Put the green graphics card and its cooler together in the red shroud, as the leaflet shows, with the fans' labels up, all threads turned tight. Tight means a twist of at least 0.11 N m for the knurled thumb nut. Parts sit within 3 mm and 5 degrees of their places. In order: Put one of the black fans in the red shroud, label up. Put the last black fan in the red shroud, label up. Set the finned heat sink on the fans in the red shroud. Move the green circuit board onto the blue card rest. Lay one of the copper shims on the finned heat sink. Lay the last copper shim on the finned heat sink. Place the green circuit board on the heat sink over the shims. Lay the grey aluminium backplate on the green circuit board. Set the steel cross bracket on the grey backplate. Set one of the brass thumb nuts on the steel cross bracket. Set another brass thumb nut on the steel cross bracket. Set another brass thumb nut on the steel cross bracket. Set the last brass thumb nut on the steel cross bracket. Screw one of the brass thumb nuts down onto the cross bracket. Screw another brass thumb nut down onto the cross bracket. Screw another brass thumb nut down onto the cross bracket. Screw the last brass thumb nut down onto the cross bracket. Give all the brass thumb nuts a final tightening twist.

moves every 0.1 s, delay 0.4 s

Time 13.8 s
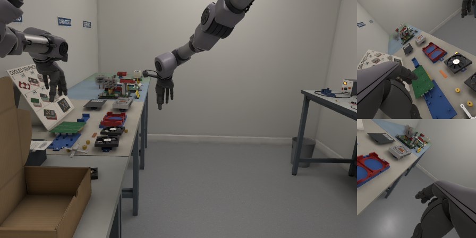C516 R484579579500600500495500600096t515488623i526605624m505606625r484606622l460602603e531490498 L393560518500600500505500400096t515512623i526395624m505394625r484394622l460398603e394502412

hold
R501500501
R505502504502501500500
R513504508505502499500
R522507513509504499500
R531508517512504499500
R540509520516504499500
R547509519518504498500
R552508517520502497500
R557507514521500497500
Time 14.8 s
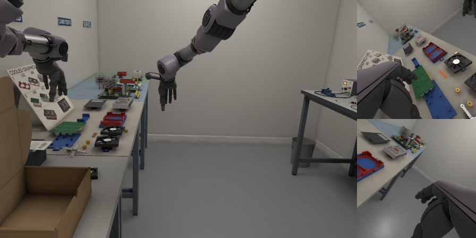C516 R490580584500600509499491600096t515488623i526605624m505606625r484606622l460602603e535494497 L392560518500600500505500400096t515512623i526395624m505394625r484394622l460398603e394502412

R559505508521496497500
R553500501521492499500
R544495492519487502500
R536494481514482504500e526529459
R533497469508479503500e526526457
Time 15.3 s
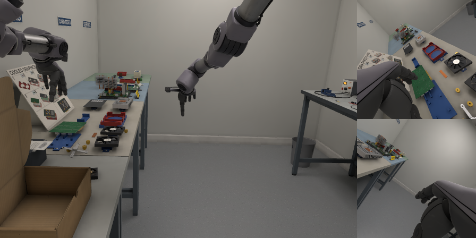C516 R513584594504592538502462592096t515488623i526605624m505606625r484606622l460602603e543505490 L392560518500600500505500400096t515512623i526395624m505394625r484394622l460398603e394502412

R530503458500477501500e526523455
R531508448493478498500
R534512441486481495500
R535514440482486493500
R539514440479490492500
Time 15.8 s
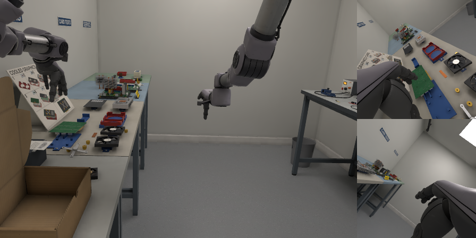C516 R535582589487578561482438576096t515488623i526605624m505606625r484606622l460602603e557519471 L393560518500600500505500400096t515512623i526395624m505394625r484394622l460398603e394501412

R541511441478495490500
R540507446479499489500
R536503452481501489500
R531500462485503491500
R526498471488503492500
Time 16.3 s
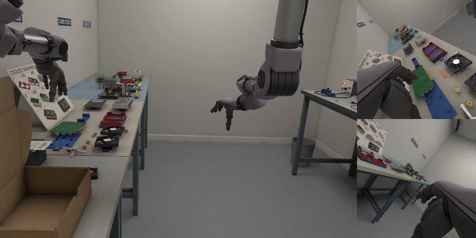C516 R556589556481593530452464580096t515488623i526605624m505606625r484606622l460602603e573527445 L393560517500600500505500400096t515512623i526395624m505394625r484394622l460398603e394501412

R517498480491503494500
R506498490495502498500
hold
hold
hold
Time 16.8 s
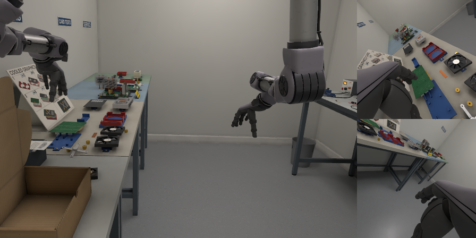C516 R574590534499600503451496587096t515488623i526605624m505606625r484606622l460602603e580527434 L393560517500600500505500400096t515512623i526395624m505394625r484394622l460398603e394502412

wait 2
Rm500493500r500499500
Rm500467494r502480501l502492504
Rm500445473r504448487l508464505
Ri500499500m500450457r505438457l512440485
Rm500473461r503459447l510447457
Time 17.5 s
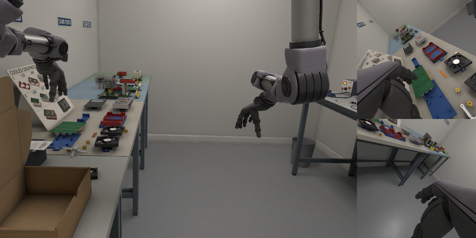C516 R575590533499600501452499588096t515488623i526605624m505606625r484606622l460602603e580527433 L393560518500600500505500400096t515512623i526395624m505394625r484394622l460398603e394502412

Rr500487461l505474455
Rm500498493r500499484
Rm500499495r500500495l500501491
Rl500501496
Rm500500497 B503495506
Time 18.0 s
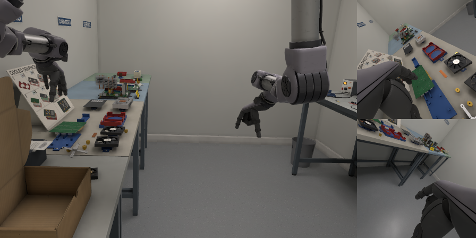C516 R575590533499600501452499588071t515488623i526604625m505544580r489540571l473536570e580527433 L393560518500600500505500400096t515512623i526395624m505394625r484394622l460398603e394502412

B507487516
B514478528
B519469538
B525461548
B529455557
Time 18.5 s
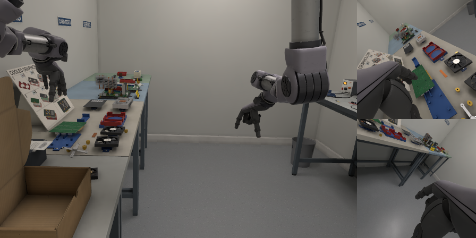C516 R574590535499600501451499587071t515488623i526604624m505544575r489540566l473538560e581527436 L392560516500600500507500400096t515512623i526395624m505394625r484394622l460398603e397502411

B533450565
B537445570
B539443573
B539442574
B539442576
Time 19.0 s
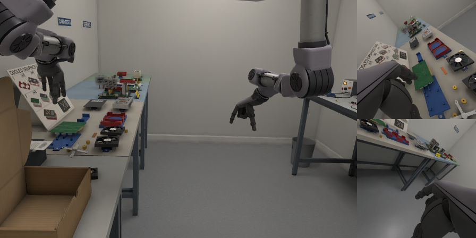C516 R573590556499600501438499578071t515488623i526604624m505544575r489540566l473538560e593527455 L396560510500600500522500402096t515512623i526395624m505394625r484394622l460398603e413501407

B538443574
B536446570
B534450565
B530455558
B525461550
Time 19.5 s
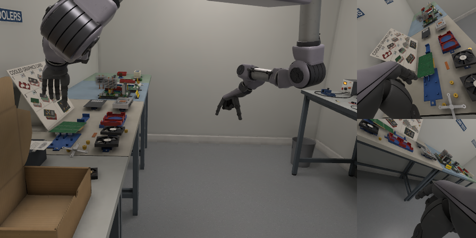C516 R562590595499600500418499557071t515488623i526604624m505544575r489540566l473538560e610527508 L406560499500600500550500413096t515512623i526395624m505394625r484394622l460398603e455501406

B519469539
B514477529
B509486517
B503495507
B500497505
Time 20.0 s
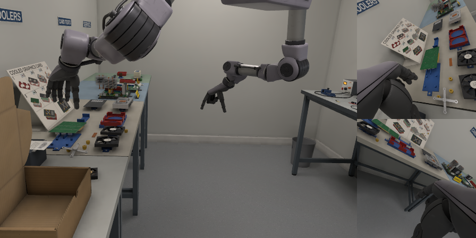C516 R547590618499600500408499539071t515488623i526604624m505544575r489540566l473538560e612527543 L413560493500600500566500425096t515512623i526395624m505394625r484394622l460398603e480501412

B499496509
B500491515
B501488521
B502484528
B502481534
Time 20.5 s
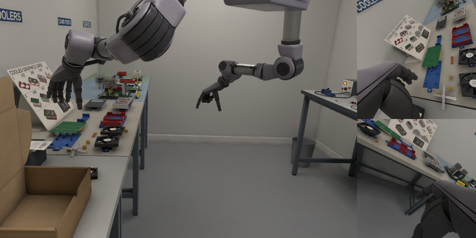C516 R543590621499600500407499536071t515488623i526604624m505544575r489540566l473538560e612527550 L415560491500600500569500428096t515512623i526395624m505394625r484394622l460398603e485502413

B502478540
B502475545
B502472550
B503470555
B503467560
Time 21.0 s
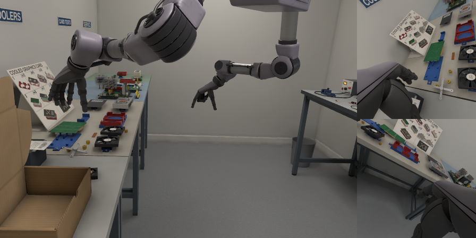C516 R536590625499600500403499525071t515488623i526604624m505544575r489540566l473538560e611527561 L422560482500600500576500435096t515512623i526395624m505394625r484394622l460398603e500501411

B504465563
B504463567
B504460572
B505458577
B505456580
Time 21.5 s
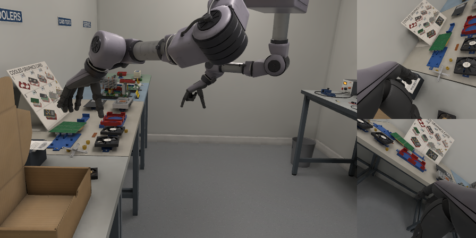C516 R520590629499600500400499505071t515488623i526604624m505544575r489540566l473538560e607527581 L438560465500600500588500452096t515512623i526395624m505394625r484394622l460398603e529501412

B505455582
B505454583
B506453586
B506452588
B506451589
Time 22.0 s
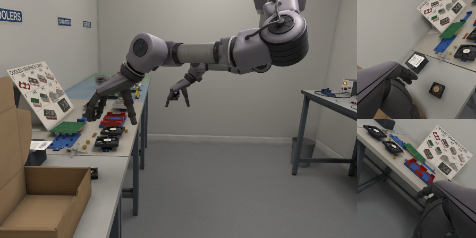C516 R499590629499600500403499478071t515488623i526604624m505544575r489540566l473538560e596527607 L464560449500600500598500478096t515512623i526395624m505394625r484394622l460398603e566501422

B506450590
B507451589
B507451590
B506451590
B506451590
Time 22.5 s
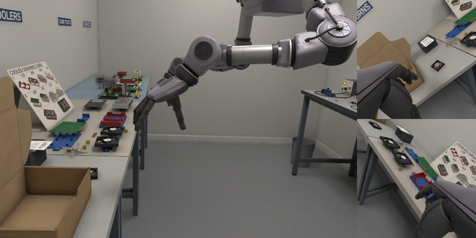C516 R475590622499600500414499448071t515488623i526604624m505544575r489540566l473538560e574527631 L499560440500600500600500509096t515512623i526395624m505394625r484394622l460398603e604501447

B506453586
B506454584
B505454583
B505456580
B505458576
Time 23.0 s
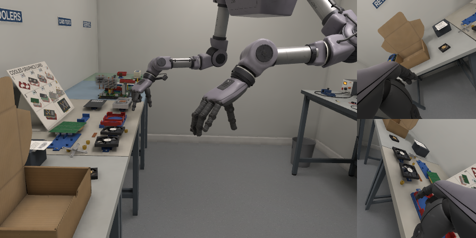C516 R455590607500600499435499424071t515488623i526604624m505544575r489540566l473538560e546527647 L534560442500600500591500540096t515512623i526395624m505394625r484394622l460398603e632501482

B505460573
B504462568
B504464566
B503466562
B503469558
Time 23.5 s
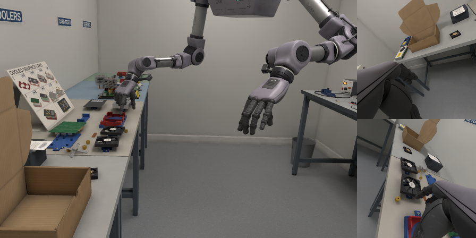C516 R441590589500600499459499409071t515488623i526604624m505544575r489540566l473538560e517527653 L564560454500600500576500565096t515512623i526395624m505394625r484394622l460398603e647501519

B502472551
B502475546
B502477541
B502480535
B501483530
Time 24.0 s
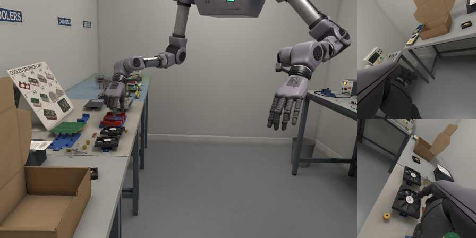C516 R434590573500600499480499402071t515488623i526604624m505544575r489540566l473538560e495527653 L584560468500600500560500580096t515512623i526395624m505394625r484394622l460398603e650501550

B501487524
B501491518
B500494511
B500497505
hold
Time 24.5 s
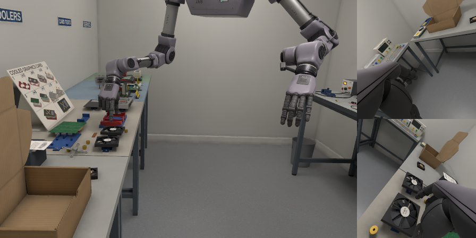C516 R432590564500600499492499400071t515488623i526604624m505544575r489540566l473538560e482527650 L593560478500600500550500586096t515512623i526395624m505394625r484394622l460398603e649502567

hold
hold
hold
R501509494501499500500
R502517488501498500500
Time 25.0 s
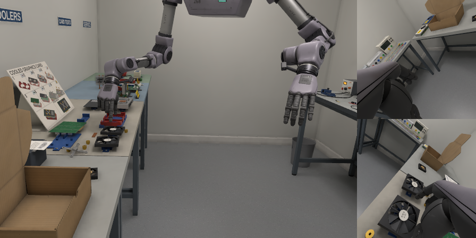C516 R432590562500600499494499400071t515488623i526604624m505544575r489540566l473538560e480527649 L595560479500600500548500587096t515512623i526395624m505394625r484394622l460398603e649502570

R503522485501498500500
R502521488502498500500
R501520493
R500516496
R501509500
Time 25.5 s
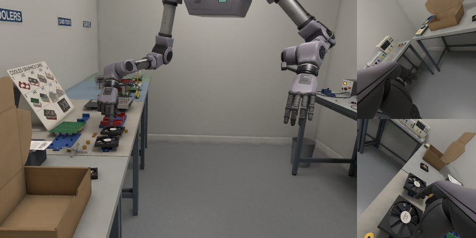C516 R433596559500600500496500400071t515488623i526604624m505544575r489540566l473538560e481528644 L595560479500600500548500587096t515512623i526395624m505394625r484394622l460398603e649502570

hold
R500500500
Rt500502500i499494501
Rt500505501i499491501
Rt500508501i499489501
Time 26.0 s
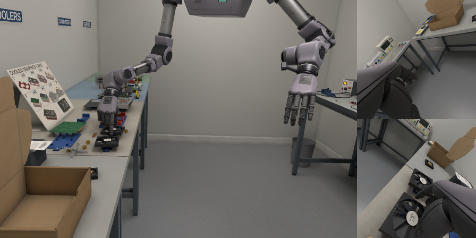C516 R433602557500600502497502400071t515488623i526604624m505544575r489540566l473538560e480528639 L595560479500600500548500587096t515512623i526395624m505394625r484394622l460398603e649502570

Rt500509501i499489500
Rt500510500i499489500
Rt500506502i500496501m500500499r500500499
Rt501514502i499489501m500500497r500500497l500500498
Rt501522503i498480501
Rt501523502i498478500m500500497r500500497l500500497
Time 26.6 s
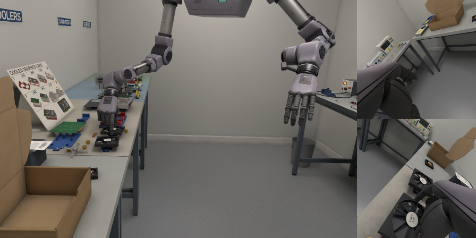C516 R433603557500600502497502400059t515494624i525594625m505544575r489540566l473538560e480528639 L595560479500600500548500587096t515512623i526395624m505394625r484394622l460398603e649502570

Rt502522501i498477500m500500497r500500497
Rm500500497r500500497l500500498
Rm500500497r500500497l500500498
Rt504522502m500500497r500501497l500500498
R500499501
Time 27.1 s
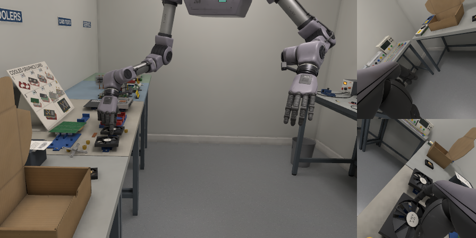C516 R433602557500600502497502400057t513496625i525593626m505544571r489540563l473538557e480528639 L595560479500600500548500587096t515512623i526395624m505394625r484394622l460398603e649502570

R500494504500497500500m500500497r500501498l500501498
R499489508500494500500
R497490515500489500500m500500497r500501498l500501498
R497494520500485500500
R497497524500482500500
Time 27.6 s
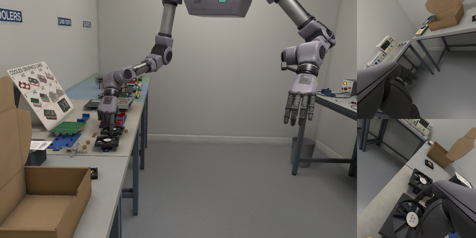C516 R433602557500600502497502400057t514496625i525593626m505544567r488541559l473538554e480528639 L595560479500600500548500587096t515512623i526395624m505394625r484394622l460398603e649502570

R497497525500481499500m500501499r500501499l500501499
R497498527500480499500
R497499527500480499500
R497499527500480499500
R497500526500481499500
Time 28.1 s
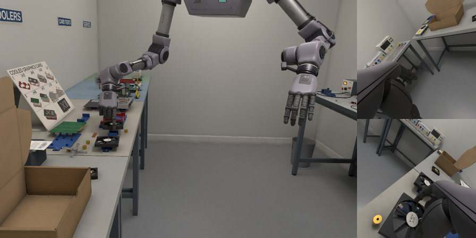C516 R432598566499600502522502402057t514496625i525593626m505544563r488542556l473539552e472526649 L595560479500600500548500587096t515512623i526395624m505394625r484394622l460398603e649502570

R497500526500481499500
R497500527500480500500
R496500526500480500500
R497500526500480499500
R497500526500480499500
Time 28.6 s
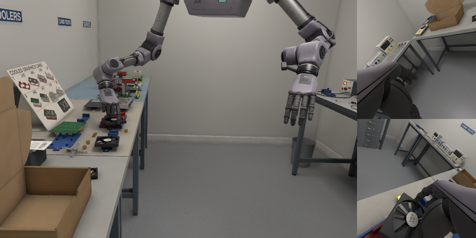C516 R430598580500600501555501416058t514496625i525593626m505545562r488543556l472540551e463522656 L595560479500600500548500587096t515512623i526395624m505394625r484394622l460398603e649502570

R497500526500481500500
R497500526501481500500
R497500526501480500500
R496500526500480500500
R497500526500480499500
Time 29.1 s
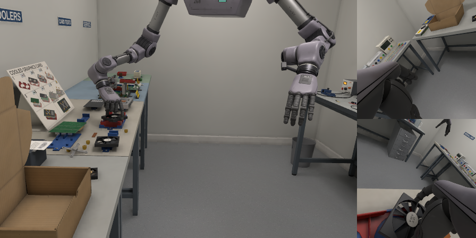C516 R428598594500600500581500441058t514496625i525593626m505545562r488543556l472540551e456518660 L595560479500600500548500587096t515512623i526395624m505394625r484394622l460398603e649502570

R497500526501481499500
R497500526501481500500
R497500524500482500500
R498500523500483500500
R498502517500487500500
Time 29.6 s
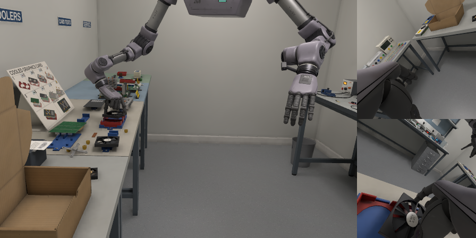C516 R426598607500600500596500473058t515496625i525593626m505545562r488543556l472540551e453517662 L595560479500600500548500587096t515512623i526395624m505394625r484394622l460398603e649502570

R499504512501490500500
R499503506
hold
hold
hold
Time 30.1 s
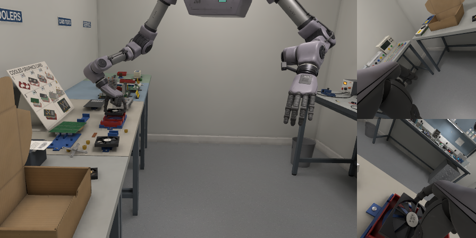C516 R424598619500600500600500501058t515496625i525593626m505545562r488543556l472540551e453516663 L595560479500600500548500587096t515512623i526395624m505394625r484394622l460398603e649502570

Rt504522502
R501502500499501501500
R501505500
R500506501499502501500
R500506500
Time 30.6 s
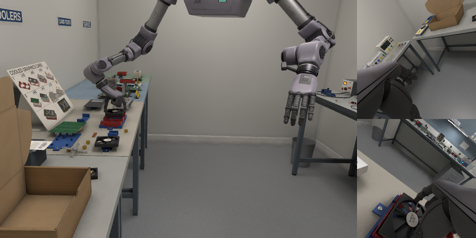C516 R424599619500600501600500504058t515496625i525593626m505545562r488543556l472540551e453516663 L595560479500600500548500587096t515512623i526395624m505394625r484394622l460398603e649502570

R500506500
R501506499
R500505500
R500506500t502522501
R500506500
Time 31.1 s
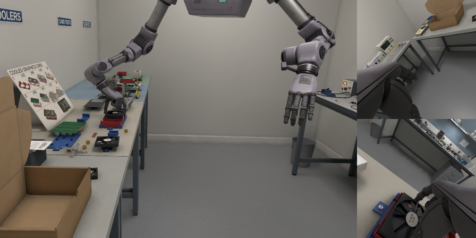C516 R424602620499600499600501502058t516496625i525593626m505545562r488543556l472540551e454517662 L595560479500600500548500587096t515512623i526395624m505394625r484394622l460398603e649502570

R500505499
R500503500
R500500500
hold
hold
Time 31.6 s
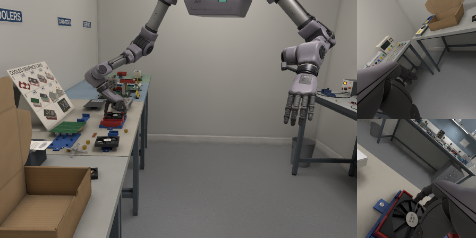C516 R424605619499600499600501502058t515496624i525593626m505545562r488543556l472540551e454518660 L595560479500600500548500587096t515512623i526395624m505394625r484394622l460398603e649502570

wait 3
Rt501519501i498481500
Rt500508501i499492501
Rt501500500i500501500
Rt501500500
Rt501499500
Ri500500501
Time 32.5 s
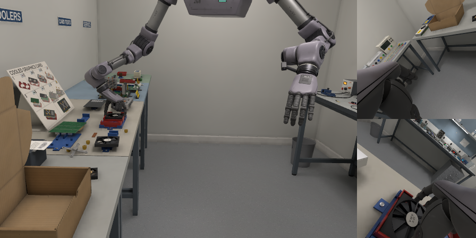C516 R424605619499600499600501502058t515496624i525593626m505545562r488543556l472540551e454518660 L595560479500600500548500587096t515512623i526395624m505394625r484394622l460398603e649502570

Rt500498500i500502500
Rt500495499i501507499m500499502r500499502l500499502
Ri501509499m500499506r500499505l500499504
Rt500498500i501506500r500499506l501498505
Ri500501500m500500506r500499505l500499505
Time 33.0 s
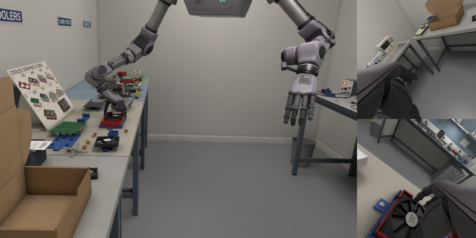C516 R424605619499600499600501502062t516493624i525596626m505545562r488543556l472540551e454518660 L595560479500600500548500587096t515512623i526395624m505394625r484394622l460398603e649502570

Rm500500506r500499505l500499504
R500499500m500500505r500499504
R500492498500501500500
R500482494500503500500l500500501
R501481482500508499500t500498499i501505498m500500501r500500501
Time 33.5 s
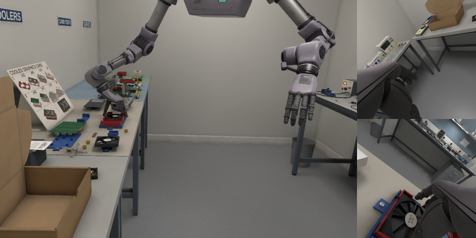C516 R424605619499600499600501502067t515489624i525601626m505544571r489541563l473538558e454518660 L595560479500600500548500587096t515512623i526395624m505394625r484394622l460398603e649502570

R502486468500514499500
R504493457500518499500
R504496455500519500500
R503497455500519500500
R503496455499519500500
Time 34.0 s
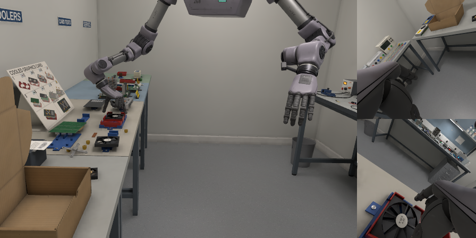C516 R425598612499600500600501491068t515489623i525600626m505544574r489540566l473537560e453517661 L595560479500600500548500587096t515512623i526395624m505394625r484394622l460398603e649502570

R503496455499519500500
R504497455499520500500
R504497456500519500500
R504497455500519500500
R503497455500519500500
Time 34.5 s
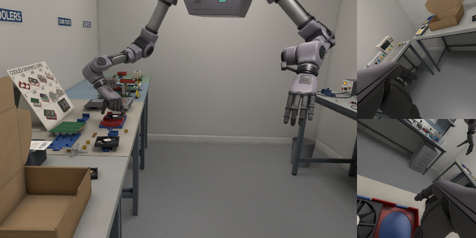C516 R427596589499600500591501458069t515488623i525600626m505544574r489540566l473537560e456520650 L595560479500600500548500587096t515512623i526395624m505394625r484394622l460398603e649502570

R503497455499520500500
R503496455499520500500
R504497456500519500500
R504497456500519500500
R504496455500519501500
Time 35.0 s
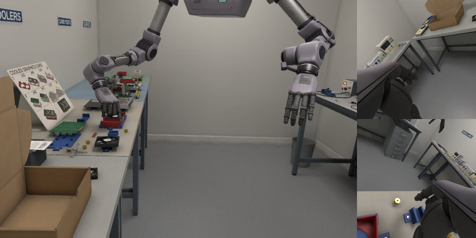C516 R430595566500600500571500429069t515488623i525600626m505544574r489540566l473537560e462523638 L595560479500600500548500587096t515512623i526395624m505394625r484394622l460398603e649502570

R503496456500519501500
R503496455499519501500
R503497457499518500500
R504497459500518500500
R503497466500515501500
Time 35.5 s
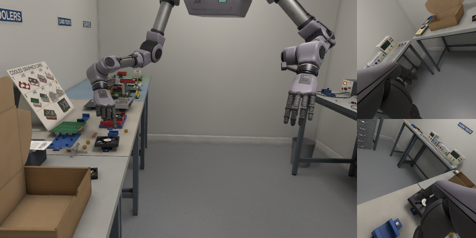C516 R432593545500600501545500411069t515488623i525600626m505544574r489540566l473537560e468524626 L595560479500600500548500587096t515512623i526395624m505394625r484394622l460398603e649502570

R502498476500510501500
R501500488500506501500
hold
hold
hold
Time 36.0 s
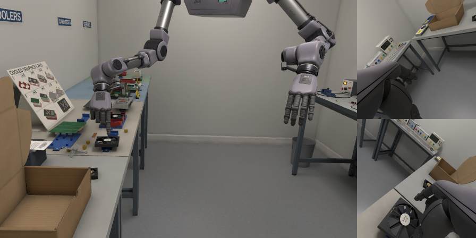C516 R435591524501600500516500401069t515488623i525600626m505544574r489540566l473537560e475520608 L595560479500600500548500587096t515512623i526395624m505394625r484394622l460398603e649502570

R500500500
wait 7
R500508500
R500516500501500500500
R500520500
R500519500
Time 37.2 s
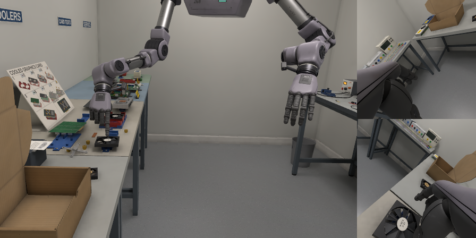C516 R435591523500600500513500401069t515488623i525601626m505544574r489540566l473537560e476520608 L595560479500600500548500587096t515512623i526395624m505394625r484394622l460398603e649502570

R500517500500501500500
R500513500
R500507499
R500503500
hold
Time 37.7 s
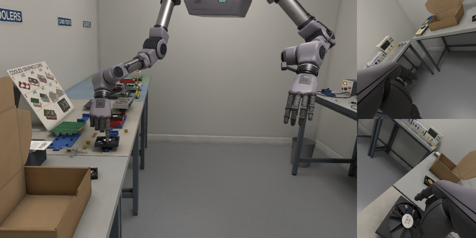C516 R435600523500600501513501401069t515488623i525601626m505544574r489540566l473537560e473518604 L595560479500600500548500587096t515512623i526395624m505394625r484394622l460398603e649502570

Rt500508502i500501500
Rt500511502i500497500
Rt499513501i499494499
Rt499512500i499491499
Rt500502501i500499501
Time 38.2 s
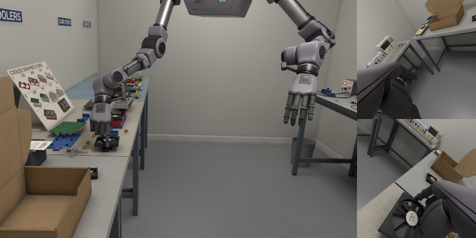C516 R435603523500600501513501401069t515488623i525601626m505544574r489540566l473537560e473518603 L595560479500600500548500587096t515512623i526395624m505394625r484394622l460398603e649502570

Rt501509502i499491503m500500498r500500498l500500498
Rt502516502i498481503m500500497r500500497
Rt502520501i498478502m500500497l500500497
Rm500500497r500500497
Rt502520501m500500497r500500497l500500498
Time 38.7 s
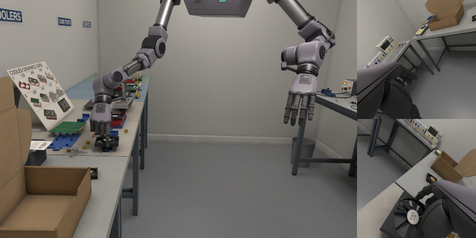C516 R435603523500600501513501401058t514498625i525599626m505544574r489540566l473537560e473518603 L595560479500600500548500587096t515512623i526395624m505394625r484394622l460398603e649502570

Rm500500497l500500498
Rt503520501m500500497r500500497l500500498
hold
R500499501m500500497r500501497l500501498
R500494505500497500500
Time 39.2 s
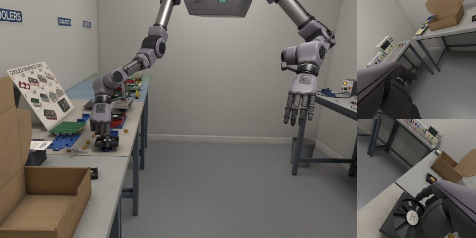C516 R435602523500600501513501401056t514499625i525596627m505544569r489540561l473537556e473518603 L595560479500600500548500587096t515512623i526395624m505394625r484394622l460398603e649502570

R499490510500494500500m500500497r500501498l500501498
R498491517500490500500
R497495524500486500500
R497498530500483500500m500501499r500501499l500501499
R496499533501481499500
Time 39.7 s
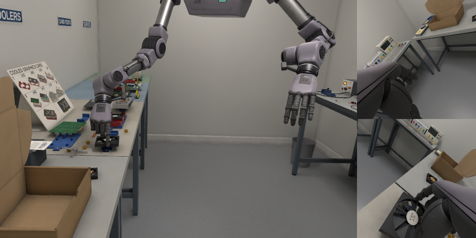C516 R435602524500600501514501401056t515499625i525596627m505544565r488541558l473538553e473518604 L595560479500600500548500587096t515512623i526395624m505394625r484394622l460398603e649502570

R496499533501480499500
R496499533500480499500
R496499533500481499500
R496499535500480499500
R496498533500480499500
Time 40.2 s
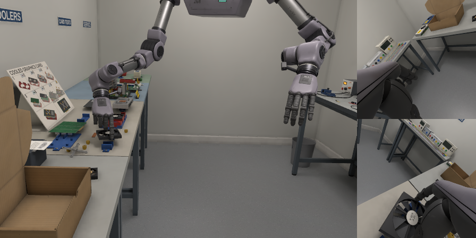C516 R433599536499600501539502408056t515499625i525596627m505545563r488542556l472539551e469521614 L595560479500600500548500587096t515512623i526395624m505394625r484394622l460398603e649502570

R496499534501480499500
R496499533501481499500
R496499533500481499500
R496499534500480499500
R497500534500480500500
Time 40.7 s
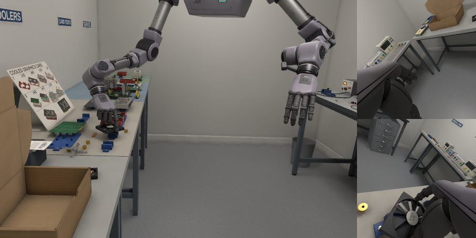C516 R430598555500600501571501430056t515499625i525596627m505545563r488543556l472540551e461522625 L595560479500600500548500587096t515512623i526395624m505394625r484394622l460398603e649502570

R497500534501480500500
R497500534501480499500
R495499533500481499500
R496500534500481499500
R497500532501482500500
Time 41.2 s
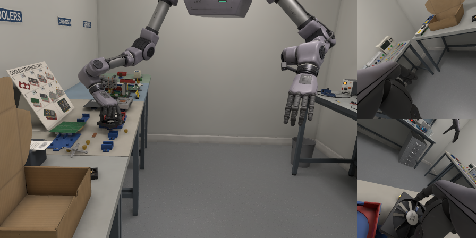C516 R428598573500600501591500459056t515499625i525596627m505545563r488543556l472540551e457521632 L595560479500600500548500587096t515512623i526395624m505394625r484394622l460398603e649502570

R497500529501482500500
R497502524500486500500t504520501l500501499
R498503517500491500500
R499503509500495500500
hold
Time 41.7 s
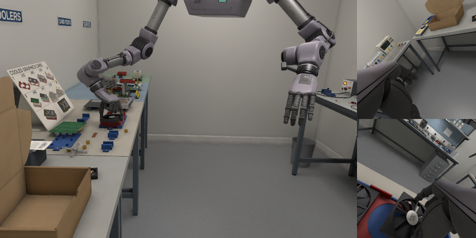C516 R426598590500600501600500493056t515499625i525596627m505545563r488543556l472540551e455521638 L595560479500600500548500587096t515512623i526395624m505394625r484394622l460398603e649502570

R500500500501500500500
hold
hold
hold
R499502499
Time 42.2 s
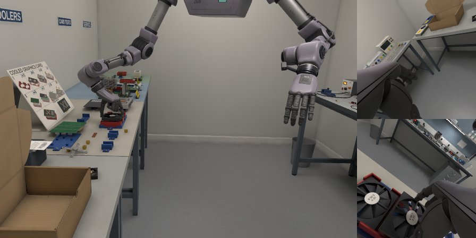C516 R425599596500600501600500505057t516499625i525596627m505545563r488543556l472540550e455521640 L595560479500600500548500587096t515512623i526395624m505394625r484394622l460398603e649502570

R499505499499501501500t501520501
R499506500498501501500
R500506501
R500506500
R500506499
R500506500
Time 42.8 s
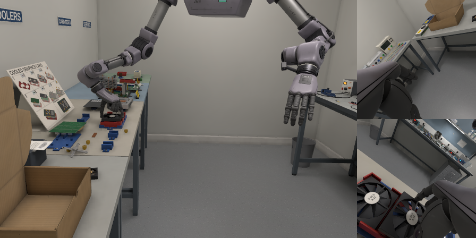C516 R425600596500600501600500504056t516499625i525596627m505545563r488543556l472540550e455521639 L595560479500600500548500587096t515512623i526395624m505394625r484394622l460398603e649502570

R500505500
R500505500
R500506500
hold
hold
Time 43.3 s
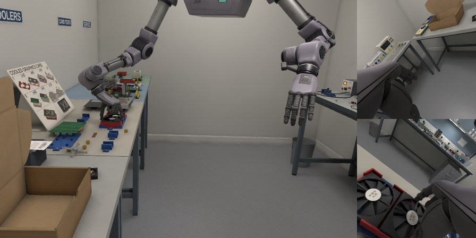C516 R424603596500600500600500504056t515499625i525596627m505545563r488543556l472540550e455521637 L595560479500600500548500587096t515512623i526395624m505394625r484394622l460398603e649502570

R500500500
hold
hold
hold
hold
hold
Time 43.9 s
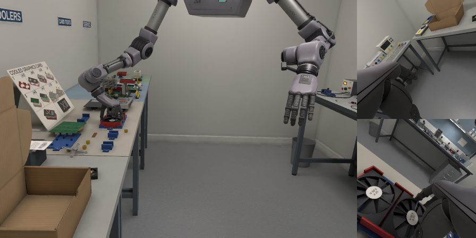C516 R424605596500600500600500504056t515499625i525596627m505545563r488543556l472540550e455520636 L595560479500600500548500587096t515512623i526395624m505394625r484394622l460398603e649502570

Rt501512501i499488501
Rt500502500i500498500
Rt500499500i500501500
hold
Rt500499500i500500501
Ri500501500
Rt500497500i500502500
hold
Ri500502499
hold
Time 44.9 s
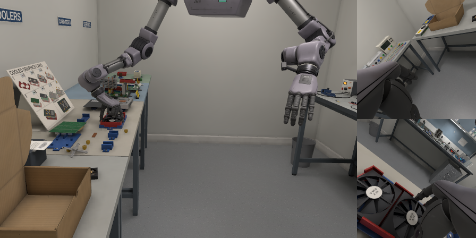C516 R424605596500600500600500504060t515496625i525599626m505545563r488543556l472540550e455520636 L595560479500600500548500587096t515512623i526395624m505394625r484394622l460398603e649502570

R500497500t500501500
R500490500
R500483500
R500482500500501500500t500497500m500499504r500499503l500499503
R500485500t500496499m500500506r500499505l500499504
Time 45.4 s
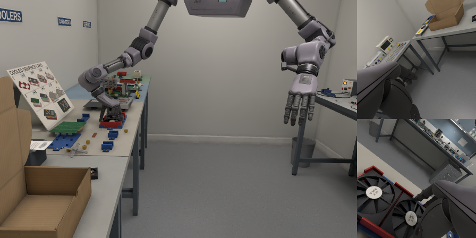C516 R425604596500600500600500504062t515494625i525598627m505545563r488543556l472540550e455520636 L595560479500600500548500587096t515512623i526395624m505394625r484394622l460398603e649502570

R500493500m500500506r500499505l500499504
Ri500505499m500500506r500499506l500499505
R500500500t500499500m500499505r500499505
Rt500499500r500499504l500499504
Rm500500502l500499502
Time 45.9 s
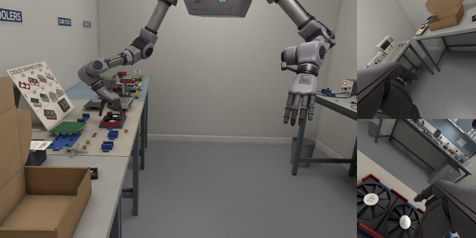C516 R425597596499600500600501503064t515491624i525597627m505544568r488541560l472539554e455520642 L595560479500600500548500587096t515512623i526395624m505394625r484394622l460398603e649502570

Ri500502500m500500509
Rt500499500i500502499m500509530
Rt500498499i500503499m500536546
Rm500560540
Rm500546521
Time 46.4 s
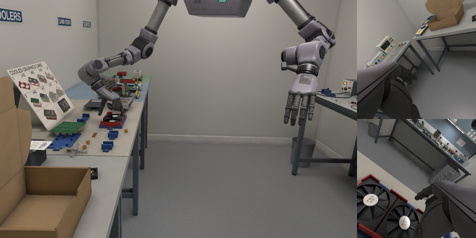C516 R425597596499600500600501503068t515490624i526603625m505543576r489540566l473538559e455520642 L595560479500600500548500587096t515512623i526395624m505394625r484394622l460398603e649502570

Rm500527503
Rm500511499
hold
R500499504
R500498513
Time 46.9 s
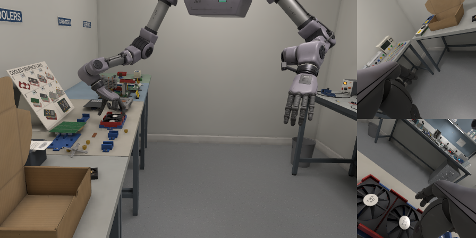C516 R425597596499600500600501503096t515488623i526605625m505599626r489540566l473538559e455520642 L595560479500600500548500587096t515512623i526395624m505394625r484394622l460398603e649502570

R500497526
R501496540500501500500
R501495548
R501494553500501500500
R501493553500501499500
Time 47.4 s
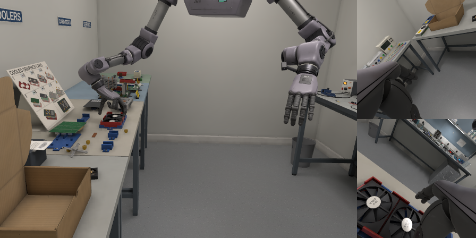C516 R424596601499600500600501503096t515488623i526605624m505606625r489540566l473538559e455520648 L595560479500600500548500587096t515512623i526395624m505394625r484394622l460398603e649502570

R501494553500501499500
R501494554500501499500
R501494554500501500500
R501493554500501500500
R501493554500501500500
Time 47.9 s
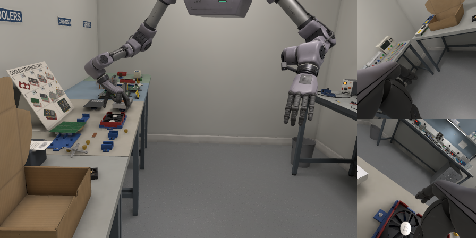C516 R424593628499600500600501501096t515488623i526605624m505606625r489540566l473538559e450509675 L595560479500600500548500587096t515512623i526395624m505394625r484394622l460398603e649501570

R500494555500502499500
R500495552
R501495552500501500500
R501496551500501500500
R501496545
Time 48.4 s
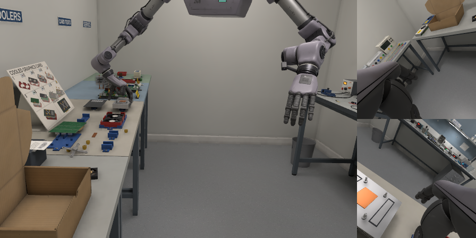C516 R424590656499600500600501499096t515488623i526605624m505606625r489540566l473538559e441487694 L595560479500600500548500587096t515512623i526395624m505394625r484394622l460398603e649501570

R501497535
R500498522
R500499510
R500500502501501500500
hold
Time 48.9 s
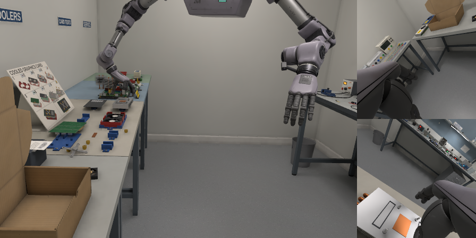C516 R424588680499600500600501497096t515488623i526605624m505606625r489540566l473538559e435471699 L595560479500600500548500587096t515512623i526395624m505394625r484394622l460398603e649502570

hold
hold
hold
hold
hold
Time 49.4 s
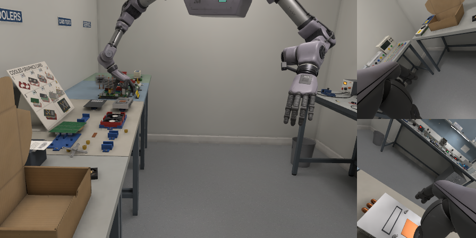C516 R423588682499600501600501497096t515488623i526605624m505606625r489540566l473538559e434470699 L595560479500600500548500587096t515512623i526395624m505394625r484394622l460398603e649502570

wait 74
R499507501499499500500
R499514501
R500517499
R500516499500499500500
R499515500
R500515500
R499514500
R500512500
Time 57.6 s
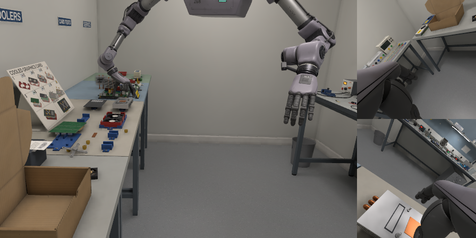C516 R423593682500600500600500498096t515488623i526605624m505606625r489540566l473538559e440480699 L595560479500600500548500587096t515512623i526395624m505394625r484394622l460398603e649502570

R500508500
hold
hold
Rt500507501i500498500m500498500
Rt500511502i499495501m500494500
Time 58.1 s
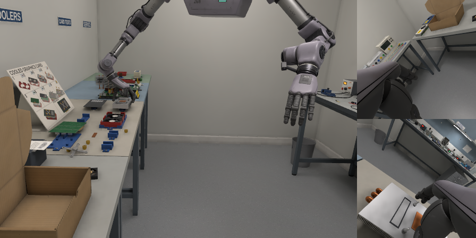C516 R423600682500600500600500498096t515488623i526605624m505606625r489540566l473538559e445489696 L595560479500600500548500587096t515512623i526395624m505394625r484394622l460398603e649502570

Rt500513501i499492500m500491500
Rt500512500i500495499m500490500
Rt500501500i500504498m500490500
Rt500507501i500499501m500496501
Rt501521500i499489502m500489500r500500498l500500498
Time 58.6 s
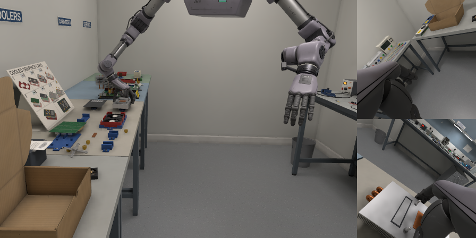C516 R423600682500600500600500498090t515495624i525600626m505602625r489540566l473538559e445489696 L595560479500600500548500587096t515512623i526395624m505394625r484394622l460398603e649502570

Rt502537498i499482503m500484500r500500497
Rt502541496i499482502m500480499l500500497
Ri499482502m500479499r500500497
Rm500479498r500500497l500500498
Rl500500498
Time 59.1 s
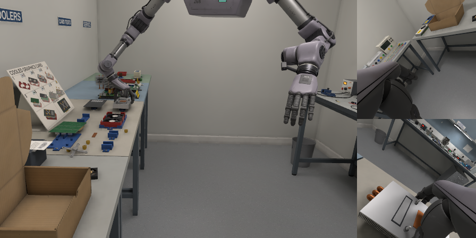C516 R423600682500600500600500498083t515500624i525598626m505598625r489540565l473538558e445489696 L595560479500600500548500587096t515512623i526395624m505394625r484394622l460398603e649502570

Rr500500497l500500498
R500499499
R500494494t504539495r500501497l500501498
R500489486
R499488474500499500500
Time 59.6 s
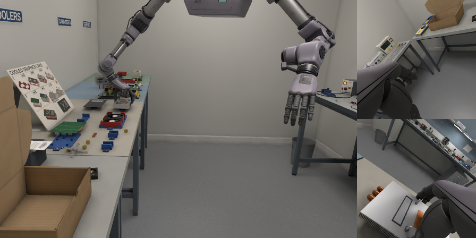C516 R423600682500600500600500498081t514501624i525598626m505598625r489540560l473538555e445489696 L595560479500600500548500587096t515512623i526395624m505394625r484394622l460398603e649502570

R499489462r500501499l500501499
R499492452500499500500
R499494448500499500500
R499496445500498499500
R499497445
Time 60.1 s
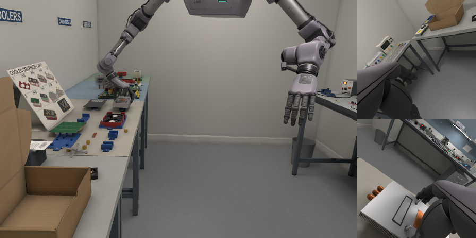C516 R423597675500600500600500499081t514501624i525598626m505598625r488541557l473539552e443487696 L595560479500600500548500587096t515512623i526395624m505394625r484394622l460398603e649502570

R499498444500499500500
R499499445500499500500
R500500445500498500500
R499500445
R499499448499499500500
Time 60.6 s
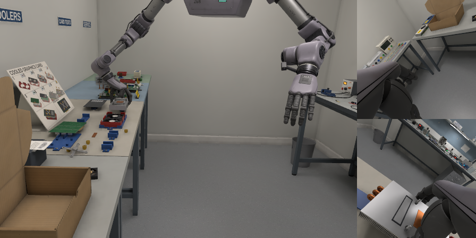C516 R424595647500600500600500501081t514501624i525598626m505598625r488542556l472540552e447501685 L595560479500600500548500587096t515512623i526395624m505394625r484394622l460398603e649502570

R499499452500499500500
R499499462
R500499472500499500500
R499499488
hold
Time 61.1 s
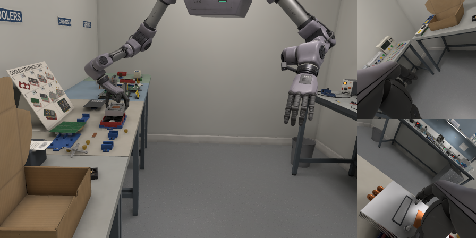C516 R424595619501600500600499504081t514501624i525598626m505598625r488542556l472540552e452515664 L595560479500600500548500587096t515512623i526395624m505394625r484394622l460398603e649502570

R500499500
hold
R500499500
R498501500
R498503500499500501500
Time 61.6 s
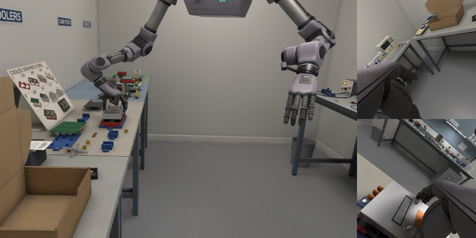C516 R424595610501600500600499505081t514501624i525598626m505598625r488542556l472540552e453518656 L595560479500600500548500587096t515512623i526395624m505394625r484394622l460398603e649502570

R498505500
R498505500
R498505499
R499504499
R500505500
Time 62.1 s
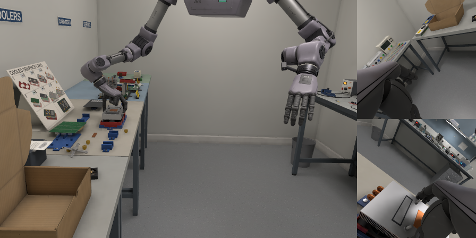C516 R424596610500600500600500505081t514501624i525598626m505598625r488542556l472540552e453518655 L595560479500600500548500587096t515512623i526395624m505394625r484394622l460398603e649502570

R500505500
R500505500
R500505500
hold
R499501500
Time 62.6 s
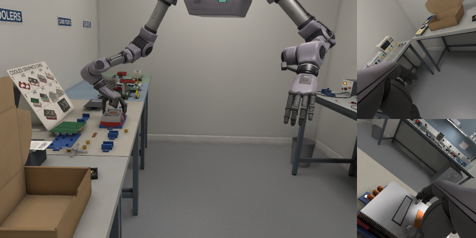C516 R424599610500600499600500505081t514501624i525598626m505598625r488542556l472540552e454519653 L595560479500600500548500587096t515512623i526395624m505394625r484394622l460398603e649502570

R500499500
hold
hold
hold
hold
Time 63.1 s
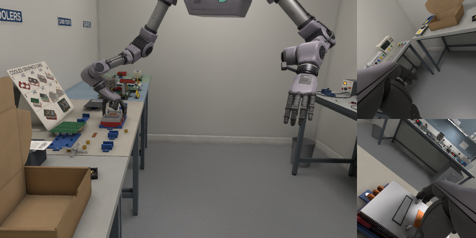C516 R424601610500600499600500505081t515501624i525598626m505598625r488542556l472540552e454519652 L595560479500600500548500587096t515512623i526395624m505394625r484394622l460398603e649502570

hold
R499500500t501522500i499490502m500488500r500501500
Rt500502500i500499500m500499500r500501500
Rt500499500i500501500m500501500r500499500
Rr500499500
Rt501500500
Rt500499500i500500501m500501500
Rt500496500i500503500m500504500
Rt500490499i500504499m500508500r500499504l500499503
Ri500504498m500506500r500499505l500498505
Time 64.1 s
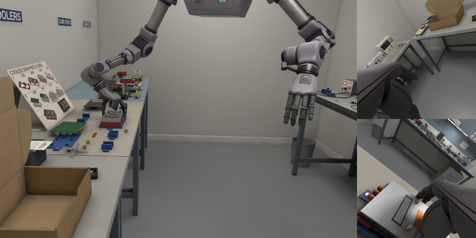C516 R424601610500600499600500505086t515499624i525601625m505600625r488542556l472540552e454519652 L595560479500600500548500587096t515512623i526395624m505394625r484394622l460398603e649502570

Rt501496500m500502500r500499507l500498505
Ri500504498m500499500r500499506l500499504
Rm500498500l500500503
R500497500t500501500m500497500r500500502
R500491500i501505498m500498500
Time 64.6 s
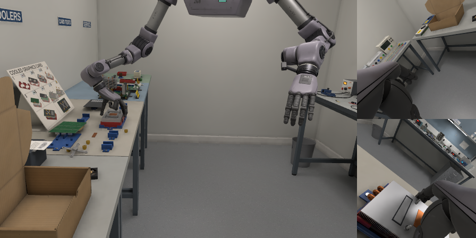C516 R423601610500600499600500505096t515489623i526604625m505607625r489540561l473538556e454519652 L595560479500600500548500587096t515512623i526395624m505394625r484394622l460398603e649502570

R500484500i500504499
R500477500i500502499
R500476500
R500481501
R500488500
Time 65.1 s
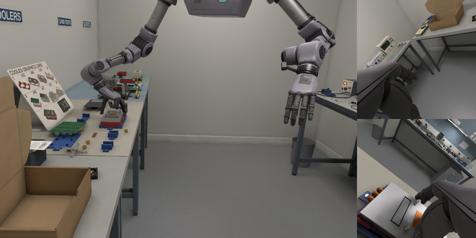C516 R423597610500600499600500505096t515490624i526605624m505604625r489540566l473538559e453518655 L595560479500600500548500587096t515512623i526395624m505394625r484394622l460398603e649502570

R501494500i500499501
Ri500498501
R500500500
hold
Rt500499500i500501500
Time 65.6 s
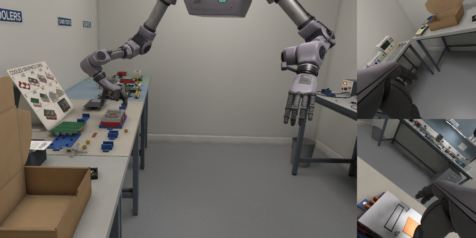C516 R424589610500600499600500505096t515490623i526606624m505604625r489540566l473538559e451516660 L595560479500600500548500587096t515512623i526395624m505394625r484394622l460398603e649502570

Rt500493498i501508496m500504498r500500505l500500501
Rt500484493i502517490m500512493r500507524l500500515
Rt500478487i503523484m500521487r497541546l497518539
Rt500480485i502520483m500521485r493581534l488560540
Rr493582510l483582510
Rt500494495i501506494m500510492r495552490l486564486
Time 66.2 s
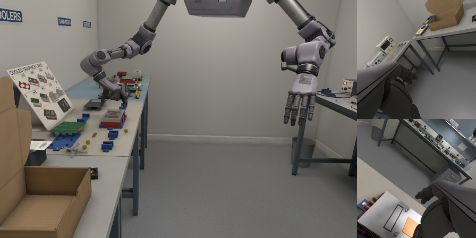C516 R424589610500600499600500505096t515486622i526607624m505606624r489540569l473537560e451516660 L595560479500600500548500587096t515512623i526395624m505394625r484394622l460398603e649502570

Rr498519491
Rr499507495l498508491
R499500499500502500500t500504502i500496503m500496504r500497503l500498502
R497500498500506500500t500503502i499495505l500499502
R495500495500510500500t500504503m500495505
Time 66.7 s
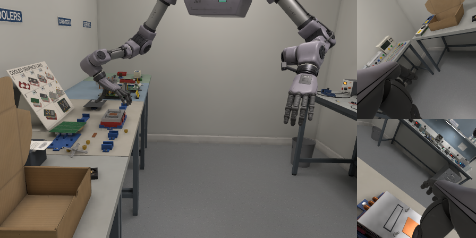C516 R424589610500600499600500505096t515463608i529632605m505632607r482629605l457618590e451516660 L595560479500600500548500587096t515512623i526395624m505394625r484394622l460398603e649502570

R493501493499514500500t500505504i499496504m500495504r500496504l500498502
R492501491499517500500t500501500i500499500m500499500r500496503
R491501492499518500500t500507505i500495503m500498501r500497503
R491501492499519500500t500501501i500497503m500498502
R491501491499520500500t500504502i500498501m500498501
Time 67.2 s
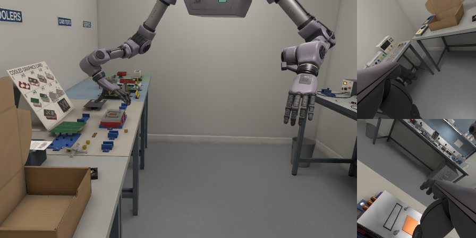C516 R422589608500600499600500495096t515466610i528628609m505628610r482627607l456620588e449515661 L595560479500600500548500587096t515512623i526395624m505394625r484394622l460398603e649502570

R492501491499519500500t500499499i500501499m500500501l500501500
R491501491499518500500i500500501m500499501
R491501492499518500500
R492501491499519500500t500499500i500499501l500499501
R492501491499519500500i500499500
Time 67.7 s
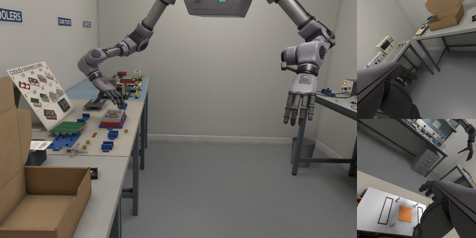C516 R418589603499600498592500462096t515471613i528623612m505625613r482624610l457618590e446512664 L595560479500600500548500587096t515512623i526395624m505394625r484394622l460398603e649502570

R491501491498519500500
R491502491498519500500
R491502491499519500500
R492502490499519500500
R491502490499519500500
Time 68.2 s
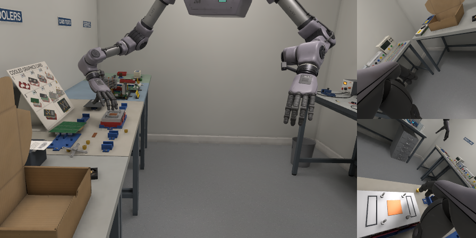C516 R413590598499600497574499433096t515470613i528623613m505624614r482624610l457618591e446510667 L595560479500600500548500587096t515512623i526395624m505394625r484394622l460398603e649502570

R492503491499519500500
R492502491499518500500
R492502491498518500500
R491502491498519500500
R491503491499519500500
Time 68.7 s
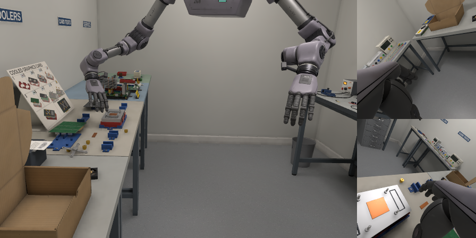C516 R409591593498600496547497412096t515470613i528623613m505624614r482624610l457618591e447511668 L595560479500600500548500587096t515512623i526395624m505394625r484394622l460398603e649502570

R492502491499519500500
R491502491499519500500
R491502491499519500500
R491503490498519500500
R492502490498518500500
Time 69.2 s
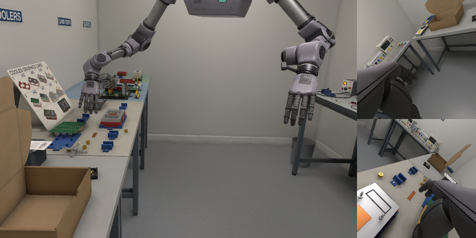C516 R404592588498600495515495401096t515470613i528623613m505624614r482624610l457618591e451513668 L595560479500600500548500587096t515512623i526395624m505394625r484394622l460398603e649502570

R491503491499519500500
R491503491499519500500
R492503491499519500500
R492502491499519500500
R491502491499519499500
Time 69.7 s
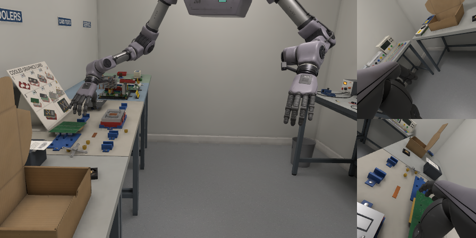C516 R400593583497600493481493402096t515470613i528623613m505624614r482624610l457618591e457518664 L595560479500600500548500587096t515512623i526395624m505394625r484394622l460398603e649502570

R491502490499519499500
R491503491499519500500
R492503490498519500500
R492503491498518500500
R491502491499519499500
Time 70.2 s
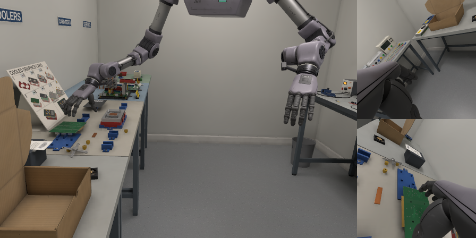C516 R396594579496600493451492413096t515470613i528623613m505624614r482624610l457618591e462521659 L595560479500600500548500587096t515512623i526395624m505394625r484394622l460398603e649502570

R491502491499519499500
R491502490498519499500
R491503490498519499500
R492502490499519499500
R492502491499519500500
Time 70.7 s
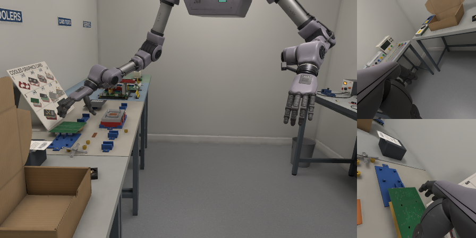C516 R391596574495600492423491437096t515470613i528623613m505624614r482624610l457618591e466524647 L595560479500600500548500587096t515512623i526395624m505394625r484394622l460398603e649502570

R491502491498519500500
R491502491498518499500
R492502491498517499500
R494502493499515499500
R495502495499512499500
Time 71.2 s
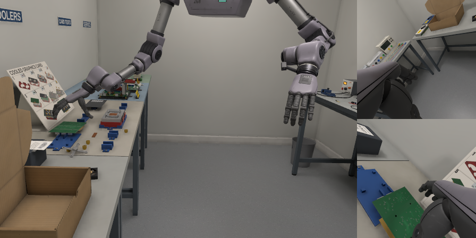C516 R386597569494599491406491467096t515470613i528623613m505624614r482624610l457618591e467525635 L595560479500600500548500587096t515512623i526395624m505394625r484394622l460398603e649502570

R496501496499508499500
R498500498500504500500
hold
hold
hold
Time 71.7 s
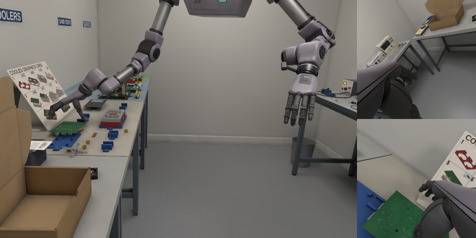C516 R383598565493599490401492491096t515470613i528623613m505624614r482624610l457618591e465523626 L595560479500600500548500587096t515512623i526395624m505394625r484394622l460398603e649502570

R500509501500500499500
R500518501500500498500
R500521501501499497500
R500519500
R499517500
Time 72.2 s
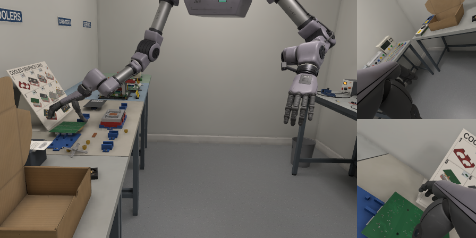C516 R383598565493599490400492495096t515470612i528623613m505624614r482624610l457618591e464522624 L595560479500600500548500587096t515512623i526395624m505394625r484394622l460398603e649502570

R500515500
R500509499
hold
hold
Rt500501502i500499501m500498501r500498502l500499501
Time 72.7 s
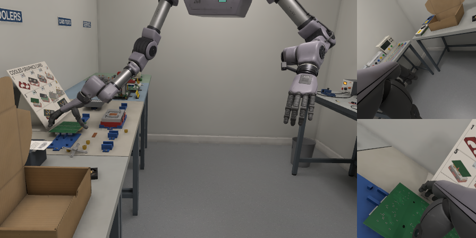C516 R383608565496600491400495494096t515470612i528623613m505624614r482624610l457618591e460519617 L595560479500600500548500587096t515512623i526395624m505394625r484394622l460398603e649502570

Rt500505504i499495504m500495504r501494504l501496504
Rt500509505i499492506m500492506r501491506l502493507
Rt500511505i499490507m500490507r501490507l502491508
Rt500506504i499489507m500489507r501490506l502490507
Rt500499500i500498501m500501499r500499500l501497502
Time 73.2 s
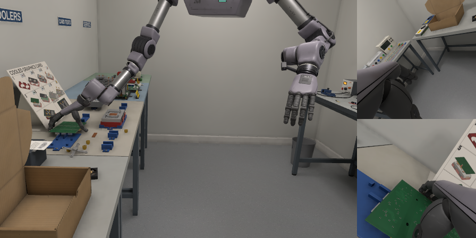C516 R383610565496600491400495494096t515471615i528621614m505622615r482621612l457616592e460518616 L595560479500600500548500587096t515512623i526395624m505394625r484394622l460398603e649502570

Rt500501501i500498500m500504497r500499500
Rt500504502i500495501m500500499l500501500
Rt500508504i500493503l501497502
Rt500509504m500496502r500499500
Rt500510503i500495502m500498501
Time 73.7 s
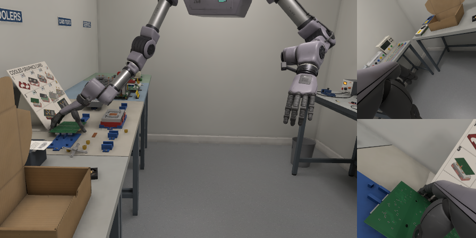C516 R383610565496600491400495494096t515476617i527615619m505615620r483613618l459607600e460518616 L595560479500600500548500587096t515512623i526395624m505394625r484394622l460398603e649502570

Rt500511504i500494503m500498501
Rt500511504i500493503
Rt500511504i499491503m500498500
Rt501513504m500498500l500499501
Rt501514504i499490503
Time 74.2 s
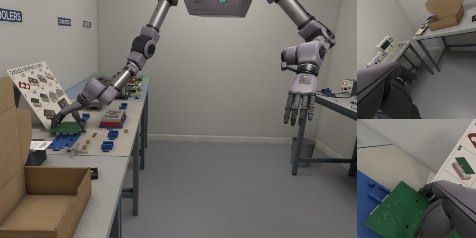C516 R383610565496600491400495494096t515479619i527613620m505611622r483612618l460604602e460518616 L595560479500600500548500587096t515512623i526395624m505394625r484394622l460398603e649502570

Rt501519504i499487505m500495502l500498501
Rt501519505i499486506m500494503r500499500l501497502
R500501501t501519504i499484505r500498501
Ri499482506m500493502
Rt500519504
Rt500520505i499481506r500497501
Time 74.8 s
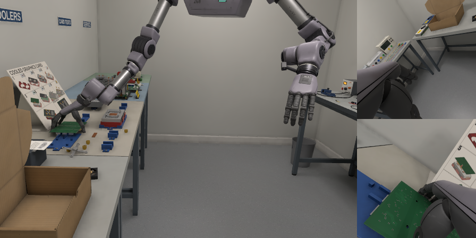C516 R383610564496600491400496494096t515482619i527613620m505609623r483612618l460602603e460518616 L595560479500600500548500587096t515512623i526395624m505394625r484394622l460398603e649502570

hold
R501500502
R501499502
R501498501t500518504i499484505
R500496500t500517504i499485505m500493501
R500495500t500515503i499485505
Rt500514503i499484505
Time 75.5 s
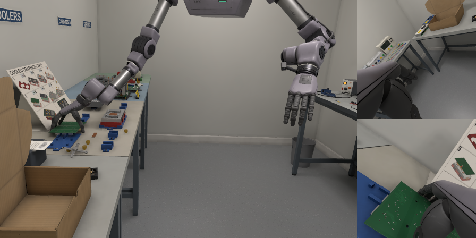C516 R383609565496600491400495494096t515482620i527613621m505609624r483612618l461600604e460519616 L595560479500600500548500587096t515512623i526395624m505394625r484394622l460398603e649502570

Ri499483505
Rt499513503r500496502
Rt499514503i499482506
R499498500
R500493501t499515503m500492501r500494502
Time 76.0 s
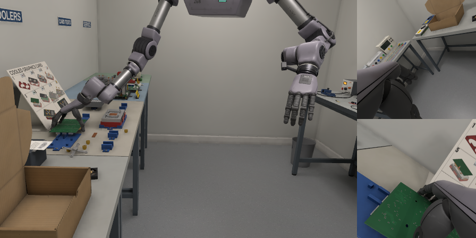C516 R383608565496600491400495494096t516483620i527614620m505610623r483613618l461600604e461520618 L595560479500600500548500587096t515512623i526395624m505394625r484394622l460398603e649502570

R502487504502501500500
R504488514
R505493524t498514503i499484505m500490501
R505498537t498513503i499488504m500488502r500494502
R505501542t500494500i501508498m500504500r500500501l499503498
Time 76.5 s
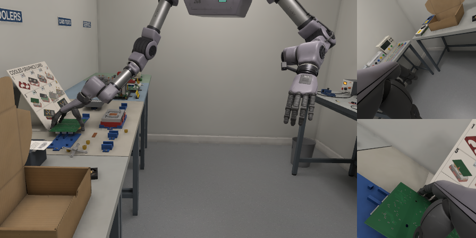C516 R383606565496600491400495494096t516483620i527613621m505611623r483612618l461600604e462521620 L595560479500600500548500587096t515512623i526395624m505394625r484394622l460398603e649502570

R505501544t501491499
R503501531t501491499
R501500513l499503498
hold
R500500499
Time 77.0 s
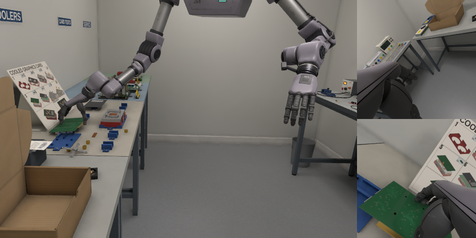C516 R385603579496600493400495495092t514494623i525600626m505603625r484607620l461601604e466524635 L595560479500600500548500587096t515512623i526395624m505394625r484394622l460398603e649502570

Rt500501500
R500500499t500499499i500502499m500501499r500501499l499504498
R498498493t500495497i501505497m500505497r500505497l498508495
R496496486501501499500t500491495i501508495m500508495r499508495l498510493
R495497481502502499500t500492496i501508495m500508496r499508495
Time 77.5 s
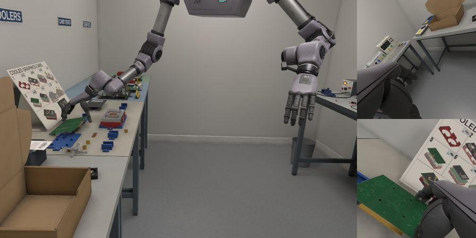C516 R385604587496600493400495495096t515485622i526607624m505608624r484608621l461601604e467525643 L595560479500600500548500587096t515512623i526395624m505394625r484394622l460398603e649502570

R494498478502502499500
R495500479502502498500m500502499r500502499l499503498
R494500479502502498500
R495500481
R496500485501501500500
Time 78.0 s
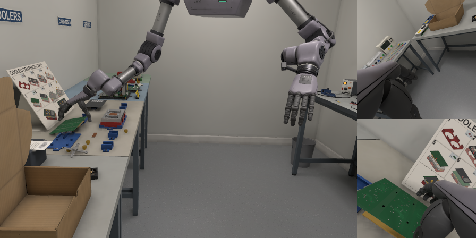C516 R384602581497600495400496497096t515478618i527615618m505617619r483617615l458610598e465524635 L595560479500600500548500587096t515512623i526395624m505394625r484394622l460398603e649502570

R498501492501501500500
hold
hold
hold
hold
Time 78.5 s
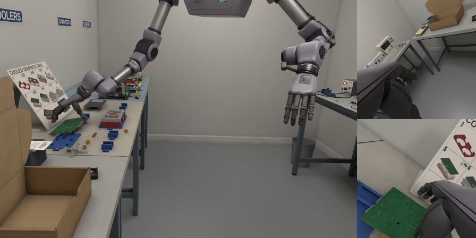C516 R382603572498600497400498499096t515477617i527617618m505618619r483618615l458613596e462521623 L595560479500600500548500587096t515512623i526395624m505394625r484394622l460398603e649502570

R499507500
R498514500
R498515499
R499512499
R500510500
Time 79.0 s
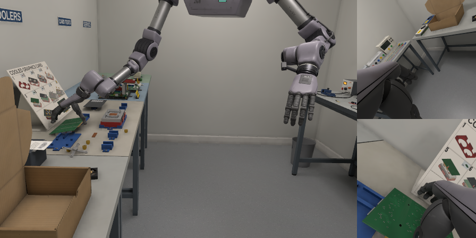C516 R382603571498600497400498500096t515477617i527617618m505618619r483618615l458613596e462521623 L595560479500600500548500587096t515512623i526395624m505394625r484394622l460398603e649502570

R501508500500500499500
R501504500
hold
hold
hold
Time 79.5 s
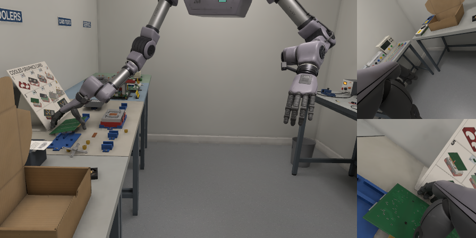C516 R381610571499600498400499500096t515477617i527617618m505618619r483618615l458613596e459519617 L595560479500600500548500587096t515512623i526395624m505394625r484394622l460398603e649502570

R498493500501499498500
R497486500501499495500i500498501m500498501r500498501l500498501
R497482500501499493500i499495503m500494503r501494504l501495504
R497483500502499493500i499492505m500491505r501491505l502493505
R494487501501499495500i499490506m500490505r501489505l502491506
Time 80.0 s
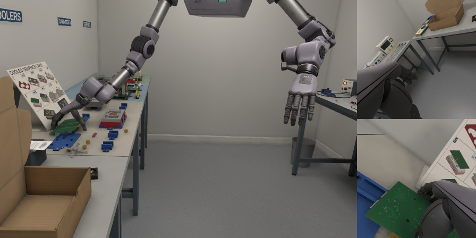C516 R381610571500600498400500499096t515477617i527617618m505618619r483618615l458613596e459518617 L595560479500600500548500587096t515512623i526395624m505394625r484394622l460398603e649502570

R491492502501500497500i499489505m500489504r501490503l502491506
R489496503t500508503i500498501m500501500r500497502l501496502
R488499502t500502500i500499500m500502500r500497501l500501499
R492500502t500504502i500499501m500499501r500498500l500501500
Rt500504503m500496501
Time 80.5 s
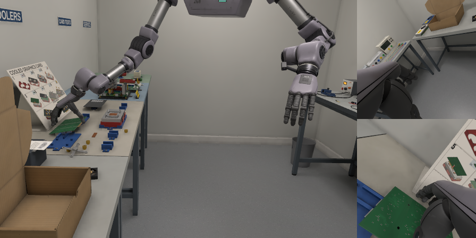C516 R379602572510600500401510498096t515477617i526606624m505606625r484605621l460602603e457518620 L595560479500600500548500587096t515512623i526395624m505394625r484394622l460398603e649502570

Rt500508505m500496501
Rt500510505i500498501m500497500l500498501
Rt500509502i500494501m500497500l501498501
Rt500501500i500499500m500499500l500501500
Rt500500501l500500501
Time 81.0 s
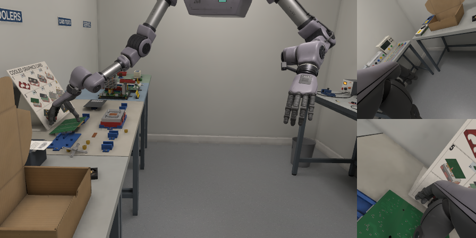C516 R376602572510599500401510498096t515484622i526603625m505604625r484602622l460601603e454517618 L595560479500600500548500587096t515512623i526395624m505394625r484394622l460398603e649502570

R501503500l500499501
R502506499t500502501
R502507499
R501505500
R501504501
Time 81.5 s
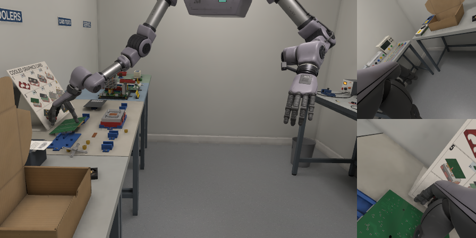C516 R376602572510599500401510498094t515490624i525597627m505602626r484602622l461600604e454517618 L595560479500600500548500587096t515512623i526395624m505394625r484394622l460398603e649502570

R501504500
R504503500t500504501r500497500l500501499
R507502500t500509502i500502499m500498500r500496500l500499501
R510502501l501497502
R510503501r500498500l501496502
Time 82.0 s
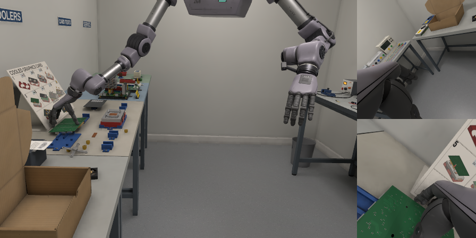C516 R376605572510599500401510498094t515491624i525598627m505602626r484602622l461599605e454516616 L595560479500600500548500587096t515512623i526395624m505394625r484394622l460398603e649502570

R511503501
R511503500t500503501m500499500
R509498500t499495499i501507498m500505498r499506498l498508496
R506493500500499500500t499482493i502514493m500511495r498516494l496518490
R506491499500499502500t499476489i502520488m500521489r498522491l496520487
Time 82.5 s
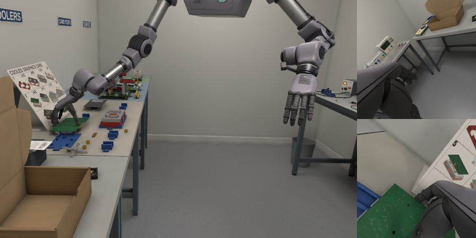C516 R379604572510600500400510499090t516496625i525601626m505601625r485599621l462594607e456518619 L594560479500600500548500587096t515512623i526395624m505394625r484394622l460398603e649502570

R504491498501499505500t500479489r498516493l496517487
R506494497501500507500i501509492m500511493r499511494
R508497496501500508500m500504498
R508499496500500507500l499503497
R506499497500500506500
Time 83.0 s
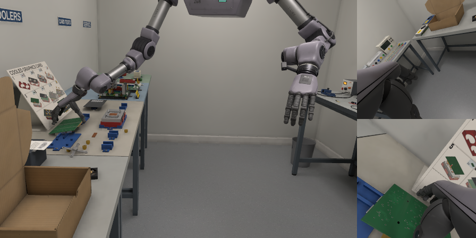C516 R382601572508600501400508498096t515478618i527617619m505617618r483617614l459609598e459520622 L595560479500600500548500587096t515512623i526395624m505394625r484394622l460398603e649502570

R503499498500500504500
hold
hold
hold
R498501501500500498500t500503503i500497503m500496503r500496503l501496504
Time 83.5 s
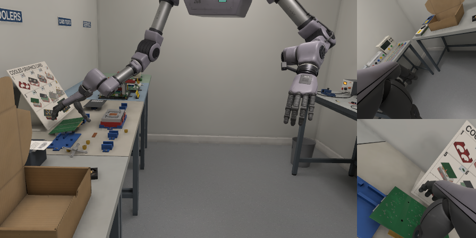C516 R385600570496600501400496498096t515469613i528623613m505624614r482624610l457617592e465523624 L595560479500600500548500587096t515512623i526395624m505394625r484394622l460398603e649502570

R495501501500499496500t500508505i499493505m500493505r501493505l501495505
R492501501500499495500t500511506i499494504m500495504r501495504l501495504
R490501500500499494500t500510505i499493504m500494504r501495504l501495504
R490502501500499493500i499493505m500495503r501493505l501495503
R490501501500499493500i499491506m500493504l501494504
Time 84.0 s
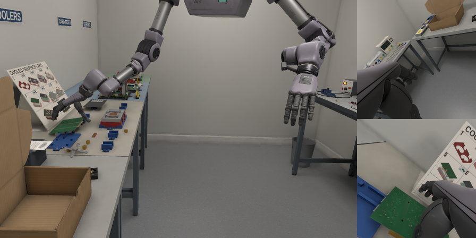C516 R384600571498600501400498497096t515473615i528620616m505620617r482620613l458614595e464522624 L595560479500600500548500587096t515512623i526395624m505394625r484394622l460398603e649502570

R490502502500499493500t500502501i499490506m500492505r501492504l502493505
R490502500500499493500t500503501i499493503m500490504r501493503l502493505
R489502501500499493500i499494502m500490502l501495503
R490501501499499493500i500496501m500495501r500496501l501497502
R492501501499499494500t500504502m500496500r500496500
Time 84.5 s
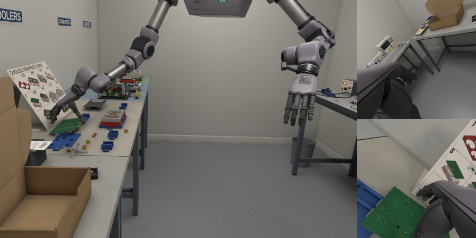C516 R379601571510600502401510496096t515483621i526608623m505611623r483611620l460605601e457519620 L595560479500600500548500587096t515512623i526395624m505394625r484394622l460398603e649502570

R494501501500499496500i500501499r500495500
R496506500500500497500t500504502l500498501
R498510500t500504501r500498500
R502509499
R503506500500500501500t500503501i501506498m500499500
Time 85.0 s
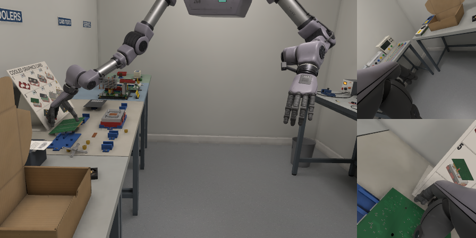C516 R375602571521598501402521494095t515488623i525596627m505601625r484602621l461600604e450513614 L595560479500600500548500587096t515512623i526395624m505394625r484394622l460398603e649502570

R503503501500500502500t500507502i500503499m500497500r500495500l501496502
R503502501500500502500t500507502
R502501500500500502500
R502502500500500502500t500506501m500498500r500498500l500498501
R502502501500500502500
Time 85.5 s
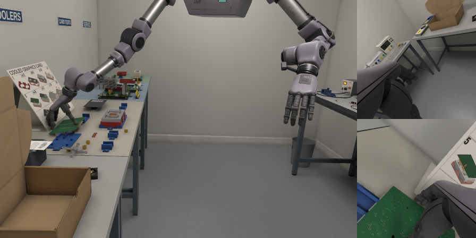C516 R375605571521598501402521494090t515493625i525597627m505599625r485599621l461598606e448511610 L595560479500600500548500587096t515512623i526395624m505394625r484394622l460398603e649502570

R503502501500500503500i500501499
R503503501t500507502r500499500
R503503501500500502500m500498500l500499500
Rt500506501
hold
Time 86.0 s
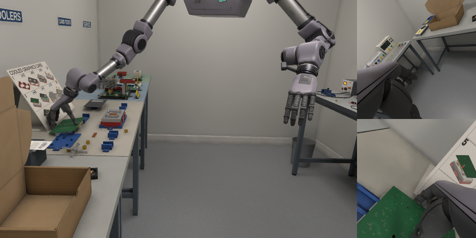C516 R376605571517598501402517494087t515494625i525597627m505597625r485595621l462594607e450513612 L595560479500600500548500587096t515512623i526395624m505394625r484394622l460398603e649502570

hold
Rm500499500
Rt501504501i500503499
Rt501503501m500500501
R501501500500500500500t501502501i500504499
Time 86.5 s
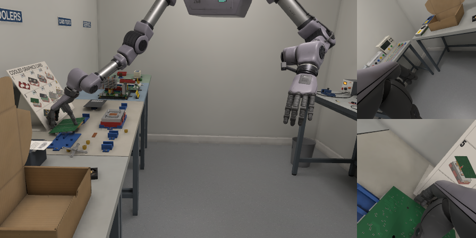C516 R375605571516599501401516494087t514494625i525596627m505596625r485594621l462593607e451513613 L595560479500600500548500587096t515512623i526395624m505394625r484394622l460398603e649502570

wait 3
R500500500500500500500
hold
Rm500503499r500504500l499503499
Rr499506500l499505498
Rl499503499
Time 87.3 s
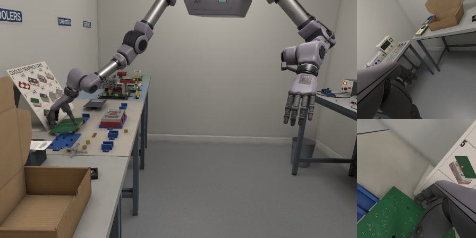C516 R375605571516599501402516494089t515494625i525598627m505597626r485594621l462593607e450513613 L595560479500600500548500587096t515512623i526395624m505394625r484394622l460398603e649502570

Rt500501500m500501500l499503499
Rt500499500i500504499m500502501r500503500l499502499
Rt500496499i501505498m500504500r500504500l499503498
Rm500504500r500504500
Rt501496499i500503499
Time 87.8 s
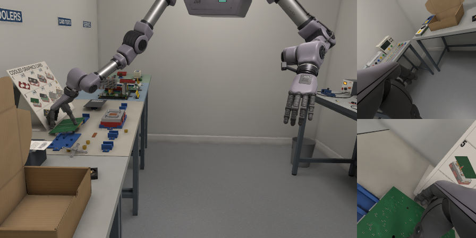C516 R375605571517599501402517494090t515494625i525598627m505599625r484600621l461597606e450513613 L595560479500600500548500587096t515512623i526395624m505394625r484394622l460398603e649502570

R501501500t501497499
R502502500t501497499
R503504501500500501500
R503505501
R502503501501500501500t500499500
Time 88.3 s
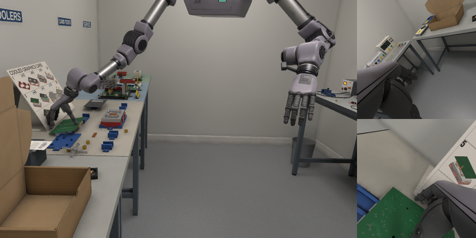C516 R375605571517599501402517494096t515491624i525600626m505604625r484604621l461597606e450513613 L595560479500600500548500587096t515512623i526395624m505394625r484394622l460398603e649502570

Ri500502499
Rt500501500
Rt500504501i500499500m500499500r500497500l500501499
Rt500508502i500498500m500498500r501494500l500499501
Rt500506502i500499500
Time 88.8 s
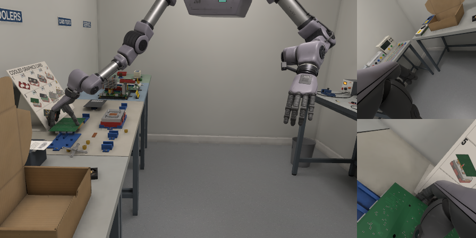C516 R376606571515599501401515494096t516487623i526602626m505604625r484605621l461597606e451513612 L595560479500600500548500587096t515512623i526395624m505394625r484394622l460398603e649502570

R501501501500501501500t500506502i500499500m500496500r501494500l500499501
R502501503500504502500m500497500l500498501
R503502504500507502500t500504501
R505502505500508501500t500503501i500502499
R506501504500506501500t500501500m500501500
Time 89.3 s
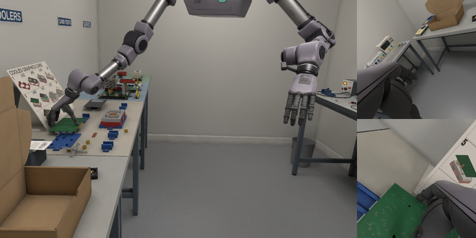C516 R376606571515599501401515494096t515489623i525599626m505603625r485599621l462596606e451513612 L595560479500600500548500587096t515512623i526395624m505394625r484394622l460398603e649502570

R508501504500504500500
R508501502t500499500
R500501500500500500500r500498501
R500502501r500498501
hold
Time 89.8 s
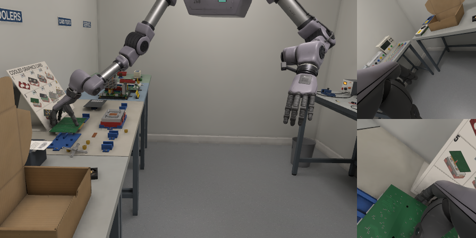C516 R377606573513599499401513504092t515493624i525599626m505600625r485598621l462594607e453515615 L595560479500600500548500587096t515512623i526395624m505394625r484394622l460398603e649502570

hold
Rr500499500
hold
R501502501501501500500i500501499
R500502501
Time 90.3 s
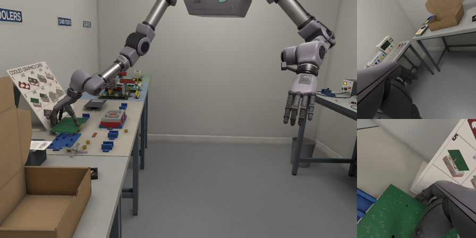C516 R377606573513599499401513505093t515491624i525599626m505601625r485599622l462594607e453515615 L595560479500600500548500587096t515512623i526395624m505394625r484394622l460398603e649502570

R500501501500501500500
R499501501
R498501501
hold
Rt500501500
hold
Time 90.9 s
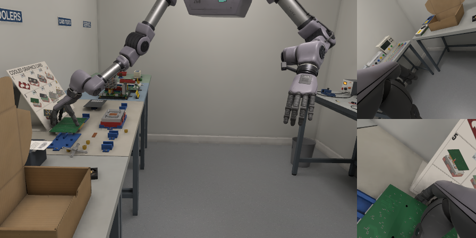C516 R376606573513599499401513506094t515491624i525598627m505601625r485598622l462594607e453514614 L595560479500600500548500587096t515512623i526395624m505394625r484394622l460398603e649502570

hold
R500500500
R499499500
R498498500
R498498500
Rt500499500i501507498m500504500r499506500l498507497
Ri501508498
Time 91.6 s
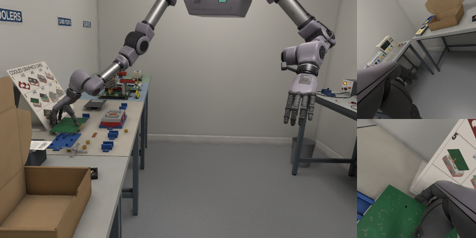C516 R376606573513599499401513506093t515490624i525597627m505601625r485598622l462594607e452514613 L595560479500600500548500587096t515512623i526395624m505394625r484394622l460398603e649502570

hold
hold
R502498500500499501500r500501500
R504496499501498503500t500499500
R506495499501497504500t500496499i500503499m500504499r500504499l499504498
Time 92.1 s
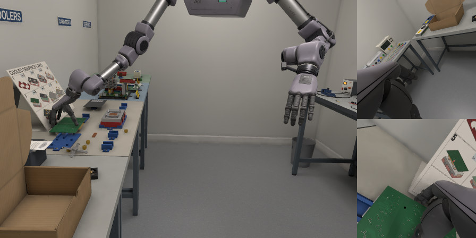C516 R375605573513599499401513506096t515490624i525600626m505604625r484603622l461598605e452514613 L595560479500600500548500587096t515512623i526395624m505394625r484394622l460398603e649502570

R506495498500497504500t500499500i500501500m500501500r500501500l500502499
R505497498501497505500t500497499i500503499m500503499r500503499l499504498
R506499498501497505500
R506500497500498505500t500494497i501505497m500506497r499505497l499504498
R506501498501498504500t500499499i500501499m500501499r500501500l500502499
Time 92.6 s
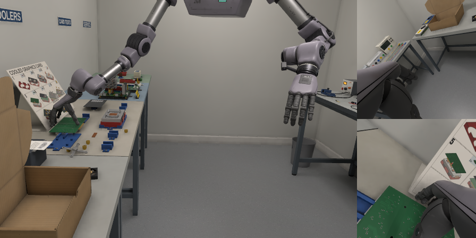C516 R377604573509600500400509503096t515488623i526605624m505606625r484606621l460601604e455517618 L595560479500600500548500587096t515512623i526395624m505394625r484394622l460398603e649502570

R506501498501497504500t500497498i501506497m500503498r500503498l499504497
R505500498501497504500t500495497i501508495m500505497r499505497l499505497
R504500500501498503500t500491496i501512493m500509495r499508495l498507495
R502501499500499502500t500489494i501512492m500511493r499511493l498510491
R501505499500499502500t500491494i501512492m500509494r499508494
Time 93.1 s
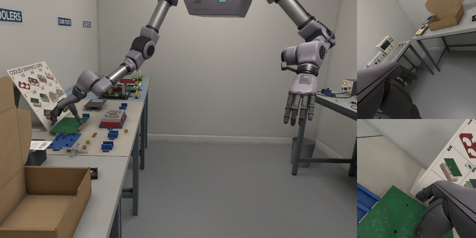C516 R379603572500600502400500498096t515483621i526606624m505610623r484610620l460605601e460520620 L595560479500600500548500587096t515512623i526395624m505394625r484394622l460398603e649502570

R501509500i501508493r499506496l499506495
R501511500500500500500i500504496l499505495
R500511500r500501499l499503497
R500510500l499503497
R500509500
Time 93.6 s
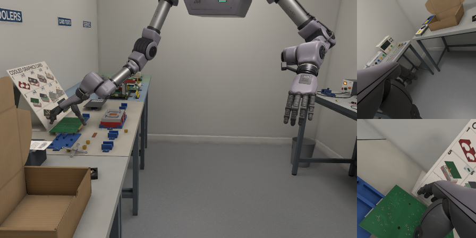C516 R381605571495600503400495495096t515472615i528621616m505623615r482622612l458613595e461520620 L595560479500600500548500587096t515512623i526395624m505394625r484394622l460398603e649502570

R500506499
hold
hold
Rt501500502i500497502m500497502r500499501l500498502
Rt501506504i499494504m500494504r501495504l501495505
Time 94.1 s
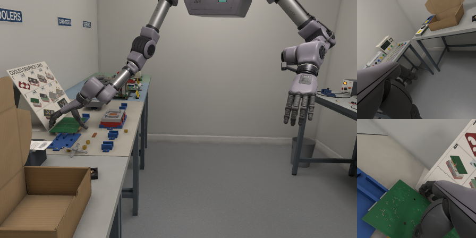C516 R381610571495600503400495495096t515470613i528623613m505624614r482624610l457618591e459518616 L595560479500600500548500587096t515512623i526395624m505394625r484394622l460398603e649502570

Rt500509504i499491506m500491506r501492506l502492507
Rt500511505i499490507m500490507r501490507l502490508
Rt500499500i499492506m500492505r501492505
Rt500504503i500497500m500501498r500498501l500498501
R501502501t500505503i500497500m500503497r500499500
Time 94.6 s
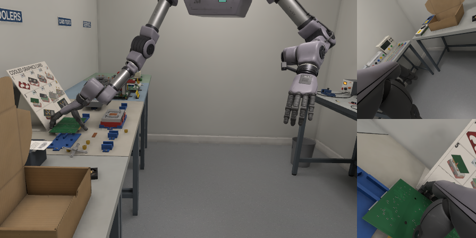C516 R381610571495600503400496495096t515473615i527617617m505618618r483619614l458613595e459518616 L595560479500600500548500587096t515512623i526395624m505394625r484394622l460398603e649502570

Rt499507503i500496500m500500499l500501499
Rt500512504i500492503m500496502r500499501l501497502
Rt500513504m500495502l501496503
Rt501513504i500492503r500498501
Ri500491504m500498501r500497501
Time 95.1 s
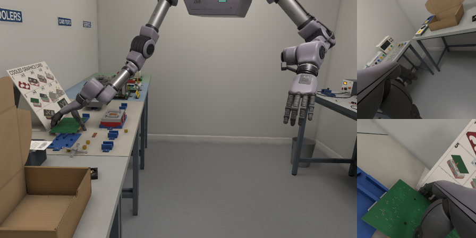C516 R381610571495600503400496495096t515477618i527615619m505615620r483614617l459608599e459518615 L595560479500600500548500587096t515512623i526395624m505394625r484394622l460398603e649502570

Rt501513504m500498501r500496501
Rt501516505i499488505m500495502r500497501l500499501
Rt501518505i499487505m500495502l500498502
Rt501519505i499486505m500494502
Rt501521505i499485505
R502501501t501522505i499484506r500497501
R502500501
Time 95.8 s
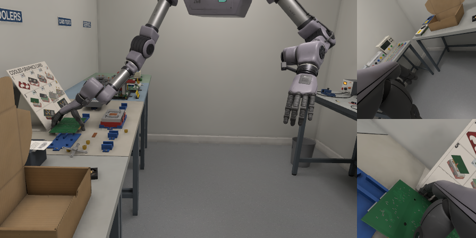C516 R381610571496600503400496496096t515481619i527613620m505610622r483612618l460604602e459518615 L595560479500600500548500587096t515512623i526395624m505394625r484394622l460398603e649502570

R501499501t501523505i499482506m500493502r500496501
R501498501t500521504
R500497501t500519504i499481506
R500496501t500517504i499484505
R500496501t500516503i499485505
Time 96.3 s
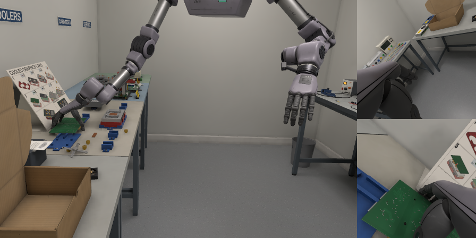C516 R381609571496600503400496495096t515483620i527614620m505611623r483613618l460601603e459519616 L595560479500600500548500587096t515512623i526395624m505394625r484394622l460398603e649502570

R500496501t499516503i499482505m500492501
Ri499482506
hold
Rt498518504i499481506m500491501r500494502
hold
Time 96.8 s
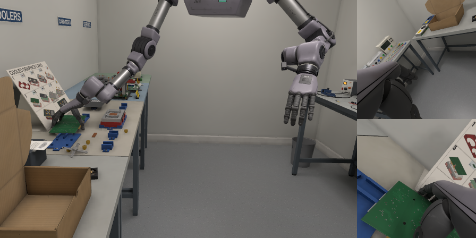C516 R381608571495600503400495495096t516484621i527614620m505611623r483613618l460601603e460519618 L595560479500600500548500587096t515512623i526395624m505394625r484394622l460398603e649502570

hold
R500499503
R500499505
R500500508t498518503i499482505m500492501
R500500510
R500501511
R500501501t495518503i499481506m500490501r500493502l500499501
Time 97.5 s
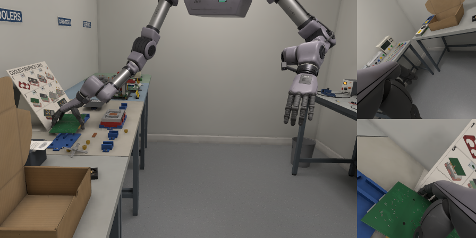C516 R381607571495600503400495495096t515484620i527614620m505611623r483613618l460602603e460520618 L595560479500600500548500587096t515512623i526395624m505394625r484394622l460398603e649502570

Rt493517503i499481506
Rt493517503i499481506m500491502
R500500502i500481506
Ri500481506l500501500
Ri500481506
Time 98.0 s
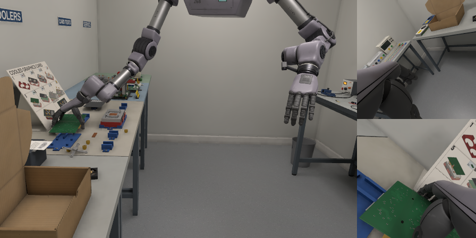C516 R381607572495600502400495495096t517485621i527614620m505611623r483613618l460602603e461520620 L595560479500600500548500587096t515512623i526395624m505394625r484394622l460398603e649502570

Rt496518503i500481506m501490501
R500501504500499500500i500481506m501491501
R499501504i500481506r501493503
R499501505501499500500i500481505
Ri500481506r501492503
Ri500481506r501491503
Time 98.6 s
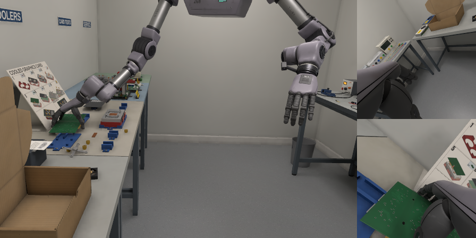C516 R381607571495600502400495495096t515484620i527614620m505611623r483613618l460601604e461520619 L595560479500600500548500587096t515512623i526395624m505394625r484394622l460398603e649502570

R499500503500499500500i500481506r501490503
Ri500481506
Ri500481506
R500500504i500481506
R500500506501500501500t495517503i500481506
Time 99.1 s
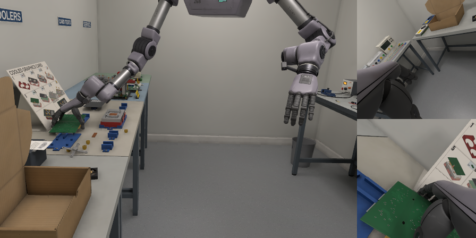C516 R381607572495600502400495494096t515485620i527614620m505611623r483613618l460601604e461520619 L595560479500600500548500587096t515512623i526395624m505394625r484394622l460398603e649502570

R500501507i500481506
R500501505i500481506
R500500503i500481505
R500500503i500481505
R500500504i500481505
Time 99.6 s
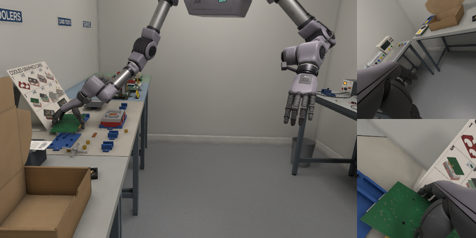C516 R381608573493600503400494495096t514485620i527614620m505611623r483613618l460601604e461520621 L595560479500600500548500587096t515512623i526395624m505394625r484394622l460398603e649502570

R499500504t496517503i500482506
R499500504i500482506
R500500504i500482506
R500500504i500481506
R500500504i500481506r501490503
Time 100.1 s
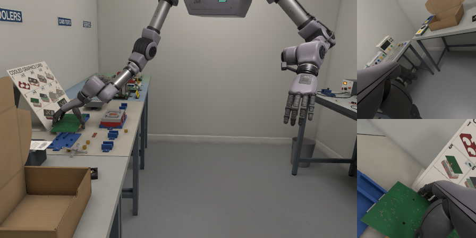C516 R381608574494600503400494495096t514484620i527613620m505611623r483613618l460601604e461521622 L595560479500600500548500587096t515512623i526395624m505394625r484394622l460398603e649502570

R500500504i500481506
R500500504i500481505
R500500504i500481505
R500500503i500482505r501489504
R500500503i500482506
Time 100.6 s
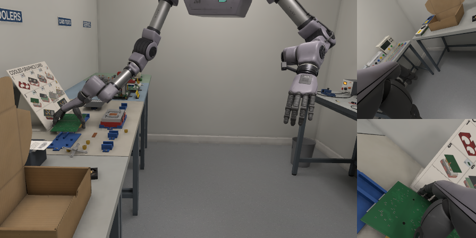C516 R380608576493600503400494495096t514484620i527614620m505611623r483613618l460601604e461521623 L595560479500600500548500587096t515512623i526395624m505394625r484394622l460398603e649502570

Rt497517503i500482506
Ri500482505r501487504
Rt499517503i500482505r501487504
Ri500482505r501487504
Ri500483505r501487504
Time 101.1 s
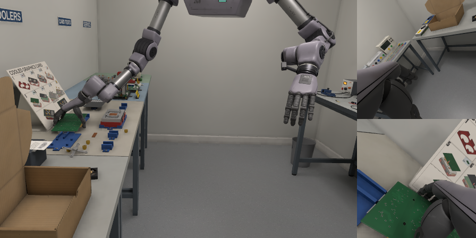C516 R381608577494600503400494494096t513484620i527613620m505611623r483613619l460601604e461521624 L595560479500600500548500587096t515512623i526395624m505394625r484394622l460398603e649502570

Ri500483505r501487504
R499499499i500483505r500487504
Ri500483505r500487504
R500499499i500483505r500487504
Ri500483505r500487504
Rt499517503i500483505r500486504
Ri500483505r500486504
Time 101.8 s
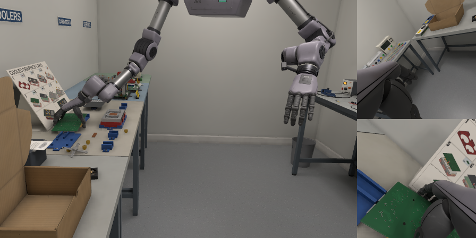C516 R380608577494600503400494494096t514484620i527613620m505611623r483613619l460601604e461521624 L595560479500600500548500587096t515512623i526395624m505394625r484394622l460398603e649502570

R500498503498500500500i500483505r500486504
R501496506497500500500i500483505r500486504
R502496509497500501500i500483505r500486504
R502496509496501501500i500482505r500487504
R503496512496501501500i500482505r500487504
R504497516496501500500i500483505r500486504
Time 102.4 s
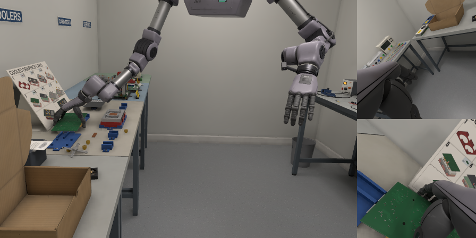C516 R380607577494600501400494494096t515484620i527613620m505611623r483612619l460601604e462522625 L595560479500600500548500587096t515512623i526395624m505394625r484394622l460398603e649502570

R505498520496500501500i500483505r500486504
R506498521495500501500i500483505r500486504
R506498521i500483505r500486504
R505499522498501500500i500483505r500486504
R505499522t498516503i500483505r500486504
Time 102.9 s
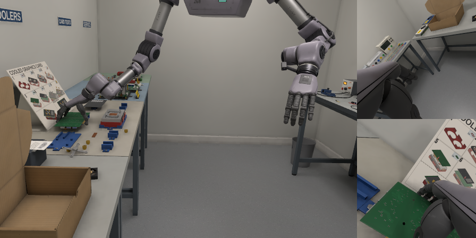C516 R382605585492600494400492496096t515484620i527613620m505611623r483612619l460601604e465524638 L595560479500600500548500587096t515512623i526395624m505394625r484394622l460398603e649502570

R506500523i500482505r500486504
R505500523i500483505r500486504
R504500523i500483505r500486504
R504500521i500483505r500486504
R504500518i500483505r500486504
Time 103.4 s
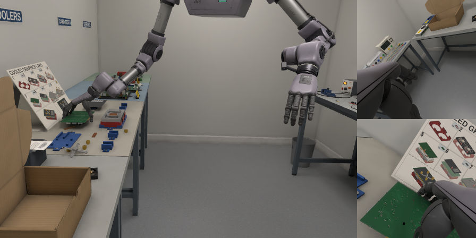C516 R385605596492599490400492497096t515484620i527613620m505611623r483612619l460601604e468524652 L595560479500600500548500587096t515512623i526395624m505394625r484394622l460398603e649502570

R502499510i500483505r500486504
Ri500483505r500486504
Ri500483505r500486504
Ri500483505r500486504
R500500501i500483505r500486504
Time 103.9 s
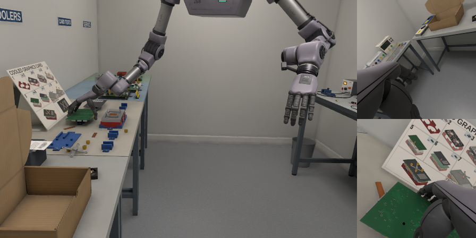C516 R387605606492599490400492497096t515484620i527613620m505611623r483612619l460601604e469523661 L595560479500600500548500587096t515512623i526395624m505394625r484394622l460398603e649502570

R500500505i501483505r500486504
R500500509501499500500i501483505r500486504
R500499512t497516503i501483505r500486504
R500499512i501483505r500486504
R500502510i501483505m500492501r500486504
R500504508i501483505r500486504
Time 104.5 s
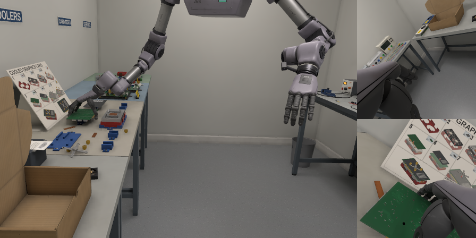C516 R387605607492599490400492497096t515484620i527613620m505611623r483612619l460601604e469523662 L595560479500600500548500587096t515512623i526395624m505394625r484394622l460398603e649502570

Ri501483505r500486504
Ri501483505r500486504
Ri501483505r500486504
Ri501483505r500486504
R500500500i501483505r500486504
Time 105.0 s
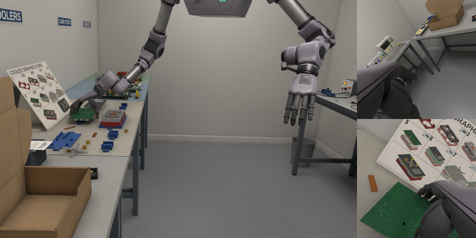C516 R387606612492599491400492496096t515484620i527612620m505611623r483612619l460601604e468521666 L595560479500600500548500587096t515512623i526395624m505394625r484394622l460398603e649502570

R500502500i501483505r500486504
R500504500i501483505r500486504
R500505500i501483505r500486504
R500505500i501483505r500486504
Ri501483505r500486504
R500499500i501483505r500486504
Ri501483505r500486504
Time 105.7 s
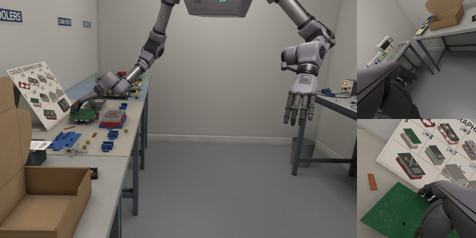C516 R387607612492599491400492496096t515484620i527612620m505611623r483612619l460601604e468522665 L595560479500600500548500587096t515512623i526395624m505394625r484394622l460398603e649502570

Ri501483505r500486504
R500500500i501483505r499486504
Ri501483505r499486504
Ri501483505r499486504
Rt498511503i501488504m500495501r499491503
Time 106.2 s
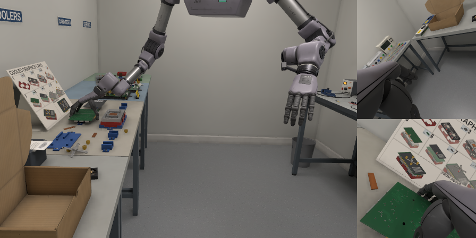C516 R386608612492599491400492496096t515484620i527612621m505610623r483612619l460601604e468522664 L595560479500600500548500587096t515512623i526395624m505394625r484394622l460398603e649502570

Rt499503501i500497501m500498500r500497501
Rt500500499i500501500m500501500r500501500
Rt500500499m500501499l500501499
Rt500500499i500500499r500500499l500502499
Rt500499500i500500499m500501499r500500499
R500500500t500496499i500503497m500503497r500503498l499504498
Rt500492498i501507495m500508494r500504496l498507495
Rt500488493i501509493m500511492r499509492l498511491
Rt500492495i501506496m500508495r499507494
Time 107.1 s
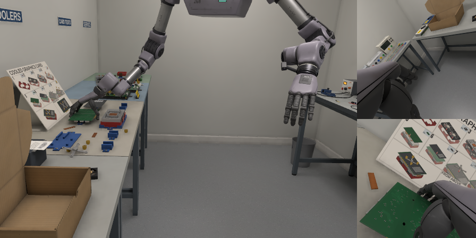C516 R387608612492599491400492496096t515482619i527614619m505613622r483614618l460603602e468522664 L595560479500600500548500587096t515512623i526395624m505394625r484394622l460398603e649502570

hold
Rt500492496
hold
hold
Rt499494496
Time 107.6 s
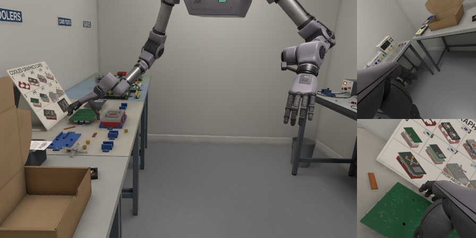C516 R387608612492599491400492496096t516478617i528623613m505624614r482623611l458612596e468522664 L595560479500600500548500587096t515512623i526395624m505394625r484394622l460398603e649502570

hold
hold
Rl499503497
R500499500t500497497
R500493500
R500486500
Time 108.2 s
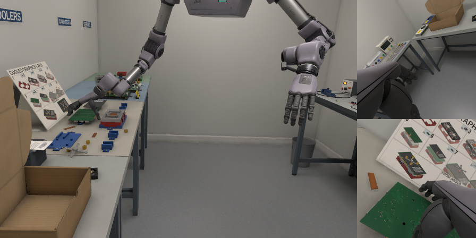C516 R387608612492599491400492496096t515472616i528623613m505624614r482623611l458612596e468522664 L595560479500600500548500587096t515512623i526395624m505394625r484394622l460398603e649502570

R499479500l499503497
R499476500
R500479500
R501486500l499503497
R500493500
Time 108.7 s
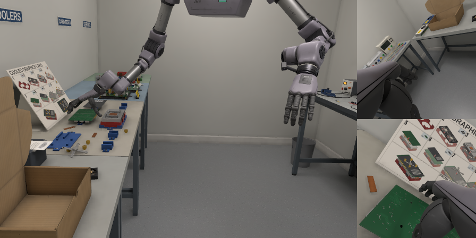C516 R387603612492599491400492496096t515469613i528623613m505624614r482623611l458612596e468521668 L595560479500600500548500587096t515512623i526395624m505394625r484394622l460398603e649502570

hold
Rl499503497
hold
Rl499503497
Rl499503497
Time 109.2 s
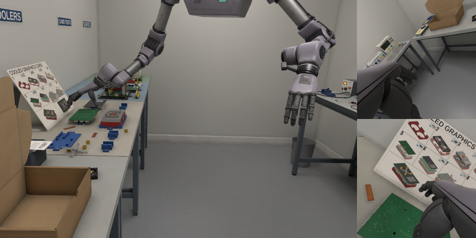C516 R386596612492599491400492496096t515469613i528623613m505624614r482623611l458614594e468519672 L595560479500600500548500587096t515512623i526395624m505394625r484394622l460398603e649502570

hold
R500501500l499503497
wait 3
Rt500501500i500498501m500498500
Rt500505503i499494505m500480504r501490504l500498501
Rt500511507i499488509m500442494r504453504l505476513
Rt500514509i498484510m500430473r506424478l513441508
Rt500513507m500446458r505433454l515427477
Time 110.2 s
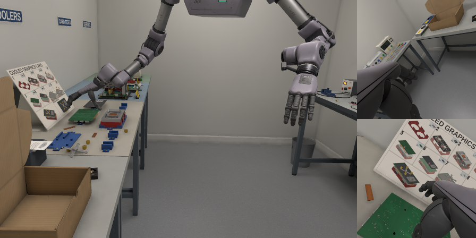C516 R386596612492599491400492496096t515470612i528623613m505623614r482623611l457617591e468519672 L595560479500600500548500587096t515512623i526395624m505394625r484394622l460398603e649502570

Rt500508504r502466458l510449455
Rm500494485
Rm500499495r500499493
Rr500500495l500500495
B503502498
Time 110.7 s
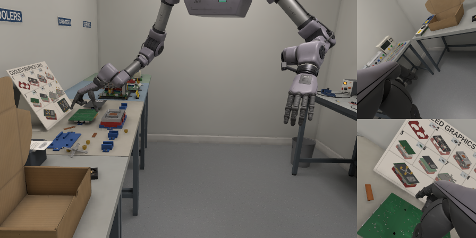C516 R386596612492599491400492496076t515486622i526606624m505546583r489542581l472545588e468519672 L595560479500600500548500587096t515512623i526395624m505394625r484394622l460398603e649502570

B511508493
B521516486
B532524479
B541530473
B548534469
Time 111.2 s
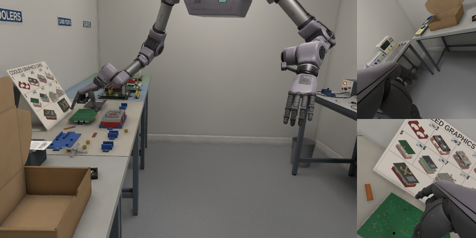C516 R386596612492599491400492497072t515488623i526605624m505544574r489540567l473537560e468519671 L594560478500600500549500587096t515512623i526395624m505394625r484394622l460398603e649502567

B552537466
B554539465
B553538465
B548534468
B542530472
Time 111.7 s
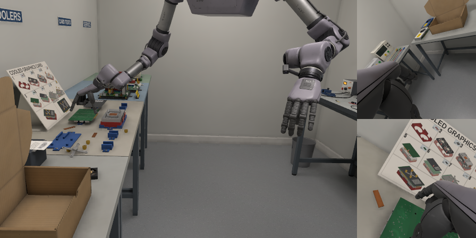C516 R389596601491599492401492506072t515488623i526605624m505544574r489540567l473537560e476519652 L582560447500600500557500582096t515512623i526395624m505394625r484394622l460398603e645502531

B535525477
B525518484
B514511490
hold
hold
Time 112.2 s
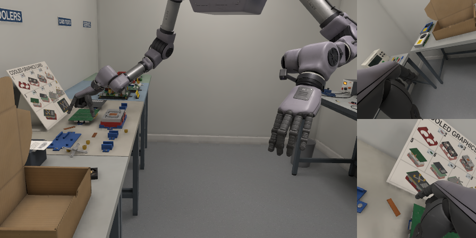C516 R390596588490599492402492517072t515488623i526605624m505544574r489540567l473537560e482519630 L565560414500600500566500575096t515512623i526395624m505394625r484394622l460398603e637502491

hold
hold
hold
hold
R497502499500503499500t500501500i500495501
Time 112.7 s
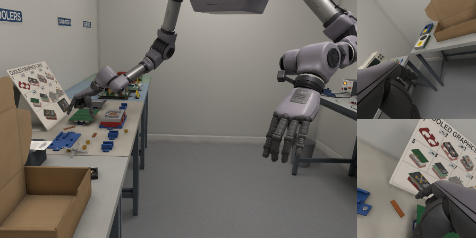C516 R390596587490599493402492519072t515488623i526605624m505544574r489540567l473537560e483519626 L563560410500600500567500574096t515512623i526395624m505394625r484394622l460398603e636502485

R495503497500508498500t499505501i499492501
R492505494500512498500t500508501i499490501
R490506494501515497500t500510501i499490500
R488508493501517496500t500510500i499490496
R487507493501518496500t500510497i499490492
R488508493501518496500t500511492i500490488
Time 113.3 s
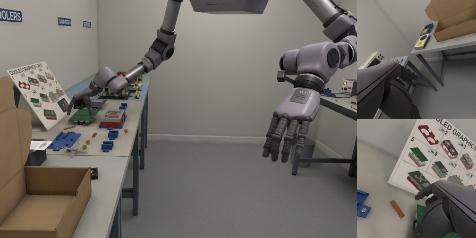C516 R389597586491599493404493526065t515491624i525598626m505544574r489540567l473537560e481520622 L563560409500600500567500574096t515512623i526395624m505394625r484394622l460398603e636502485

R488508492502518497500t500511488i499491488
R488507493502517497500t500510487i499491492
R490507493502516497500t500510491i499491496
R492505495502512498500t500510496i499490499
R495503496501508498500i500495500
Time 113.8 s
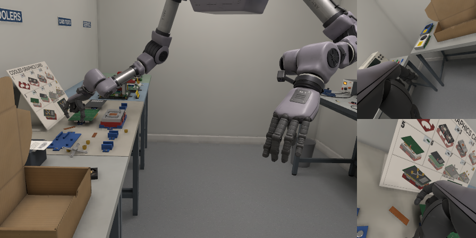C516 R383601583496600497416499554038t515509619i524580615m505544574r489540567l473537560e473523604 L563560409500600500567500574096t515512623i526395624m505394625r484394622l460398603e636502485

R497502499501505499500i500496500
hold
R500500500t500501500
Rt500502500
Rt500503500
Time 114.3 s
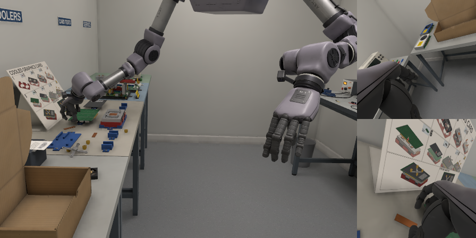C516 R379604580500600500430500571018t516523608i523568610m505544574r489540567l473537560e465521592 L563560409500600500567500574096t515512623i526395624m505394625r484394622l460398603e636502485

R500502500t500500499i500498499r500500499
R501507501t500499500i500500501
R501513501500499500500t500499500i500499500
R501515501t500501500i500501500
R500514500
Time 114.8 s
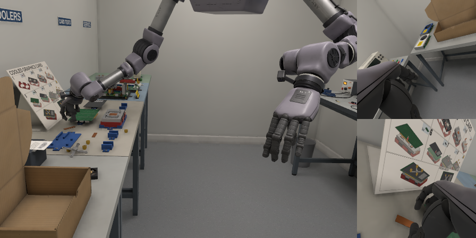C516 R379604580500600500431500572014t516526609i523566609m505544574r489540566l473537560e465521591 L563560409500600500567500574096t515512623i526395624m505394625r484394622l460398603e636502485

R500513500
R500511500t500501500
hold
hold
hold
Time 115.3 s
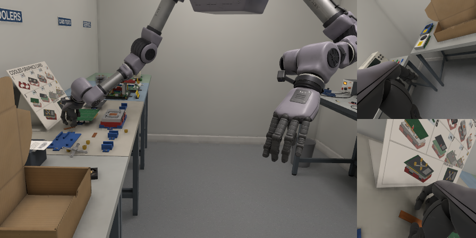C516 R379611580500600500430500571014t516526608i523566609m505544574r489540566l473537560e462520586 L563560409500600500567500574096t515512623i526395624m505394625r484394622l460398603e636502485

hold
Rt500504500i500496500
hold
Rt500504500i500496500
Ri500496500
Rt500502500i500496500
Rt500502500i500496500
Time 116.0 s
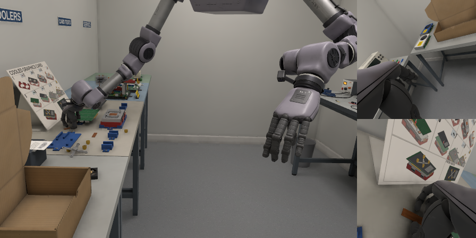C516 R379613580500600500430500571009t516529608i522563609m505544574r489540566l473537560e462520585 L563560409500600500567500574096t515512623i526395624m505394625r484394622l460398603e636502485

Rt500503500i500496500
Rt500503500i500496500
Rt500504500i500495500
Rt500500499i500499499
Rt501503498i500497498m500500498r500501498l500501498
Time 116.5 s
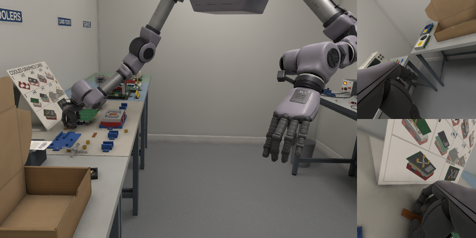C516 R379613580500600500430500571002t516533608i522557609m505544574r489540566l473537560e462520585 L563560409500600500567500574096t515512623i526395624m505394625r484394622l460398603e636502485

R501502499t501504497i500497497m500500497r500500497l500500497
Rt501505498i500496498m500500497r500500497
Rm500500497r500500497l500500498
R500501500m500500497r500500497l500500498
Rm500500497r500500497l500500498
hold
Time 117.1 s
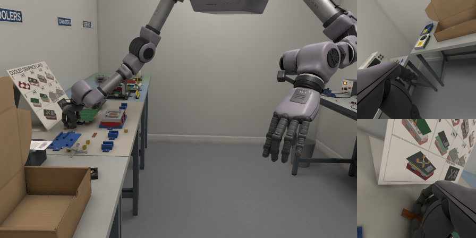C516 R379613580500600500430500572002t516533608i522557609m505544571r489540563l473537557e462520585 L563560409500600500567500574096t515512623i526395624m505394625r484394622l460398603e636502485

Rm500500497r500501498l500501498
hold
hold
R500497500m500501498r500501499l500501499
R501492500
R501488501
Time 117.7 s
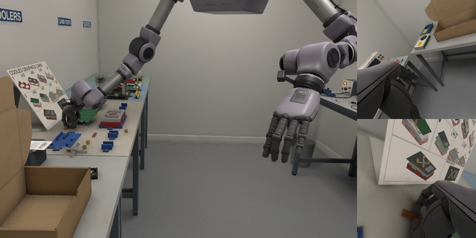C516 R379613580500600500430500572002t516533608i522556609m505544567r489540559l473538554e462520585 L563560409500600500567500574096t515512623i526395624m505394625r484394622l460398603e636502485

R502488502500501500500
R505487504499503500500
R510485508499506500500
R520484516500511500500
R528485523501515500500
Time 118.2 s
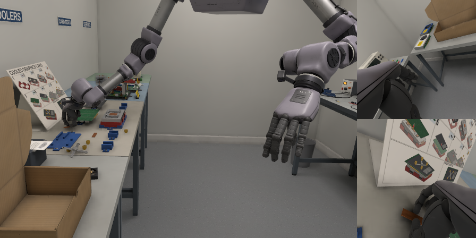C516 R380609580500600500430500572002t516533608i522557610m505545564r488542557l473539553e464521589 L563560409500600500567500574096t515512623i526395624m505394625r484394622l460398603e636502485

R534485527500518500500
R536485528500519500500
R535485528500520499500
R535486528500520499500
R536489529500520499500
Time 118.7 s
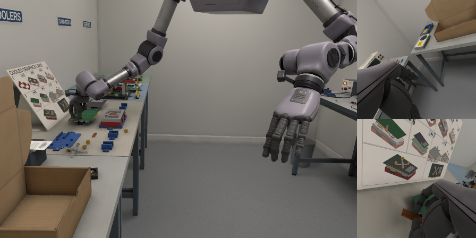C516 R389601588499600500444500583002t516533608i522557610m505545564r488542557l473539553e473523603 L563560409500600500567500574096t515512623i526395624m505394625r484394622l460398603e636502485

R537494530500520499500
R536498528500520500500
R535500528501520500500
R532502526501518499500
R527504521500515499500
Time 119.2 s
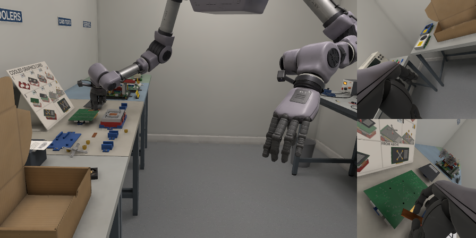C516 R407594603499600500476500597002t516533608i522557610m505545564r488542557l473539553e482521620 L563560409500600500567500574096t515512623i526395624m505394625r484394622l460398603e636502485

R519508515500510500500
R511513509500506500500
R505510504500503499500
R501504501
hold
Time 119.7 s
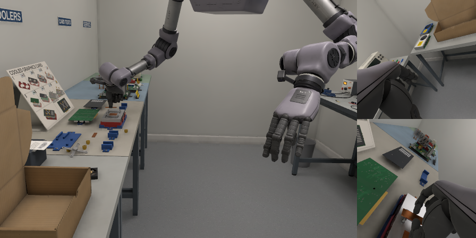C516 R423595616499600500507500600002t516533608i522557610m505545564r488542557l473539553e487517631 L563560409500600500567500574096t515512623i526395624m505394625r484394622l460398603e636502485

hold
hold
R500502500t501504499i500495497
R499504499500501500500
R499506499
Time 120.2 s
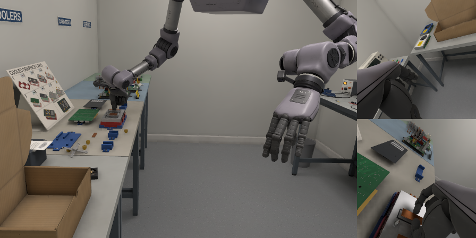C516 R425598618500600500510500599002t516533608i522557610m505545564r488542557l473539553e487518630 L563560409500600500567500574096t515512623i526395624m505394625r484394622l460398603e636502485

R499506499
R500505500
hold
R500499500
hold
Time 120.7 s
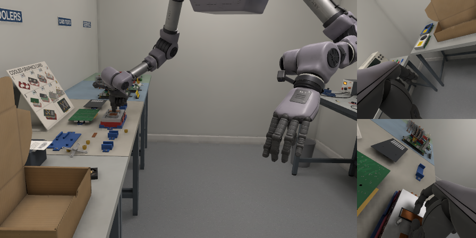C516 R425601618500600501511499599002t516533609i522556609m505545564r488542557l473539553e487519628 L563560409500600500567500574096t515512623i526395624m505394625r484394622l460398603e636502485

R500500500
hold
hold
hold
Rt501502499i500498499
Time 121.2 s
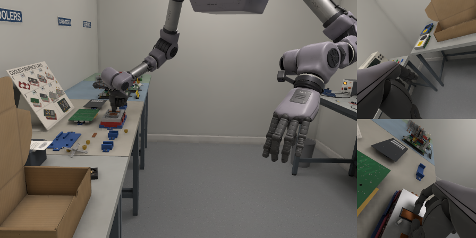C516 R425601618500600500511500599002t516533609i522556609m505545564r488542557l473539553e487518629 L563560409500600500567500574096t515512623i526395624m505394625r484394622l460398603e636502485

Rt500499500i500499500
Ri500501500
Rt500499500
Rt500498500i500502500
Ri500502500
Rt500494501i501505500m500500501
Rt500492500i501508500m500499505r500499504l500499503
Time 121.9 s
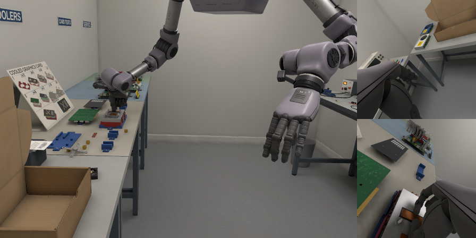C516 R425601618500600500511500599003t516533609i522556609m505545564r488542557l473539553e487518628 L563560409500600500567500574096t515512623i526395624m505394625r484394622l460398603e636502485

Rt500496500m500500506r500499505l500499505
Rm500500506r500498506
Rm500499505r500499505l500499504
hold
R500496500
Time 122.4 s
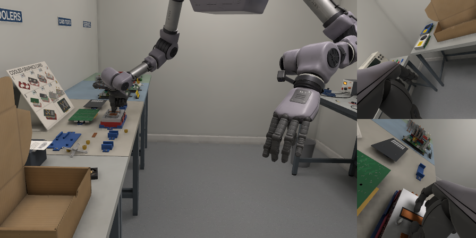C516 R425601618500600500511500599013t516526609i522564609m505544567r488541560l473538554e487519628 L563560409500600500567500574096t515512623i526395624m505394625r484394622l460398603e636502485

R500490500m500500501
R500484501t500501499
R500478501
R501478500t500504500i500497500
R500482500t500505500i500495500
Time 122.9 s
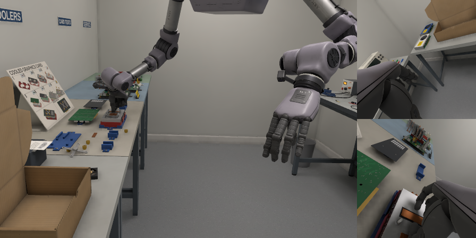C516 R425600618500600500511500599013t516526609i523566609m505543573r489540566l473537559e487518630 L563560409500600500567500574096t515512623i526395624m505394625r484394622l460398603e636502485

R500490500
R500495500i500495500
Ri500495500
Rt500502500i500495500
Rt500503500i500495500
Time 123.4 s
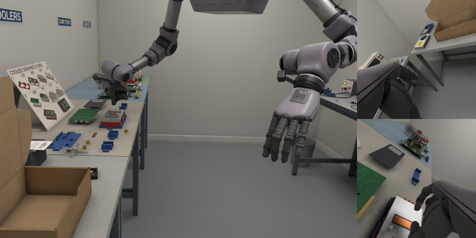C516 R425590618500600500511500599008t516530608i522562609m505543574r489540566l473537559e486514636 L563560409500600500567500574096t515512623i526395624m505394625r484394622l460398603e636502485

Rt500504500i500495500
Rt500504500i500495500
Rt500504500i500496500
Rt500504500i500497500
R499498498500498500500t500497500i501508500
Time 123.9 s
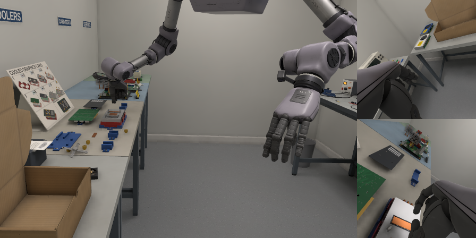C516 R425589618500600500511500599001t516533608i522555610m505543574r489540566l473537559e486514636 L563560409500600500567500574096t515512623i526395624m505394625r484394622l460398603e636502485

R498493495500495500500t500493500i501512500
R497493489500491500500t499489501i501514500
R496498482500487500500
R496503477500483500500t500496500
R495505476500481501500
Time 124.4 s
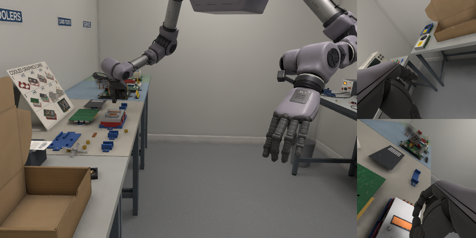C516 R425589617500600500509500600000t516536608i522555610m505543574r489540566l473537559e486514636 L563560409500600500567500574096t515512623i526395624m505394625r484394622l460398603e636502485

R495505476500481501500
R494505476500481500500
R494505476500481500500
R495505477500481500500
R495506477499482501500
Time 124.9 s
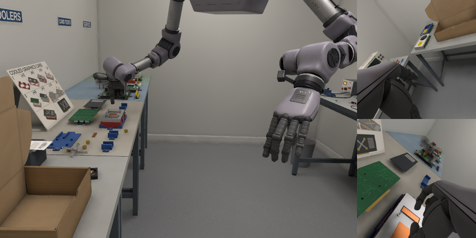C516 R423588609500600500486500599012t515527609i523566610m505543574r489540566l473537559e491518630 L563560409500600500567500574096t515512623i526395624m505394625r484394622l460398603e636502485

R494506476499482501500
R494505476500481500500
R495505476500481500500
R495505476500481501500
R495506476499481501500
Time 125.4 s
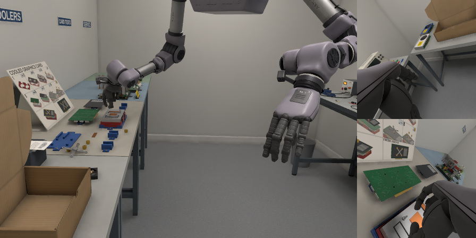C516 R420591595500600500451500587012t516527609i523566610m505543574r489540566l473537559e497523620 L563560409500600500567500574096t515512623i526395624m505394625r484394622l460398603e636502485

R495507476499481500500
R495508477500482500500
R494510476500482500500
R494511476499481500500
R494511477499481500500
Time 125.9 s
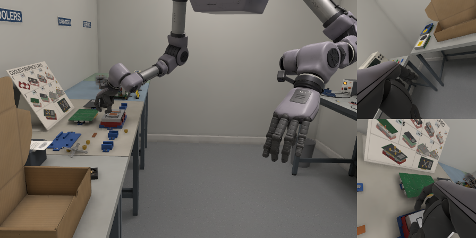C516 R418594582500600500424500565012t516527609i523566610m505543574r489540566l473537559e500525614 L563560409500600500567500574096t515512623i526395624m505394625r484394622l460398603e636502485

R495510477500481501500
R495510476500482501500
R495511477499483500500
R496509482499485500500
R496506486499488500500
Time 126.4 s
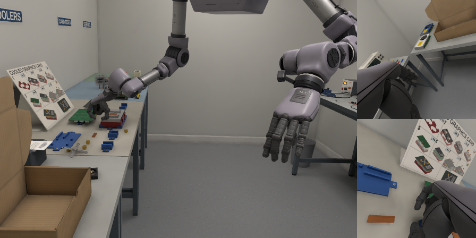C516 R415600570500600500407500536012t516527609i523566610m505543574r489540566l473537559e500526608 L563560409500600500567500574096t515512623i526395624m505394625r484394622l460398603e636502485

R498504492500493500500
hold
hold
hold
R500506500
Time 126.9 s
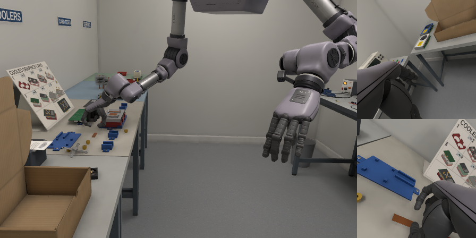C516 R413604560500600500401500511012t516527609i523566610m505543574r489540566l473537559e499527604 L563560409500600500567500574096t515512623i526395624m505394625r484394622l460398603e636502485

R500512500
R501515501
R501514501
R501513501
R500511500
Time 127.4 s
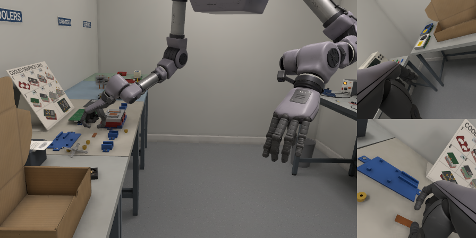C516 R413606560500600500400500510012t516527609i523566610m505543574r489540566l473537559e498527603 L563560409500600500567500574096t515512623i526395624m505394625r484394622l460398603e636502485

hold
R500502499
hold
R500500500
Rt500503500i500498500
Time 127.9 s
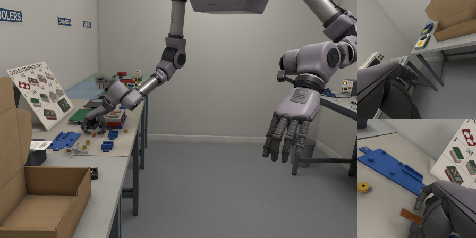C516 R413613560500600500400500510012t516527609i523566610m505543574r489540566l473537559e497528601 L563560409500600500567500574096t515512623i526395624m505394625r484394622l460398603e636502485

Rt500506500i500495500
hold
Ri500495500
Ri500495500
Rt500501500i500495500
Rt500502500i500495500
Rt500503500
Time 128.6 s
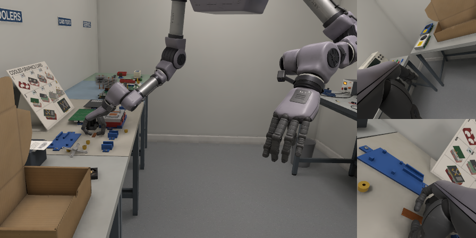C516 R413613560500600500400500510005t516532608i522562610m505543574r489540566l473537559e497528601 L563560409500600500567500574096t515512623i526395624m505394625r484394622l460398603e636502485

R500501500t500501499i500498499
Rt501503498i500496497m500500497r500501498l500501498
Rr500500497l500500497
Rt501505498i500495498m500500497r500500497
Rm500500497r500500497l500500498
hold
Rm500500497r500500497l500500498
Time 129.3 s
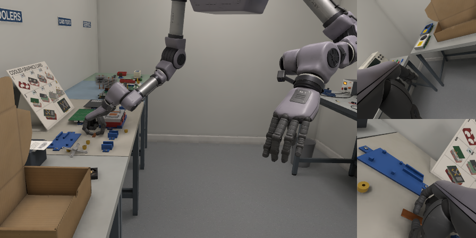C516 R413613560500600500400500510002t516533608i522556610m505543572r489541564l473538558e496528601 L563560409500600500567500574096t515512623i526395624m505394625r484394622l460398603e636502485

R501502500
Rm500500497r500501497l500501498
hold
hold
R501497500m500501498r500501499l500501499
R501492500500499499500
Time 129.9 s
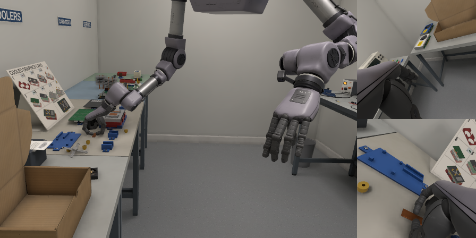C516 R413613560500600500400500510002t515533608i522556610m505544566r488541558l473538554e496528601 L562560409500600500567500574096t515512623i526395624m505394625r484394622l460398603e636502485

R500488501
R499488502500498500500
R501490503500497500500
R502491503500495500500
R502492505500493500500
R502492507500490500500
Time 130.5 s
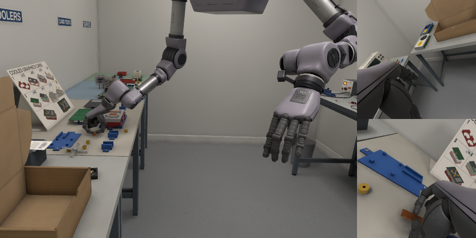C516 R413609560500600500400500509002t515533609i522556610m505544564r488542557l472539553e498527603 L563560409500600500567500574096t515512623i526395624m505394625r484394622l460398603e636502485

R504492511500486500500
R504491513500483500500
R505490514499481500500
R505490514499480500500
R505490515500480500500
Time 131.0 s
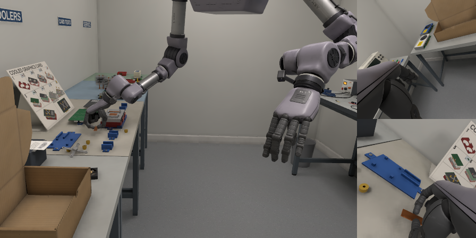C516 R414605562500600500400500498002t515533609i522556610m505544564r488542557l472539553e499526609 L563560409500600500567500574096t515512623i526395624m505394625r484394622l460398603e636502485

R505490514500480500500
R505490514500480500500
R505491514500481500500
R505491514500481500500
R505491515500480500500
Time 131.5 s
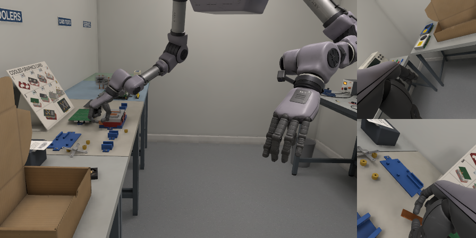C516 R417600570500600500408500462002t515533609i522556610m505544564r488542557l472539553e498520627 L563560409500600500567500574096t515512623i526395624m505394625r484394622l460398603e636501485

R505493515500480499500
R505496514500481499500
R505498514500481500500
R506499515499480500500
R506500515500480499500
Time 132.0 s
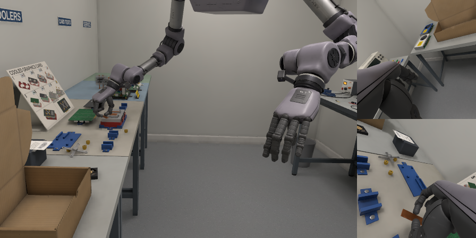C516 R419595578500600500427500432002t515533609i522556610m505544564r488542557l472539553e492510642 L563560409500600500567500574096t515512623i526395624m505394625r484394622l460398603e636502485

R505500514500480499500
R505500514500481500500
R505500514500481500500
R505502513500482499500
R504503512500484499500
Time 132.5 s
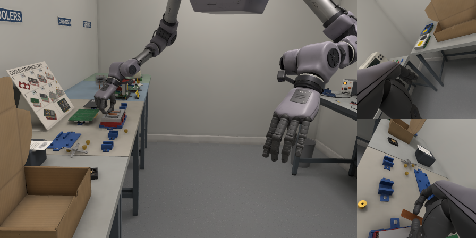C516 R422594585500600500455500411002t515533609i522556610m505544564r488542557l472539553e482500652 L563560409500600500567500574096t515512623i526395624m505394625r484394622l460398603e636502485

R503508508500488500500
R502513505500493500500
R502511501500497499500
hold
hold
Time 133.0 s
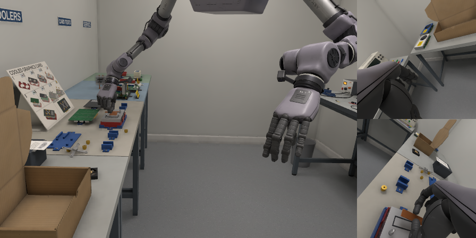C516 R424595592500600500485500401002t515533609i522556610m505544564r488542557l472539553e472494654 L563560409500600500567500574096t515512623i526395624m505394625r484394622l460398603e636502485

hold
Ri500495496
R499502500499500500500
R499504500499501500500
R500505499
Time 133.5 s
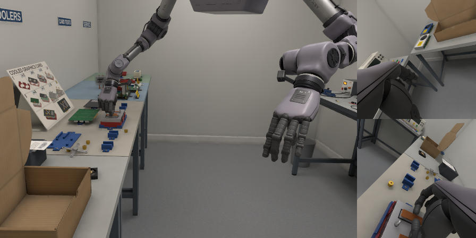C516 R424599593501600500489500401002t515533609i522556610m505544564r488542557l472539553e473496653 L563560409500600500567500574096t515512623i526395624m505394625r484394622l460398603e636502485

R500506499
R500505500
hold
R500500500
hold
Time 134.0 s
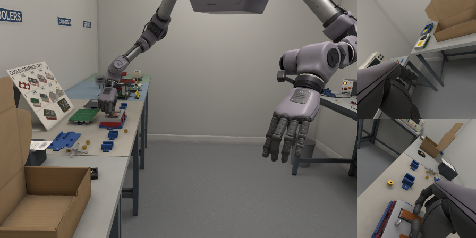C516 R424600592501600499488500401002t515533609i522556609m505544564r488542557l472539553e473498651 L563560409500600500567500574096t515512623i526395624m505394625r484394622l460398603e636502485

hold
hold
hold
hold
Rt501503499i500497499
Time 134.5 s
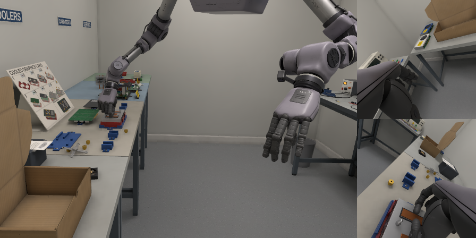C516 R424601592501600500488500401002t516533608i522556609m505544564r488542557l472539553e473498651 L563560409500600500567500574096t515512623i526395624m505394625r484394622l460398603e636502485

Rt500501500i500499500
Rt500499500i500501500
hold
Rt500498500i500502500
Rt500498500i500502500
Rt500494501i501505500
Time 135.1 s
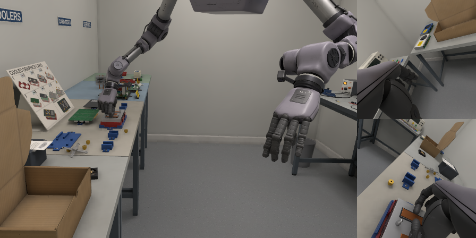C516 R424601592501600500488500401002t516533608i522556610m505544564r488542557l472539553e473498651 L563560409500600500567500574096t515512623i526395624m505394625r484394622l460398603e636502485

Rt500491500i501508500m500499504r500499504l500499503
Rt500491500m500500506r500498506l500499504
Rt500498500m500500506r500498506l500499505
R500497500t500502500m500500506r500499505l500499504
R500490500t500503500
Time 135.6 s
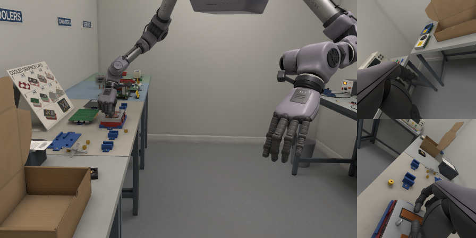C516 R424601592501600500488500401008t516529609i522561610m505544564r488542557l472539553e473498651 L563560409500600500567500574096t515512623i526395624m505394625r484394622l460398603e636502485

R500484501500500501500t500502500r500500502
R500479501m500500501l500500501
R500478500t500502500i500497500m500500501
R500481500t500504500i500495500
R500488500t500504500i500495500
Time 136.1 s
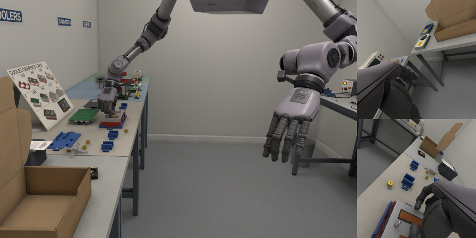C516 R424598592501600500488500401014t516526608i523566610m505544573r489540565l473538559e473496652 L563560409500600500567500574096t515512623i526395624m505394625r484394622l460398603e636502485

R501495500t500503500i500495500
Rt500502500i500495500
R500500500t500502500i500495500
Rt500503500i500495500
Rt500504500i500495500
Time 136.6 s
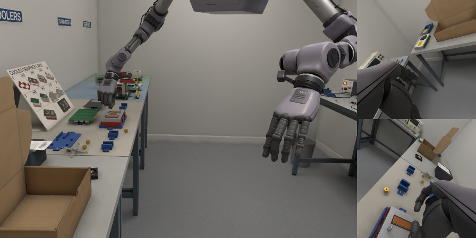C516 R424589593500600500488500401007t516530609i522561610m505544574r489540566l473538560e468486658 L563560409500600500567500574096t515512623i526395624m505394625r484394622l460398603e636502485

Rt500504500i500495500
Rt500504500i500496500
Rt500504500
Rt500502501i500501502
Rt498489510i501518508m500503511r500500505l500500501
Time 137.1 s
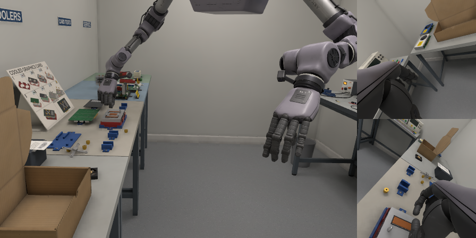C516 R424589593500600499488499401000t516534609i521553610m505544574r489540566l473538560e468486658 L563560409500600500567500574096t515512623i526395624m505394625r484394622l460398603e636502485

Rt498461516i504546509m500524533r500508526l501498512
Rt499437504i507568497m500564537r497545547l497519539
Rt501441489i506559487m500579519r493581534l488561540
Rt502463484r493581508l483583511
Rt501483489i502514491m500527493r495550489l486564486
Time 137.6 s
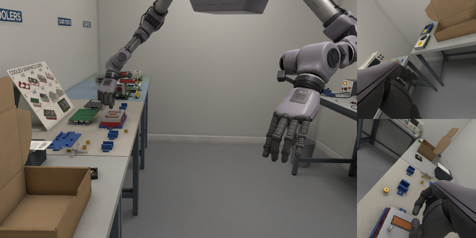C516 R424589593500600499488499401020t514524620i523571619m505548589r489540575l473537563e468486658 L563560409500600500567500574096t515512623i526395624m505394625r484394622l460398603e636502485

Rm500513494r498518490
Rr499506495l498508492
Rt500498497l499505494
R499500500500501500500t500506503i500499501m500498502r500499502l500500501
R497500501500504500500i499496505m500495505r500496505l501497504
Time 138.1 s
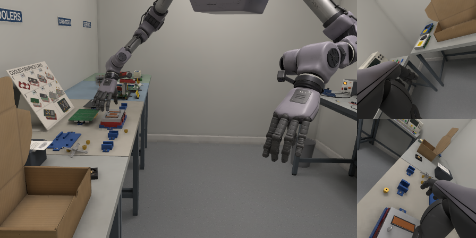C516 R424589593500600499488499401096t515464610i529631605m505629608r481630604l456620588e468486658 L563560409500600500567500574096t515512623i526395624m505394625r484394622l460398603e636502485

R493500503500507500500t500503502l501497504
R489500506500512501500t500502502i499495505m500495505r501495505l501496504
R486500508501515501500t500501500i500496503m500497502r501495504
R486501509501517501500t500503501m500499500
R484501509501518501500t500501500i500497502m500498501
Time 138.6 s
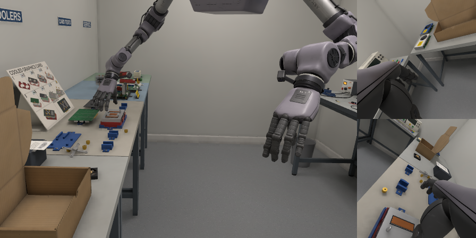C516 R423589593500600499483499401096t515469611i529629608m505629610r481629606l456620588e468486658 L563560409500600500567500574096t515512623i526395624m505394625r484394622l460398603e636502485

R483500509500518501500t500502501i500498501m500499500
R483500509500518501500t500505503i500497502m500498501
R483500509500518501500
R484500508500518501500i500498501
R484501508500518501500t500496498i500501499m500500501l500500501
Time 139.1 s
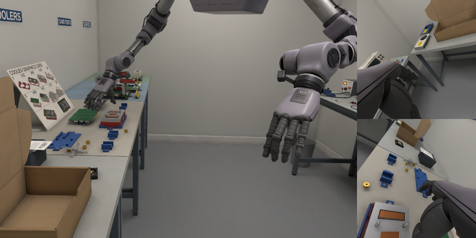C516 R415589597499600501454500411096t515470612i528624612m505625612r482624610l457617591e472488658 L563560409500600500567500574096t515512623i526395624m505394625r484394622l460398603e636502485

R484501508500518501500i500501499m500500501
R484500508500518502500
R483500509501518502500
R483501509500519501500l500500499
R482500508500519501500
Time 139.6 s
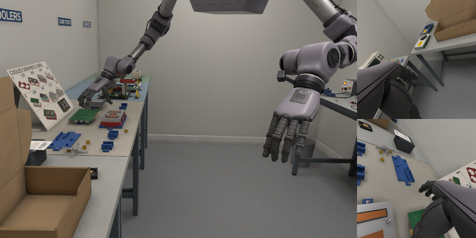C516 R406589602498600501428500430096t515472613i528623613m505624613r482624610l457618591e476493656 L563560409500600500567500574096t515512623i526395624m505394625r484394622l460398603e636502485

R483500509500518501500l500501499
R484500509500518501500
R484501509500518501500
R483502508500518502500
R483509508500518502500
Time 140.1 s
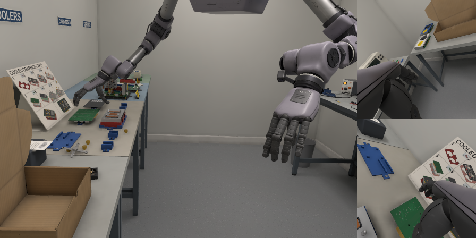C516 R397589606497600502410498457096t515470612i528623612m505624613r482624610l457618590e477497653 L563560409500600500567500574096t515512623i526395624m505394625r484394622l460398603e636502485

R486517508500516501500
R490521505500512501500
R493520503501508501500
R496513501
R499505501500501500500
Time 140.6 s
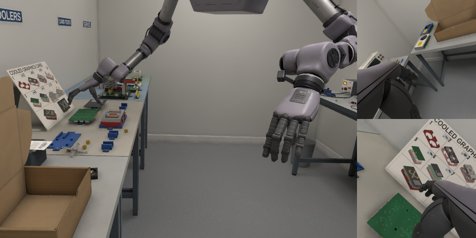C516 R388593610496600503401496488096t515470612i528623612m505624613r482624610l457618590e476504646 L563560409500600500567500574096t515512623i526395624m505394625r484394622l460398603e636502485

R500500501
hold
hold
hold
R500508500
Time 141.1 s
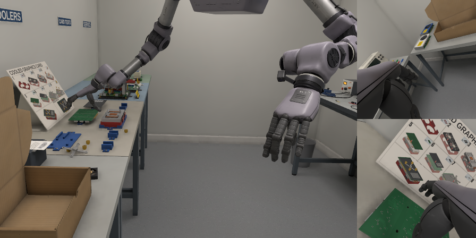C516 R387599611496600503400496495096t515470612i528623612m505624613r482624610l457618590e476509640 L563560410500600500567500574096t515512623i526395624m505394625r484394622l460398603e636502485

R501517500
R501520499
R501519500
R500517501
R500514500
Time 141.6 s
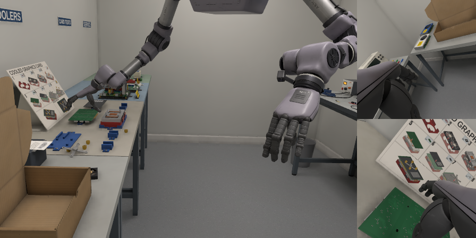C516 R386602611496600503400496495096t515470612i528623612m505624613r482624610l457618590e477511637 L563560409500600500567500574096t515512623i526395624m505394625r484394622l460398603e636502485

R500508500
hold
hold
Rt500500502m500498501r500498501l500499501
Rt500505505i500497503m500495504r501495504l501496504
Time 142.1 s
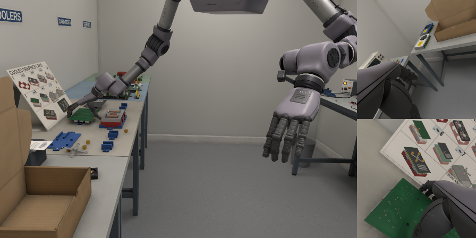C516 R387610611496600503400496495096t515470612i528623612m505624613r482624610l457618590e476515630 L563560409500600500567500574096t515512623i526395624m505394625r484394622l460398603e636502485

Rt500509505i499493506m500492506r501492506l502493506
Rt500511505i499490507m500490507r501490507l502491508
Rt500507504i499493505m500492505r501492505
Rt500503502i500498500m500501498r500498501l500501500
Rl500500499
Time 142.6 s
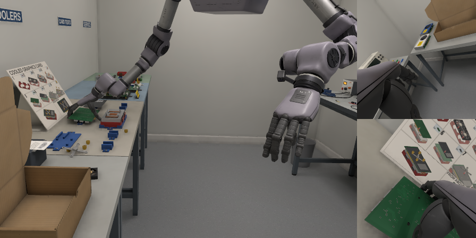C516 R387610611496600503400496495096t515473616i528620615m505620617r483619614l458614594e476515630 L563560409500600500567500574096t515512623i526395624m505394625r484394622l460398603e636502485

Rt500503502i500496501m500501499r500499500l500498502
Rt500504502i500496502r500500501l501496502
Rr500501500
Rr500499500l500499500
Ri500498501r500498501l500501500
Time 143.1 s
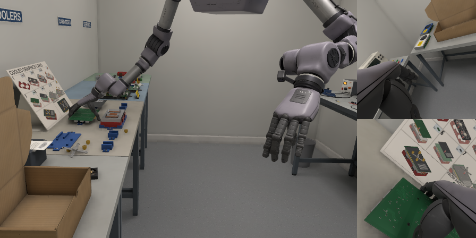C516 R387610611496600503400496495096t515476618i527617617m505616618r483614617l459609599e476515630 L563560409500600500567500574096t515512623i526395624m505394625r484394622l460398603e636502485

Rr500499500
R500500500t499503501
Rr500499500
hold
Rl500499500
Rt500502501
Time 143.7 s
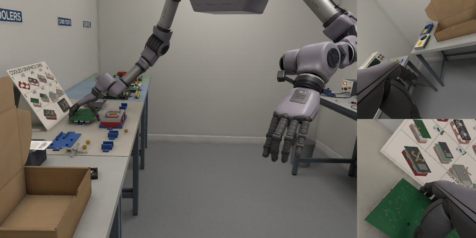C516 R387609611496600503400496495096t515478618i527615618m505614620r483614617l459607600e476515630 L563560409500600500567500574096t515512623i526395624m505394625r484394622l460398603e636502485

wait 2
R500499500l500501500
Rt500503501
hold
Rt500504501i500498501m500499500l500499501
Rt500504502i500497502m500499501
Rt500505502i500496502m500498501l500499501
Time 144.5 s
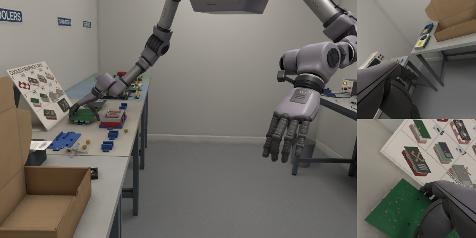C516 R387609611496600503400496495096t515478619i527615618m505614620r483613617l459607600e476515631 L563560409500600500567500574096t515512623i526395624m505394625r484394622l460398603e636502485

Rt500509503i500493504m500496503r500499501l501496502
Rt500511503m500496502r500498501
Rt500512503i500491504m500496502r500497501l500498501
Rt501512503i499489504m500496501r500496501l500501499
Rt501512503i499488504r500496501
Rt500512504i499488505m500496501r500496501
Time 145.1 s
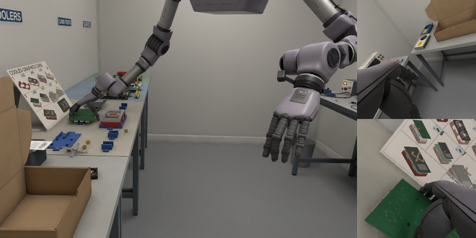C516 R387609611496600503400496495096t515481619i527615619m505611622r483613618l460603602e476515631 L563560409500600500567500574096t515512623i526395624m505394625r484394622l460398603e636502485

Rt499512503i499487505r500496502
Rt499514503i499486505r500496502
R500500500
R500498500t499515503i499484505m500495501r500494502
R500497500t498516504i499484506m500494501r500493502
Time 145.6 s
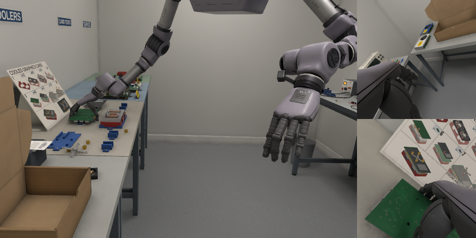C516 R387609611495600503400496495096t516484620i527615619m505609623r483613618l460604601e476515631 L563560409500600500567500574096t515512623i526395624m505394625r484394622l460398603e636502485

R500496500
Rt498518504i499483506m500493501r500493502
Ri499484505m500494501r500494502
Ri500485505r500494502
hold
R499498500t500518504i500485505m500495501r500494502
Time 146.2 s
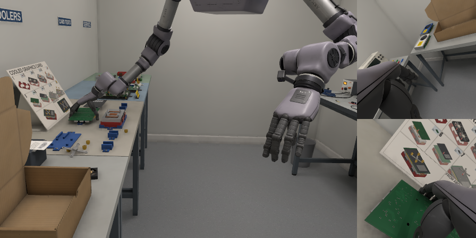C516 R387608611496600503400496495096t515484620i527615619m505609623r483612618l460604601e476514632 L563560409500600500567500574096t515512623i526395624m505394625r484394622l460398603e636502485

R500491500i500486505r500494502
R501482500
R502472500
R505467499
R513466496t499517503i500486505m500494501r500494502
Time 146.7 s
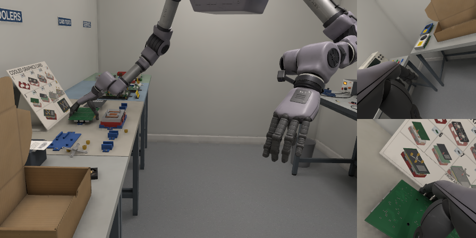C516 R387608611496600503400496495096t515484620i527615619m505609623r483613618l460604601e476514632 L563560409500600500567500574096t515512623i526395624m505394625r484394622l460398603e636502485

R524469494t499516503i500486505r500494502
R537481490i500486505r500493502
R546492488499500500500i500485505r500493503
R552499486t498516503i500485505m500493501r500493503
R551501487499500500500i500484505r500492503
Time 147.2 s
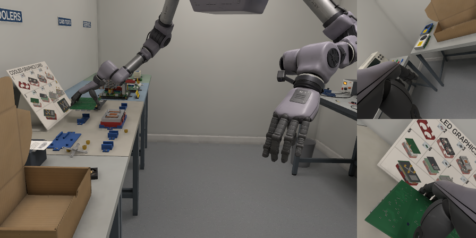C516 R391593610495600503400496495096t516485620i527615619m505609623r483613618l460604601e478506645 L563560409500600500567500574096t515512623i526395624m505394625r484394622l460398603e636502485

R547505487t498517504i500484506r500491503
R541510489i500485506r500490503
R528514492499500499500i500485506r500491503
R516516496i500485505r500492503
R505511499t499517504i500486505r500492503
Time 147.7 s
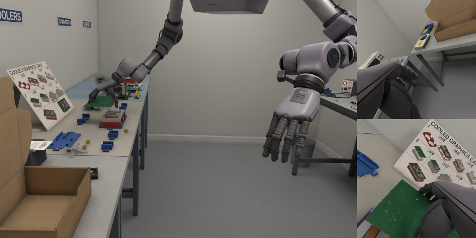C516 R418590604495600502400495496096t515485620i527615619m505609623r483613618l460604601e497502652 L563560409500600500567500574096t515512623i526395624m505394625r484394622l460398603e636502485

Rt499516503i500487504m500494501r500492503
Rt499515503i500488504r500491503
R499500500i500488504r500491503
Rt499516503i500486505r500490503
R499502499499500501500t498517503i500486505m500493501r500490503
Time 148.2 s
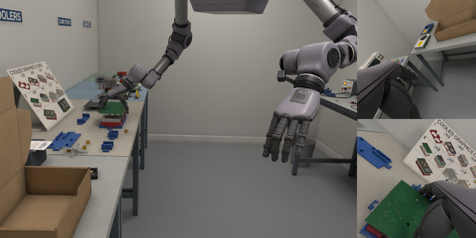C516 R426596602496600502400496496096t515484620i527615619m505609623r483613619l460604601e505506648 L563560409500600500567500574096t515512623i526395624m505394625r484394622l460398603e636502485

R500504500498499501500i500485505r500490503
R500505500498499501500i500485506m500493502r500490503
R500505500498500500500i500485506r500490503
R499506499i500485505r500490503
R500505500t498515503i500485505m500492501r500490503
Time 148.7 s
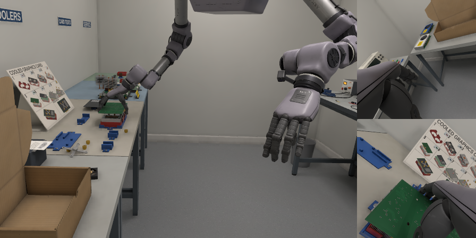C516 R426597602495600500400495495096t516485620i527615619m505609623r483613619l460604601e505506648 L563560409500600500567500574096t515512623i526395624m505394625r484394622l460398603e636502485

R500505500t498514503i500486505r500490503
R500506500i501487505r500490503
R500506499t498515504i501486505r500490503
R500505500i501486505r500491503
R500505500i501487504m500493501r500491503
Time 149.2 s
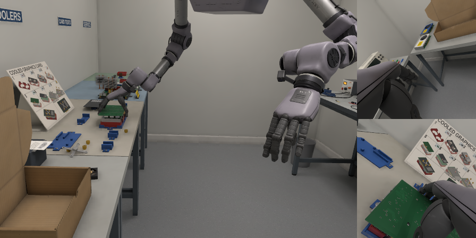C516 R426600602495600498400495495096t515485620i527615619m505609624r483612619l460604601e505507646 L563560409500600500567500574096t515512623i526395624m505394625r484394622l460398603e636502485

R500503500t498516503i501488504m500494501r499491503
Rt498515503i501489504r499491503
R500499500i501489504r499491503
Ri501488504r499491503
Ri501488504r499490503
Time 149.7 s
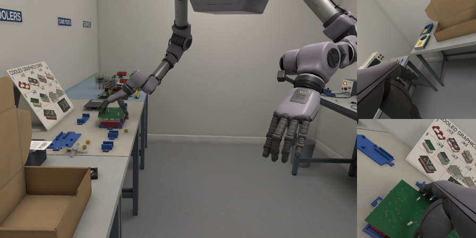C516 R426602601495600498400495495096t515484620i527614619m505608623r483612619l460604601e505509645 L563560409500600500567500574096t515512623i526395624m505394625r484394622l460398603e636502485

R500500500i501488504r499490503
Ri501489504r499490503
Ri501489505r499490503
R500500501t499507502i501494503m500497501r500495502
Rt500499500i500499500m500499500r500500501
Ri500499500m500500499r500501500l500501500
R500500500t500500499i500500499m500500499r500500499l500501499
Rt500500499i500500499m500501499r500500499l500501499
Rt500499499i500501499r500501499l500502499
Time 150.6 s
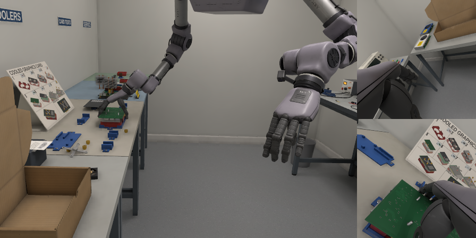C516 R426602602495600498400495495096t515484620i527616619m505609624r483613619l460604601e505509645 L563560409500600500567500574096t515512623i526395624m505394625r484394622l460398603e636502485

Rt499494499i501505497m500505497r500504497l499506496
Rt499489496i501508494m500509494r499507494l498510493
R500500500t500490494i501507494m500513491r499507494l498509493
Rt500495496i500503497m500509494r499506495l498507494
Ri500500501r500503498
Rt500501499m500501500
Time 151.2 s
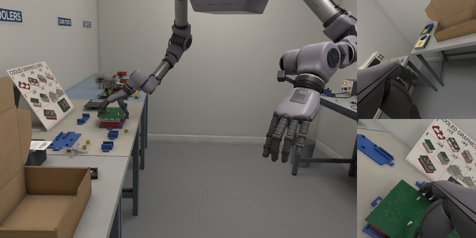C516 R426602602495600498400495495096t515478618i527619616m505613621r483617616l459609598e505509645 L563560409500600500567500574096t515512623i526395624m505394625r484394622l460398603e636502485

R499494500i500499501
R499484500
R495474503500499501500t500501501i499495504m500497503r500496503l501496503
R488469508500498501500i499492506m500493505r501493505l502493506
R476473515500496500500i499491506m500490507r501490507l502491507
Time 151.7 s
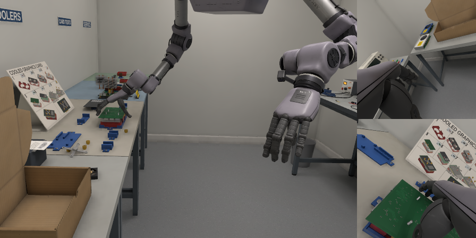C516 R426602602495600498400495495096t515469612i528624613m505624613r482624610l457617591e505508645 L563560409500600500567500574096t515512623i526395624m505394625r484394622l460398603e636502485

R462485522500493500500i499493504m500494504r501495504l501496504
R454496526500492501500i499495503m500495504r500495503l501496503
R453500528501492501500t500503503i500498501m500499500
R454500528501492501500t500510507i500495502m500497500
R452500529501492501500t500501502i500499500m500498500r500499501
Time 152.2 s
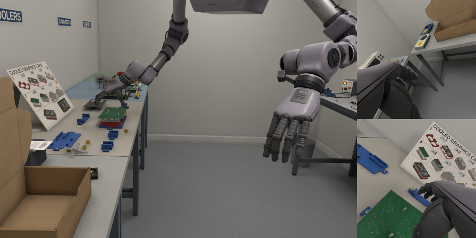C516 R419589606495600498401495491096t515470613i527615619m505616620r483616616l459609598e493497657 L563560409500600500567500574096t515512623i526395624m505394625r484394622l460398603e636502485

R457503525500493501500t500503501m500499501
R468509519500495501500t500501499
R474515516500496500500t500504501i500501500
R478516513501497500500t500505502e493521479
R479515511501497500500t500506503i500499501m500498501e491517479
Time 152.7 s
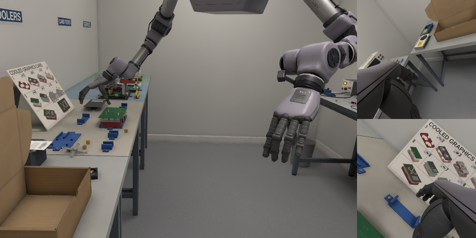C516 R396589618494600498403493478096t515477618i526609622m505612621r483612618l459607600e477492657 L563560409500600500567500574096t515512623i526395624m505394625r484394622l460398603e636502485

R485512507t500501500i500500501m500500501e487514480
R493506503t500501501i500501500m500501500l500501500e493507488
R498502501i500500499m500501499e498502496
Re500501500
Re500500501
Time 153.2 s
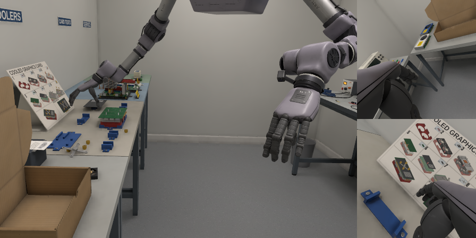C516 R381596627493600497405492470096t515482620i527611621m505611622r483612619l459607600e468501645 L562560409500600500567500574096t515512623i526395624m505394625r484394622l460398603e636502485

hold
hold
B500498497
B501489485
B503475467
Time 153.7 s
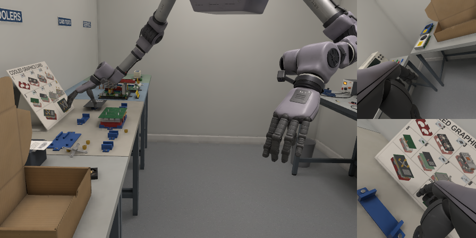C516 R380597627493600498405493470096t515482620i527611621m505612622r483612619l459608600e468502644 L563560409500600500567500574096t515512623i526395624m505394625r484394622l460398603e636502485

B504462450
B504454439
B504453437
B504456442
B503468457
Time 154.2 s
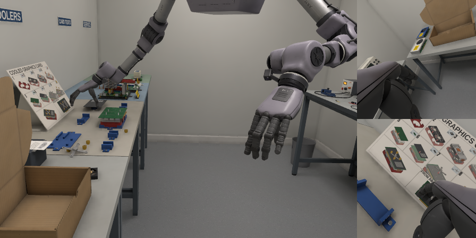C516 R379598641493600498403493476096t515482620i527611621m505612622r483612619l459608600e468502650 L549560412500600500572500570096t515512623i526395624m505394625r484394622l460398603e629501484

B502481475
hold
hold
hold
hold
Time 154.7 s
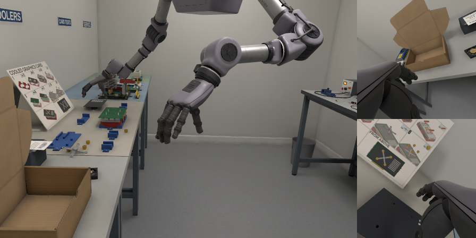C516 R381597686493600499400493495096t515482620i527611621m505612622r483612619l459608600e471502679 L503560429500600500584500555096t515512623i526395624m505394625r484394622l460398603e595502483

hold
hold
R500508501
R500516501
R500520499
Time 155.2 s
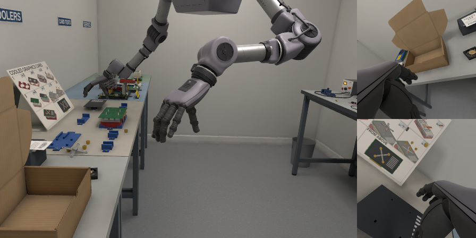C516 R381597686493600499400493495096t515482620i527611621m505612622r483612619l459608600e471502680 L503560429500600500584500554096t515512623i526395624m505394625r484394622l460398603e593502483

R500518500
R500515501
R500513500
R500508500
hold
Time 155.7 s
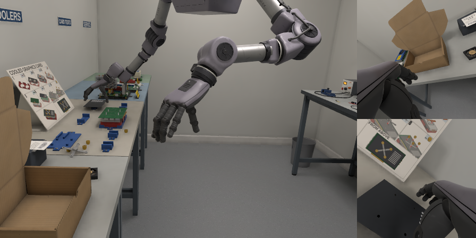C516 R382604687493600499400493495096t515482620i527611621m505612622r483612619l459608600e468508673 L502560429500600500584500554096t515512623i526395624m505394625r484394622l460398603e593502483

hold
R500500500t500503501i500501500m500499501r500498501l501494504
Rt500506503i500498502m500495503r501494503l502492505
Rt500509504i499494504m500492504r501491503
Rt500510503i499491504m500490502r501490502l501496502
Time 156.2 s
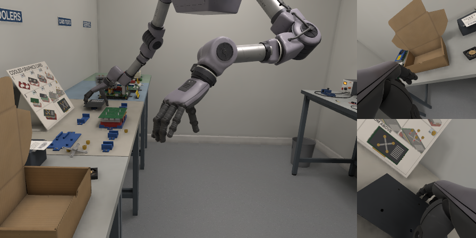C516 R382608687493600499400493495096t515482620i527611621m505612622r483612619l459608600e466510669 L502560429500600500584500554096t515512623i526395624m505394625r484394622l460398603e593502483

Rt499500500i499489503m500490501r500496500l501496502
Rt500498499i500499500m500496500r500501500
Rr500499500l500501500
Rt501513503i500499500m500499500l500499500
Rt500521505i499491503m500495501r500497501l500499500
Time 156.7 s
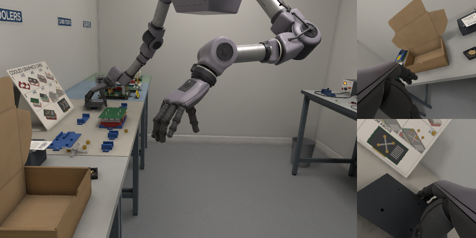C516 R382608687493600499400493495096t515489623i526605624m505601625r484603622l461598605e466510669 L502560429500600500584500554096t515512623i526395624m505394625r484394622l460398603e593502483

Rt500526504i499487504m500493501r500496501
Rm500492500r500494501
Rt500527504i499482505m500489500r500495501l500501500
Rr500495501
hold
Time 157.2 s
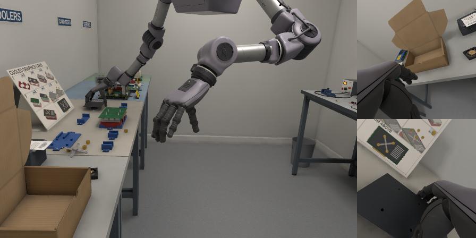C516 R382608687493600499400493495096t515491624i526606624m505600626r484603622l462593607e466510669 L502560429500600500584500554096t515512623i526395624m505394625r484394622l460398603e593502483

Rt501528504i499483504m500491500
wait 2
R500499500
R500498500
R500497500
R500497500
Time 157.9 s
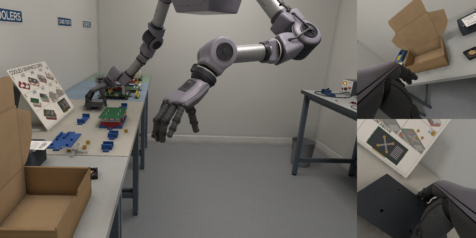C516 R381607687493600499400493495096t515490624i526605624m505599626r484602622l462594607e466510669 L502560429500600500584500554096t515512623i526395624m505394625r484394622l460398603e593502483

R500497500
hold
hold
hold
R500498500
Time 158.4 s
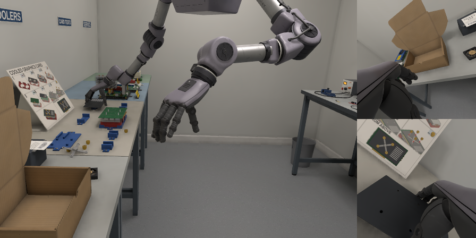C516 R382606687493600499400493495096t515490624i526605625m505599626r484602622l462594607e467509671 L502560429500600500584500554096t515512623i526395624m505394625r484394622l460398603e593502483

R500496500
hold
Rt502527504i499484504m500490500l500499500
hold
hold
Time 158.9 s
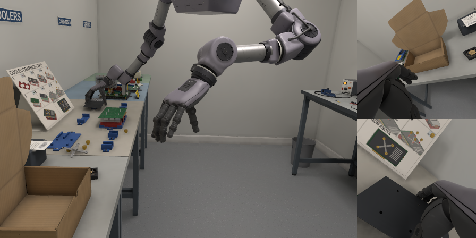C516 R382605687493600499400493495096t515490624i526605625m505599626r484602622l462594607e468509672 L502560429500600500584500554096t515512623i526395624m505394625r484394622l460398603e593502483

R502493496
R505486491
R511483482501500500500
R514484475
R512488477
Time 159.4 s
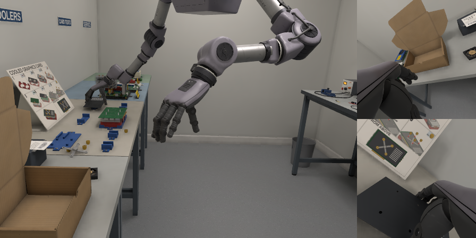C516 R382604686493600499400493495096t516490624i526605625m505599626r484602622l462594607e469508673 L502560429500600500584500554096t515512623i526395624m505394625r484394622l460398603e593502483

R507493484e501487512
R504494487e493485512
R505495490500500499500e490483514
R505497495e491486511
Re493492506
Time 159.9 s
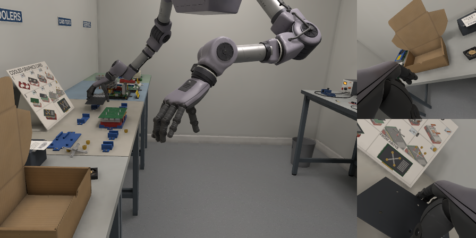C516 R387598677492600501400492495096t516490624i526605625m505599626r484602622l462594607e476500683 L503560429500600500584500554096t515512623i526395624m505394625r484394622l460398603e593502483

hold
hold
hold
R498496488499498503500t500527504i499485504l500499501
R496491476497497506500e510506497
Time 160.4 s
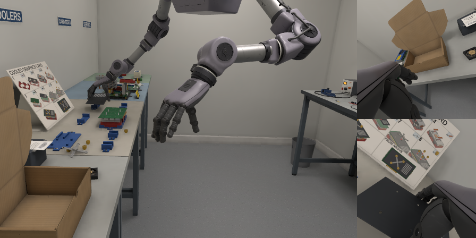C516 R389596674493600501400493495096t516490624i526605625m505599626r484602622l462594607e473495687 L502560429500600500584500554096t515512623i526395624m505394625r484394622l460398603e593502483

R496487469497497508500e517510495
R497485470498498509500e517509495
R498483472499499509500e517508495
R501484474500501508500
R506487478501503505500
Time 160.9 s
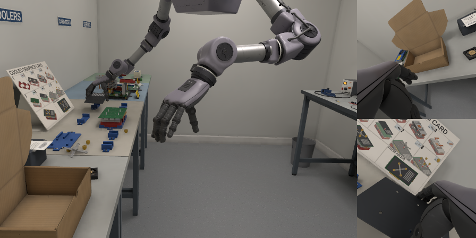C516 R388593666486599497401486492096t515490624i526605625m505599626r484602622l462594607e476497686 L502560429500600500584500554096t515512623i526395624m505394625r484394622l460398603e593502483

R510490482502503501500
R517495485503503497500
R524500486504503493500
R532505484503502489500
R536507481502499487500
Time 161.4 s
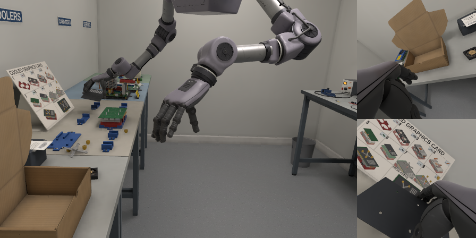C516 R389587655476597498403476494096t515490624i526605625m505599626r484602622l462594607e484500684 L502560429500600500584500554096t515512623i526395624m505394625r484394622l460398603e593502483

R531507476502498490500
R523504472
R519502468501500499500
R517502469501500500500
R517503469
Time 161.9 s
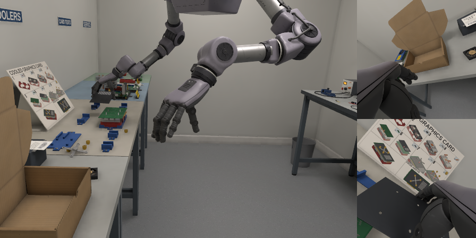C516 R404588647491600503400492495096t515490624i526605625m505599626r484602622l462594607e496504680 L502560429500600500584500554096t515512623i526395624m505394625r484394622l460398603e593502483

R518503469501499500500
R518502469
R518502468501500500500
R515503472
R513503477
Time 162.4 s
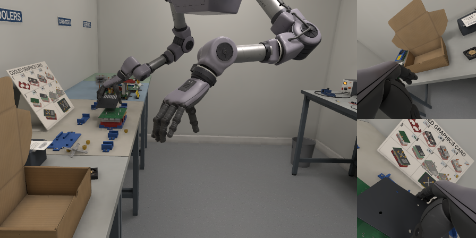C516 R415590631493600506400494495096t515490624i526605625m505599626r484602622l462594607e508512666 L502560429500600500584500554096t515512623i526395624m505394625r484394622l460398603e593502483

R508504481
R505505484
R501504491
hold
hold
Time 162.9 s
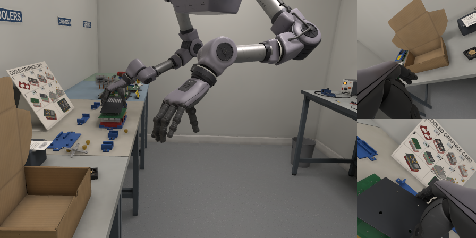C516 R423591617493600507400494494096t515490624i526605625m505599626r484602622l462594607e519517649 L502560429500600500584500554096t515512623i526395624m505394625r484394622l460398603e593502483

Rt501526504i499486504r500495501
R500500500
R500502500
R500504500499499500500
R500506499
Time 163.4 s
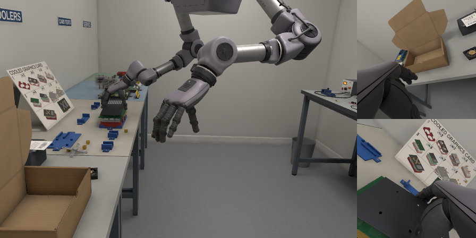C516 R424593613493600507400494494096t515490624i526605625m505599626r484602622l462594607e521518644 L502560429500600500584500554096t515512623i526395624m505394625r484394622l460398603e593502483

R500506500
R500506500
R500504500
hold
R501499500
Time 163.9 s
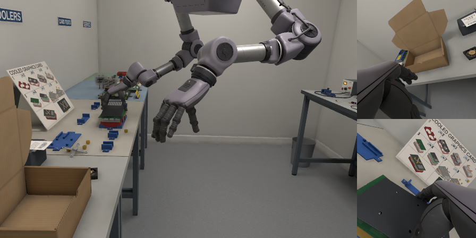C516 R424595613493600506400494493096t515490624i526605625m505599626r484602622l462594607e520518644 L502560429500600500584500554096t515512623i526395624m505394625r484394622l460398603e593502483

hold
R500500500
hold
hold
Ri500487503m500491500r500496501
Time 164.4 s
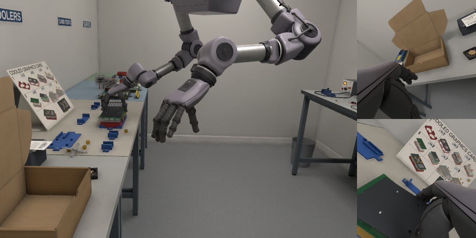C516 R424595613494600506400494494096t515490624i526605625m505599626r484601622l462593607e520518644 L502560429500600500584500554096t515512623i526395624m505394625r484394622l460398603e593502483

Rt500513503i500494502m500495500r500498500
R500501499500500501500t500501500i500501500m500499500r500501500
Rt500499500m500501500l500501500
R501500500r500501500
Rt500499500i500501500m500502500r500501500l500502499
Rt500499499i500502499r500502500
Rt500495496i501506497m500505500r499505499l499506498
Rt500489493i501507496m500513496r499510496l498510495
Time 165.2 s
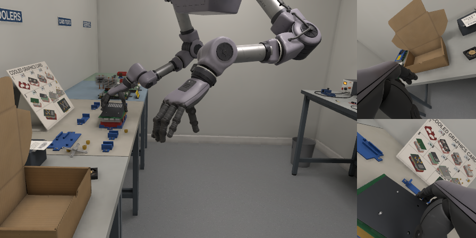C516 R424595613493600506400493494096t515488623i526605624m505600626r484602622l462593608e520518644 L502560429500600500584500554096t515512623i526395624m505394625r484394622l460398603e593502483

Rt500490494m500514494l497512493
Rt500497499m500508496l498507496
Rt500502502m500502499l499507496
Rt500504502m500499500
Rt500502500
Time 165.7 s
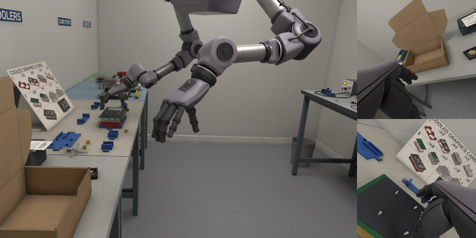C516 R424595613493600506400493494096t515478617i527612621m505612622r483612619l460602603e520518644 L502560429500600500584500554096t515512623i526395624m505394625r484394622l460398603e593502483

Rm500499500l500502499
Rl500501499
Rl500501499
R500496500
R500489500
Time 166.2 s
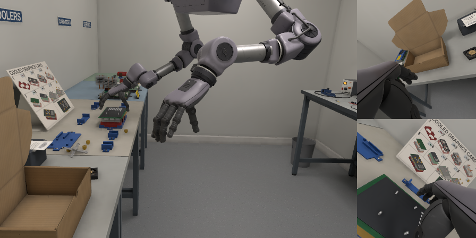C516 R424595613493600506400493494096t515481619i527613620m505614621r483613618l459608599e520518644 L502560429500600500584500554096t515512623i526395624m505394625r484394622l460398603e593502483

R500484500
R500483500
R500488500
R500494500
R500498500
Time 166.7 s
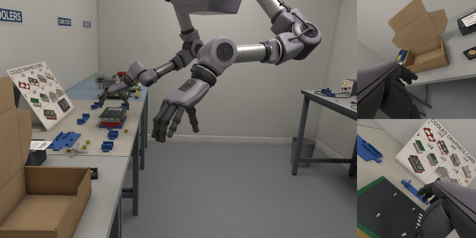C516 R424592613493600506400493494096t515481619i527613620m505614621r483613618l459609598e521518645 L502560429500600500584500554096t515512623i526395624m505394625r484394622l460398603e593502483

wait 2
Ri500499500m500499500
Rt500502502i500497502m500483502r501492502l500498501
Rt500504503i499495503m500453491r504459499l504483507
Rt500507504i499493504m500439469r506432473l511445501
Rm500452455r504441455l514433473
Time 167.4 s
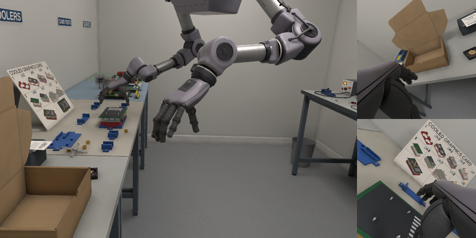C516 R424588613493600506400493494096t515481619i527613620m505613621r483613618l459609598e522517645 L502560429500600500584500554096t515512623i526395624m505394625r484394622l460398603e593502483

Rm500477465r502471453l509452455
Rm500494483l503484462
Rm500499494l500498486
Rr500500496l500500495
B500503503
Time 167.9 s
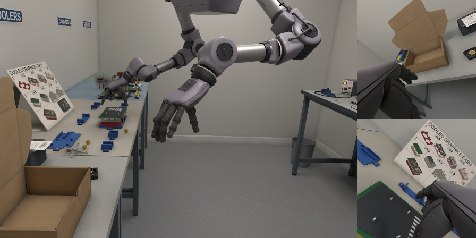C516 R424588613493600506400493494074t515487623i526606624m505547585r489542585l472543587e522517645 L502560429500600500584500554096t515512623i526395624m505394625r484394622l460398603e593502483

Rl500501498 B500514510
B500528521
B499543532
B499553540
B498561546
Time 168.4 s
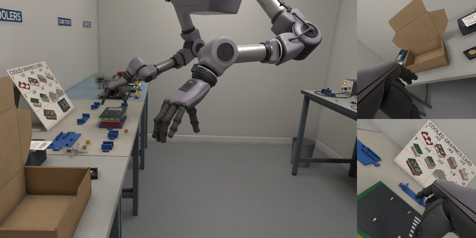C516 R424588611492600506401493492072t515488623i526605625m505544574r489540566l473537560e523517644 L505560428500600500583500555096t515512623i526395624m505394625r484394622l460398603e595502482

B498564548
B498560546
B499555542
B499546535
B499534525
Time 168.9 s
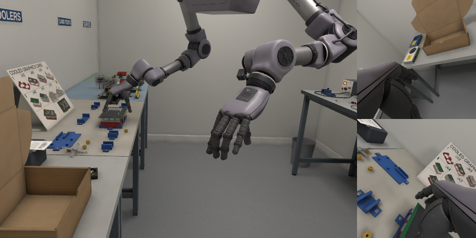C516 R438588573492600504403493478072t515488623i526605625m505544574r489540566l473538560e530517620 L543560403500600500575500567096t515512623i526395624m505394625r484394622l460398603e624502471

B499518514
hold
hold
hold
hold
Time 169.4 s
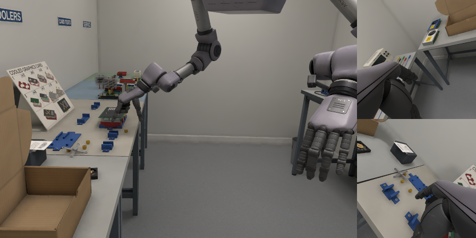C516 R452588546492600504406493468072t515488623i526605625m505544574r489540566l473538560e537517603 L576560389500600500567500574096t515512623i526395624m505394625r484394622l460398603e648501465

hold
hold
R493501494501499500500t500502501i500498501
R485503487502497501500t500505501i499495501
R476505478503496502500t500508501i499492501
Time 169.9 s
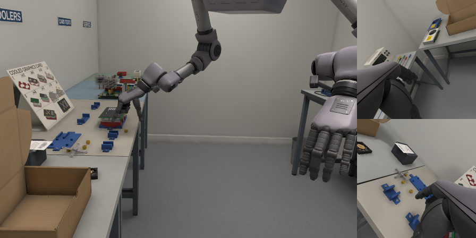C516 R451588547491600504406493468072t515488623i526605625m505544574r489540566l473538560e537517604 L575560390500600500567500574096t515512623i526395624m505394625r484394622l460398603e648502466

R470507473504495502500t500510501i499491500
R466507468504494502500t500511501i499490500
R464507467504494502500i499490500
R463507467505494503500t500504499i499490500
R464507467505494503500t500502498i499490500
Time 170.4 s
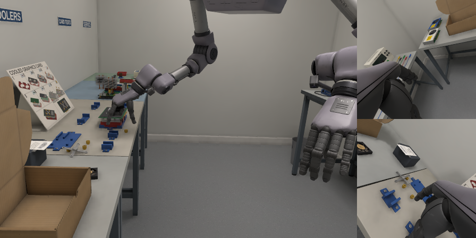C516 R444590541489599506407493463063t515493624i525598626m505544574r489540566l473538560e533521599 L575560390500600500567500574096t515512623i526395624m505394625r484394622l460398603e648502466

R465508468505493502500t500505499i499490500
R464508467505493502500t500509500i499489500
R465507469505494502500t500510500i499489500
R469506472504495502500t500510500i500495500
R476505478503496501500t500509500i500496500
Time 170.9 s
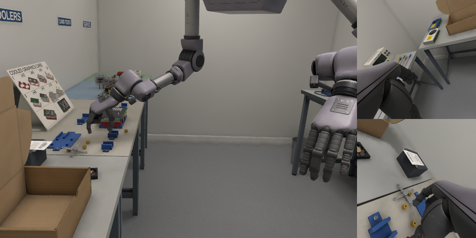C516 R426594523484598513412492453043t515504625i524582626m505544574r489540566l473538560e516528581 L575560390500600500567500574096t515512623i526395624m505394625r484394622l460398603e648502466

R484503485502497501500t500509500
R492502493t500501500i500495499
R498501498t500508498i499488497m500500497r500500498l500500498
Rt500502500i500501500m500499500r500501500l500499500
Rt500504499i500501500r500500501l500499500
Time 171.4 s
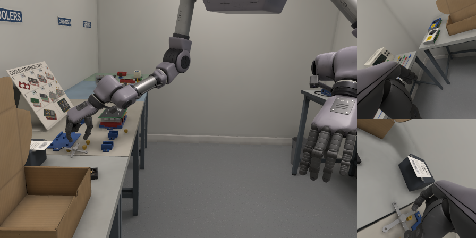C516 R410597509480596519417494444023t515518625i523570626m505544574r489540566l473538560e500528564 L575560390500600500567500574096t515512623i526395624m505394625r484394622l460398603e648502466

R500501500t500499501i501507502r500500501l500500501
R501507500i500503501
R501512500m500501500
R501514500
R500514501
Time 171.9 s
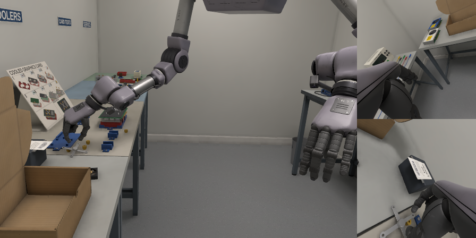C516 R409598508479596519418494443015t515524624i522567625m505543574r489540566l473537559e498527562 L575560390500600500567500574096t515512623i526395624m505394625r484394622l460398603e648502466

R499514502
R499511502500500499500
R499506501
R499502500
hold
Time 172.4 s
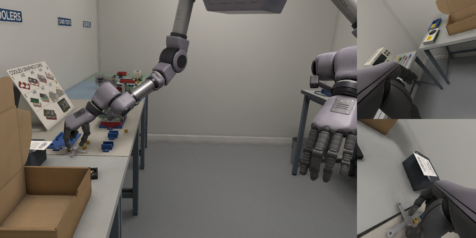C516 R409604508479596519418494444018t515523625i522569626m505544574r489540566l473537560e496527560 L575560390500600500567500574096t515512623i526395624m505394625r484394622l460398603e648502466

Rt500503500i500497500
Rt500507500i500494500
Rt500509500i500494500
Rt500506500i500493500
Rt500505500i500494500
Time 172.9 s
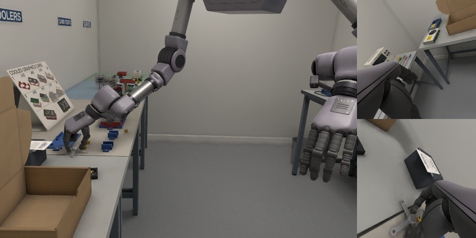C516 R409606509480596519418494444017t515524625i522568626m505544574r489540566l473537560e495527559 L575560390500600500567500574096t515512623i526395624m505394625r484394622l460398603e648502466

Rt500502499i500496499
Rt500508498i499492497m500500498r500500498l500500499
Rt501513496i499488495m500500497r500500497l500500497
Rt502514495i499488495m500500497r500500497
Rt503514495i499488495m500500497r500500497l500500497
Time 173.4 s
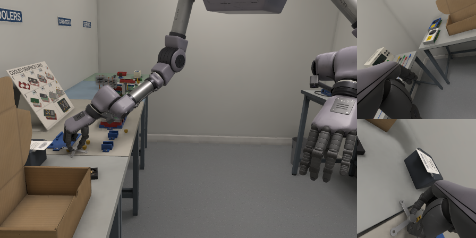C516 R409606509480596519418494444006t515531625i522561626m505544574r489540566l473537560e495527559 L575560390500600500567500574096t515512623i526395624m505394625r484394622l460398603e648502466

Rt504515496i499486495m500500497r500500497l500500498
Rm500500497r500500497l500500498
Rm500500497r500500497l500500498
hold
Rt504514496m500500497r500501497l500501498
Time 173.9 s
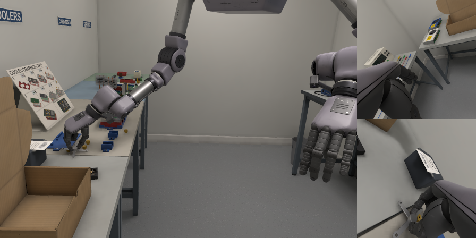C516 R409606509480596519418494444003t514533624i522560625m505544570r489540562l473537556e495527559 L575560390500600500567500574096t515512623i526395624m505394625r484394622l460398603e648502466

R500495502
R501488505499501500500t504513496i499487495m500500497l500501498
R502484512498503500500t503512496r500501499
R504486521498505500500
R506488532498507500500m500501499r500501499l500501499
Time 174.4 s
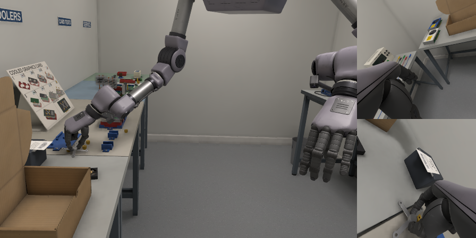C516 R409605509480596519418494443003t514533624i522560626m505544565r488541557l473538553e495527560 L575560390500600500567500574096t515512623i526395624m505394625r484394622l460398603e648502466

R508490543496509499500t504514496i499486495r500501499
R508492549495510499500
R509492553495512499500
R509491552496512498500
R509491551496512498500
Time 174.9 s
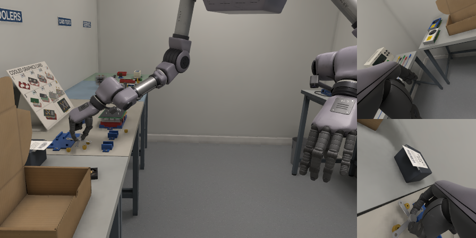C516 R411599521483597516412492452004t514533624i522560625m505545563r488543556l472539551e501528573 L575560390500600500567500574096t515512623i526395624m505394625r484394622l460398603e648502466

R509491554496512498500
R510492552496511498500
R509492552496511498500
R509492552496512498500
R509492553496512498500
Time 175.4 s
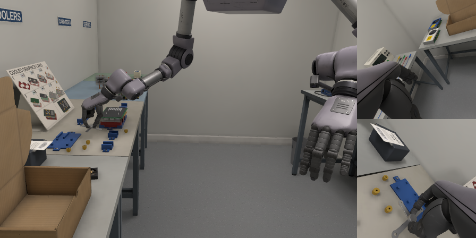C516 R415594549488599511404492473004t515533624i522560626m505545563r488543555l472540551e505524599 L575560390500600500567500574096t515512623i526395624m505394625r484394622l460398603e648502466

R510493552497512498500
R509495553497512498500
R509498553497512497500
R509499552497512497500
R509500549497512497500
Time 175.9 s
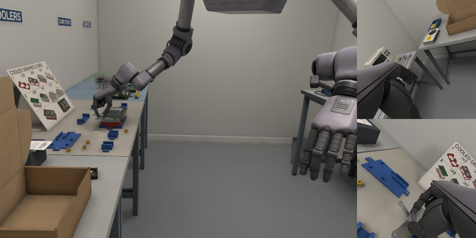C516 R419590573494600506401494491004t515533624i522560626m505545563r488543555l472540551e504513620 L575560390500600500567500574096t515512623i526395624m505394625r484394622l460398603e648502466

R508502541497510498500
R505505530498507498500
R503505517
R501502507
R501500502501501500500
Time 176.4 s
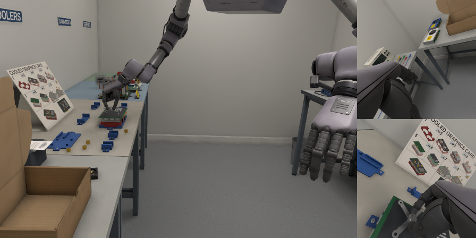C516 R423589600499600501401499513004t515533624i522560626m505545563r488543555l472540551e499494638 L575560390500600500567500574096t515512623i526395624m505394625r484394622l460398603e648502466

R500500500
R500500499500500500500
R500500499500501500500
R500500500500503500500
R500500499500505501500
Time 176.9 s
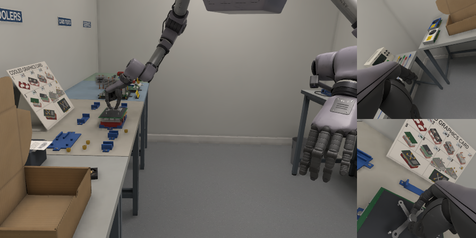C516 R424591606501600500402500518004t515533624i522560626m505545563r488543555l472540551e497490641 L575560390500600500567500574096t515512623i526395624m505394625r484394622l460398603e648502466

R500500499501507501500
R500500498501507501500
R500500499501506500500
R500500500501504500500
hold
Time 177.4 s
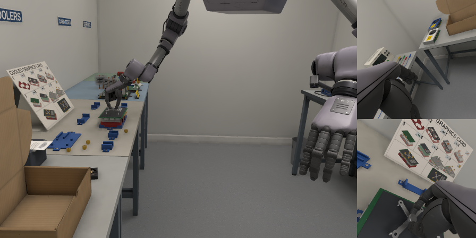C516 R424591606500600501403500524004t515533624i522560626m505545563r488543555l472540551e498491640 L575560390500600500567500574096t515512623i526395624m505394625r484394622l460398603e648502466

hold
hold
hold
hold
R500501500
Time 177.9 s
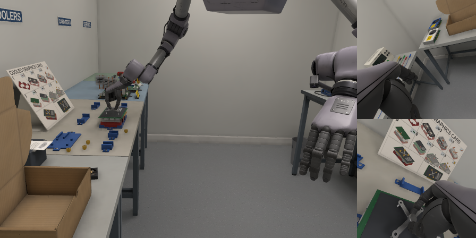C516 R424591606499600502405499530004t515533624i522560626m505545563r488543555l472540551e499493639 L575560390500600500567500574096t515512623i526395624m505394625r484394622l460398603e648502466

R500503500
R500505500
R500506500
R501506500
R501506500
R500506500
R500506500
hold
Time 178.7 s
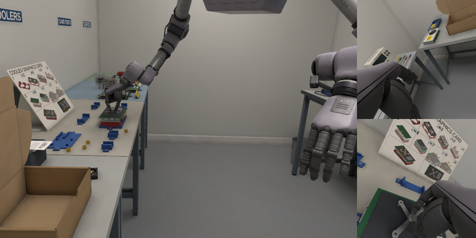C516 R425593606499600502405499530004t515533624i522560626m505545563r488543555l472540551e500496637 L575560390500600500567500574096t515512623i526395624m505394625r484394622l460398603e648502466

R500500501
hold
R500500500
hold
hold
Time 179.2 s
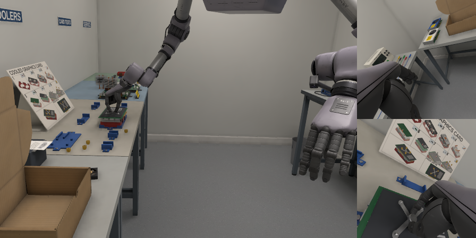C516 R424595606500600502405499530004t515533624i522560626m505545563r488543555l472540551e501497636 L575560390500600500567500574096t515512623i526395624m505394625r484394622l460398603e648502466

hold
Rt502507498i499493498
Rt499500500i500499500
Rt500499500i500501500
hold
Rt501499500i500501500
Ri500501500
Rt501495500i501505500m500500501r500500501
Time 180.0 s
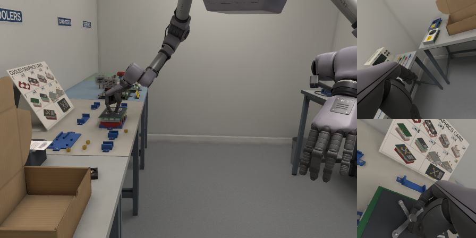C516 R424595606499600502405499530005t514532624i522560626m505545563r488543555l472540551e501497636 L575560390500600500567500574096t515512623i526395624m505394625r484394622l460398603e648502466

Rt501494500i501507500m500499505r500498505l500499504
Rt500494500i500505500m500498507r500499505
Rt500496500i500501500m500499508r500499505l500499505
Rm500500506r500499505l500499505
Rr500499505
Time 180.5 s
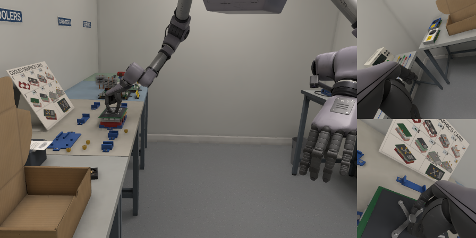C516 R424595606499600502405499530011t515529624i522564626m505545563r488543556l472539551e501497636 L575560390500600500567500574096t515512623i526395624m505394625r484394622l460398603e648502466

R501496499500501500500t500501500i500501500m500500502r500499504
R503488496499503500500t500501500i500501500l500500501
R507485489499507500500
R512489480500511500500
R517495472500515500500
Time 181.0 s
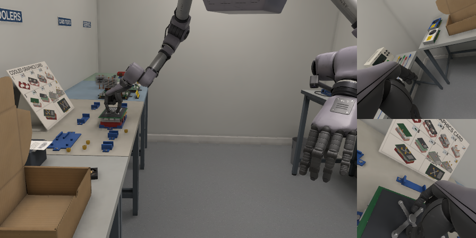C516 R424595606499600502405499530016t515524624i522567626m505544573r489540565l473538559e501497637 L575560390500600500567500574096t515512623i526395624m505394625r484394622l460398603e648502466

R518499470500517500500
R517500471500518500500
R518501470500518500500
R519502469499518500500
R519503469499518500500
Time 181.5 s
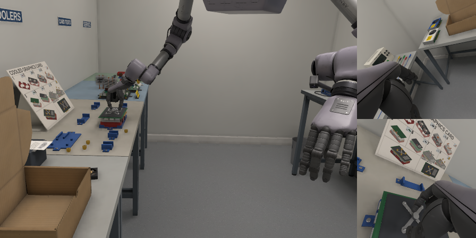C516 R431589597499600501412499547015t515525624i522568626m505543574r489540566l473538559e508503631 L575560390500600500567500574096t515512623i526395624m505394625r484394622l460398603e648502466

R517508471500517500500
R516518473500516500500
R514523477500514500500
R511520483500510500500
R506513490500506500500
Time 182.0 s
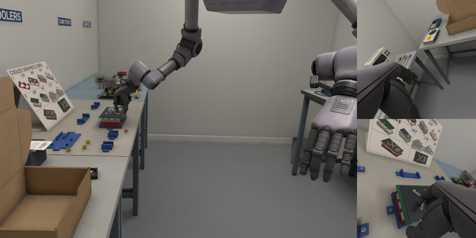C516 R440590582499600500432499573015t515525624i522568626m505543574r489540566l473538559e519518611 L575560390500600500567500574096t515512623i526395624m505394625r484394622l460398603e648502466

hold
hold
hold
hold
R500507500
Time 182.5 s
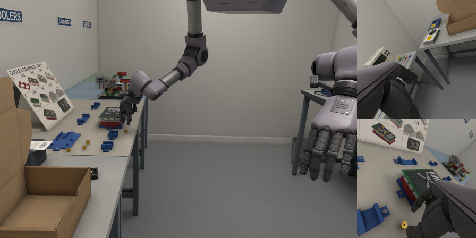C516 R446599573499600500446499584015t515525624i522568626m505543574r489540566l473538559e522523598 L575560390500600500567500574096t515512623i526395624m505394625r484394622l460398603e648502466

R500513500500499499500
R500515500
R500515500
R500513500
R501511500
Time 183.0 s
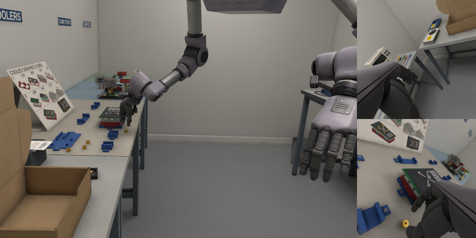C516 R446601573499600500446499584015t515525624i522568626m505543574r489540566l473538559e521524597 L575560390500600500567500574096t515512623i526395624m505394625r484394622l460398603e648502466

R500507500
hold
hold
Rt500502500i500497500
Rt500505500i499494500
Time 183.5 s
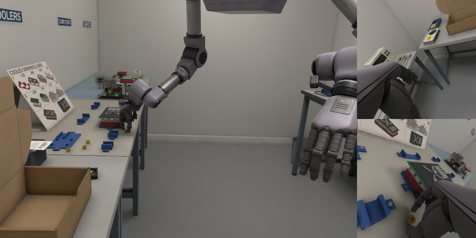C516 R446607573500600500446500584015t515525624i522568626m505543574r489540566l473538559e520524595 L575560390500600500567500574096t515512623i526395624m505394625r484394622l460398603e648502466

Rt500509500i499494500
Rt500505500i499493500
Rt500504500i500494500
Ri500497499
Rt501507498i500494497m500500499r500500499l500500499
Rt501512496i499490496m500500497r500500497l500500497
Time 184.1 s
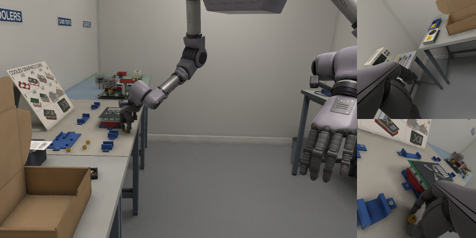C516 R446608573500600500446500584006t515531624i522562626m505543574r489540566l473538559e520525594 L575560390500600500567500574096t515512623i526395624m505394625r484394622l460398603e648502466

Rt501513496i499489496
Rt502511496i499489496m500500497r500500497
Rt503511497i499487496m500500497r500500497l500500498
Rm500500497l500500498
Rt504511497m500500497r500500497l500500498
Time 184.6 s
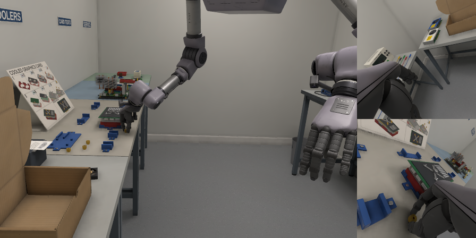C516 R446608573500600500446500584002t514534624i521559625m505543573r489540565l473538558e520525594 L575560390500600500567500574096t515512623i526395624m505394625r484394622l460398603e648502466

R500498500t504511497i499489496m500500497l500501498
R500491500t504510497i499490496m500500497r500501497l500501498
R500483502t503509497i499491496m500500497l500501498
R498475505t503508498i499492497r500501498l500501498
R497471509m500501498r500501498
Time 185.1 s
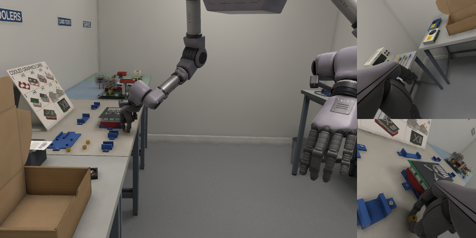C516 R446608573500600500446500584001t513534624i521558626m505543567r489540560l473538554e520524595 L575560390500600500567500574096t515512623i526395624m505394625r484394622l460398603e648502466

R493468518t504511497i499489496l500501499
R491470528t503512496m500501499r500501499
R487479539t503513496i499488495
R485489546r500501500
R484496549
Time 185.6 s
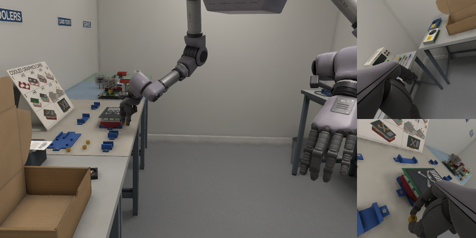C516 R445597575500600500446500584002t514534624i521558626m505544563r488542556l472539551e520521603 L575560390500600500567500574096t515512623i526395624m505394625r484394622l460398603e648502466

R485499548
R485500547
R486500542
R489502532
R494504520
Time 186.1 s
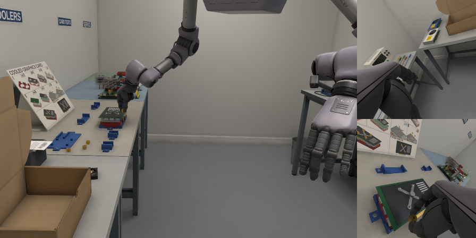C516 R438589597500600500446500584002t514534624i521558625m505545563r488543556l472540551e508507627 L575560390500600500567500574096t515512623i526395624m505394625r484394622l460398603e648502466

R498504509
hold
hold
hold
R500501499501500500500
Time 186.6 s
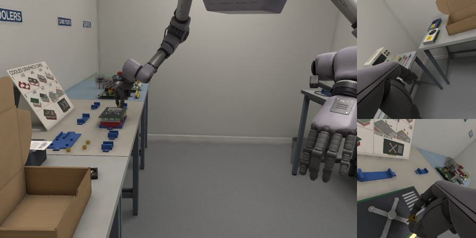C516 R432590613500600500446500584002t514534624i521558625m505545563r488543556l472540551e500498635 L575560390500600500567500574096t515512623i526395624m505394625r484394622l460398603e648502466

R500503498502500501500
R500505498502500501500
R500506498
R500506499
R501506500
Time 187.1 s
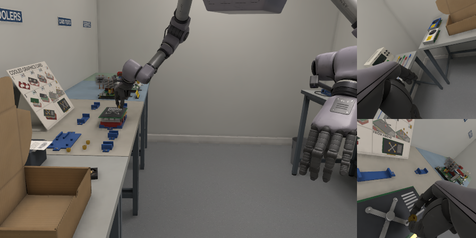C516 R432591614500600501446498584002t514534624i521558625m505545563r488543556l472540551e501500634 L575560390500600500567500574096t515512623i526395624m505394625r484394622l460398603e648502466

R500504500t505513496i499487495
hold
R500500500
hold
hold
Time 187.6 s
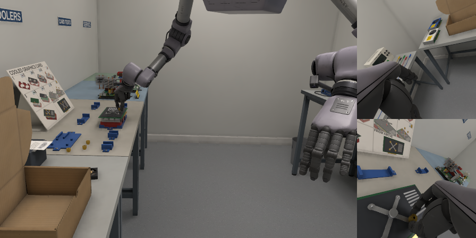C516 R432594613499600503446497584002t514534624i521558625m505545563r488543556l472540551e503502632 L575560390500600500567500574096t515512623i526395624m505394625r484394622l460398603e648502466

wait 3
Rt502506498i499494498
Rt500499500i500499500
Ri500501500
hold
Rt501500500i500501500
Rt500499500i500501500
Rt500496500i500504500
Rt500495500
Rt500497500m500499503r500499502l500499502
Ri500502500m500499506r500498506l500499504
R500494499t500498500i500503500r500497507l500499504
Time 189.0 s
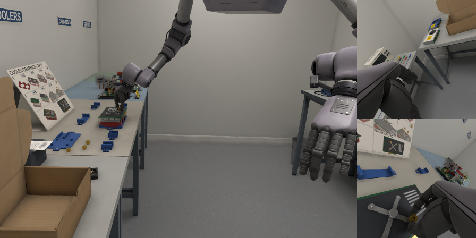C516 R432594613499600502446497584005t514532624i522560626m505545563r488543556l472540551e502502632 L575560390500600500567500574096t515512623i526395624m505394625r484394622l460398603e648502466

R499484497t500497500i500504500m500500506r500498506l500499505
R496482486500498500500m500500506r500499504l500499504
R492490468500494500500t501498500r500500503l500499504
R489499452500491499500
R487503447500490499500
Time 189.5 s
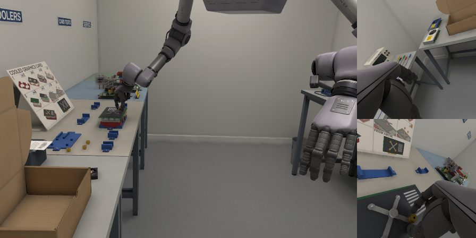C516 R432592613499600502446498584012t514527624i522565625m505544568r489540562l473539555e501500633 L575560390500600500567500574096t515512623i526395624m505394625r484394622l460398603e648502466

R486505448499490500500
R487506447499491500500
R488507446499491500500
R487508447500490500500
R487509448500490500500
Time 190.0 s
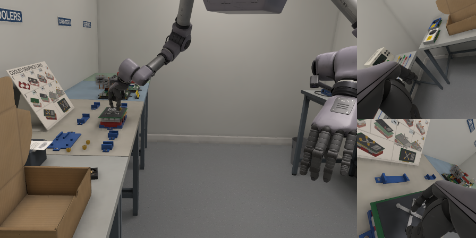C516 R427589593500600502436498577015t515525624i522568626m505544574r489540566l473538560e504513619 L575560390500600500567500574096t515512623i526395624m505394625r484394622l460398603e648502466

R487510448499490500500
R487510447499490500500
R487510447499490500500
R487510448499491500500
R488509452499491500500
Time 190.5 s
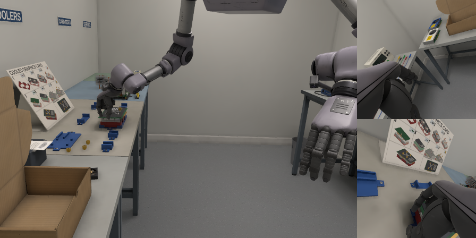C516 R421593566500600502424499565016t515525624i522568626m505544574r489540566l473538560e504525595 L575560390500600500567500574096t515512623i526395624m505394625r484394622l460398603e648502466

R490508458499492500500
R493506469499494501500
R496504482
R498502493500499500500
hold
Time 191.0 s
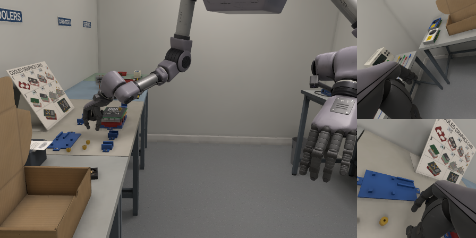C516 R416598539500600500414500550016t515525624i522568626m505544574r489540566l473538560e500528572 L575560390500600500567500574096t515512623i526395624m505394625r484394622l460398603e648502466

hold
hold
hold
R501506501
R501512501499499500500
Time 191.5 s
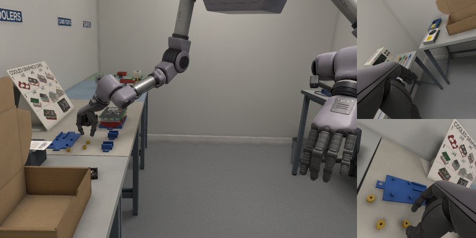C516 R414600532500600500412500547016t515525624i522568626m505544574r489540566l473538560e499528568 L575560390500600500567500574096t515512623i526395624m505394625r484394622l460398603e648502466

R501515500
R500515500
R500513500
R501511500
R501507501
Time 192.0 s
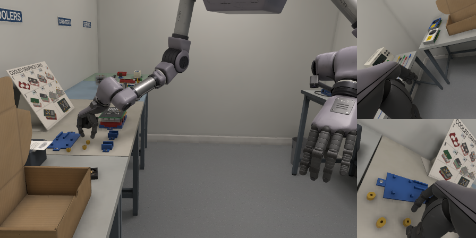C516 R414603533500600500411500546016t515525624i522568626m505544574r489540566l473538560e499528568 L575560390500600500567500574096t515512623i526395624m505394625r484394622l460398603e648502466

hold
hold
Rt500501500i500499500
Rt500505500i500495500
Rt500508500i499492500
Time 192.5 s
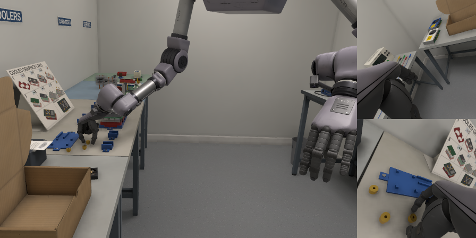C516 R415608533500600499411500546016t515525624i522568626m505544574r489540566l473538560e498528566 L575560390500600500567500574096t515512623i526395624m505394625r484394622l460398603e648502466

Rt500509500i500495500
Rt500503500i500495500
Rt500503500i500496500
Rt500501500i500497499
Rt501507498i500494497m500500499r500500498l500500498
Rt501511496i499490496m500500497r500500497
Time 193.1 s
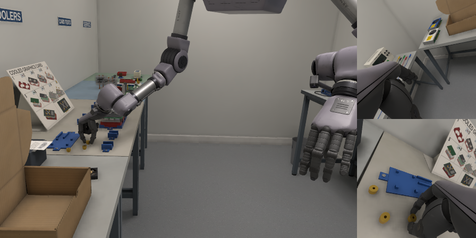C516 R415608533500600499411500546004t515533624i522561626m505544574r489540566l473538560e498528566 L575560390500600500567500574096t515512623i526395624m505394625r484394622l460398603e648502466

Rt501512496i499490496l500500497
Ri499489496m500500497r500500497
Rt503510497m500500497r500500497l500500498
Rm500500497l500500498
Rm500500497r500500497l500500498
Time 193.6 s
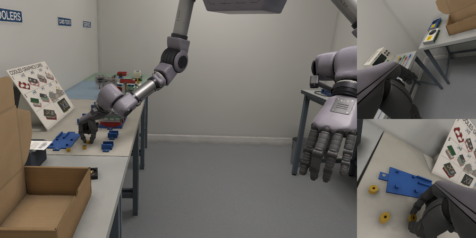C516 R415608533500600499411500546001t514535623i521559625m505544571r489540563l473538557e498528566 L575560390500600500567500574096t515512623i526395624m505394625r484394622l460398603e648502466

hold
R500499500m500500497r500501497l500501498
R500493505
R501487512m500500497l500501498
R501485524m500501498r500501499l500501498
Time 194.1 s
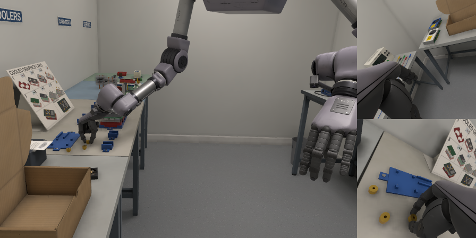C516 R415608533500600499411500546001t514535624i521559625m505544567r489540559l473538555e498528566 L575560390500600500567500574096t515512623i526395624m505394625r484394622l460398603e648502466

R502486533
R502485543
R503484550r500501499l500501499
R503484552
R504484554
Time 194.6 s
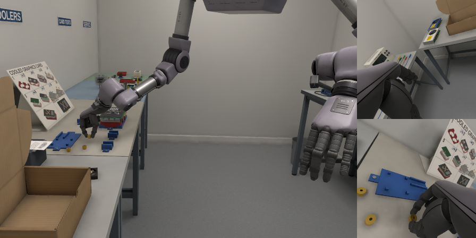C516 R415602541500600499411500546002t514535624i521559625m505545563r488542557l472539551e500528576 L575560390500600500567500574096t515512623i526395624m505394625r484394622l460398603e648502466

R503484553
R503484553
R503486553
R503489553
R503493554
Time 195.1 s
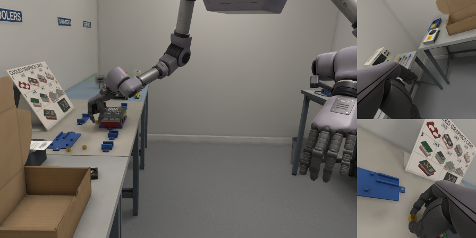C516 R416594568500600499411500546002t514535624i521559625m505545563r488543556l472540551e501521604 L575560390500600500567500574096t515512623i526395624m505394625r484394622l460398603e648502466

R503497554
R504499553
R503500550
R502503538t504511497m500500499
R502505525
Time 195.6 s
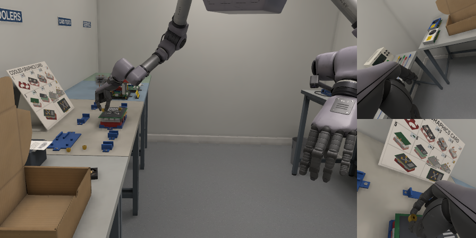C516 R417589596500600499411500546002t514535624i521559625m505545563r488543556l472540551e496502630 L575560390500600500567500574096t515512623i526395624m505394625r484394622l460398603e648502466

R502504511
hold
hold
hold
R499501500
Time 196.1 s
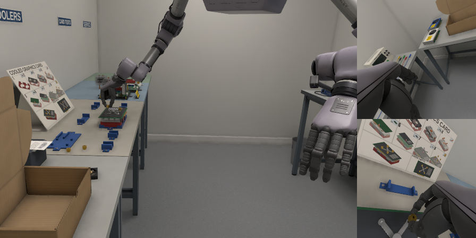C516 R417590613500600499411500546002t515535624i521559625m505545562r488543556l472540551e492491639 L575560390500600500567500574096t515512623i526395624m505394625r484394622l460398603e648502466

R499503500
R499505499
R500506499
R500506500
R500506500
R500504500
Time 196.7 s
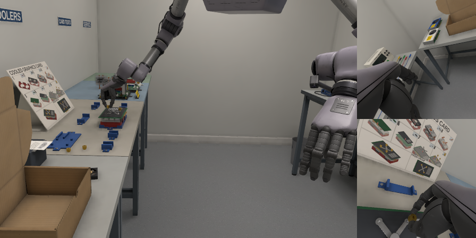C516 R417591613500600499411500546002t515535624i521559625m505545562r488543556l472540551e493493638 L575560390500600500567500574096t515512623i526395624m505394625r484394622l460398603e648502466

R500500500
hold
hold
hold
hold
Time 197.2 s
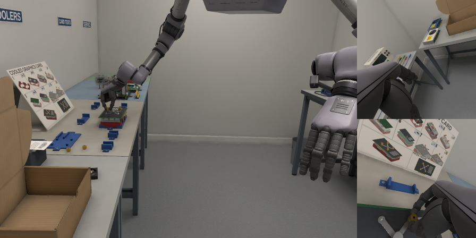C516 R417593613500600499411500546002t515535624i521558625m505545562r488543556l472540551e494495637 L575560390500600500567500574096t515512623i526395624m505394625r484394622l460398603e648502466

hold
Ri499490497
Rt501505499i499495499
Rt500499500i500500499
Ri500500499
Ri500501500
Rt500499500i500501500
Ri500502500
Rt500497500i500503500
hold
Rt500497500m500499505r500499504l500499504
Rm500498507r500499505l501497505
R500494499t500496500i500504500m500498508r500499505l501498506
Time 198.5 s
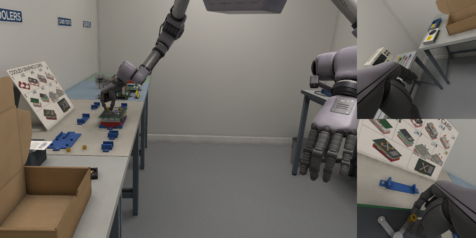C516 R417593613500600499411500546006t515532624i522561625m505545562r488543556l472540551e494495637 L575560390500600500567500574096t515512623i526395624m505394625r484394622l460398603e648502466

R500484497m500500506r500499505l500499505
R498483483500497500500m500501505r500499505
R497490465500494500500r500499504l500500502
R498500450500492500500
R498504446500492500500
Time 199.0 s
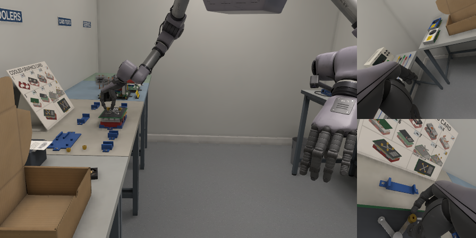C516 R417591612500600499411500546012t515527624i522566625m505543571r489541562l473538557e493492639 L575560390500600500567500574096t515512623i526395624m505394625r484394622l460398603e648502466

R497506446500491500500
R497506446500491500500
R497507446500491500500
R497507446500492500500
R497507447500492500500
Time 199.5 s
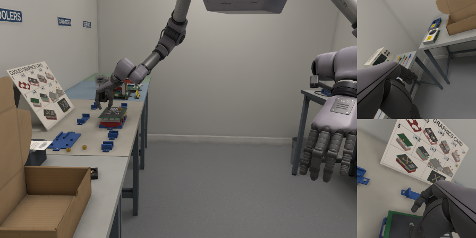C516 R416589589500600500406500534014t515526624i522567625m505544574r489540566l473538559e497505628 L575560390500600500567500574096t515512623i526395624m505394625r484394622l460398603e648502466

R497508445500491500500
R497508447500491500500
R497508446499491500500
R497508446499491500500
R497508447500492500500
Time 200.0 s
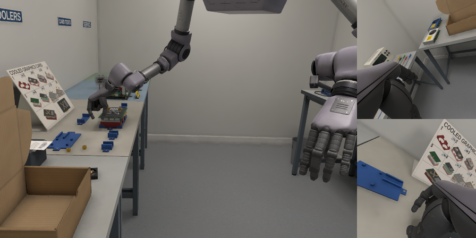C516 R416593561500600500402500519014t515526624i522567625m505544574r489540566l473538559e502521605 L575560390500600500567500574096t515512623i526395624m505394625r484394622l460398603e648502466

R497507447500492501500
R497507449500492501500
R498506459500493500500
R498504470500495500500
R499502483499497500500
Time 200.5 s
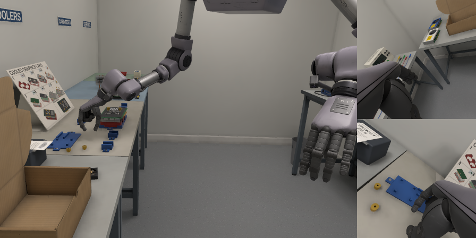C516 R415597532500600500400500504014t515526624i522567625m505544574r489540566l473538559e502528580 L575560390500600500567500574096t515512623i526395624m505394625r484394622l460398603e648502466

R500501493
hold
R500500500500500500500
hold
R500504501
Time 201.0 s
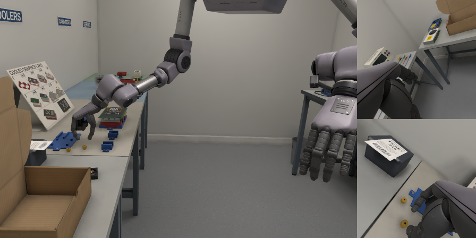C516 R415599519500600500400500495014t515526624i522567625m505544574r489540566l473538559e501528568 L575560390500600500567500574096t515512623i526395624m505394625r484394622l460398603e648502466

R501510501
R501515501
R501515500
R500513500
R500512500
R500509500
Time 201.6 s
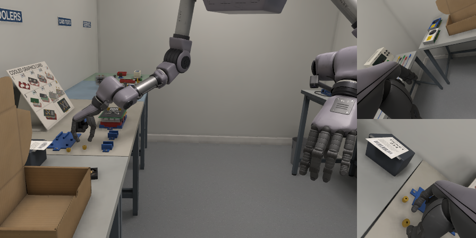C516 R415602519500600500400500495014t515526624i522567625m505544574r489540566l473538559e501528568 L575560390500600500567500574096t515512623i526395624m505394625r484394622l460398603e648502466

hold
hold
Ri500502500
Rt501503500i500498500
Rt500507500i499494500
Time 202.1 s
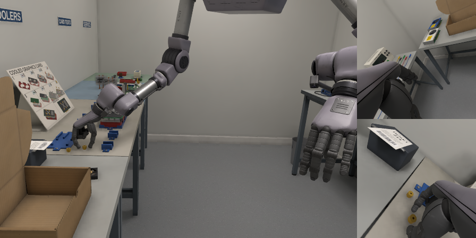C516 R415608519500600500400500495014t515526624i522568625m505544574r489540566l473538559e499528566 L575560390500600500567500574096t515512623i526395624m505394625r484394622l460398603e648502466

Rt500509500i499491500
Rt500503500
Rt500503500
Rt500501500i500499500
Rt501507498i500495498m500500499r500500499l500500499
Rt501511496i499490496m500500497r500500497l500500497
Rt501511496i499489496
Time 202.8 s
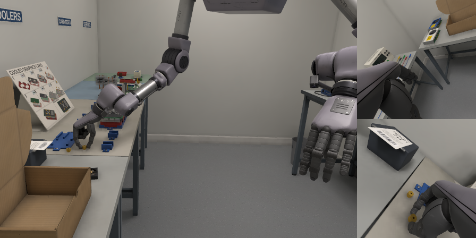C516 R415608519500600500400500495004t515532624i522560625m505544574r489540566l473538559e499528566 L575560390500600500567500574096t515512623i526395624m505394625r484394622l460398603e648502466

Rt502511497m500500497r500500497
Rm500500497r500500497l500500498
Rm500500497l500500498
Ri499489496m500500497r500500497l500500498
R501496504500501500500m500500497l500501498
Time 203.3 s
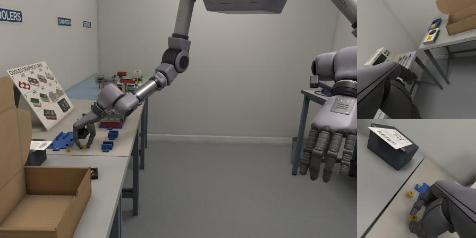C516 R415608519500600500400500495001t513535623i522559625m505544571r489540562l473538556e499528566 L575560390500600500567500574096t515512623i526395624m505394625r484394622l460398603e648502466

R502490509500502500500m500500497r500501497l500501498
R505486520500504500500
R507487530500505500500t504510497m500500497r500501498l500501498
R510488540500507500500
R511488547500509500500
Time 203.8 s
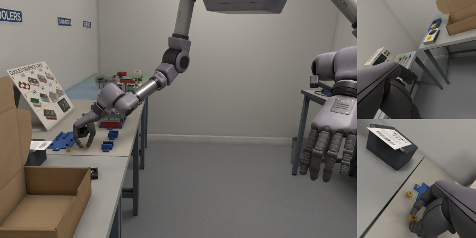C516 R415606520500600500400500497001t513535624i521559625m505544566r489540558l473538553e500528568 L575560390500600500567500574096t515512623i526395624m505394625r484394622l460398603e648502466

R512487552500510500500m500501499r500502499l500501499
R513487554501510500500
R513487553501510500500
R513487552500510500500
R512487552500510500500
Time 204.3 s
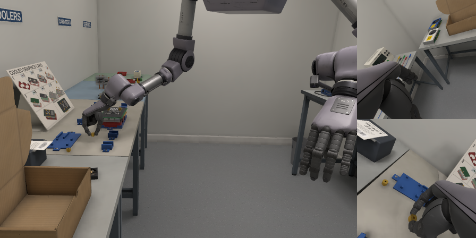C516 R420599541500600499401500510001t515535624i522559625m505544563r488542556l472540551e507527587 L575560390500600500567500574096t515512623i526395624m505394625r484394622l460398603e648502466

R512487553500510499500
R513488553500510499500
R513489553500510500500
R513492553501510500500
R512496551501510500500
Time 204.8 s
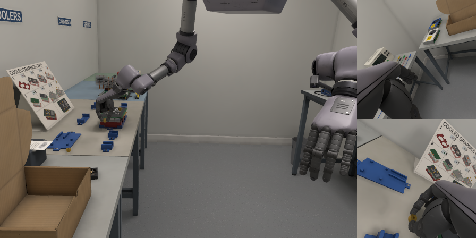C516 R426593569500600500404500528002t515535624i522559625m505545563r488543555l472540550e509518612 L575560390500600500567500574096t515512623i526395624m505394625r484394622l460398603e648502466

R510500541500508500500
R508504530500505500500
R504505515500503500500
R501503505
hold
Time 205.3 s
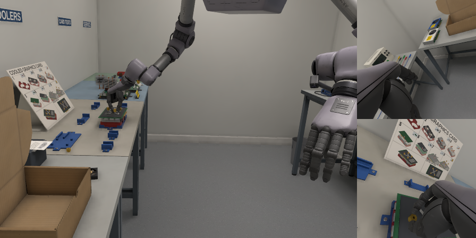C516 R431589595500600500410500544002t515535624i522559625m505545563r488543555l472540550e507501633 L575560390500600500567500574096t515512623i526395624m505394625r484394622l460398603e648502466

hold
hold
R501502499501500500500
R501505499501500501500
R501506499
R500506500
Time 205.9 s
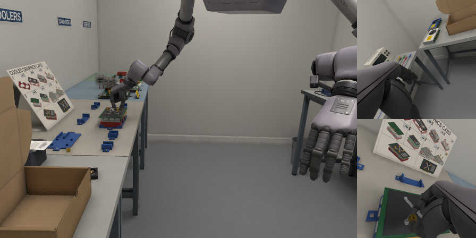C516 R432590599500600500411500546002t515535624i522559625m505545563r488543555l472540550e507500635 L575560390500600500567500574096t515512623i526395624m505394625r484394622l460398603e648502466

R499506500
R500505499
R500500500
hold
hold
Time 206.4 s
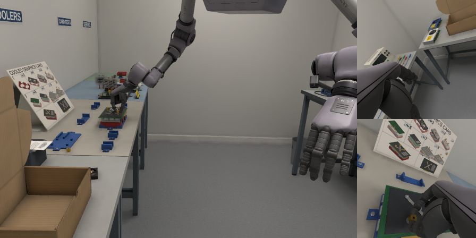C516 R432593599499600501411499546002t515535624i521559625m505545563r488543555l472540550e508502632 L575560390500600500567500574096t515512623i526395624m505394625r484394622l460398603e648502466

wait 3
Rt502510497i499491497
Rt501505499i500495499
Rt500499500i500499500
Ri500501500
hold
Rt501500500i500501500
Rt500499500i500502500
Rt500497500i500503500
Rt500497500
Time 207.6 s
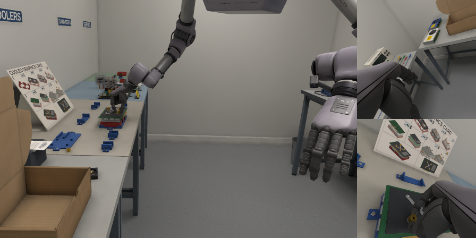C516 R432593599499600501411499546005t515533624i522561625m505545563r488543555l472540550e508502632 L575560390500600500567500574096t515512623i526395624m505394625r484394622l460398603e648502466

Rt500497500m500499503r500499503l500499503
Rt500499500m500499506r500497506l500499504
R500493499t500496500i500503500r500497506l500499504
R499484498i500504500m500500506r500498506l500499505
R494483486500497500500m500500506r500500505l500499504
R487493468500494500500l500499504
R483502453500492500500t501499500m500500503r500500502
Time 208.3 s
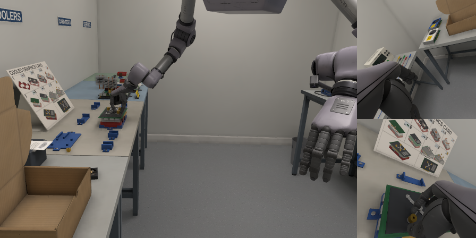C516 R432593599499600501411499546009t514529624i522563625m505544567r488541560l473539554e508502633 L575560390500600500567500574096t515512623i526395624m505394625r484394622l460398603e648502466

R482506449500492500500
R481507450500491500500
R481507450500491500500
R481507448500491500500
R481507449500491500500
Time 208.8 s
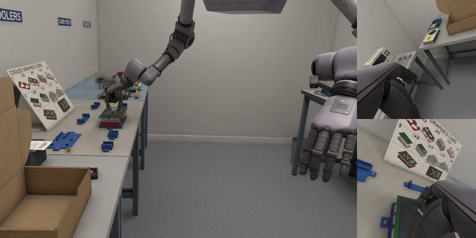C516 R427589585499600500408499539014t515526624i522567625m505543574r489540566l473538559e507510623 L575560390500600500567500574096t515512623i526395624m505394625r484394622l460398603e648502466

R481507450499491500500
R481507450499492500500
R481507449500492500500
R482507449500491500500
R482506451500491500500
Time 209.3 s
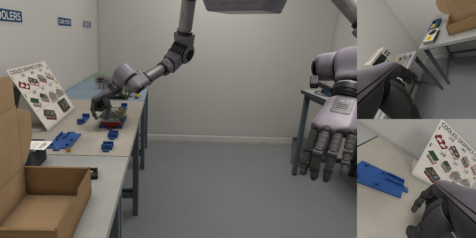C516 R418593558499600501403499523015t515526624i522567625m505543574r489540566l473538559e504523599 L575560390500600500567500574096t515512623i526395624m505394625r484394622l460398603e648502466

R481507450500491500500
R481506450499492500500
R483506454499492500500
R486505462500493500500
R489503472500495500500
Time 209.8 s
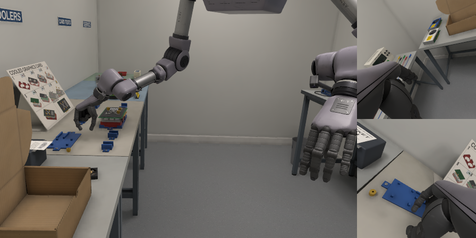C516 R410596535500600500400500510015t515525624i522567625m505543574r489540566l473538559e499527580 L575560390500600500567500574096t515512623i526395624m505394625r484394622l460398603e648502466

R494502484
R498501493499499500500
hold
hold
hold
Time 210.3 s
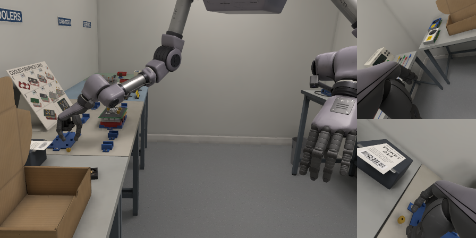C516 R402599512500600500400500496015t515525624i522567625m505543574r489540566l473538559e489525558 L575560390500600500567500574096t515512623i526395624m505394625r484394622l460398603e648502466

hold
R500507501
R500513501501500500500
R500516501
R500515500
R500513501
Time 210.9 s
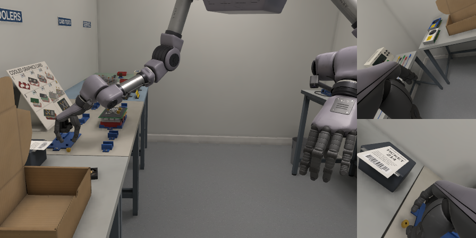C516 R402599511500600499400500496015t515525624i522567625m505543574r489540566l473538559e489525558 L575560390500600500567500574096t515512623i526395624m505394625r484394622l460398603e648502466

R500511500
R500507500
hold
R500500500
Rt500501500i500499500
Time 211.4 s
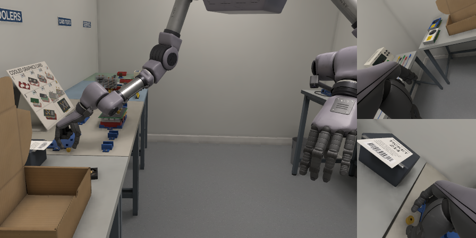C516 R402607511500600500400500496015t515525624i522567625m505543574r489540566l473538559e486524555 L575560390500600500567500574096t515512623i526395624m505394625r484394622l460398603e648502466

Rt500505500i500496500
Rt500508500i500493500
Rt500504500i500495500
Rt500504499i500496499m500500499r500500499l500500499
Rt500499500i500499500m500500501r500501500l500499500
Rt500503500i500497500m500500501r500500501
Rr500500501l500500501
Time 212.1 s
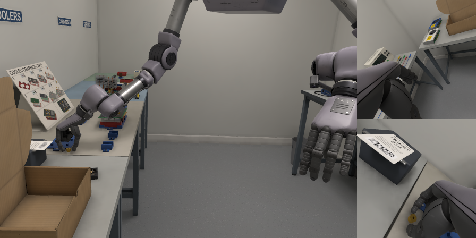C516 R402608511500600500400500496007t515531624i522562625m505543574r489540566l473538559e486524555 L575560390500600500567500574096t515512623i526395624m505394625r484394622l460398603e648502466

Ri500497500
Ri500497499m500500499r500500499l500501500
Rt501507498i500493497m500500497r500500497l500500498
Rt501512496i499488495
Ri499489496m500500497r500500497l500500497
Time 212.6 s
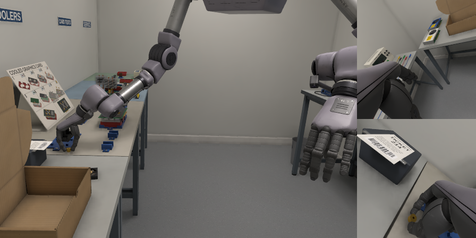C516 R402608511500600500400500496004t515533624i522560626m505543575r489540566l473537560e486524555 L575560390500600500567500574096t515512623i526395624m505394625r484394622l460398603e648502466

Rt502512496m500500497r500500497
Ri499489496m500500497r500500497l500500498
Rt503510497m500500497r500500497l500500498
Rm500500497r500500497l500500498
R500498501
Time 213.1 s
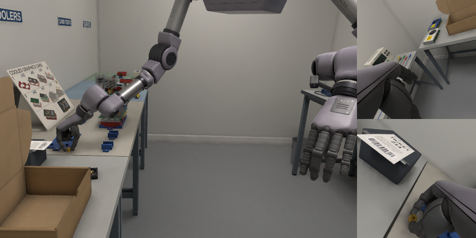C516 R402608511500600500400500496001t514534624i521558625m505544571r489540563l473538557e486524555 L575560390500600500567500574096t515512623i526395624m505394625r484394622l460398603e648502466

R502492503m500500497r500501497l500501498
R505485508500501500500
R510481515500504500500m500500497l500501498
R515478521500505500500m500501498r500501499l500501498
R519476526500506500500
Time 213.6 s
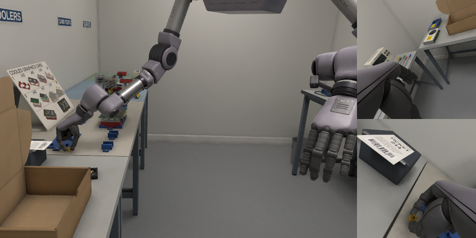C516 R402607512500600500400500496001t515535624i521559625m505544566r488540558l473538554e487524556 L575560390500600500567500574096t515512623i526395624m505394625r484394622l460398603e648502466

R520475529500507499500
R516480524500506499500
R511485517501504500500
R506493509
R502498503
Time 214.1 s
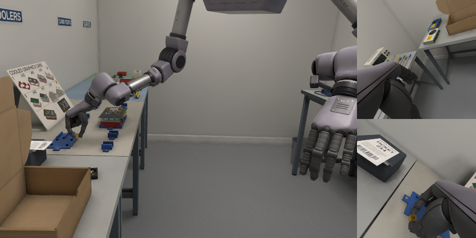C516 R410595523500600500400500505002t515535624i521559625m505545563r488542556l472539551e498528570 L575560390500600500567500574096t515512623i526395624m505394625r484394622l460398603e648502466

hold
hold
B499497495
B498489482
B495479464
B493469448
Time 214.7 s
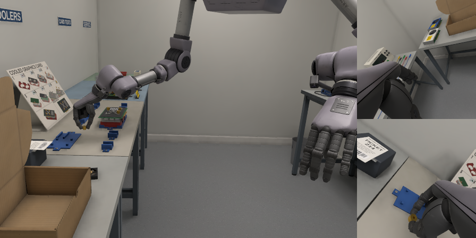C516 R413591527500600501400500508002t515535624i521559625m505545563r488542556l472539551e501528575 L575560390500600500567500574096t515512623i526395624m505394625r484394622l460398603e648502466

B491464439
B491463438
B492466443
B494474456
B497485474
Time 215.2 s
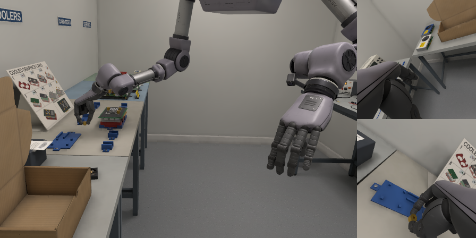C516 R407591552500600501402500519002t515535624i521559625m505545563r488542556l472539551e500528592 L552560397500600500575500566096t515512623i526395624m505394625r484394622l460398603e630502464

hold
hold
hold
hold
hold
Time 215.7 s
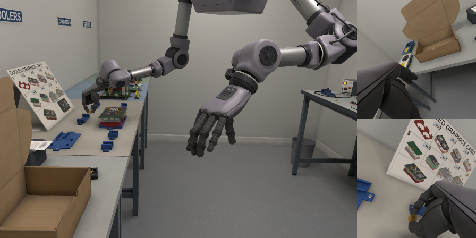C516 R403591587500600501406500534002t515535624i521559625m505545563r488542556l472539551e500528609 L522560412500600500584500554096t515512623i526395624m505394625r484394622l460398603e613502465

hold
R508497506500502500500
R517494514500504500500
R528495523500507500500
R532497526500508500500
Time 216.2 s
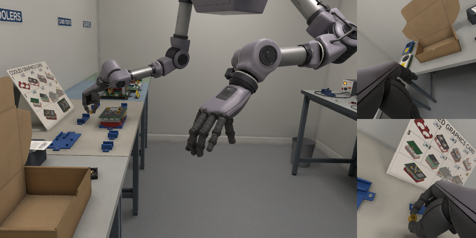C516 R403591586500600501406500534002t515535624i521559625m505545563r488542556l472539551e501528609 L523560411500600500584500554096t515512623i526395624m505394625r484394622l460398603e614502465

R529501523500507500500t504510497i499488496m500500499r500501500l500501500
R520504516500505500500
R509504507
hold
hold
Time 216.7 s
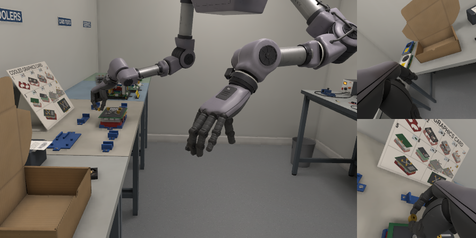C516 R414589596500600501410500543002t515535624i521558625m505545563r488542556l472539551e512527618 L523560411500600500584500554096t515512623i526395624m505394625r484394622l460398603e613502465

hold
hold
hold
R500502500500501502500t501511497
R500504500500501504500
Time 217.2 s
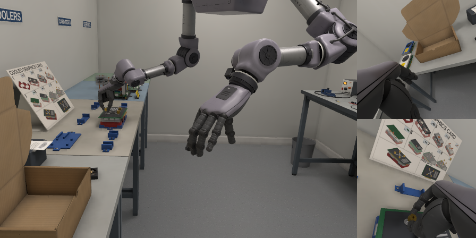C516 R418591599500600501411500546002t516534624i521558625m505545562r488543556l472540551e514527620 L523560411500600500584500554096t515512623i526395624m505394625r484394622l460398603e613502465

R501506500500500503500
R501507500
R500506499
R500505499
hold
R500499500
hold
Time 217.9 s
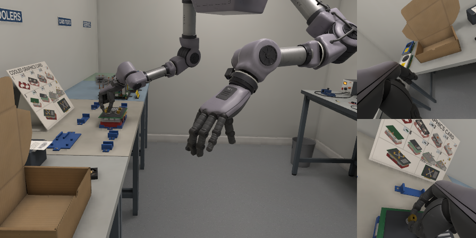C516 R418593599496600500411497546002t515534624i521558625m505545562r488543556l472540551e515527619 L523560411500600500584500554096t515512623i526395624m505394625r484394622l460398603e613502465

hold
hold
hold
hold
R501500500500510500500
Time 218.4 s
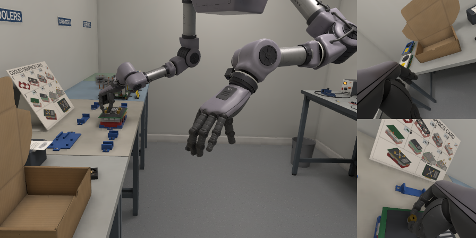C516 R418593598496600500411497546002t515534624i521558625m505545562r488543556l472540551e514527619 L523560411500600500584500554096t515512623i526395624m505394625r484394622l460398603e613502465

R501500500500521500500
R501501499500532500500
R501501499500539500500
R501500498500543500500
R501500498500544499500
R501501498500545499500
R500501498501542499500
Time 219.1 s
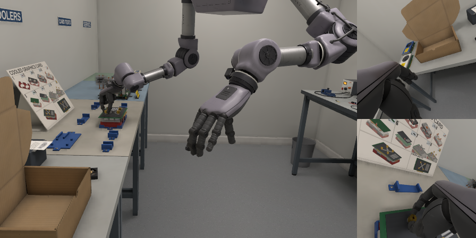C516 R418593598497600501427497568002t515534624i521558625m505545562r488543556l472540551e512528613 L523560411500600500584500554096t515512623i526395624m505394625r484394622l460398603e613502465

R500500498501536499500
R500500499500527499500
R500500499500516499500
hold
hold
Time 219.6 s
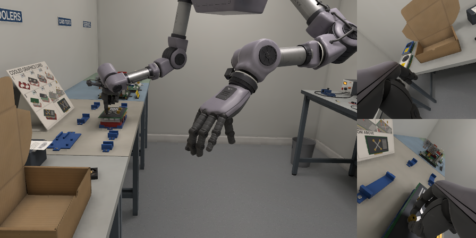C516 R418593598498600504502496600002t514534624i521558625m505545562r488543556l472540551e492527597 L523560411500600500584500554096t515512623i526395624m505394625r484394622l460398603e613502465

Rt503508498i499491497
Rt501503499i500497499
Rt500499500i500501500
hold
Rt500499500
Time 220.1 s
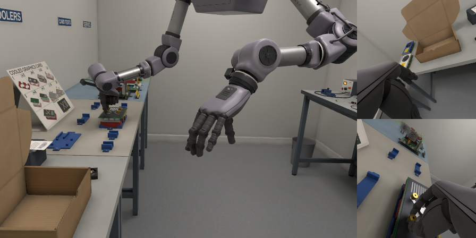C516 R418593597500600504521496598002t515534624i521558625m505545562r488543556l472540551e488526596 L523560411500600500584500554096t515512623i526395624m505394625r484394622l460398603e613502465

Rt500499500i500501500
Rt500497500i500503500
Rt500496500i500505500
Rm500500501
Ri500502500m500499505r500498504l500498504
Rm500499506r500497506l501498505
R500496500m500500506r500497507l501498506
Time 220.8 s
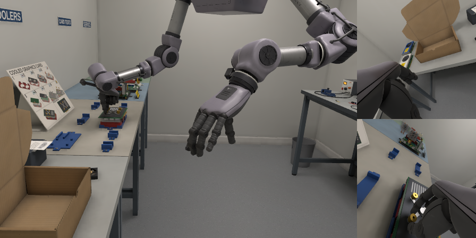C516 R418593597500600504521496598008t514530624i522563626m505545562r488543556l472540551e488526596 L523560411500600500584500554096t515512623i526395624m505394625r484394622l460398603e613502465

R500491500i500499500m500500506r500499506l500499504
R500487501t501500500m500500505l500500503
R501487501m500500504
R501492500l500500501
R500498500500500500500r500500501
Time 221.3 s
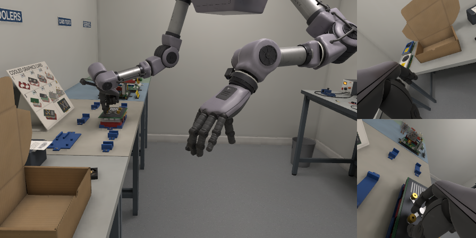C516 R418592597500600504521496598010t514529624i522565626m505544570r489539564l473538558e488526596 L523560411500600500584500554096t515512623i526395624m505394625r484394622l460398603e613502465

hold
hold
hold
hold
Rt500496501i501506501m500500504
Rt499484502i501516502m500502520
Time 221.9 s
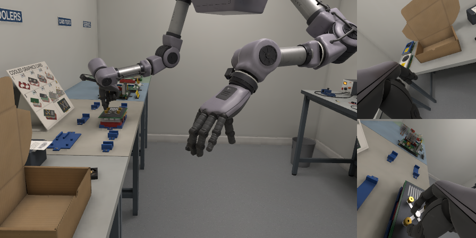C516 R418588597500600504521496598010t515529624i522564626m505544574r489540566l473538559e489526597 L523560411500600500584500554096t515512623i526395624m505394625r484394622l460398603e613502465

Rt500472502i503531501m500523542
Rt500469499i503531498m500555544
Rt501474496i502521497m500552528
Ri501510498m500535508
Rt500493498m500516500
Ri500503499m500509499
Rm500505500
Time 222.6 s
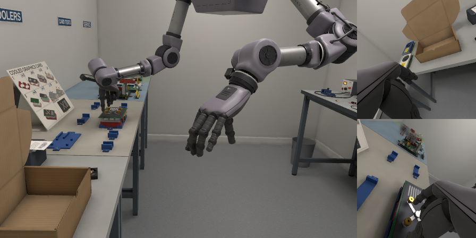C516 R418588597500600504521496598075t515498626i525597626m505579623r489540566l473538559e489526597 L523560411500600500584500554096t515512623i526395624m505394625r484394622l460398603e613502465

R500500500500497500500t500508501i500498500m500496500
R500500500500486500500t500511501i500495500m500491500
R501500500499473499500t500513501i499493500m500489500
R501500500499460499500t500511500i499494498m500489500
R500499501500452499500t500511500i500496498m500489500
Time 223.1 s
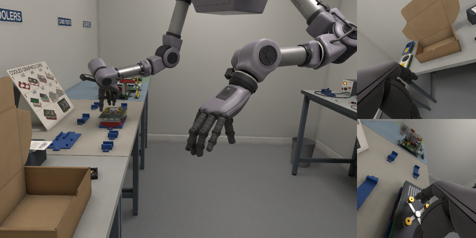C516 R418588597500600504521496598096t515488623i526602625m505606625r489540566l473538559e489527597 L523560411500600500584500554096t515512623i526395624m505394625r484394622l460398603e613502465

R500499501500448499500t500511500i500496499m500489500
R500499501500446499500t500511500i499493500m500489500
R500499501500447499500t500512500i499490500m500489500
R499499501499446499500t500511500i499489500m500489500
R499499501499447500500t500509500i499490500m500489500
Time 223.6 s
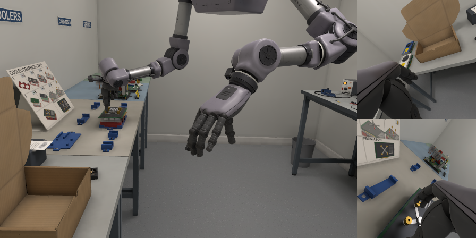C516 R418588597500600503459498591068t515507624i525592625m505588625r489540566l473538559e506529606 L523560411500600500584500554096t515512623i526395624m505394625r484394622l460398603e613502465

R499499501498447500500t500508500i499490500m500489500
R500499501498446499500t500507500i499489500m500495500
R499498501499447499500t500502500i499489500m500496500
R499498501499447499500t500502500i500495500
R499499500498447499500t500499500i500499500m500499500
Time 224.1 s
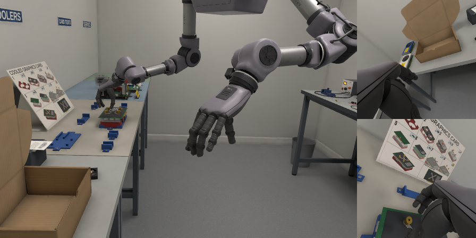C516 R418588598500600503402499519036t515523624i523577625m505571625r489540566l473538559e516524628 L523560411500600500584500554096t515512623i526395624m505394625r484394622l460398603e613502465

R499499501498446499500t500505499i500498499m500497499r500500499l500500499
R499499501498447499500t500501500i500498500m500499500r500501500l500500501
R499499500499447499500t500502500i500498500m500499500l500500501
R499498499499447498500t500498500i500501500m500501500r500500501
R499498499499447498500t499500500i500501500
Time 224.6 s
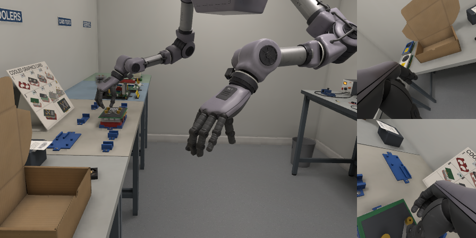C516 R418588598500600502427501431024t515527624i522567625m505565625r489540566l473538559e502513650 L523560411500600500584500554096t515512623i526395624m505394625r484394622l460398603e613502465

R499497500498449498500i500500501
R500498500499457498500i500499500
R500498500499469498500i500499500r500500499
R500499500500484499500
hold
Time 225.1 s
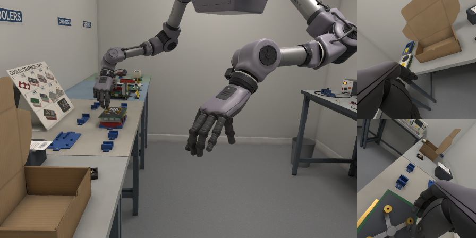C516 R418587598499600502503502400021t515529624i522565625m505565625r489540567l473538560e485510650 L523560411500600500584500554096t515512623i526395624m505394625r484394622l460398603e613502465

hold
R500500500500500499500
hold
hold
R500504500
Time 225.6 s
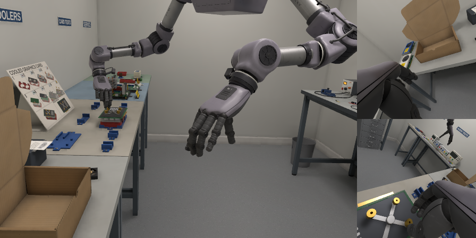C516 R418587598500600500548500412021t514529624i522565626m505565625r489540566l473538560e476513640 L523560411500600500584500554096t515512623i526395624m505394625r484394622l460398603e613502465

R500508500
R500511499
R500511499
R500510500
R500508501i500498500m500499501
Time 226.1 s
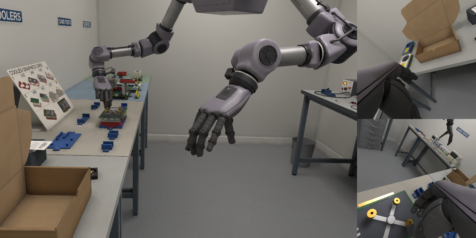C516 R418587598501600500548500412021t514529624i522565626m505565625r489540566l473538560e476513639 L523560411500600500584500554096t515512623i526395624m505394625r484394622l460398603e613502465

R500505500t500504501i499494500m500496501
Rt501504500m500495500
R500501500500499500500t501505500i499494500m500494500
Rt500506500m500494500
Ri500498500m500499500
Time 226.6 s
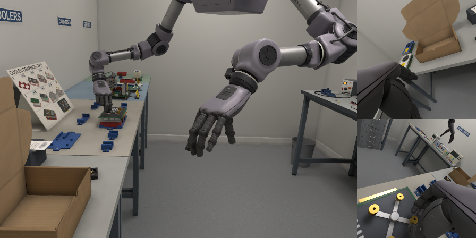C516 R418593598501600500548500412020t514529624i522564626m505564625r489540566l473538560e475515635 L523560411500600500584500554096t515512623i526395624m505394625r484394622l460398603e613502465

R500500500500502500500t500503499i500496499m500498499l500500499
R500500500500512500500t501510496i499493497m500494497r500500498l500500498
R500500500500523500500t501513495i499491497m500492496r500500497l500500497
R500500500500537500500t501512496i499493498m500494497r500500497
R500500500500546501500t502513495i499493497m500493496r500500497l500500498
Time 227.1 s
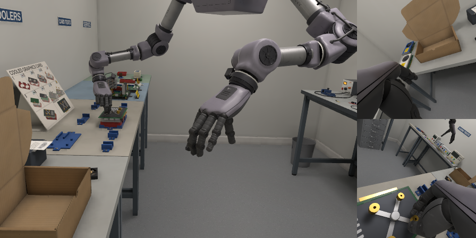C516 R418593598501600500549500413009t515534625i521558626m505559626r489540566l473538560e475515635 L523560411500600500584500554096t515512623i526395624m505394625r484394622l460398603e613502465

R501500499500552501500t503514495r500500497l500500498
R501500499500552500500m500492496r500500497l500500498
R501499499500553500500t503516494i499492497m500491496r500500497l500500498
R501499499500552501500t503517494i499491497m500490496r500501497l500500498
R500499499500552502500l500501498
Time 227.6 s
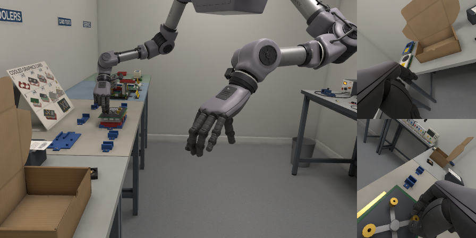C516 R418593598501600500494500400007t514535624i521556625m505559625r489540562l473538557e488513648 L523560411500600500584500554096t515512623i526395624m505394625r484394622l460398603e614502465

R499499498500553501500t503517494r500501498l500501498
R499499498500553501500
R499499498501552501500
R499500498501553501500r500502499l500501499
R498500499501552501500
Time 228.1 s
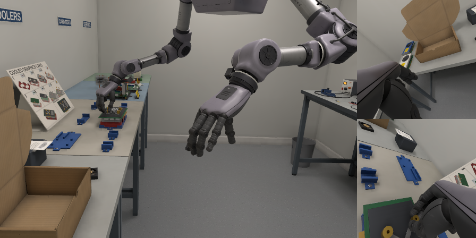C516 R418593597501600500421501438007t515536624i521556625m505558625r488541558l473538554e506518644 L523560411500600500584500554096t515512623i526395624m505394625r484394622l460398603e613502465

R498499499501553500500t503516495l500501499
R498499499501554500500
R498499499501553500500
R499499500501553500500t503515494i499493497m500491496
R499499500501552499500t503514495m500492496
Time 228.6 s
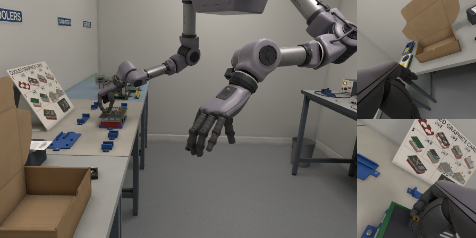C516 R418593597500600499407500536007t515536624i521556625m505558625r488543556l472540552e513527619 L523560411500600500584500554096t515512623i526395624m505394625r484394622l460398603e613502465

R499499500501552499500
R499499500501544499500
R499499499501533499500t503516494i499492497m500491496
R499499499500519499500t503517494
hold
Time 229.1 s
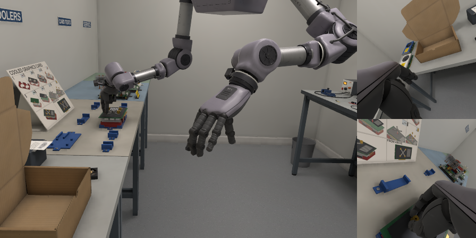C516 R417593597499600499464501593007t515535624i521556625m505558625r488543556l472540551e502528604 L523560411500600500584500554096t515512623i526395624m505394625r484394622l460398603e613502465

Rt503514495i499493497m500492496
Rt502511496i500494498m500493497
Rt502508498i500495499m500495498
R500499500500499500500t500503499i500498499m500498499
R500500500500497500500t499500500i500500499m500500499
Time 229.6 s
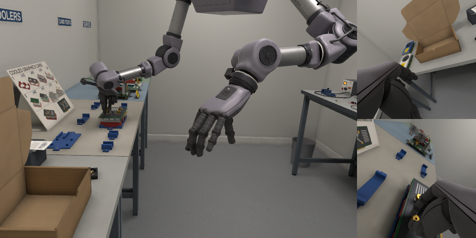C516 R417593597499600500513500599007t515536624i521556625m505558625r488543556l472540551e489527598 L523560411500600500584500554096t515512623i526395624m505394625r484394622l460398603e613502465

R500500499500488500500t500499500m500501500
R500500499500476500500i500501500
R501500499500463500500t501499500i500501500
R501500499500455500500t500497500i500503501m500502500
R502500499500450500500t500495500i501506500m500505499r500499503l500499502
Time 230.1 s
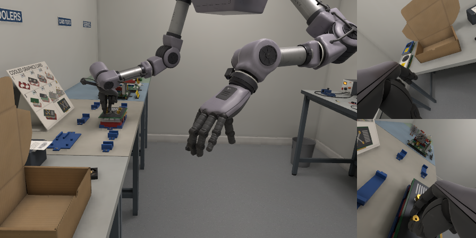C516 R417593597500600500511500599009t515534624i521557625m505559625r488543556l472540551e490527598 L523560411500600500584500554096t515512623i526395624m505394625r484394622l460398603e613502465

R502500500500448501500r500497506l500499504
R502500500500448501500t500498500r500497507l500499504
R502500500500448501500m500500501r500498506l500499505
R501500501499449500500r500500504l500499504
R501500501499449500500m500499500r500500503l500499503
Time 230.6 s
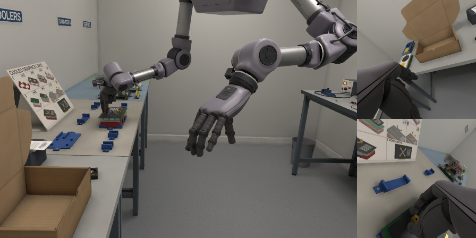C516 R417593597500600500440500580018t515530624i522562625m505564625r488543557l472539552e508528609 L523560411500600500584500554096t515512623i526395624m505394625r484394622l460398603e613502465

R501499501499448500500
R501500501499448500500l500500501
R500500502499449500500
R500499502499448500500
R501499502499448500500
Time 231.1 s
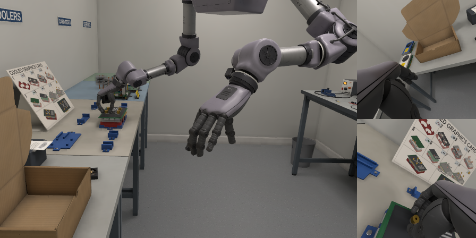C516 R418593597500600501400500499020t515529624i522564625m505564625r489540565l473538559e514523631 L523560411500600500584500554096t515512623i526395624m505394625r484394622l460398603e613502465

R500500501499448499500
R500500501499448499500
R499499500499448499500t500501500m500499500
R500499501499448499500t500504500i500496500m500496500
R499498500499450498500m500496500
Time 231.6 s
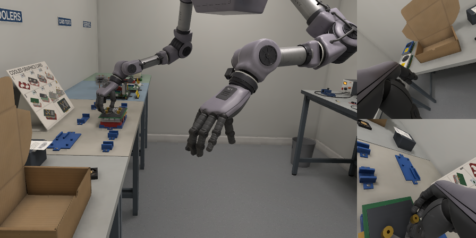C516 R418594598500600501440501420020t515529624i522564625m505564625r489540566l473538559e498514648 L523560411500600500584500554096t515512623i526395624m505394625r484394622l460398603e613502465

R499498500499457498500t500504500i500496500m500495500
R499499500499467498500t500504500i500496500m500495500
R500500500500480499500i500496500m500496500
R500500500501493499500t500500499i500501500m500499500
R501500500501509499500t500507498i500498499m500497498r500500499l500500499
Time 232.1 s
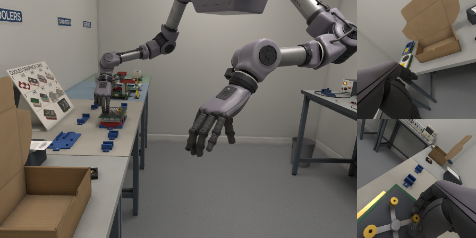C516 R418593598499600500525500403013t515532624i522561625m505561625r489540566l473538559e479514640 L523560411500600500584500554096t515512623i526395624m505394625r484394622l460398603e613502465

R501500500500523499500t501512496i500495498m500495497r500500497l500500497
R502500501500537500500t501510497i500495498m500496498
R501500500500546500500t502511497m500495498r500500497
R502500499500551500500t502512496i500494498m500494497r500500497l500500498
R501500499499552500500t502514495i499493498m500493497l500500498
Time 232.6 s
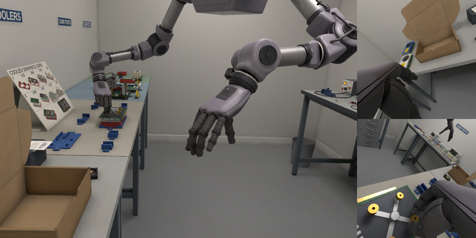C516 R418593598500600500538500408009t515534624i522559625m505558625r489540565l473538559e478514639 L523560411500600500584500554096t515512623i526395624m505394625r484394622l460398603e613502465

R501500498499553501500t502515494i499492497m500492496r500500497l500500498
R501499498500553501500t502516494l500501498
R500499498500553501500m500492496r500501497l500501498
R500499498500553501500l500501498
R499499498500553501500
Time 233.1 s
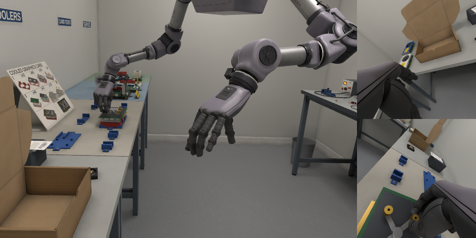C516 R418594598501600500457501410007t515536623i522559625m505558625r489540561l473538555e497514649 L523560411500600500584500554096t515512623i526395624m505394625r484394622l460398603e613502465

R499499498500552501500r500501499l500501498
R499499498501553501500
R498499498501552501500
R498499498501553501500i499492497r500501499l500501500
R497499499501553501500
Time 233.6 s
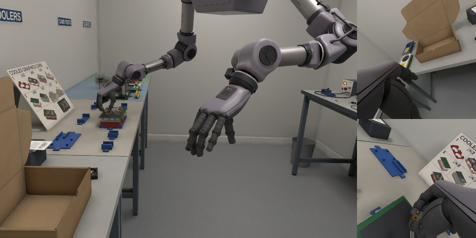C516 R418594597501600499402501481006t515537623i522559624m505557624r488541557l473539552e514523632 L523560411500600500584500554096t515512623i526395624m505394625r484394622l460398603e613502465

R497499499501553500500
R497499500501553500500
R498499500501553500500
R498499500500551500500
R498498500500543500500
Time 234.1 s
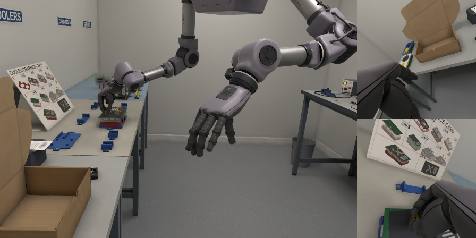C516 R418594597500600499426500567006t515536623i521559624m505557624r488543556l472540551e509528610 L523560411500600500584500554096t515512623i526395624m505394625r484394622l460398603e613502465

R499498501501533499500
R499499500501519499500
hold
Rt502510497i500495499m500495498
hold
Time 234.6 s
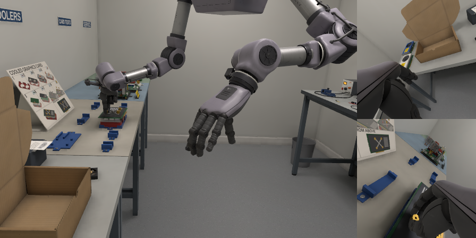C516 R417594597499600500501501600006t515536623i521559624m505557624r488543556l472540551e491527598 L523560411500600500584500554096t515512623i526395624m505394625r484394622l460398603e614502465

hold
R499499501500501500500
R499499500500500500500t501505499i500497499m500497499
R499499500500499500500t500501500i500501500m500499500
R500500500500492500500t500500499m500501500
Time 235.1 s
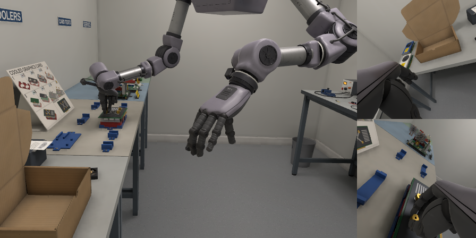C516 R417593597500600500512500599007t515536624i522559625m505558625r488543556l472540551e489527597 L523560411500600500584500554096t515512623i526395624m505394625r484394622l460398603e613502465

R500500500500482500500t500500499i500501500
R500500499500470500500t500499500i500501500m500501500
R500500499500458500500t500499500i500501500m500501500
R501500499500451500500t500496500i500503500m500504499
R502500500499449501500t500497500
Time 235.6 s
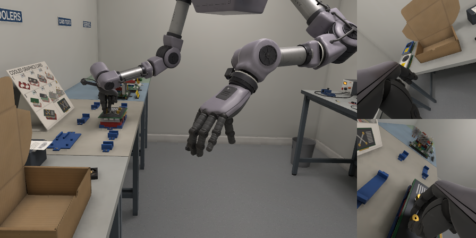C516 R417593597500600500501500600010t515535623i522560625m505559625r488543556l472540551e492527598 L523560411500600500584500554096t515512623i526395624m505394625r484394622l460398603e613502465

R502500500499449501500
R502500500500448500500t500499500i500501500m500502500r500498504l500498503
R501500500500449500500t500498501i500501500m500501501r500497506l500499504
R501500501499450501500r500497507l500499504
R502500501499448500500r500499506l500499505
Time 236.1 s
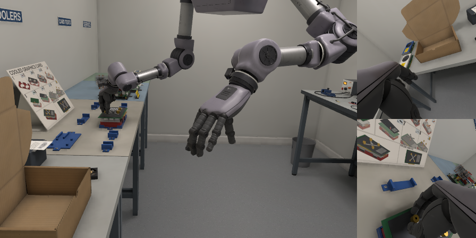C516 R417593597500600500426500567017t515531624i522563625m505563624r488543556l472540551e510528612 L523560411500600500584500554096t515512623i526395624m505394625r484394622l460398603e613502465

R502500501499448500500
R500500501499448500500l500499503
R500500502499448500500r500501501
R500500502499448499500
R500500502499448499500
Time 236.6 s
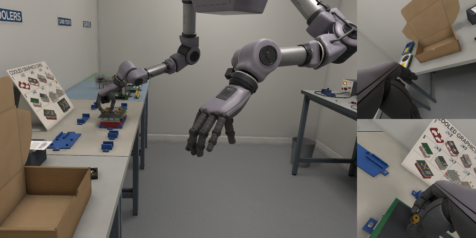C516 R418593597500600501402500482020t515529625i522564625m505564625r489539565l473538558e514523633 L523560411500600500584500554096t515512623i526395624m505394625r484394622l460398603e613502465

R500500501499449499500
R500499500499449498500
R500499500499448498500t500504500i500497500m500496500
R499499501499449498500t500506500i500496500m500495500
R499499500499453498500t500506500i500496500m500495500
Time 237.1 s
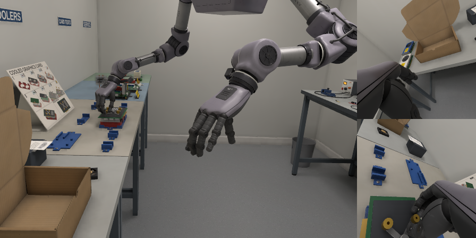C516 R418594598499600501448501415020t515529625i522564625m505564625r489540566l473538559e501515647 L523560411500600500584500554096t515512623i526395624m505394625r484394622l460398603e613502465

R499499500499462498500t500505500i500495500m500499500
R500499500500474498500t500501500i500495500
R500499500500487499500t500505498i500499499m500497499
R501499499500501499500t501513495i500496498m500493497r500500498l500500498
R501499499500516499500t501517494i500495498m500492497r500500497
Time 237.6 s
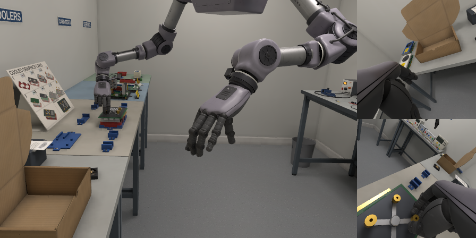C516 R418594598499600500532500405011t515534625i522560625m505560626r489540566l473538559e480514641 L523560411500600500584500554096t515512623i526395624m505394625r484394622l460398603e613502465

R501500499500530499500t501514495m500494497l500500497
R501500499500542500500m500493497r500500497
R501499499500550500500t501514495m500492496r500500497l500500498
R501499499500553500500t501516494i500495498m500491496l500500498
R500500499499552501500t501517493i500494497m500489495r500500497l500500498
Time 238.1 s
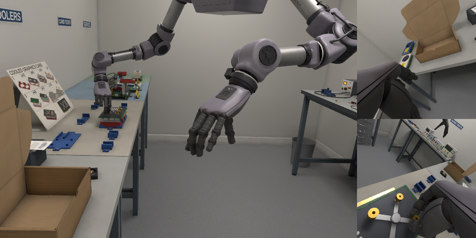C516 R418594598500600500527500404007t516537624i521557625m505559625r489540563l473538557e479514641 L523560411500600500584500554096t515512623i526395624m505394625r484394622l460398603e613502465

R500500498499552501500t501517494l500501498
R499499499500553501500r500501497l500501498
R499499499501552501500m500488495l500501498
R499499499501553501500
R499499499501552501500i500495499r500501499l500501499
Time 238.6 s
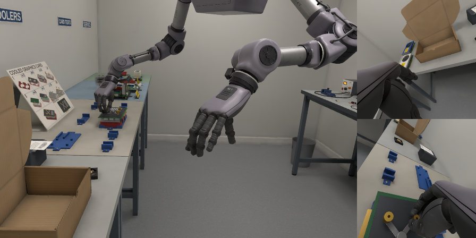C516 R418594598501600500448500414005t516538623i521557624m505560625r489540559l473538554e495513649 L523560411500600500584500554096t515512623i526395624m505394625r484394622l460398603e614502465

R498500499501552500500
R498500500501553500500
R498500500501554500500
R499500501502553500500t500515494i500496498m500487494r500501499l500501499
R499500501502553499500
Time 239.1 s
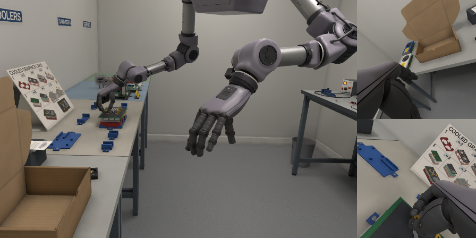C516 R418593597500600499400500499005t516538624i521556624m505560626r488542556l472540551e514524630 L523560411500600500584500554096t515512623i526395624m505394625r484394622l460398603e613502465

R499500501501553499500
R499500501501553499500
R500500501501552499500
R500499500501548499500
R500499500501538499500
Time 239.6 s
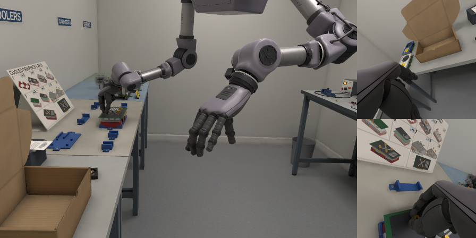C516 R417594597499600499433500574005t515538624i521556624m505560626r488543556l472541551e510528612 L523560411500600500584500554096t515512623i526395624m505394625r484394622l460398603e613502465

R501499500500525499500
R501499500500511499500
R501500500500503499500
R501500500t501516494m500486493
hold
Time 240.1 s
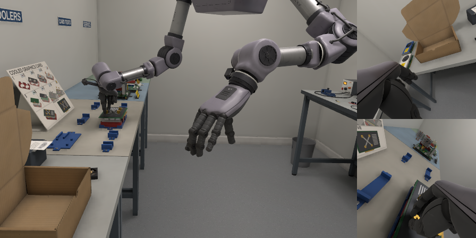C516 R416593597499600500510500599005t515538624i521556624m505560626r488543555l472541550e490527598 L523560411500600500584500554096t515512623i526395624m505394625r484394622l460398603e613502465

Rt501515494i500497499m500487493
Rt500507497i500498499m500494497
R501500500500498499500t499500500i500500499m500500501
R501500500500491499500i500501500m500501500
R501500499500480500500t500499500
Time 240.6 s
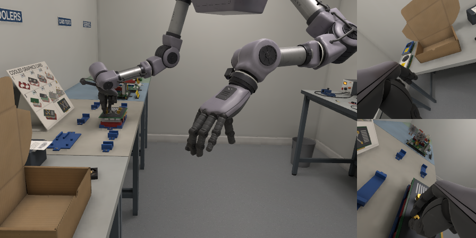C516 R417593597499600500513500599005t516538624i521556624m505560625r488543555l472541550e489526597 L523560411500600500584500554096t515512623i526395624m505394625r484394622l460398603e613502465

R502500499500468500500i500501500m500501499
R502500499500456500500t500499500i500501500m500501500
R501500499500450500500t499495500i500505500m500504500r500499501l500499501
R502500500500447500500t499493500i501507501r500499505l500499504
R502500500500448501500m500502499r500497506l500499504
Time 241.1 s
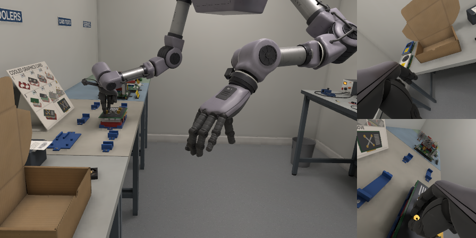C516 R417593597500600500494500600009t516536624i521558624m505562626r488543555l472541550e492527598 L523560411500600500584500554096t515512623i526395624m505394625r484394622l460398603e613502465

R501500500500447501500t500497500i500503501m500500499r500498507l500499504
R501499501500448501500i500500501m500499500r500499505l500499504
R501499501499447501500r500500504l500499504
R502499501499446500500l500499503
R501499501499448500500l500499502
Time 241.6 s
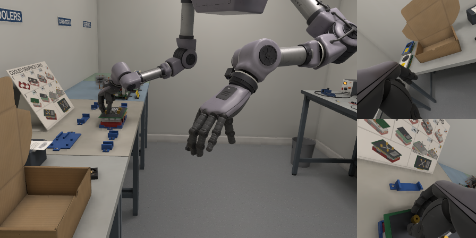C516 R418594597500600500415500552021t515529624i522565625m505566625r489540562l473539555e512527615 L523560411500600500584500554096t515512623i526395624m505394625r484394622l460398603e613502465

R500499501499448501500
R500499501500447501500
R500499501500447501500
R500499501499448500500
R499499502499448499500
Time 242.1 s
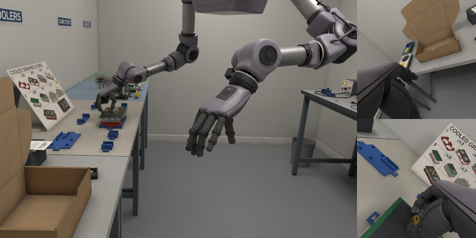C516 R418594597501600500407501463021t515529624i522565626m505565626r489540566l473538559e511521638 L523560411500600500584500554096t515512623i526395624m505394625r484394622l460398603e613502465

R499498501499447500500i500499500m500499500
R498498500499448500500t500503501i500495500m500496500
R499499501499447499500t500504501i499494500m500494500
R498499500499453499500t500505500i499494500m500494500
R499499500499461500500t500506500i500495500m500495500
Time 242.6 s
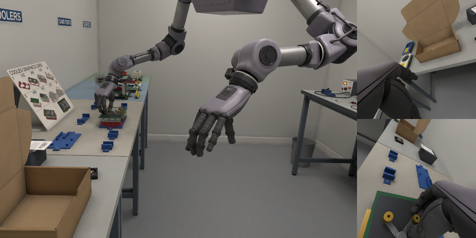C516 R418594598500600501473501404021t515529624i522565626m505565626r489540566l473538559e491513649 L523560411500600500584500554096t515512623i526395624m505394625r484394622l460398603e613502465

R500499500500475500500t500504499i500498499m500499499
R500500501500488499500t501510497i500495498m500497498r500500499l500500499
R500500500500502499500t501516494i499492497m500494496r500500497l500500497
R500500499500517500500
R501500499500531500500t501516494i499491497m500493497r500500497
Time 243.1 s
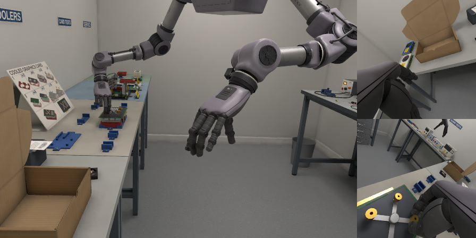C516 R418593598500600500544500410010t515533625i521558626m505558626r489540566l473538559e476515636 L523560411500600500584500554096t515512623i526395624m505394625r484394622l460398603e613502465

R501499499500543500500t502517494m500493497r500500497l500500498
R501499499500550500500l500500498
R501499499500552501500r500500497l500500498
R500500499500553501500l500501498
R500499498500553501500t504516494r500501497l500501498
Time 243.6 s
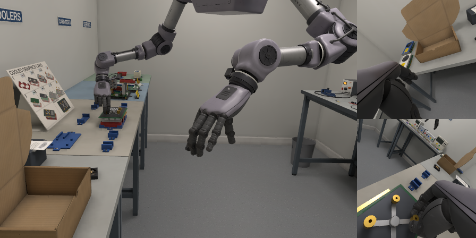C516 R418594598501600500509500400007t514536624i521557625m505558625r489540561l473538556e483513644 L523560411500600500584500554096t515512623i526395624m505394625r484394622l460398603e613502465

R500499498500552501500
R500499498500552501500t503515495i499492497r500501498l500501498
R499499498500553501500
R499499498501552501500
R499499498501552501500r500502499l500501499
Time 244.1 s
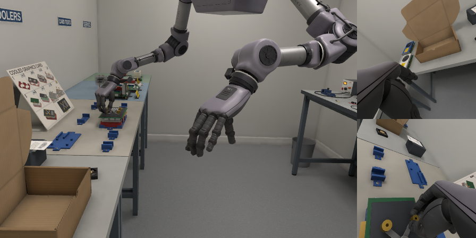C516 R418594598502600500426501433006t514536624i521557625m505558625r488541557l473538553e504517645 L523560411500600500584500554096t515512623i526395624m505394625r484394622l460398603e613502465

R498499498501553501500t503514495i499493497m500493497
R498499499501553501500t504514495
R498499499502552500500
R498499499501552500500
R498499499501552500500t503516494i499492497
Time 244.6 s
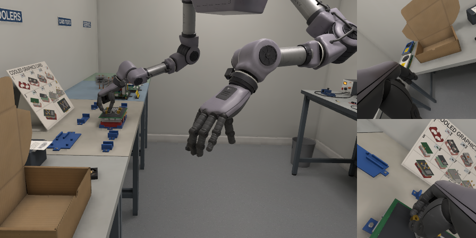C516 R418594597501600498401501511007t514536624i521557625m505558625r488543556l472540551e514524629 L523560411500600500584500554096t515512623i526395624m505394625r484394622l460398603e613502465

R498499500501552499500
R498499500501552499500i499491497
R498499500501546499500m500492497
R499498500501537499500
R499498500501524499500m500492496
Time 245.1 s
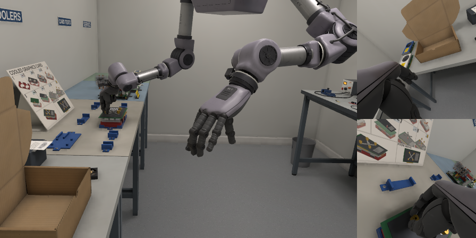C516 R417594597499600499458501591006t515536624i521557625m505558625r488543555l472540551e503528605 L523560411500600500584500554096t515512623i526395624m505394625r484394622l460398603e613502465

R499499500501511499500
hold
hold
Rm500494497
hold
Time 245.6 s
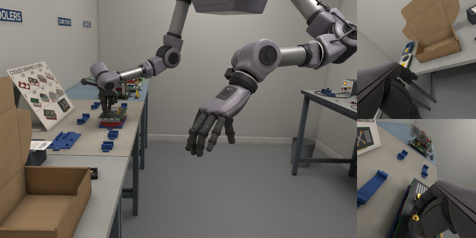C516 R417594597499600500512500599006t515536624i521557625m505557625r488543555l472540551e489527597 L523560411500600500584500554096t515512623i526395624m505394625r484394622l460398603e613502465

hold
R499498500
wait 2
Rt501511497i499494498m500495498
R499499500500497500500t500503499i500498499m500498499
R499499500500487500500t500499500i500501500m500501500
R500499499499476500500
R501499499499463500500i500501500m500501500
R501500499500454500500t500499500i500501500
R502500499500450501500t500497500i500503500m500503500
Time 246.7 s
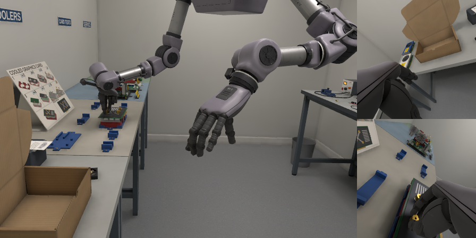C516 R417594597500600501509499600008t515535624i521558625m505558625r488543555l472540551e491527598 L523560411500600500584500554096t515512623i526395624m505394625r484394622l460398603e613502465

R502500500500449501500t500494500i501505500m500505500r500498503l500499503
R502500500500448501500t500496500m500505499r500497506l501498505
R502501500500448500500m500502500r500497506l501498506
R502501500499448500500r500499506l500499505
R501500501499448500500r500500505
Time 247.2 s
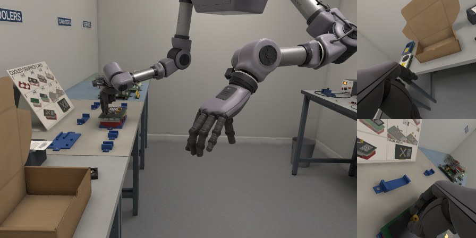C516 R417593597500600500448500585013t515533624i522561626m505561625r488543555l472540551e504528606 L523560411500600500584500554096t515512623i526395624m505394625r484394622l460398603e613502465

R501500502499448500500l500500502
R501500502499448500500r500500502
R501500501499449500500
R501500501499449500500
R501500502499448499500
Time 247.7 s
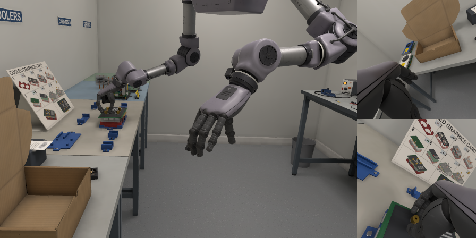C516 R418593597500600501400500499021t515529624i522565626m505565625r489540565l473538558e514523631 L523560411500600500584500554096t515512623i526395624m505394625r484394622l460398603e613502465

R500500502499448499500
R499499501499449499500
R500500501499448499500t500501500i500497500m500498500
R500499501499448498500t500504500i499494500m500495500
R499499500499450498500t500504500m500495500
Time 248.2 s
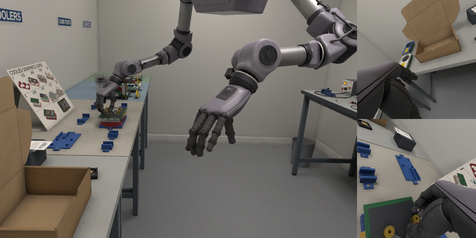C516 R418594598500600501440501420021t515529624i522565626m505565625r489540566l473538559e498514648 L523560411500600500584500554096t515512623i526395624m505394625r484394622l460398603e613502465

R499499500499458498500t500504500i499494500m500495500
R500499500500468498500t500504500m500495499
R501500501500481499500t500504500i500498499m500496500
R500500500500493499500t500506498i500495498m500497498r500500499
R501500500500509499500t501512496i499492497m500495497r500500497l500500498
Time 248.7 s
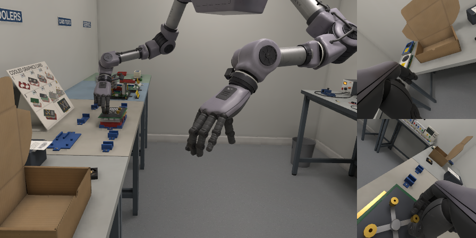C516 R418593598499600500526500403013t515532624i522560626m505561626r489540566l473538559e479514640 L523560411500600500584500554096t515512623i526395624m505394625r484394622l460398603e613502465

R501500500501523499500
R501500500500537500500t501512496m500495498r500500497l500500497
R501500500500547500500t501513496m500493497r500500497
R501499499500551500500t502515495i499493498m500492497l500500498
R500500499500553500500t502516494i499492497m500491496r500500497l500500498
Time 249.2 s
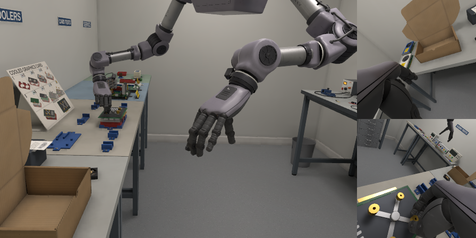C516 R418593598500600500539500408008t515535624i521557625m505558625r489540564l473538558e478514639 L523560411500600500584500554096t515512623i526395624m505394625r484394622l460398603e613502465

R500500499499553501500t502516494m500490495l500500498
R500499499499553501500t502517494i499491497m500488495r500501497l500501498
R500499499500553501500l500501498
R499499499500552501500r500501498l500501498
R499500499501552501500
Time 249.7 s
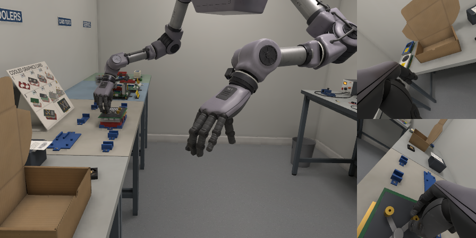C516 R418594597501600501457501410006t515536624i521556625m505559625r489540560l473538555e497514648 L523560411500600500584500554096t515512623i526395624m505394625r484394622l460398603e614502465

R499500499501553501500t501514495i500494498m500490496r500501499l500501499
R499500499501552501500t500513496i500495498m500491496l500501499
R499500500501553500500t500512496r500501499
R499500500501553500500t501511496
R499500500501553500500t501510496i500496498m500491496
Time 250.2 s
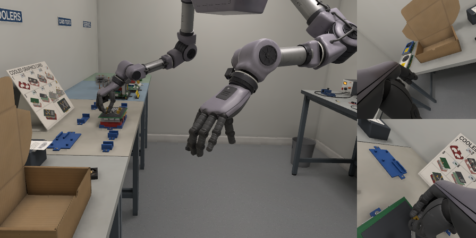C516 R418593597501600499404501472005t516537624i521554625m505559626r488542557l473539552e512521636 L523560411500600500584500554096t515512623i526395624m505394625r484394622l460398603e613502465

R499500500501553500500i500497499
R499500500501553499500m500490495
R499500500500553499500t501513496i500495499m500489495
R500500500500551499500t501514495i500494498
R500499499501543499500m500488495
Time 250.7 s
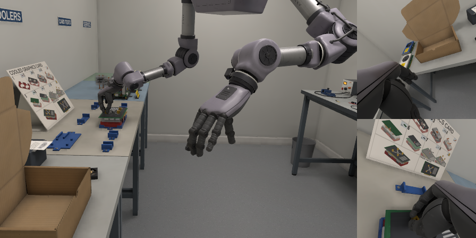C516 R417593597499600499426500567005t515536624i521554625m505559626r488543556l472540551e509528610 L523560411500600500584500554096t515512623i526395624m505394625r484394622l460398603e613502465

R500499499501534499500m500489495
R501499499500519499500t501513496i500496499
hold
Rt501512496i500496498
R501500499500500499500t501511496m500491495
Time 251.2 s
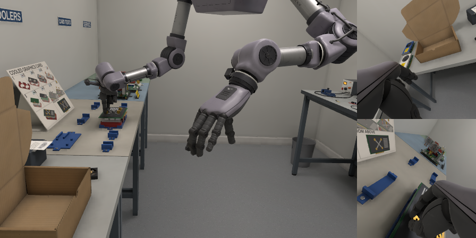C516 R416593597499600500502500600005t515536623i521554625m505559626r488543556l472540551e491527598 L523560411500600500584500554096t515512623i526395624m505394625r484394622l460398603e613502465

Rt500510497m500491496
Rt500507498i500497499m500493497
R500500499500499499500t500502499i500499500m500498499
R500500499500496499500t500500499i500500501m500500501
R501500499500487500500t500499500i500501500m500501500
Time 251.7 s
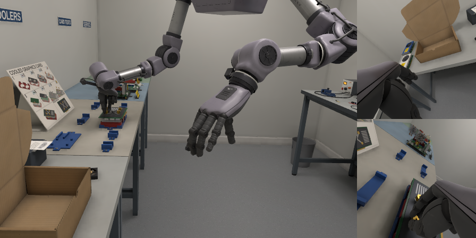C516 R417593597499600500513500599005t516536624i521555625m505559626r488543556l472540551e489526597 L523560411500600500584500554096t515512623i526395624m505394625r484394622l460398603e613502465

R501500499500476500500
R502501499500463500500t500499500i500501499m500500499
R501500499500454500500t500497500i500503500m500503500
R502500500500450500500t500493500i501508500m500505499r500499503l500499502
R501500500500448500500i501509499r500498506l500499504
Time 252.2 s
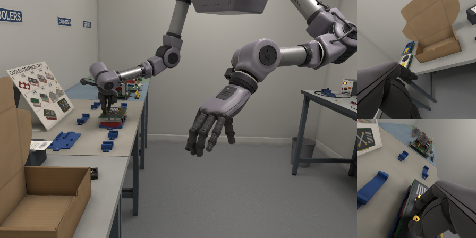C516 R417593597500600500500500600009t516535624i521556626m505561626r488543556l472540551e493527599 L523560411500600500584500554096t515512623i526395624m505394625r484394622l460398603e613502465

R501500500499448501500t499497501i500505500m500502500r500497507l500499505
R501500500499448501500r500499506l500499505
R502500501500448501500m500499500r500500504l500499504
R502499501500447500500t500501500l500499503
R501499501499448500500r500500502
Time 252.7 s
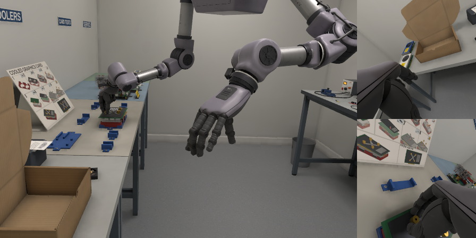C516 R417594597501600500426500568022t516528624i522565625m505566625r488541560l473539554e511528613 L523560411500600500584500554096t515512623i526395624m505394625r484394622l460398603e613502465

R500499501499448500500
R500499501499449500500
R500499501499448500500
R500500502499448500500
R500500502499447500500
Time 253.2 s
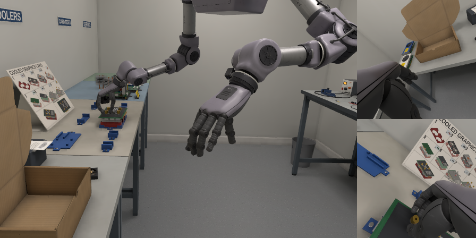C516 R418594597500600500402501482021t515529625i522565625m505565625r489540566l473538559e512522635 L523560411500600500584500554096t515512623i526395624m505394625r484394622l460398603e613502465

R499499501499448499500
R499498501499447499500t500503500i500498500m500498500
R499498500499448499500t500506500i500495500m500495500
R499499500499448499500m500495500
R499499500499457499500t500505500i499495500m500495500
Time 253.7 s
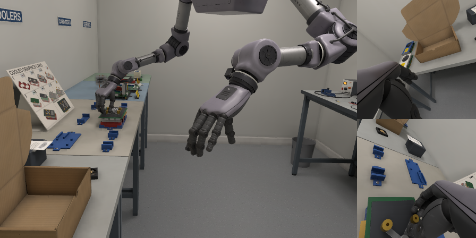C516 R418594598500600501455501410021t515529625i522565625m505565625r489540566l473537559e494513649 L523560411500600500584500554096t515512623i526395624m505394625r484394622l460398603e613502465

R499499500500468499500t500501500i500498500m500499500
R500499500500480499500t501508497i500496498m500497498r500500499
R500500500500493499500t501515494i499493497m500494496r500500497l500500498
R500500500500509499500t501517494m500493497
R500499500500523499500r500500497l500500497
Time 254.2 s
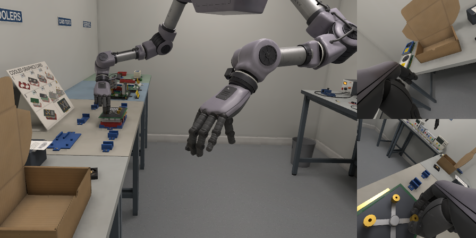C516 R418594598499600500531500405011t515534625i522560626m505560626r489540566l473537559e479514640 L523560411500600500584500554096t515512623i526395624m505394625r484394622l460398603e613502465

R501499499500537500500i499493498r500500497
R501500499500546500500t502516494m500493497l500500498
R501500498500551500500i499492497r500500497l500500498
R500499498500552501500t503517493m500492496l500500498
R500499498500553501500r500501497l500501498
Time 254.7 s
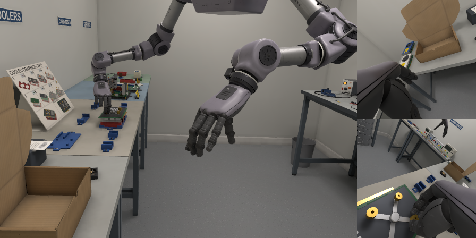C516 R418594598501600500527500404007t514537624i522559625m505559625r489540563l473538556e481514642 L523560411500600500584500554096t515512623i526395624m505394625r484394622l460398603e613502465

R500499498500553501500
R499499498500552501500
R499499498500551502500t504517494r500501498l500501498
R499499498501552501500
R498499498501552501500
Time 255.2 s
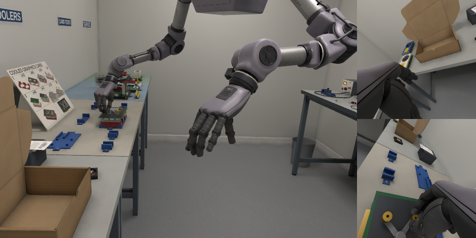C516 R418594598501600500448501415006t514537624i521558625m505558624r488541559l473538554e497514648 L523560411500600500584500554096t515512623i526395624m505394625r484394622l460398603e613502465

R498499498501552501500
R498499498501551501500
R497499499501552500500
R497499499501553500500
R497499500501553500500
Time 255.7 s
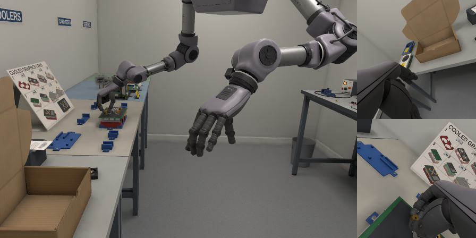C516 R418594597501600499400501491006t515537624i521558625m505558624r488542556l472539551e514523632 L523560411500600500584500554096t515512623i526395624m505394625r484394622l460398603e613502465

R498499500501553500500
R498499500501553499500
R498499501501551499500
R498498501501544498500
R499498501501533498500
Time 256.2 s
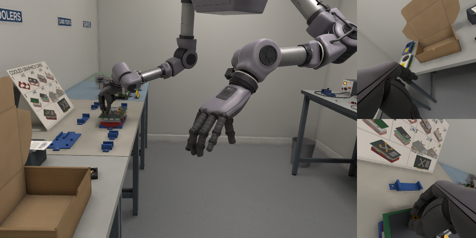C516 R417594597499600498440501580006t515537624i521558625m505558624r488542556l472539551e505528607 L523560411500600500584500554096t515512623i526395624m505394625r484394622l460398603e614502465

R499498501501518499500
R499498500501507499500
hold
hold
R500499501500499500500t502513495i499494498m500495498r500501500l500501500
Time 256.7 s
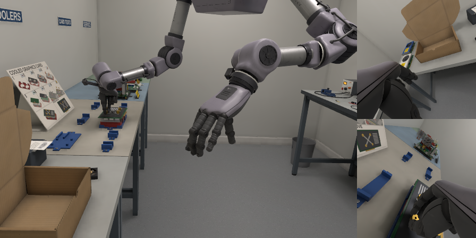C516 R417594597499600499510501599006t515537624i521558625m505558624r488542556l472539551e490527598 L523560411500600500584500554096t515512623i526395624m505394625r484394622l460398603e613502465

R500499501500496500500t501504498i500498499m500498499
R500499500500487500500t500499500i500501500m500501500r500499500l500499500
R500499500500476500500r500499500l500499500
R500499500500464500500i500501500m500501500
R500500499500454500500t500500499i500501500m500501500
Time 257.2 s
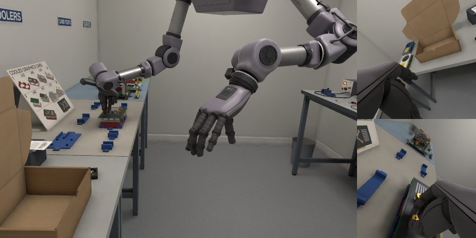C516 R417594597500600500512500599006t515537624i521559625m505558624r488542556l472539551e489526597 L523560411500600500584500554096t515512623i526395624m505394625r484394622l460398603e613502465

R502501499500450500500t500498500i500503500m500503500
R502501500500448501500t500497500m500504499
R502500500500449501500
R502500500499449501500t500497500i500501500m500501500r500499504l500499503
R502500500499448500500i500501500m500500501r500499505l500499505
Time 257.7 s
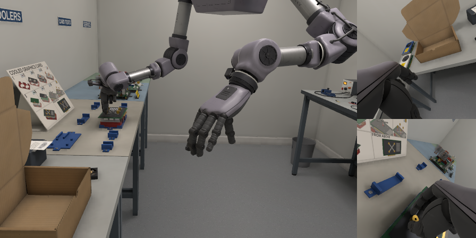C516 R417593597500600500455500589011t515534624i522561625m505561625r488542556l473539551e505528606 L523560411500600500584500554096t515512623i526395624m505394625r484394622l460398603e613502465

R501500501499449500500t500498500i500502500m500500501r500499505l500500506
R501500500499448500500i500501501r500499506l500500505
R501500501499448500500
R501500501499448500500m500501500l500499502
R500500502499448500500r500500502
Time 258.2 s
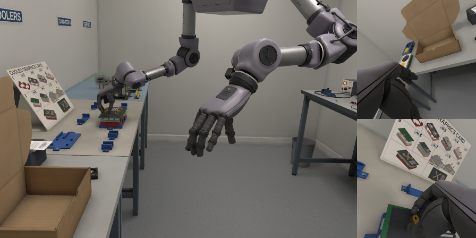C516 R418594597500600500402500519018t515530624i522563625m505564625r489541560l473538555e514525626 L523560411500600500584500554096t515512623i526395624m505394625r484394622l460398603e613502465

R501500502499449500500r500500501
R500500501499447499500
R500499501499449498500
R499499500499447499500i500497499m500499500
R500499501499448499500t500504500i499494499m500496500
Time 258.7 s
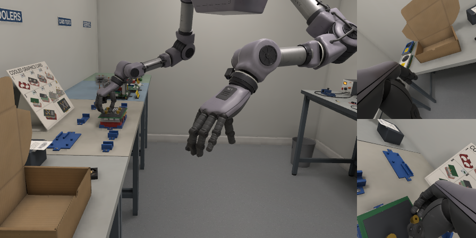C516 R418594597500600501420500440020t515529624i522564626m505565625r489540565l473537559e507518643 L523560411500600500584500554096t515512623i526395624m505394625r484394622l460398603e613502465

R500499500499450498500
R499499500499458498500i500496500m500496500
R499499499499467498500t500503500i500501500m500496500
R500499500500481498500t500503500m500496500
Rt500499500i500499500m500501500
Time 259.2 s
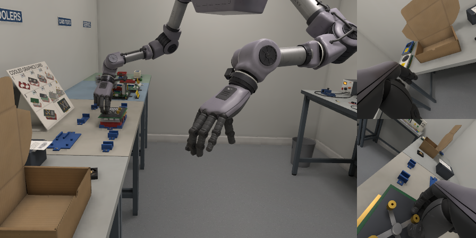C516 R418594598499600501509501400015t515531624i522560625m505563625r489540566l473537560e482514643 L523560411500600500584500554096t515512623i526395624m505394625r484394622l460398603e613502465

R501500500500509499500t500506498i500495499m500498498r500500499l500500499
R501500500500523500500t501514496i499492498m500494497r500500497l500500497
R502500500500537500500t502516494i499492497m500493497
R501500499500547500500t502512496i500494498m500495498r500500497l500500497
R501500499500552500500t502513495i499493497m500494497r500500497l500500498
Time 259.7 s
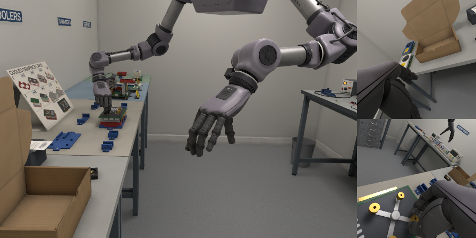C516 R417593598500600500546500411011t515533624i522560625m505560625r489540566l473537560e476515636 L523560411500600500584500554096t515512623i526395624m505394625r484394622l460398603e613502465

R501500499500552500500t502515495m500493497l500500498
R501500498499553501500t502515494i499492497m500492496r500500497l500500498
R501500498499554501500l500501498
R500499498500552501500m500492497r500501497l500501498
R500499498500552501500
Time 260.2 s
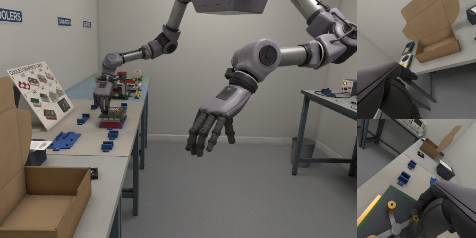C516 R418594598501600501484501401007t515536623i521558625m505559624r489540562l473537556e488513648 L523560411500600500584500554096t515512623i526395624m505394625r484394622l460398603e613502465

R499499498500553501500
R499500499500552501500m500491496r500501499l500501499
R498500499501553501500
R498499499501553500500
R498499500501553500500t502515495r500501499l500501499
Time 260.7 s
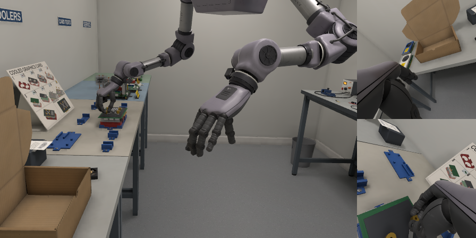C516 R418594597501600499407500463007t515536623i521557624m505559625r488541558l473538553e512521636 L523560411500600500584500554096t515512623i526395624m505394625r484394622l460398603e613502465

R498499500501553500500
R499499500501553500500
R499500500501554500500
R499500500501553499500
R499499500501550499500
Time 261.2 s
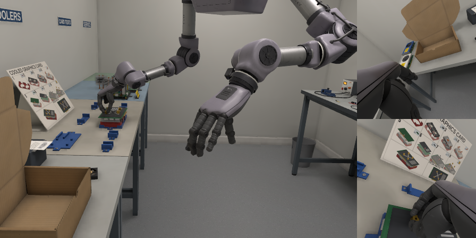C516 R417594597500600499414500552007t515536623i521557624m505559624r488542556l472540551e511528614 L523560411500600500584500554096t515512623i526395624m505394625r484394622l460398603e613502465

R500499500501544499500t502515495i499493498m500490496
R500499500501534499500
R500499500500519499500
Rt500510497i500496499m500492497
R501500500t500509497m500491496
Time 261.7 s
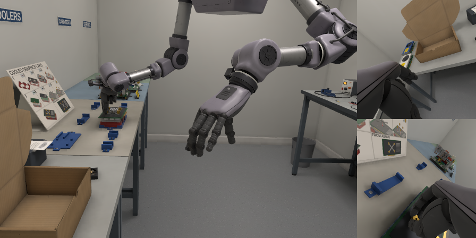C516 R417594597499600500489500599006t515537623i521556624m505559625r488543556l472540551e493527599 L523560411500600500584500554096t515512623i526395624m505394625r484394622l460398603e613502465

hold
Rt500508497m500493497
Rt500503499i500499499m500498499
R501500499500497500500t501500500i500501500m500501500
R501500499500487500500t500499500
R501500499500476500500i500501500m500501500
R501501499500463500500t500499500m500501500
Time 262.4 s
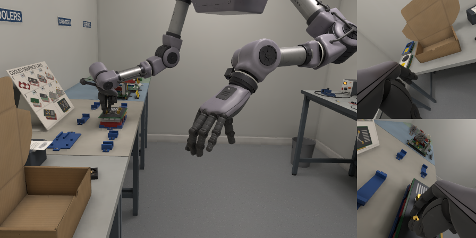C516 R417593597500600500512500599007t515536624i521556625m505559625r488543556l472540551e489526597 L523560411500600500584500554096t515512623i526395624m505394625r484394622l460398603e613502465

R501501499500454500500t500497500i500503500m500503500
R502500500500448500500t500496500i500504500m500504500
R501499500500447501500
R501499500499447501500i500503500m500501500r500499502l500499502
R501500500499448501500t499499500i500502500r500499505l500499504
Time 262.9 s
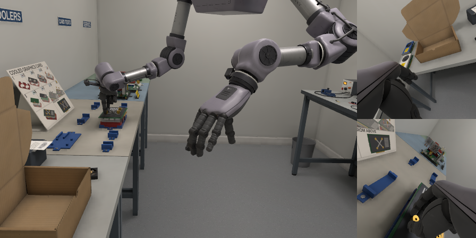C516 R417594597500600500481500598011t516534624i521559625m505561625r488543556l472540551e497528600 L523560411500600500584500554096t515512623i526395624m505394625r484394622l460398603e613502465

R501500500499447501500i500502500r500497506l500499504
R501499501500447501500t499499500r500498506l500499505
R501499501499447501500r500499505l500499504
R500499501499447500500l500499503
R500499501499447500500t500499501l500499502
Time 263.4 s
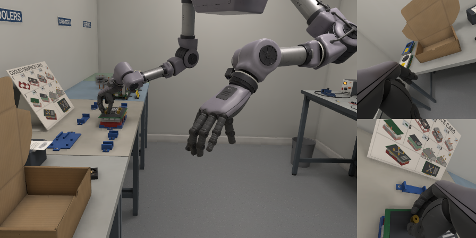C516 R417594597500600500406500535019t515530624i522564625m505565625r488541559l473539554e514526622 L523560411500600500584500554096t515512623i526395624m505394625r484394622l460398603e613502465

R500499501499447500500r500500501
R500499501499448500500
R499499501499447500500
R499499501499447499500
R499499501499447499500
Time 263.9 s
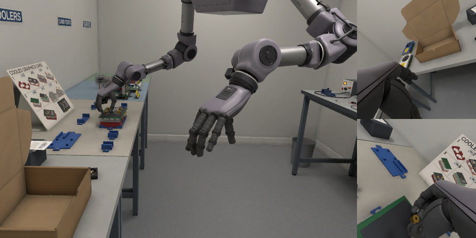C516 R418594597500600501416500446020t515529624i522564625m505565625r489540565l473537559e506518643 L523560411500600500584500554096t515512623i526395624m505394625r484394622l460398603e613502465

R499498501499446499500
R499499500499448499500t500503500i500499500m500498500
R498499500500447499500t500506500i500496500m500495500
R498499500500449499500t500506500m500495500
R499498500500456499500t500506500i500496500m500495500
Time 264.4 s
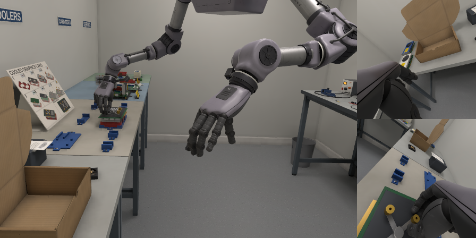C516 R418594598500600501494501400020t515529625i522564625m505565625r489540566l473537559e484513645 L523560411500600500584500554096t515512623i526395624m505394625r484394622l460398603e613502465

R500499500500467499500i500496501m500495500
R500499500501480499500t500500499i500495500m500500499
R500500500501491499500t500507498i500498499m500497498
Rt501516495i500495497m500494497r500501498l500501498
Ri500496498r500500497l500500497
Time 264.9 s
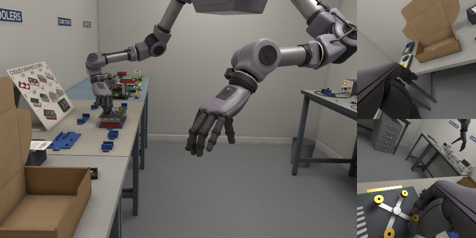C516 R418594598499600499571500430011t515534625i522561625m505560626r489540566l473537559e470516626 L523560411500600500584500554096t515512623i526395624m505394625r484394622l460398603e613502465

Rr500500497
Ri500495498m500493497r500500497l500500498
R500500499500502500500r500500497l500500498
R501500499500511500500r500500497l500500498
R501499500500522500500
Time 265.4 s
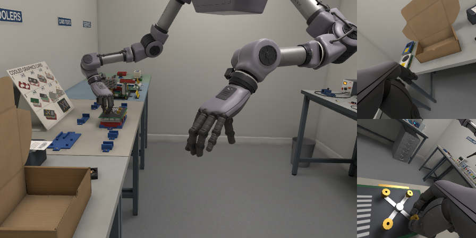C516 R417594598500600500580500440007t515536625i522559625m505559625r489540564l473538557e469516623 L523560411500600500584500554096t515512623i526395624m505394625r484394622l460398603e613502465

R501499500500534500500t502514495r500501497l500501498
R501500499500544500500t503516494i500495498m500492497l500501498
R501500499499550500500t503517494i500494498r500501498l500501498
R501499499499553501500m500491496r500501498l500501498
R501499498499550501500t503518493i499493498
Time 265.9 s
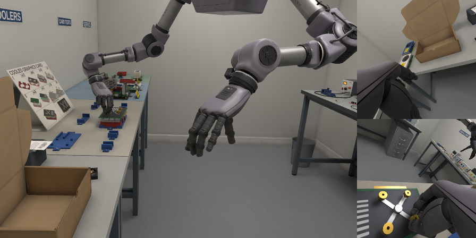C516 R418594598500600501565500424007t514536625i522559625m505559625r489540560l473537554e473516631 L523560411500600500584500554096t515512623i526395624m505394625r484394622l460398603e613502465

R500499498499543501500r500501499l500501499
R499499498499539501500l500501499
R499499499499537501500t501511496i500498499m500492496r500501500
R499499499500538501500
R499499499500538501500
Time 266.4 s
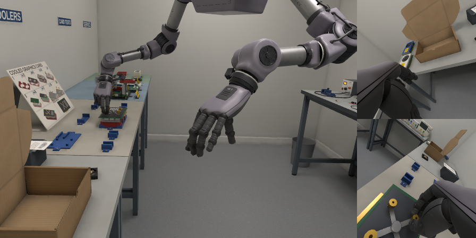C516 R418594598501600501484501401006t515537624i521557624m505559625r488542556l472539551e490513648 L523560411500600500584500554096t515512623i526395624m505394625r484394622l460398603e614502465

R499499499500538501500t502513496m500490496
R499499498500537500500t503517494i500495499m500490496
R499499498500527500500t505519493i500494498m500489495
R499500499500519501500t506521492i499493498m500488495
R499500500500514501500i500495498
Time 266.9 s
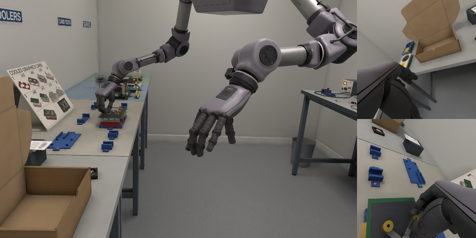C516 R418594597500600500426500433007t514537624i521558624m505560625r488543556l472540551e506518644 L523560411500600500584500554096t515512623i526395624m505394625r484394622l460398603e613502465

R500500500500499500500t506520493m500489495
hold
hold
hold
hold
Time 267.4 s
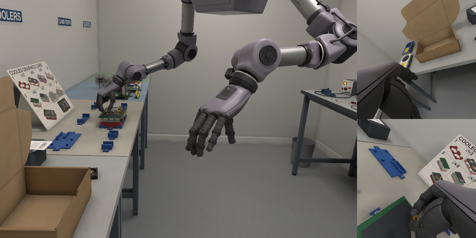C516 R418594597500600499406499466006t513537624i521557624m505559625r488543556l472540551e511521638 L523560411500600500584500554096t515512623i526395624m505394625r484394622l460398603e613502465

Rt504517494m500490496
Rt502507498i500498499m500496498
Rt500499500i500501500m500501500
hold
Ri500501500
Rt501500500i500501500m500501500
Rt501498500i500503500m500502500
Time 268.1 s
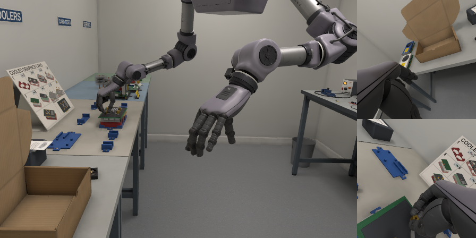C516 R418594597500600499408500460008t514536625i521558624m505560626r488543556l472540551e511520639 L523560411500600500584500554096t515512623i526395624m505394625r484394622l460398603e613502465

Rt501494499i501507500m500506499r500499502l500499502
Rt501493499r500499505l500499504
R500500500t500496500i500504501m500502500r500499505l500499505
Ri500500501r500499506l500499505
R500496500r500499505l500499504
R500491500m500499500r500499504l500499503
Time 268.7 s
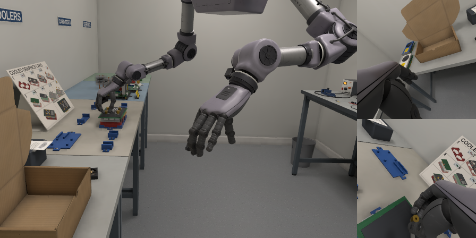C516 R418594597500600499408500460020t515530624i522565624m505566625r488542558l473539553e511520639 L523560411500600500584500554096t515512623i526395624m505394625r484394622l460398603e613502465

R500487500r500499502
R500485500500499500500l500500501
R501489502500490500500l500500501
R504495506500479500500
R507499509500465500500
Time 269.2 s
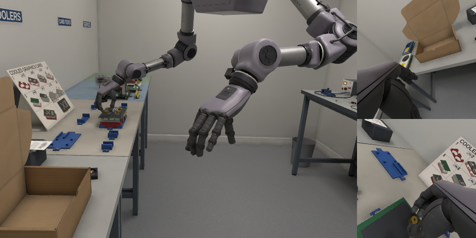C516 R418591597500600499408500460021t515528624i522565625m505565625r489540565l473538559e511520640 L523560411500600500584500554096t515512623i526395624m505394625r484394622l460398603e613502465

R509499511500454500500
R510499513500447500500
R511498513500447500500
R511498512500446500500
R510498512500446499500
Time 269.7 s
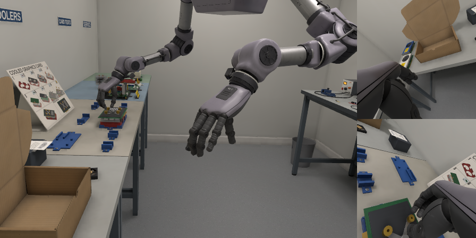C516 R421588600500600500436500423021t515529624i522565625m505565625r489540566l473538560e503511654 L523560411500600500584500554096t515512623i526395624m505394625r484394622l460398603e613502465

R510498512500446499500
R510498512500445499500
R511499512500446499500
R511499511500447499500
R509499510501454499500
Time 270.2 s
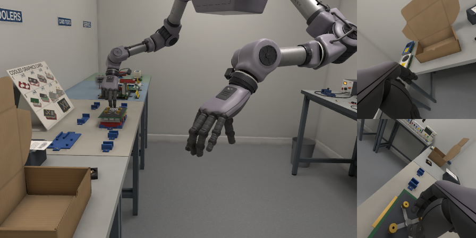C516 R426587607499600501526501403021t515529624i522565625m505565625r489540566l473538560e485504657 L523560411500600500584500554096t515512623i526395624m505394625r484394622l460398603e613502465

R507499508501463499500
R504500505501478499500
R502500502501491499500
hold
hold
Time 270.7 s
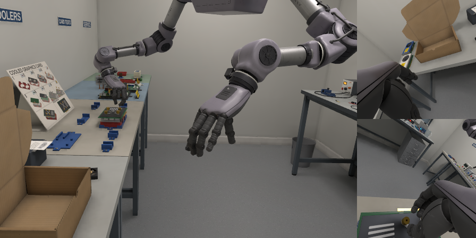C516 R430586612499600499586501450021t515529624i522565625m505565625r489540566l473538560e480511646 L523560411500600500584500554096t515512623i526395624m505394625r484394622l460398603e613502465

hold
hold
R500501500
hold
R501501500
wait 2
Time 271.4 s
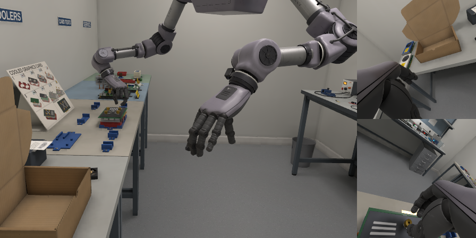C516 R431586613500600500592500462021t515529624i522565625m505565625r489540566l473538560e479513642 L523560411500600500584500554096t515512623i526395624m505394625r484394622l460398603e613502465

hold
R499504501
R499507501
R499510500
R499511500
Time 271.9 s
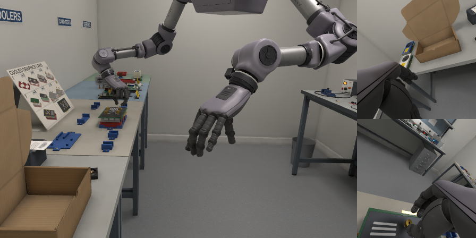C516 R431587613500600500592500462021t515529624i522565625m505565625r489540566l473538560e480514642 L523560411500600500584500554096t515512623i526395624m505394625r484394622l460398603e613502465

R500510500
R500508501t500502500i500498500m500498500
R500505500t500505500i500495500m500495500
R499503500t500505500i500495500m500495500
R499501500500499500500t500505500i499495500m500495500
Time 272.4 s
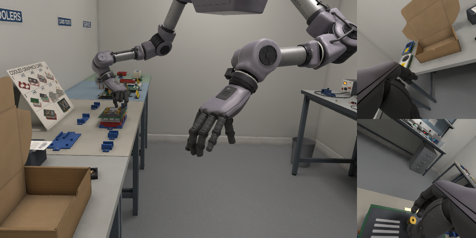C516 R431591613500600500592500461021t515529624i522565625m505565625r489540566l473538560e479515639 L523560411500600500584500554096t515512623i526395624m505394625r484394622l460398603e613502465

R500500501501498500500t500505500i500495500m500495500
R500500500t501503499i500498499m500498499
R500500500500502500500t501510496i500495498m500495497r500500498l500500498
R500500500500513500500t502517493i499492496m500492495r500500497
R501500501500526500500t502518493m500492496r500500497l500500497
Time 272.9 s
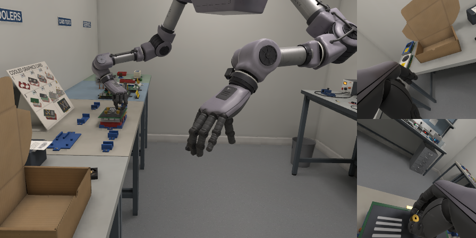C516 R431593613500600500593500463010t515534625i522560626m505560626r489540566l473538560e479516636 L523560411500600500584500554096t515512623i526395624m505394625r484394622l460398603e613502465

R501500500500540500500t501514495m500493497r500500497
R501500500499550500500t502516495m500492497r500500497l500500498
R502499500499555501500t503517494i499493498r500500497l500500498
R502499499499556501500m500492496r500501497l500500498
R501499499499556500500m500491496r500501497l500500498
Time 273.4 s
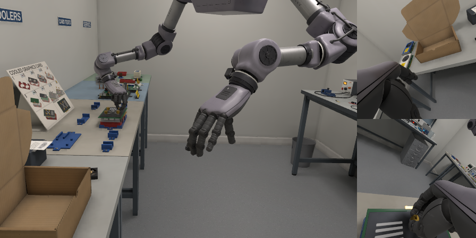C516 R431593613500600501576501435007t514536623i521558624m505559625r489540562l473538557e481512645 L523560411500600500584500554096t515512623i526395624m505394625r484394622l460398603e613502465

R501500499499555500500i499492497l500501498
R501500498500553501500
R501499498500548501500t503516494r500501499l500501498
R500499498499545501500
R500499498499544501500
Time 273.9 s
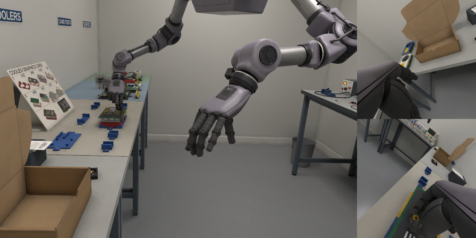C516 R431593613501600501497501400007t514537624i521558625m505559625r488541558l473538554e490502662 L523560411500600500584500554096t515512623i526395624m505394625r484394622l460398603e614502465

R500499498500543502500r500501499l500501499
R499499498500545502500
R499499498500547501500
R499499498500549501500
R498499498501553501500
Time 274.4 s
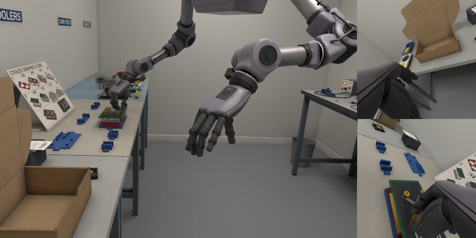C516 R432593613501600500419501441006t514537624i521558625m505559625r488542556l472539551e514506659 L523560411500600500584500554096t515512623i526395624m505394625r484394622l460398603e613502465

R498499499501555501500
R497499499501557500500
R497499500501557500500
R497499500501558500500
R498499500501557500500
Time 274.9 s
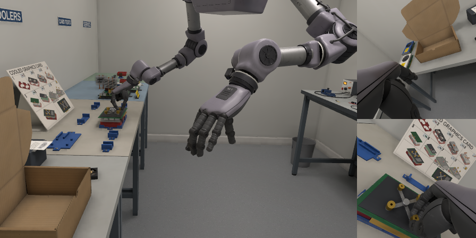C516 R431593612501600499403501526006t514537624i521558625m505558625r488543556l472540551e525518640 L523560411500600500584500554096t515512623i526395624m505394625r484394622l460398603e613502465

R498499500501556500500
R498499500501551500500
R499498500501542499500
R499498500501528499500t505516494
hold
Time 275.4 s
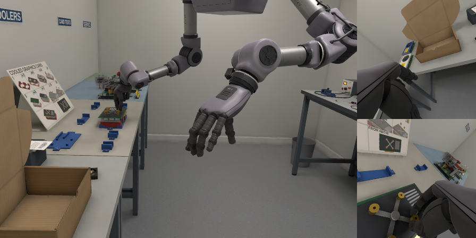C516 R431593612500600499460501592006t514536624i521558625m505558625r488543556l472540551e517526621 L523560411500600500584500554096t515512623i526395624m505394625r484394622l460398603e613502465

R499499500500504500500
hold
hold
R499499500500499500500t501508497i500496499m500496498
R499499500500496500500t499500500i500499500m500499500
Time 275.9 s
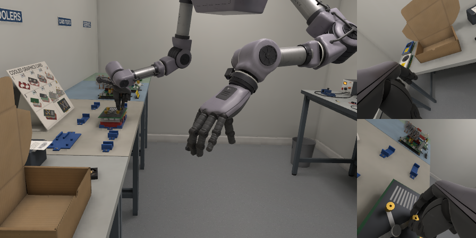C516 R430593612500600500512500599006t515537624i521558625m505558625r488543556l472540551e503528613 L523560411500600500584500554096t515512623i526395624m505394625r484394622l460398603e613502465

R499499500500486500500t500499500i500501500m500501500
R500500499500474500500
R501500499500461500500t501500500i500501500m500500499
R501500499500451500500t500499500i500501500m500500499
R502500499500445500500t500496500i500504500m500503500
R502500499500444501500i500503500m500504500
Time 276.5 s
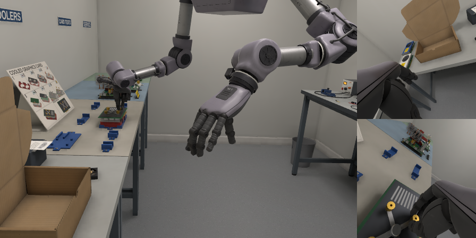C516 R430593612500600500499500600010t515534624i522559625m505560625r488543556l472540551e507528615 L523560411500600500584500554096t515512623i526395624m505394625r484394622l460398603e613502465

R501500500499444501500
R502500500499444500500i500501500r500499503l500499503
R502500501499445500500t500499500i500502500r500498506l501498505
R502500500499445500500r500497507l501498505
R501499501499448501500t500498500r500499506l500499505
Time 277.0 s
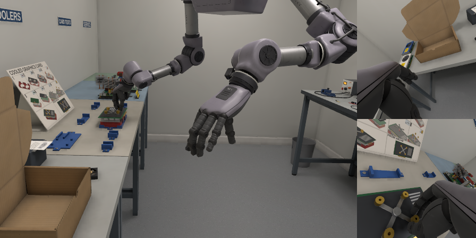C516 R431593612501600500421500561017t515531624i522563625m505564625r488543556l472540551e523522631 L523560411500600500584500554096t515512623i526395624m505394625r484394622l460398603e613502465

R501499501499451501500r500500504
R501500502499452500500l500500503
R500500502499455499500
R500500502499455499500r500500501
R500500501500455499500
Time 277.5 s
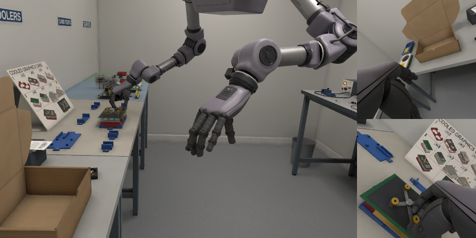C516 R431593612500600501405500470020t515529624i522564625m505565625r489540564l473537557e520510654 L523560411500600500584500554096t515512623i526395624m505394625r484394622l460398603e613502465

R500500501500456499500
R500499500499452499500
R500499501499447498500
R499498500499444498500
R499499500499444498500
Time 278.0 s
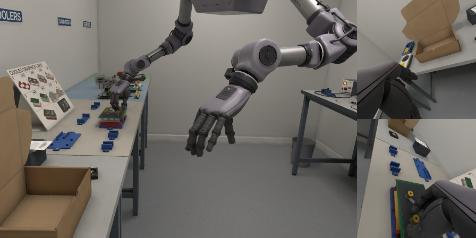C516 R431593613499600502456501410021t515529624i522564625m505565625r489540566l473537560e500500665 L523560411500600500584500554096t515512623i526395624m505394625r484394622l460398603e613502465

R499499500500444499500t500503500i500497500m500496500
R499500500501445499500i500496500
R499499500501452498500t500503500i500496500m500496500
R500499499501462498500t500503500i500496500m500496500
R500499500501476499500i500496500m500496500
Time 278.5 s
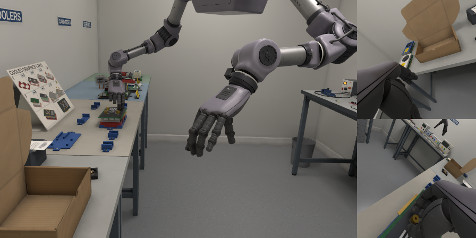C516 R431593613499600500538501408021t515529624i522565625m505565625r489540566l473537560e486505656 L523560411500600500584500554096t515512623i526395624m505394625r484394622l460398603e613502465

R501500500501488499500t500503500i500501500m500496500
R500500500501504499500t500499500i500499500m500499500
R500500500501520499500t500507498i500495498m500497498r500500499l500500499
R501500501500536500500t501511497i499493498m500495498r500500497l500500497
R501500501500547500500t501511497m500495498
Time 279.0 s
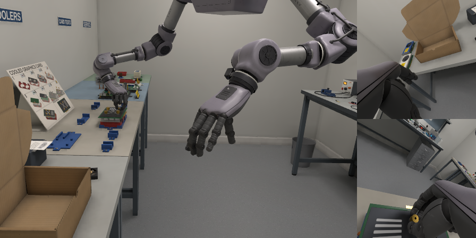C516 R431593613499600500592501461011t515533624i522560626m505558625r489540566l473537560e479516637 L523560411500600500584500554096t515512623i526395624m505394625r484394622l460398603e613502465

R502499500499554500500t502512496i499494498m500494497r500500497l500500497
R502499500499557500500t502513495i499492497m500493496r500500497l500500498
R502499500499558500500t503515495i499491497m500492496l500500498
R502499499499557500500t503516494r500500497l500500498
R502500499499554500500l500501498
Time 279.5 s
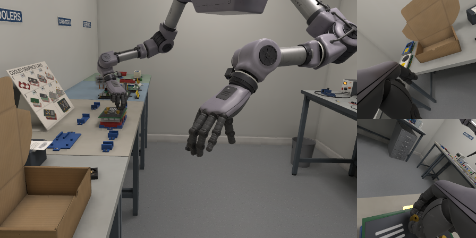C516 R431593613500600501560501420008t515535624i521559625m505558625r489541563l473538557e484508652 L523560411500600500584500554096t515512623i526395624m505394625r484394622l460398603e614502465

R501500498499550501500r500501497l500501498
R501499498499546501500i499490497l500501498
R501498497499544501500
R500499497499543501500r500501498l500501499
R499499497500545501500
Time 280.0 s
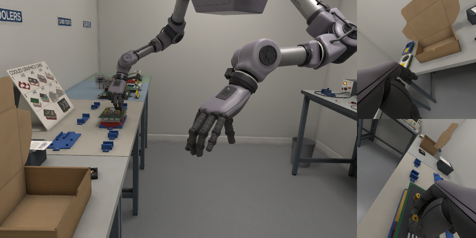C516 R431594613501600501466502406007t516536623i521559625m505557624r488541559l473538554e500501665 L523560411500600500584500554096t515512623i526395624m505394625r484394622l460398603e614502465

R499499498500545501500
R499499498500548501500
R498499498501553501500
R498499498501556501500
R497499498500556501500
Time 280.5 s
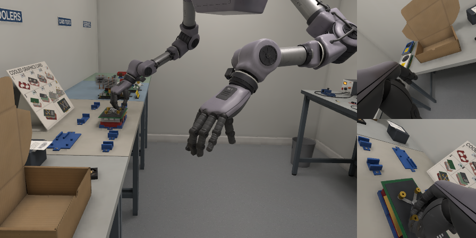C516 R432593613501600500410501457007t516535623i521558625m505556624r488542556l472539552e520510654 L523560411500600500584500554096t515512623i526395624m505394625r484394622l460398603e613502465

R497499499500557501500
R497498499501556500500
R497499499501556500500
R497499499501558500500
R498498500500554500500t501516494i499491496m500494497r500501500l500501499
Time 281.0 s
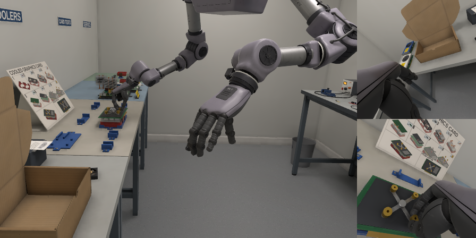C516 R431594612501600499408501540007t516535623i521558625m505556624r488542556l472539552e525520636 L523560411500600500584500554096t515512623i526395624m505394625r484394622l460398603e613502465

R498498500500544499500
R498499500501533499500
R498498500501518499500
hold
hold
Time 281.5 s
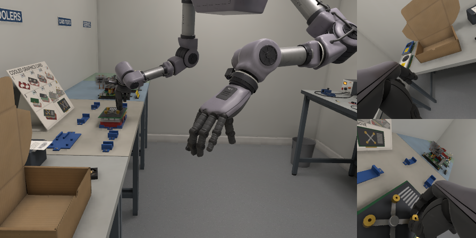C516 R431593612499600499490501599007t515535623i521558625m505556624r488543556l472540551e507528615 L523560411500600500584500554096t515512623i526395624m505394625r484394622l460398603e613502465

R499499500500499500500t502514495i499492497
R499499500500497500500t501506498i500496499m500497499
R499499500500487500500t500499500i500501500m500501500
R499499499500475500500
R500499499500461500500i500501500
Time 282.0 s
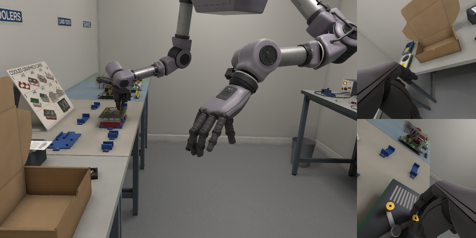C516 R431593612500600500512500599007t515536623i521558625m505557625r488543556l472540551e503528613 L523560411500600500584500554096t515512623i526395624m505394625r484394622l460398603e614502465

R501500499500450501500t500499500i500501500m500500499
R501500499499445501500t500498500i500502500m500501500
R501500499499444500500t500496500i500503500m500503500
R501500500500446500500t500497500
R502500500500445501500t500499500i500502500m500502499
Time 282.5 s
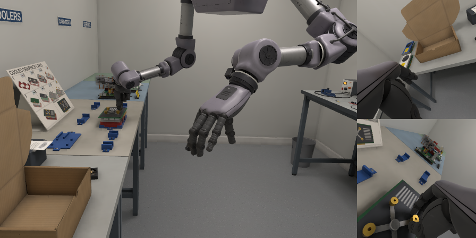C516 R430593612501600500470500595010t515534623i522559625m505559625r488543556l472540551e515527619 L523560411500600500584500554096t515512623i526395624m505394625r484394622l460398603e613502465

R503500501499444500500i500502500m500502500r500499502l500499502
R502500501499445500500t500499500r500498506l501498505
R501500501499449500500t500499501r500497507l501497506
R501500501499453500500i500501500m500501500r500498506l500499505
R500500502499455500500t500499501r500499504l500500504
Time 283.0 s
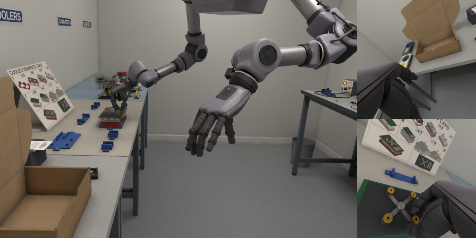C516 R431593612501600501403500525017t515531623i522563625m505562625r488543556l472540551e525517641 L523560411500600500584500554096t515512623i526395624m505394625r484394622l460398603e613502465

R500500502499456499500r500500503
R500500502499456499500
R501501501500456498500
R500500501500456498500
R500500501499453498500
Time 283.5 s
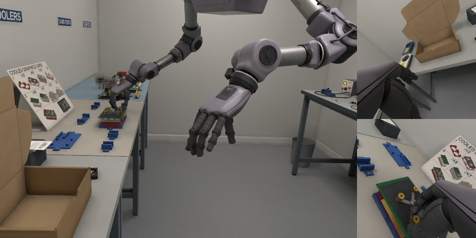C516 R431593612499600501419500441020t515529624i522565625m505564625r489540564l473538558e513506660 L523560411500600500584500554096t515512623i526395624m505394625r484394622l460398603e613502465

R499499501499448498500
R499498500499446498500
R500499500499444498500t500501500
R500499500500444498500t500504500i500497500m500497500
R500499500500444498500t500506500i500496500m500496500
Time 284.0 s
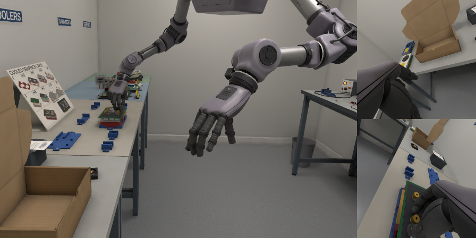C516 R431594613499600501488501401020t515529624i522565625m505564625r489540566l473538559e492501663 L523560411500600500584500554096t515512623i526395624m505394625r484394622l460398603e613502465

R499499500501451498500i500496500m500496500
R499499500501460498500t500505500i500496500m500496500
R500499499501474498500t500504500i500496500m500496500
R501499500501487499500t500501499i500499500m500500499
R501500500501503499500t501509497i500497499m500498499r500500499l500500499
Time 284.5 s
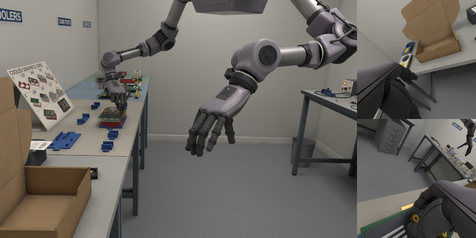C516 R431593613498600500569501428015t515532625i522562625m505562625r489540566l473538559e482511648 L523560411500600500584500554096t515512623i526395624m505394625r484394622l460398603e613502465

R501500501501519499500t501514495i500495498m500496498r500500497l500500497
R501500501500534500500m500495498
R502500500500547500500t502514495i500494497m500494497r500500497
R503499499499555500500t503515494i499493497m500493497r500500497l500500498
R502499499499556500500t503517494l500500498
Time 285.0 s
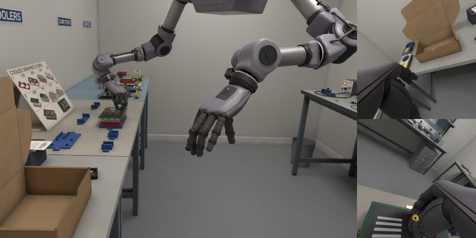C516 R431593613500600500590500456009t515536624i522559625m505559625r489540565l473538559e479515639 L523560411500600500584500554096t515512623i526395624m505394625r484394622l460398603e613502465

R502499498499557500500i499492498m500492497r500500497l500500498
R502499498499557500500t503517494l500501498
R501499498499554500500t503517493i499492497r500501497l500501498
R501499498499550501500l500501498
R500499498499546501500
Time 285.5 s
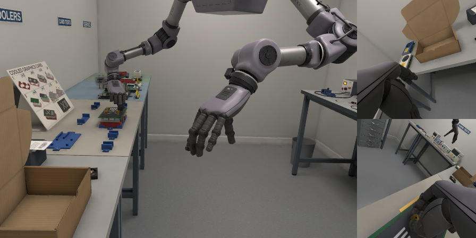C516 R431594613500600502525502403006t514537624i522559625m505559624r489540560l473538555e489503660 L523560411500600500584500554096t515512623i526395624m505394625r484394622l460398603e614502465

R500499497499545501500r500501499l500501498
R500499497499544501500
R499499497500545501500
R499499497500546501500
R498499497500548501500
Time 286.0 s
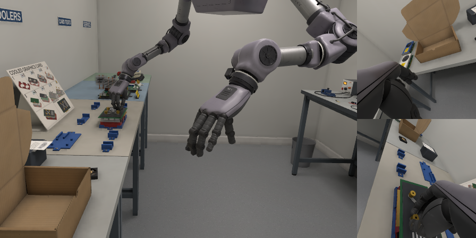C516 R432594613501600501440502420006t515537624i522559625m505559625r488541557l472539552e508504663 L523560411500600500584500554096t515512623i526395624m505394625r484394622l460398603e614502465

R498499498500551501500
R498499498500555501500
R497498499501557501500
R497498499501556501500
R497499500501556500500
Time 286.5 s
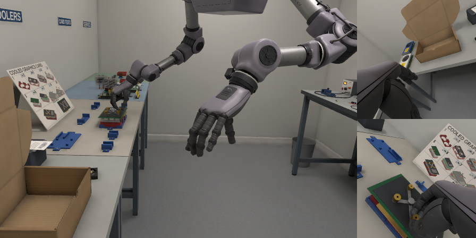C516 R432594612501600500401501489006t515537624i522559625m505559625r488542557l472540551e524515646 L523560411500600500584500554096t515512623i526395624m505394625r484394622l460398603e613502465

R497499500501558500500
R497498501501557500500
R498498501501555500500
R498498501501545500500
R498498501501533499500
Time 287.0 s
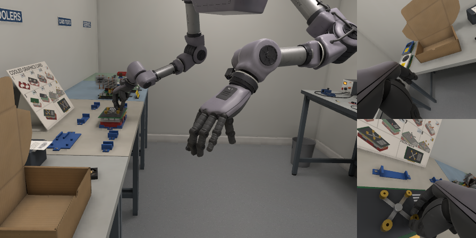C516 R431594612500600499436501577006t515537624i521559624m505558625r488542557l472540551e518525623 L523560411500600500584500554096t515512623i526395624m505394625r484394622l460398603e613502465

R499498501500519499500
R499498501500507500500
hold
Rt502511497i500495499m500495498r500501499
hold
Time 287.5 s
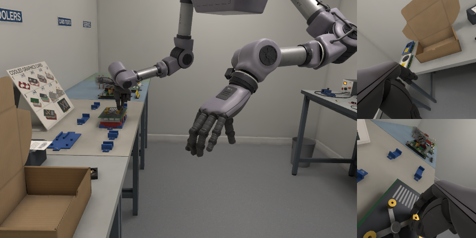C516 R430594612500600500509500600006t515537624i521559624m505559625r488542557l472540551e503528613 L523560411500600500584500554096t515512623i526395624m505394625r484394622l460398603e613502465

Rm500495497
R499498501t502512496
hold
R499498501
R499498501t502514495i500494498m500494497
Rt503516494i499493497m500493497
Rt503518493i499492497m500492496
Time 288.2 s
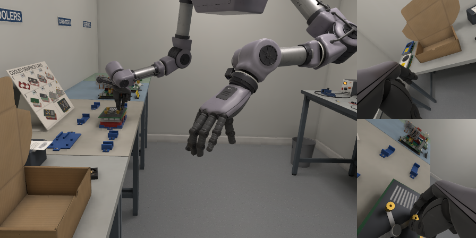C516 R430593612500600500512500599007t515537624i521559625m505559624r488543556l472540551e503528614 L523560411500600500584500554096t515512623i526395624m505394625r484394622l460398603e613502465

Rt502516494i499493497m500493497
Rt501507498i500497499m500497499
R499499500500498500500t500499500i500501500m500501500
R499499500500490500500
R499499500500478500500t500499500i500501500
R500499500500465500500i500501500m500500499
R501500499500453500500t500499499i500502500m500501499
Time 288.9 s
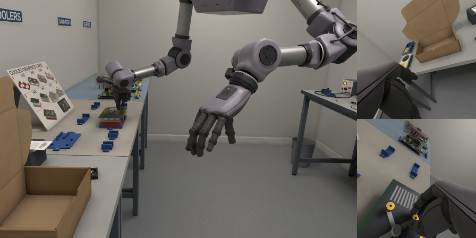C516 R430593612500600500511500599008t514536624i522559625m505559625r488543556l472540551e503528614 L523560411500600500584500554096t515512623i526395624m505394625r484394622l460398603e613502465

R502501499500447500500t500496499i500504500m500504499
R502500500500445500500t500495500i500503500m500504500
R502500500500443501500t500497500m500502500
R502500500499445501500t500498501m500500501r500498504l500499504
R502500500499444500500i500501500r500499505l501498505
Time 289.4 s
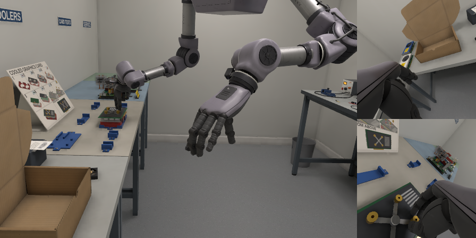C516 R430593612500600500457500590012t514534624i522561625m505562624r488543556l472540551e513527619 L523560411500600500584500554096t515512623i526395624m505394625r484394622l460398603e613502465

R502499500499445500500m500500501r500500506l501498507
R502500501499446500500t501500500r500499506
R501500501499450500500t501500500l500500503
R500500501499453500500r500498503
R500500501499455500500r500499502l500500501
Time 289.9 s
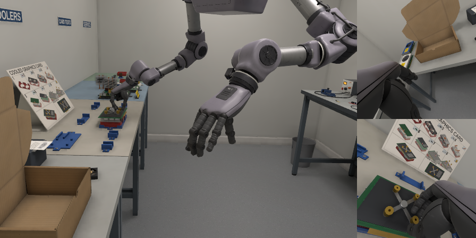C516 R431593612501600501400501502020t514529625i522564625m505564625r488542560l473538556e524515645 L523560411500600500584500554096t515512623i526395624m505394625r484394622l460398603e613502465

R501500502499456499500
R501500502499455499500
R500500501499455499500
R500499500499454499500
R500499500499449498500
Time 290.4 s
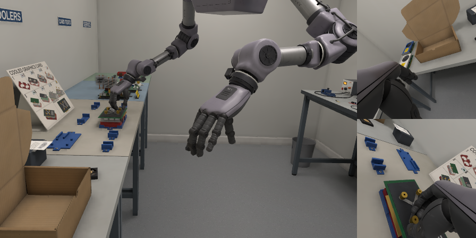C516 R431593613500600501432501426020t515529625i522565625m505565625r489540566l473538559e510504662 L523560411500600500584500554096t515512623i526395624m505394625r484394622l460398603e613502465

R499499500500446498500
R498499500499444499500
R500499500500443499500t500504500i500499501m500497500
R500499500500444498500t500505500i500497501m500495500
R499499499501450498500t500505500i500496500m500495500
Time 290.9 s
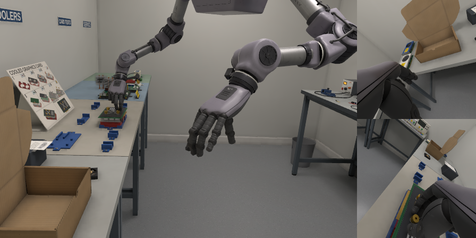C516 R431593614499600501512501401020t515529625i522565625m505565625r489540566l473538559e490502661 L523560411500600500584500554096t515512623i526395624m505394625r484394622l460398603e613502465

R499499499501459498500t500505500i499493500m500495500
R500500500501471499500t500502499i500497499m500499499
R500500500501484499500t500508497i500495498m500496498r500500499l500500499
R500500500501499499500t501515495i499492497m500494497r500500497l500500497
R501500500501516499500t502519493i499490497m500492496
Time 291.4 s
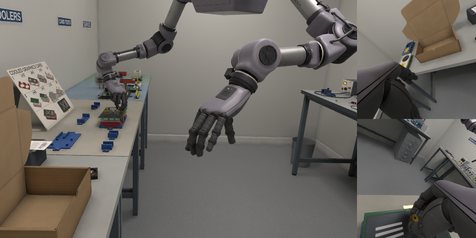C516 R431593613499600500583501444012t515534625i522561626m505560626r489540566l473538559e481512644 L523560411500600500584500554096t515512623i526395624m505394625r484394622l460398603e613502465

R501500501500531500500r500500497
R502500500500545500500t502519493i499490496m500491496r500500497l500500498
R502499499499553500500t502518493r500500497l500500498
R502499499499557500500i499491497r500500497l500500498
R501499499499558500500t504518493m500492497r500501497l500501498
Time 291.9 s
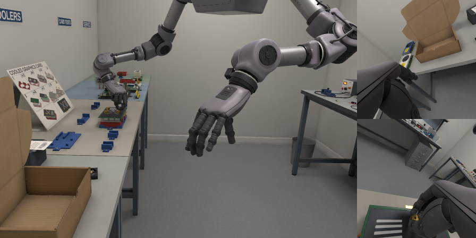C516 R431593614499600501582501443007t515537624i521559625m505559624r489540563l473538556e480513642 L523560411500600500584500554096t515512623i526395624m505394625r484394622l460398603e613502465

R501499498499556500500
R501499498499554501500r500501498l500501498
R501499498499550501500
R500499498499547501500
R500499497499544501500m500491496r500501499l500501499
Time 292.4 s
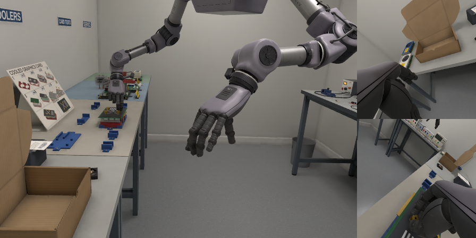C516 R431593614501600502499502400006t514537624i521558625m505558625r488541558l473538553e491501663 L523560411500600500584500554096t515512623i526395624m505394625r484394622l460398603e614502465

R500499497499543501500
R499499497500544501500
R499499497500546501500
R498499498500548501500
R498499498500551501500
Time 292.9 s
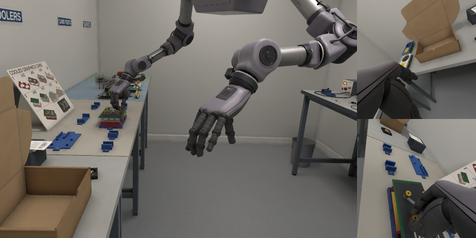C516 R432593613502600500425501434006t515537624i521558625m505558625r488542557l472540551e511505661 L523560411500600500584500554096t515512623i526395624m505394625r484394622l460398603e613502465

R497499498501554501500
R497499498501556501500
R497499499501556501500
R497499500501557500500
R497499500500557500500
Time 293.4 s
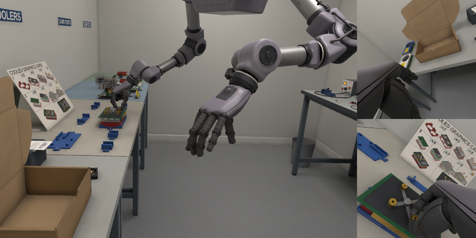C516 R431593612501600499401501515006t515537624i521558625m505558625r488542556l472540551e524517643 L523560411500600500584500554096t515512623i526395624m505394625r484394622l460398603e613502465

R497499500501557500500
R497499500501556500500
R498498500501548500500
R498498501501536499500
R498499501501522499500
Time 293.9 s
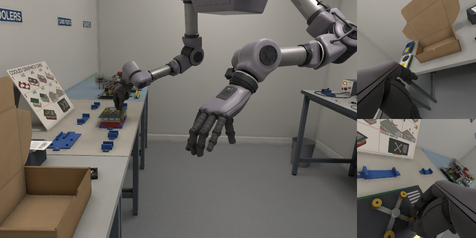C516 R431593612500600499458501591006t515536624i521558625m505558625r488542556l472540551e515526620 L523560411500600500584500554096t515512623i526395624m505394625r484394622l460398603e613502465

hold
R499499500500502500500
hold
Rt504515495i499493497m500493497r500501499
R499499500500499500500t501506498i500497499m500497499r500501500
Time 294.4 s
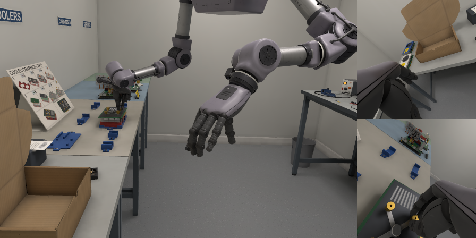C516 R430593613500600500512500599006t514537624i521558625m505558625r488542556l472540551e503528613 L523560411500600500584500554096t515512623i526395624m505394625r484394622l460398603e614502465

R499499500500497500500t500499500i500501500m500501500r500499500
R499499500500488500500r500499501
R499499500500476500500t500499500i500501500
R500500499500461500500i500501500m500500499
R501501499500451500500t500498500i500503500m500502499
R502500499500446501500t500495500i500505500m500504500r500499502l500499502
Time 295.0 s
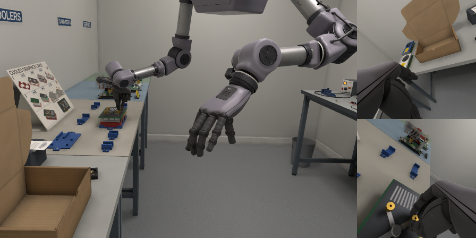C516 R430593613500600500511500599008t514535624i521559625m505559625r488542556l472540551e503528613 L523560411500600500584500554096t515512623i526395624m505394625r484394622l460398603e613502465

R502500500499445501500t500494500m500505500r500499505l500499504
R502500500499444500500t501496500m500502500r500499505l500499505
R502500500500445500500t501499500r500499506l500499505
R502500500499445501500l500499504
R502500501499444501500r500500503
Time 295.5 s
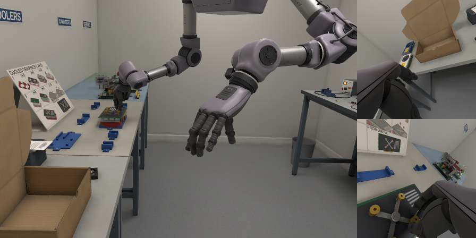C516 R430593612501600500445500583015t514532624i522562625m505563625r488541557l472539552e518526622 L523560411500600500584500554096t515512623i526395624m505394625r484394622l460398603e613502465

R502499502499448500500
R501499501499450500500r500500501l500500501
R500500501499455500500
R500500501499456500500
R500500501499456499500
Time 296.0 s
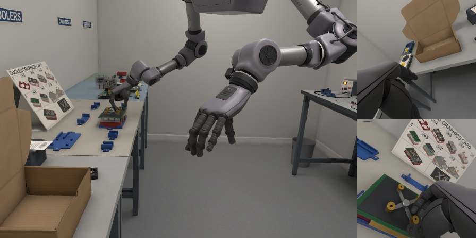C516 R431593612500600501401500489021t515529624i522564625m505565625r489540565l473538559e522513650 L523560411500600500584500554096t515512623i526395624m505394625r484394622l460398603e613502465

R501500502500455499500
R500500501500456499500
R500499501499453498500
R500499500499449498500
R499498500499446499500
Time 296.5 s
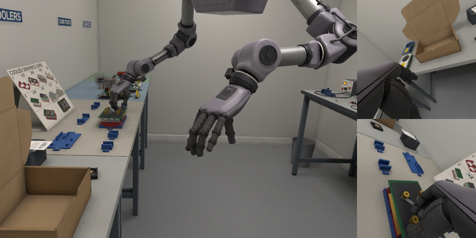C516 R431593613500600501440501420021t515529624i522564625m505565625r489540566l473538560e505502664 L523560411500600500584500554096t515512623i526395624m505394625r484394622l460398603e613502465

R499499500499444499500
R499499500500445498500t500502500i500497500m500497500
R499499500501444498500t500504500i500495500m500496500
R500499499501449498500m500496500
R500500499501458498500t500503500i500495500m500496500
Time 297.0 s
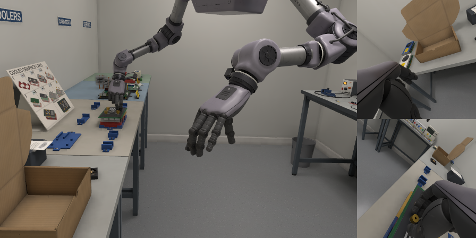C516 R431593613498600501524501403021t515529624i522565625m505565625r489540566l473538560e487505658 L523560411500600500584500554096t515512623i526395624m505394625r484394622l460398603e613502465

R500500500501473499500t500503500i500500499m500496500
R500499500501486499500t500503500i500501499m500496500
R500499501501501499500t500501500i500501500m500499500
R500500500501517499500t500505498i500495499m500497498l500500499
R501500501500532500500t501513496i499491498m500494497r500500497l500500497
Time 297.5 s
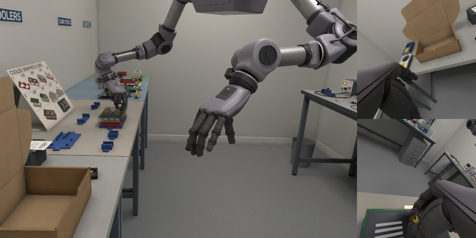C516 R431593613499600499589501455012t515533624i522560626m505560625r489540566l473538560e479515638 L523560411500600500584500554096t515512623i526395624m505394625r484394622l460398603e613502465

R502500501500546500500t502518493i499489496m500491495
R502500500500553500500i499491497r500500497l500500497
R502499500499557500500i499491497m500491496r500500497l500500498
R501499499499557500500l500500498
R501499499499557500500t504516494r500500497l500500498
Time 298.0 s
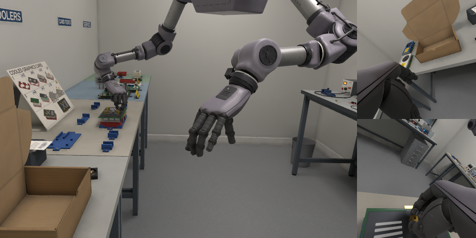C516 R431593613499600501576501435008t514535624i521559625m505558625r489540564l473538558e482511647 L523560411500600500584500554096t515512623i526395624m505394625r484394622l460398603e613502465

R501500498499555501500r500501497l500501498
R501499499499551501500
R501499498499547501500r500501498l500501498
R500499498499545501500
R500499497499544501500r500501498l500501498
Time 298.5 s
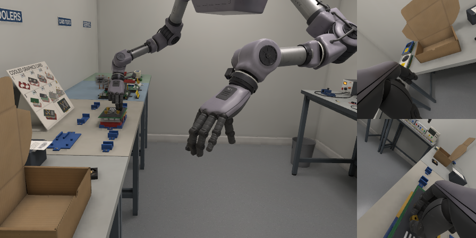C516 R431593613501600502498502400007t514536623i521558625m505558625r489540560l473538555e491501663 L523560411500600500584500554096t515512623i526395624m505394625r484394622l460398603e614502465

R499499497500544501500
R499499498500545501500
R499499498500548501500
R498499498500551501500
R498499498500555501500
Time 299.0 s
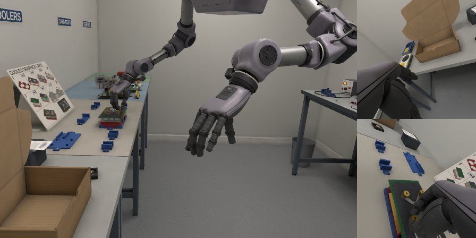C516 R431593613501600500420501441007t515536623i521558625m505558625r488542557l472539551e516508658 L523560411500600500584500554096t515512623i526395624m505394625r484394622l460398603e613502465

R498499499500556501500
R497499499501556501500
R497499499501557500500
R497499500500557500500
R497499500500557500500
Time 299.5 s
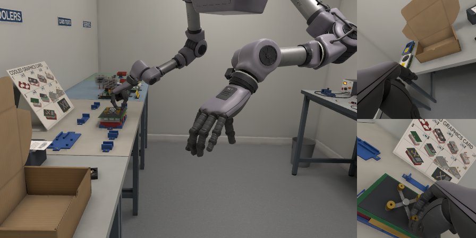C516 R431593612501600499401501517006t515536623i521558625m505558625r488542556l472540551e524517642 L523560411500600500584500554096t515512623i526395624m505394625r484394622l460398603e613502465

R498499500501556500500
R498498500501547499500
R498498500501535499500
R498499500500520499500
R498499500500508500500
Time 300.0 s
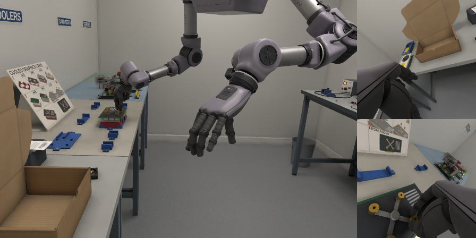C516 R431593612500600499460501592006t515536623i521557625m505557625r488542556l472540551e515526620 L523560411500600500584500554096t515512623i526395624m505394625r484394622l460398603e613502465

hold
hold
R499499500500499500500t502508498i500496499m500495498
R499499500500497500500t500499500i500499500m500499500
R499499500500487500500i500501500m500501500
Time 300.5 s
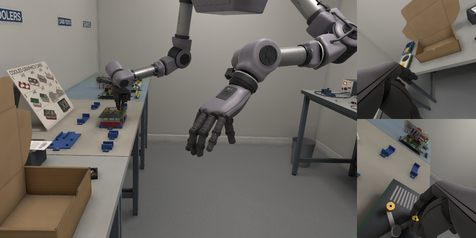C516 R430593613500600500512500599006t515536623i521557625m505558625r488542556l472540551e503528614 L523560411500600500584500554096t515512623i526395624m505394625r484394622l460398603e614502465

R499499499500475500500
R500500499500460500500t500500499i500501500m500501500
R501500499500451500500t500499500i500501500
R502500499500446500500t500496500i500504500m500503499
R502500499500445501500
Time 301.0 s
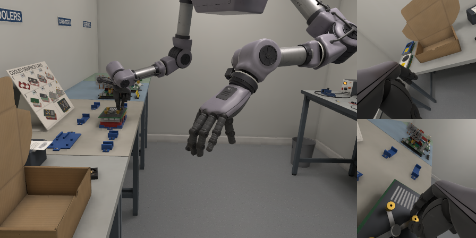C516 R430593613500600500499500600010t514534624i521559625m505560626r488542556l472540551e507528615 L523560411500600500584500554096t515512623i526395624m505394625r484394622l460398603e613502465

R501500500499443501500t500499500m500503499
R502500501499445500500t500499500m500502500r500499503l500499502
R501500501499444500500i500501500r500499505l500499504
R502500500499445501500t500499501i500502501r500500506l501498505
R502500501499448501500t500499501r500499506l500499505
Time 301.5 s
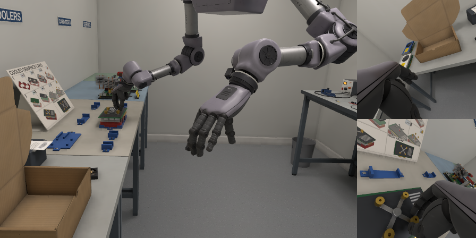C516 R430593612501600501421500562017t515531623i522562625m505563625r488542556l472540551e523522631 L523560411500600500584500554096t515512623i526395624m505394625r484394622l460398603e613502465

R501499501499452500500i500501500r500499505l500499504
R500499501499454499500t501499500l500500503
R500500502499456499500
R500500502499457499500
R501500502499457499500
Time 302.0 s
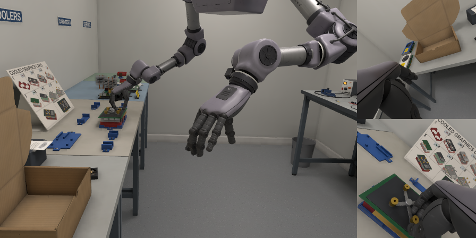C516 R431593612500600501404500471020t514530624i522565626m505564625r489541564l473538557e520510653 L523560411500600500584500554096t515512623i526395624m505394625r484394622l460398603e613502465

R500500501500456499500
R500500500500453499500
R500499500499448498500
R499498500499446498500
R498498500499445499500
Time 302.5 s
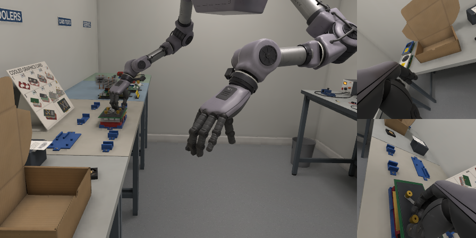C516 R431594613499600501453501412021t515529624i522565625m505564625r489540566l473538559e500500665 L523560411500600500584500554096t515512623i526395624m505394625r484394622l460398603e613502465

R500500500500445498500t500503500i500497500m500498500
R500500500500444498500t500504500i500495500m500496500
R499499500501449498500t500504500
R499499500501459499500t500504500i500495500m500496500
R500499500501473499500t500504500i500499500m500496500
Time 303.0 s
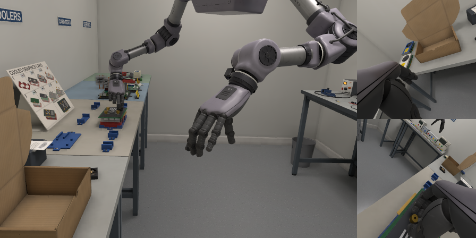C516 R431593613498600500543501410021t515529624i522565625m505564625r489540566l473538559e484508653 L523560411500600500584500554096t515512623i526395624m505394625r484394622l460398603e613502465

R500499500501486499500m500496500
R500499500501501499500t500502499i500496499m500499500
R501500500501517499500t500508497i499493498m500497498r500500498l500500498
R501500501500533499500t501513495i499491497m500495497r500500497
R501500500500546500500t502514495l500500497
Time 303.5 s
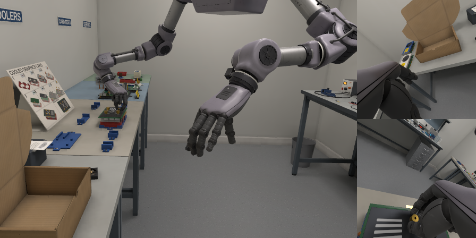C516 R431593613499600499591501458011t515534624i522560626m505559625r489540566l473538559e479515638 L523560411500600500584500554096t515512623i526395624m505394625r484394622l460398603e613502465

R501499500500554500500t502515495i499492497m500494497r500500497
R501499499499556500500t502516495i499490497m500493497r500500497l500500498
R501499499499556500500t503517494m500492497l500500498
R501499499499557501500r500501497l500500498
R501500499499555501500i499490496m500492496l500501498
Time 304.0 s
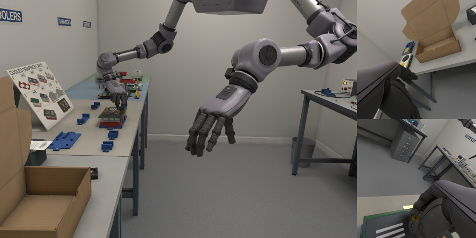C516 R431593614500600501562501421008t515536623i521559625m505559625r489540563l473538557e484508652 L523560411500600500584500554096t515512623i526395624m505394625r484394622l460398603e613502465

R501500499499550501500
R500499498499547501500r500501498l500501498
R500499498499545501500
R500499498500544501500
R499499498500543501500r500501499l500501499
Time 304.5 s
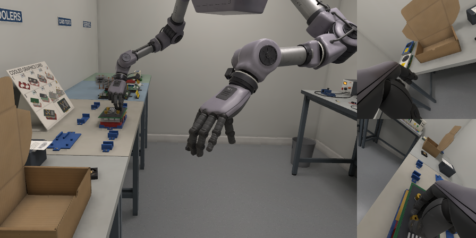C516 R431594613501600501469501405007t516536624i521558625m505558625r488541558l473538554e499500665 L523560411500600500584500554096t515512623i526395624m505394625r484394622l460398603e614502465

R499499498500545501500
R499499498500547501500
R498499498501551501500
R498499498501554501500
R497499499501558501500
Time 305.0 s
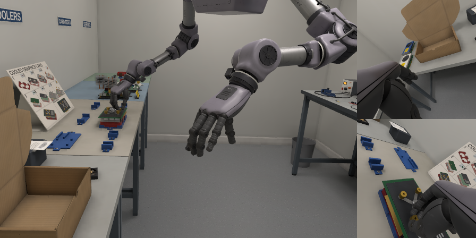C516 R431594613501600500415501448007t516536624i521558625m505558624r488542557l473539552e516508658 L523560411500600500584500554096t515512623i526395624m505394625r484394622l460398603e613502465

R497499499500557500500
R497498500500556500500
R497498500501557500500
R498499500501557500500
R498499500501555500500
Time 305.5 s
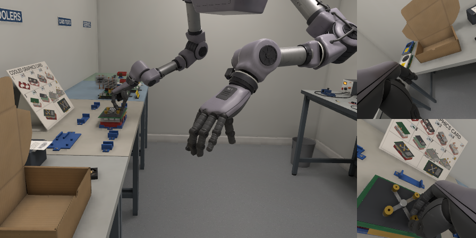C516 R431594612501600499407501536007t516536624i521558625m505558624r488543556l472540551e524519637 L523560411500600500584500554096t515512623i526395624m505394625r484394622l460398603e613502465

R498498501501547499500
R498498500501536499500
R499498500501520499500
Rt501517493m500491496l500501499
hold
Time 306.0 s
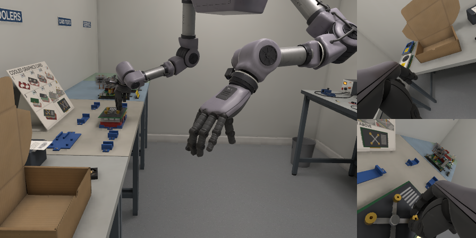C516 R430594612499600499487501599007t516536624i521558625m505558624r488543556l472540551e507528615 L523560411500600500584500554096t515512623i526395624m505394625r484394622l460398603e613502465

hold
hold
hold
R500499500
Rt500516494m500489495
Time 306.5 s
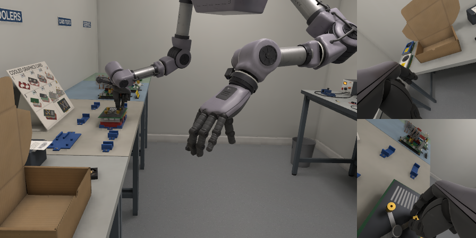C516 R430593612500600500512500599006t516537623i521557625m505559625r488543556l472541550e503528613 L523560411500600500584500554096t515512623i526395624m505394625r484394622l460398603e613502465

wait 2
Rt500508498i500496499m500494498
R501500500500497500500t501500500i500501500m500500501
R501500500500486500500t500500499m500501500
R501500499500474500500t500500499
R501500499500461500500t500500499i500501500m500501499
R501500499500451500500t500499500
R502500500500445500500t500497500i500504500m500504499
R502500500499444501500t500496500
R501500500499444501500t500498500i500502500m500502500
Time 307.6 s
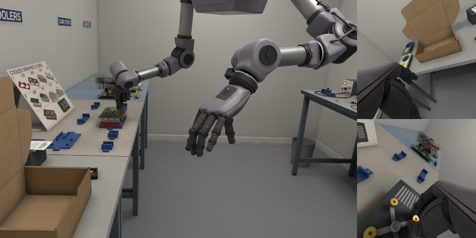C516 R430593612500600500479500598010t516535623i521558625m505561625r488543556l472541550e510527616 L523560411500600500584500554096t515512623i526395624m505394625r484394622l460398603e613502465

R502500500499445501500t499498500i500502500r500499503l500499503
R502499500499444500500t499498501i500502500r500499505l501497505
R502499500499445500500i500502500r500499505l501498506
R501499501499447501500r500499505l500499505
R501499501499452501500i500501500r500499505l500500504
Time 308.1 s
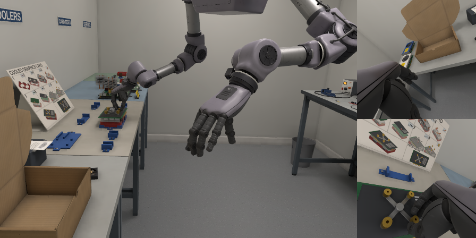C516 R431594612501600500407501535017t516532623i522562625m505565625r488543557l472540551e524520636 L523560411500600500584500554096t515512623i526395624m505394625r484394622l460398603e613502465

R500500501499454500500t500499500r500499504
R500500501499454500500
R499499502500456500500
R501500502500456499500
R500500501500455499500
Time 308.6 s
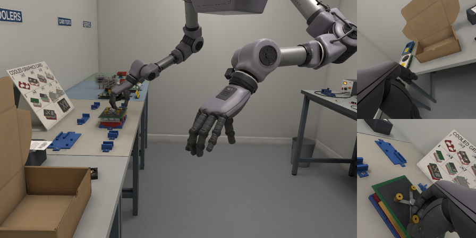C516 R432594612500600501415501448020t515529624i522564625m505564625r489541565l473538559e517508657 L523560411500600500584500554096t515512623i526395624m505394625r484394622l460398603e613502465

R499499500499452499500
R499499500499447499500
R499498500499445499500
R499499500499444499500i500501500m500501500
R499499500500444498500t500503500i500498500m500497500
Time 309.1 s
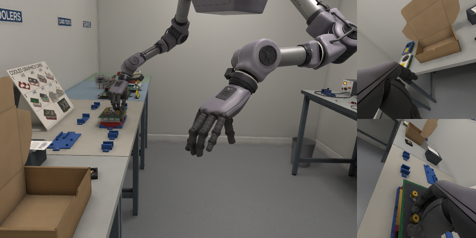C516 R432594613499600502469501405021t515529624i522564625m505564625r489540566l473538559e500501665 L523560411500600500584500554096t515512623i526395624m505394625r484394622l460398603e613502465

R498499500501444498500t500504500i500497500
R499499500501450499500t500504500m500496500
R500500499500459499500t500504500i500496500m500496500
R500500500501474499500t500503500m500496500
R500500500501487499500t500503500i500496500m500496500
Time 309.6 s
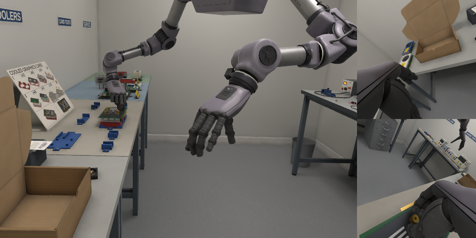C516 R431593613499600500561501421018t515530624i522564625m505563625r489540566l473538559e484508653 L523560411500600500584500554096t515512623i526395624m505394625r484394622l460398603e613502465

Rt500504500i500496500m500501500
Rt500505498i500498499m500498499
Rt501515495i500494498m500493497r500500497l500500498
R500500500t502519492i499492496m500490495
Rt501515495i499493498m500493497r500500497l500500498
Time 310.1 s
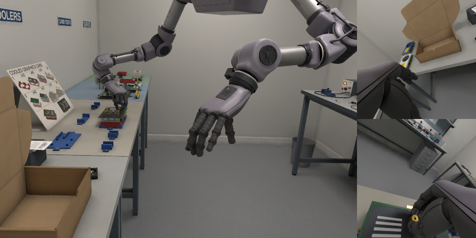C516 R431593613500600500593500462010t515534624i522559625m505559625r489540566l473538559e479516637 L523560411500600500584500554096t515512623i526395624m505394625r484394622l460398603e613502465

Rt501515495i499492498m500492497r500500497l500500498
Rl500500498
R500500500500503500500i499492497r500500497l500500498
R500500500500513500500
R501500500500526500500t501514495i500494497m500494497r500501497l500501498
R501500500500538500500l500501498
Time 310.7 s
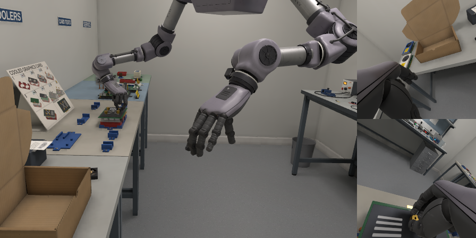C516 R431593613500600500593500462007t515536624i521558625m505558625r489540561l473538556e479516636 L523560411500600500584500554096t515512623i526395624m505394625r484394622l460398603e613502465

R501500500500546500500t502515495m500493497r500501498l500501498
R501499500499551500500t503518493i499492497m500491496r500501498l500501498
R501499499499552501500t503521492i499490497m500489495l500501498
R501499499499546501500r500501499
R501499499499541500500
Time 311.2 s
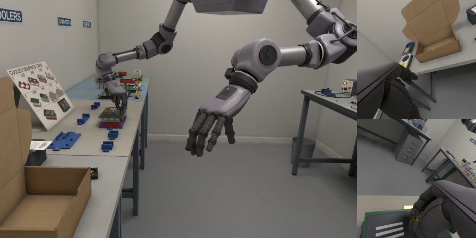C516 R431594613500600501569501428007t514536624i521558624m505558625r488541558l473539553e482510649 L523560411500600500584500554096t515512623i526395624m505394625r484394622l460398603e613502465

R501500499499539500500t504520492m500490495
R500500499500539501500
R500500499500538501500t504518493i499492497m500491496
R500500498500537501500
R500499498500537501500t503517494
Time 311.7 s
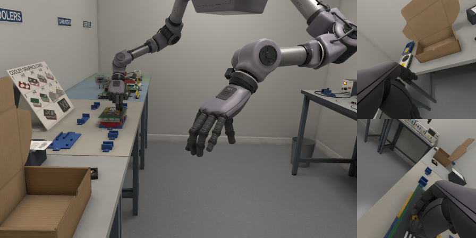C516 R431593613501600501494501400006t514537624i521558625m505558625r488543556l472540551e493500664 L523560411500600500584500554096t515512623i526395624m505394625r484394622l460398603e614502465

R500499498500537501500
R500499498500538501500
R499499498500538501500i499493497
R499499498501538501500
R499499498501538501500
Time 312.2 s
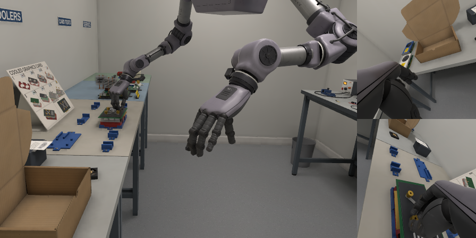C516 R432594613501600500433501426006t515537624i521558625m505558625r488543556l472540551e511505662 L523560411500600500584500554096t515512623i526395624m505394625r484394622l460398603e613502465

R498499499501538501500
R498499499500539501500
R498499499501538501500
R498499499501538500500t505518494
R498499499501538500500
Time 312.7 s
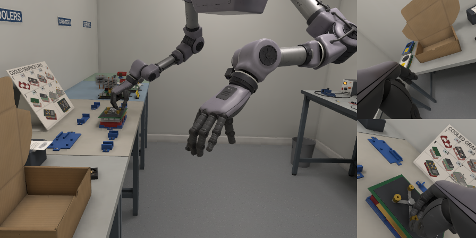C516 R432594612501600500401501484006t514536624i521558625m505558625r488543556l472540551e523514648 L523560411500600500584500554096t515512623i526395624m505394625r484394622l460398603e613502465

R498499500501534500500
R498499500501525500500t506518493
R498499500501517500500
R498499500501514500500
R500500500500495500500t507517493
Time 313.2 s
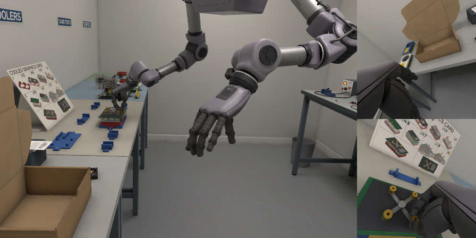C516 R431594612500600499413501549007t513536624i521557624m505558625r488543556l472540551e524522632 L523560411500600500584500554096t515512623i526395624m505394625r484394622l460398603e613502465

hold
R500499501
hold
hold
Rt503510497i500497499m500495498
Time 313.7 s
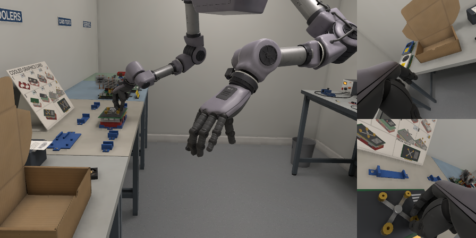C516 R431594612500600499421501561006t514536624i521557624m505558625r488543556l472540551e523523630 L523560411500600500584500554096t515512623i526395624m505394625r484394622l460398603e613502465

Rt500501500i500499500m500499500
Rt500499500i500501500m500501500
hold
Rt501500500i500501500m500501500
Rt501500500i500502500m500501500
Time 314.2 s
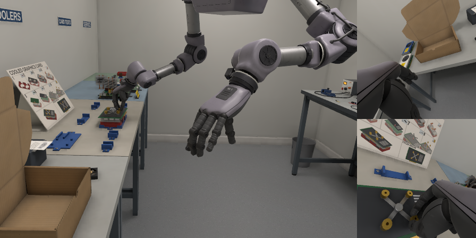C516 R431594612500600499420501560008t514535624i521558625m505558625r488543556l472540551e523523630 L523560411500600500584500554096t515512623i526395624m505394625r484394622l460398603e613502465

Rt501497500i500505500m500504500
Rt501496499m500504499
Rt500497499i500502500
Rt500498500i500501500m500502500r500498505l500499504
R500498500r500499505
R500494500i500501501r500500506l500499505
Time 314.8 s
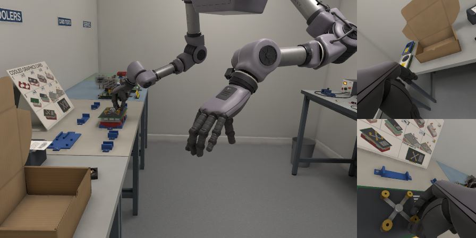C516 R431593612500600499420501561016t515531624i522563625m505563625r488543556l472540551e523523630 L523560411500600500584500554096t515512623i526395624m505394625r484394622l460398603e613502465

R500489500i500501501r500499505l500499504
R500486500r500499505l500499504
R500487500500495500500r500499503
R501493498500483500500
R501498495500468500500
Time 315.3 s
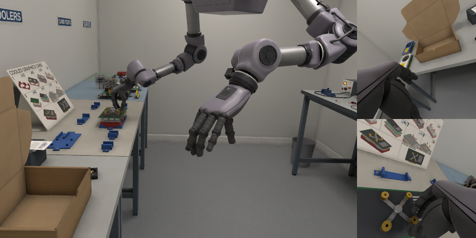C516 R431592612500600499420501561020t515529624i522564625m505565625r488542562l473539556e523522630 L523560411500600500584500554096t515512623i526395624m505394625r484394622l460398603e613502465

R500499493500454500500
R500499491499445501500
R500499492499442501500
R500498491499442501500
R499498492499446501500r500500501
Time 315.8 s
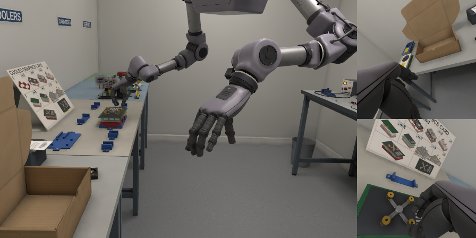C516 R431588610501600500403501523020t515529624i522564626m505565625r489540565l473538559e525518640 L523560411500600500584500554096t515512623i526395624m505394625r484394622l460398603e613502465

R500498491499448500500
R500499492499449500500
R500499492500449500500
R499499492500447499500
R499498490499443499500
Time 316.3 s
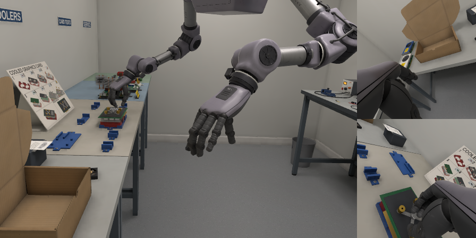C516 R431587606500600500421500439020t515529624i522564626m505565625r489540566l473538559e517508657 L523560411500600500584500554096t515512623i526395624m505394625r484394622l460398603e613502465

R499497489499442499500
R500497489499441499500
R501498491500450499500
R500499493500460499500
R500500497501476499500
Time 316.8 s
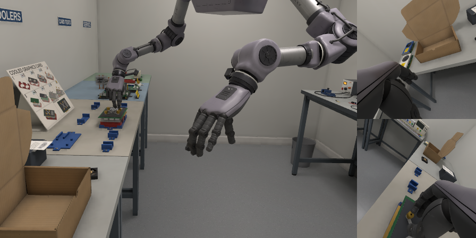C516 R431587602499600501515501401020t515529624i522564626m505565625r489540566l473538559e491505658 L523560411500600500584500554096t515512623i526395624m505394625r484394622l460398603e613502465

hold
R500499500501498499500
hold
R500500499
hold
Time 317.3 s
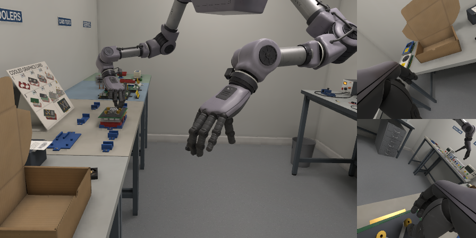C516 R432586599499600500566500425020t515529624i522564626m505565625r489540566l473538559e484514644 L523560411500600500584500554096t515512623i526395624m505394625r484394622l460398603e613502465

hold
hold
R500501500
hold
R500501500
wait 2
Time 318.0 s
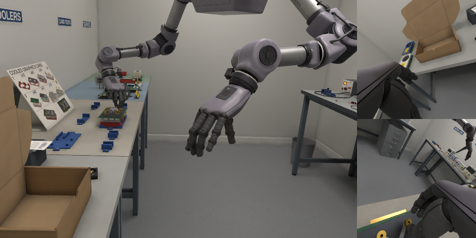C516 R432587599500600500567500426020t515529624i522564626m505565625r489540566l473538559e483514643 L523560411500600500584500554096t515512623i526395624m505394625r484394622l460398603e613502465

R500504500
R501507501
R501510501
R501511501
R500510500
R500508500i500497500m500498500
R500505500t500504501i499494500m500495500
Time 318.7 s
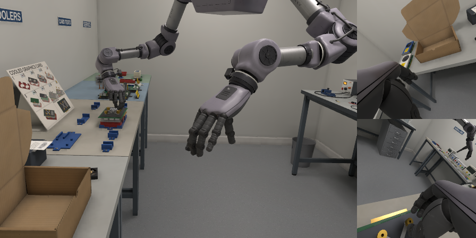C516 R432589599500600500567500426020t515529624i522564626m505565625r489540566l473538559e484515641 L523560411500600500584500554096t515512623i526395624m505394625r484394622l460398603e613502465

R500503500
R500501500500499500500t500504500i499494500m500495500
R499500500500498500500t500506500m500495500
R500500500500499500500t500504499i500498499m500499499r500500499
R500500500500502500500t501510496i500495497m500496497r500500498l500500499
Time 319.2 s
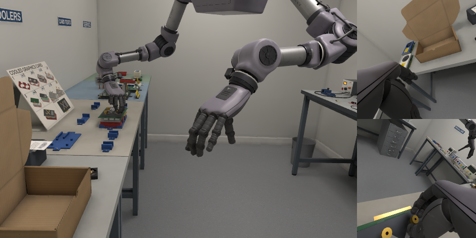C516 R432593599500600500567500426017t515530624i522562626m505563625r489540566l473538559e484516639 L523560411500600500584500554096t515512623i526395624m505394625r484394622l460398603e613502465

R500500500500513500500t502517493i499491496m500493496r500500497l500500497
R500500500500525500500r500500497
R501499500500539500500t502517494i499491497m500493497r500500497
R501499499500548500500t502517494r500500497l500500498
R501500499499553501500m500492497r500500497l500500498
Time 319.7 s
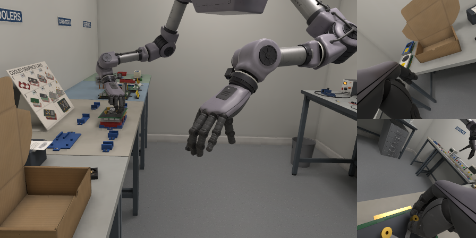C516 R432593599500600500566500425008t515535624i521557625m505559625r489540565l473538559e484516640 L523560411500600500584500554096t515512623i526395624m505394625r484394622l460398603e613502465

R501500499499554501500t503517494r500500497l500500498
R501499499499555501500r500501497l500501498
R500499498500555501500
R500499498500554501500i499490496m500492496r500501498l500501498
R499499498500553501500
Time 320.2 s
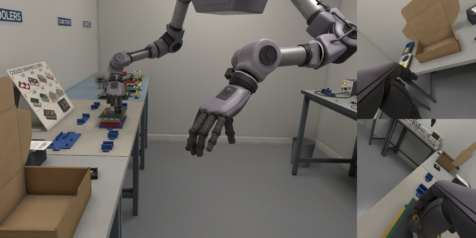C516 R432593599501600501495501400006t514536624i521557625m505558625r489540560l473538555e498510655 L523560411500600500584500554096t515512623i526395624m505394625r484394622l460398603e614502465

R499499498500553501500
R499499498501554501500r500501499l500501499
R499499499501555501500
R498499499501556501500
R498499499501555501500
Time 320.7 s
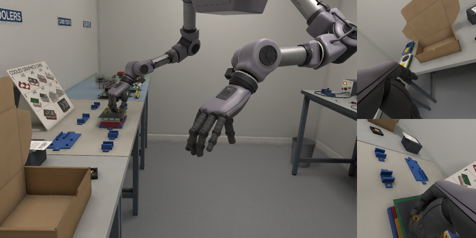C516 R432593598501600499416501446006t514536624i521557625m505558625r488542557l472539552e522517643 L523560411500600500584500554096t515512623i526395624m505394625r484394622l460398603e613502465

R498499499501554500500
R498499499501555500500
R498499500501555500500
R498499500501555500500
R498499500501554499500
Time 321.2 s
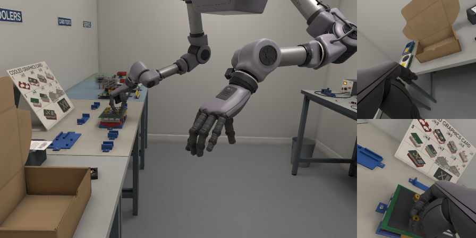C516 R432593598500600499408501539006t514536624i521557625m505558625r488543556l472540551e526525619 L523560411500600500584500554096t515512623i526395624m505394625r484394622l460398603e613502465

R499499500501546499500
R499498500501535499500t505517494i499491497
R500499500501521499500
R499499500501509499500
hold
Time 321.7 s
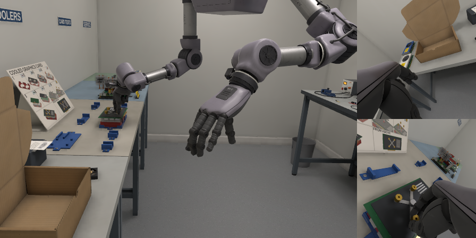C516 R431593598499600499478501598006t514536624i521556625m505558624r488543556l472540551e510529603 L523560411500600500584500554096t515512623i526395624m505394625r484394622l460398603e613502465

hold
R499499500500499500500t502514495i499492497m500494497
R500499500500496500500t501505498i500497499m500498499
R500499500500486500500t500499500i500501500m500501500
R500500499500475500500
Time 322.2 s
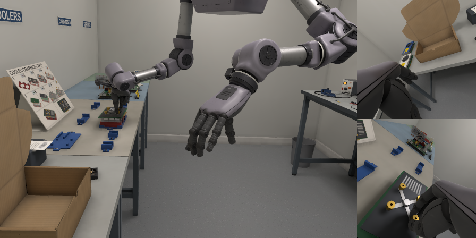C516 R431593598500600500504500600006t516536624i521557625m505558624r488543556l472540551e505529601 L523560411500600500584500554096t515512623i526395624m505394625r484394622l460398603e613502465

R500500499500462500500i500501500m500501500
R501500499500453500500t500499500i500501500
R502500499500448500500t500498500i500502500m500502500
R502500500500446500500t500495500i501506500m500505500r500499502l500499502
R502500500499446501500m500506500r500499505l500499504
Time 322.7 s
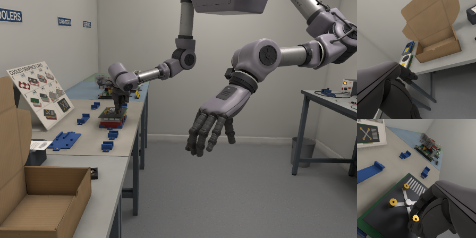C516 R431593598500600500478500598010t515534624i521559626m505560625r488543556l472540551e513528604 L523560411500600500584500554096t515512623i526395624m505394625r484394622l460398603e613502465

R502500500499446501500t500497500m500503500r500499505l500499504
R502500501499445500500m500500501r500499506l500499505
R501500501499446500500m500499500r500499505l500499504
R501499501499447500500m500499500r500499504l500499503
R501500502499447500500
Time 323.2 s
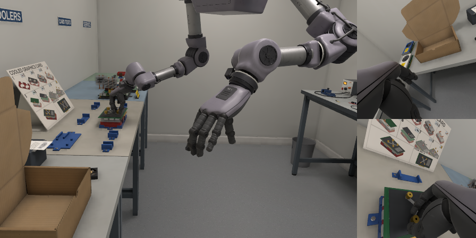C516 R432593597500600500409500541020t516530624i522564625m505566625r488542559l473539554e527524622 L523560411500600500584500554096t515512623i526395624m505394625r484394622l460398603e613502465

R500500502499446500500l500500501
R500500502499446500500l500500501
R500499501499446499500
R500499501499447499500
R499499501499445499500
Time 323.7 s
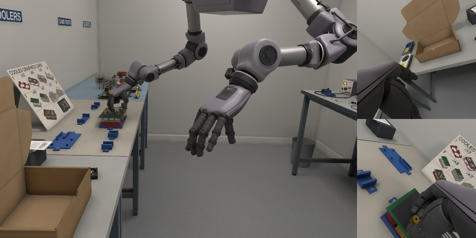C516 R432594598500600501414501448021t516529624i522565625m505565625r489540566l473538559e519516646 L523560411500600500584500554096t515512623i526395624m505394625r484394622l460398603e613502465

R500499500499446498500i500498500m500498500
R500499500499446498500t499504500i499494500m500495500
R499499500500448499500
R499499500500456499500i499494500m500495500
R500499500500466498500t500503500i500499499m500495500
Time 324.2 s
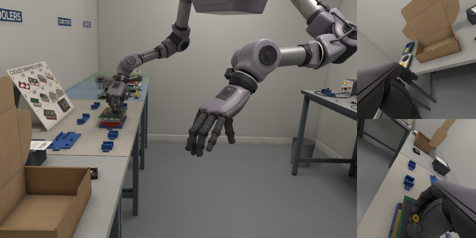C516 R432594599499600501484501401021t516529624i522565625m505565625r489540566l473538560e500510655 L523560411500600500584500554096t515512623i526395624m505394625r484394622l460398603e613502465

R500500501500480498500t500503500i500499499
Rt500504501m500499500
R501500501501509499500t501502500i500497500m500498499
R501500500501524499500t501509496i499494498m500494497r500500498l500500498
R502500500500539500500t501512495i499492498m500493497r500500497
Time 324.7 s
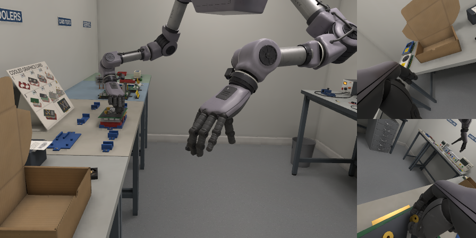C516 R432593599499600499564500423010t515533624i522559625m505558626r489540566l473538560e484516640 L523560411500600500584500554096t515512623i526395624m505394625r484394622l460398603e613502465

R501500500500549500500m500493497l500500497
R502499500500554500500t502515495i499493498m500493497r500500497
R501499499499555500500t503517494i499491497m500491496r500500497l500500498
R501500499499555501500l500500498
R501499499499555501500t503517494r500500497l500500498
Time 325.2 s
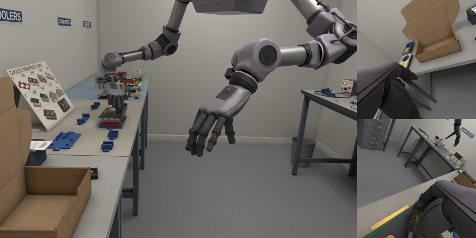C516 R432593599500600501541501409007t515535624i521558625m505557625r489540564l473538558e488514646 L523560411500600500584500554096t515512623i526395624m505394625r484394622l460398603e613502465

R501499498499553501500l500500498
R500499498500552501500
R500499498500554501500t502516494i499492497m500492496r500501498l500501498
R499499498500555501500
R499499498500554501500
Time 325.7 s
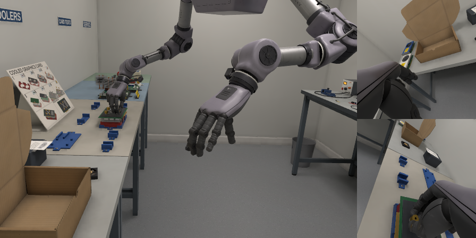C516 R432593599501600500441501419006t515535624i521557625m505556625r489540559l473538555e513513651 L523560411500600500584500554096t515512623i526395624m505394625r484394622l460398603e613502465

R498499497501555501500t502515495r500501499l500501499
R498499498501555500500
R498499498501555500500
R498499499501555500500
R498499499501555501500
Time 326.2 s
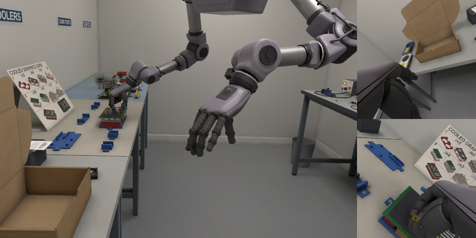C516 R432594598501600499400501491006t514535624i521557625m505556625r488541557l473539552e527520634 L523560411500600500584500554096t515512623i526395624m505394625r484394622l460398603e613502465

R498499500500554500500
R498499500500554500500i500494498m500493497r500501499l500501499
R498499500501547499500
R498499500501535499500
R498499500501521500500
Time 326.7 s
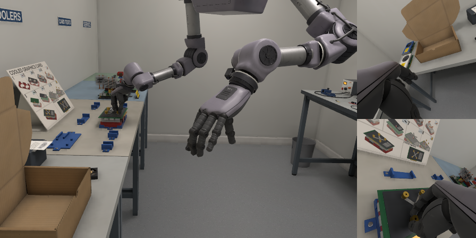C516 R432594598500600499444500583007t514535624i521557625m505556625r488542556l472539552e518528608 L523560411500600500584500554096t515512623i526395624m505394625r484394622l460398603e613502465

hold
Rt503515495
R499499500
Rt503512496i500495498m500495497
Rt501504499i500498499m500498499
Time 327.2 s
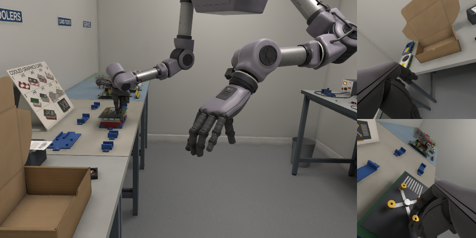C516 R431593598500600500502500600007t514535624i521557625m505556625r488543555l472540551e506529601 L523560411500600500584500554096t515512623i526395624m505394625r484394622l460398603e614502465

R499499500500497500500t499500500i500501500m500501500
R499499500500488500500t499499500
R499500499499477500500i500501500m500501500
R500500499499464500500t500499500i500501500
R501500499500453500500t500498500i500503500m500502500
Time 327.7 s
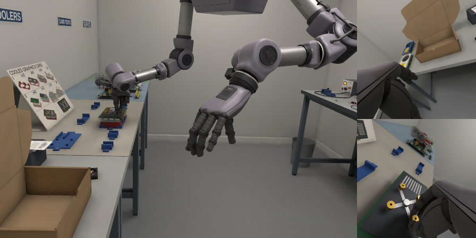C516 R431593598500600500504500600007t515535624i521558625m505557625r488543555l472540551e505529601 L523560411500600500584500554096t515512623i526395624m505394625r484394622l460398603e613502465

R501500499500447500500t501495500i501505500m500506499r500499503l500499502
R502500500500446501500t501495500m500507499r500499505l500499504
R502500500500446501500t501497500i500503500m500504500r500499506l500499504
R502500501500446500500t501500500r500499505l500499505
R501500501499447500500i500501500m500499500r500499505l500499504
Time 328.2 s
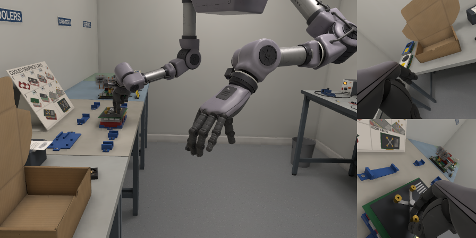C516 R431593598501600500447500585013t514532624i522560625m505560626r488543555l472540551e520527610 L523560411500600500584500554096t515512623i526395624m505394625r484394622l460398603e613502465

R501500501499447500500r500499504l500499504
R502500501499447500500r500499503l500499502
R501500501499447500500
R500500502499447500500
R500500502499446499500
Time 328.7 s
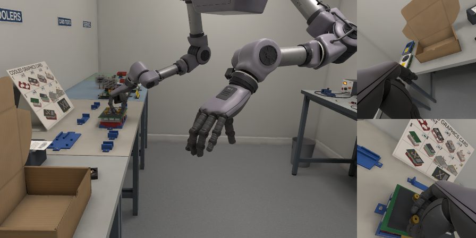C516 R432593598501600501401500514021t515529624i522564625m505565625r489541563l473539557e527523627 L523560411500600500584500554096t515512623i526395624m505394625r484394622l460398603e613502465

R500500501499446499500
R500500501499445499500
R500499501499447498500
R500499501499446498500t500501500i500499500m500499500
R499499501499446498500t500504500i500496500m500495500
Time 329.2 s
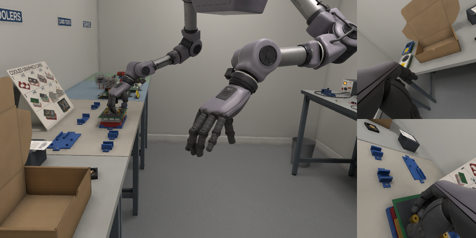C516 R432594598499600501431501428021t515529624i522565625m505565625r489540566l473538559e515514649 L523560411500600500584500554096t515512623i526395624m505394625r484394622l460398603e613502465

R499499500500447498500i500495500
R499499500500455498500t500504500i500495500m500495500
R500499500500464498500t500504500i500495500m500495500
R501499501500479498500t500504500i500499500m500501500
Rt500501499i500498499m500499499
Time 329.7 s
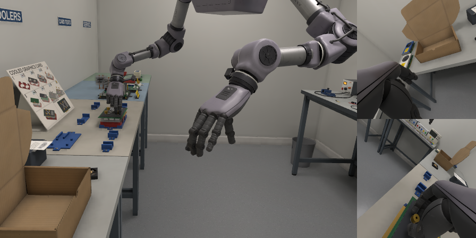C516 R432594599498600500529501404016t515531624i522563625m505562625r489540566l473538559e489513648 L523560411500600500584500554096t515512623i526395624m505394625r484394622l460398603e613502465

R501500501501508499500t500509497i500495498m500496498r500500498l500500499
R500500500501522500500t501516494i499491497m500491496r500500497l500500497
R501500500500537500500t502519493i499490497m500490496
R501500499500548500500r500500497l500500498
R501499499500552500500r500500497l500500498
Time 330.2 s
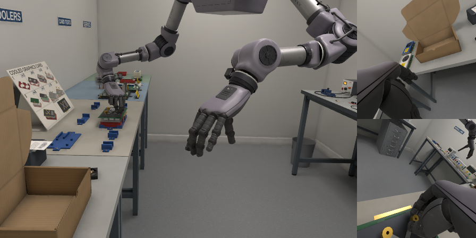C516 R432593599500600499566500425010t515534624i522559625m505560625r489540566l473538559e484516640 L523560411500600500584500554096t515512623i526395624m505394625r484394622l460398603e613502465

R500499499499554500500m500489495l500500498
R500500499499554501500r500500497l500500498
R499500499500554501500
R500499498500554501500r500501497l500501498
R499499499500553501500
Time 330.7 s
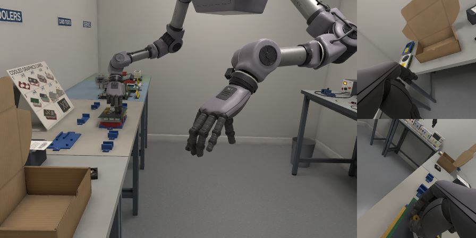C516 R433593599501600501496501400006t515536623i521557625m505559625r489540561l473538555e498510655 L523560411500600500584500554096t515512623i526395624m505394625r484394622l460398603e614502465

R499499499500553501500
R499499499501554501500r500501499l500501498
R499500498501555501500
R498500499501554501500
R498499499501554500500t501517494m500488495r500501499l500501500
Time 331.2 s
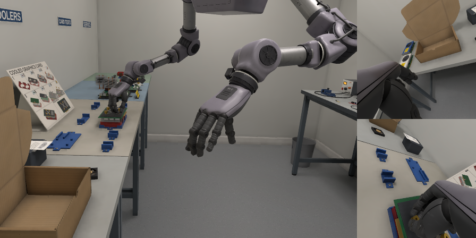C516 R432593598501600499417501444006t516536623i521556625m505559625r488541557l473539553e521517644 L523560411500600500584500554096t515512623i526395624m505394625r484394622l460398603e613502465

R498499500501555500500
R498500500501555500500
R499500500501556499500
R499500500501555499500
R499500500501554499500t501516494i500495498
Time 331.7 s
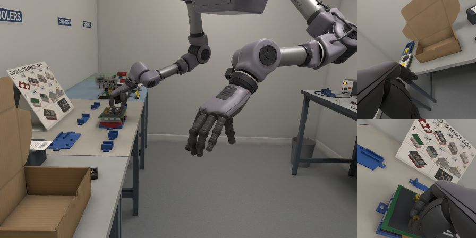C516 R432593598500600499404501528005t516537623i521555625m505559625r488542556l472540551e527523624 L523560411500600500584500554096t515512623i526395624m505394625r484394622l460398603e613502465

R500499500501548499500
R500499500501538498500t500515494
R500500499501523498500
R500499499500509499500
hold
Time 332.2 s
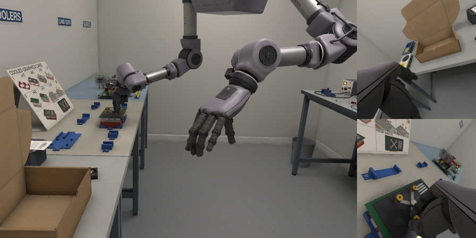C516 R431593598499600499476500597005t516537623i521555624m505559626r488543556l472540551e510529603 L523560411500600500584500554096t515512623i526395624m505394625r484394622l460398603e613502465

R501500500
Rt501513496i500496499m500489495
Rt500506498i500498499m500495498
R501500500500498500500t500499500i500501500m500501500
R501500499500489500500
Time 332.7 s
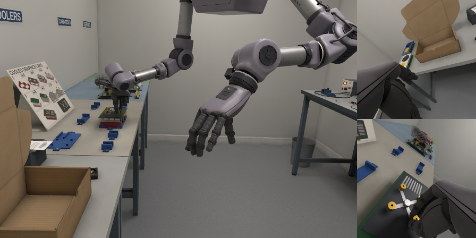C516 R431593598499600500504500600005t515537623i521555624m505559626r488543556l472540551e505529601 L523560411500600500584500554096t515512623i526395624m505394625r484394622l460398603e613502465

R501500499500478500500i500501500m500501500
R501500499500465500500t500499500i500501500
R501500499500454500500t500498500i500502500m500502500
R502500500500447500500t499495500i501505500m500505499r500499502l500499502
R502500500500445501500t499494500i501506500m500505499r500499505l500499504
R501500500500446501500t500496500m500502499r500497506l501498505
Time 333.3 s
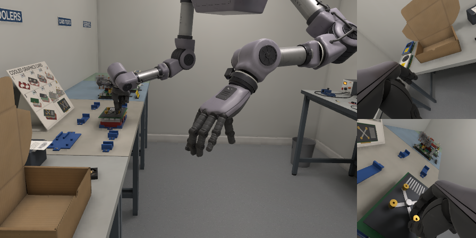C516 R431593598500600500482500598009t516535624i521558625m505561626r488543556l472540551e512529604 L523560411500600500584500554096t515512623i526395624m505394625r484394622l460398603e613502465

R501500500500446501500r500498506l500498505
R501499500499446500500m500499500r500499505l500499504
R502499501499446500500r500500504
R501499501499445501500t500500501
R500499501499445501500l500500501
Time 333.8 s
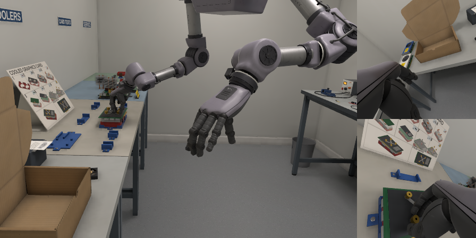C516 R432594598501600500415500553021t515529624i522563625m505566625r488541560l473539555e525525617 L523560411500600500584500554096t515512623i526395624m505394625r484394622l460398603e613502465

R500499501499446500500
R500499501499446500500i500501501
R500499501499445500500
R499499501499446499500
R499499501499446499500
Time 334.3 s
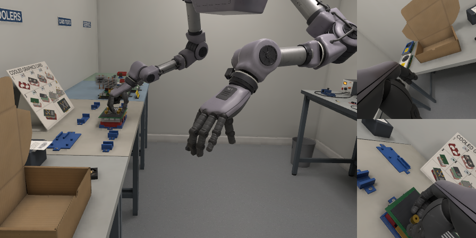C516 R432594598500600501408500460021t515529624i522564625m505565625r489540566l473538559e523518640 L523560411500600500584500554096t515512623i526395624m505394625r484394622l460398603e613502465

R499499500499447499500t500502499i500497499m500499500
R499499500499446499500t500506499i499494499m500496500
R498499500500445499500t500505500m500495500
R498499500500453499500i500496500m500495500
R499499500500463498500t500503500i500501500m500495500
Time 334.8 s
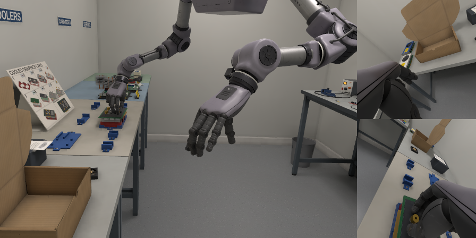C516 R432594599499600501488501401021t515529625i522565626m505565625r489540566l473538559e497510654 L523560411500600500584500554096t515512623i526395624m505394625r484394622l460398603e613502465

R500499501500477499500i500501500m500498500
Rt500506498i500497499m500498499r500500499l500500499
R501500501501507499500t501514495i499493498m500495497r500500497l500500497
R500500500501521499500t501516494i499492497m500493496
R501500500500536500500t501514495i499493498r500500497
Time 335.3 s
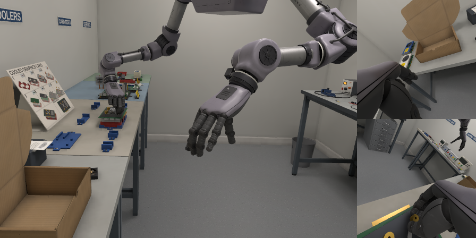C516 R432594599499600500560500420011t515534625i522560625m505559625r489540566l473538559e485516641 L523560411500600500584500554096t515512623i526395624m505394625r484394622l460398603e613502465

R501499499500547500500m500493497r500500497l500500498
R501499499499552500500t503515495i499492498m500492497l500500498
R501499498499555501500t503517494m500491496r500500497l500500498
R501499498499555501500i499492497l500501498
R500499498499555501500r500501497l500501498
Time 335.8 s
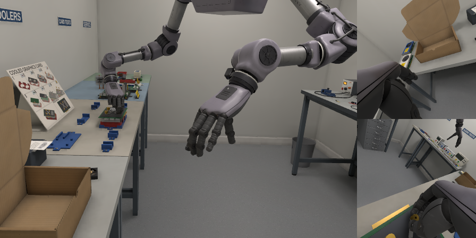C516 R432594599500600501536501407007t514537623i521559625m505559625r489540562l473538557e490512649 L523560411500600500584500554096t515512623i526395624m505394625r484394622l460398603e613502465

R500499498500553501500l500501498
R500499498500553501500
R499499498500553501500t504517494r500501499l500501498
R499499498500553501500
R498499498501554501500
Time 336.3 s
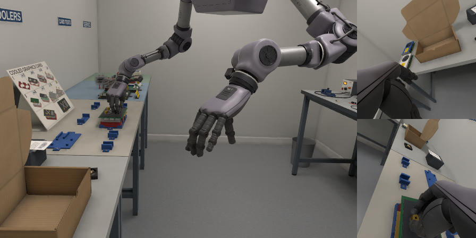C516 R432594599501600500444501417006t514537624i521558625m505558625r488540558l473539553e512513651 L523560411500600500584500554096t515512623i526395624m505394625r484394622l460398603e613502465

R498499498501554501500r500501499
R498499498501555501500
R498499499501556501500
R497499499501555500500
R497499500501555500500
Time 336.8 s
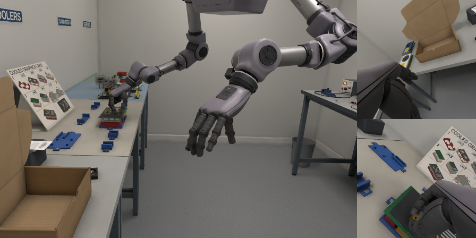C516 R432594598501600499400501497006t515537624i521558625m505558625r488542557l472540551e527522630 L523560411500600500584500554096t515512623i526395624m505394625r484394622l460398603e613502465

R497499500501555500500
R498499500501555500500
R498499500501548499500
R498498501501537499500
R498498501501524499500
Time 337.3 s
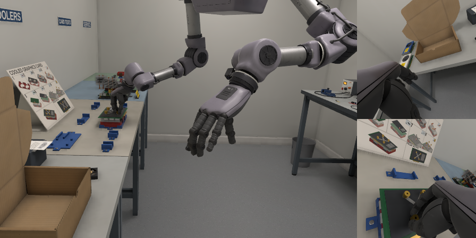C516 R432594598500600499433501575006t515536624i521558625m505558624r488542556l472540551e522527612 L523560411500600500584500554096t515512623i526395624m505394625r484394622l460398603e613502465

hold
R499499500
hold
Rt503516494m500493497l500501500
Rt501507498i500497499m500497499
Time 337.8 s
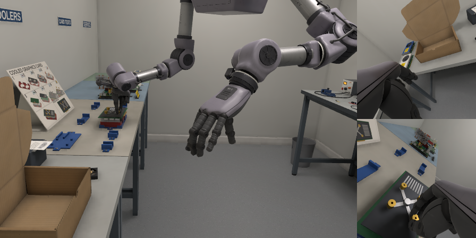C516 R431594598500600500503500600006t515536624i521558625m505558625r488542556l472540551e505529601 L523560411500600500584500554096t515512623i526395624m505394625r484394622l460398603e614502465

R499499500500498500500t500499500i500501500m500500499l500499500
R499499500500490500500m500501500l500499500
R499499500500479500500
R500500499500466500500t501500500i500501500
R501501499500455500500t500499500i500502500m500501499
R502500500500449500500t500496500i500504500m500504499
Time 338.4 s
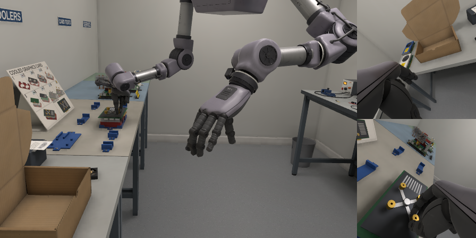C516 R431594598500600500501500600009t515535624i522559625m505559625r488542556l472540551e505529601 L523560411500600500584500554096t515512623i526395624m505394625r484394622l460398603e613502465

R502500500500447501500t500496499i500502500
R502500500499445501500t500497500
R502500500499446500500t500498500i500501500r500498504l500499504
R501499501499446500500m500500501r500499505
R501500501499446500500i500502501m500500501r500500506l500499505
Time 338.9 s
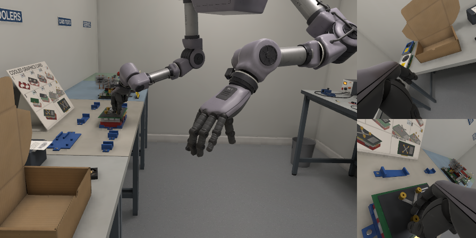C516 R431593598501600501435500576015t515532624i522562625m505563624r488542556l472539551e519528609 L523560411500600500584500554096t515512623i526395624m505394625r484394622l460398603e613502465

R502500501499445501500r500499506l500499505
R501500501499447501500i500501500
R501500501499447500500m500501500r500499503
R500500501499447499500l500500501
R500499501499447499500
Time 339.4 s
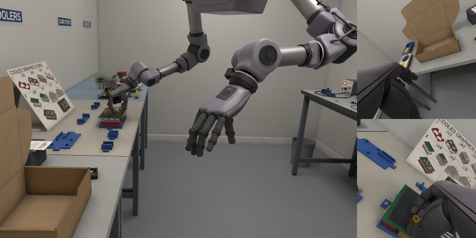C516 R432594598500600501402500480020t515530624i522565626m505564625r489541563l473538557e526520635 L523560411500600500584500554096t515512623i526395624m505394625r484394622l460398603e613502465

R500499501499446499500
R500499501499446499500
R499499501499445499500m500499500
R499499501499446498500t500503500i500497500m500496500
R499499500500446498500t500504500i500496500m500495500
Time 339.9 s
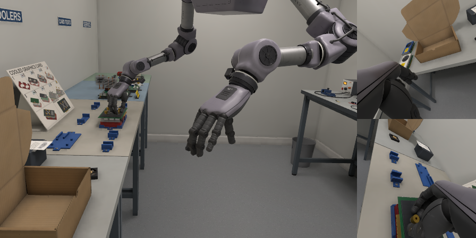C516 R432594598499600501450500413020t515530624i522565625m505565625r489540566l473538559e511513652 L523560411500600500584500554096t515512623i526395624m505394625r484394622l460398603e613502465

R499499500500452498500i500496500m500495500
R500499500500462498500t500503500i500496500m500495500
R501499500500476498500t500503500i500496500m500496500
R501500500500489499500i500496500m500500499
R501500501501505499500t500501500i500499500m500499499
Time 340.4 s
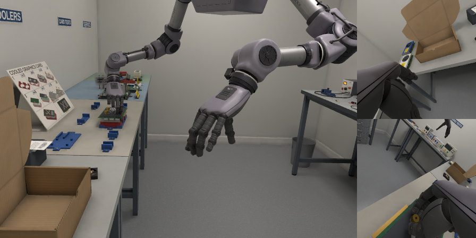C516 R432594599499600500549501413013t515533624i522561625m505560625r489540566l473538559e487514645 L523560411500600500584500554096t515512623i526395624m505394625r484394622l460398603e613502465

R501500500501519499500t501509497i500497499m500495498r500500499l500500499
R501500500500534500500t502515494i500494497m500491496r500500497l500500497
R501500500500546500500t502518493i499492497m500490496
R502500500499553500500r500500497
R502500499499555500500r500500497l500500498
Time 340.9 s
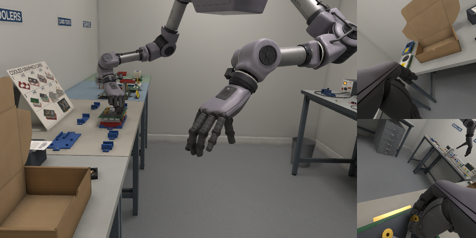C516 R432594599500600500557500418009t515534624i521558625m505558625r489540566l473538559e485515642 L523560411500600500584500554096t515512623i526395624m505394625r484394622l460398603e613502465

R501499499499555500500l500500498
R501499498499554501500i499492497r500500497l500500498
R501499498500554501500l500501498
R500499498500554501500r500501497l500501498
R499499498500553501500
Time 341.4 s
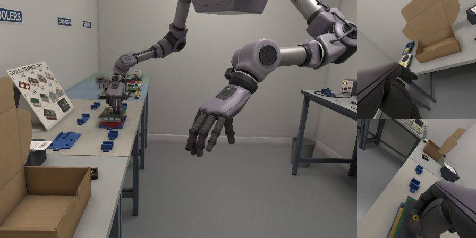C516 R432594599501600501472501404006t515536623i521558625m505557625r489540561l473538555e501510655 L523560411500600500584500554096t515512623i526395624m505394625r484394622l460398603e614502465

R499499498500554501500r500501498l500501498
R499499498500554501500
R499499498500555501500
R498499498501555501500r500502499l500501499
R498499498501556500500
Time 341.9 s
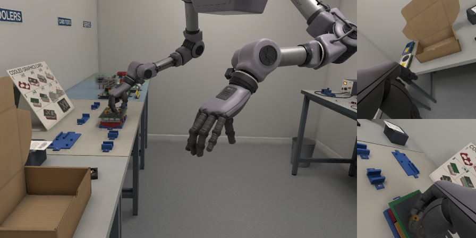C516 R432594598501600500406501466006t515536623i521558625m505557625r488541557l473539552e524518640 L523560411500600500584500554096t515512623i526395624m505394625r484394622l460398603e613502465

R498499499501555500500
R498499499501556500500
R498499500501554500500
R498499500500555500500
R498499500500549500500
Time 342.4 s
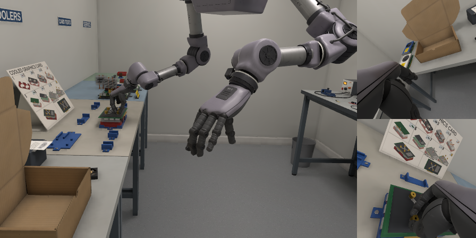C516 R432594598501600499420501560006t515536623i521558625m505557625r488543556l472540551e525526616 L523560411500600500584500554096t515512623i526395624m505394625r484394622l460398603e613502465

R498499500501540500500
R499499500501525499500
R499499500501512499500
R499499500500504500500
Rt502510497i500495498m500494497
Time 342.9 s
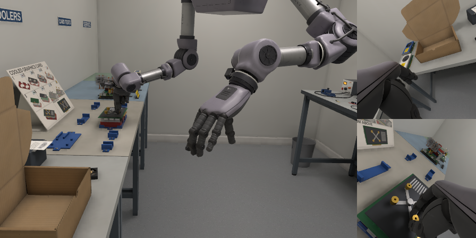C516 R431594598499600500494500600006t515536623i521557625m505557625r488543556l472540551e508529602 L523560411500600500584500554096t515512623i526395624m505394625r484394622l460398603e613502465

hold
R499499500500499500500t501505499i500498499m500497499
R499499500500498500500t500501500i500499500m500499500
R499500500500491500500t500500499i500501500m500501500
R500500499500481500500t500500499
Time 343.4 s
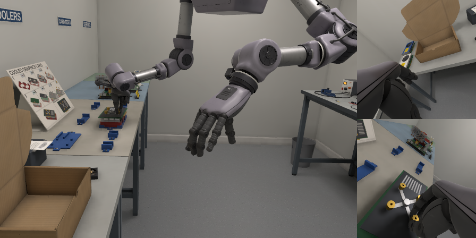C516 R431594598500600500504500600007t515535624i521558625m505557625r488543556l472540551e505529601 L523560411500600500584500554096t515512623i526395624m505394625r484394622l460398603e613502465

R500500499500467500500i500501500m500501500
R500500499500456500500t500499500i500502500m500501500
R501500499500448500500t500496500i500504500m500504499
R502500500500447500500t500496500m500504499
R502500500499446501500
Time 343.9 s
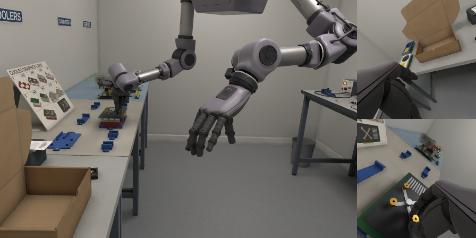C516 R431594598500600500478500597010t515534623i522559625m505559626r488543556l472540551e511529603 L523560411500600500584500554096t515512623i526395624m505394625r484394622l460398603e613502465

R502500501499445501500i500501500m500503500r500498504l500499503
R502500501499446500500t500500501i500501500m500501500r500499505l501498505
R502500501499446500500t500499501i500501500r500499505l501498506
R501500501499447500500r500499505l500499505
R501500501499446500500r500499505l500500504
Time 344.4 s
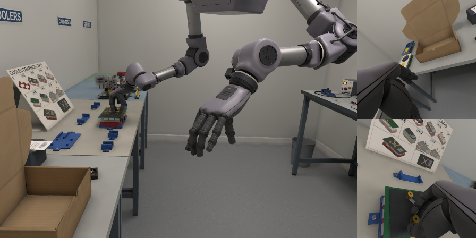C516 R432594597500600500408500539019t515530623i522563625m505564625r488543556l472540551e527524620 L523560411500600500584500554096t515512623i526395624m505394625r484394622l460398603e613502465

R500500502499446500500i500501500r500499504l500500502
R500500502499446500500
R500499501499446499500r500499501
R500499501499447499500
R500499501499445499500
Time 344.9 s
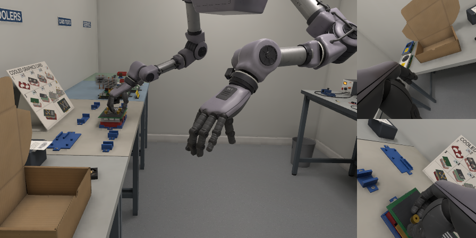C516 R432594598500600501415501447020t515529624i522564625m505565625r489541565l473538559e521517644 L523560411500600500584500554096t515512623i526395624m505394625r484394622l460398603e613502465

R500500501499446498500i500501500l500500501
R500499500499445498500t500504500i500498500m500497500
R499499500500446498500t500505500i500496500m500496500
R499499500500451498500m500496500
R499499500500462498500t500504500i500496500m500496500
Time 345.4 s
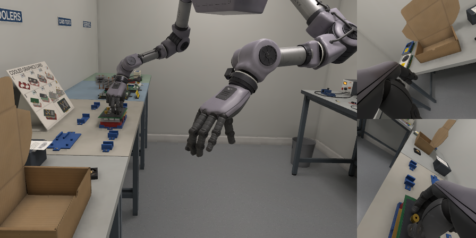C516 R432594599498600501486501401021t515529624i522565625m505565625r489540566l473538559e502510655 L523560411500600500584500554096t515512623i526395624m505394625r484394622l460398603e613502465

R500499501500474498500t500504500i500496500m500496500
R501500500501487498500t500504500i500496500m500496500
R501500500501503499500t501504498i500499499m500498499l500500499
R501500500500518499500t501512496i500496498m500496498r500501498l500500498
R501500501500533500500t502519493i499493497m500493496r500500497l500500497
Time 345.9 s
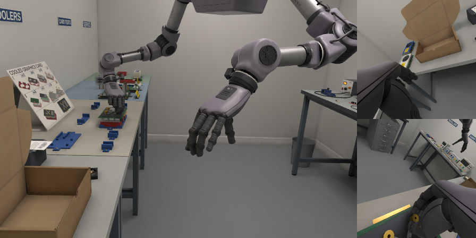C516 R432594599499600499565500424011t515534625i522561625m505559625r489540566l473538560e484516640 L523560411500600500584500554096t515512623i526395624m505394625r484394622l460398603e613502465

R502500500500546500500t502519493m500492496r500500497
R502500499500553500500i499491497m500491496r500500497l500500498
R502499498499554500500r500500497l500500498
R501499498499556500500r500500497l500500498
R501499498499555501500r500500497l500500498
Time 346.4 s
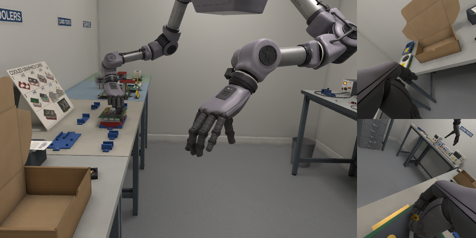C516 R432594599500600501540501408007t515536624i522560625m505558625r489540564l473538557e487514644 L523560411500600500584500554096t515512623i526395624m505394625r484394622l460398603e613502465

R500499498499554501500
R500499498499554501500r500501497l500501498
R499499498500553501500
R499499497500554501500
R499499497501555501500r500501499l500501498
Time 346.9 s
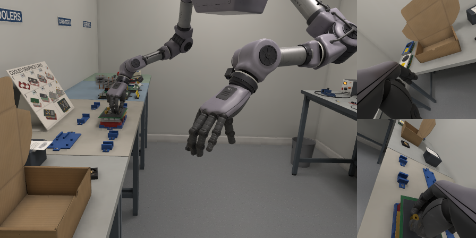C516 R432594599501600500439501421007t515537624i522559625m505558625r489540559l473538554e511513652 L523560411500600500584500554096t515512623i526395624m505394625r484394622l460398603e613502465

R498499498501554501500
R498499498501556501500
R497499499500556501500
R497499499500556501500
R497499500501556500500
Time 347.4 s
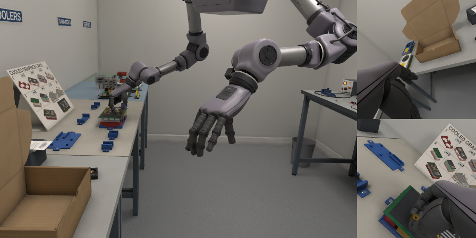C516 R432594598501600500400501502007t515537624i522559625m505558625r488542556l472540551e527521630 L523560411500600500584500554096t515512623i526395624m505394625r484394622l460398603e613502465

R497499500501555500500
R497499501501554500500
R498499501501550500500
R498498501501540499500
R498498501500527499500
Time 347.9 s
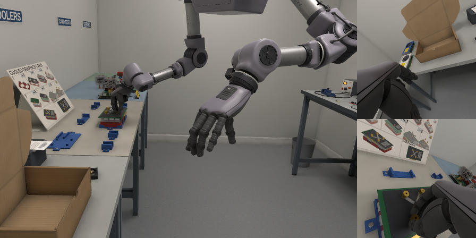C516 R432594598500600499446501584007t515536624i521559624m505558625r488542556l472540551e519528609 L523560411500600500584500554096t515512623i526395624m505394625r484394622l460398603e613502465

R499499501500513500500
hold
R499499501501501500500
hold
hold
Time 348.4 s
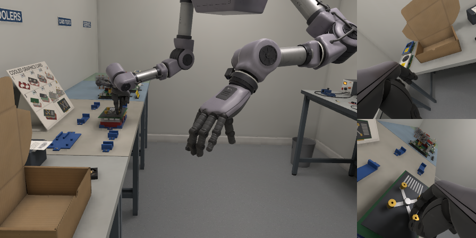C516 R431594598500600499503501600007t515537624i521559624m505558625r488542556l472540551e506529601 L523560411500600500584500554096t515512623i526395624m505394625r484394622l460398603e613502465

R499499500500499500500t501509497i500496499m500496498
R499499500500496500500t499500500i500499500m500499500
R499499500500487500500t500499500i500501500m500501500
R500500500500476500500
R500500499499462500500t500500499i500501500m500501500
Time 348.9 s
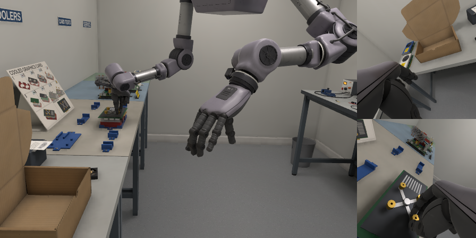C516 R431594598500600500503500600007t515536624i521559625m505558625r488542556l472540551e505529601 L523560411500600500584500554096t515512623i526395624m505394625r484394622l460398603e613502465

R501500499500452500500t500499500i500502500
R501500500500447501500t500496500i500504500m500503499
R502500500500446501500t500496500i500503500m500504499
R502500500499447500500t500498500i500501500m500503499
R502500500499446500500t500498500i500501500m500502500r500499504l500499503
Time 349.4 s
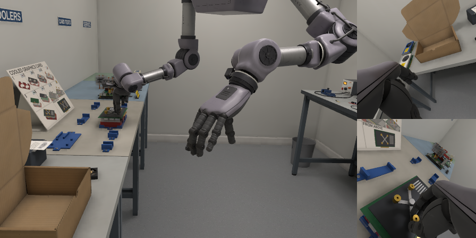C516 R431594598501600500454500589011t514534624i522560625m505561626r488542556l472540551e516528607 L523560411500600500584500554096t515512623i526395624m505394625r484394622l460398603e613502465

R501500500499447500500r500499505l500499504
R501500501499446500500m500501501r500500506l500499505
R501500501499446500500i500501501r500499506l500499505
R501500502499446500500l500499504
R501500502499446500500r500499503
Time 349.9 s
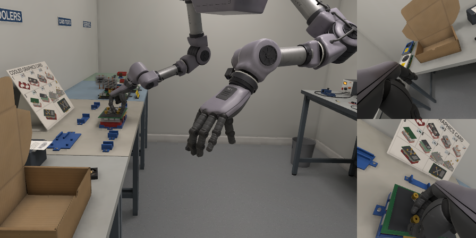C516 R432594597501600501401501513019t514530624i522563625m505564624r488541559l473539554e527523627 L523560411500600500584500554096t515512623i526395624m505394625r484394622l460398603e613502465

R500500502499446500500
R500499501499447499500
R500499500499447498500
R500499501499446498500
R499499501499446498500i500497500m500498500
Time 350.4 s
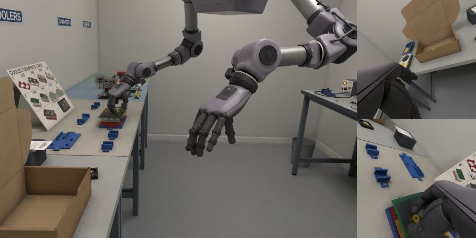C516 R432594598499600501426500432020t514530624i522565626m505565625r489540565l473538559e519516646 L523560411500600500584500554096t515512623i526395624m505394625r484394622l460398603e613502465

R499499501499446498500t501504501i499494500m500495500
R499499500499448498500i499494500m500495500
R500499500500455498500t500504500i499494499m500495500
R500499500500466498500t500506500i500498500m500495500
R500500500501480498500t500506499i500496499m500498499
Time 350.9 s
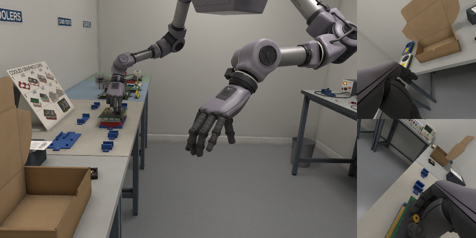C516 R432594599499600501522501402017t515530624i522562626m505563625r489540566l473538559e492512651 L523560411500600500584500554096t515512623i526395624m505394625r484394622l460398603e613502465

R500500500501493499500t501513495i499492497m500496497r500500498l500500498
R501500500500509499500t501515494i499490496m500495496r500500497
R501500500500524500500t501510496i499493497m500497498l500500497
R501499500500539500500t501511496m500496498r500500497
R501499499500548500500t502512496i499493498m500494498r500500497l500500498
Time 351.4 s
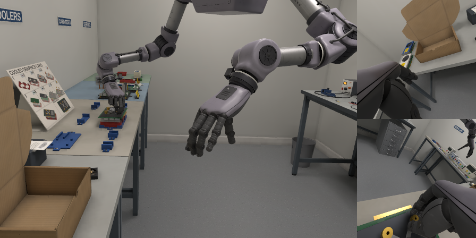C516 R432594599500600500567500425009t515534625i521559626m505559625r489540566l473538559e484516639 L523560411500600500584500554096t515512623i526395624m505394625r484394622l460398603e613502465

R500499499500554500500t502513496l500500498
R500499499499554500500t502515495i499492497m500492497r500500497l500500498
R500499499499554501500t502516494i499491496m500491496l500501498
R500499499500553501500t502517494r500501497l500501498
R500499498500553501500l500501498
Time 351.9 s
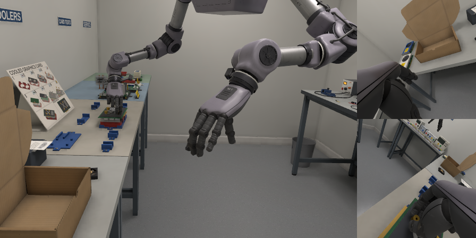C516 R432594599501600501504501400007t515536624i521557625m505559625r489540560l473538555e495511652 L523560411500600500584500554096t515512623i526395624m505394625r484394622l460398603e614502465

R499499498500552501500i499491497m500490496
R499499499501553501500i499492498r500501499l500501499
R499499499501554501500
R498499499501554501500t502517494m500489495r500501499l500501499
R498500499501554501500
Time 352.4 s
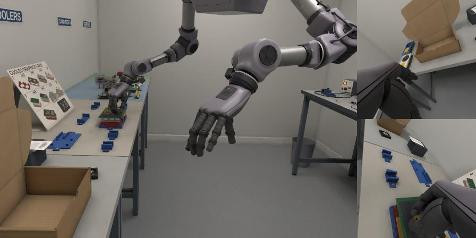C516 R433594598501600499421501439005t515537624i521555624m505559625r488541557l473539552e518515647 L523560411500600500584500554096t515512623i526395624m505394625r484394622l460398603e613502465

R498500500502555500500t501516495r500501500
R499500500502556500500
R499499500501555500500t501514495i500494497m500490495
R499500500501555500500t501513495i500495498m500492496
R499500501501554499500t501511496m500492497
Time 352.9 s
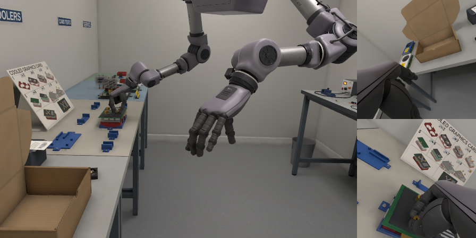C516 R432594598500600499404501530005t515537624i521555625m505559625r488542556l472540551e527524624 L523560411500600500584500554096t515512623i526395624m505394625r484394622l460398603e613502465

R499499501501555499500m500491496
R500499500501547499500t502513496m500490496
R500499500501535498500
R501500500501520498500
R501499499501508499500
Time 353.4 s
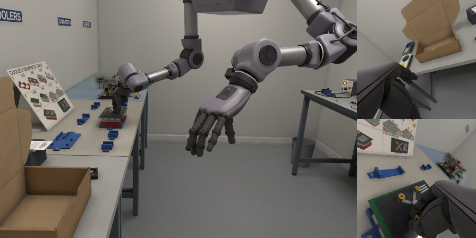C516 R431594598499600499471501596006t515537624i521555625m505560625r488543556l472540551e513528605 L523560411500600500584500554096t515512623i526395624m505394625r484394622l460398603e613502465

R501499499t501511496
hold
hold
R500500500500499499500t500508498i500497499m500493497
R500500500500496500500t500502499i500499499m500498499
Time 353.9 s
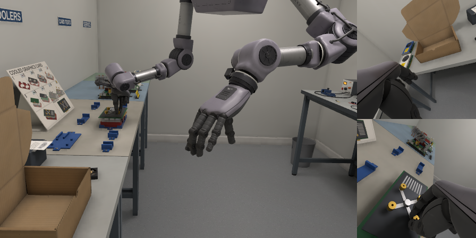C516 R431594598499600500504500600005t515537624i521555625m505559626r488543556l472540551e505529601 L523560411500600500584500554096t515512623i526395624m505394625r484394622l460398603e613502465

R500500499500487500500t500499500i500501500m500501500
R501500499500476500500
R501500499499463500500i500501500m500501500
R501500500499453500500t500499500i500501500m500501500
R502500500500447500500t500497500i500503500m500503500
R502500500500447501500t499494500i501507500m500505499r500499503l500499503
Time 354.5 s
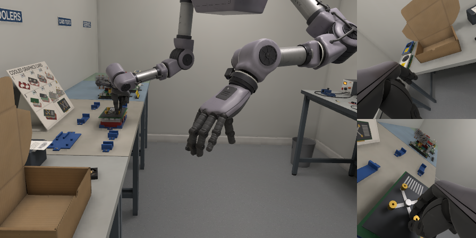C516 R431594598500600500496500600008t515535624i521556625m505560626r488543556l472540551e507529601 L523560411500600500584500554096t515512623i526395624m505394625r484394622l460398603e613502465

R502500500500446501500t499494500m500503499r500499505l500499504
R501499501500446501500t500497500r500499505l500499504
R501499500499445500500i500502500m500499500r500499505l500499505
R501500501499446500500r500499505l500499504
R501500501499446500500r500499504l500499504
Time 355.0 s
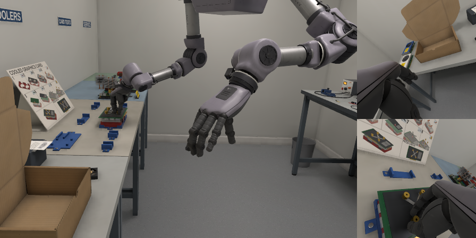C516 R432594598501600500419500559017t515531624i522561625m505565625r488542558l472539552e525525617 L523560411500600500584500554096t515512623i526395624m505394625r484394622l460398603e613502465

R501499501499446500500
R500499501499447500500
R500499502499447500500
R499499501499447500500
R499499501499447499500
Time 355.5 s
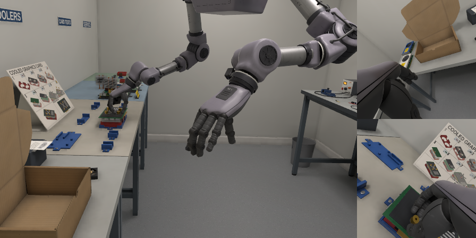C516 R432594598501600501406501466021t515529624i522565625m505565625r489541565l473538559e523518641 L523560411500600500584500554096t515512623i526395624m505394625r484394622l460398603e613502465

R500499500499447498500
R499499501499447498500
R499499501499447499500
R499499500499445499500t500501500m500499500
R499499500500446498500t500505500i500496500m500495500
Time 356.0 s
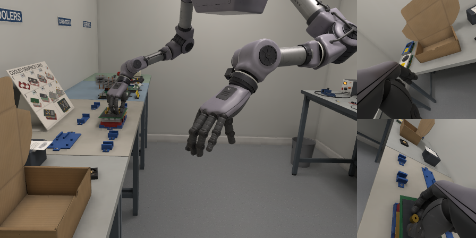C516 R432594599499600501473501404021t515529624i522565625m505565625r489540566l473538560e500510654 L523560411500600500584500554096t515512623i526395624m505394625r484394622l460398603e613502465

R499499500500447498500
R499499500500455499500t500504500i500496500m500495500
R499499500501466499500t500504500i500496500m500495500
R500499500501480499500t500504500i500501500m500501500
R499500500501492499500t500503499i500498499m500498499
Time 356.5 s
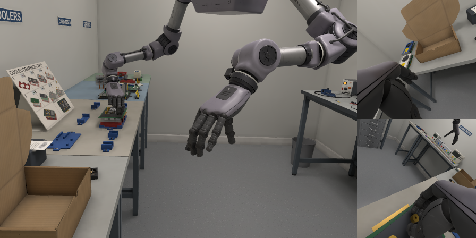C516 R432594599499600500562501422016t515531624i522563625m505562625r489540566l473538560e484517638 L523560411500600500584500554096t515512623i526395624m505394625r484394622l460398603e613502465

Rt501511496i500494498m500494497r500500498l500500498
R500500500t501515494i499490497m500491496r500500497
Rt501515494m500491496l500500497
Rr500500497
Rr500500497l500500498
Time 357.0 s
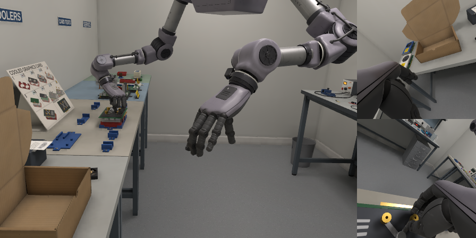C516 R432594599500600499589500454010t515535624i522562625m505560625r489540566l473538560e480520629 L523560411500600500584500554096t515512623i526395624m505394625r484394622l460398603e613502465

Rl500500498
Rt502515495r500500497l500500498
R500498501
Rr500501497l500501498
hold
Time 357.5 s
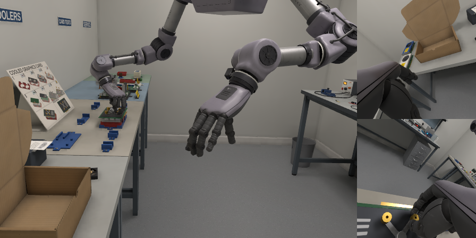C516 R432594599500600500589500454007t515537623i522559625m505558625r489541561l473538556e480520628 L523560411500600500584500554096t515512623i526395624m505394625r484394622l460398603e613502465

R499499500
Rr500501499l500501498
hold
R500499500500506500500
R500499500500517500500
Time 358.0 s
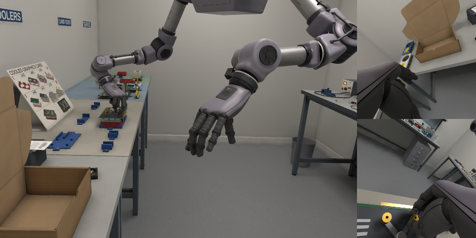C516 R432594599500600500589500454007t515537624i522559625m505558625r488541557l473538553e480520628 L523560411500600500584500554096t515512623i526395624m505394625r484394622l460398603e613502465

R501499501500529500500
R501499500500540500500
R501499500500548500500t502516494i499491497r500501499l500501500
R501499500499553500500t502519493i499490497m500491496
R501499499499552501500t503521491i499489496m500489495
R501498499499546501500
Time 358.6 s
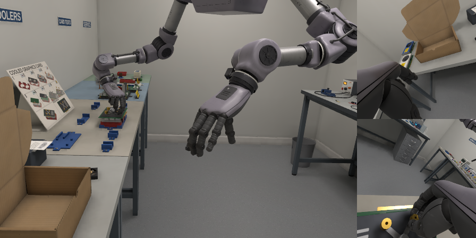C516 R432594599500600501571500430007t515537624i522559625m505558625r488542556l472539551e484517639 L523560411500600500584500554096t515512623i526395624m505394625r484394622l460398603e613502465

R501498498499541501500t503520492m500490495
R500499498499539501500
R500499498499539501500
R500498498500540501500t503519492i499490496
R500498498500533501500m500490496
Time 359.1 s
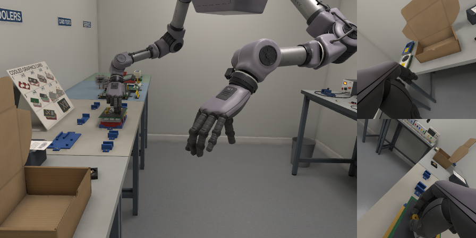C516 R432594599501600501493501400006t515537624i522559625m505557625r488543555l472540551e498510654 L523560411500600500584500554096t515512623i526395624m505394625r484394622l460398603e614502465

R500500500500500500500t504518493i499491497
Rm500490495
Rt506519493i499493498
hold
hold
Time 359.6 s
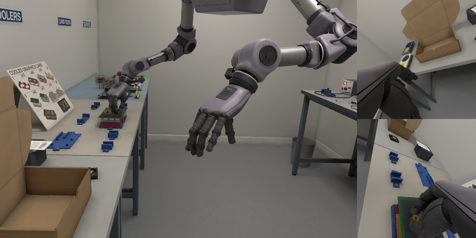C516 R433594598501600500439501421007t513536624i521558624m505558625r488543555l472540551e512513652 L523560411500600500584500554096t515512623i526395624m505394625r484394622l460398603e613502465

Rm500491496
Rt502509497i500496498m500496498
Rt499500500i500499500m500499500
Rt500499500i500501500m500501500
hold
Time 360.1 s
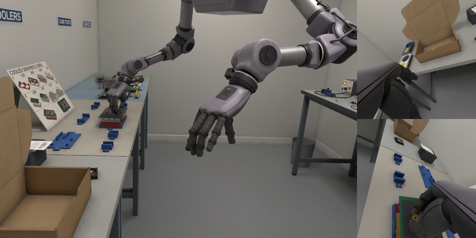C516 R432594599501600500448501414007t515536624i521559625m505558625r488543555l472540551e508512653 L523560411500600500584500554096t515512623i526395624m505394625r484394622l460398603e613502465

R500500500t501500500i500501500m500501500
Rt501499500i500502500m500501500
Rt501495500i500505500m500506500r500499501l500500501
Rt501495500r500498505l500499504
Rr500497506l501498505
Rt500499500m500501500r500498507l501498506
R500497500r500499505
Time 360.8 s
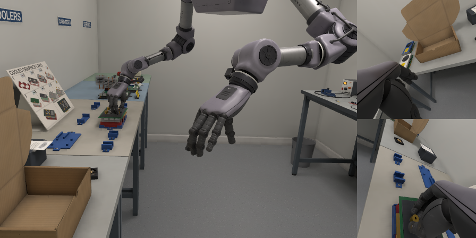C516 R432594598501600500448501414012t515533624i522561625m505560625r488543555l472540551e508512653 L523560411500600500584500554096t515512623i526395624m505394625r484394622l460398603e613502465

R500492500r500500504
R500487500l500500501
R500485500l500500501
R497488503500493500500
R492494509500483500500
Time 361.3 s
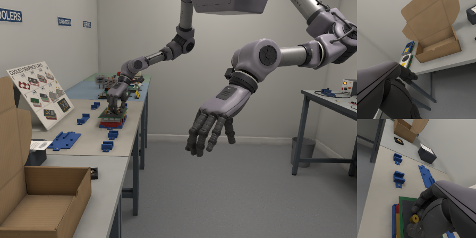C516 R432594598501600500448501414021t515529624i522565625m505565625r489540564l473538558e509511654 L523560411500600500584500554096t515512623i526395624m505394625r484394622l460398603e613502465

R485498515500470500500
R480498519500459500500
R476497522500452500500
R475496523499450500500
R478497519499455500500
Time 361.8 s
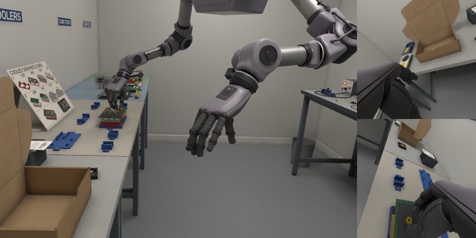C516 R430588601501600501463501407021t515529624i522565625m505565625r489540566l473538559e499505660 L523560411500600500584500554096t515512623i526395624m505394625r484394622l460398603e613502465

R484498515500465499500
R491499510501477499500
hold
hold
hold
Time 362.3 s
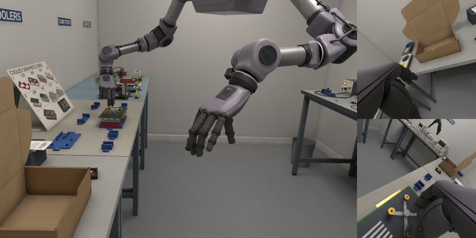C516 R419587611499600500540500408021t515529624i522565625m505565625r489540566l473538559e476506650 L523560411500600500584500554096t515512623i526395624m505394625r484394622l460398603e613502465

R500501499500500500500
hold
R500501500
R500504500
R500508500
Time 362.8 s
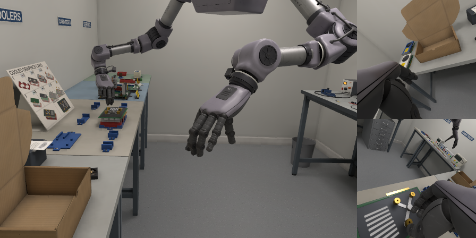C516 R417586613500600500553501415021t515529624i522565625m505565625r489540566l473538559e474507647 L523560411500600500584500554096t515512623i526395624m505394625r484394622l460398603e613502465

R500511500
R500511500
R500510500
R500508500t500501500i500498500m500498500
R500504500t500504500i500496500m500495500
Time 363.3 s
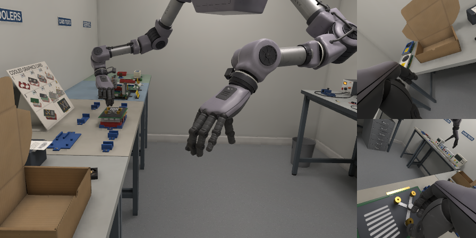C516 R417589613500600500553500415021t515529624i522565625m505565625r489540566l473538559e473509645 L523560411500600500584500554096t515512623i526395624m505394625r484394622l460398603e613502465

R500502500t500504500i500496500m500495500
R500501500500499500500t500504500i500495500m500495500
R500501500500498500500t500504500i500495500m500495500
Rt500504500i500495500
R500500500500503500500t500501500i500499500m500499500
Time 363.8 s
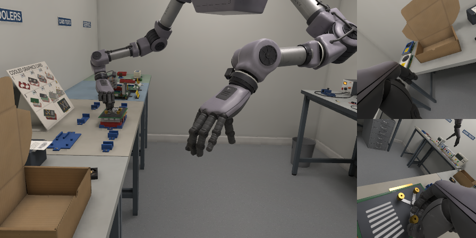C516 R417593613500600500553501415018t515530624i522563625m505563625r489540566l473538559e473510642 L523560411500600500584500554096t515512623i526395624m505394625r484394622l460398603e613502465

R500500500500514500500t501508497i500497498m500496497r500500499l500500499
R501501500500526500500t501515494i499493497m500493496r500500497l500500497
R501500500500540500500t501514495
R501500499500549500500t502515495i499493498m500493497r500500497
R501500499500553500500t502517494i499491497m500492496r500500497l500500498
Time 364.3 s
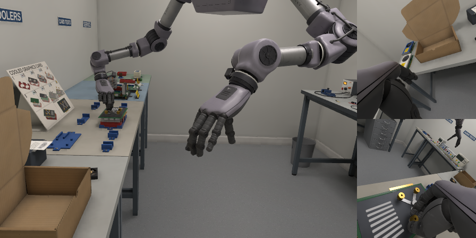C516 R417593613500600500553500415009t515534625i521558626m505558626r489540566l473538559e473510642 L523560411500600500584500554096t515512623i526395624m505394625r484394622l460398603e613502465

R501500499500553500500l500500498
R501500499499549501500r500500497l500500498
R501499499499545502500l500501498
R500499498499544501500t503517494r500501497l500501498
R500499498500543501500
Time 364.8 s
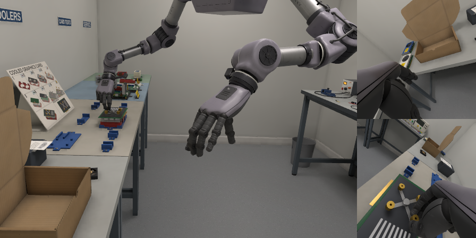C516 R417593613501600502475502403006t515536624i521558625m505557625r489540561l473538556e489505658 L523560411500600500584500554096t515512623i526395624m505394625r484394622l460398603e614502465

R499499498500544501500m500491496r500501498l500501498
R499499498501547501500
R499499498501551501500
R498499498501552501500r500502499l500501499
R498499499501554501500
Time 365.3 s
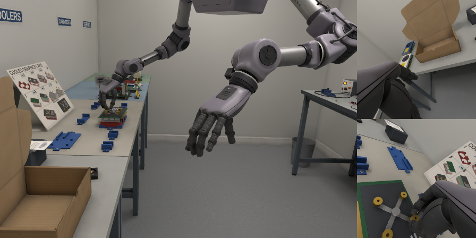C516 R417593612501600500413501450006t515536624i521558625m505557625r488541557l473539553e507512652 L523560411500600500584500554096t515512623i526395624m505394625r484394622l460398603e613502465

R497499499501555501500
R497499499501555500500
R497499500501555500500
R497499500501556500500
R498499500501554500500
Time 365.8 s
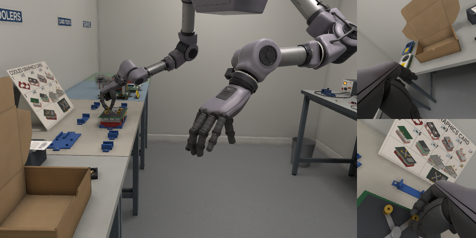C516 R417593612501600499408501539006t515536624i521558625m505557625r488543556l472540551e512523632 L523560411500600500584500554096t515512623i526395624m505394625r484394622l460398603e613502465

R498499500501554499500
R498499501501545499500
R498499501501535499500m500493497
R499499501500519499500
R500499500500507499500
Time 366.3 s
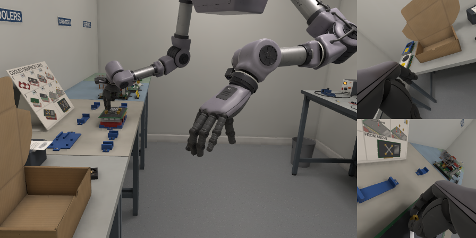C516 R416593612499600499479501598006t515536624i521558625m505557625r488543555l472540551e496527613 L523560411500600500584500554096t515512623i526395624m505394625r484394622l460398603e613502465

R500499500
hold
Rt502512496i499494498m500494498
R500499500500499500500t500504499i500498499m500498499
R500500500500496500500t500499500i500501500m500500499
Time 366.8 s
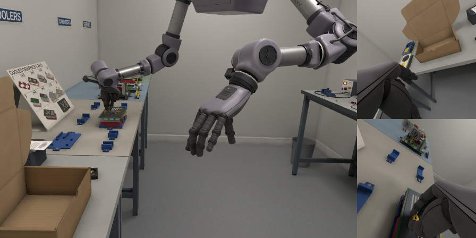C516 R416593612500600499521501598006t515536624i521558625m505557625r488543555l472540551e488526609 L523560411500600500584500554096t515512623i526395624m505394625r484394622l460398603e613502465

R500500500500487500500m500501500
R500500500500476500500i500501500m500501500
R500500500500462500500t500499500m500501500
R500500499500452501500t500497500i500503500m500503500
R501500499500448501500t500495500i500505500m500506500r500499503l500499502
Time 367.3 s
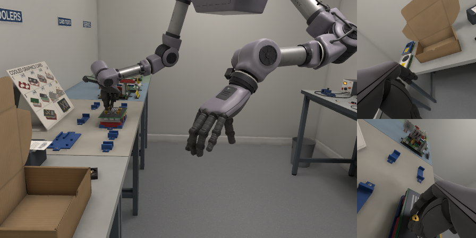C516 R416593612500600499513501599010t515534624i522559625m505558625r488543555l472540551e489526610 L523560411500600500584500554096t515512623i526395624m505394625r484394622l460398603e613502465

R502500499500447500500t500495500m500506500r500497506l500499504
R501499500500446500500t500498500m500503500r500497506l500499504
R501500500499447501500r500498506l500499505
R502500500499446501500r500500505l500499504
R502500500499447500500l500499504
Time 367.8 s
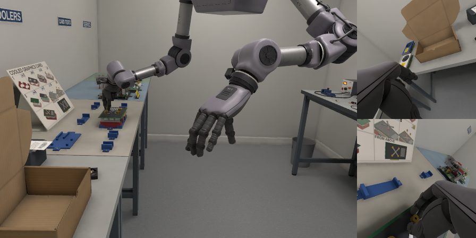C516 R416593611501600500444500583018t515530624i522563625m505563625r488543557l472540552e503527618 L523560411500600500584500554096t515512623i526395624m505394625r484394622l460398603e613502465

R501499501499447500500r500500502
R500499502499449500500
R501499502499452500500
R501500501499455500500
R500500501499457500500
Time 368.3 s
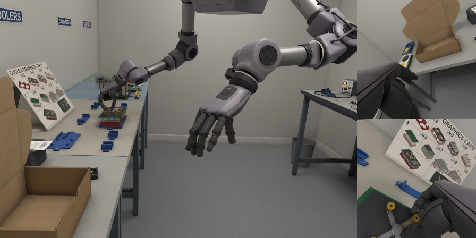C516 R417593611501600501400501502021t515529624i522565625m505565625r489540565l473538559e512520640 L523560411500600500584500554096t515512623i526395624m505394625r484394622l460398603e613502465

R500500501499456499500
R499500501499455498500
R499499501499451499500
R499498500499449499500t500501500i500499500m500498500
R499498500499446499500t500504500i500495500m500495500
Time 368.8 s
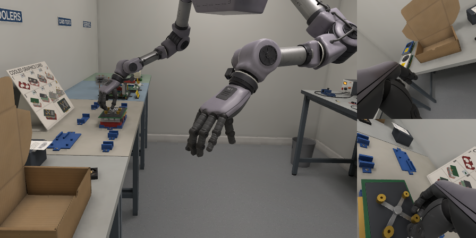C516 R418594612500600502438501422021t515529624i522565625m505565625r489540566l473538559e498507658 L523560411500600500584500554096t515512623i526395624m505394625r484394622l460398603e613502465

R499499500499448498500m500495500
R500499500499456498500t500504500i500495500m500495500
R500499500500466498500t500504500i500495500m500499500
R500499500501480499500m500501500
R500499500501493499500t499500500i500499500m500498499
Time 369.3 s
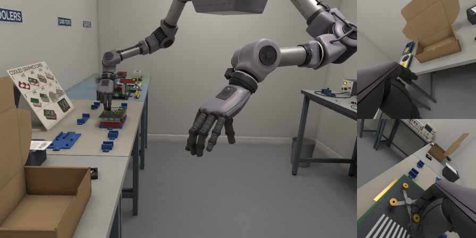C516 R417593613498600501523501403014t515532624i522561625m505561626r489540566l473538559e479508650 L523560411500600500584500554096t515512623i526395624m505394625r484394622l460398603e613502465

R501500500500510499500t500506498i500497499m500494498r500500499l500500499
R500500500500524499500t501510497i500495498m500492497r500500497l500500497
R501500500500538500500t501512496i500495498
R501500500500549500500t501514496i500495498m500492497r500500497
R501500500500553500500t502515494i500494497m500492496r500500497l500500498
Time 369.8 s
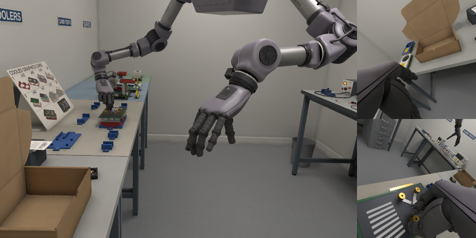C516 R417593613500600500548501412009t515534624i521558626m505559625r489540566l473538559e474510643 L523560411500600500584500554096t515512623i526395624m505394625r484394622l460398603e613502465

R500500499500553501500t502516494i499493497m500490495l500500498
R500500499500551501500t502516494m500489495r500500497l500500498
R500499499499548501500i499493497m500488495l500501498
R499499499499544501500r500501497l500501498
R499499499500544501500
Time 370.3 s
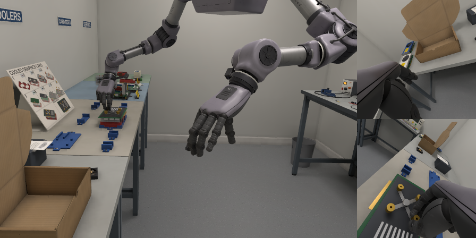C516 R417594612501600502470502405005t516537623i521556624m505559625r489540561l473538555e488505658 L523560411500600500584500554096t515512623i526395624m505394625r484394622l460398603e614502465

R499499499500544501500i500494498r500501498l500501498
R499499499501547501500
R499499499501551501500
R499499500501553501500t500516494m500487494r500501499l500501499
R499499500501554501500
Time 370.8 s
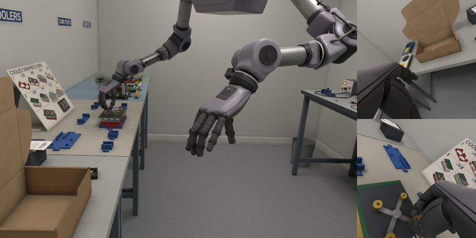C516 R417593612502600500414502449005t516537623i521555624m505559625r488541558l473539553e504510655 L523560411500600500584500554096t515512623i526395624m505394625r484394622l460398603e613502465

R498499501501554500500
R499499501501554500500
R499499501501555500500t501514495i500496499m500488495r500501500
R499500501501555500500t500510497i500498500m500489496
R499500501500554499500t500512496i500497499m500488495
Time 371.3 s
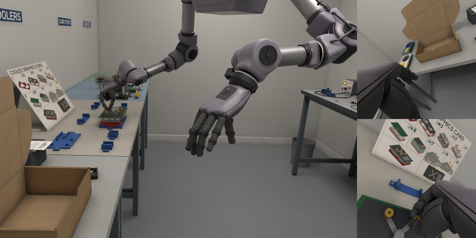C516 R417593611501600499407501537004t516537623i521554624m505559626r488542556l472540551e512521636 L523560411500600500584500554096t515512623i526395624m505394625r484394622l460398603e613502465

R500500501500553499500t500514495i500496498m500488494
R500500500500545499500t501516494i500495498m500487493
R501500499501534499500t501515495i500496499m500487494
R501499499500521499500
hold
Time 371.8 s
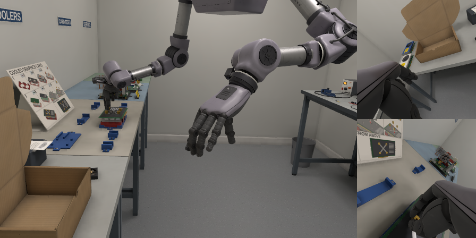C516 R416593612499600499488501599005t515537624i521554624m505559626r488543556l472540551e496527613 L523560411500600500584500554096t515512623i526395624m505394625r484394622l460398603e613502465

R501500500t500511496i500497499m500490495
Rm500489495
Rt500510497m500491496
Rt500504499i500499500m500497499
R501501499500497500500t501500500i500501500m500501500
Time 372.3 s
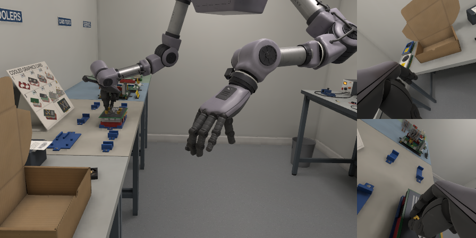C516 R416593612500600500521500598005t516537624i521555625m505559626r488543556l472540551e488526609 L523560411500600500584500554096t515512623i526395624m505394625r484394622l460398603e614502465

R501501499500487500500t500500499
R501501499499476499500t500499500i500501500
R501500499499463499500i500501500m500501500
R501500499500452500500t499497500i500502500m500503500
R502501499500447501500t499494500i501508500m500505499r500499502l500499502
R502500500500446501500t499493500i501509500m500504499r500498506l500499504
R501500500500445500500t499496500m500501499r500497507l500499504
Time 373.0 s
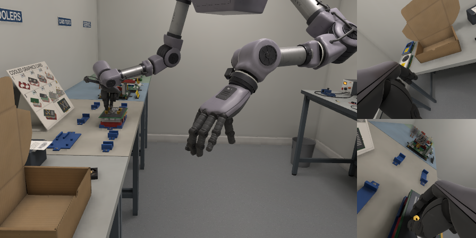C516 R416593612500600499498501600009t516535624i521557625m505561626r488543556l472540551e495527612 L523560411500600500584500554096t515512623i526395624m505394625r484394622l460398603e613502465

R501500500500445500500t500499500i500502500r500498506l500499505
R501499500499445501500r500499504l500499504
R501499500499445501500i500499500l500499504
R501499501499446500500r500500502l500499502
R500499500499447500500
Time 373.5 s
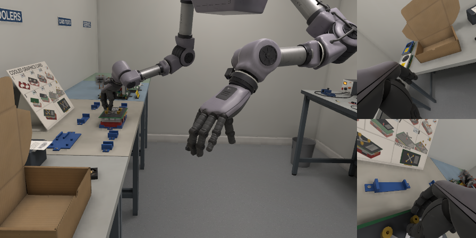C516 R417594612501600501419501558022t515528624i522566625m505566625r489540562l473539555e511524630 L523560411500600500584500554096t515512623i526395624m505394625r484394622l460398603e613502465

R500499501499450500500
R500499501499453501500
R500499501499455500500
R500499501499455500500
R499499501499455500500
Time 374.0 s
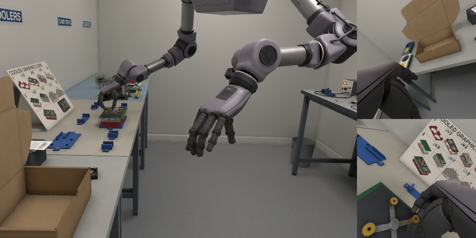C516 R417594612501600501403501477021t515529624i522565625m505565625r489540566l473538559e510516647 L523560411500600500584500554096t515512623i526395624m505394625r484394622l460398603e613502465

R499499501499452499500
R499498500499448499500m500499500
R498498500499446500500t500504500i500496500m500496500
R498498500499446500500m500495500
R499499500499453499500t500504500i500496500m500495500
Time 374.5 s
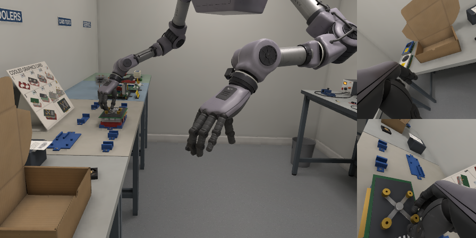C516 R418594612500600502457501410021t515529624i522565625m505565625r489540566l473538559e490505659 L523560411500600500584500554096t515512623i526395624m505394625r484394622l460398603e613502465

R499499500499464499500t500504500i500496500m500495500
R499499501500478499500i500496500m500496500
Rt500504500i500496500m500501500
R500500500501508499500t500505498i500498499m500497498r500500499
R501500500500522500500t501512496i500494498m500493497r500500497l500500498
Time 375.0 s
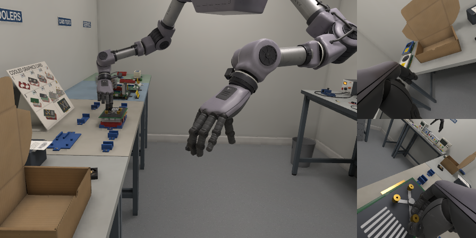C516 R417593613499600500536501407013t515532624i522561625m505560625r489540566l473538559e476509647 L523560411500600500584500554096t515512623i526395624m505394625r484394622l460398603e613502465

R501500500500537500500t501510497
R500500500500548500500t501511496r500500497l500500497
R501500499500553500500t502512496i500494498m500493497r500500497
R501500499500554501500t502514495i499493497r500500497l500500498
R501499499499551501500t503516494i499492497m500492496r500500497l500500498
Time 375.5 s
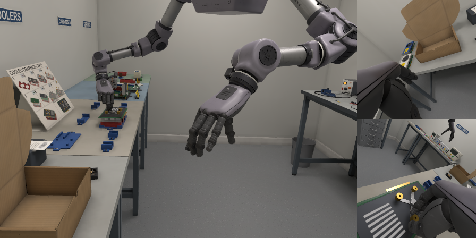C516 R417593613500600501534501406008t515535624i521559625m505558625r489540564l473538558e478508649 L523560411500600500584500554096t515512623i526395624m505394625r484394622l460398603e613502465

R500499499499547501500i499491497m500491496r500501497l500500498
R500499498499544501500t503516494l500501498
R499499498500544502500r500501498l500501498
R499499498500544501500
R499499498500546501500
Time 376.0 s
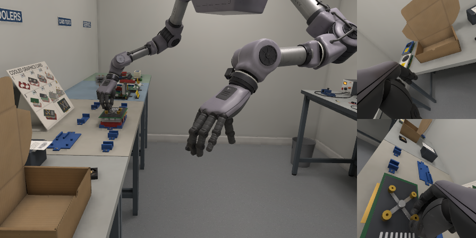C516 R417594612501600501447502415007t515536623i521558625m505558625r489540560l473538555e496506659 L523560411500600500584500554096t515512623i526395624m505394625r484394622l460398603e614502465

R499499498500549501500r500501499l500501498
R498499498501553501500
R497499498501555501500
R497499498501555501500
R497499499501555501500
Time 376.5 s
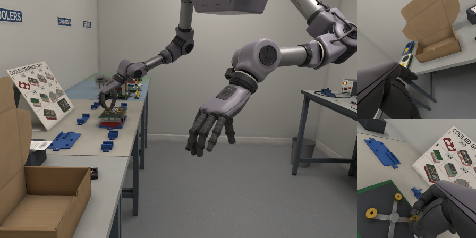C516 R417594612502600500402502478006t515536624i521558625m505557625r488541557l473539552e511516646 L523560411500600500584500554096t515512623i526395624m505394625r484394622l460398603e613502465

R497499500501555500500
R497499500500555500500
R497499500500554500500
R498499500501554500500
R498498500501547499500
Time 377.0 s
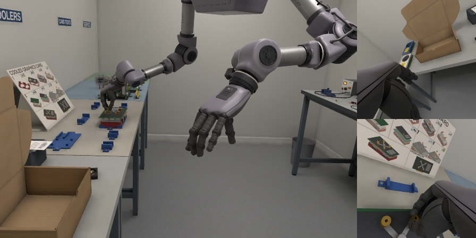C516 R417594612500600499427501568006t515536624i521558625m505557625r488542556l472540551e507526623 L523560411500600500584500554096t515512623i526395624m505394625r484394622l460398603e613502465

R498498500501537499500
R498499501500523499500
R499499500
R499499500500502500500
Rt504515495i499493497m500493497r500501499l500501500
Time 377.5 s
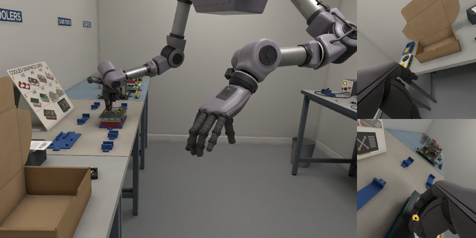C516 R416594612500600499508501600006t515536624i521558625m505557625r488542556l472540551e490526610 L523560411500600500584500554096t515512623i526395624m505394625r484394622l460398603e613502465

Rt503509497i500496498m500496498
R499499500500499500500t501504499i500498499m500498499
R499499500500497500500t499500500i500500501m500500499r500499501l500499500
R499499500500489500500t499500500i500500501m500500499
R500499500500478500500t500499500i500501500m500501500
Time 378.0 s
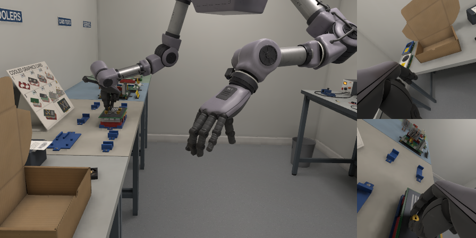C516 R416594612500600499521501598007t515536624i521558625m505557625r488543556l472540551e487526609 L523560411500600500584500554096t515512623i526395624m505394625r484394622l460398603e613502465

R500500500500465500500
R501500499500454500500t500498499i500502499m500501500
R502501499500449500500t500496500i500504500m500504500
R502500499500447501500t500496500
R501500500500445501500t500498500
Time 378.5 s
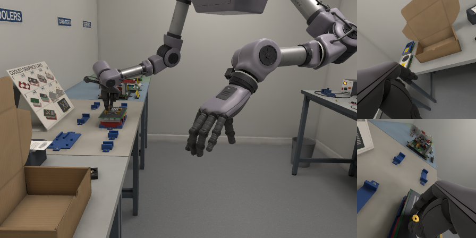C516 R416593612500600499498501600011t515533624i522559626m505560625r488542557l472539551e494527612 L523560411500600500584500554096t515512623i526395624m505394625r484394622l460398603e613502465

R501500500499446501500i500502500m500502500r500499504l500499504
R502500501499447500500r500498506
R502500501499446500500t500499501r500498506l500499505
R502500501499446500500r500499505l500499505
R501500501499449500500l500499504
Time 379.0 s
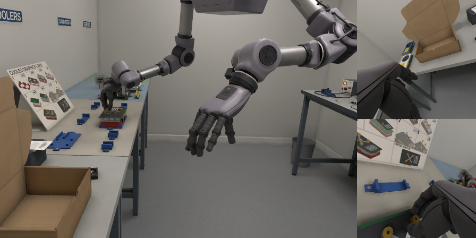C516 R416593611501600501419500559019t515530624i522563625m505564625r488542557l472539551e511524630 L523560411500600500584500554096t515512623i526395624m505394625r484394622l460398603e613502465

R500499501499451500500r500500502
R500499501499455500500l500500501
R500500501499456500500l500500501
R501501502499456499500
R500500502499455499500
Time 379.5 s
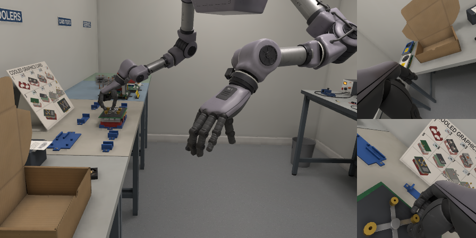C516 R417594612501600501405501469021t515529625i522565625m505565625r489540565l473537558e508514650 L523560411500600500584500554096t515512623i526395624m505394625r484394622l460398603e613502465

R499499501499452499500
R499499500499449499500t500502500i500499500m500499500
R500498500499447499500t500506500i500496500m500495500
R499498500499447499500i500495500
R500499500500454498500t500506500i500495500m500495500
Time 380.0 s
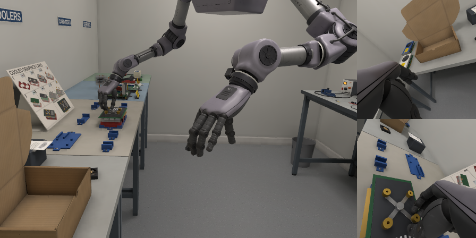C516 R417594613499600502456501410021t515529625i522565625m505565625r489540565l473537560e490505659 L523560411500600500584500554096t515512623i526395624m505394625r484394622l460398603e613502465

R500499499500463498500t500505500i500495500m500499500
R500499500500478498500t501504498i500498499m500498499
R500500500500490498500t501511495i500496498m500495497r500501498l500500498
R501500500500506499500t502517493i500494497m500492496r500500497
R501500500500521500500t501518493i499493497m500491496r500500497l500500497
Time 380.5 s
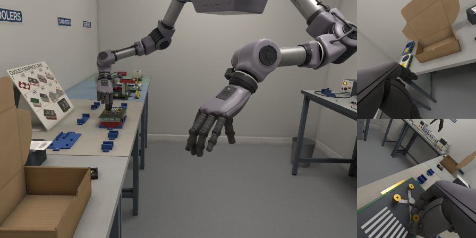C516 R417593613498600500541501409010t515534625i522560626m505560626r489540565l473537560e475510644 L523560411500600500584500554096t515512623i526395624m505394625r484394622l460398603e613502465

R501499500500536500500r500500497
R501499499500547500500t502517494r500500497l500500498
R501499499500553500500r500500497l500500498
R501500499500554500500i499493498m500491496r500501497l500500498
R500499499499551500500r500501497l500500498
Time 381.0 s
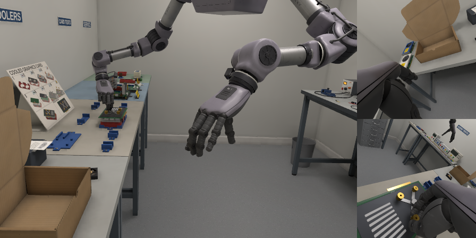C516 R417594613499600500536501407006t514537623i521558624m505559625r489540562l473537557e477508648 L523560411500600500584500554096t515512623i526395624m505394625r484394622l460398603e613502465

R500499499499547501500l500501498
R500499498499544501500
R500499498500545501500r500501499l500501498
R499499498500545501500
R499499498500547501500
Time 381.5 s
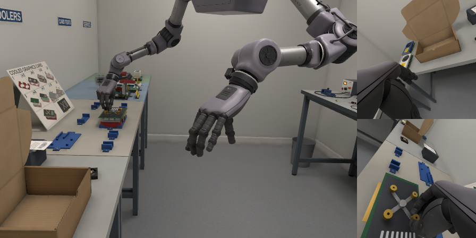C516 R417594612501600501449502414006t514538623i521559625m505559625r488541558l473537554e495506659 L523560411500600500584500554096t515512623i526395624m505394625r484394622l460398603e614502465

R498499498500550501500r500501499l500501499
R498499499501552501500
R498499499501554501500
R498499500501555501500
R498499500500555501500
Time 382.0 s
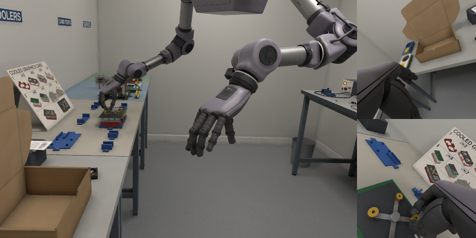C516 R417594612502600500403502477006t514537624i521558625m505559625r488542556l473539552e511516646 L523560411500600500584500554096t515512623i526395624m505394625r484394622l460398603e613502465

R497499500501556500500
R498499500501556500500
R498499501501555500500
R498499501500554500500
R499499501500548499500
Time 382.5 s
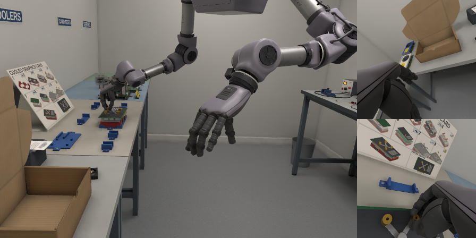C516 R417594612500600499425501566006t514537624i521558625m505559625r488543556l472540551e508526624 L523560411500600500584500554096t515512623i526395624m505394625r484394622l460398603e613502465

R499499501501538499500
R500499501501524499500
hold
R500499500
hold
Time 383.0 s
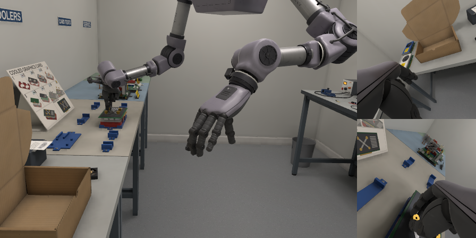C516 R416594612499600499499501600006t514537624i521558625m505559625r488543556l472540551e493527611 L523560411500600500584500554096t515512623i526395624m505394625r484394622l460398603e613502465

Rt502512496i500495498m500493497l500501500
Rt501505498i500498499m500497498
R500499500500499500500t500499500i500501500m500500499l500499500
R500499500500490500500m500501500l500499500
R500499500500479500500
R501500499500466500500t500499500i500501500m500501500
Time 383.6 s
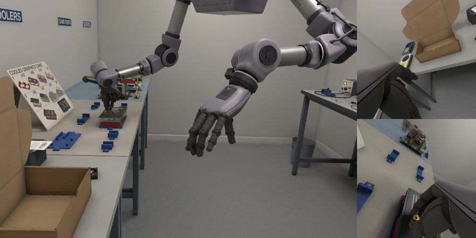C516 R416594612500600500520500598007t514537624i521559625m505560625r488543556l472540551e487526609 L523560411500600500584500554096t515512623i526395624m505394625r484394622l460398603e613502465

R501500499500454500500t500499500i500502500m500501500
R501500499500448500500t500496500i500504500m500504500
R501500500500446501500
R501500500499446501500t500497500m500502500r500499502l500500501
R502500500499446501500t500498500r500499505l500499504
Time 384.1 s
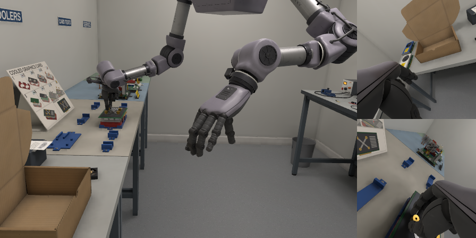C516 R416593612501600500485500599011t514535624i522560625m505562625r488543556l472539551e494527611 L523560411500600500584500554096t515512623i526395624m505394625r484394622l460398603e613502465

R502500500499446500500i500501500r500497506l500499504
R502500500499446500500t501498500r500498506l500499505
R501499500499446501500r500499505l500499505
R501499501499448501500r500500504
R500499501499451500500
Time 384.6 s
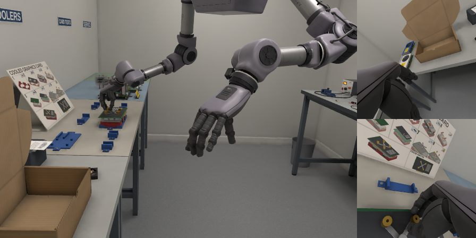C516 R417594612501600501407501536019t514530624i522564625m505565625r488541560l473538554e512522634 L523560411500600500584500554096t515512623i526395624m505394625r484394622l460398603e613502465

R500499502499455500500
R500500502499456500500
R500500502499457499500
R499500501499455499500
R499499501499452499500
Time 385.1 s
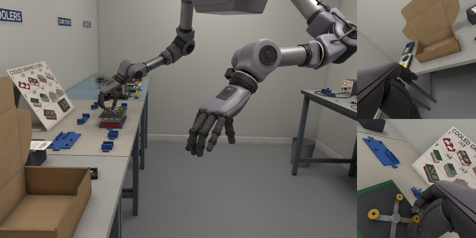C516 R417594612500600501415501448021t515529624i522565625m505565625r489540566l473537559e506512653 L523560411500600500584500554096t515512623i526395624m505394625r484394622l460398603e613502465

R500499500499449499500i500501500
R499498499499447499500t500503500i500497500m500496500
R498498500499446499500t500504500m500495500
R499499500499453499500i500496500m500495500
R499499500500462498500t500503500i500496500m500495500
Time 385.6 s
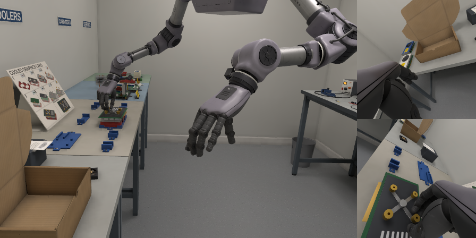C516 R418594613499600502480501402021t515529624i522565625m505565625r489540566l473537559e487505657 L523560411500600500584500554096t515512623i526395624m505394625r484394622l460398603e613502465

R500499500501477498500t500503500i500496500m500496500
R500499500500489499500i500496500m500499500
R501500500500504499500t500501500i500500499m500499500
R501500500500519499500t500508498i500497499m500495498r500500498l500500499
R501500500500534500500t501516495i500494498m500492496r500500497l500500497
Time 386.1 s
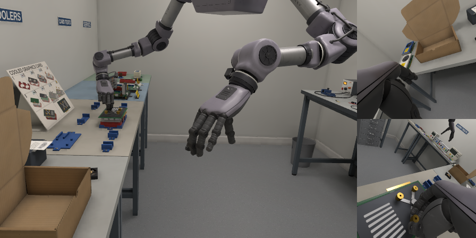C516 R417594613499600500551501414011t515533624i522559625m505558626r489540566l473537559e473510642 L523560411500600500584500554096t515512623i526395624m505394625r484394622l460398603e613502465

R501500500500546500500t502519493i499492498m500491496
R501500499500552500500t503519493i499491497m500490495r500500497
R501500499500556500500r500500497l500500498
R501500498499553501500l500500498
R501500498499547501500r500500497l500500498
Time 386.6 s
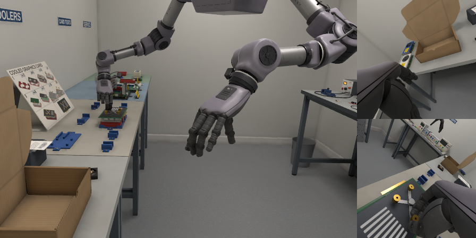C516 R417594613500600501513501401007t515536624i521558625m505557625r489540563l473538557e480507652 L523560411500600500584500554096t515512623i526395624m505394625r484394622l460398603e613502465

R501499498499544501500l500501498
R500499498499544501500r500501497l500501498
R500499497500543501500
R500499497500545501500
R499499498500550501500r500501499l500501499
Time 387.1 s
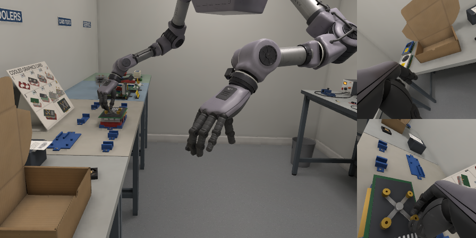C516 R417594612501600501431501428006t515536624i521558625m505557625r489540559l473538554e499508658 L523560411500600500584500554096t515512623i526395624m505394625r484394622l460398603e613502465

R498499498500553501500
R498499499501554500500
R498499499501555500500r500501499l500501499
R497499499501555501500
R497499499501556501500
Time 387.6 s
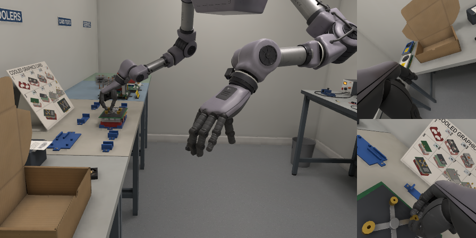C516 R417594612501600499400501502006t515536624i521558625m505557625r488542556l472539552e512518643 L523560411500600500584500554096t515512623i526395624m505394625r484394622l460398603e613502465

R497499500501555500500
R497499500501555500500
R497499500501555500500
R498499500500548499500
R499498501500540499500
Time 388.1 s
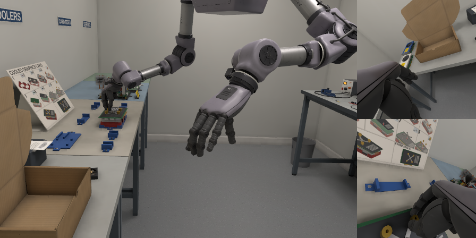C516 R417594612500600499446501584006t516536624i521558625m505556625r488543556l472540551e505527620 L523560411500600500584500554096t515512623i526395624m505394625r484394622l460398603e613502465

R499499501501526499500
R499499500
R499499500500503500500
hold
Rt501516494m500491496
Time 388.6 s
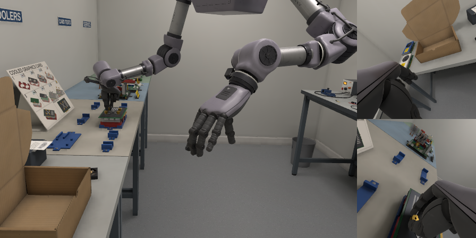C516 R416594612500600499518501598006t516536624i521558625m505556625r488543556l472540551e488526609 L523560411500600500584500554096t515512623i526395624m505394625r484394622l460398603e613502465

Rt500508498i500496499m500496499
R499499500500498500500t501500500i500501500m500499500
R500499500500491500500t500499500m500500499
R500500500500480500500i500501500m500501500
R500500499500467500500t500500499m500501500
R500500499500456500500t500499500i500501500m500502500
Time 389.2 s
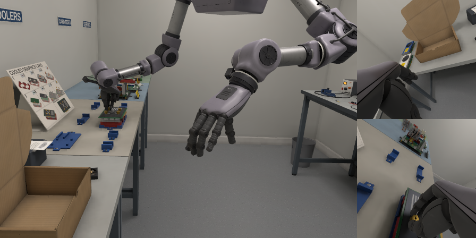C516 R416594612500600500520501598008t515535624i521558625m505557626r488543556l472540551e488526609 L523560411500600500584500554096t515512623i526395624m505394625r484394622l460398603e613502465

R501500499500449500500t500495500i500505500m500505499r500500501l500500501
R501500499500447501500t499494500i500505500m500507499r500499505l500499504
R502500500500446501500t499496500m500505500r500497506l501498505
R502500500499446500500t499499500m500502500r500498507l501498506
R501500500499446500500r500499505
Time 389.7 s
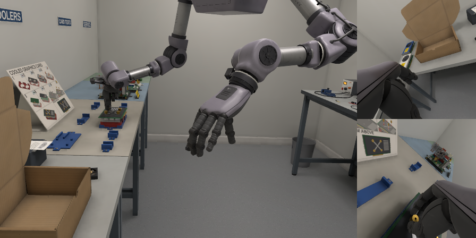C516 R416594612501600500468501595012t516533624i522560625m505560626r488543556l472540551e498527614 L523560411500600500584500554096t515512623i526395624m505394625r484394622l460398603e613502465

R501500501499446501500m500499500r500500504l500500503
R502500501499447501500
R501500501499449500500l500500501
R500500501499451500500
R500499502499453500500
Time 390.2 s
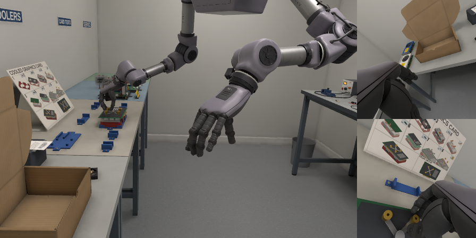C516 R417594611501600501404501527021t515529624i522565625m505565625r489540564l473538558e512523633 L523560411500600500584500554096t515512623i526395624m505394625r484394622l460398603e613502465

R501500502499457499500
R501500501500458499500
R500500501500457499500
R499500502499454499500
R499499501499450498500
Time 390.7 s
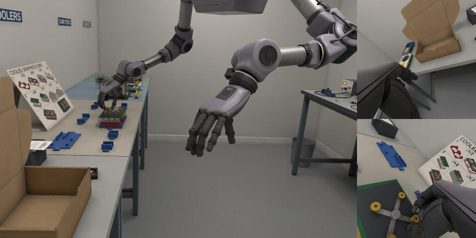C516 R417594612500600501422501437021t515529624i522565625m505565625r489540566l473538559e503510655 L523560411500600500584500554096t515512623i526395624m505394625r484394622l460398603e613502465

R499498500499448498500t500503500i500497500m500497500
R499499500499446498500t500504500i500495500m500496500
R499499500499451498500m500496500
R500498499499460498500t500503500i500495500m500501500
R501499500500474498500t500503500i500495500m500501500
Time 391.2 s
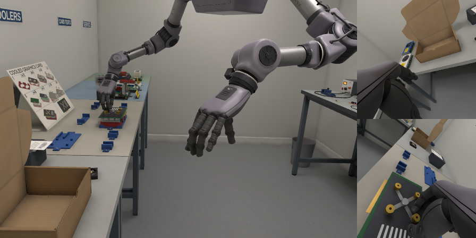C516 R417594613499600502495502400020t515529624i522564625m505564625r489540566l473538559e484506655 L523560411500600500584500554096t515512623i526395624m505394625r484394622l460398603e613502465

R501500500501486499500t500503500m500502500
R500500500501501499500t500501500i500498500m500499500
R500500500500517499500t501507498i500496498m500496499r500500499l500500499
R501500500500532499500t501508497r500500497l500500497
R501500499500544500500m500497499
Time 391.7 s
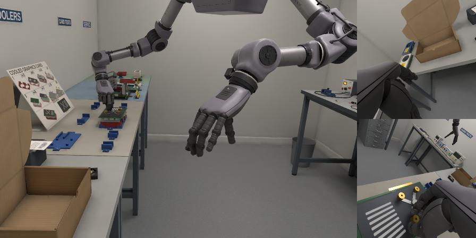C516 R417594613499600500553501415011t515534624i521558626m505562625r489540566l473538559e473510642 L523560411500600500584500554096t515512623i526395624m505394625r484394622l460398603e613502465

R500499499500552500500t501507497i500495498m500496498r500500497
R500499499500554501500t501509497m500495498r500500497l500500498
R500499499500552501500t501510497i500494498m500494497l500500498
R500499499499548501500t501512496i499493498m500493497r500500497l500500498
R499499499499545501500t501513495i499492497m500492496l500501498
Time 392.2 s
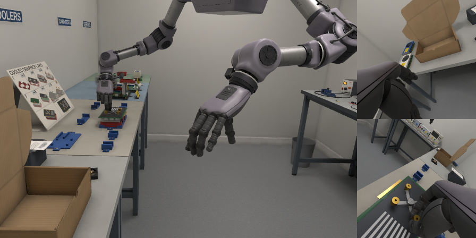C516 R418594613501600502497502400007t515536623i521557625m505561625r489540563l473538556e483506654 L523560411500600500584500554096t515512623i526395624m505394625r484394622l460398603e614502465

R499499499500543501500t501514495m500491496r500501497l500501498
R499499499500544501500t502515495m500490496l500501498
R498499499501546501500r500501498l500501498
R498499499501549501500r500501499
R498500500502551501500m500488495r500501499l500501499
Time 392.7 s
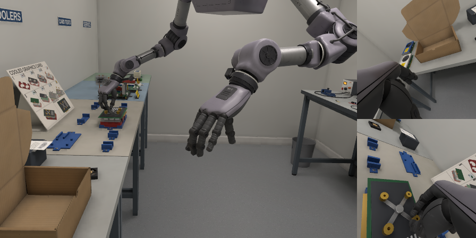C516 R418594612502600500423501436005t515538623i521554624m505561625r489540558l473539553e502509656 L523560411500600500584500554096t515512623i526395624m505394625r484394622l460398603e613502465

R498500500502554501500
R498499501501555500500
R499499501501555500500
R499500502501555499500
R499500501501554499500
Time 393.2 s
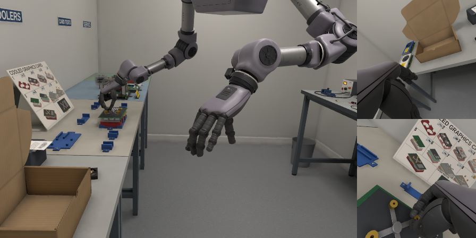C516 R417594611501600499400501508004t515538623i521554624m505561625r488542556l472540551e512518643 L523560411500600500584500554096t515512623i526395624m505394625r484394622l460398603e613502465

R499499501501555499500t500515494i500494498r500501500
R500499501501554499500
R500500501501550499500
R500500501501542499500
R501499500500528499500
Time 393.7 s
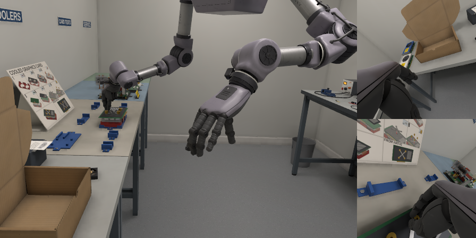C516 R416594612499600498460501592004t516538623i521554624m505560625r488542556l472540551e502527617 L523560411500600500584500554096t515512623i526395624m505394625r484394622l460398603e613502465

R501499500500513499500
hold
Rm500487494
hold
Rt500508497i500497499m500493497
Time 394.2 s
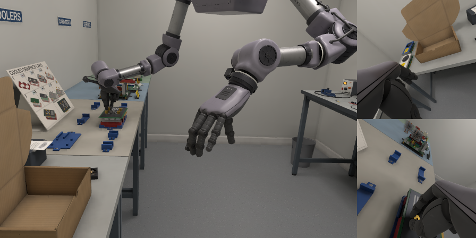C516 R416594612499600499520501598004t515538623i521554624m505561625r488543556l472540551e488526609 L523560411500600500584500554096t515512623i526395624m505394625r484394622l460398603e613502465

R501500499500498500500t500501500i500499500m500499500
R501500499500492500500t500499500i500501500m500501500
R502501499500482499500
R502501499500470499500i500501499m500501499
R502500499499457500500t500499500
R502500499499448500500t499496500i500504500m500504500
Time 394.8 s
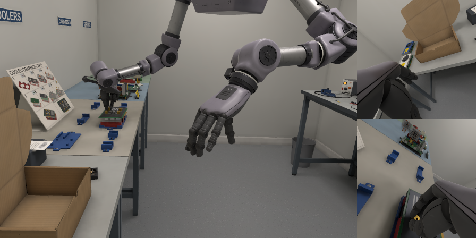C516 R416594612499600500517500598007t515536624i521555625m505562626r488543556l472540551e488526609 L523560411500600500584500554096t515512623i526395624m505394625r484394622l460398603e613502465

R502500500500445500500t499495500m500504500
R501500499500444501500i500503500m500502500
R501499500500445501500t500499500i500502500m500499500r500499501l500499501
R501499500500445501500t501499500i500503500r500499505l500499504
R501499500499445501500t501499501i500503501r500497506l500499504
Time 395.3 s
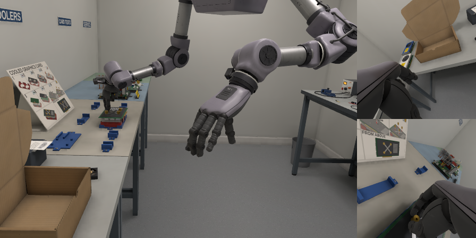C516 R416594612501600499447501585015t514533624i522559624m505566625r488543556l472540551e504527619 L523560411500600500584500554096t515512623i526395624m505394625r484394622l460398603e613502465

R502499500499445501500t500498501i500503501r500498507l500499505
R502498501499447501500r500499505l500499504
R501498500499448501500t500499500i500501500l500499504
R500498500499451501500r500500502
R500499501500454501500
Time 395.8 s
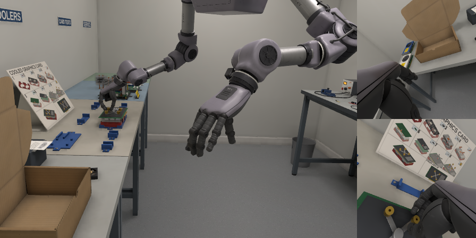C516 R417594612502600500400502505019t515530624i522564625m505565625r489540562l473539556e512519641 L523560411500600500584500554096t515512623i526395624m505394625r484394622l460398603e613502465

R500499501500456501500
R500499501500456500500
R499499501499455500500
R499498501499450500500
R498498500499446500500t500503500i500498500m500497500
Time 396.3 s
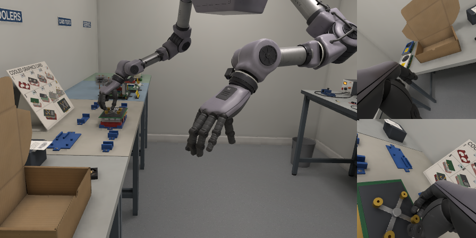C516 R418594612501600501425501434020t515529624i522564625m505565625r489540566l473538559e504510655 L523560411500600500584500554096t515512623i526395624m505394625r484394622l460398603e613502465

R498498500499445500500t500505500i500496500m500495500
R499499500499449500500i500496500m500495500
R499499500499458500500t500504500i500495500m500495500
R499499500500470500500t500504500i500495500m500496500
R499500500500483500500t500502499i500500499m500499499
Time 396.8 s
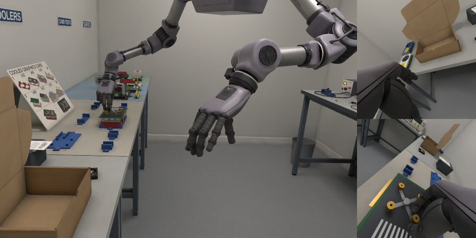C516 R417594613500600501501501400018t515530624i522564625m505563625r489540566l473538559e484506655 L523560411500600500584500554096t515512623i526395624m505394625r484394622l460398603e613502465

R499500500500497500500t501510497i500497499m500496498r500500498l500500498
R500500500500513500500t501516494i500494497m500493496r500500497
R501500500500528500500t501518493i499491497m500492496l500500497
R501500500500541500500t501518493i499491497m500491496r500500497
R501500499500550500500r500500497l500500498
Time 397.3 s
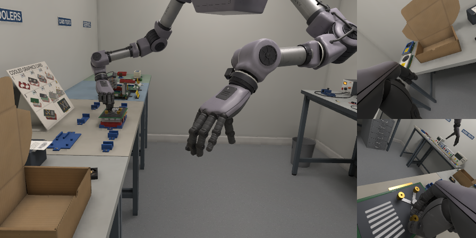C516 R417594613500600500552500414009t515534624i522559625m505558625r489540566l473538559e473510642 L523560411500600500584500554096t515512623i526395624m505394625r484394622l460398603e613502465

R501500499500555501500t503517494l500500498
R501500499500553501500r500500497l500500498
R500499498500550501500
R500499498499546501500r500501497l500501498
R500499498499543502500
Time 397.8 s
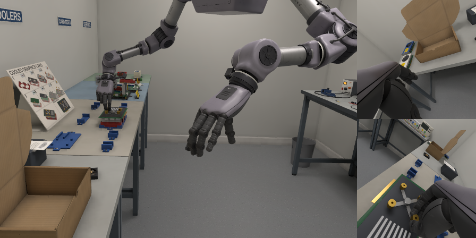C516 R417594613501600501482502402006t514536623i521558625m505557625r489540561l473538555e486505657 L523560411500600500584500554096t515512623i526395624m505394625r484394622l460398603e614502465

R499499498500542502500
R499499498501544501500r500501499l500501498
R499499498500548501500
R498499498500552501500
R498499498501552501500r500501499l500501499
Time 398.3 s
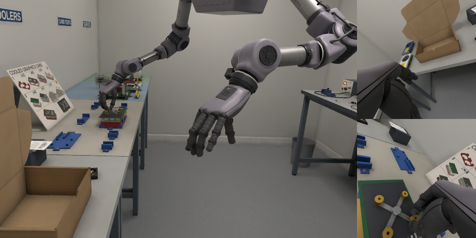C516 R417594612501600500415501447006t514536624i521558625m505557625r488541557l473539553e505511654 L523560411500600500584500554096t515512623i526395624m505394625r484394622l460398603e613502465

R498499498501554501500
R498499499501554501500
R497499499501555500500
R497499500501554500500
R497499500501555500500
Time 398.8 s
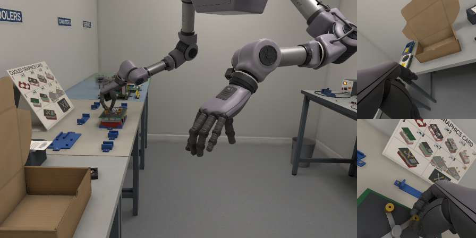C516 R417594612501600499406501533006t514536624i521558625m505557625r488543556l472540551e512522635 L523560411500600500584500554096t515512623i526395624m505394625r484394622l460398603e613502465

R498499500501555500500
R498499500501551499500
R498499501501544499500
R498499501501531499500
R499499501500517499500t504518493
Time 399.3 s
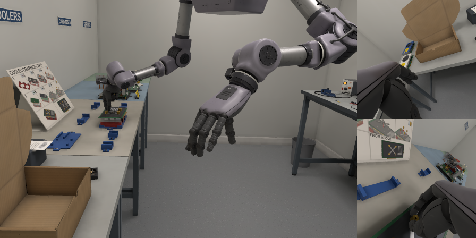C516 R416594612499600499474501597006t514536624i521558625m505557625r488543556l472540550e499527615 L523560411500600500584500554096t515512623i526395624m505394625r484394622l460398603e613502465

hold
hold
hold
hold
hold
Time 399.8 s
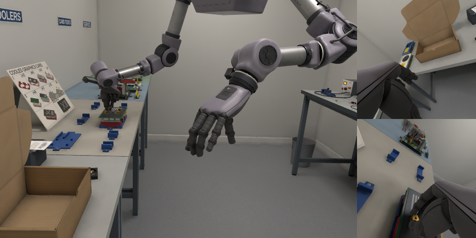C516 R416594612500600499521501598006t515536624i521558625m505557625r488543556l472540550e487526609 L523560411500600500584500554096t515512623i526395624m505394625r484394622l460398603e613502465

hold
R499499501
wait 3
R499499501500499500500t503514495i499493498m500493497
R499499501500496500500t501505498i500497499m500497499
R499499500500487501500t500499500i500501500m500501500
R500500500500475501500
R500500499500461500500i500501500m500501500
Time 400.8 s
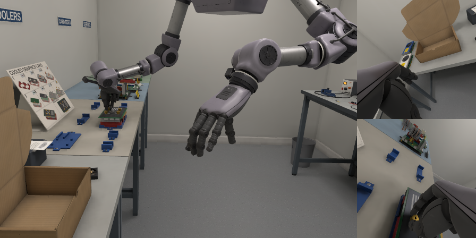C516 R416594612500600499521501598006t515536624i521558625m505557625r488543556l472540550e487526609 L523560411500600500584500554096t515512623i526395624m505394625r484394622l460398603e613502465

R500500499500450500500t500500499i500501500m500501500
R501500499500446500500t500498500i500503500m500502500
R502500499500445501500t500496500i500504500m500504499
R502500499499446501500t500496500
R502500500499445501500t500498500m500503500r500499502l500499502
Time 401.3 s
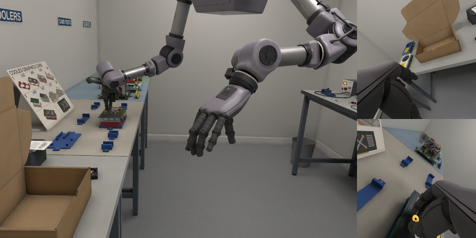C516 R416594612500600499487501599010t515534624i522559625m505559625r488543556l472540550e495527612 L523560411500600500584500554096t515512623i526395624m505394625r484394622l460398603e613502465

R502500501499445500500i500501500r500499505l500499504
R502500501499446500500i500501500r500497506l500499505
R501500500499448500500t500499500i500501500r500498506l500499505
R501500501499449500500r500499505l500499504
R501499501499451500500l500499503
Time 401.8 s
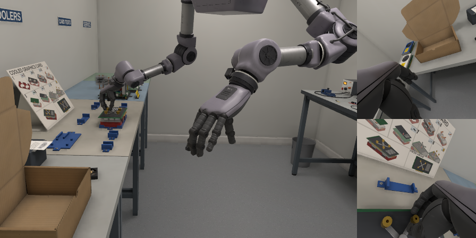C516 R417594612501600501406501535019t515530624i522563625m505564625r488542557l472540552e512521636 L523560411500600500584500554096t515512623i526395624m505394625r484394622l460398603e613502465

R501499502499454500500r500500502l500499502
R500500501499457499500r500500501
R500501501499456499500
R500500501499456499500
R500499501499453499500
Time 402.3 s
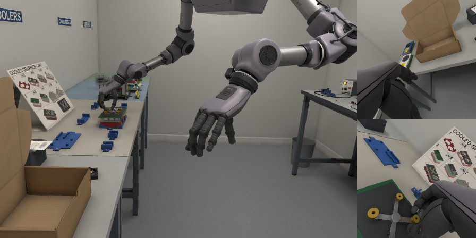C516 R417594612500600502415501448020t515529624i522564625m505564625r489540565l473538558e504511655 L523560411500600500584500554096t515512623i526395624m505394625r484394622l460398603e613502465

R499498500499449498500m500499500
R499498499499446498500t500503500i500496500m500496500
R500499500499445498500t500503501i500499500
R500500500499453498500i500501500m500495500
R500499499500462498500t500504500m500501500
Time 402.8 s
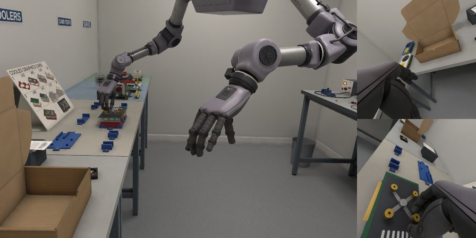C516 R417594613499600502480502402020t515529624i522564625m505564625r489540566l473537559e485505656 L523560411500600500584500554096t515512623i526395624m505394625r484394622l460398603e613502465

R501499500500477499500t500505500m500501500
R501500500500489499500t500505500i500501500
Rt501503499i500498500m500497499
Rt501511495i499494498m500492497r500500498l500500499
Rt502516493i499491497m500490496r500500497l500500497
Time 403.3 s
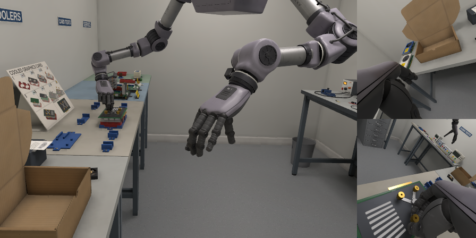C516 R417594613499600500553501415015t515532625i522564625m505560625r489540566l473537559e473510641 L523560411500600500584500554096t515512623i526395624m505394625r484394622l460398603e613502465

hold
Rt501515494m500491496r500500497
R500499499500501500500t501516494i500496499r500500497l500500498
R501499499500509500500t502518493i500495498m500490495l500500498
R501499499500520500500t502519492i500494498m500489495r500500497l500500498
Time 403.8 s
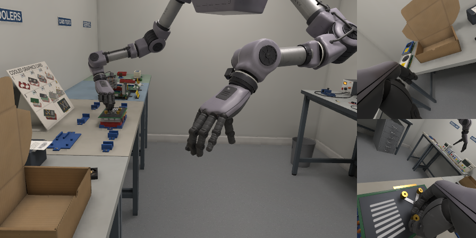C516 R417594613499600500561500421007t515537623i522559623m505560625r489540563l473537557e471511638 L523560411500600500584500554096t515512623i526395624m505394625r484394622l460398603e613502465

R501499500500533500500l500501498
R501499500500543500500t502521491i499493498m500488495r500501497l500501498
R501499499500551500500t502520492l500501498
R501499499500554500500
R500499499499550501500r500501499l500501499
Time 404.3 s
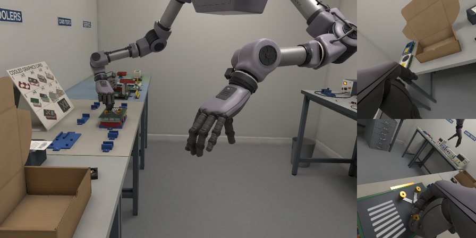C516 R417594613500600501545501411006t515538623i522559623m505559625r489540559l473538554e475509645 L523560411500600500584500554096t515512623i526395624m505394625r484394622l460398603e613502465

R500499499499544501500
R499499499500541501500
R499499499500539501500r500501499l500501499
R499499499500539501500
R499499498500539501500
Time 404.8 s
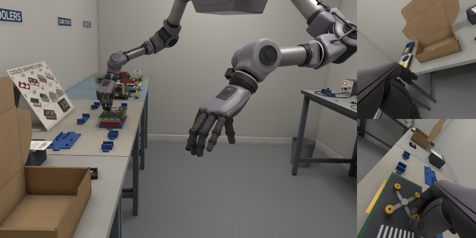C516 R417594613501600501461501408006t515538623i522559624m505559625r488541557l472539552e492505659 L523560411500600500584500554096t515512623i526395624m505394625r484394622l460398603e614502465

R498499498500539501500
R498499499500538501500
R498499499500531501500
R498499500501521501500
R499500501500493500500t506521491m500487493
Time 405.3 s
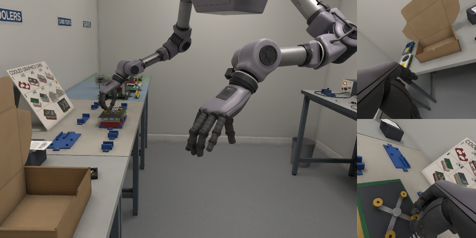C516 R417594612501600500411501454006t513538623i521558624m505560625r488543556l472540551e508513651 L523560411500600500584500554096t515512623i526395624m505394625r484394622l460398603e613502465

hold
R500499502t504521492m500484493
hold
hold
Rt500512496i500497499m500491496
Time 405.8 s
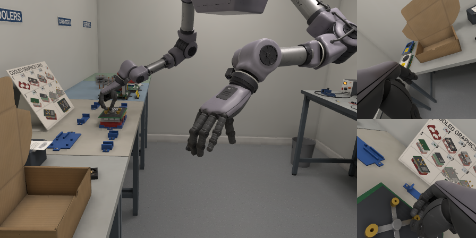C516 R417594611501600500401501483005t514538623i521555623m505560625r488543556l472540551e511516646 L523560410500600500584500554096t515512623i526395624m505394625r484394622l460398603e613502465

Rt500502499i500499500m500498499
Rt500500499i500501500m500501500
Rt500500499
Rt500500499i500501500m500501500
Rt500499500i500501500m500501499
Rt500497500i500504500m500503499
Rm500503499
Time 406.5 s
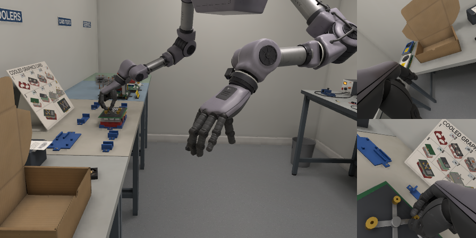C516 R417594612501600499403501477007t517537623i521557623m505561626r488543556l472540551e510515648 L523560411500600500584500554096t515512623i526395624m505394625r484394622l460398603e613502465

Rm500502500
Rt499497500i500503501r500499504l500499503
R500498500t499496501r500498506l500499504
R500494500i500502501r500498508l500499505
R500490500t499497501i500501501l500499505
R500487500i500501501r500500504l500499504
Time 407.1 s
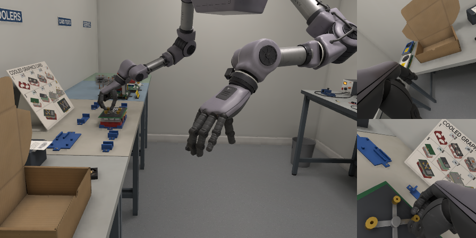C516 R417594612501600499403501477014t517534623i522561623m505565625r488543556l472540551e510515648 L523560411500600500584500554096t515512623i526395624m505394625r484394622l460398603e613502465

R500488498500499500500i500501501r500500502l500499503
R500492491500497500500
R500496482500495500500r500500501
R500497473500493500500
R501498471501492500500
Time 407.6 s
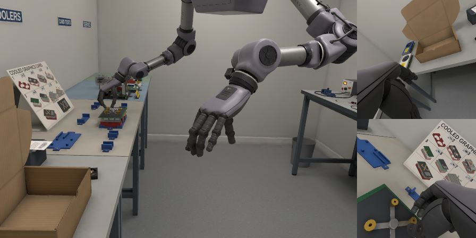C516 R417589612501600500403501477020t515529624i522564625m505565625r489540565l473538558e510513651 L523560411500600500584500554096t515512623i526395624m505394625r484394622l460398603e613502465

R500497474500492501500
R500498482500494501500
R500499492
hold
hold
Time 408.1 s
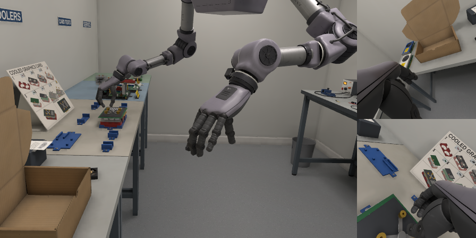C516 R418587601500600500406501466021t515529624i522565625m505565625r489540566l473538559e511518643 L523560411500600500584500554096t515512623i526395624m505394625r484394622l460398603e613502465

hold
hold
hold
R501501500
hold
hold
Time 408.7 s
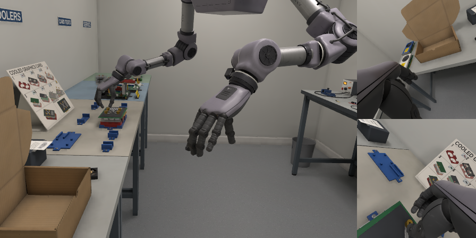C516 R418587597500600500407500463021t515529624i522565625m505565625r489540566l473538559e511519641 L523560411500600500584500554096t515512623i526395624m505394625r484394622l460398603e613502465

hold
R499505501
R499509502
R499512502
R499513502
R499511501
R500508500t500502500i500498500m500499500
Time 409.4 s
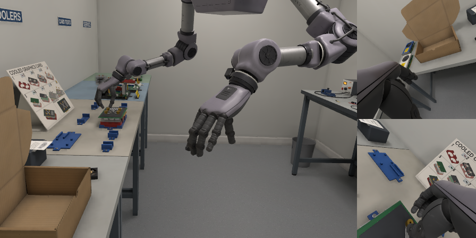C516 R418589598500600500407500463021t515529624i522565625m505565625r489540566l473538559e511519640 L523560411500600500584500554096t515512623i526395624m505394625r484394622l460398603e613502465

Rt500505500i499495500m500496500
R500501500500501500500i499495500m500496500
Rt500505500i499494500m500496500
R500500500500502500500t500504500i500498500m500496500
R500500500500502500500t500499500m500496501
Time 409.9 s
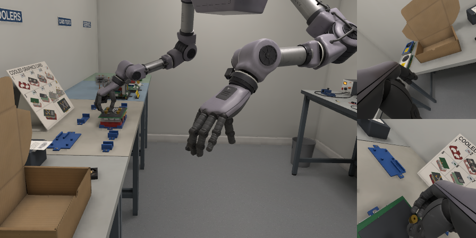C516 R418594598500600500407500463019t515530624i522564625m505565625r489540566l473538559e511521638 L523560411500600500584500554096t515512623i526395624m505394625r484394622l460398603e613502465

R500500500500503500500i500500499m500495500
R500500500500505500500t500502499i500497499m500500499
R501500500500508500500t501516495i499491497m500495496r500500499l500500499
R501500500500512500500t503526490i499486495m500490494r500500497l500500497
R500500500500516500500t503525490i499485495m500489495
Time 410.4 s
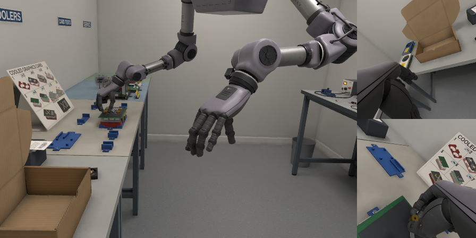C516 R417594598500600500406500465011t515534625i522560626m505559625r489540566l473538559e511521638 L523560411500600500584500554096t515512623i526395624m505394625r484394622l460398603e613502465

R499500499500517500500r500500497
R499500499500517500500t505526489i499483493m500489495r500500497l500500498
R500500500500517500500t506525490i499485494m500491496l500500498
R500500500500517500500t506527488i499485493m500490495r500500497l500500498
R500500500500516500500t506528488i499485494l500501498
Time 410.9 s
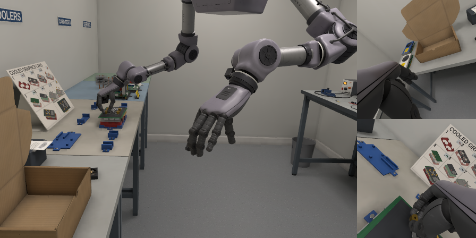C516 R418594598500600500401500485006t513536624i521559626m505556624r489540563l473538556e514523632 L523560411500600500584500554096t515512623i526395624m505394625r484394622l460398603e613502465

R500500500501516500500m500489495r500501497l500501498
R500500500501517500500t507528487i499485494m500488494r500501497l500501498
R500500501500517500500t508531485i499484493m500486493l500501498
R500500501500517499500t509533484i499483493m500485492r500501498
R500500501500517499500l500501499
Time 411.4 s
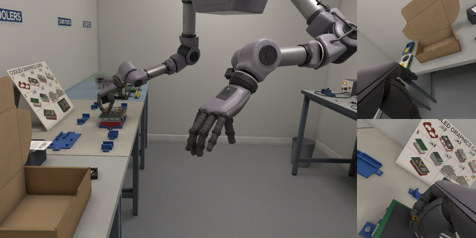C516 R417594598500600499401500512005t513536624i521557625m505557624r489540559l473538554e514525627 L523560411500600500584500554096t515512623i526395624m505394625r484394622l460398603e613502465

R500500501500517500500r500501499
R500500501500516500500
R500500501501513500500
R501500501501509500500t511533484
R501500501500506500500
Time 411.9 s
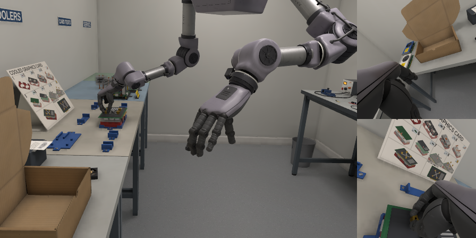C516 R417594597500600500410500544005t511536624i521556625m505557625r488542556l472540551e513527618 L523560410500600500584500554096t515512623i526395624m505394625r484394622l460398603e613502465

R501500502500506499500t513533484
R501500501500506499500
R500500501500499500500
hold
hold
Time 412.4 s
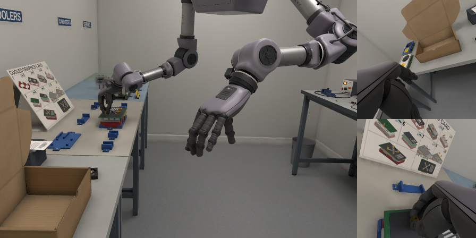C516 R417594597500600500419500559005t511536624i521556625m505557625r488543555l472540551e511528615 L523560410500600500584500554096t515512623i526395624m505394625r484394622l460398603e613502465

hold
hold
Rt508526489i499488495m500489495
Rt503509497i500496498m500496498
Rt500499500i500501500m500501500
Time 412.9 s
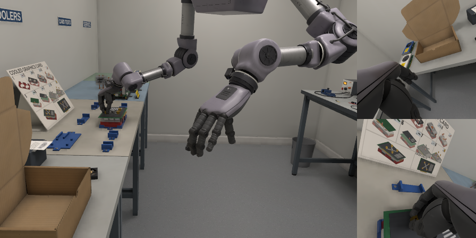C516 R417594597500600500420500560006t514536624i521556625m505557625r488543555l472540551e511528614 L523560411500600500584500554096t515512623i526395624m505394625r484394622l460398603e613502465

hold
Ri500501500
R501500500t501500500m500501500
Rt501498500i500502500m500503500
Rt501494500i501507500m500507500r500499503l500499502
Rt501495500i501507500r500499505l501498505
Rt501497500m500503500r500499505l501498506
Rt501500500i500501500r500499506l500499505
R499495500r500499505l500500504
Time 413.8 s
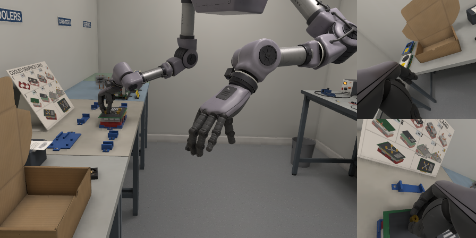C516 R417594598500600500420500560015t514531624i522561625m505562625r488542556l472540551e511528614 L523560411500600500584500554096t515512623i526395624m505394625r484394622l460398603e613502465

R500491500i500499500r500499504
R500488500
R501488501500499500500r500500501
R507491508500494500500r500500501
R515495516500488500500
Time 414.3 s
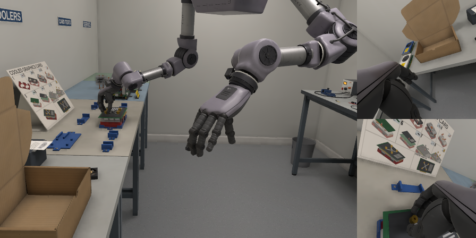C516 R417592598500600500420500560021t515529624i522565625m505565625r489540565l473538559e511528615 L523560411500600500584500554096t515512623i526395624m505394625r484394622l460398603e613502465

R525498525500482500500
R529497530500478500500
R527498528500480500500
R521498522500484500500
R511499511499491500500
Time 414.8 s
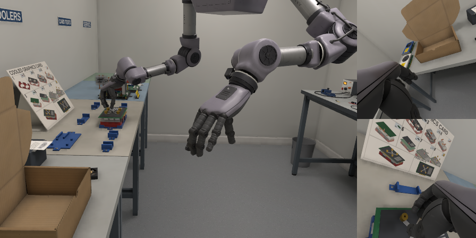C516 R423588603500600500412500547021t515529624i522565625m505565625r489540566l473538559e518525626 L523560411500600500584500554096t515512623i526395624m505394625r484394622l460398603e613502465

hold
hold
hold
hold
R500504500
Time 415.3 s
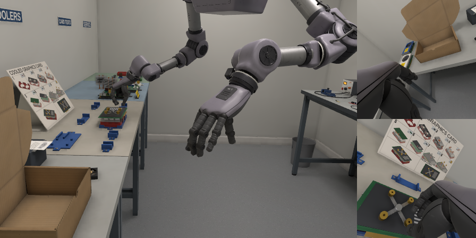C516 R431587613500600499403500525021t515529624i522565625m505565625r489540566l473538559e525516643 L523560411500600500584500554096t515512623i526395624m505394625r484394622l460398603e613502465

R501509500
R501513501
R500514501
R500511500
R500507500t500502500i500498500m500499500
R500504500t500505500i500495500m500496500
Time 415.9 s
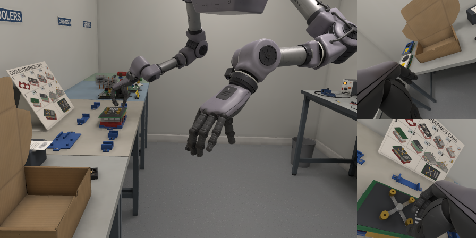C516 R431590613500600499403500526021t515529624i522565625m505565625r489540566l473538559e525517642 L523560411500600500584500554096t515512623i526395624m505394625r484394622l460398603e613502465

R500501500500501500500t500505500
R500500500t500505500i500495500m500496500
R500500500500501500500t500505500i500495500m500496500
R500500501500502500500t500505500i500496500m500496501
R500500500500503500500t500500499i500500499m500496500
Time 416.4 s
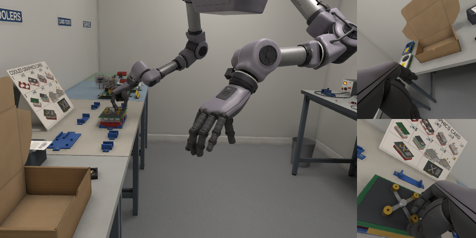C516 R431594613500600499403500526017t515531624i522563625m505564625r489540566l473538559e525518640 L523560411500600500584500554096t515512623i526395624m505394625r484394622l460398603e613502465

R500500500500505500500t500507498i500495499m500498499
R500500500501508500500t502521492i499488496m500493495r500500498l500500498
R500500500501512500500t503527489i499485494m500490494r500500497
R500500500500515500500l500500497
R500500501500517500500r500500497
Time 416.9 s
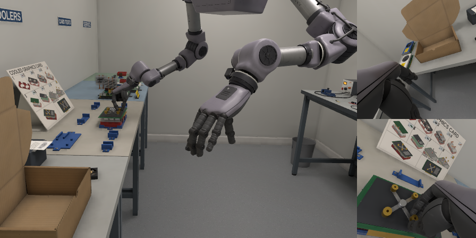C516 R431594613500600499404500529009t515534625i522559626m505558626r489540566l473538559e525518639 L523560411500600500584500554096t515512623i526395624m505394625r484394622l460398603e613502465

R500500501500517500500i499486495r500500497l500500498
R500500501500517500500t506525490l500500498
R500500501500517500500t507528488i499485494m500488494r500500497l500500498
R500500501501517499500t509531485i499484493m500486493l500501498
R501500501501516499500t510534483i499482492m500485492r500501497l500501498
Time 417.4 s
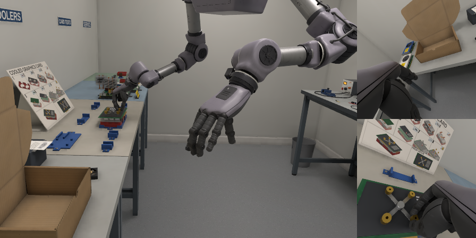C516 R431594613499600499414500552006t513537624i521557625m505557624r489540562l473538556e524522632 L523560410500600500584500554096t515512623i526395624m505394625r484394622l460398603e613502465

R501500502500513500500i499483493m500484492l500501498
R500500501500496500500t512534483r500501498l500501498
Rt513534483r500501499
hold
Rt513535483r500501499l500501499
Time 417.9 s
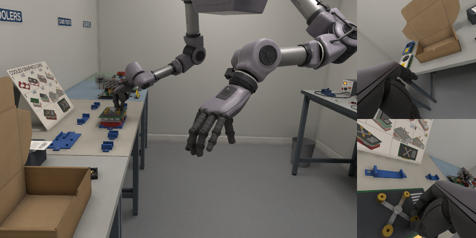C516 R431594612499600500433500574005t510537624i521556625m505558625r488541558l473539553e521524626 L523560410500600500584500554096t515512623i526395624m505394625r484394622l460398603e613502465

hold
Rt509522491i499490496m500490495
Rt501504499i500498499m500498499r500500501l500499501
Rt499500500i500501500m500501500r500499501
Rt500500499
Rt501500500i500501500m500501500
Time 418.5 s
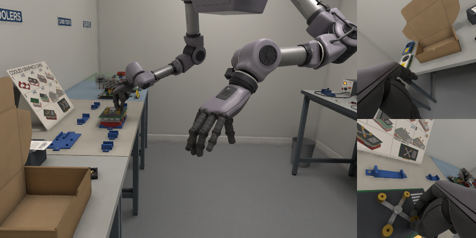C516 R431594613500600500428500570005t511536624i521556625m505558625r488542556l472541551e522524627 L523560411500600500584500554096t515512623i526395624m505394625r484394622l460398603e613502465

Rt501500500m500501500
Rt501497500i500503500m500504500
Rt503494499i501507499m500507500r500499504l500499503
Rt504494499i501508499m500505500r500499505l500499505
Rt504497500i500504500m500502500r500499506l500498505
R500498500t502500501m500499501r500499505l500499504
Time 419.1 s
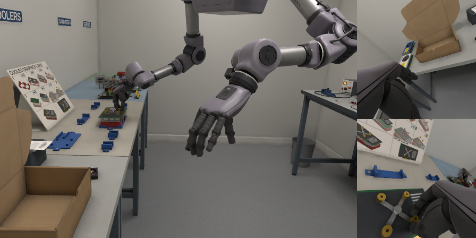C516 R431594613500600500429500570012t510533624i522559626m505561625r488542557l472539552e522524627 L523560411500600500584500554096t515512623i526395624m505394625r484394622l460398603e613502465

R500494500t501501501r500500504l500499503
R500490500m500499500l500500502
R500487500
R500488499500495500500
R500493497500484500500
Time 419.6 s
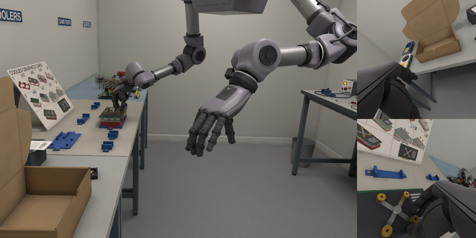C516 R431593613500600500429500570022t514528624i522565625m505565626r489540565l473537558e522524627 L523560411500600500584500554096t515512623i526395624m505394625r484394622l460398603e613502465

R501498496500472500500
R501499494500459500500
R501499492500450500500
R500499491500447500500
R500499491499446500500
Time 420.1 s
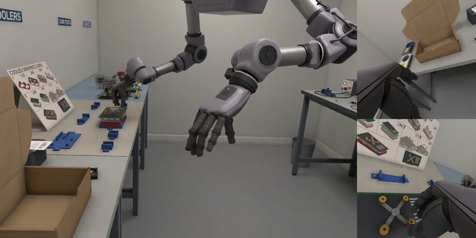C516 R431589612500600500415500553021t515529625i522565625m505564625r489540566l473538559e524521633 L523560411500600500584500554096t515512623i526395624m505394625r484394622l460398603e613502465

R500498492499447500500
R500498492499448500500
R500499491499450500500
R500498491499449500500
R500498491499449500500
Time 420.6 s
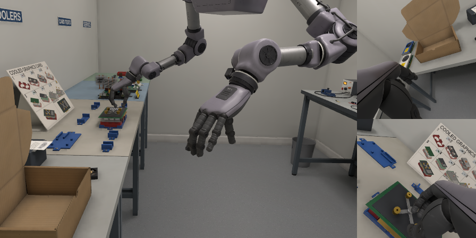C516 R431588607501600501406501465021t515529625i522565625m505564625r489540566l473538559e521511652 L523560411500600500584500554096t515512623i526395624m505394625r484394622l460398603e613502465

R500498492499449499500
R500499490499447499500
R500498490499446499500
R500498491499453499500
R500498493500465499500
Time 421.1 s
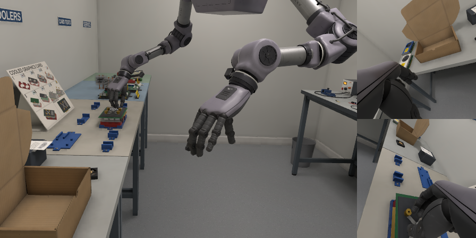C516 R432588603500600501469501405021t515529625i522565625m505564625r489540566l473538559e500503663 L523560411500600500584500554096t515512623i526395624m505394625r484394622l460398603e613502465

R501499497500480499500
R500500498500492499500
hold
R500500500
R500500500
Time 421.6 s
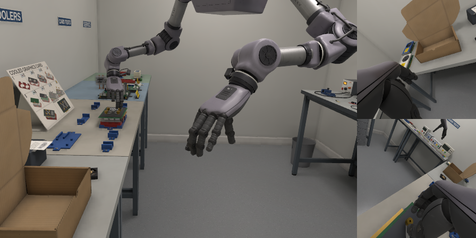C516 R432587599500600500538500408021t515529625i522565625m505564625r489540566l473538559e488509652 L523560411500600500584500554096t515512623i526395624m505394625r484394622l460398603e613502465

R499504500
R499508499
R499512498
R499513499
R499511499
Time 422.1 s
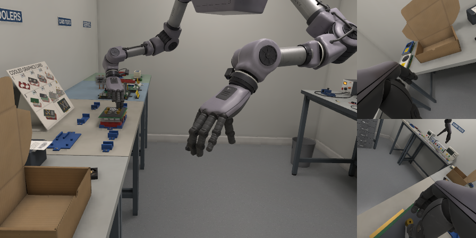C516 R432587600500600500539500408021t515529625i522565625m505564625r489540566l473538559e487510652 L523560411500600500584500554096t515512623i526395624m505394625r484394622l460398603e613502465

R500508500t500502500i500499500m500499500
Rt500505500i500496500m500495500
R500501500500501500500t500505500i500495500
Rt500505500i500495500m500495500
R500501500500501500500t500505500i500495500m500495500
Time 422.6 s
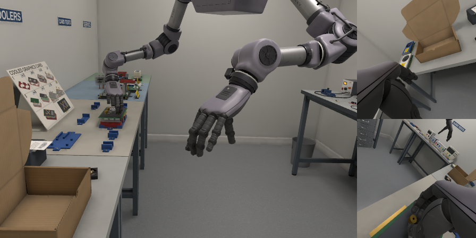C516 R432594599500600500539500408020t515529625i522565625m505564625r489540566l473538559e488513647 L523560411500600500584500554096t515512623i526395624m505394625r484394622l460398603e613502465

R500500500500502500500t500501500i500499500m500495500
R500500500500503500500m500495500
R500500501500503500500t501508498i500495499m500498499
R500500501500503500500t503521492i499489496m500493495r500500498l500500498
R500500501500503500500t503528489i499486495m500490494r500500497
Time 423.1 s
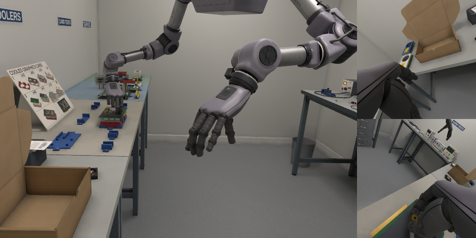C516 R432594599500600500537500407009t514534625i522560626m505557626r489540566l473538559e488513647 L523560411500600500584500554096t515512623i526395624m505394625r484394622l460398603e613502465

R500500500500503500500t504525490m500489494l500500497
R500500499500503500500t504525490i499486495m500488494r500500497
R500500499500504500500t505526489r500500497l500500498
R500500500500508500500i499485495l500500498
R500500500500513500500t505527488i499485494r500501497l500500498
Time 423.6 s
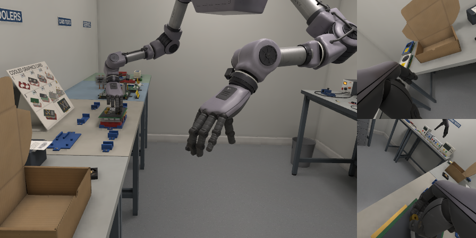C516 R432594599501600500532500405006t513537624i522559625m505556625r489540563l473538557e489513648 L523560411500600500584500554096t515512623i526395624m505394625r484394622l460398603e613502465

R501500500500512500500m500488494l500501498
R501500500500509500500t506524490i499486495m500490495r500501497l500501498
R501500500500506500500t506524490i499485494m500493496l500501498
R501500499500506501500t506527488i499483493m500492496r500501498l500501498
R501500499500506500500t506524490i499484494m500494497
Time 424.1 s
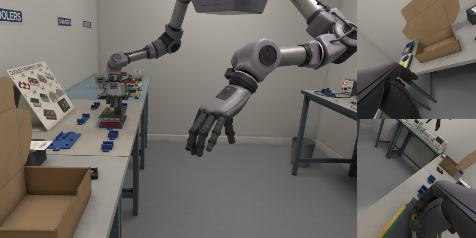C516 R432594599501600500519500402005t513537624i521559626m505555625r488541559l473538554e490512650 L523560411500600500584500554096t515512623i526395624m505394625r484394622l460398603e613502465

R501500499500506500500i499485494r500501499l500501499
R500500500500509500500t507527488i499483493m500492496l500501499
R500500500500514500500t508531485i498482492m500491495
R500499500500517500500t508533483i498480491m500489494
R501499499500517500500t509533483
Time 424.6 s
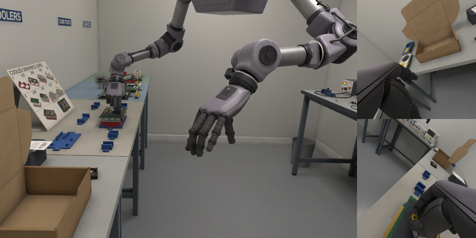C516 R432594599501600500506500400004t513537624i522559626m505553624r488543556l472539551e494511653 L523560411500600500584500554096t515512623i526395624m505394625r484394622l460398603e613502465

R501499499500513501500t510532484
R500499499500509501500t511532484
R500499500500506500500
R500500500500500500500
hold
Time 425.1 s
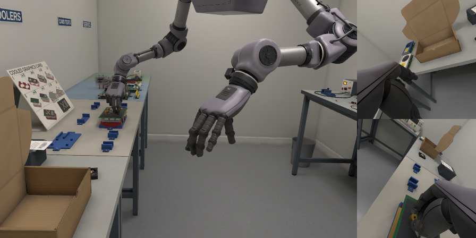C516 R432594599501600500481500402003t511538623i521559625m505553624r488543556l472540550e499510655 L523560411500600500584500554096t515512623i526395624m505394625r484394622l460398603e613502465

Rt512533483m500490494
hold
hold
Rt510528487i499482492m500492495
R500500500500500500500t504512496i499492497m500496498
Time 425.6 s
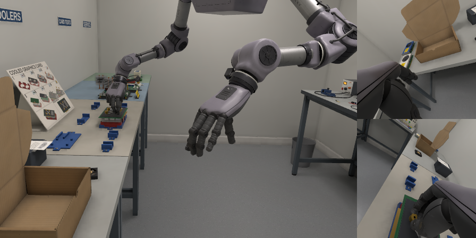C516 R432594599500600500478500402003t511538624i521559625m505553624r488543556l472540550e500510655 L523560411500600500584500554096t515512623i526395624m505394625r484394622l460398603e613502465

Rt499500500i500500501m500500501
Rt500499500i500501500m500501500
hold
Rt501500499i500501499m500501499
Rt501499500i500502500m500502500
Rt501494500i501505500m500507501r500499502l500499502
Rt502492500i501506499m500510501r500499505l500499504
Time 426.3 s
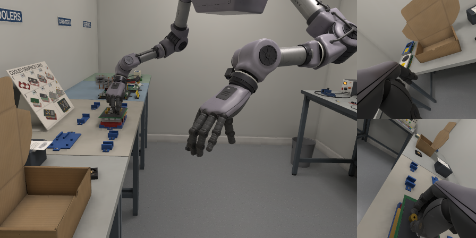C516 R432594599500600500479500402007t511536624i522561626m505554624r488543556l472540550e500510655 L523560411500600500584500554096t515512623i526395624m505394625r484394622l460398603e613502465

Rt502494500i500503499r500499505l500499504
R500499500t502498501i500499500m500504501r500499505l500499505
R500496500r500499505l500499504
R500492500t501501500r500499504l500499504
R500488500r500499503
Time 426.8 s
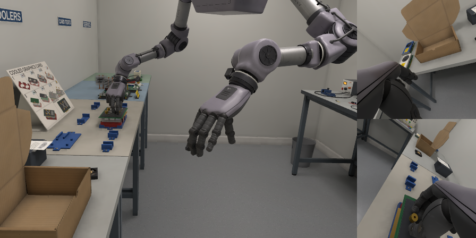C516 R432594599500600500478500402022t513528624i522567625m505564625r488542560l473539554e500510655 L523560411500600500584500554096t515512623i526395624m505394625r484394622l460398603e613502465

R500487501
R494490506
R486494513500501500500
R477497521500503500500
R472498527500503500500
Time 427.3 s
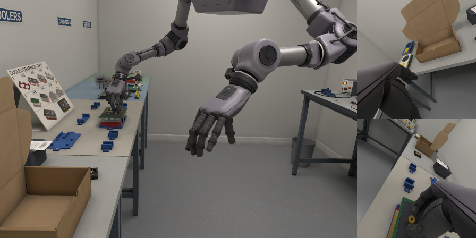C516 R432590599500600500478500402021t515529624i522565625m505565625r489540566l473538559e499507658 L523560411500600500584500554096t515512623i526395624m505394625r484394622l460398603e613502465

R473498527500503500500
R478498522
R487498513
hold
hold
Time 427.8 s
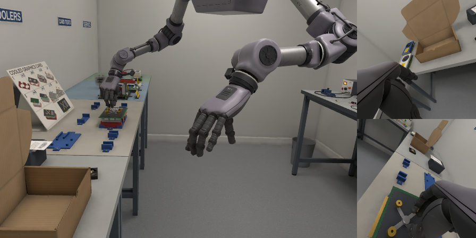C516 R422588608500600500475500403021t515529624i522565625m505565625r489540566l473538559e491502662 L523560411500600500584500554096t515512623i526395624m505394625r484394622l460398603e613502465

hold
R500505500
R500510499
R500514499
R500514499
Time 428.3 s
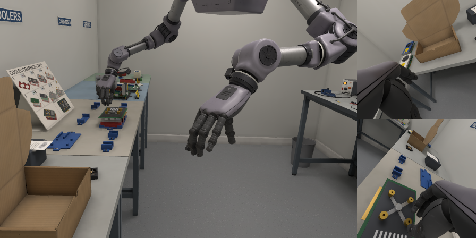C516 R417587613500600500474500403021t515529624i522565625m505565625r489540566l473538559e486499663 L523560411500600500584500554096t515512623i526395624m505394625r484394622l460398603e613502465

R500511500
R500508500t500501500i500498500m500498500
R500504500500501500500t500504500i500495500m500495500
R500501500i500495500m500495500
R500500500501501500500t500504500i499495500m500494500
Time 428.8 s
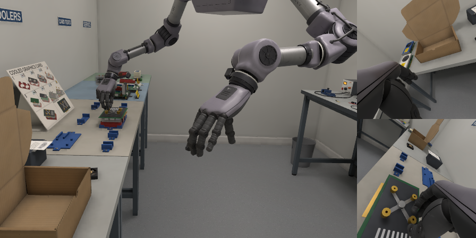C516 R417593612501600500474500403021t515529624i522565625m505565625r489540566l473538559e487504658 L523560411500600500584500554096t515512623i526395624m505394625r484394622l460398603e613502465

R500500500501502500500t500504500i499495500m500494500
R500500500500502500500i500498500m500494500
R500500501500503500500t500499500i500500499m500497499
R500500501500505500500t502512496i499492497m500494496r500500499l500500499
R501500500500508500500t503524491i499486495m500489494r500500497l500500497
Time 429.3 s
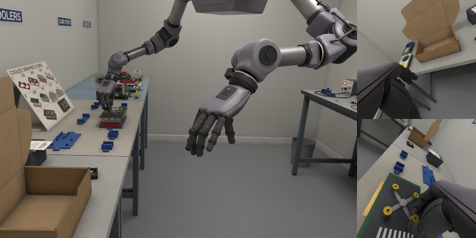C516 R417594612500600501473501404011t515533624i522560626m505559626r489540566l473538559e488505658 L523560411500600500584500554096t515512623i526395624m505394625r484394622l460398603e613502465

R501499500500512500500t503524490i499486495m500489494
R500500500500515500500r500500497
R500500500500517500500t505526489i499485494m500487493r500500497l500500498
R500499500500517501500t506529487i499484493m500485492l500500498
R500499500500513501500t507532485i499482493m500483491r500500497l500500498
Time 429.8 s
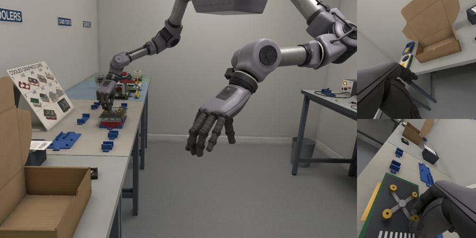C516 R417594612501600500463501407006t514535624i521557625m505556625r489540564l473538557e489505658 L523560411500600500584500554096t515512623i526395624m505394625r484394622l460398603e613502465

R500500500500508500500l500501498
R500499500500506500500i499484493r500501497l500501498
R500499501500506500500t509532485l500501498
R500500501500506500500
R500500501500506500500t510532484m500483490r500501499l500501499
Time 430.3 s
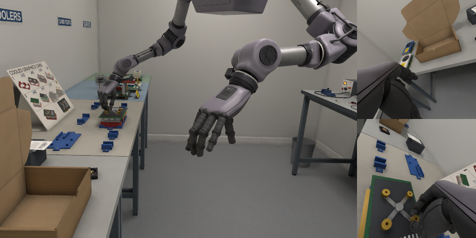C516 R417594612501600500440500420006t511535624i521556625m505556625r489540559l473538554e496507658 L523560411500600500584500554096t515512623i526395624m505394625r484394622l460398603e613502465

R500500500501506500500
R500499500501506500500
R500499500500506500500t510532485r500501499l500501499
R500500500500498500500
hold
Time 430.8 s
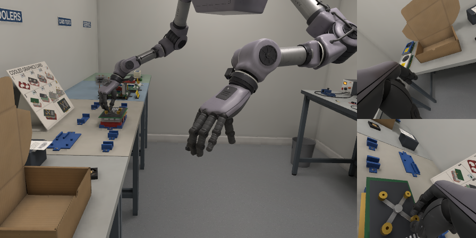C516 R417594612501600500432500427005t512536623i521556625m505557625r488542557l472540552e499508657 L523560411500600500584500554096t515512623i526395624m505394625r484394622l460398603e613502465

hold
hold
hold
hold
hold
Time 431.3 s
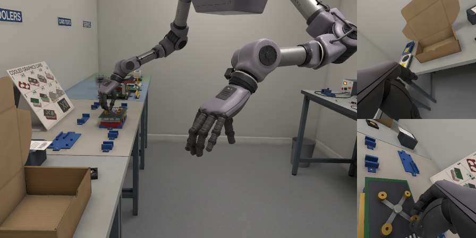C516 R417594612501600500432501427006t513535624i521556625m505556625r488543556l472540551e499508657 L523560411500600500584500554096t515512623i526395624m505394625r484394622l460398603e613502465

hold
hold
Rt510532484
R500500500500502500500
R500500500500507500500
R501500500500510500500
R500500500500499500500
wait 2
Ri499482492m500485492
hold
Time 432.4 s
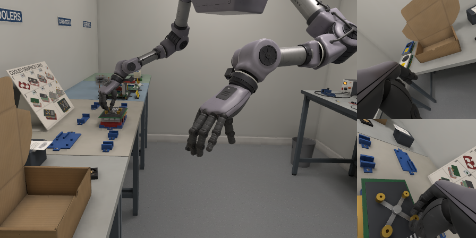C516 R417594612501600500426500432005t515536624i521557625m505556625r488543556l472540551e500508657 L523560411500600500584500554096t515512623i526395624m505394625r484394622l460398603e613502465

Rt506528487i499485493m500487493
Rt503512496i499493498m500494497
Rt500499500i500501500m500500499
Rm500501500
hold
Rt501500500i500501500m500501500
Rt501499500i500502500m500502500
Rt501495500i501506500m500507500r500499502l500499502
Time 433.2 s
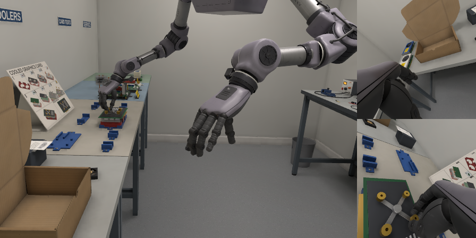C516 R417594612501600500430501429009t515534624i521558626m505557625r488543556l472540551e499508657 L523560411500600500584500554096t515512623i526395624m505394625r484394622l460398603e613502465

Rt500494500i501507500m500508500r500499505l501498505
Rt500497500i500504500m500505500r500497506l501497505
Rm500501500r500498506l500498505
R500496500t500501500i500499500r500499505l500499504
R500491500l500500503
R500487500
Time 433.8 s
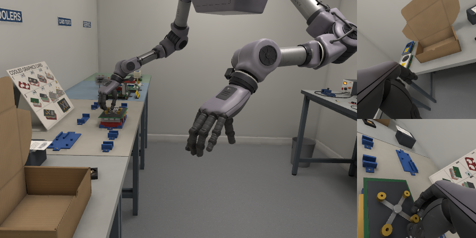C516 R417594612501600500430501429022t516528624i522566626m505565625r489541560l473538555e500508657 L523560411500600500584500554096t515512623i526395624m505394625r484394622l460398603e613502465

R500486500r500500501
R501490494500505500500
R500495486500511500500
R501498475500518500500
R501497470500523500500
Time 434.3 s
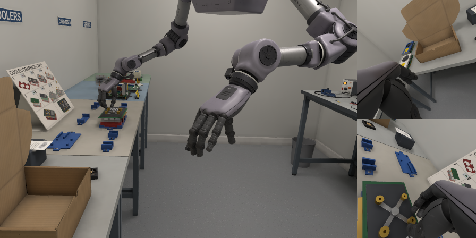C516 R417590612501600500430501429021t516529624i522565626m505565625r489540565l473537559e499505660 L523560411500600500584500554096t515512623i526395624m505394625r484394622l460398603e613502465

R502497471500522501500
R501497477500518501500
R500499486500511500500
hold
hold
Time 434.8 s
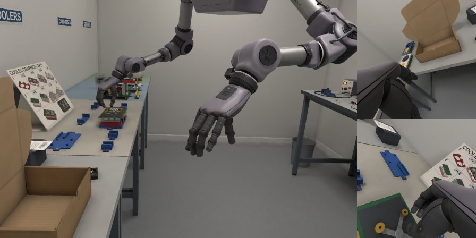C516 R418588601501600500411501454021t516529624i522565626m505565625r489540566l473537559e509516647 L523560411500600500584500554096t515512623i526395624m505394625r484394622l460398603e613502465

hold
R500505501
R500509502
R500513502
R500513502
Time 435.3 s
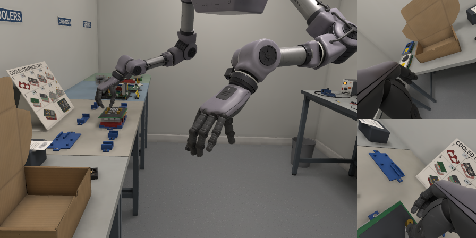C516 R418587597501600500407501463021t516529624i522565626m505565625r489540566l473537559e511519641 L523560411500600500584500554096t515512623i526395624m505394625r484394622l460398603e613502465

R499511501
R499508501i500497500m500499500
R500504500500501501500t499504500i499494500m500495500
hold
R501500500500501500500t500504500i499494499m500495500
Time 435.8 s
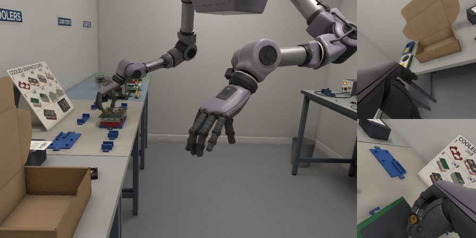C516 R418593598501600500407501462021t516529624i522565626m505565625r489540566l473537559e511520640 L523560411500600500584500554096t515512623i526395624m505394625r484394622l460398603e613502465

Rt500504500i500499499m500495500
R500500500500502500500m500495500
R500500500500503500500t500503500m500499500
R500500500500506500500t501504498i500496499m500497498
R500500500500509500500t502517494i499490497m500491495r500501498l500501498
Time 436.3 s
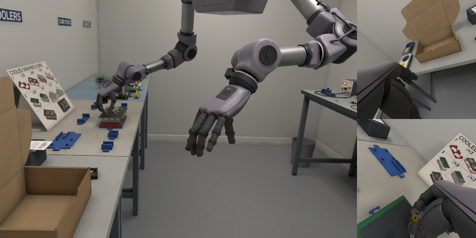C516 R418594598500600500407500464011t515534624i522560626m505559625r489540566l473537559e511520638 L523560411500600500584500554096t515512623i526395624m505394625r484394622l460398603e613502465

R500500500500512500500t503523491i499487496m500488494r500500497l500500497
R500500500500515500500r500500497
R500500500501517500500r500500497l500500498
R500500500501517500500t505525489i499487495m500487494r500500497l500500498
R500500501500517500500t506528487i499485494m500485493r500500497l500500498
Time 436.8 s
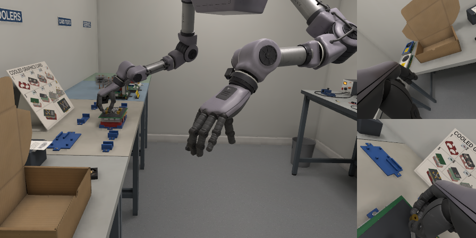C516 R418594598500600500404500473007t515536624i522559625m505557625r489540565l473538558e512521637 L523560411500600500584500554096t515512623i526395624m505394625r484394622l460398603e613502465

R500500501500516500500t507531484i499484493m500484491r500501497l500500498
R500500500500513500500t508531485i499483493r500501497l500501498
R500500499500508500500i498481492m500491495l500501498
R499499499500506500500r500501498l500501498
R499499499500506500500
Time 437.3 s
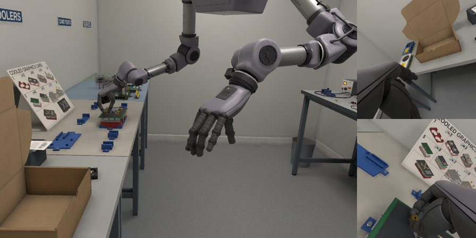C516 R418594598500600500400500503005t513537623i522559625m505555624r489540560l473538554e514524630 L523560411500600500584500554096t515512623i526395624m505394625r484394622l460398603e613502465

R499499499500506500500
R499500499500506500500r500501499l500501499
R499500499500510500500
R500500499500514500500
R500500499500512500500t510530485l500501500
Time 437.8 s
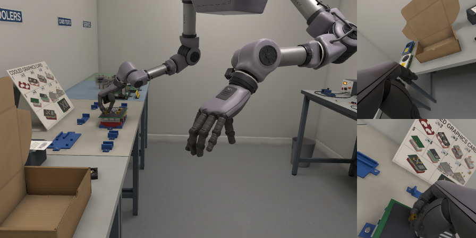C516 R418594598500600500402500518003t512538623i522560625m505553623r488542556l473539552e515525626 L523560411500600500584500554096t515512623i526395624m505394625r484394622l460398603e613502465

R500500499500508499500
R500500500500506499500
R500500499500506500500
R500500499500506500500
R500500500500499500500t512530485i498480491
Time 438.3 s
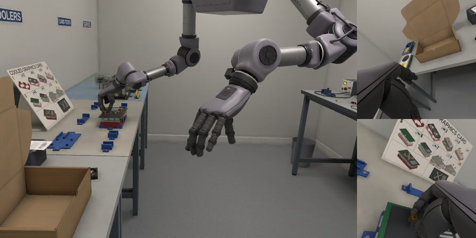C516 R418594598500600500406500535003t511538623i522560625m505553624r488543556l472540551e514526621 L523560411500600500584500554096t515512623i526395624m505394625r484394622l460398603e613502465

hold
hold
Rt512530485m500492496
hold
Rt509523490i499484494m500496498
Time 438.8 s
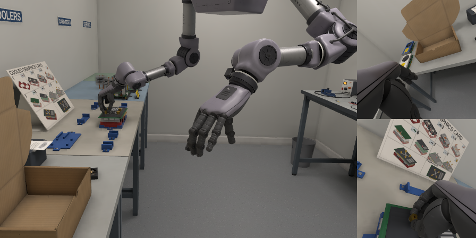C516 R418594598500600499408500538003t512538623i522560625m505553623r488543556l472541551e514526620 L523560411500600500584500554096t515512623i526395624m505394625r484394622l460398603e613502465

Rt503508497i499494498m500500499
Rt499500500i500499500m500502501
Rt500499500i500500499
Rt500499500i500500499m500502501
Ri500500499m500502500
Rt500498500i500502500m500504500
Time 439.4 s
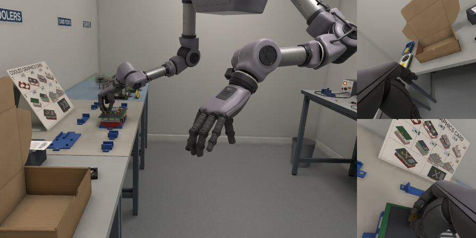C516 R418594598500600499407500538003t512538623i522561626m505551622r488543556l472541551e514526621 L523560411500600500584500554096t515512623i526395624m505394625r484394622l460398603e613502465

Rt501493500i500505500m500511501r500499503l500499502
Rt503493501i501505500m500514502r500499505l501498505
Ri500502500m500512502r500499505l501498506
Ri500499500m500504501r500499506l500498505
R500496500t501500500i500497500m500499500r500499505l500499504
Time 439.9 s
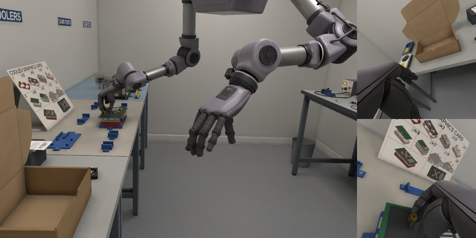C516 R418594598500600499407500538012t512534623i522565625m505556623r488542556l472540551e514526621 L523560411500600500584500554096t515512623i526395624m505394625r484394622l460398603e613502465

R500491500i500498500m500498500r500499504
R500488500
R501486501t500497500i500503500m500502500
R503478500500497500500t500493500i501506500m500506500
R506470500500493500500t500490500i501509500m500509500
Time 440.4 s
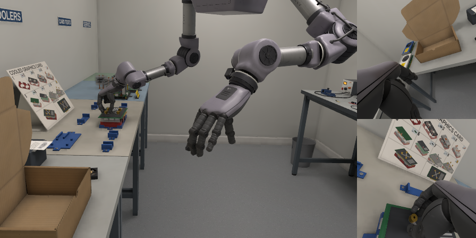C516 R418592598500600500407500538021t515529624i522565625m505565625r489541565l473537559e514526621 L523560411500600500584500554096t515512623i526395624m505394625r484394622l460398603e613502465

R510467500500487500500t500489500i501510500m500511500
R514468501500483500500t500490500i501510500m500510500
R516471501500481500500
R516472501500481500500
R515473500500481499500
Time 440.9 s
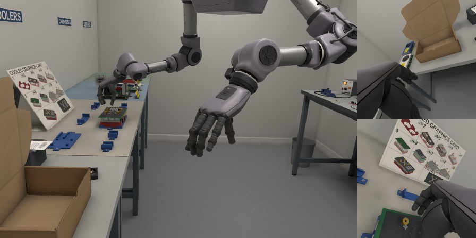C516 R420582598500600499405500532036t515521624i523572625m505572625r489540565l473537559e516525624 L523560411500600500584500554096t515512623i526395624m505394625r484394622l460398603e613502465

R514474500500482499500
R511480500500486500500
R508486500500491500500
R504493500
hold
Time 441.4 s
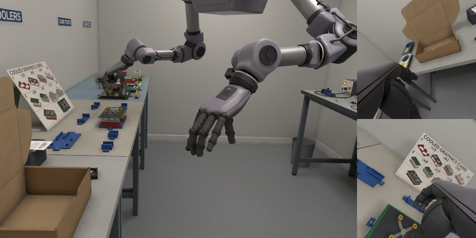C516 R428565598500600500400500495052t515513624i524580625m505581625r489540566l473537559e522517644 L523560411500600500584500554096t515512623i526395624m505394625r484394622l460398603e613502465

R500500500499500500500
hold
hold
hold
hold
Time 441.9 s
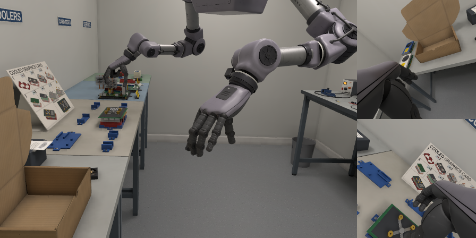C516 R430562598500600500401500487052t515513624i524580625m505581625r489540566l473537559e522513649 L523560411500600500584500554096t515512623i526395624m505394625r484394622l460398603e613502465

hold
hold
hold
hold
hold
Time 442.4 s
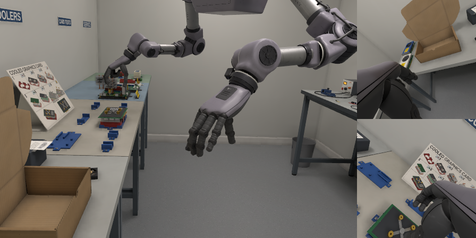C516 R430562599500600499401500487052t515513624i524580625m505581625r489540566l473537559e522513649 L523560411500600500584500554096t515512623i526395624m505394625r484394622l460398603e613502465

hold
hold
hold
hold
hold
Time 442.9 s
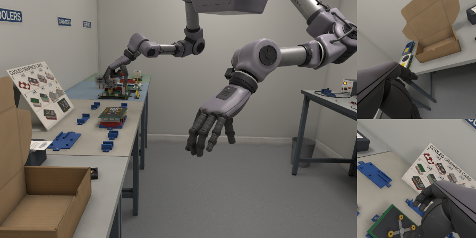C516 R430562598500600499401500487052t515513624i524580625m505581625r489540566l473537559e522513649 L523560411500600500584500554096t515512623i526395624m505394625r484394622l460398603e613502465

done
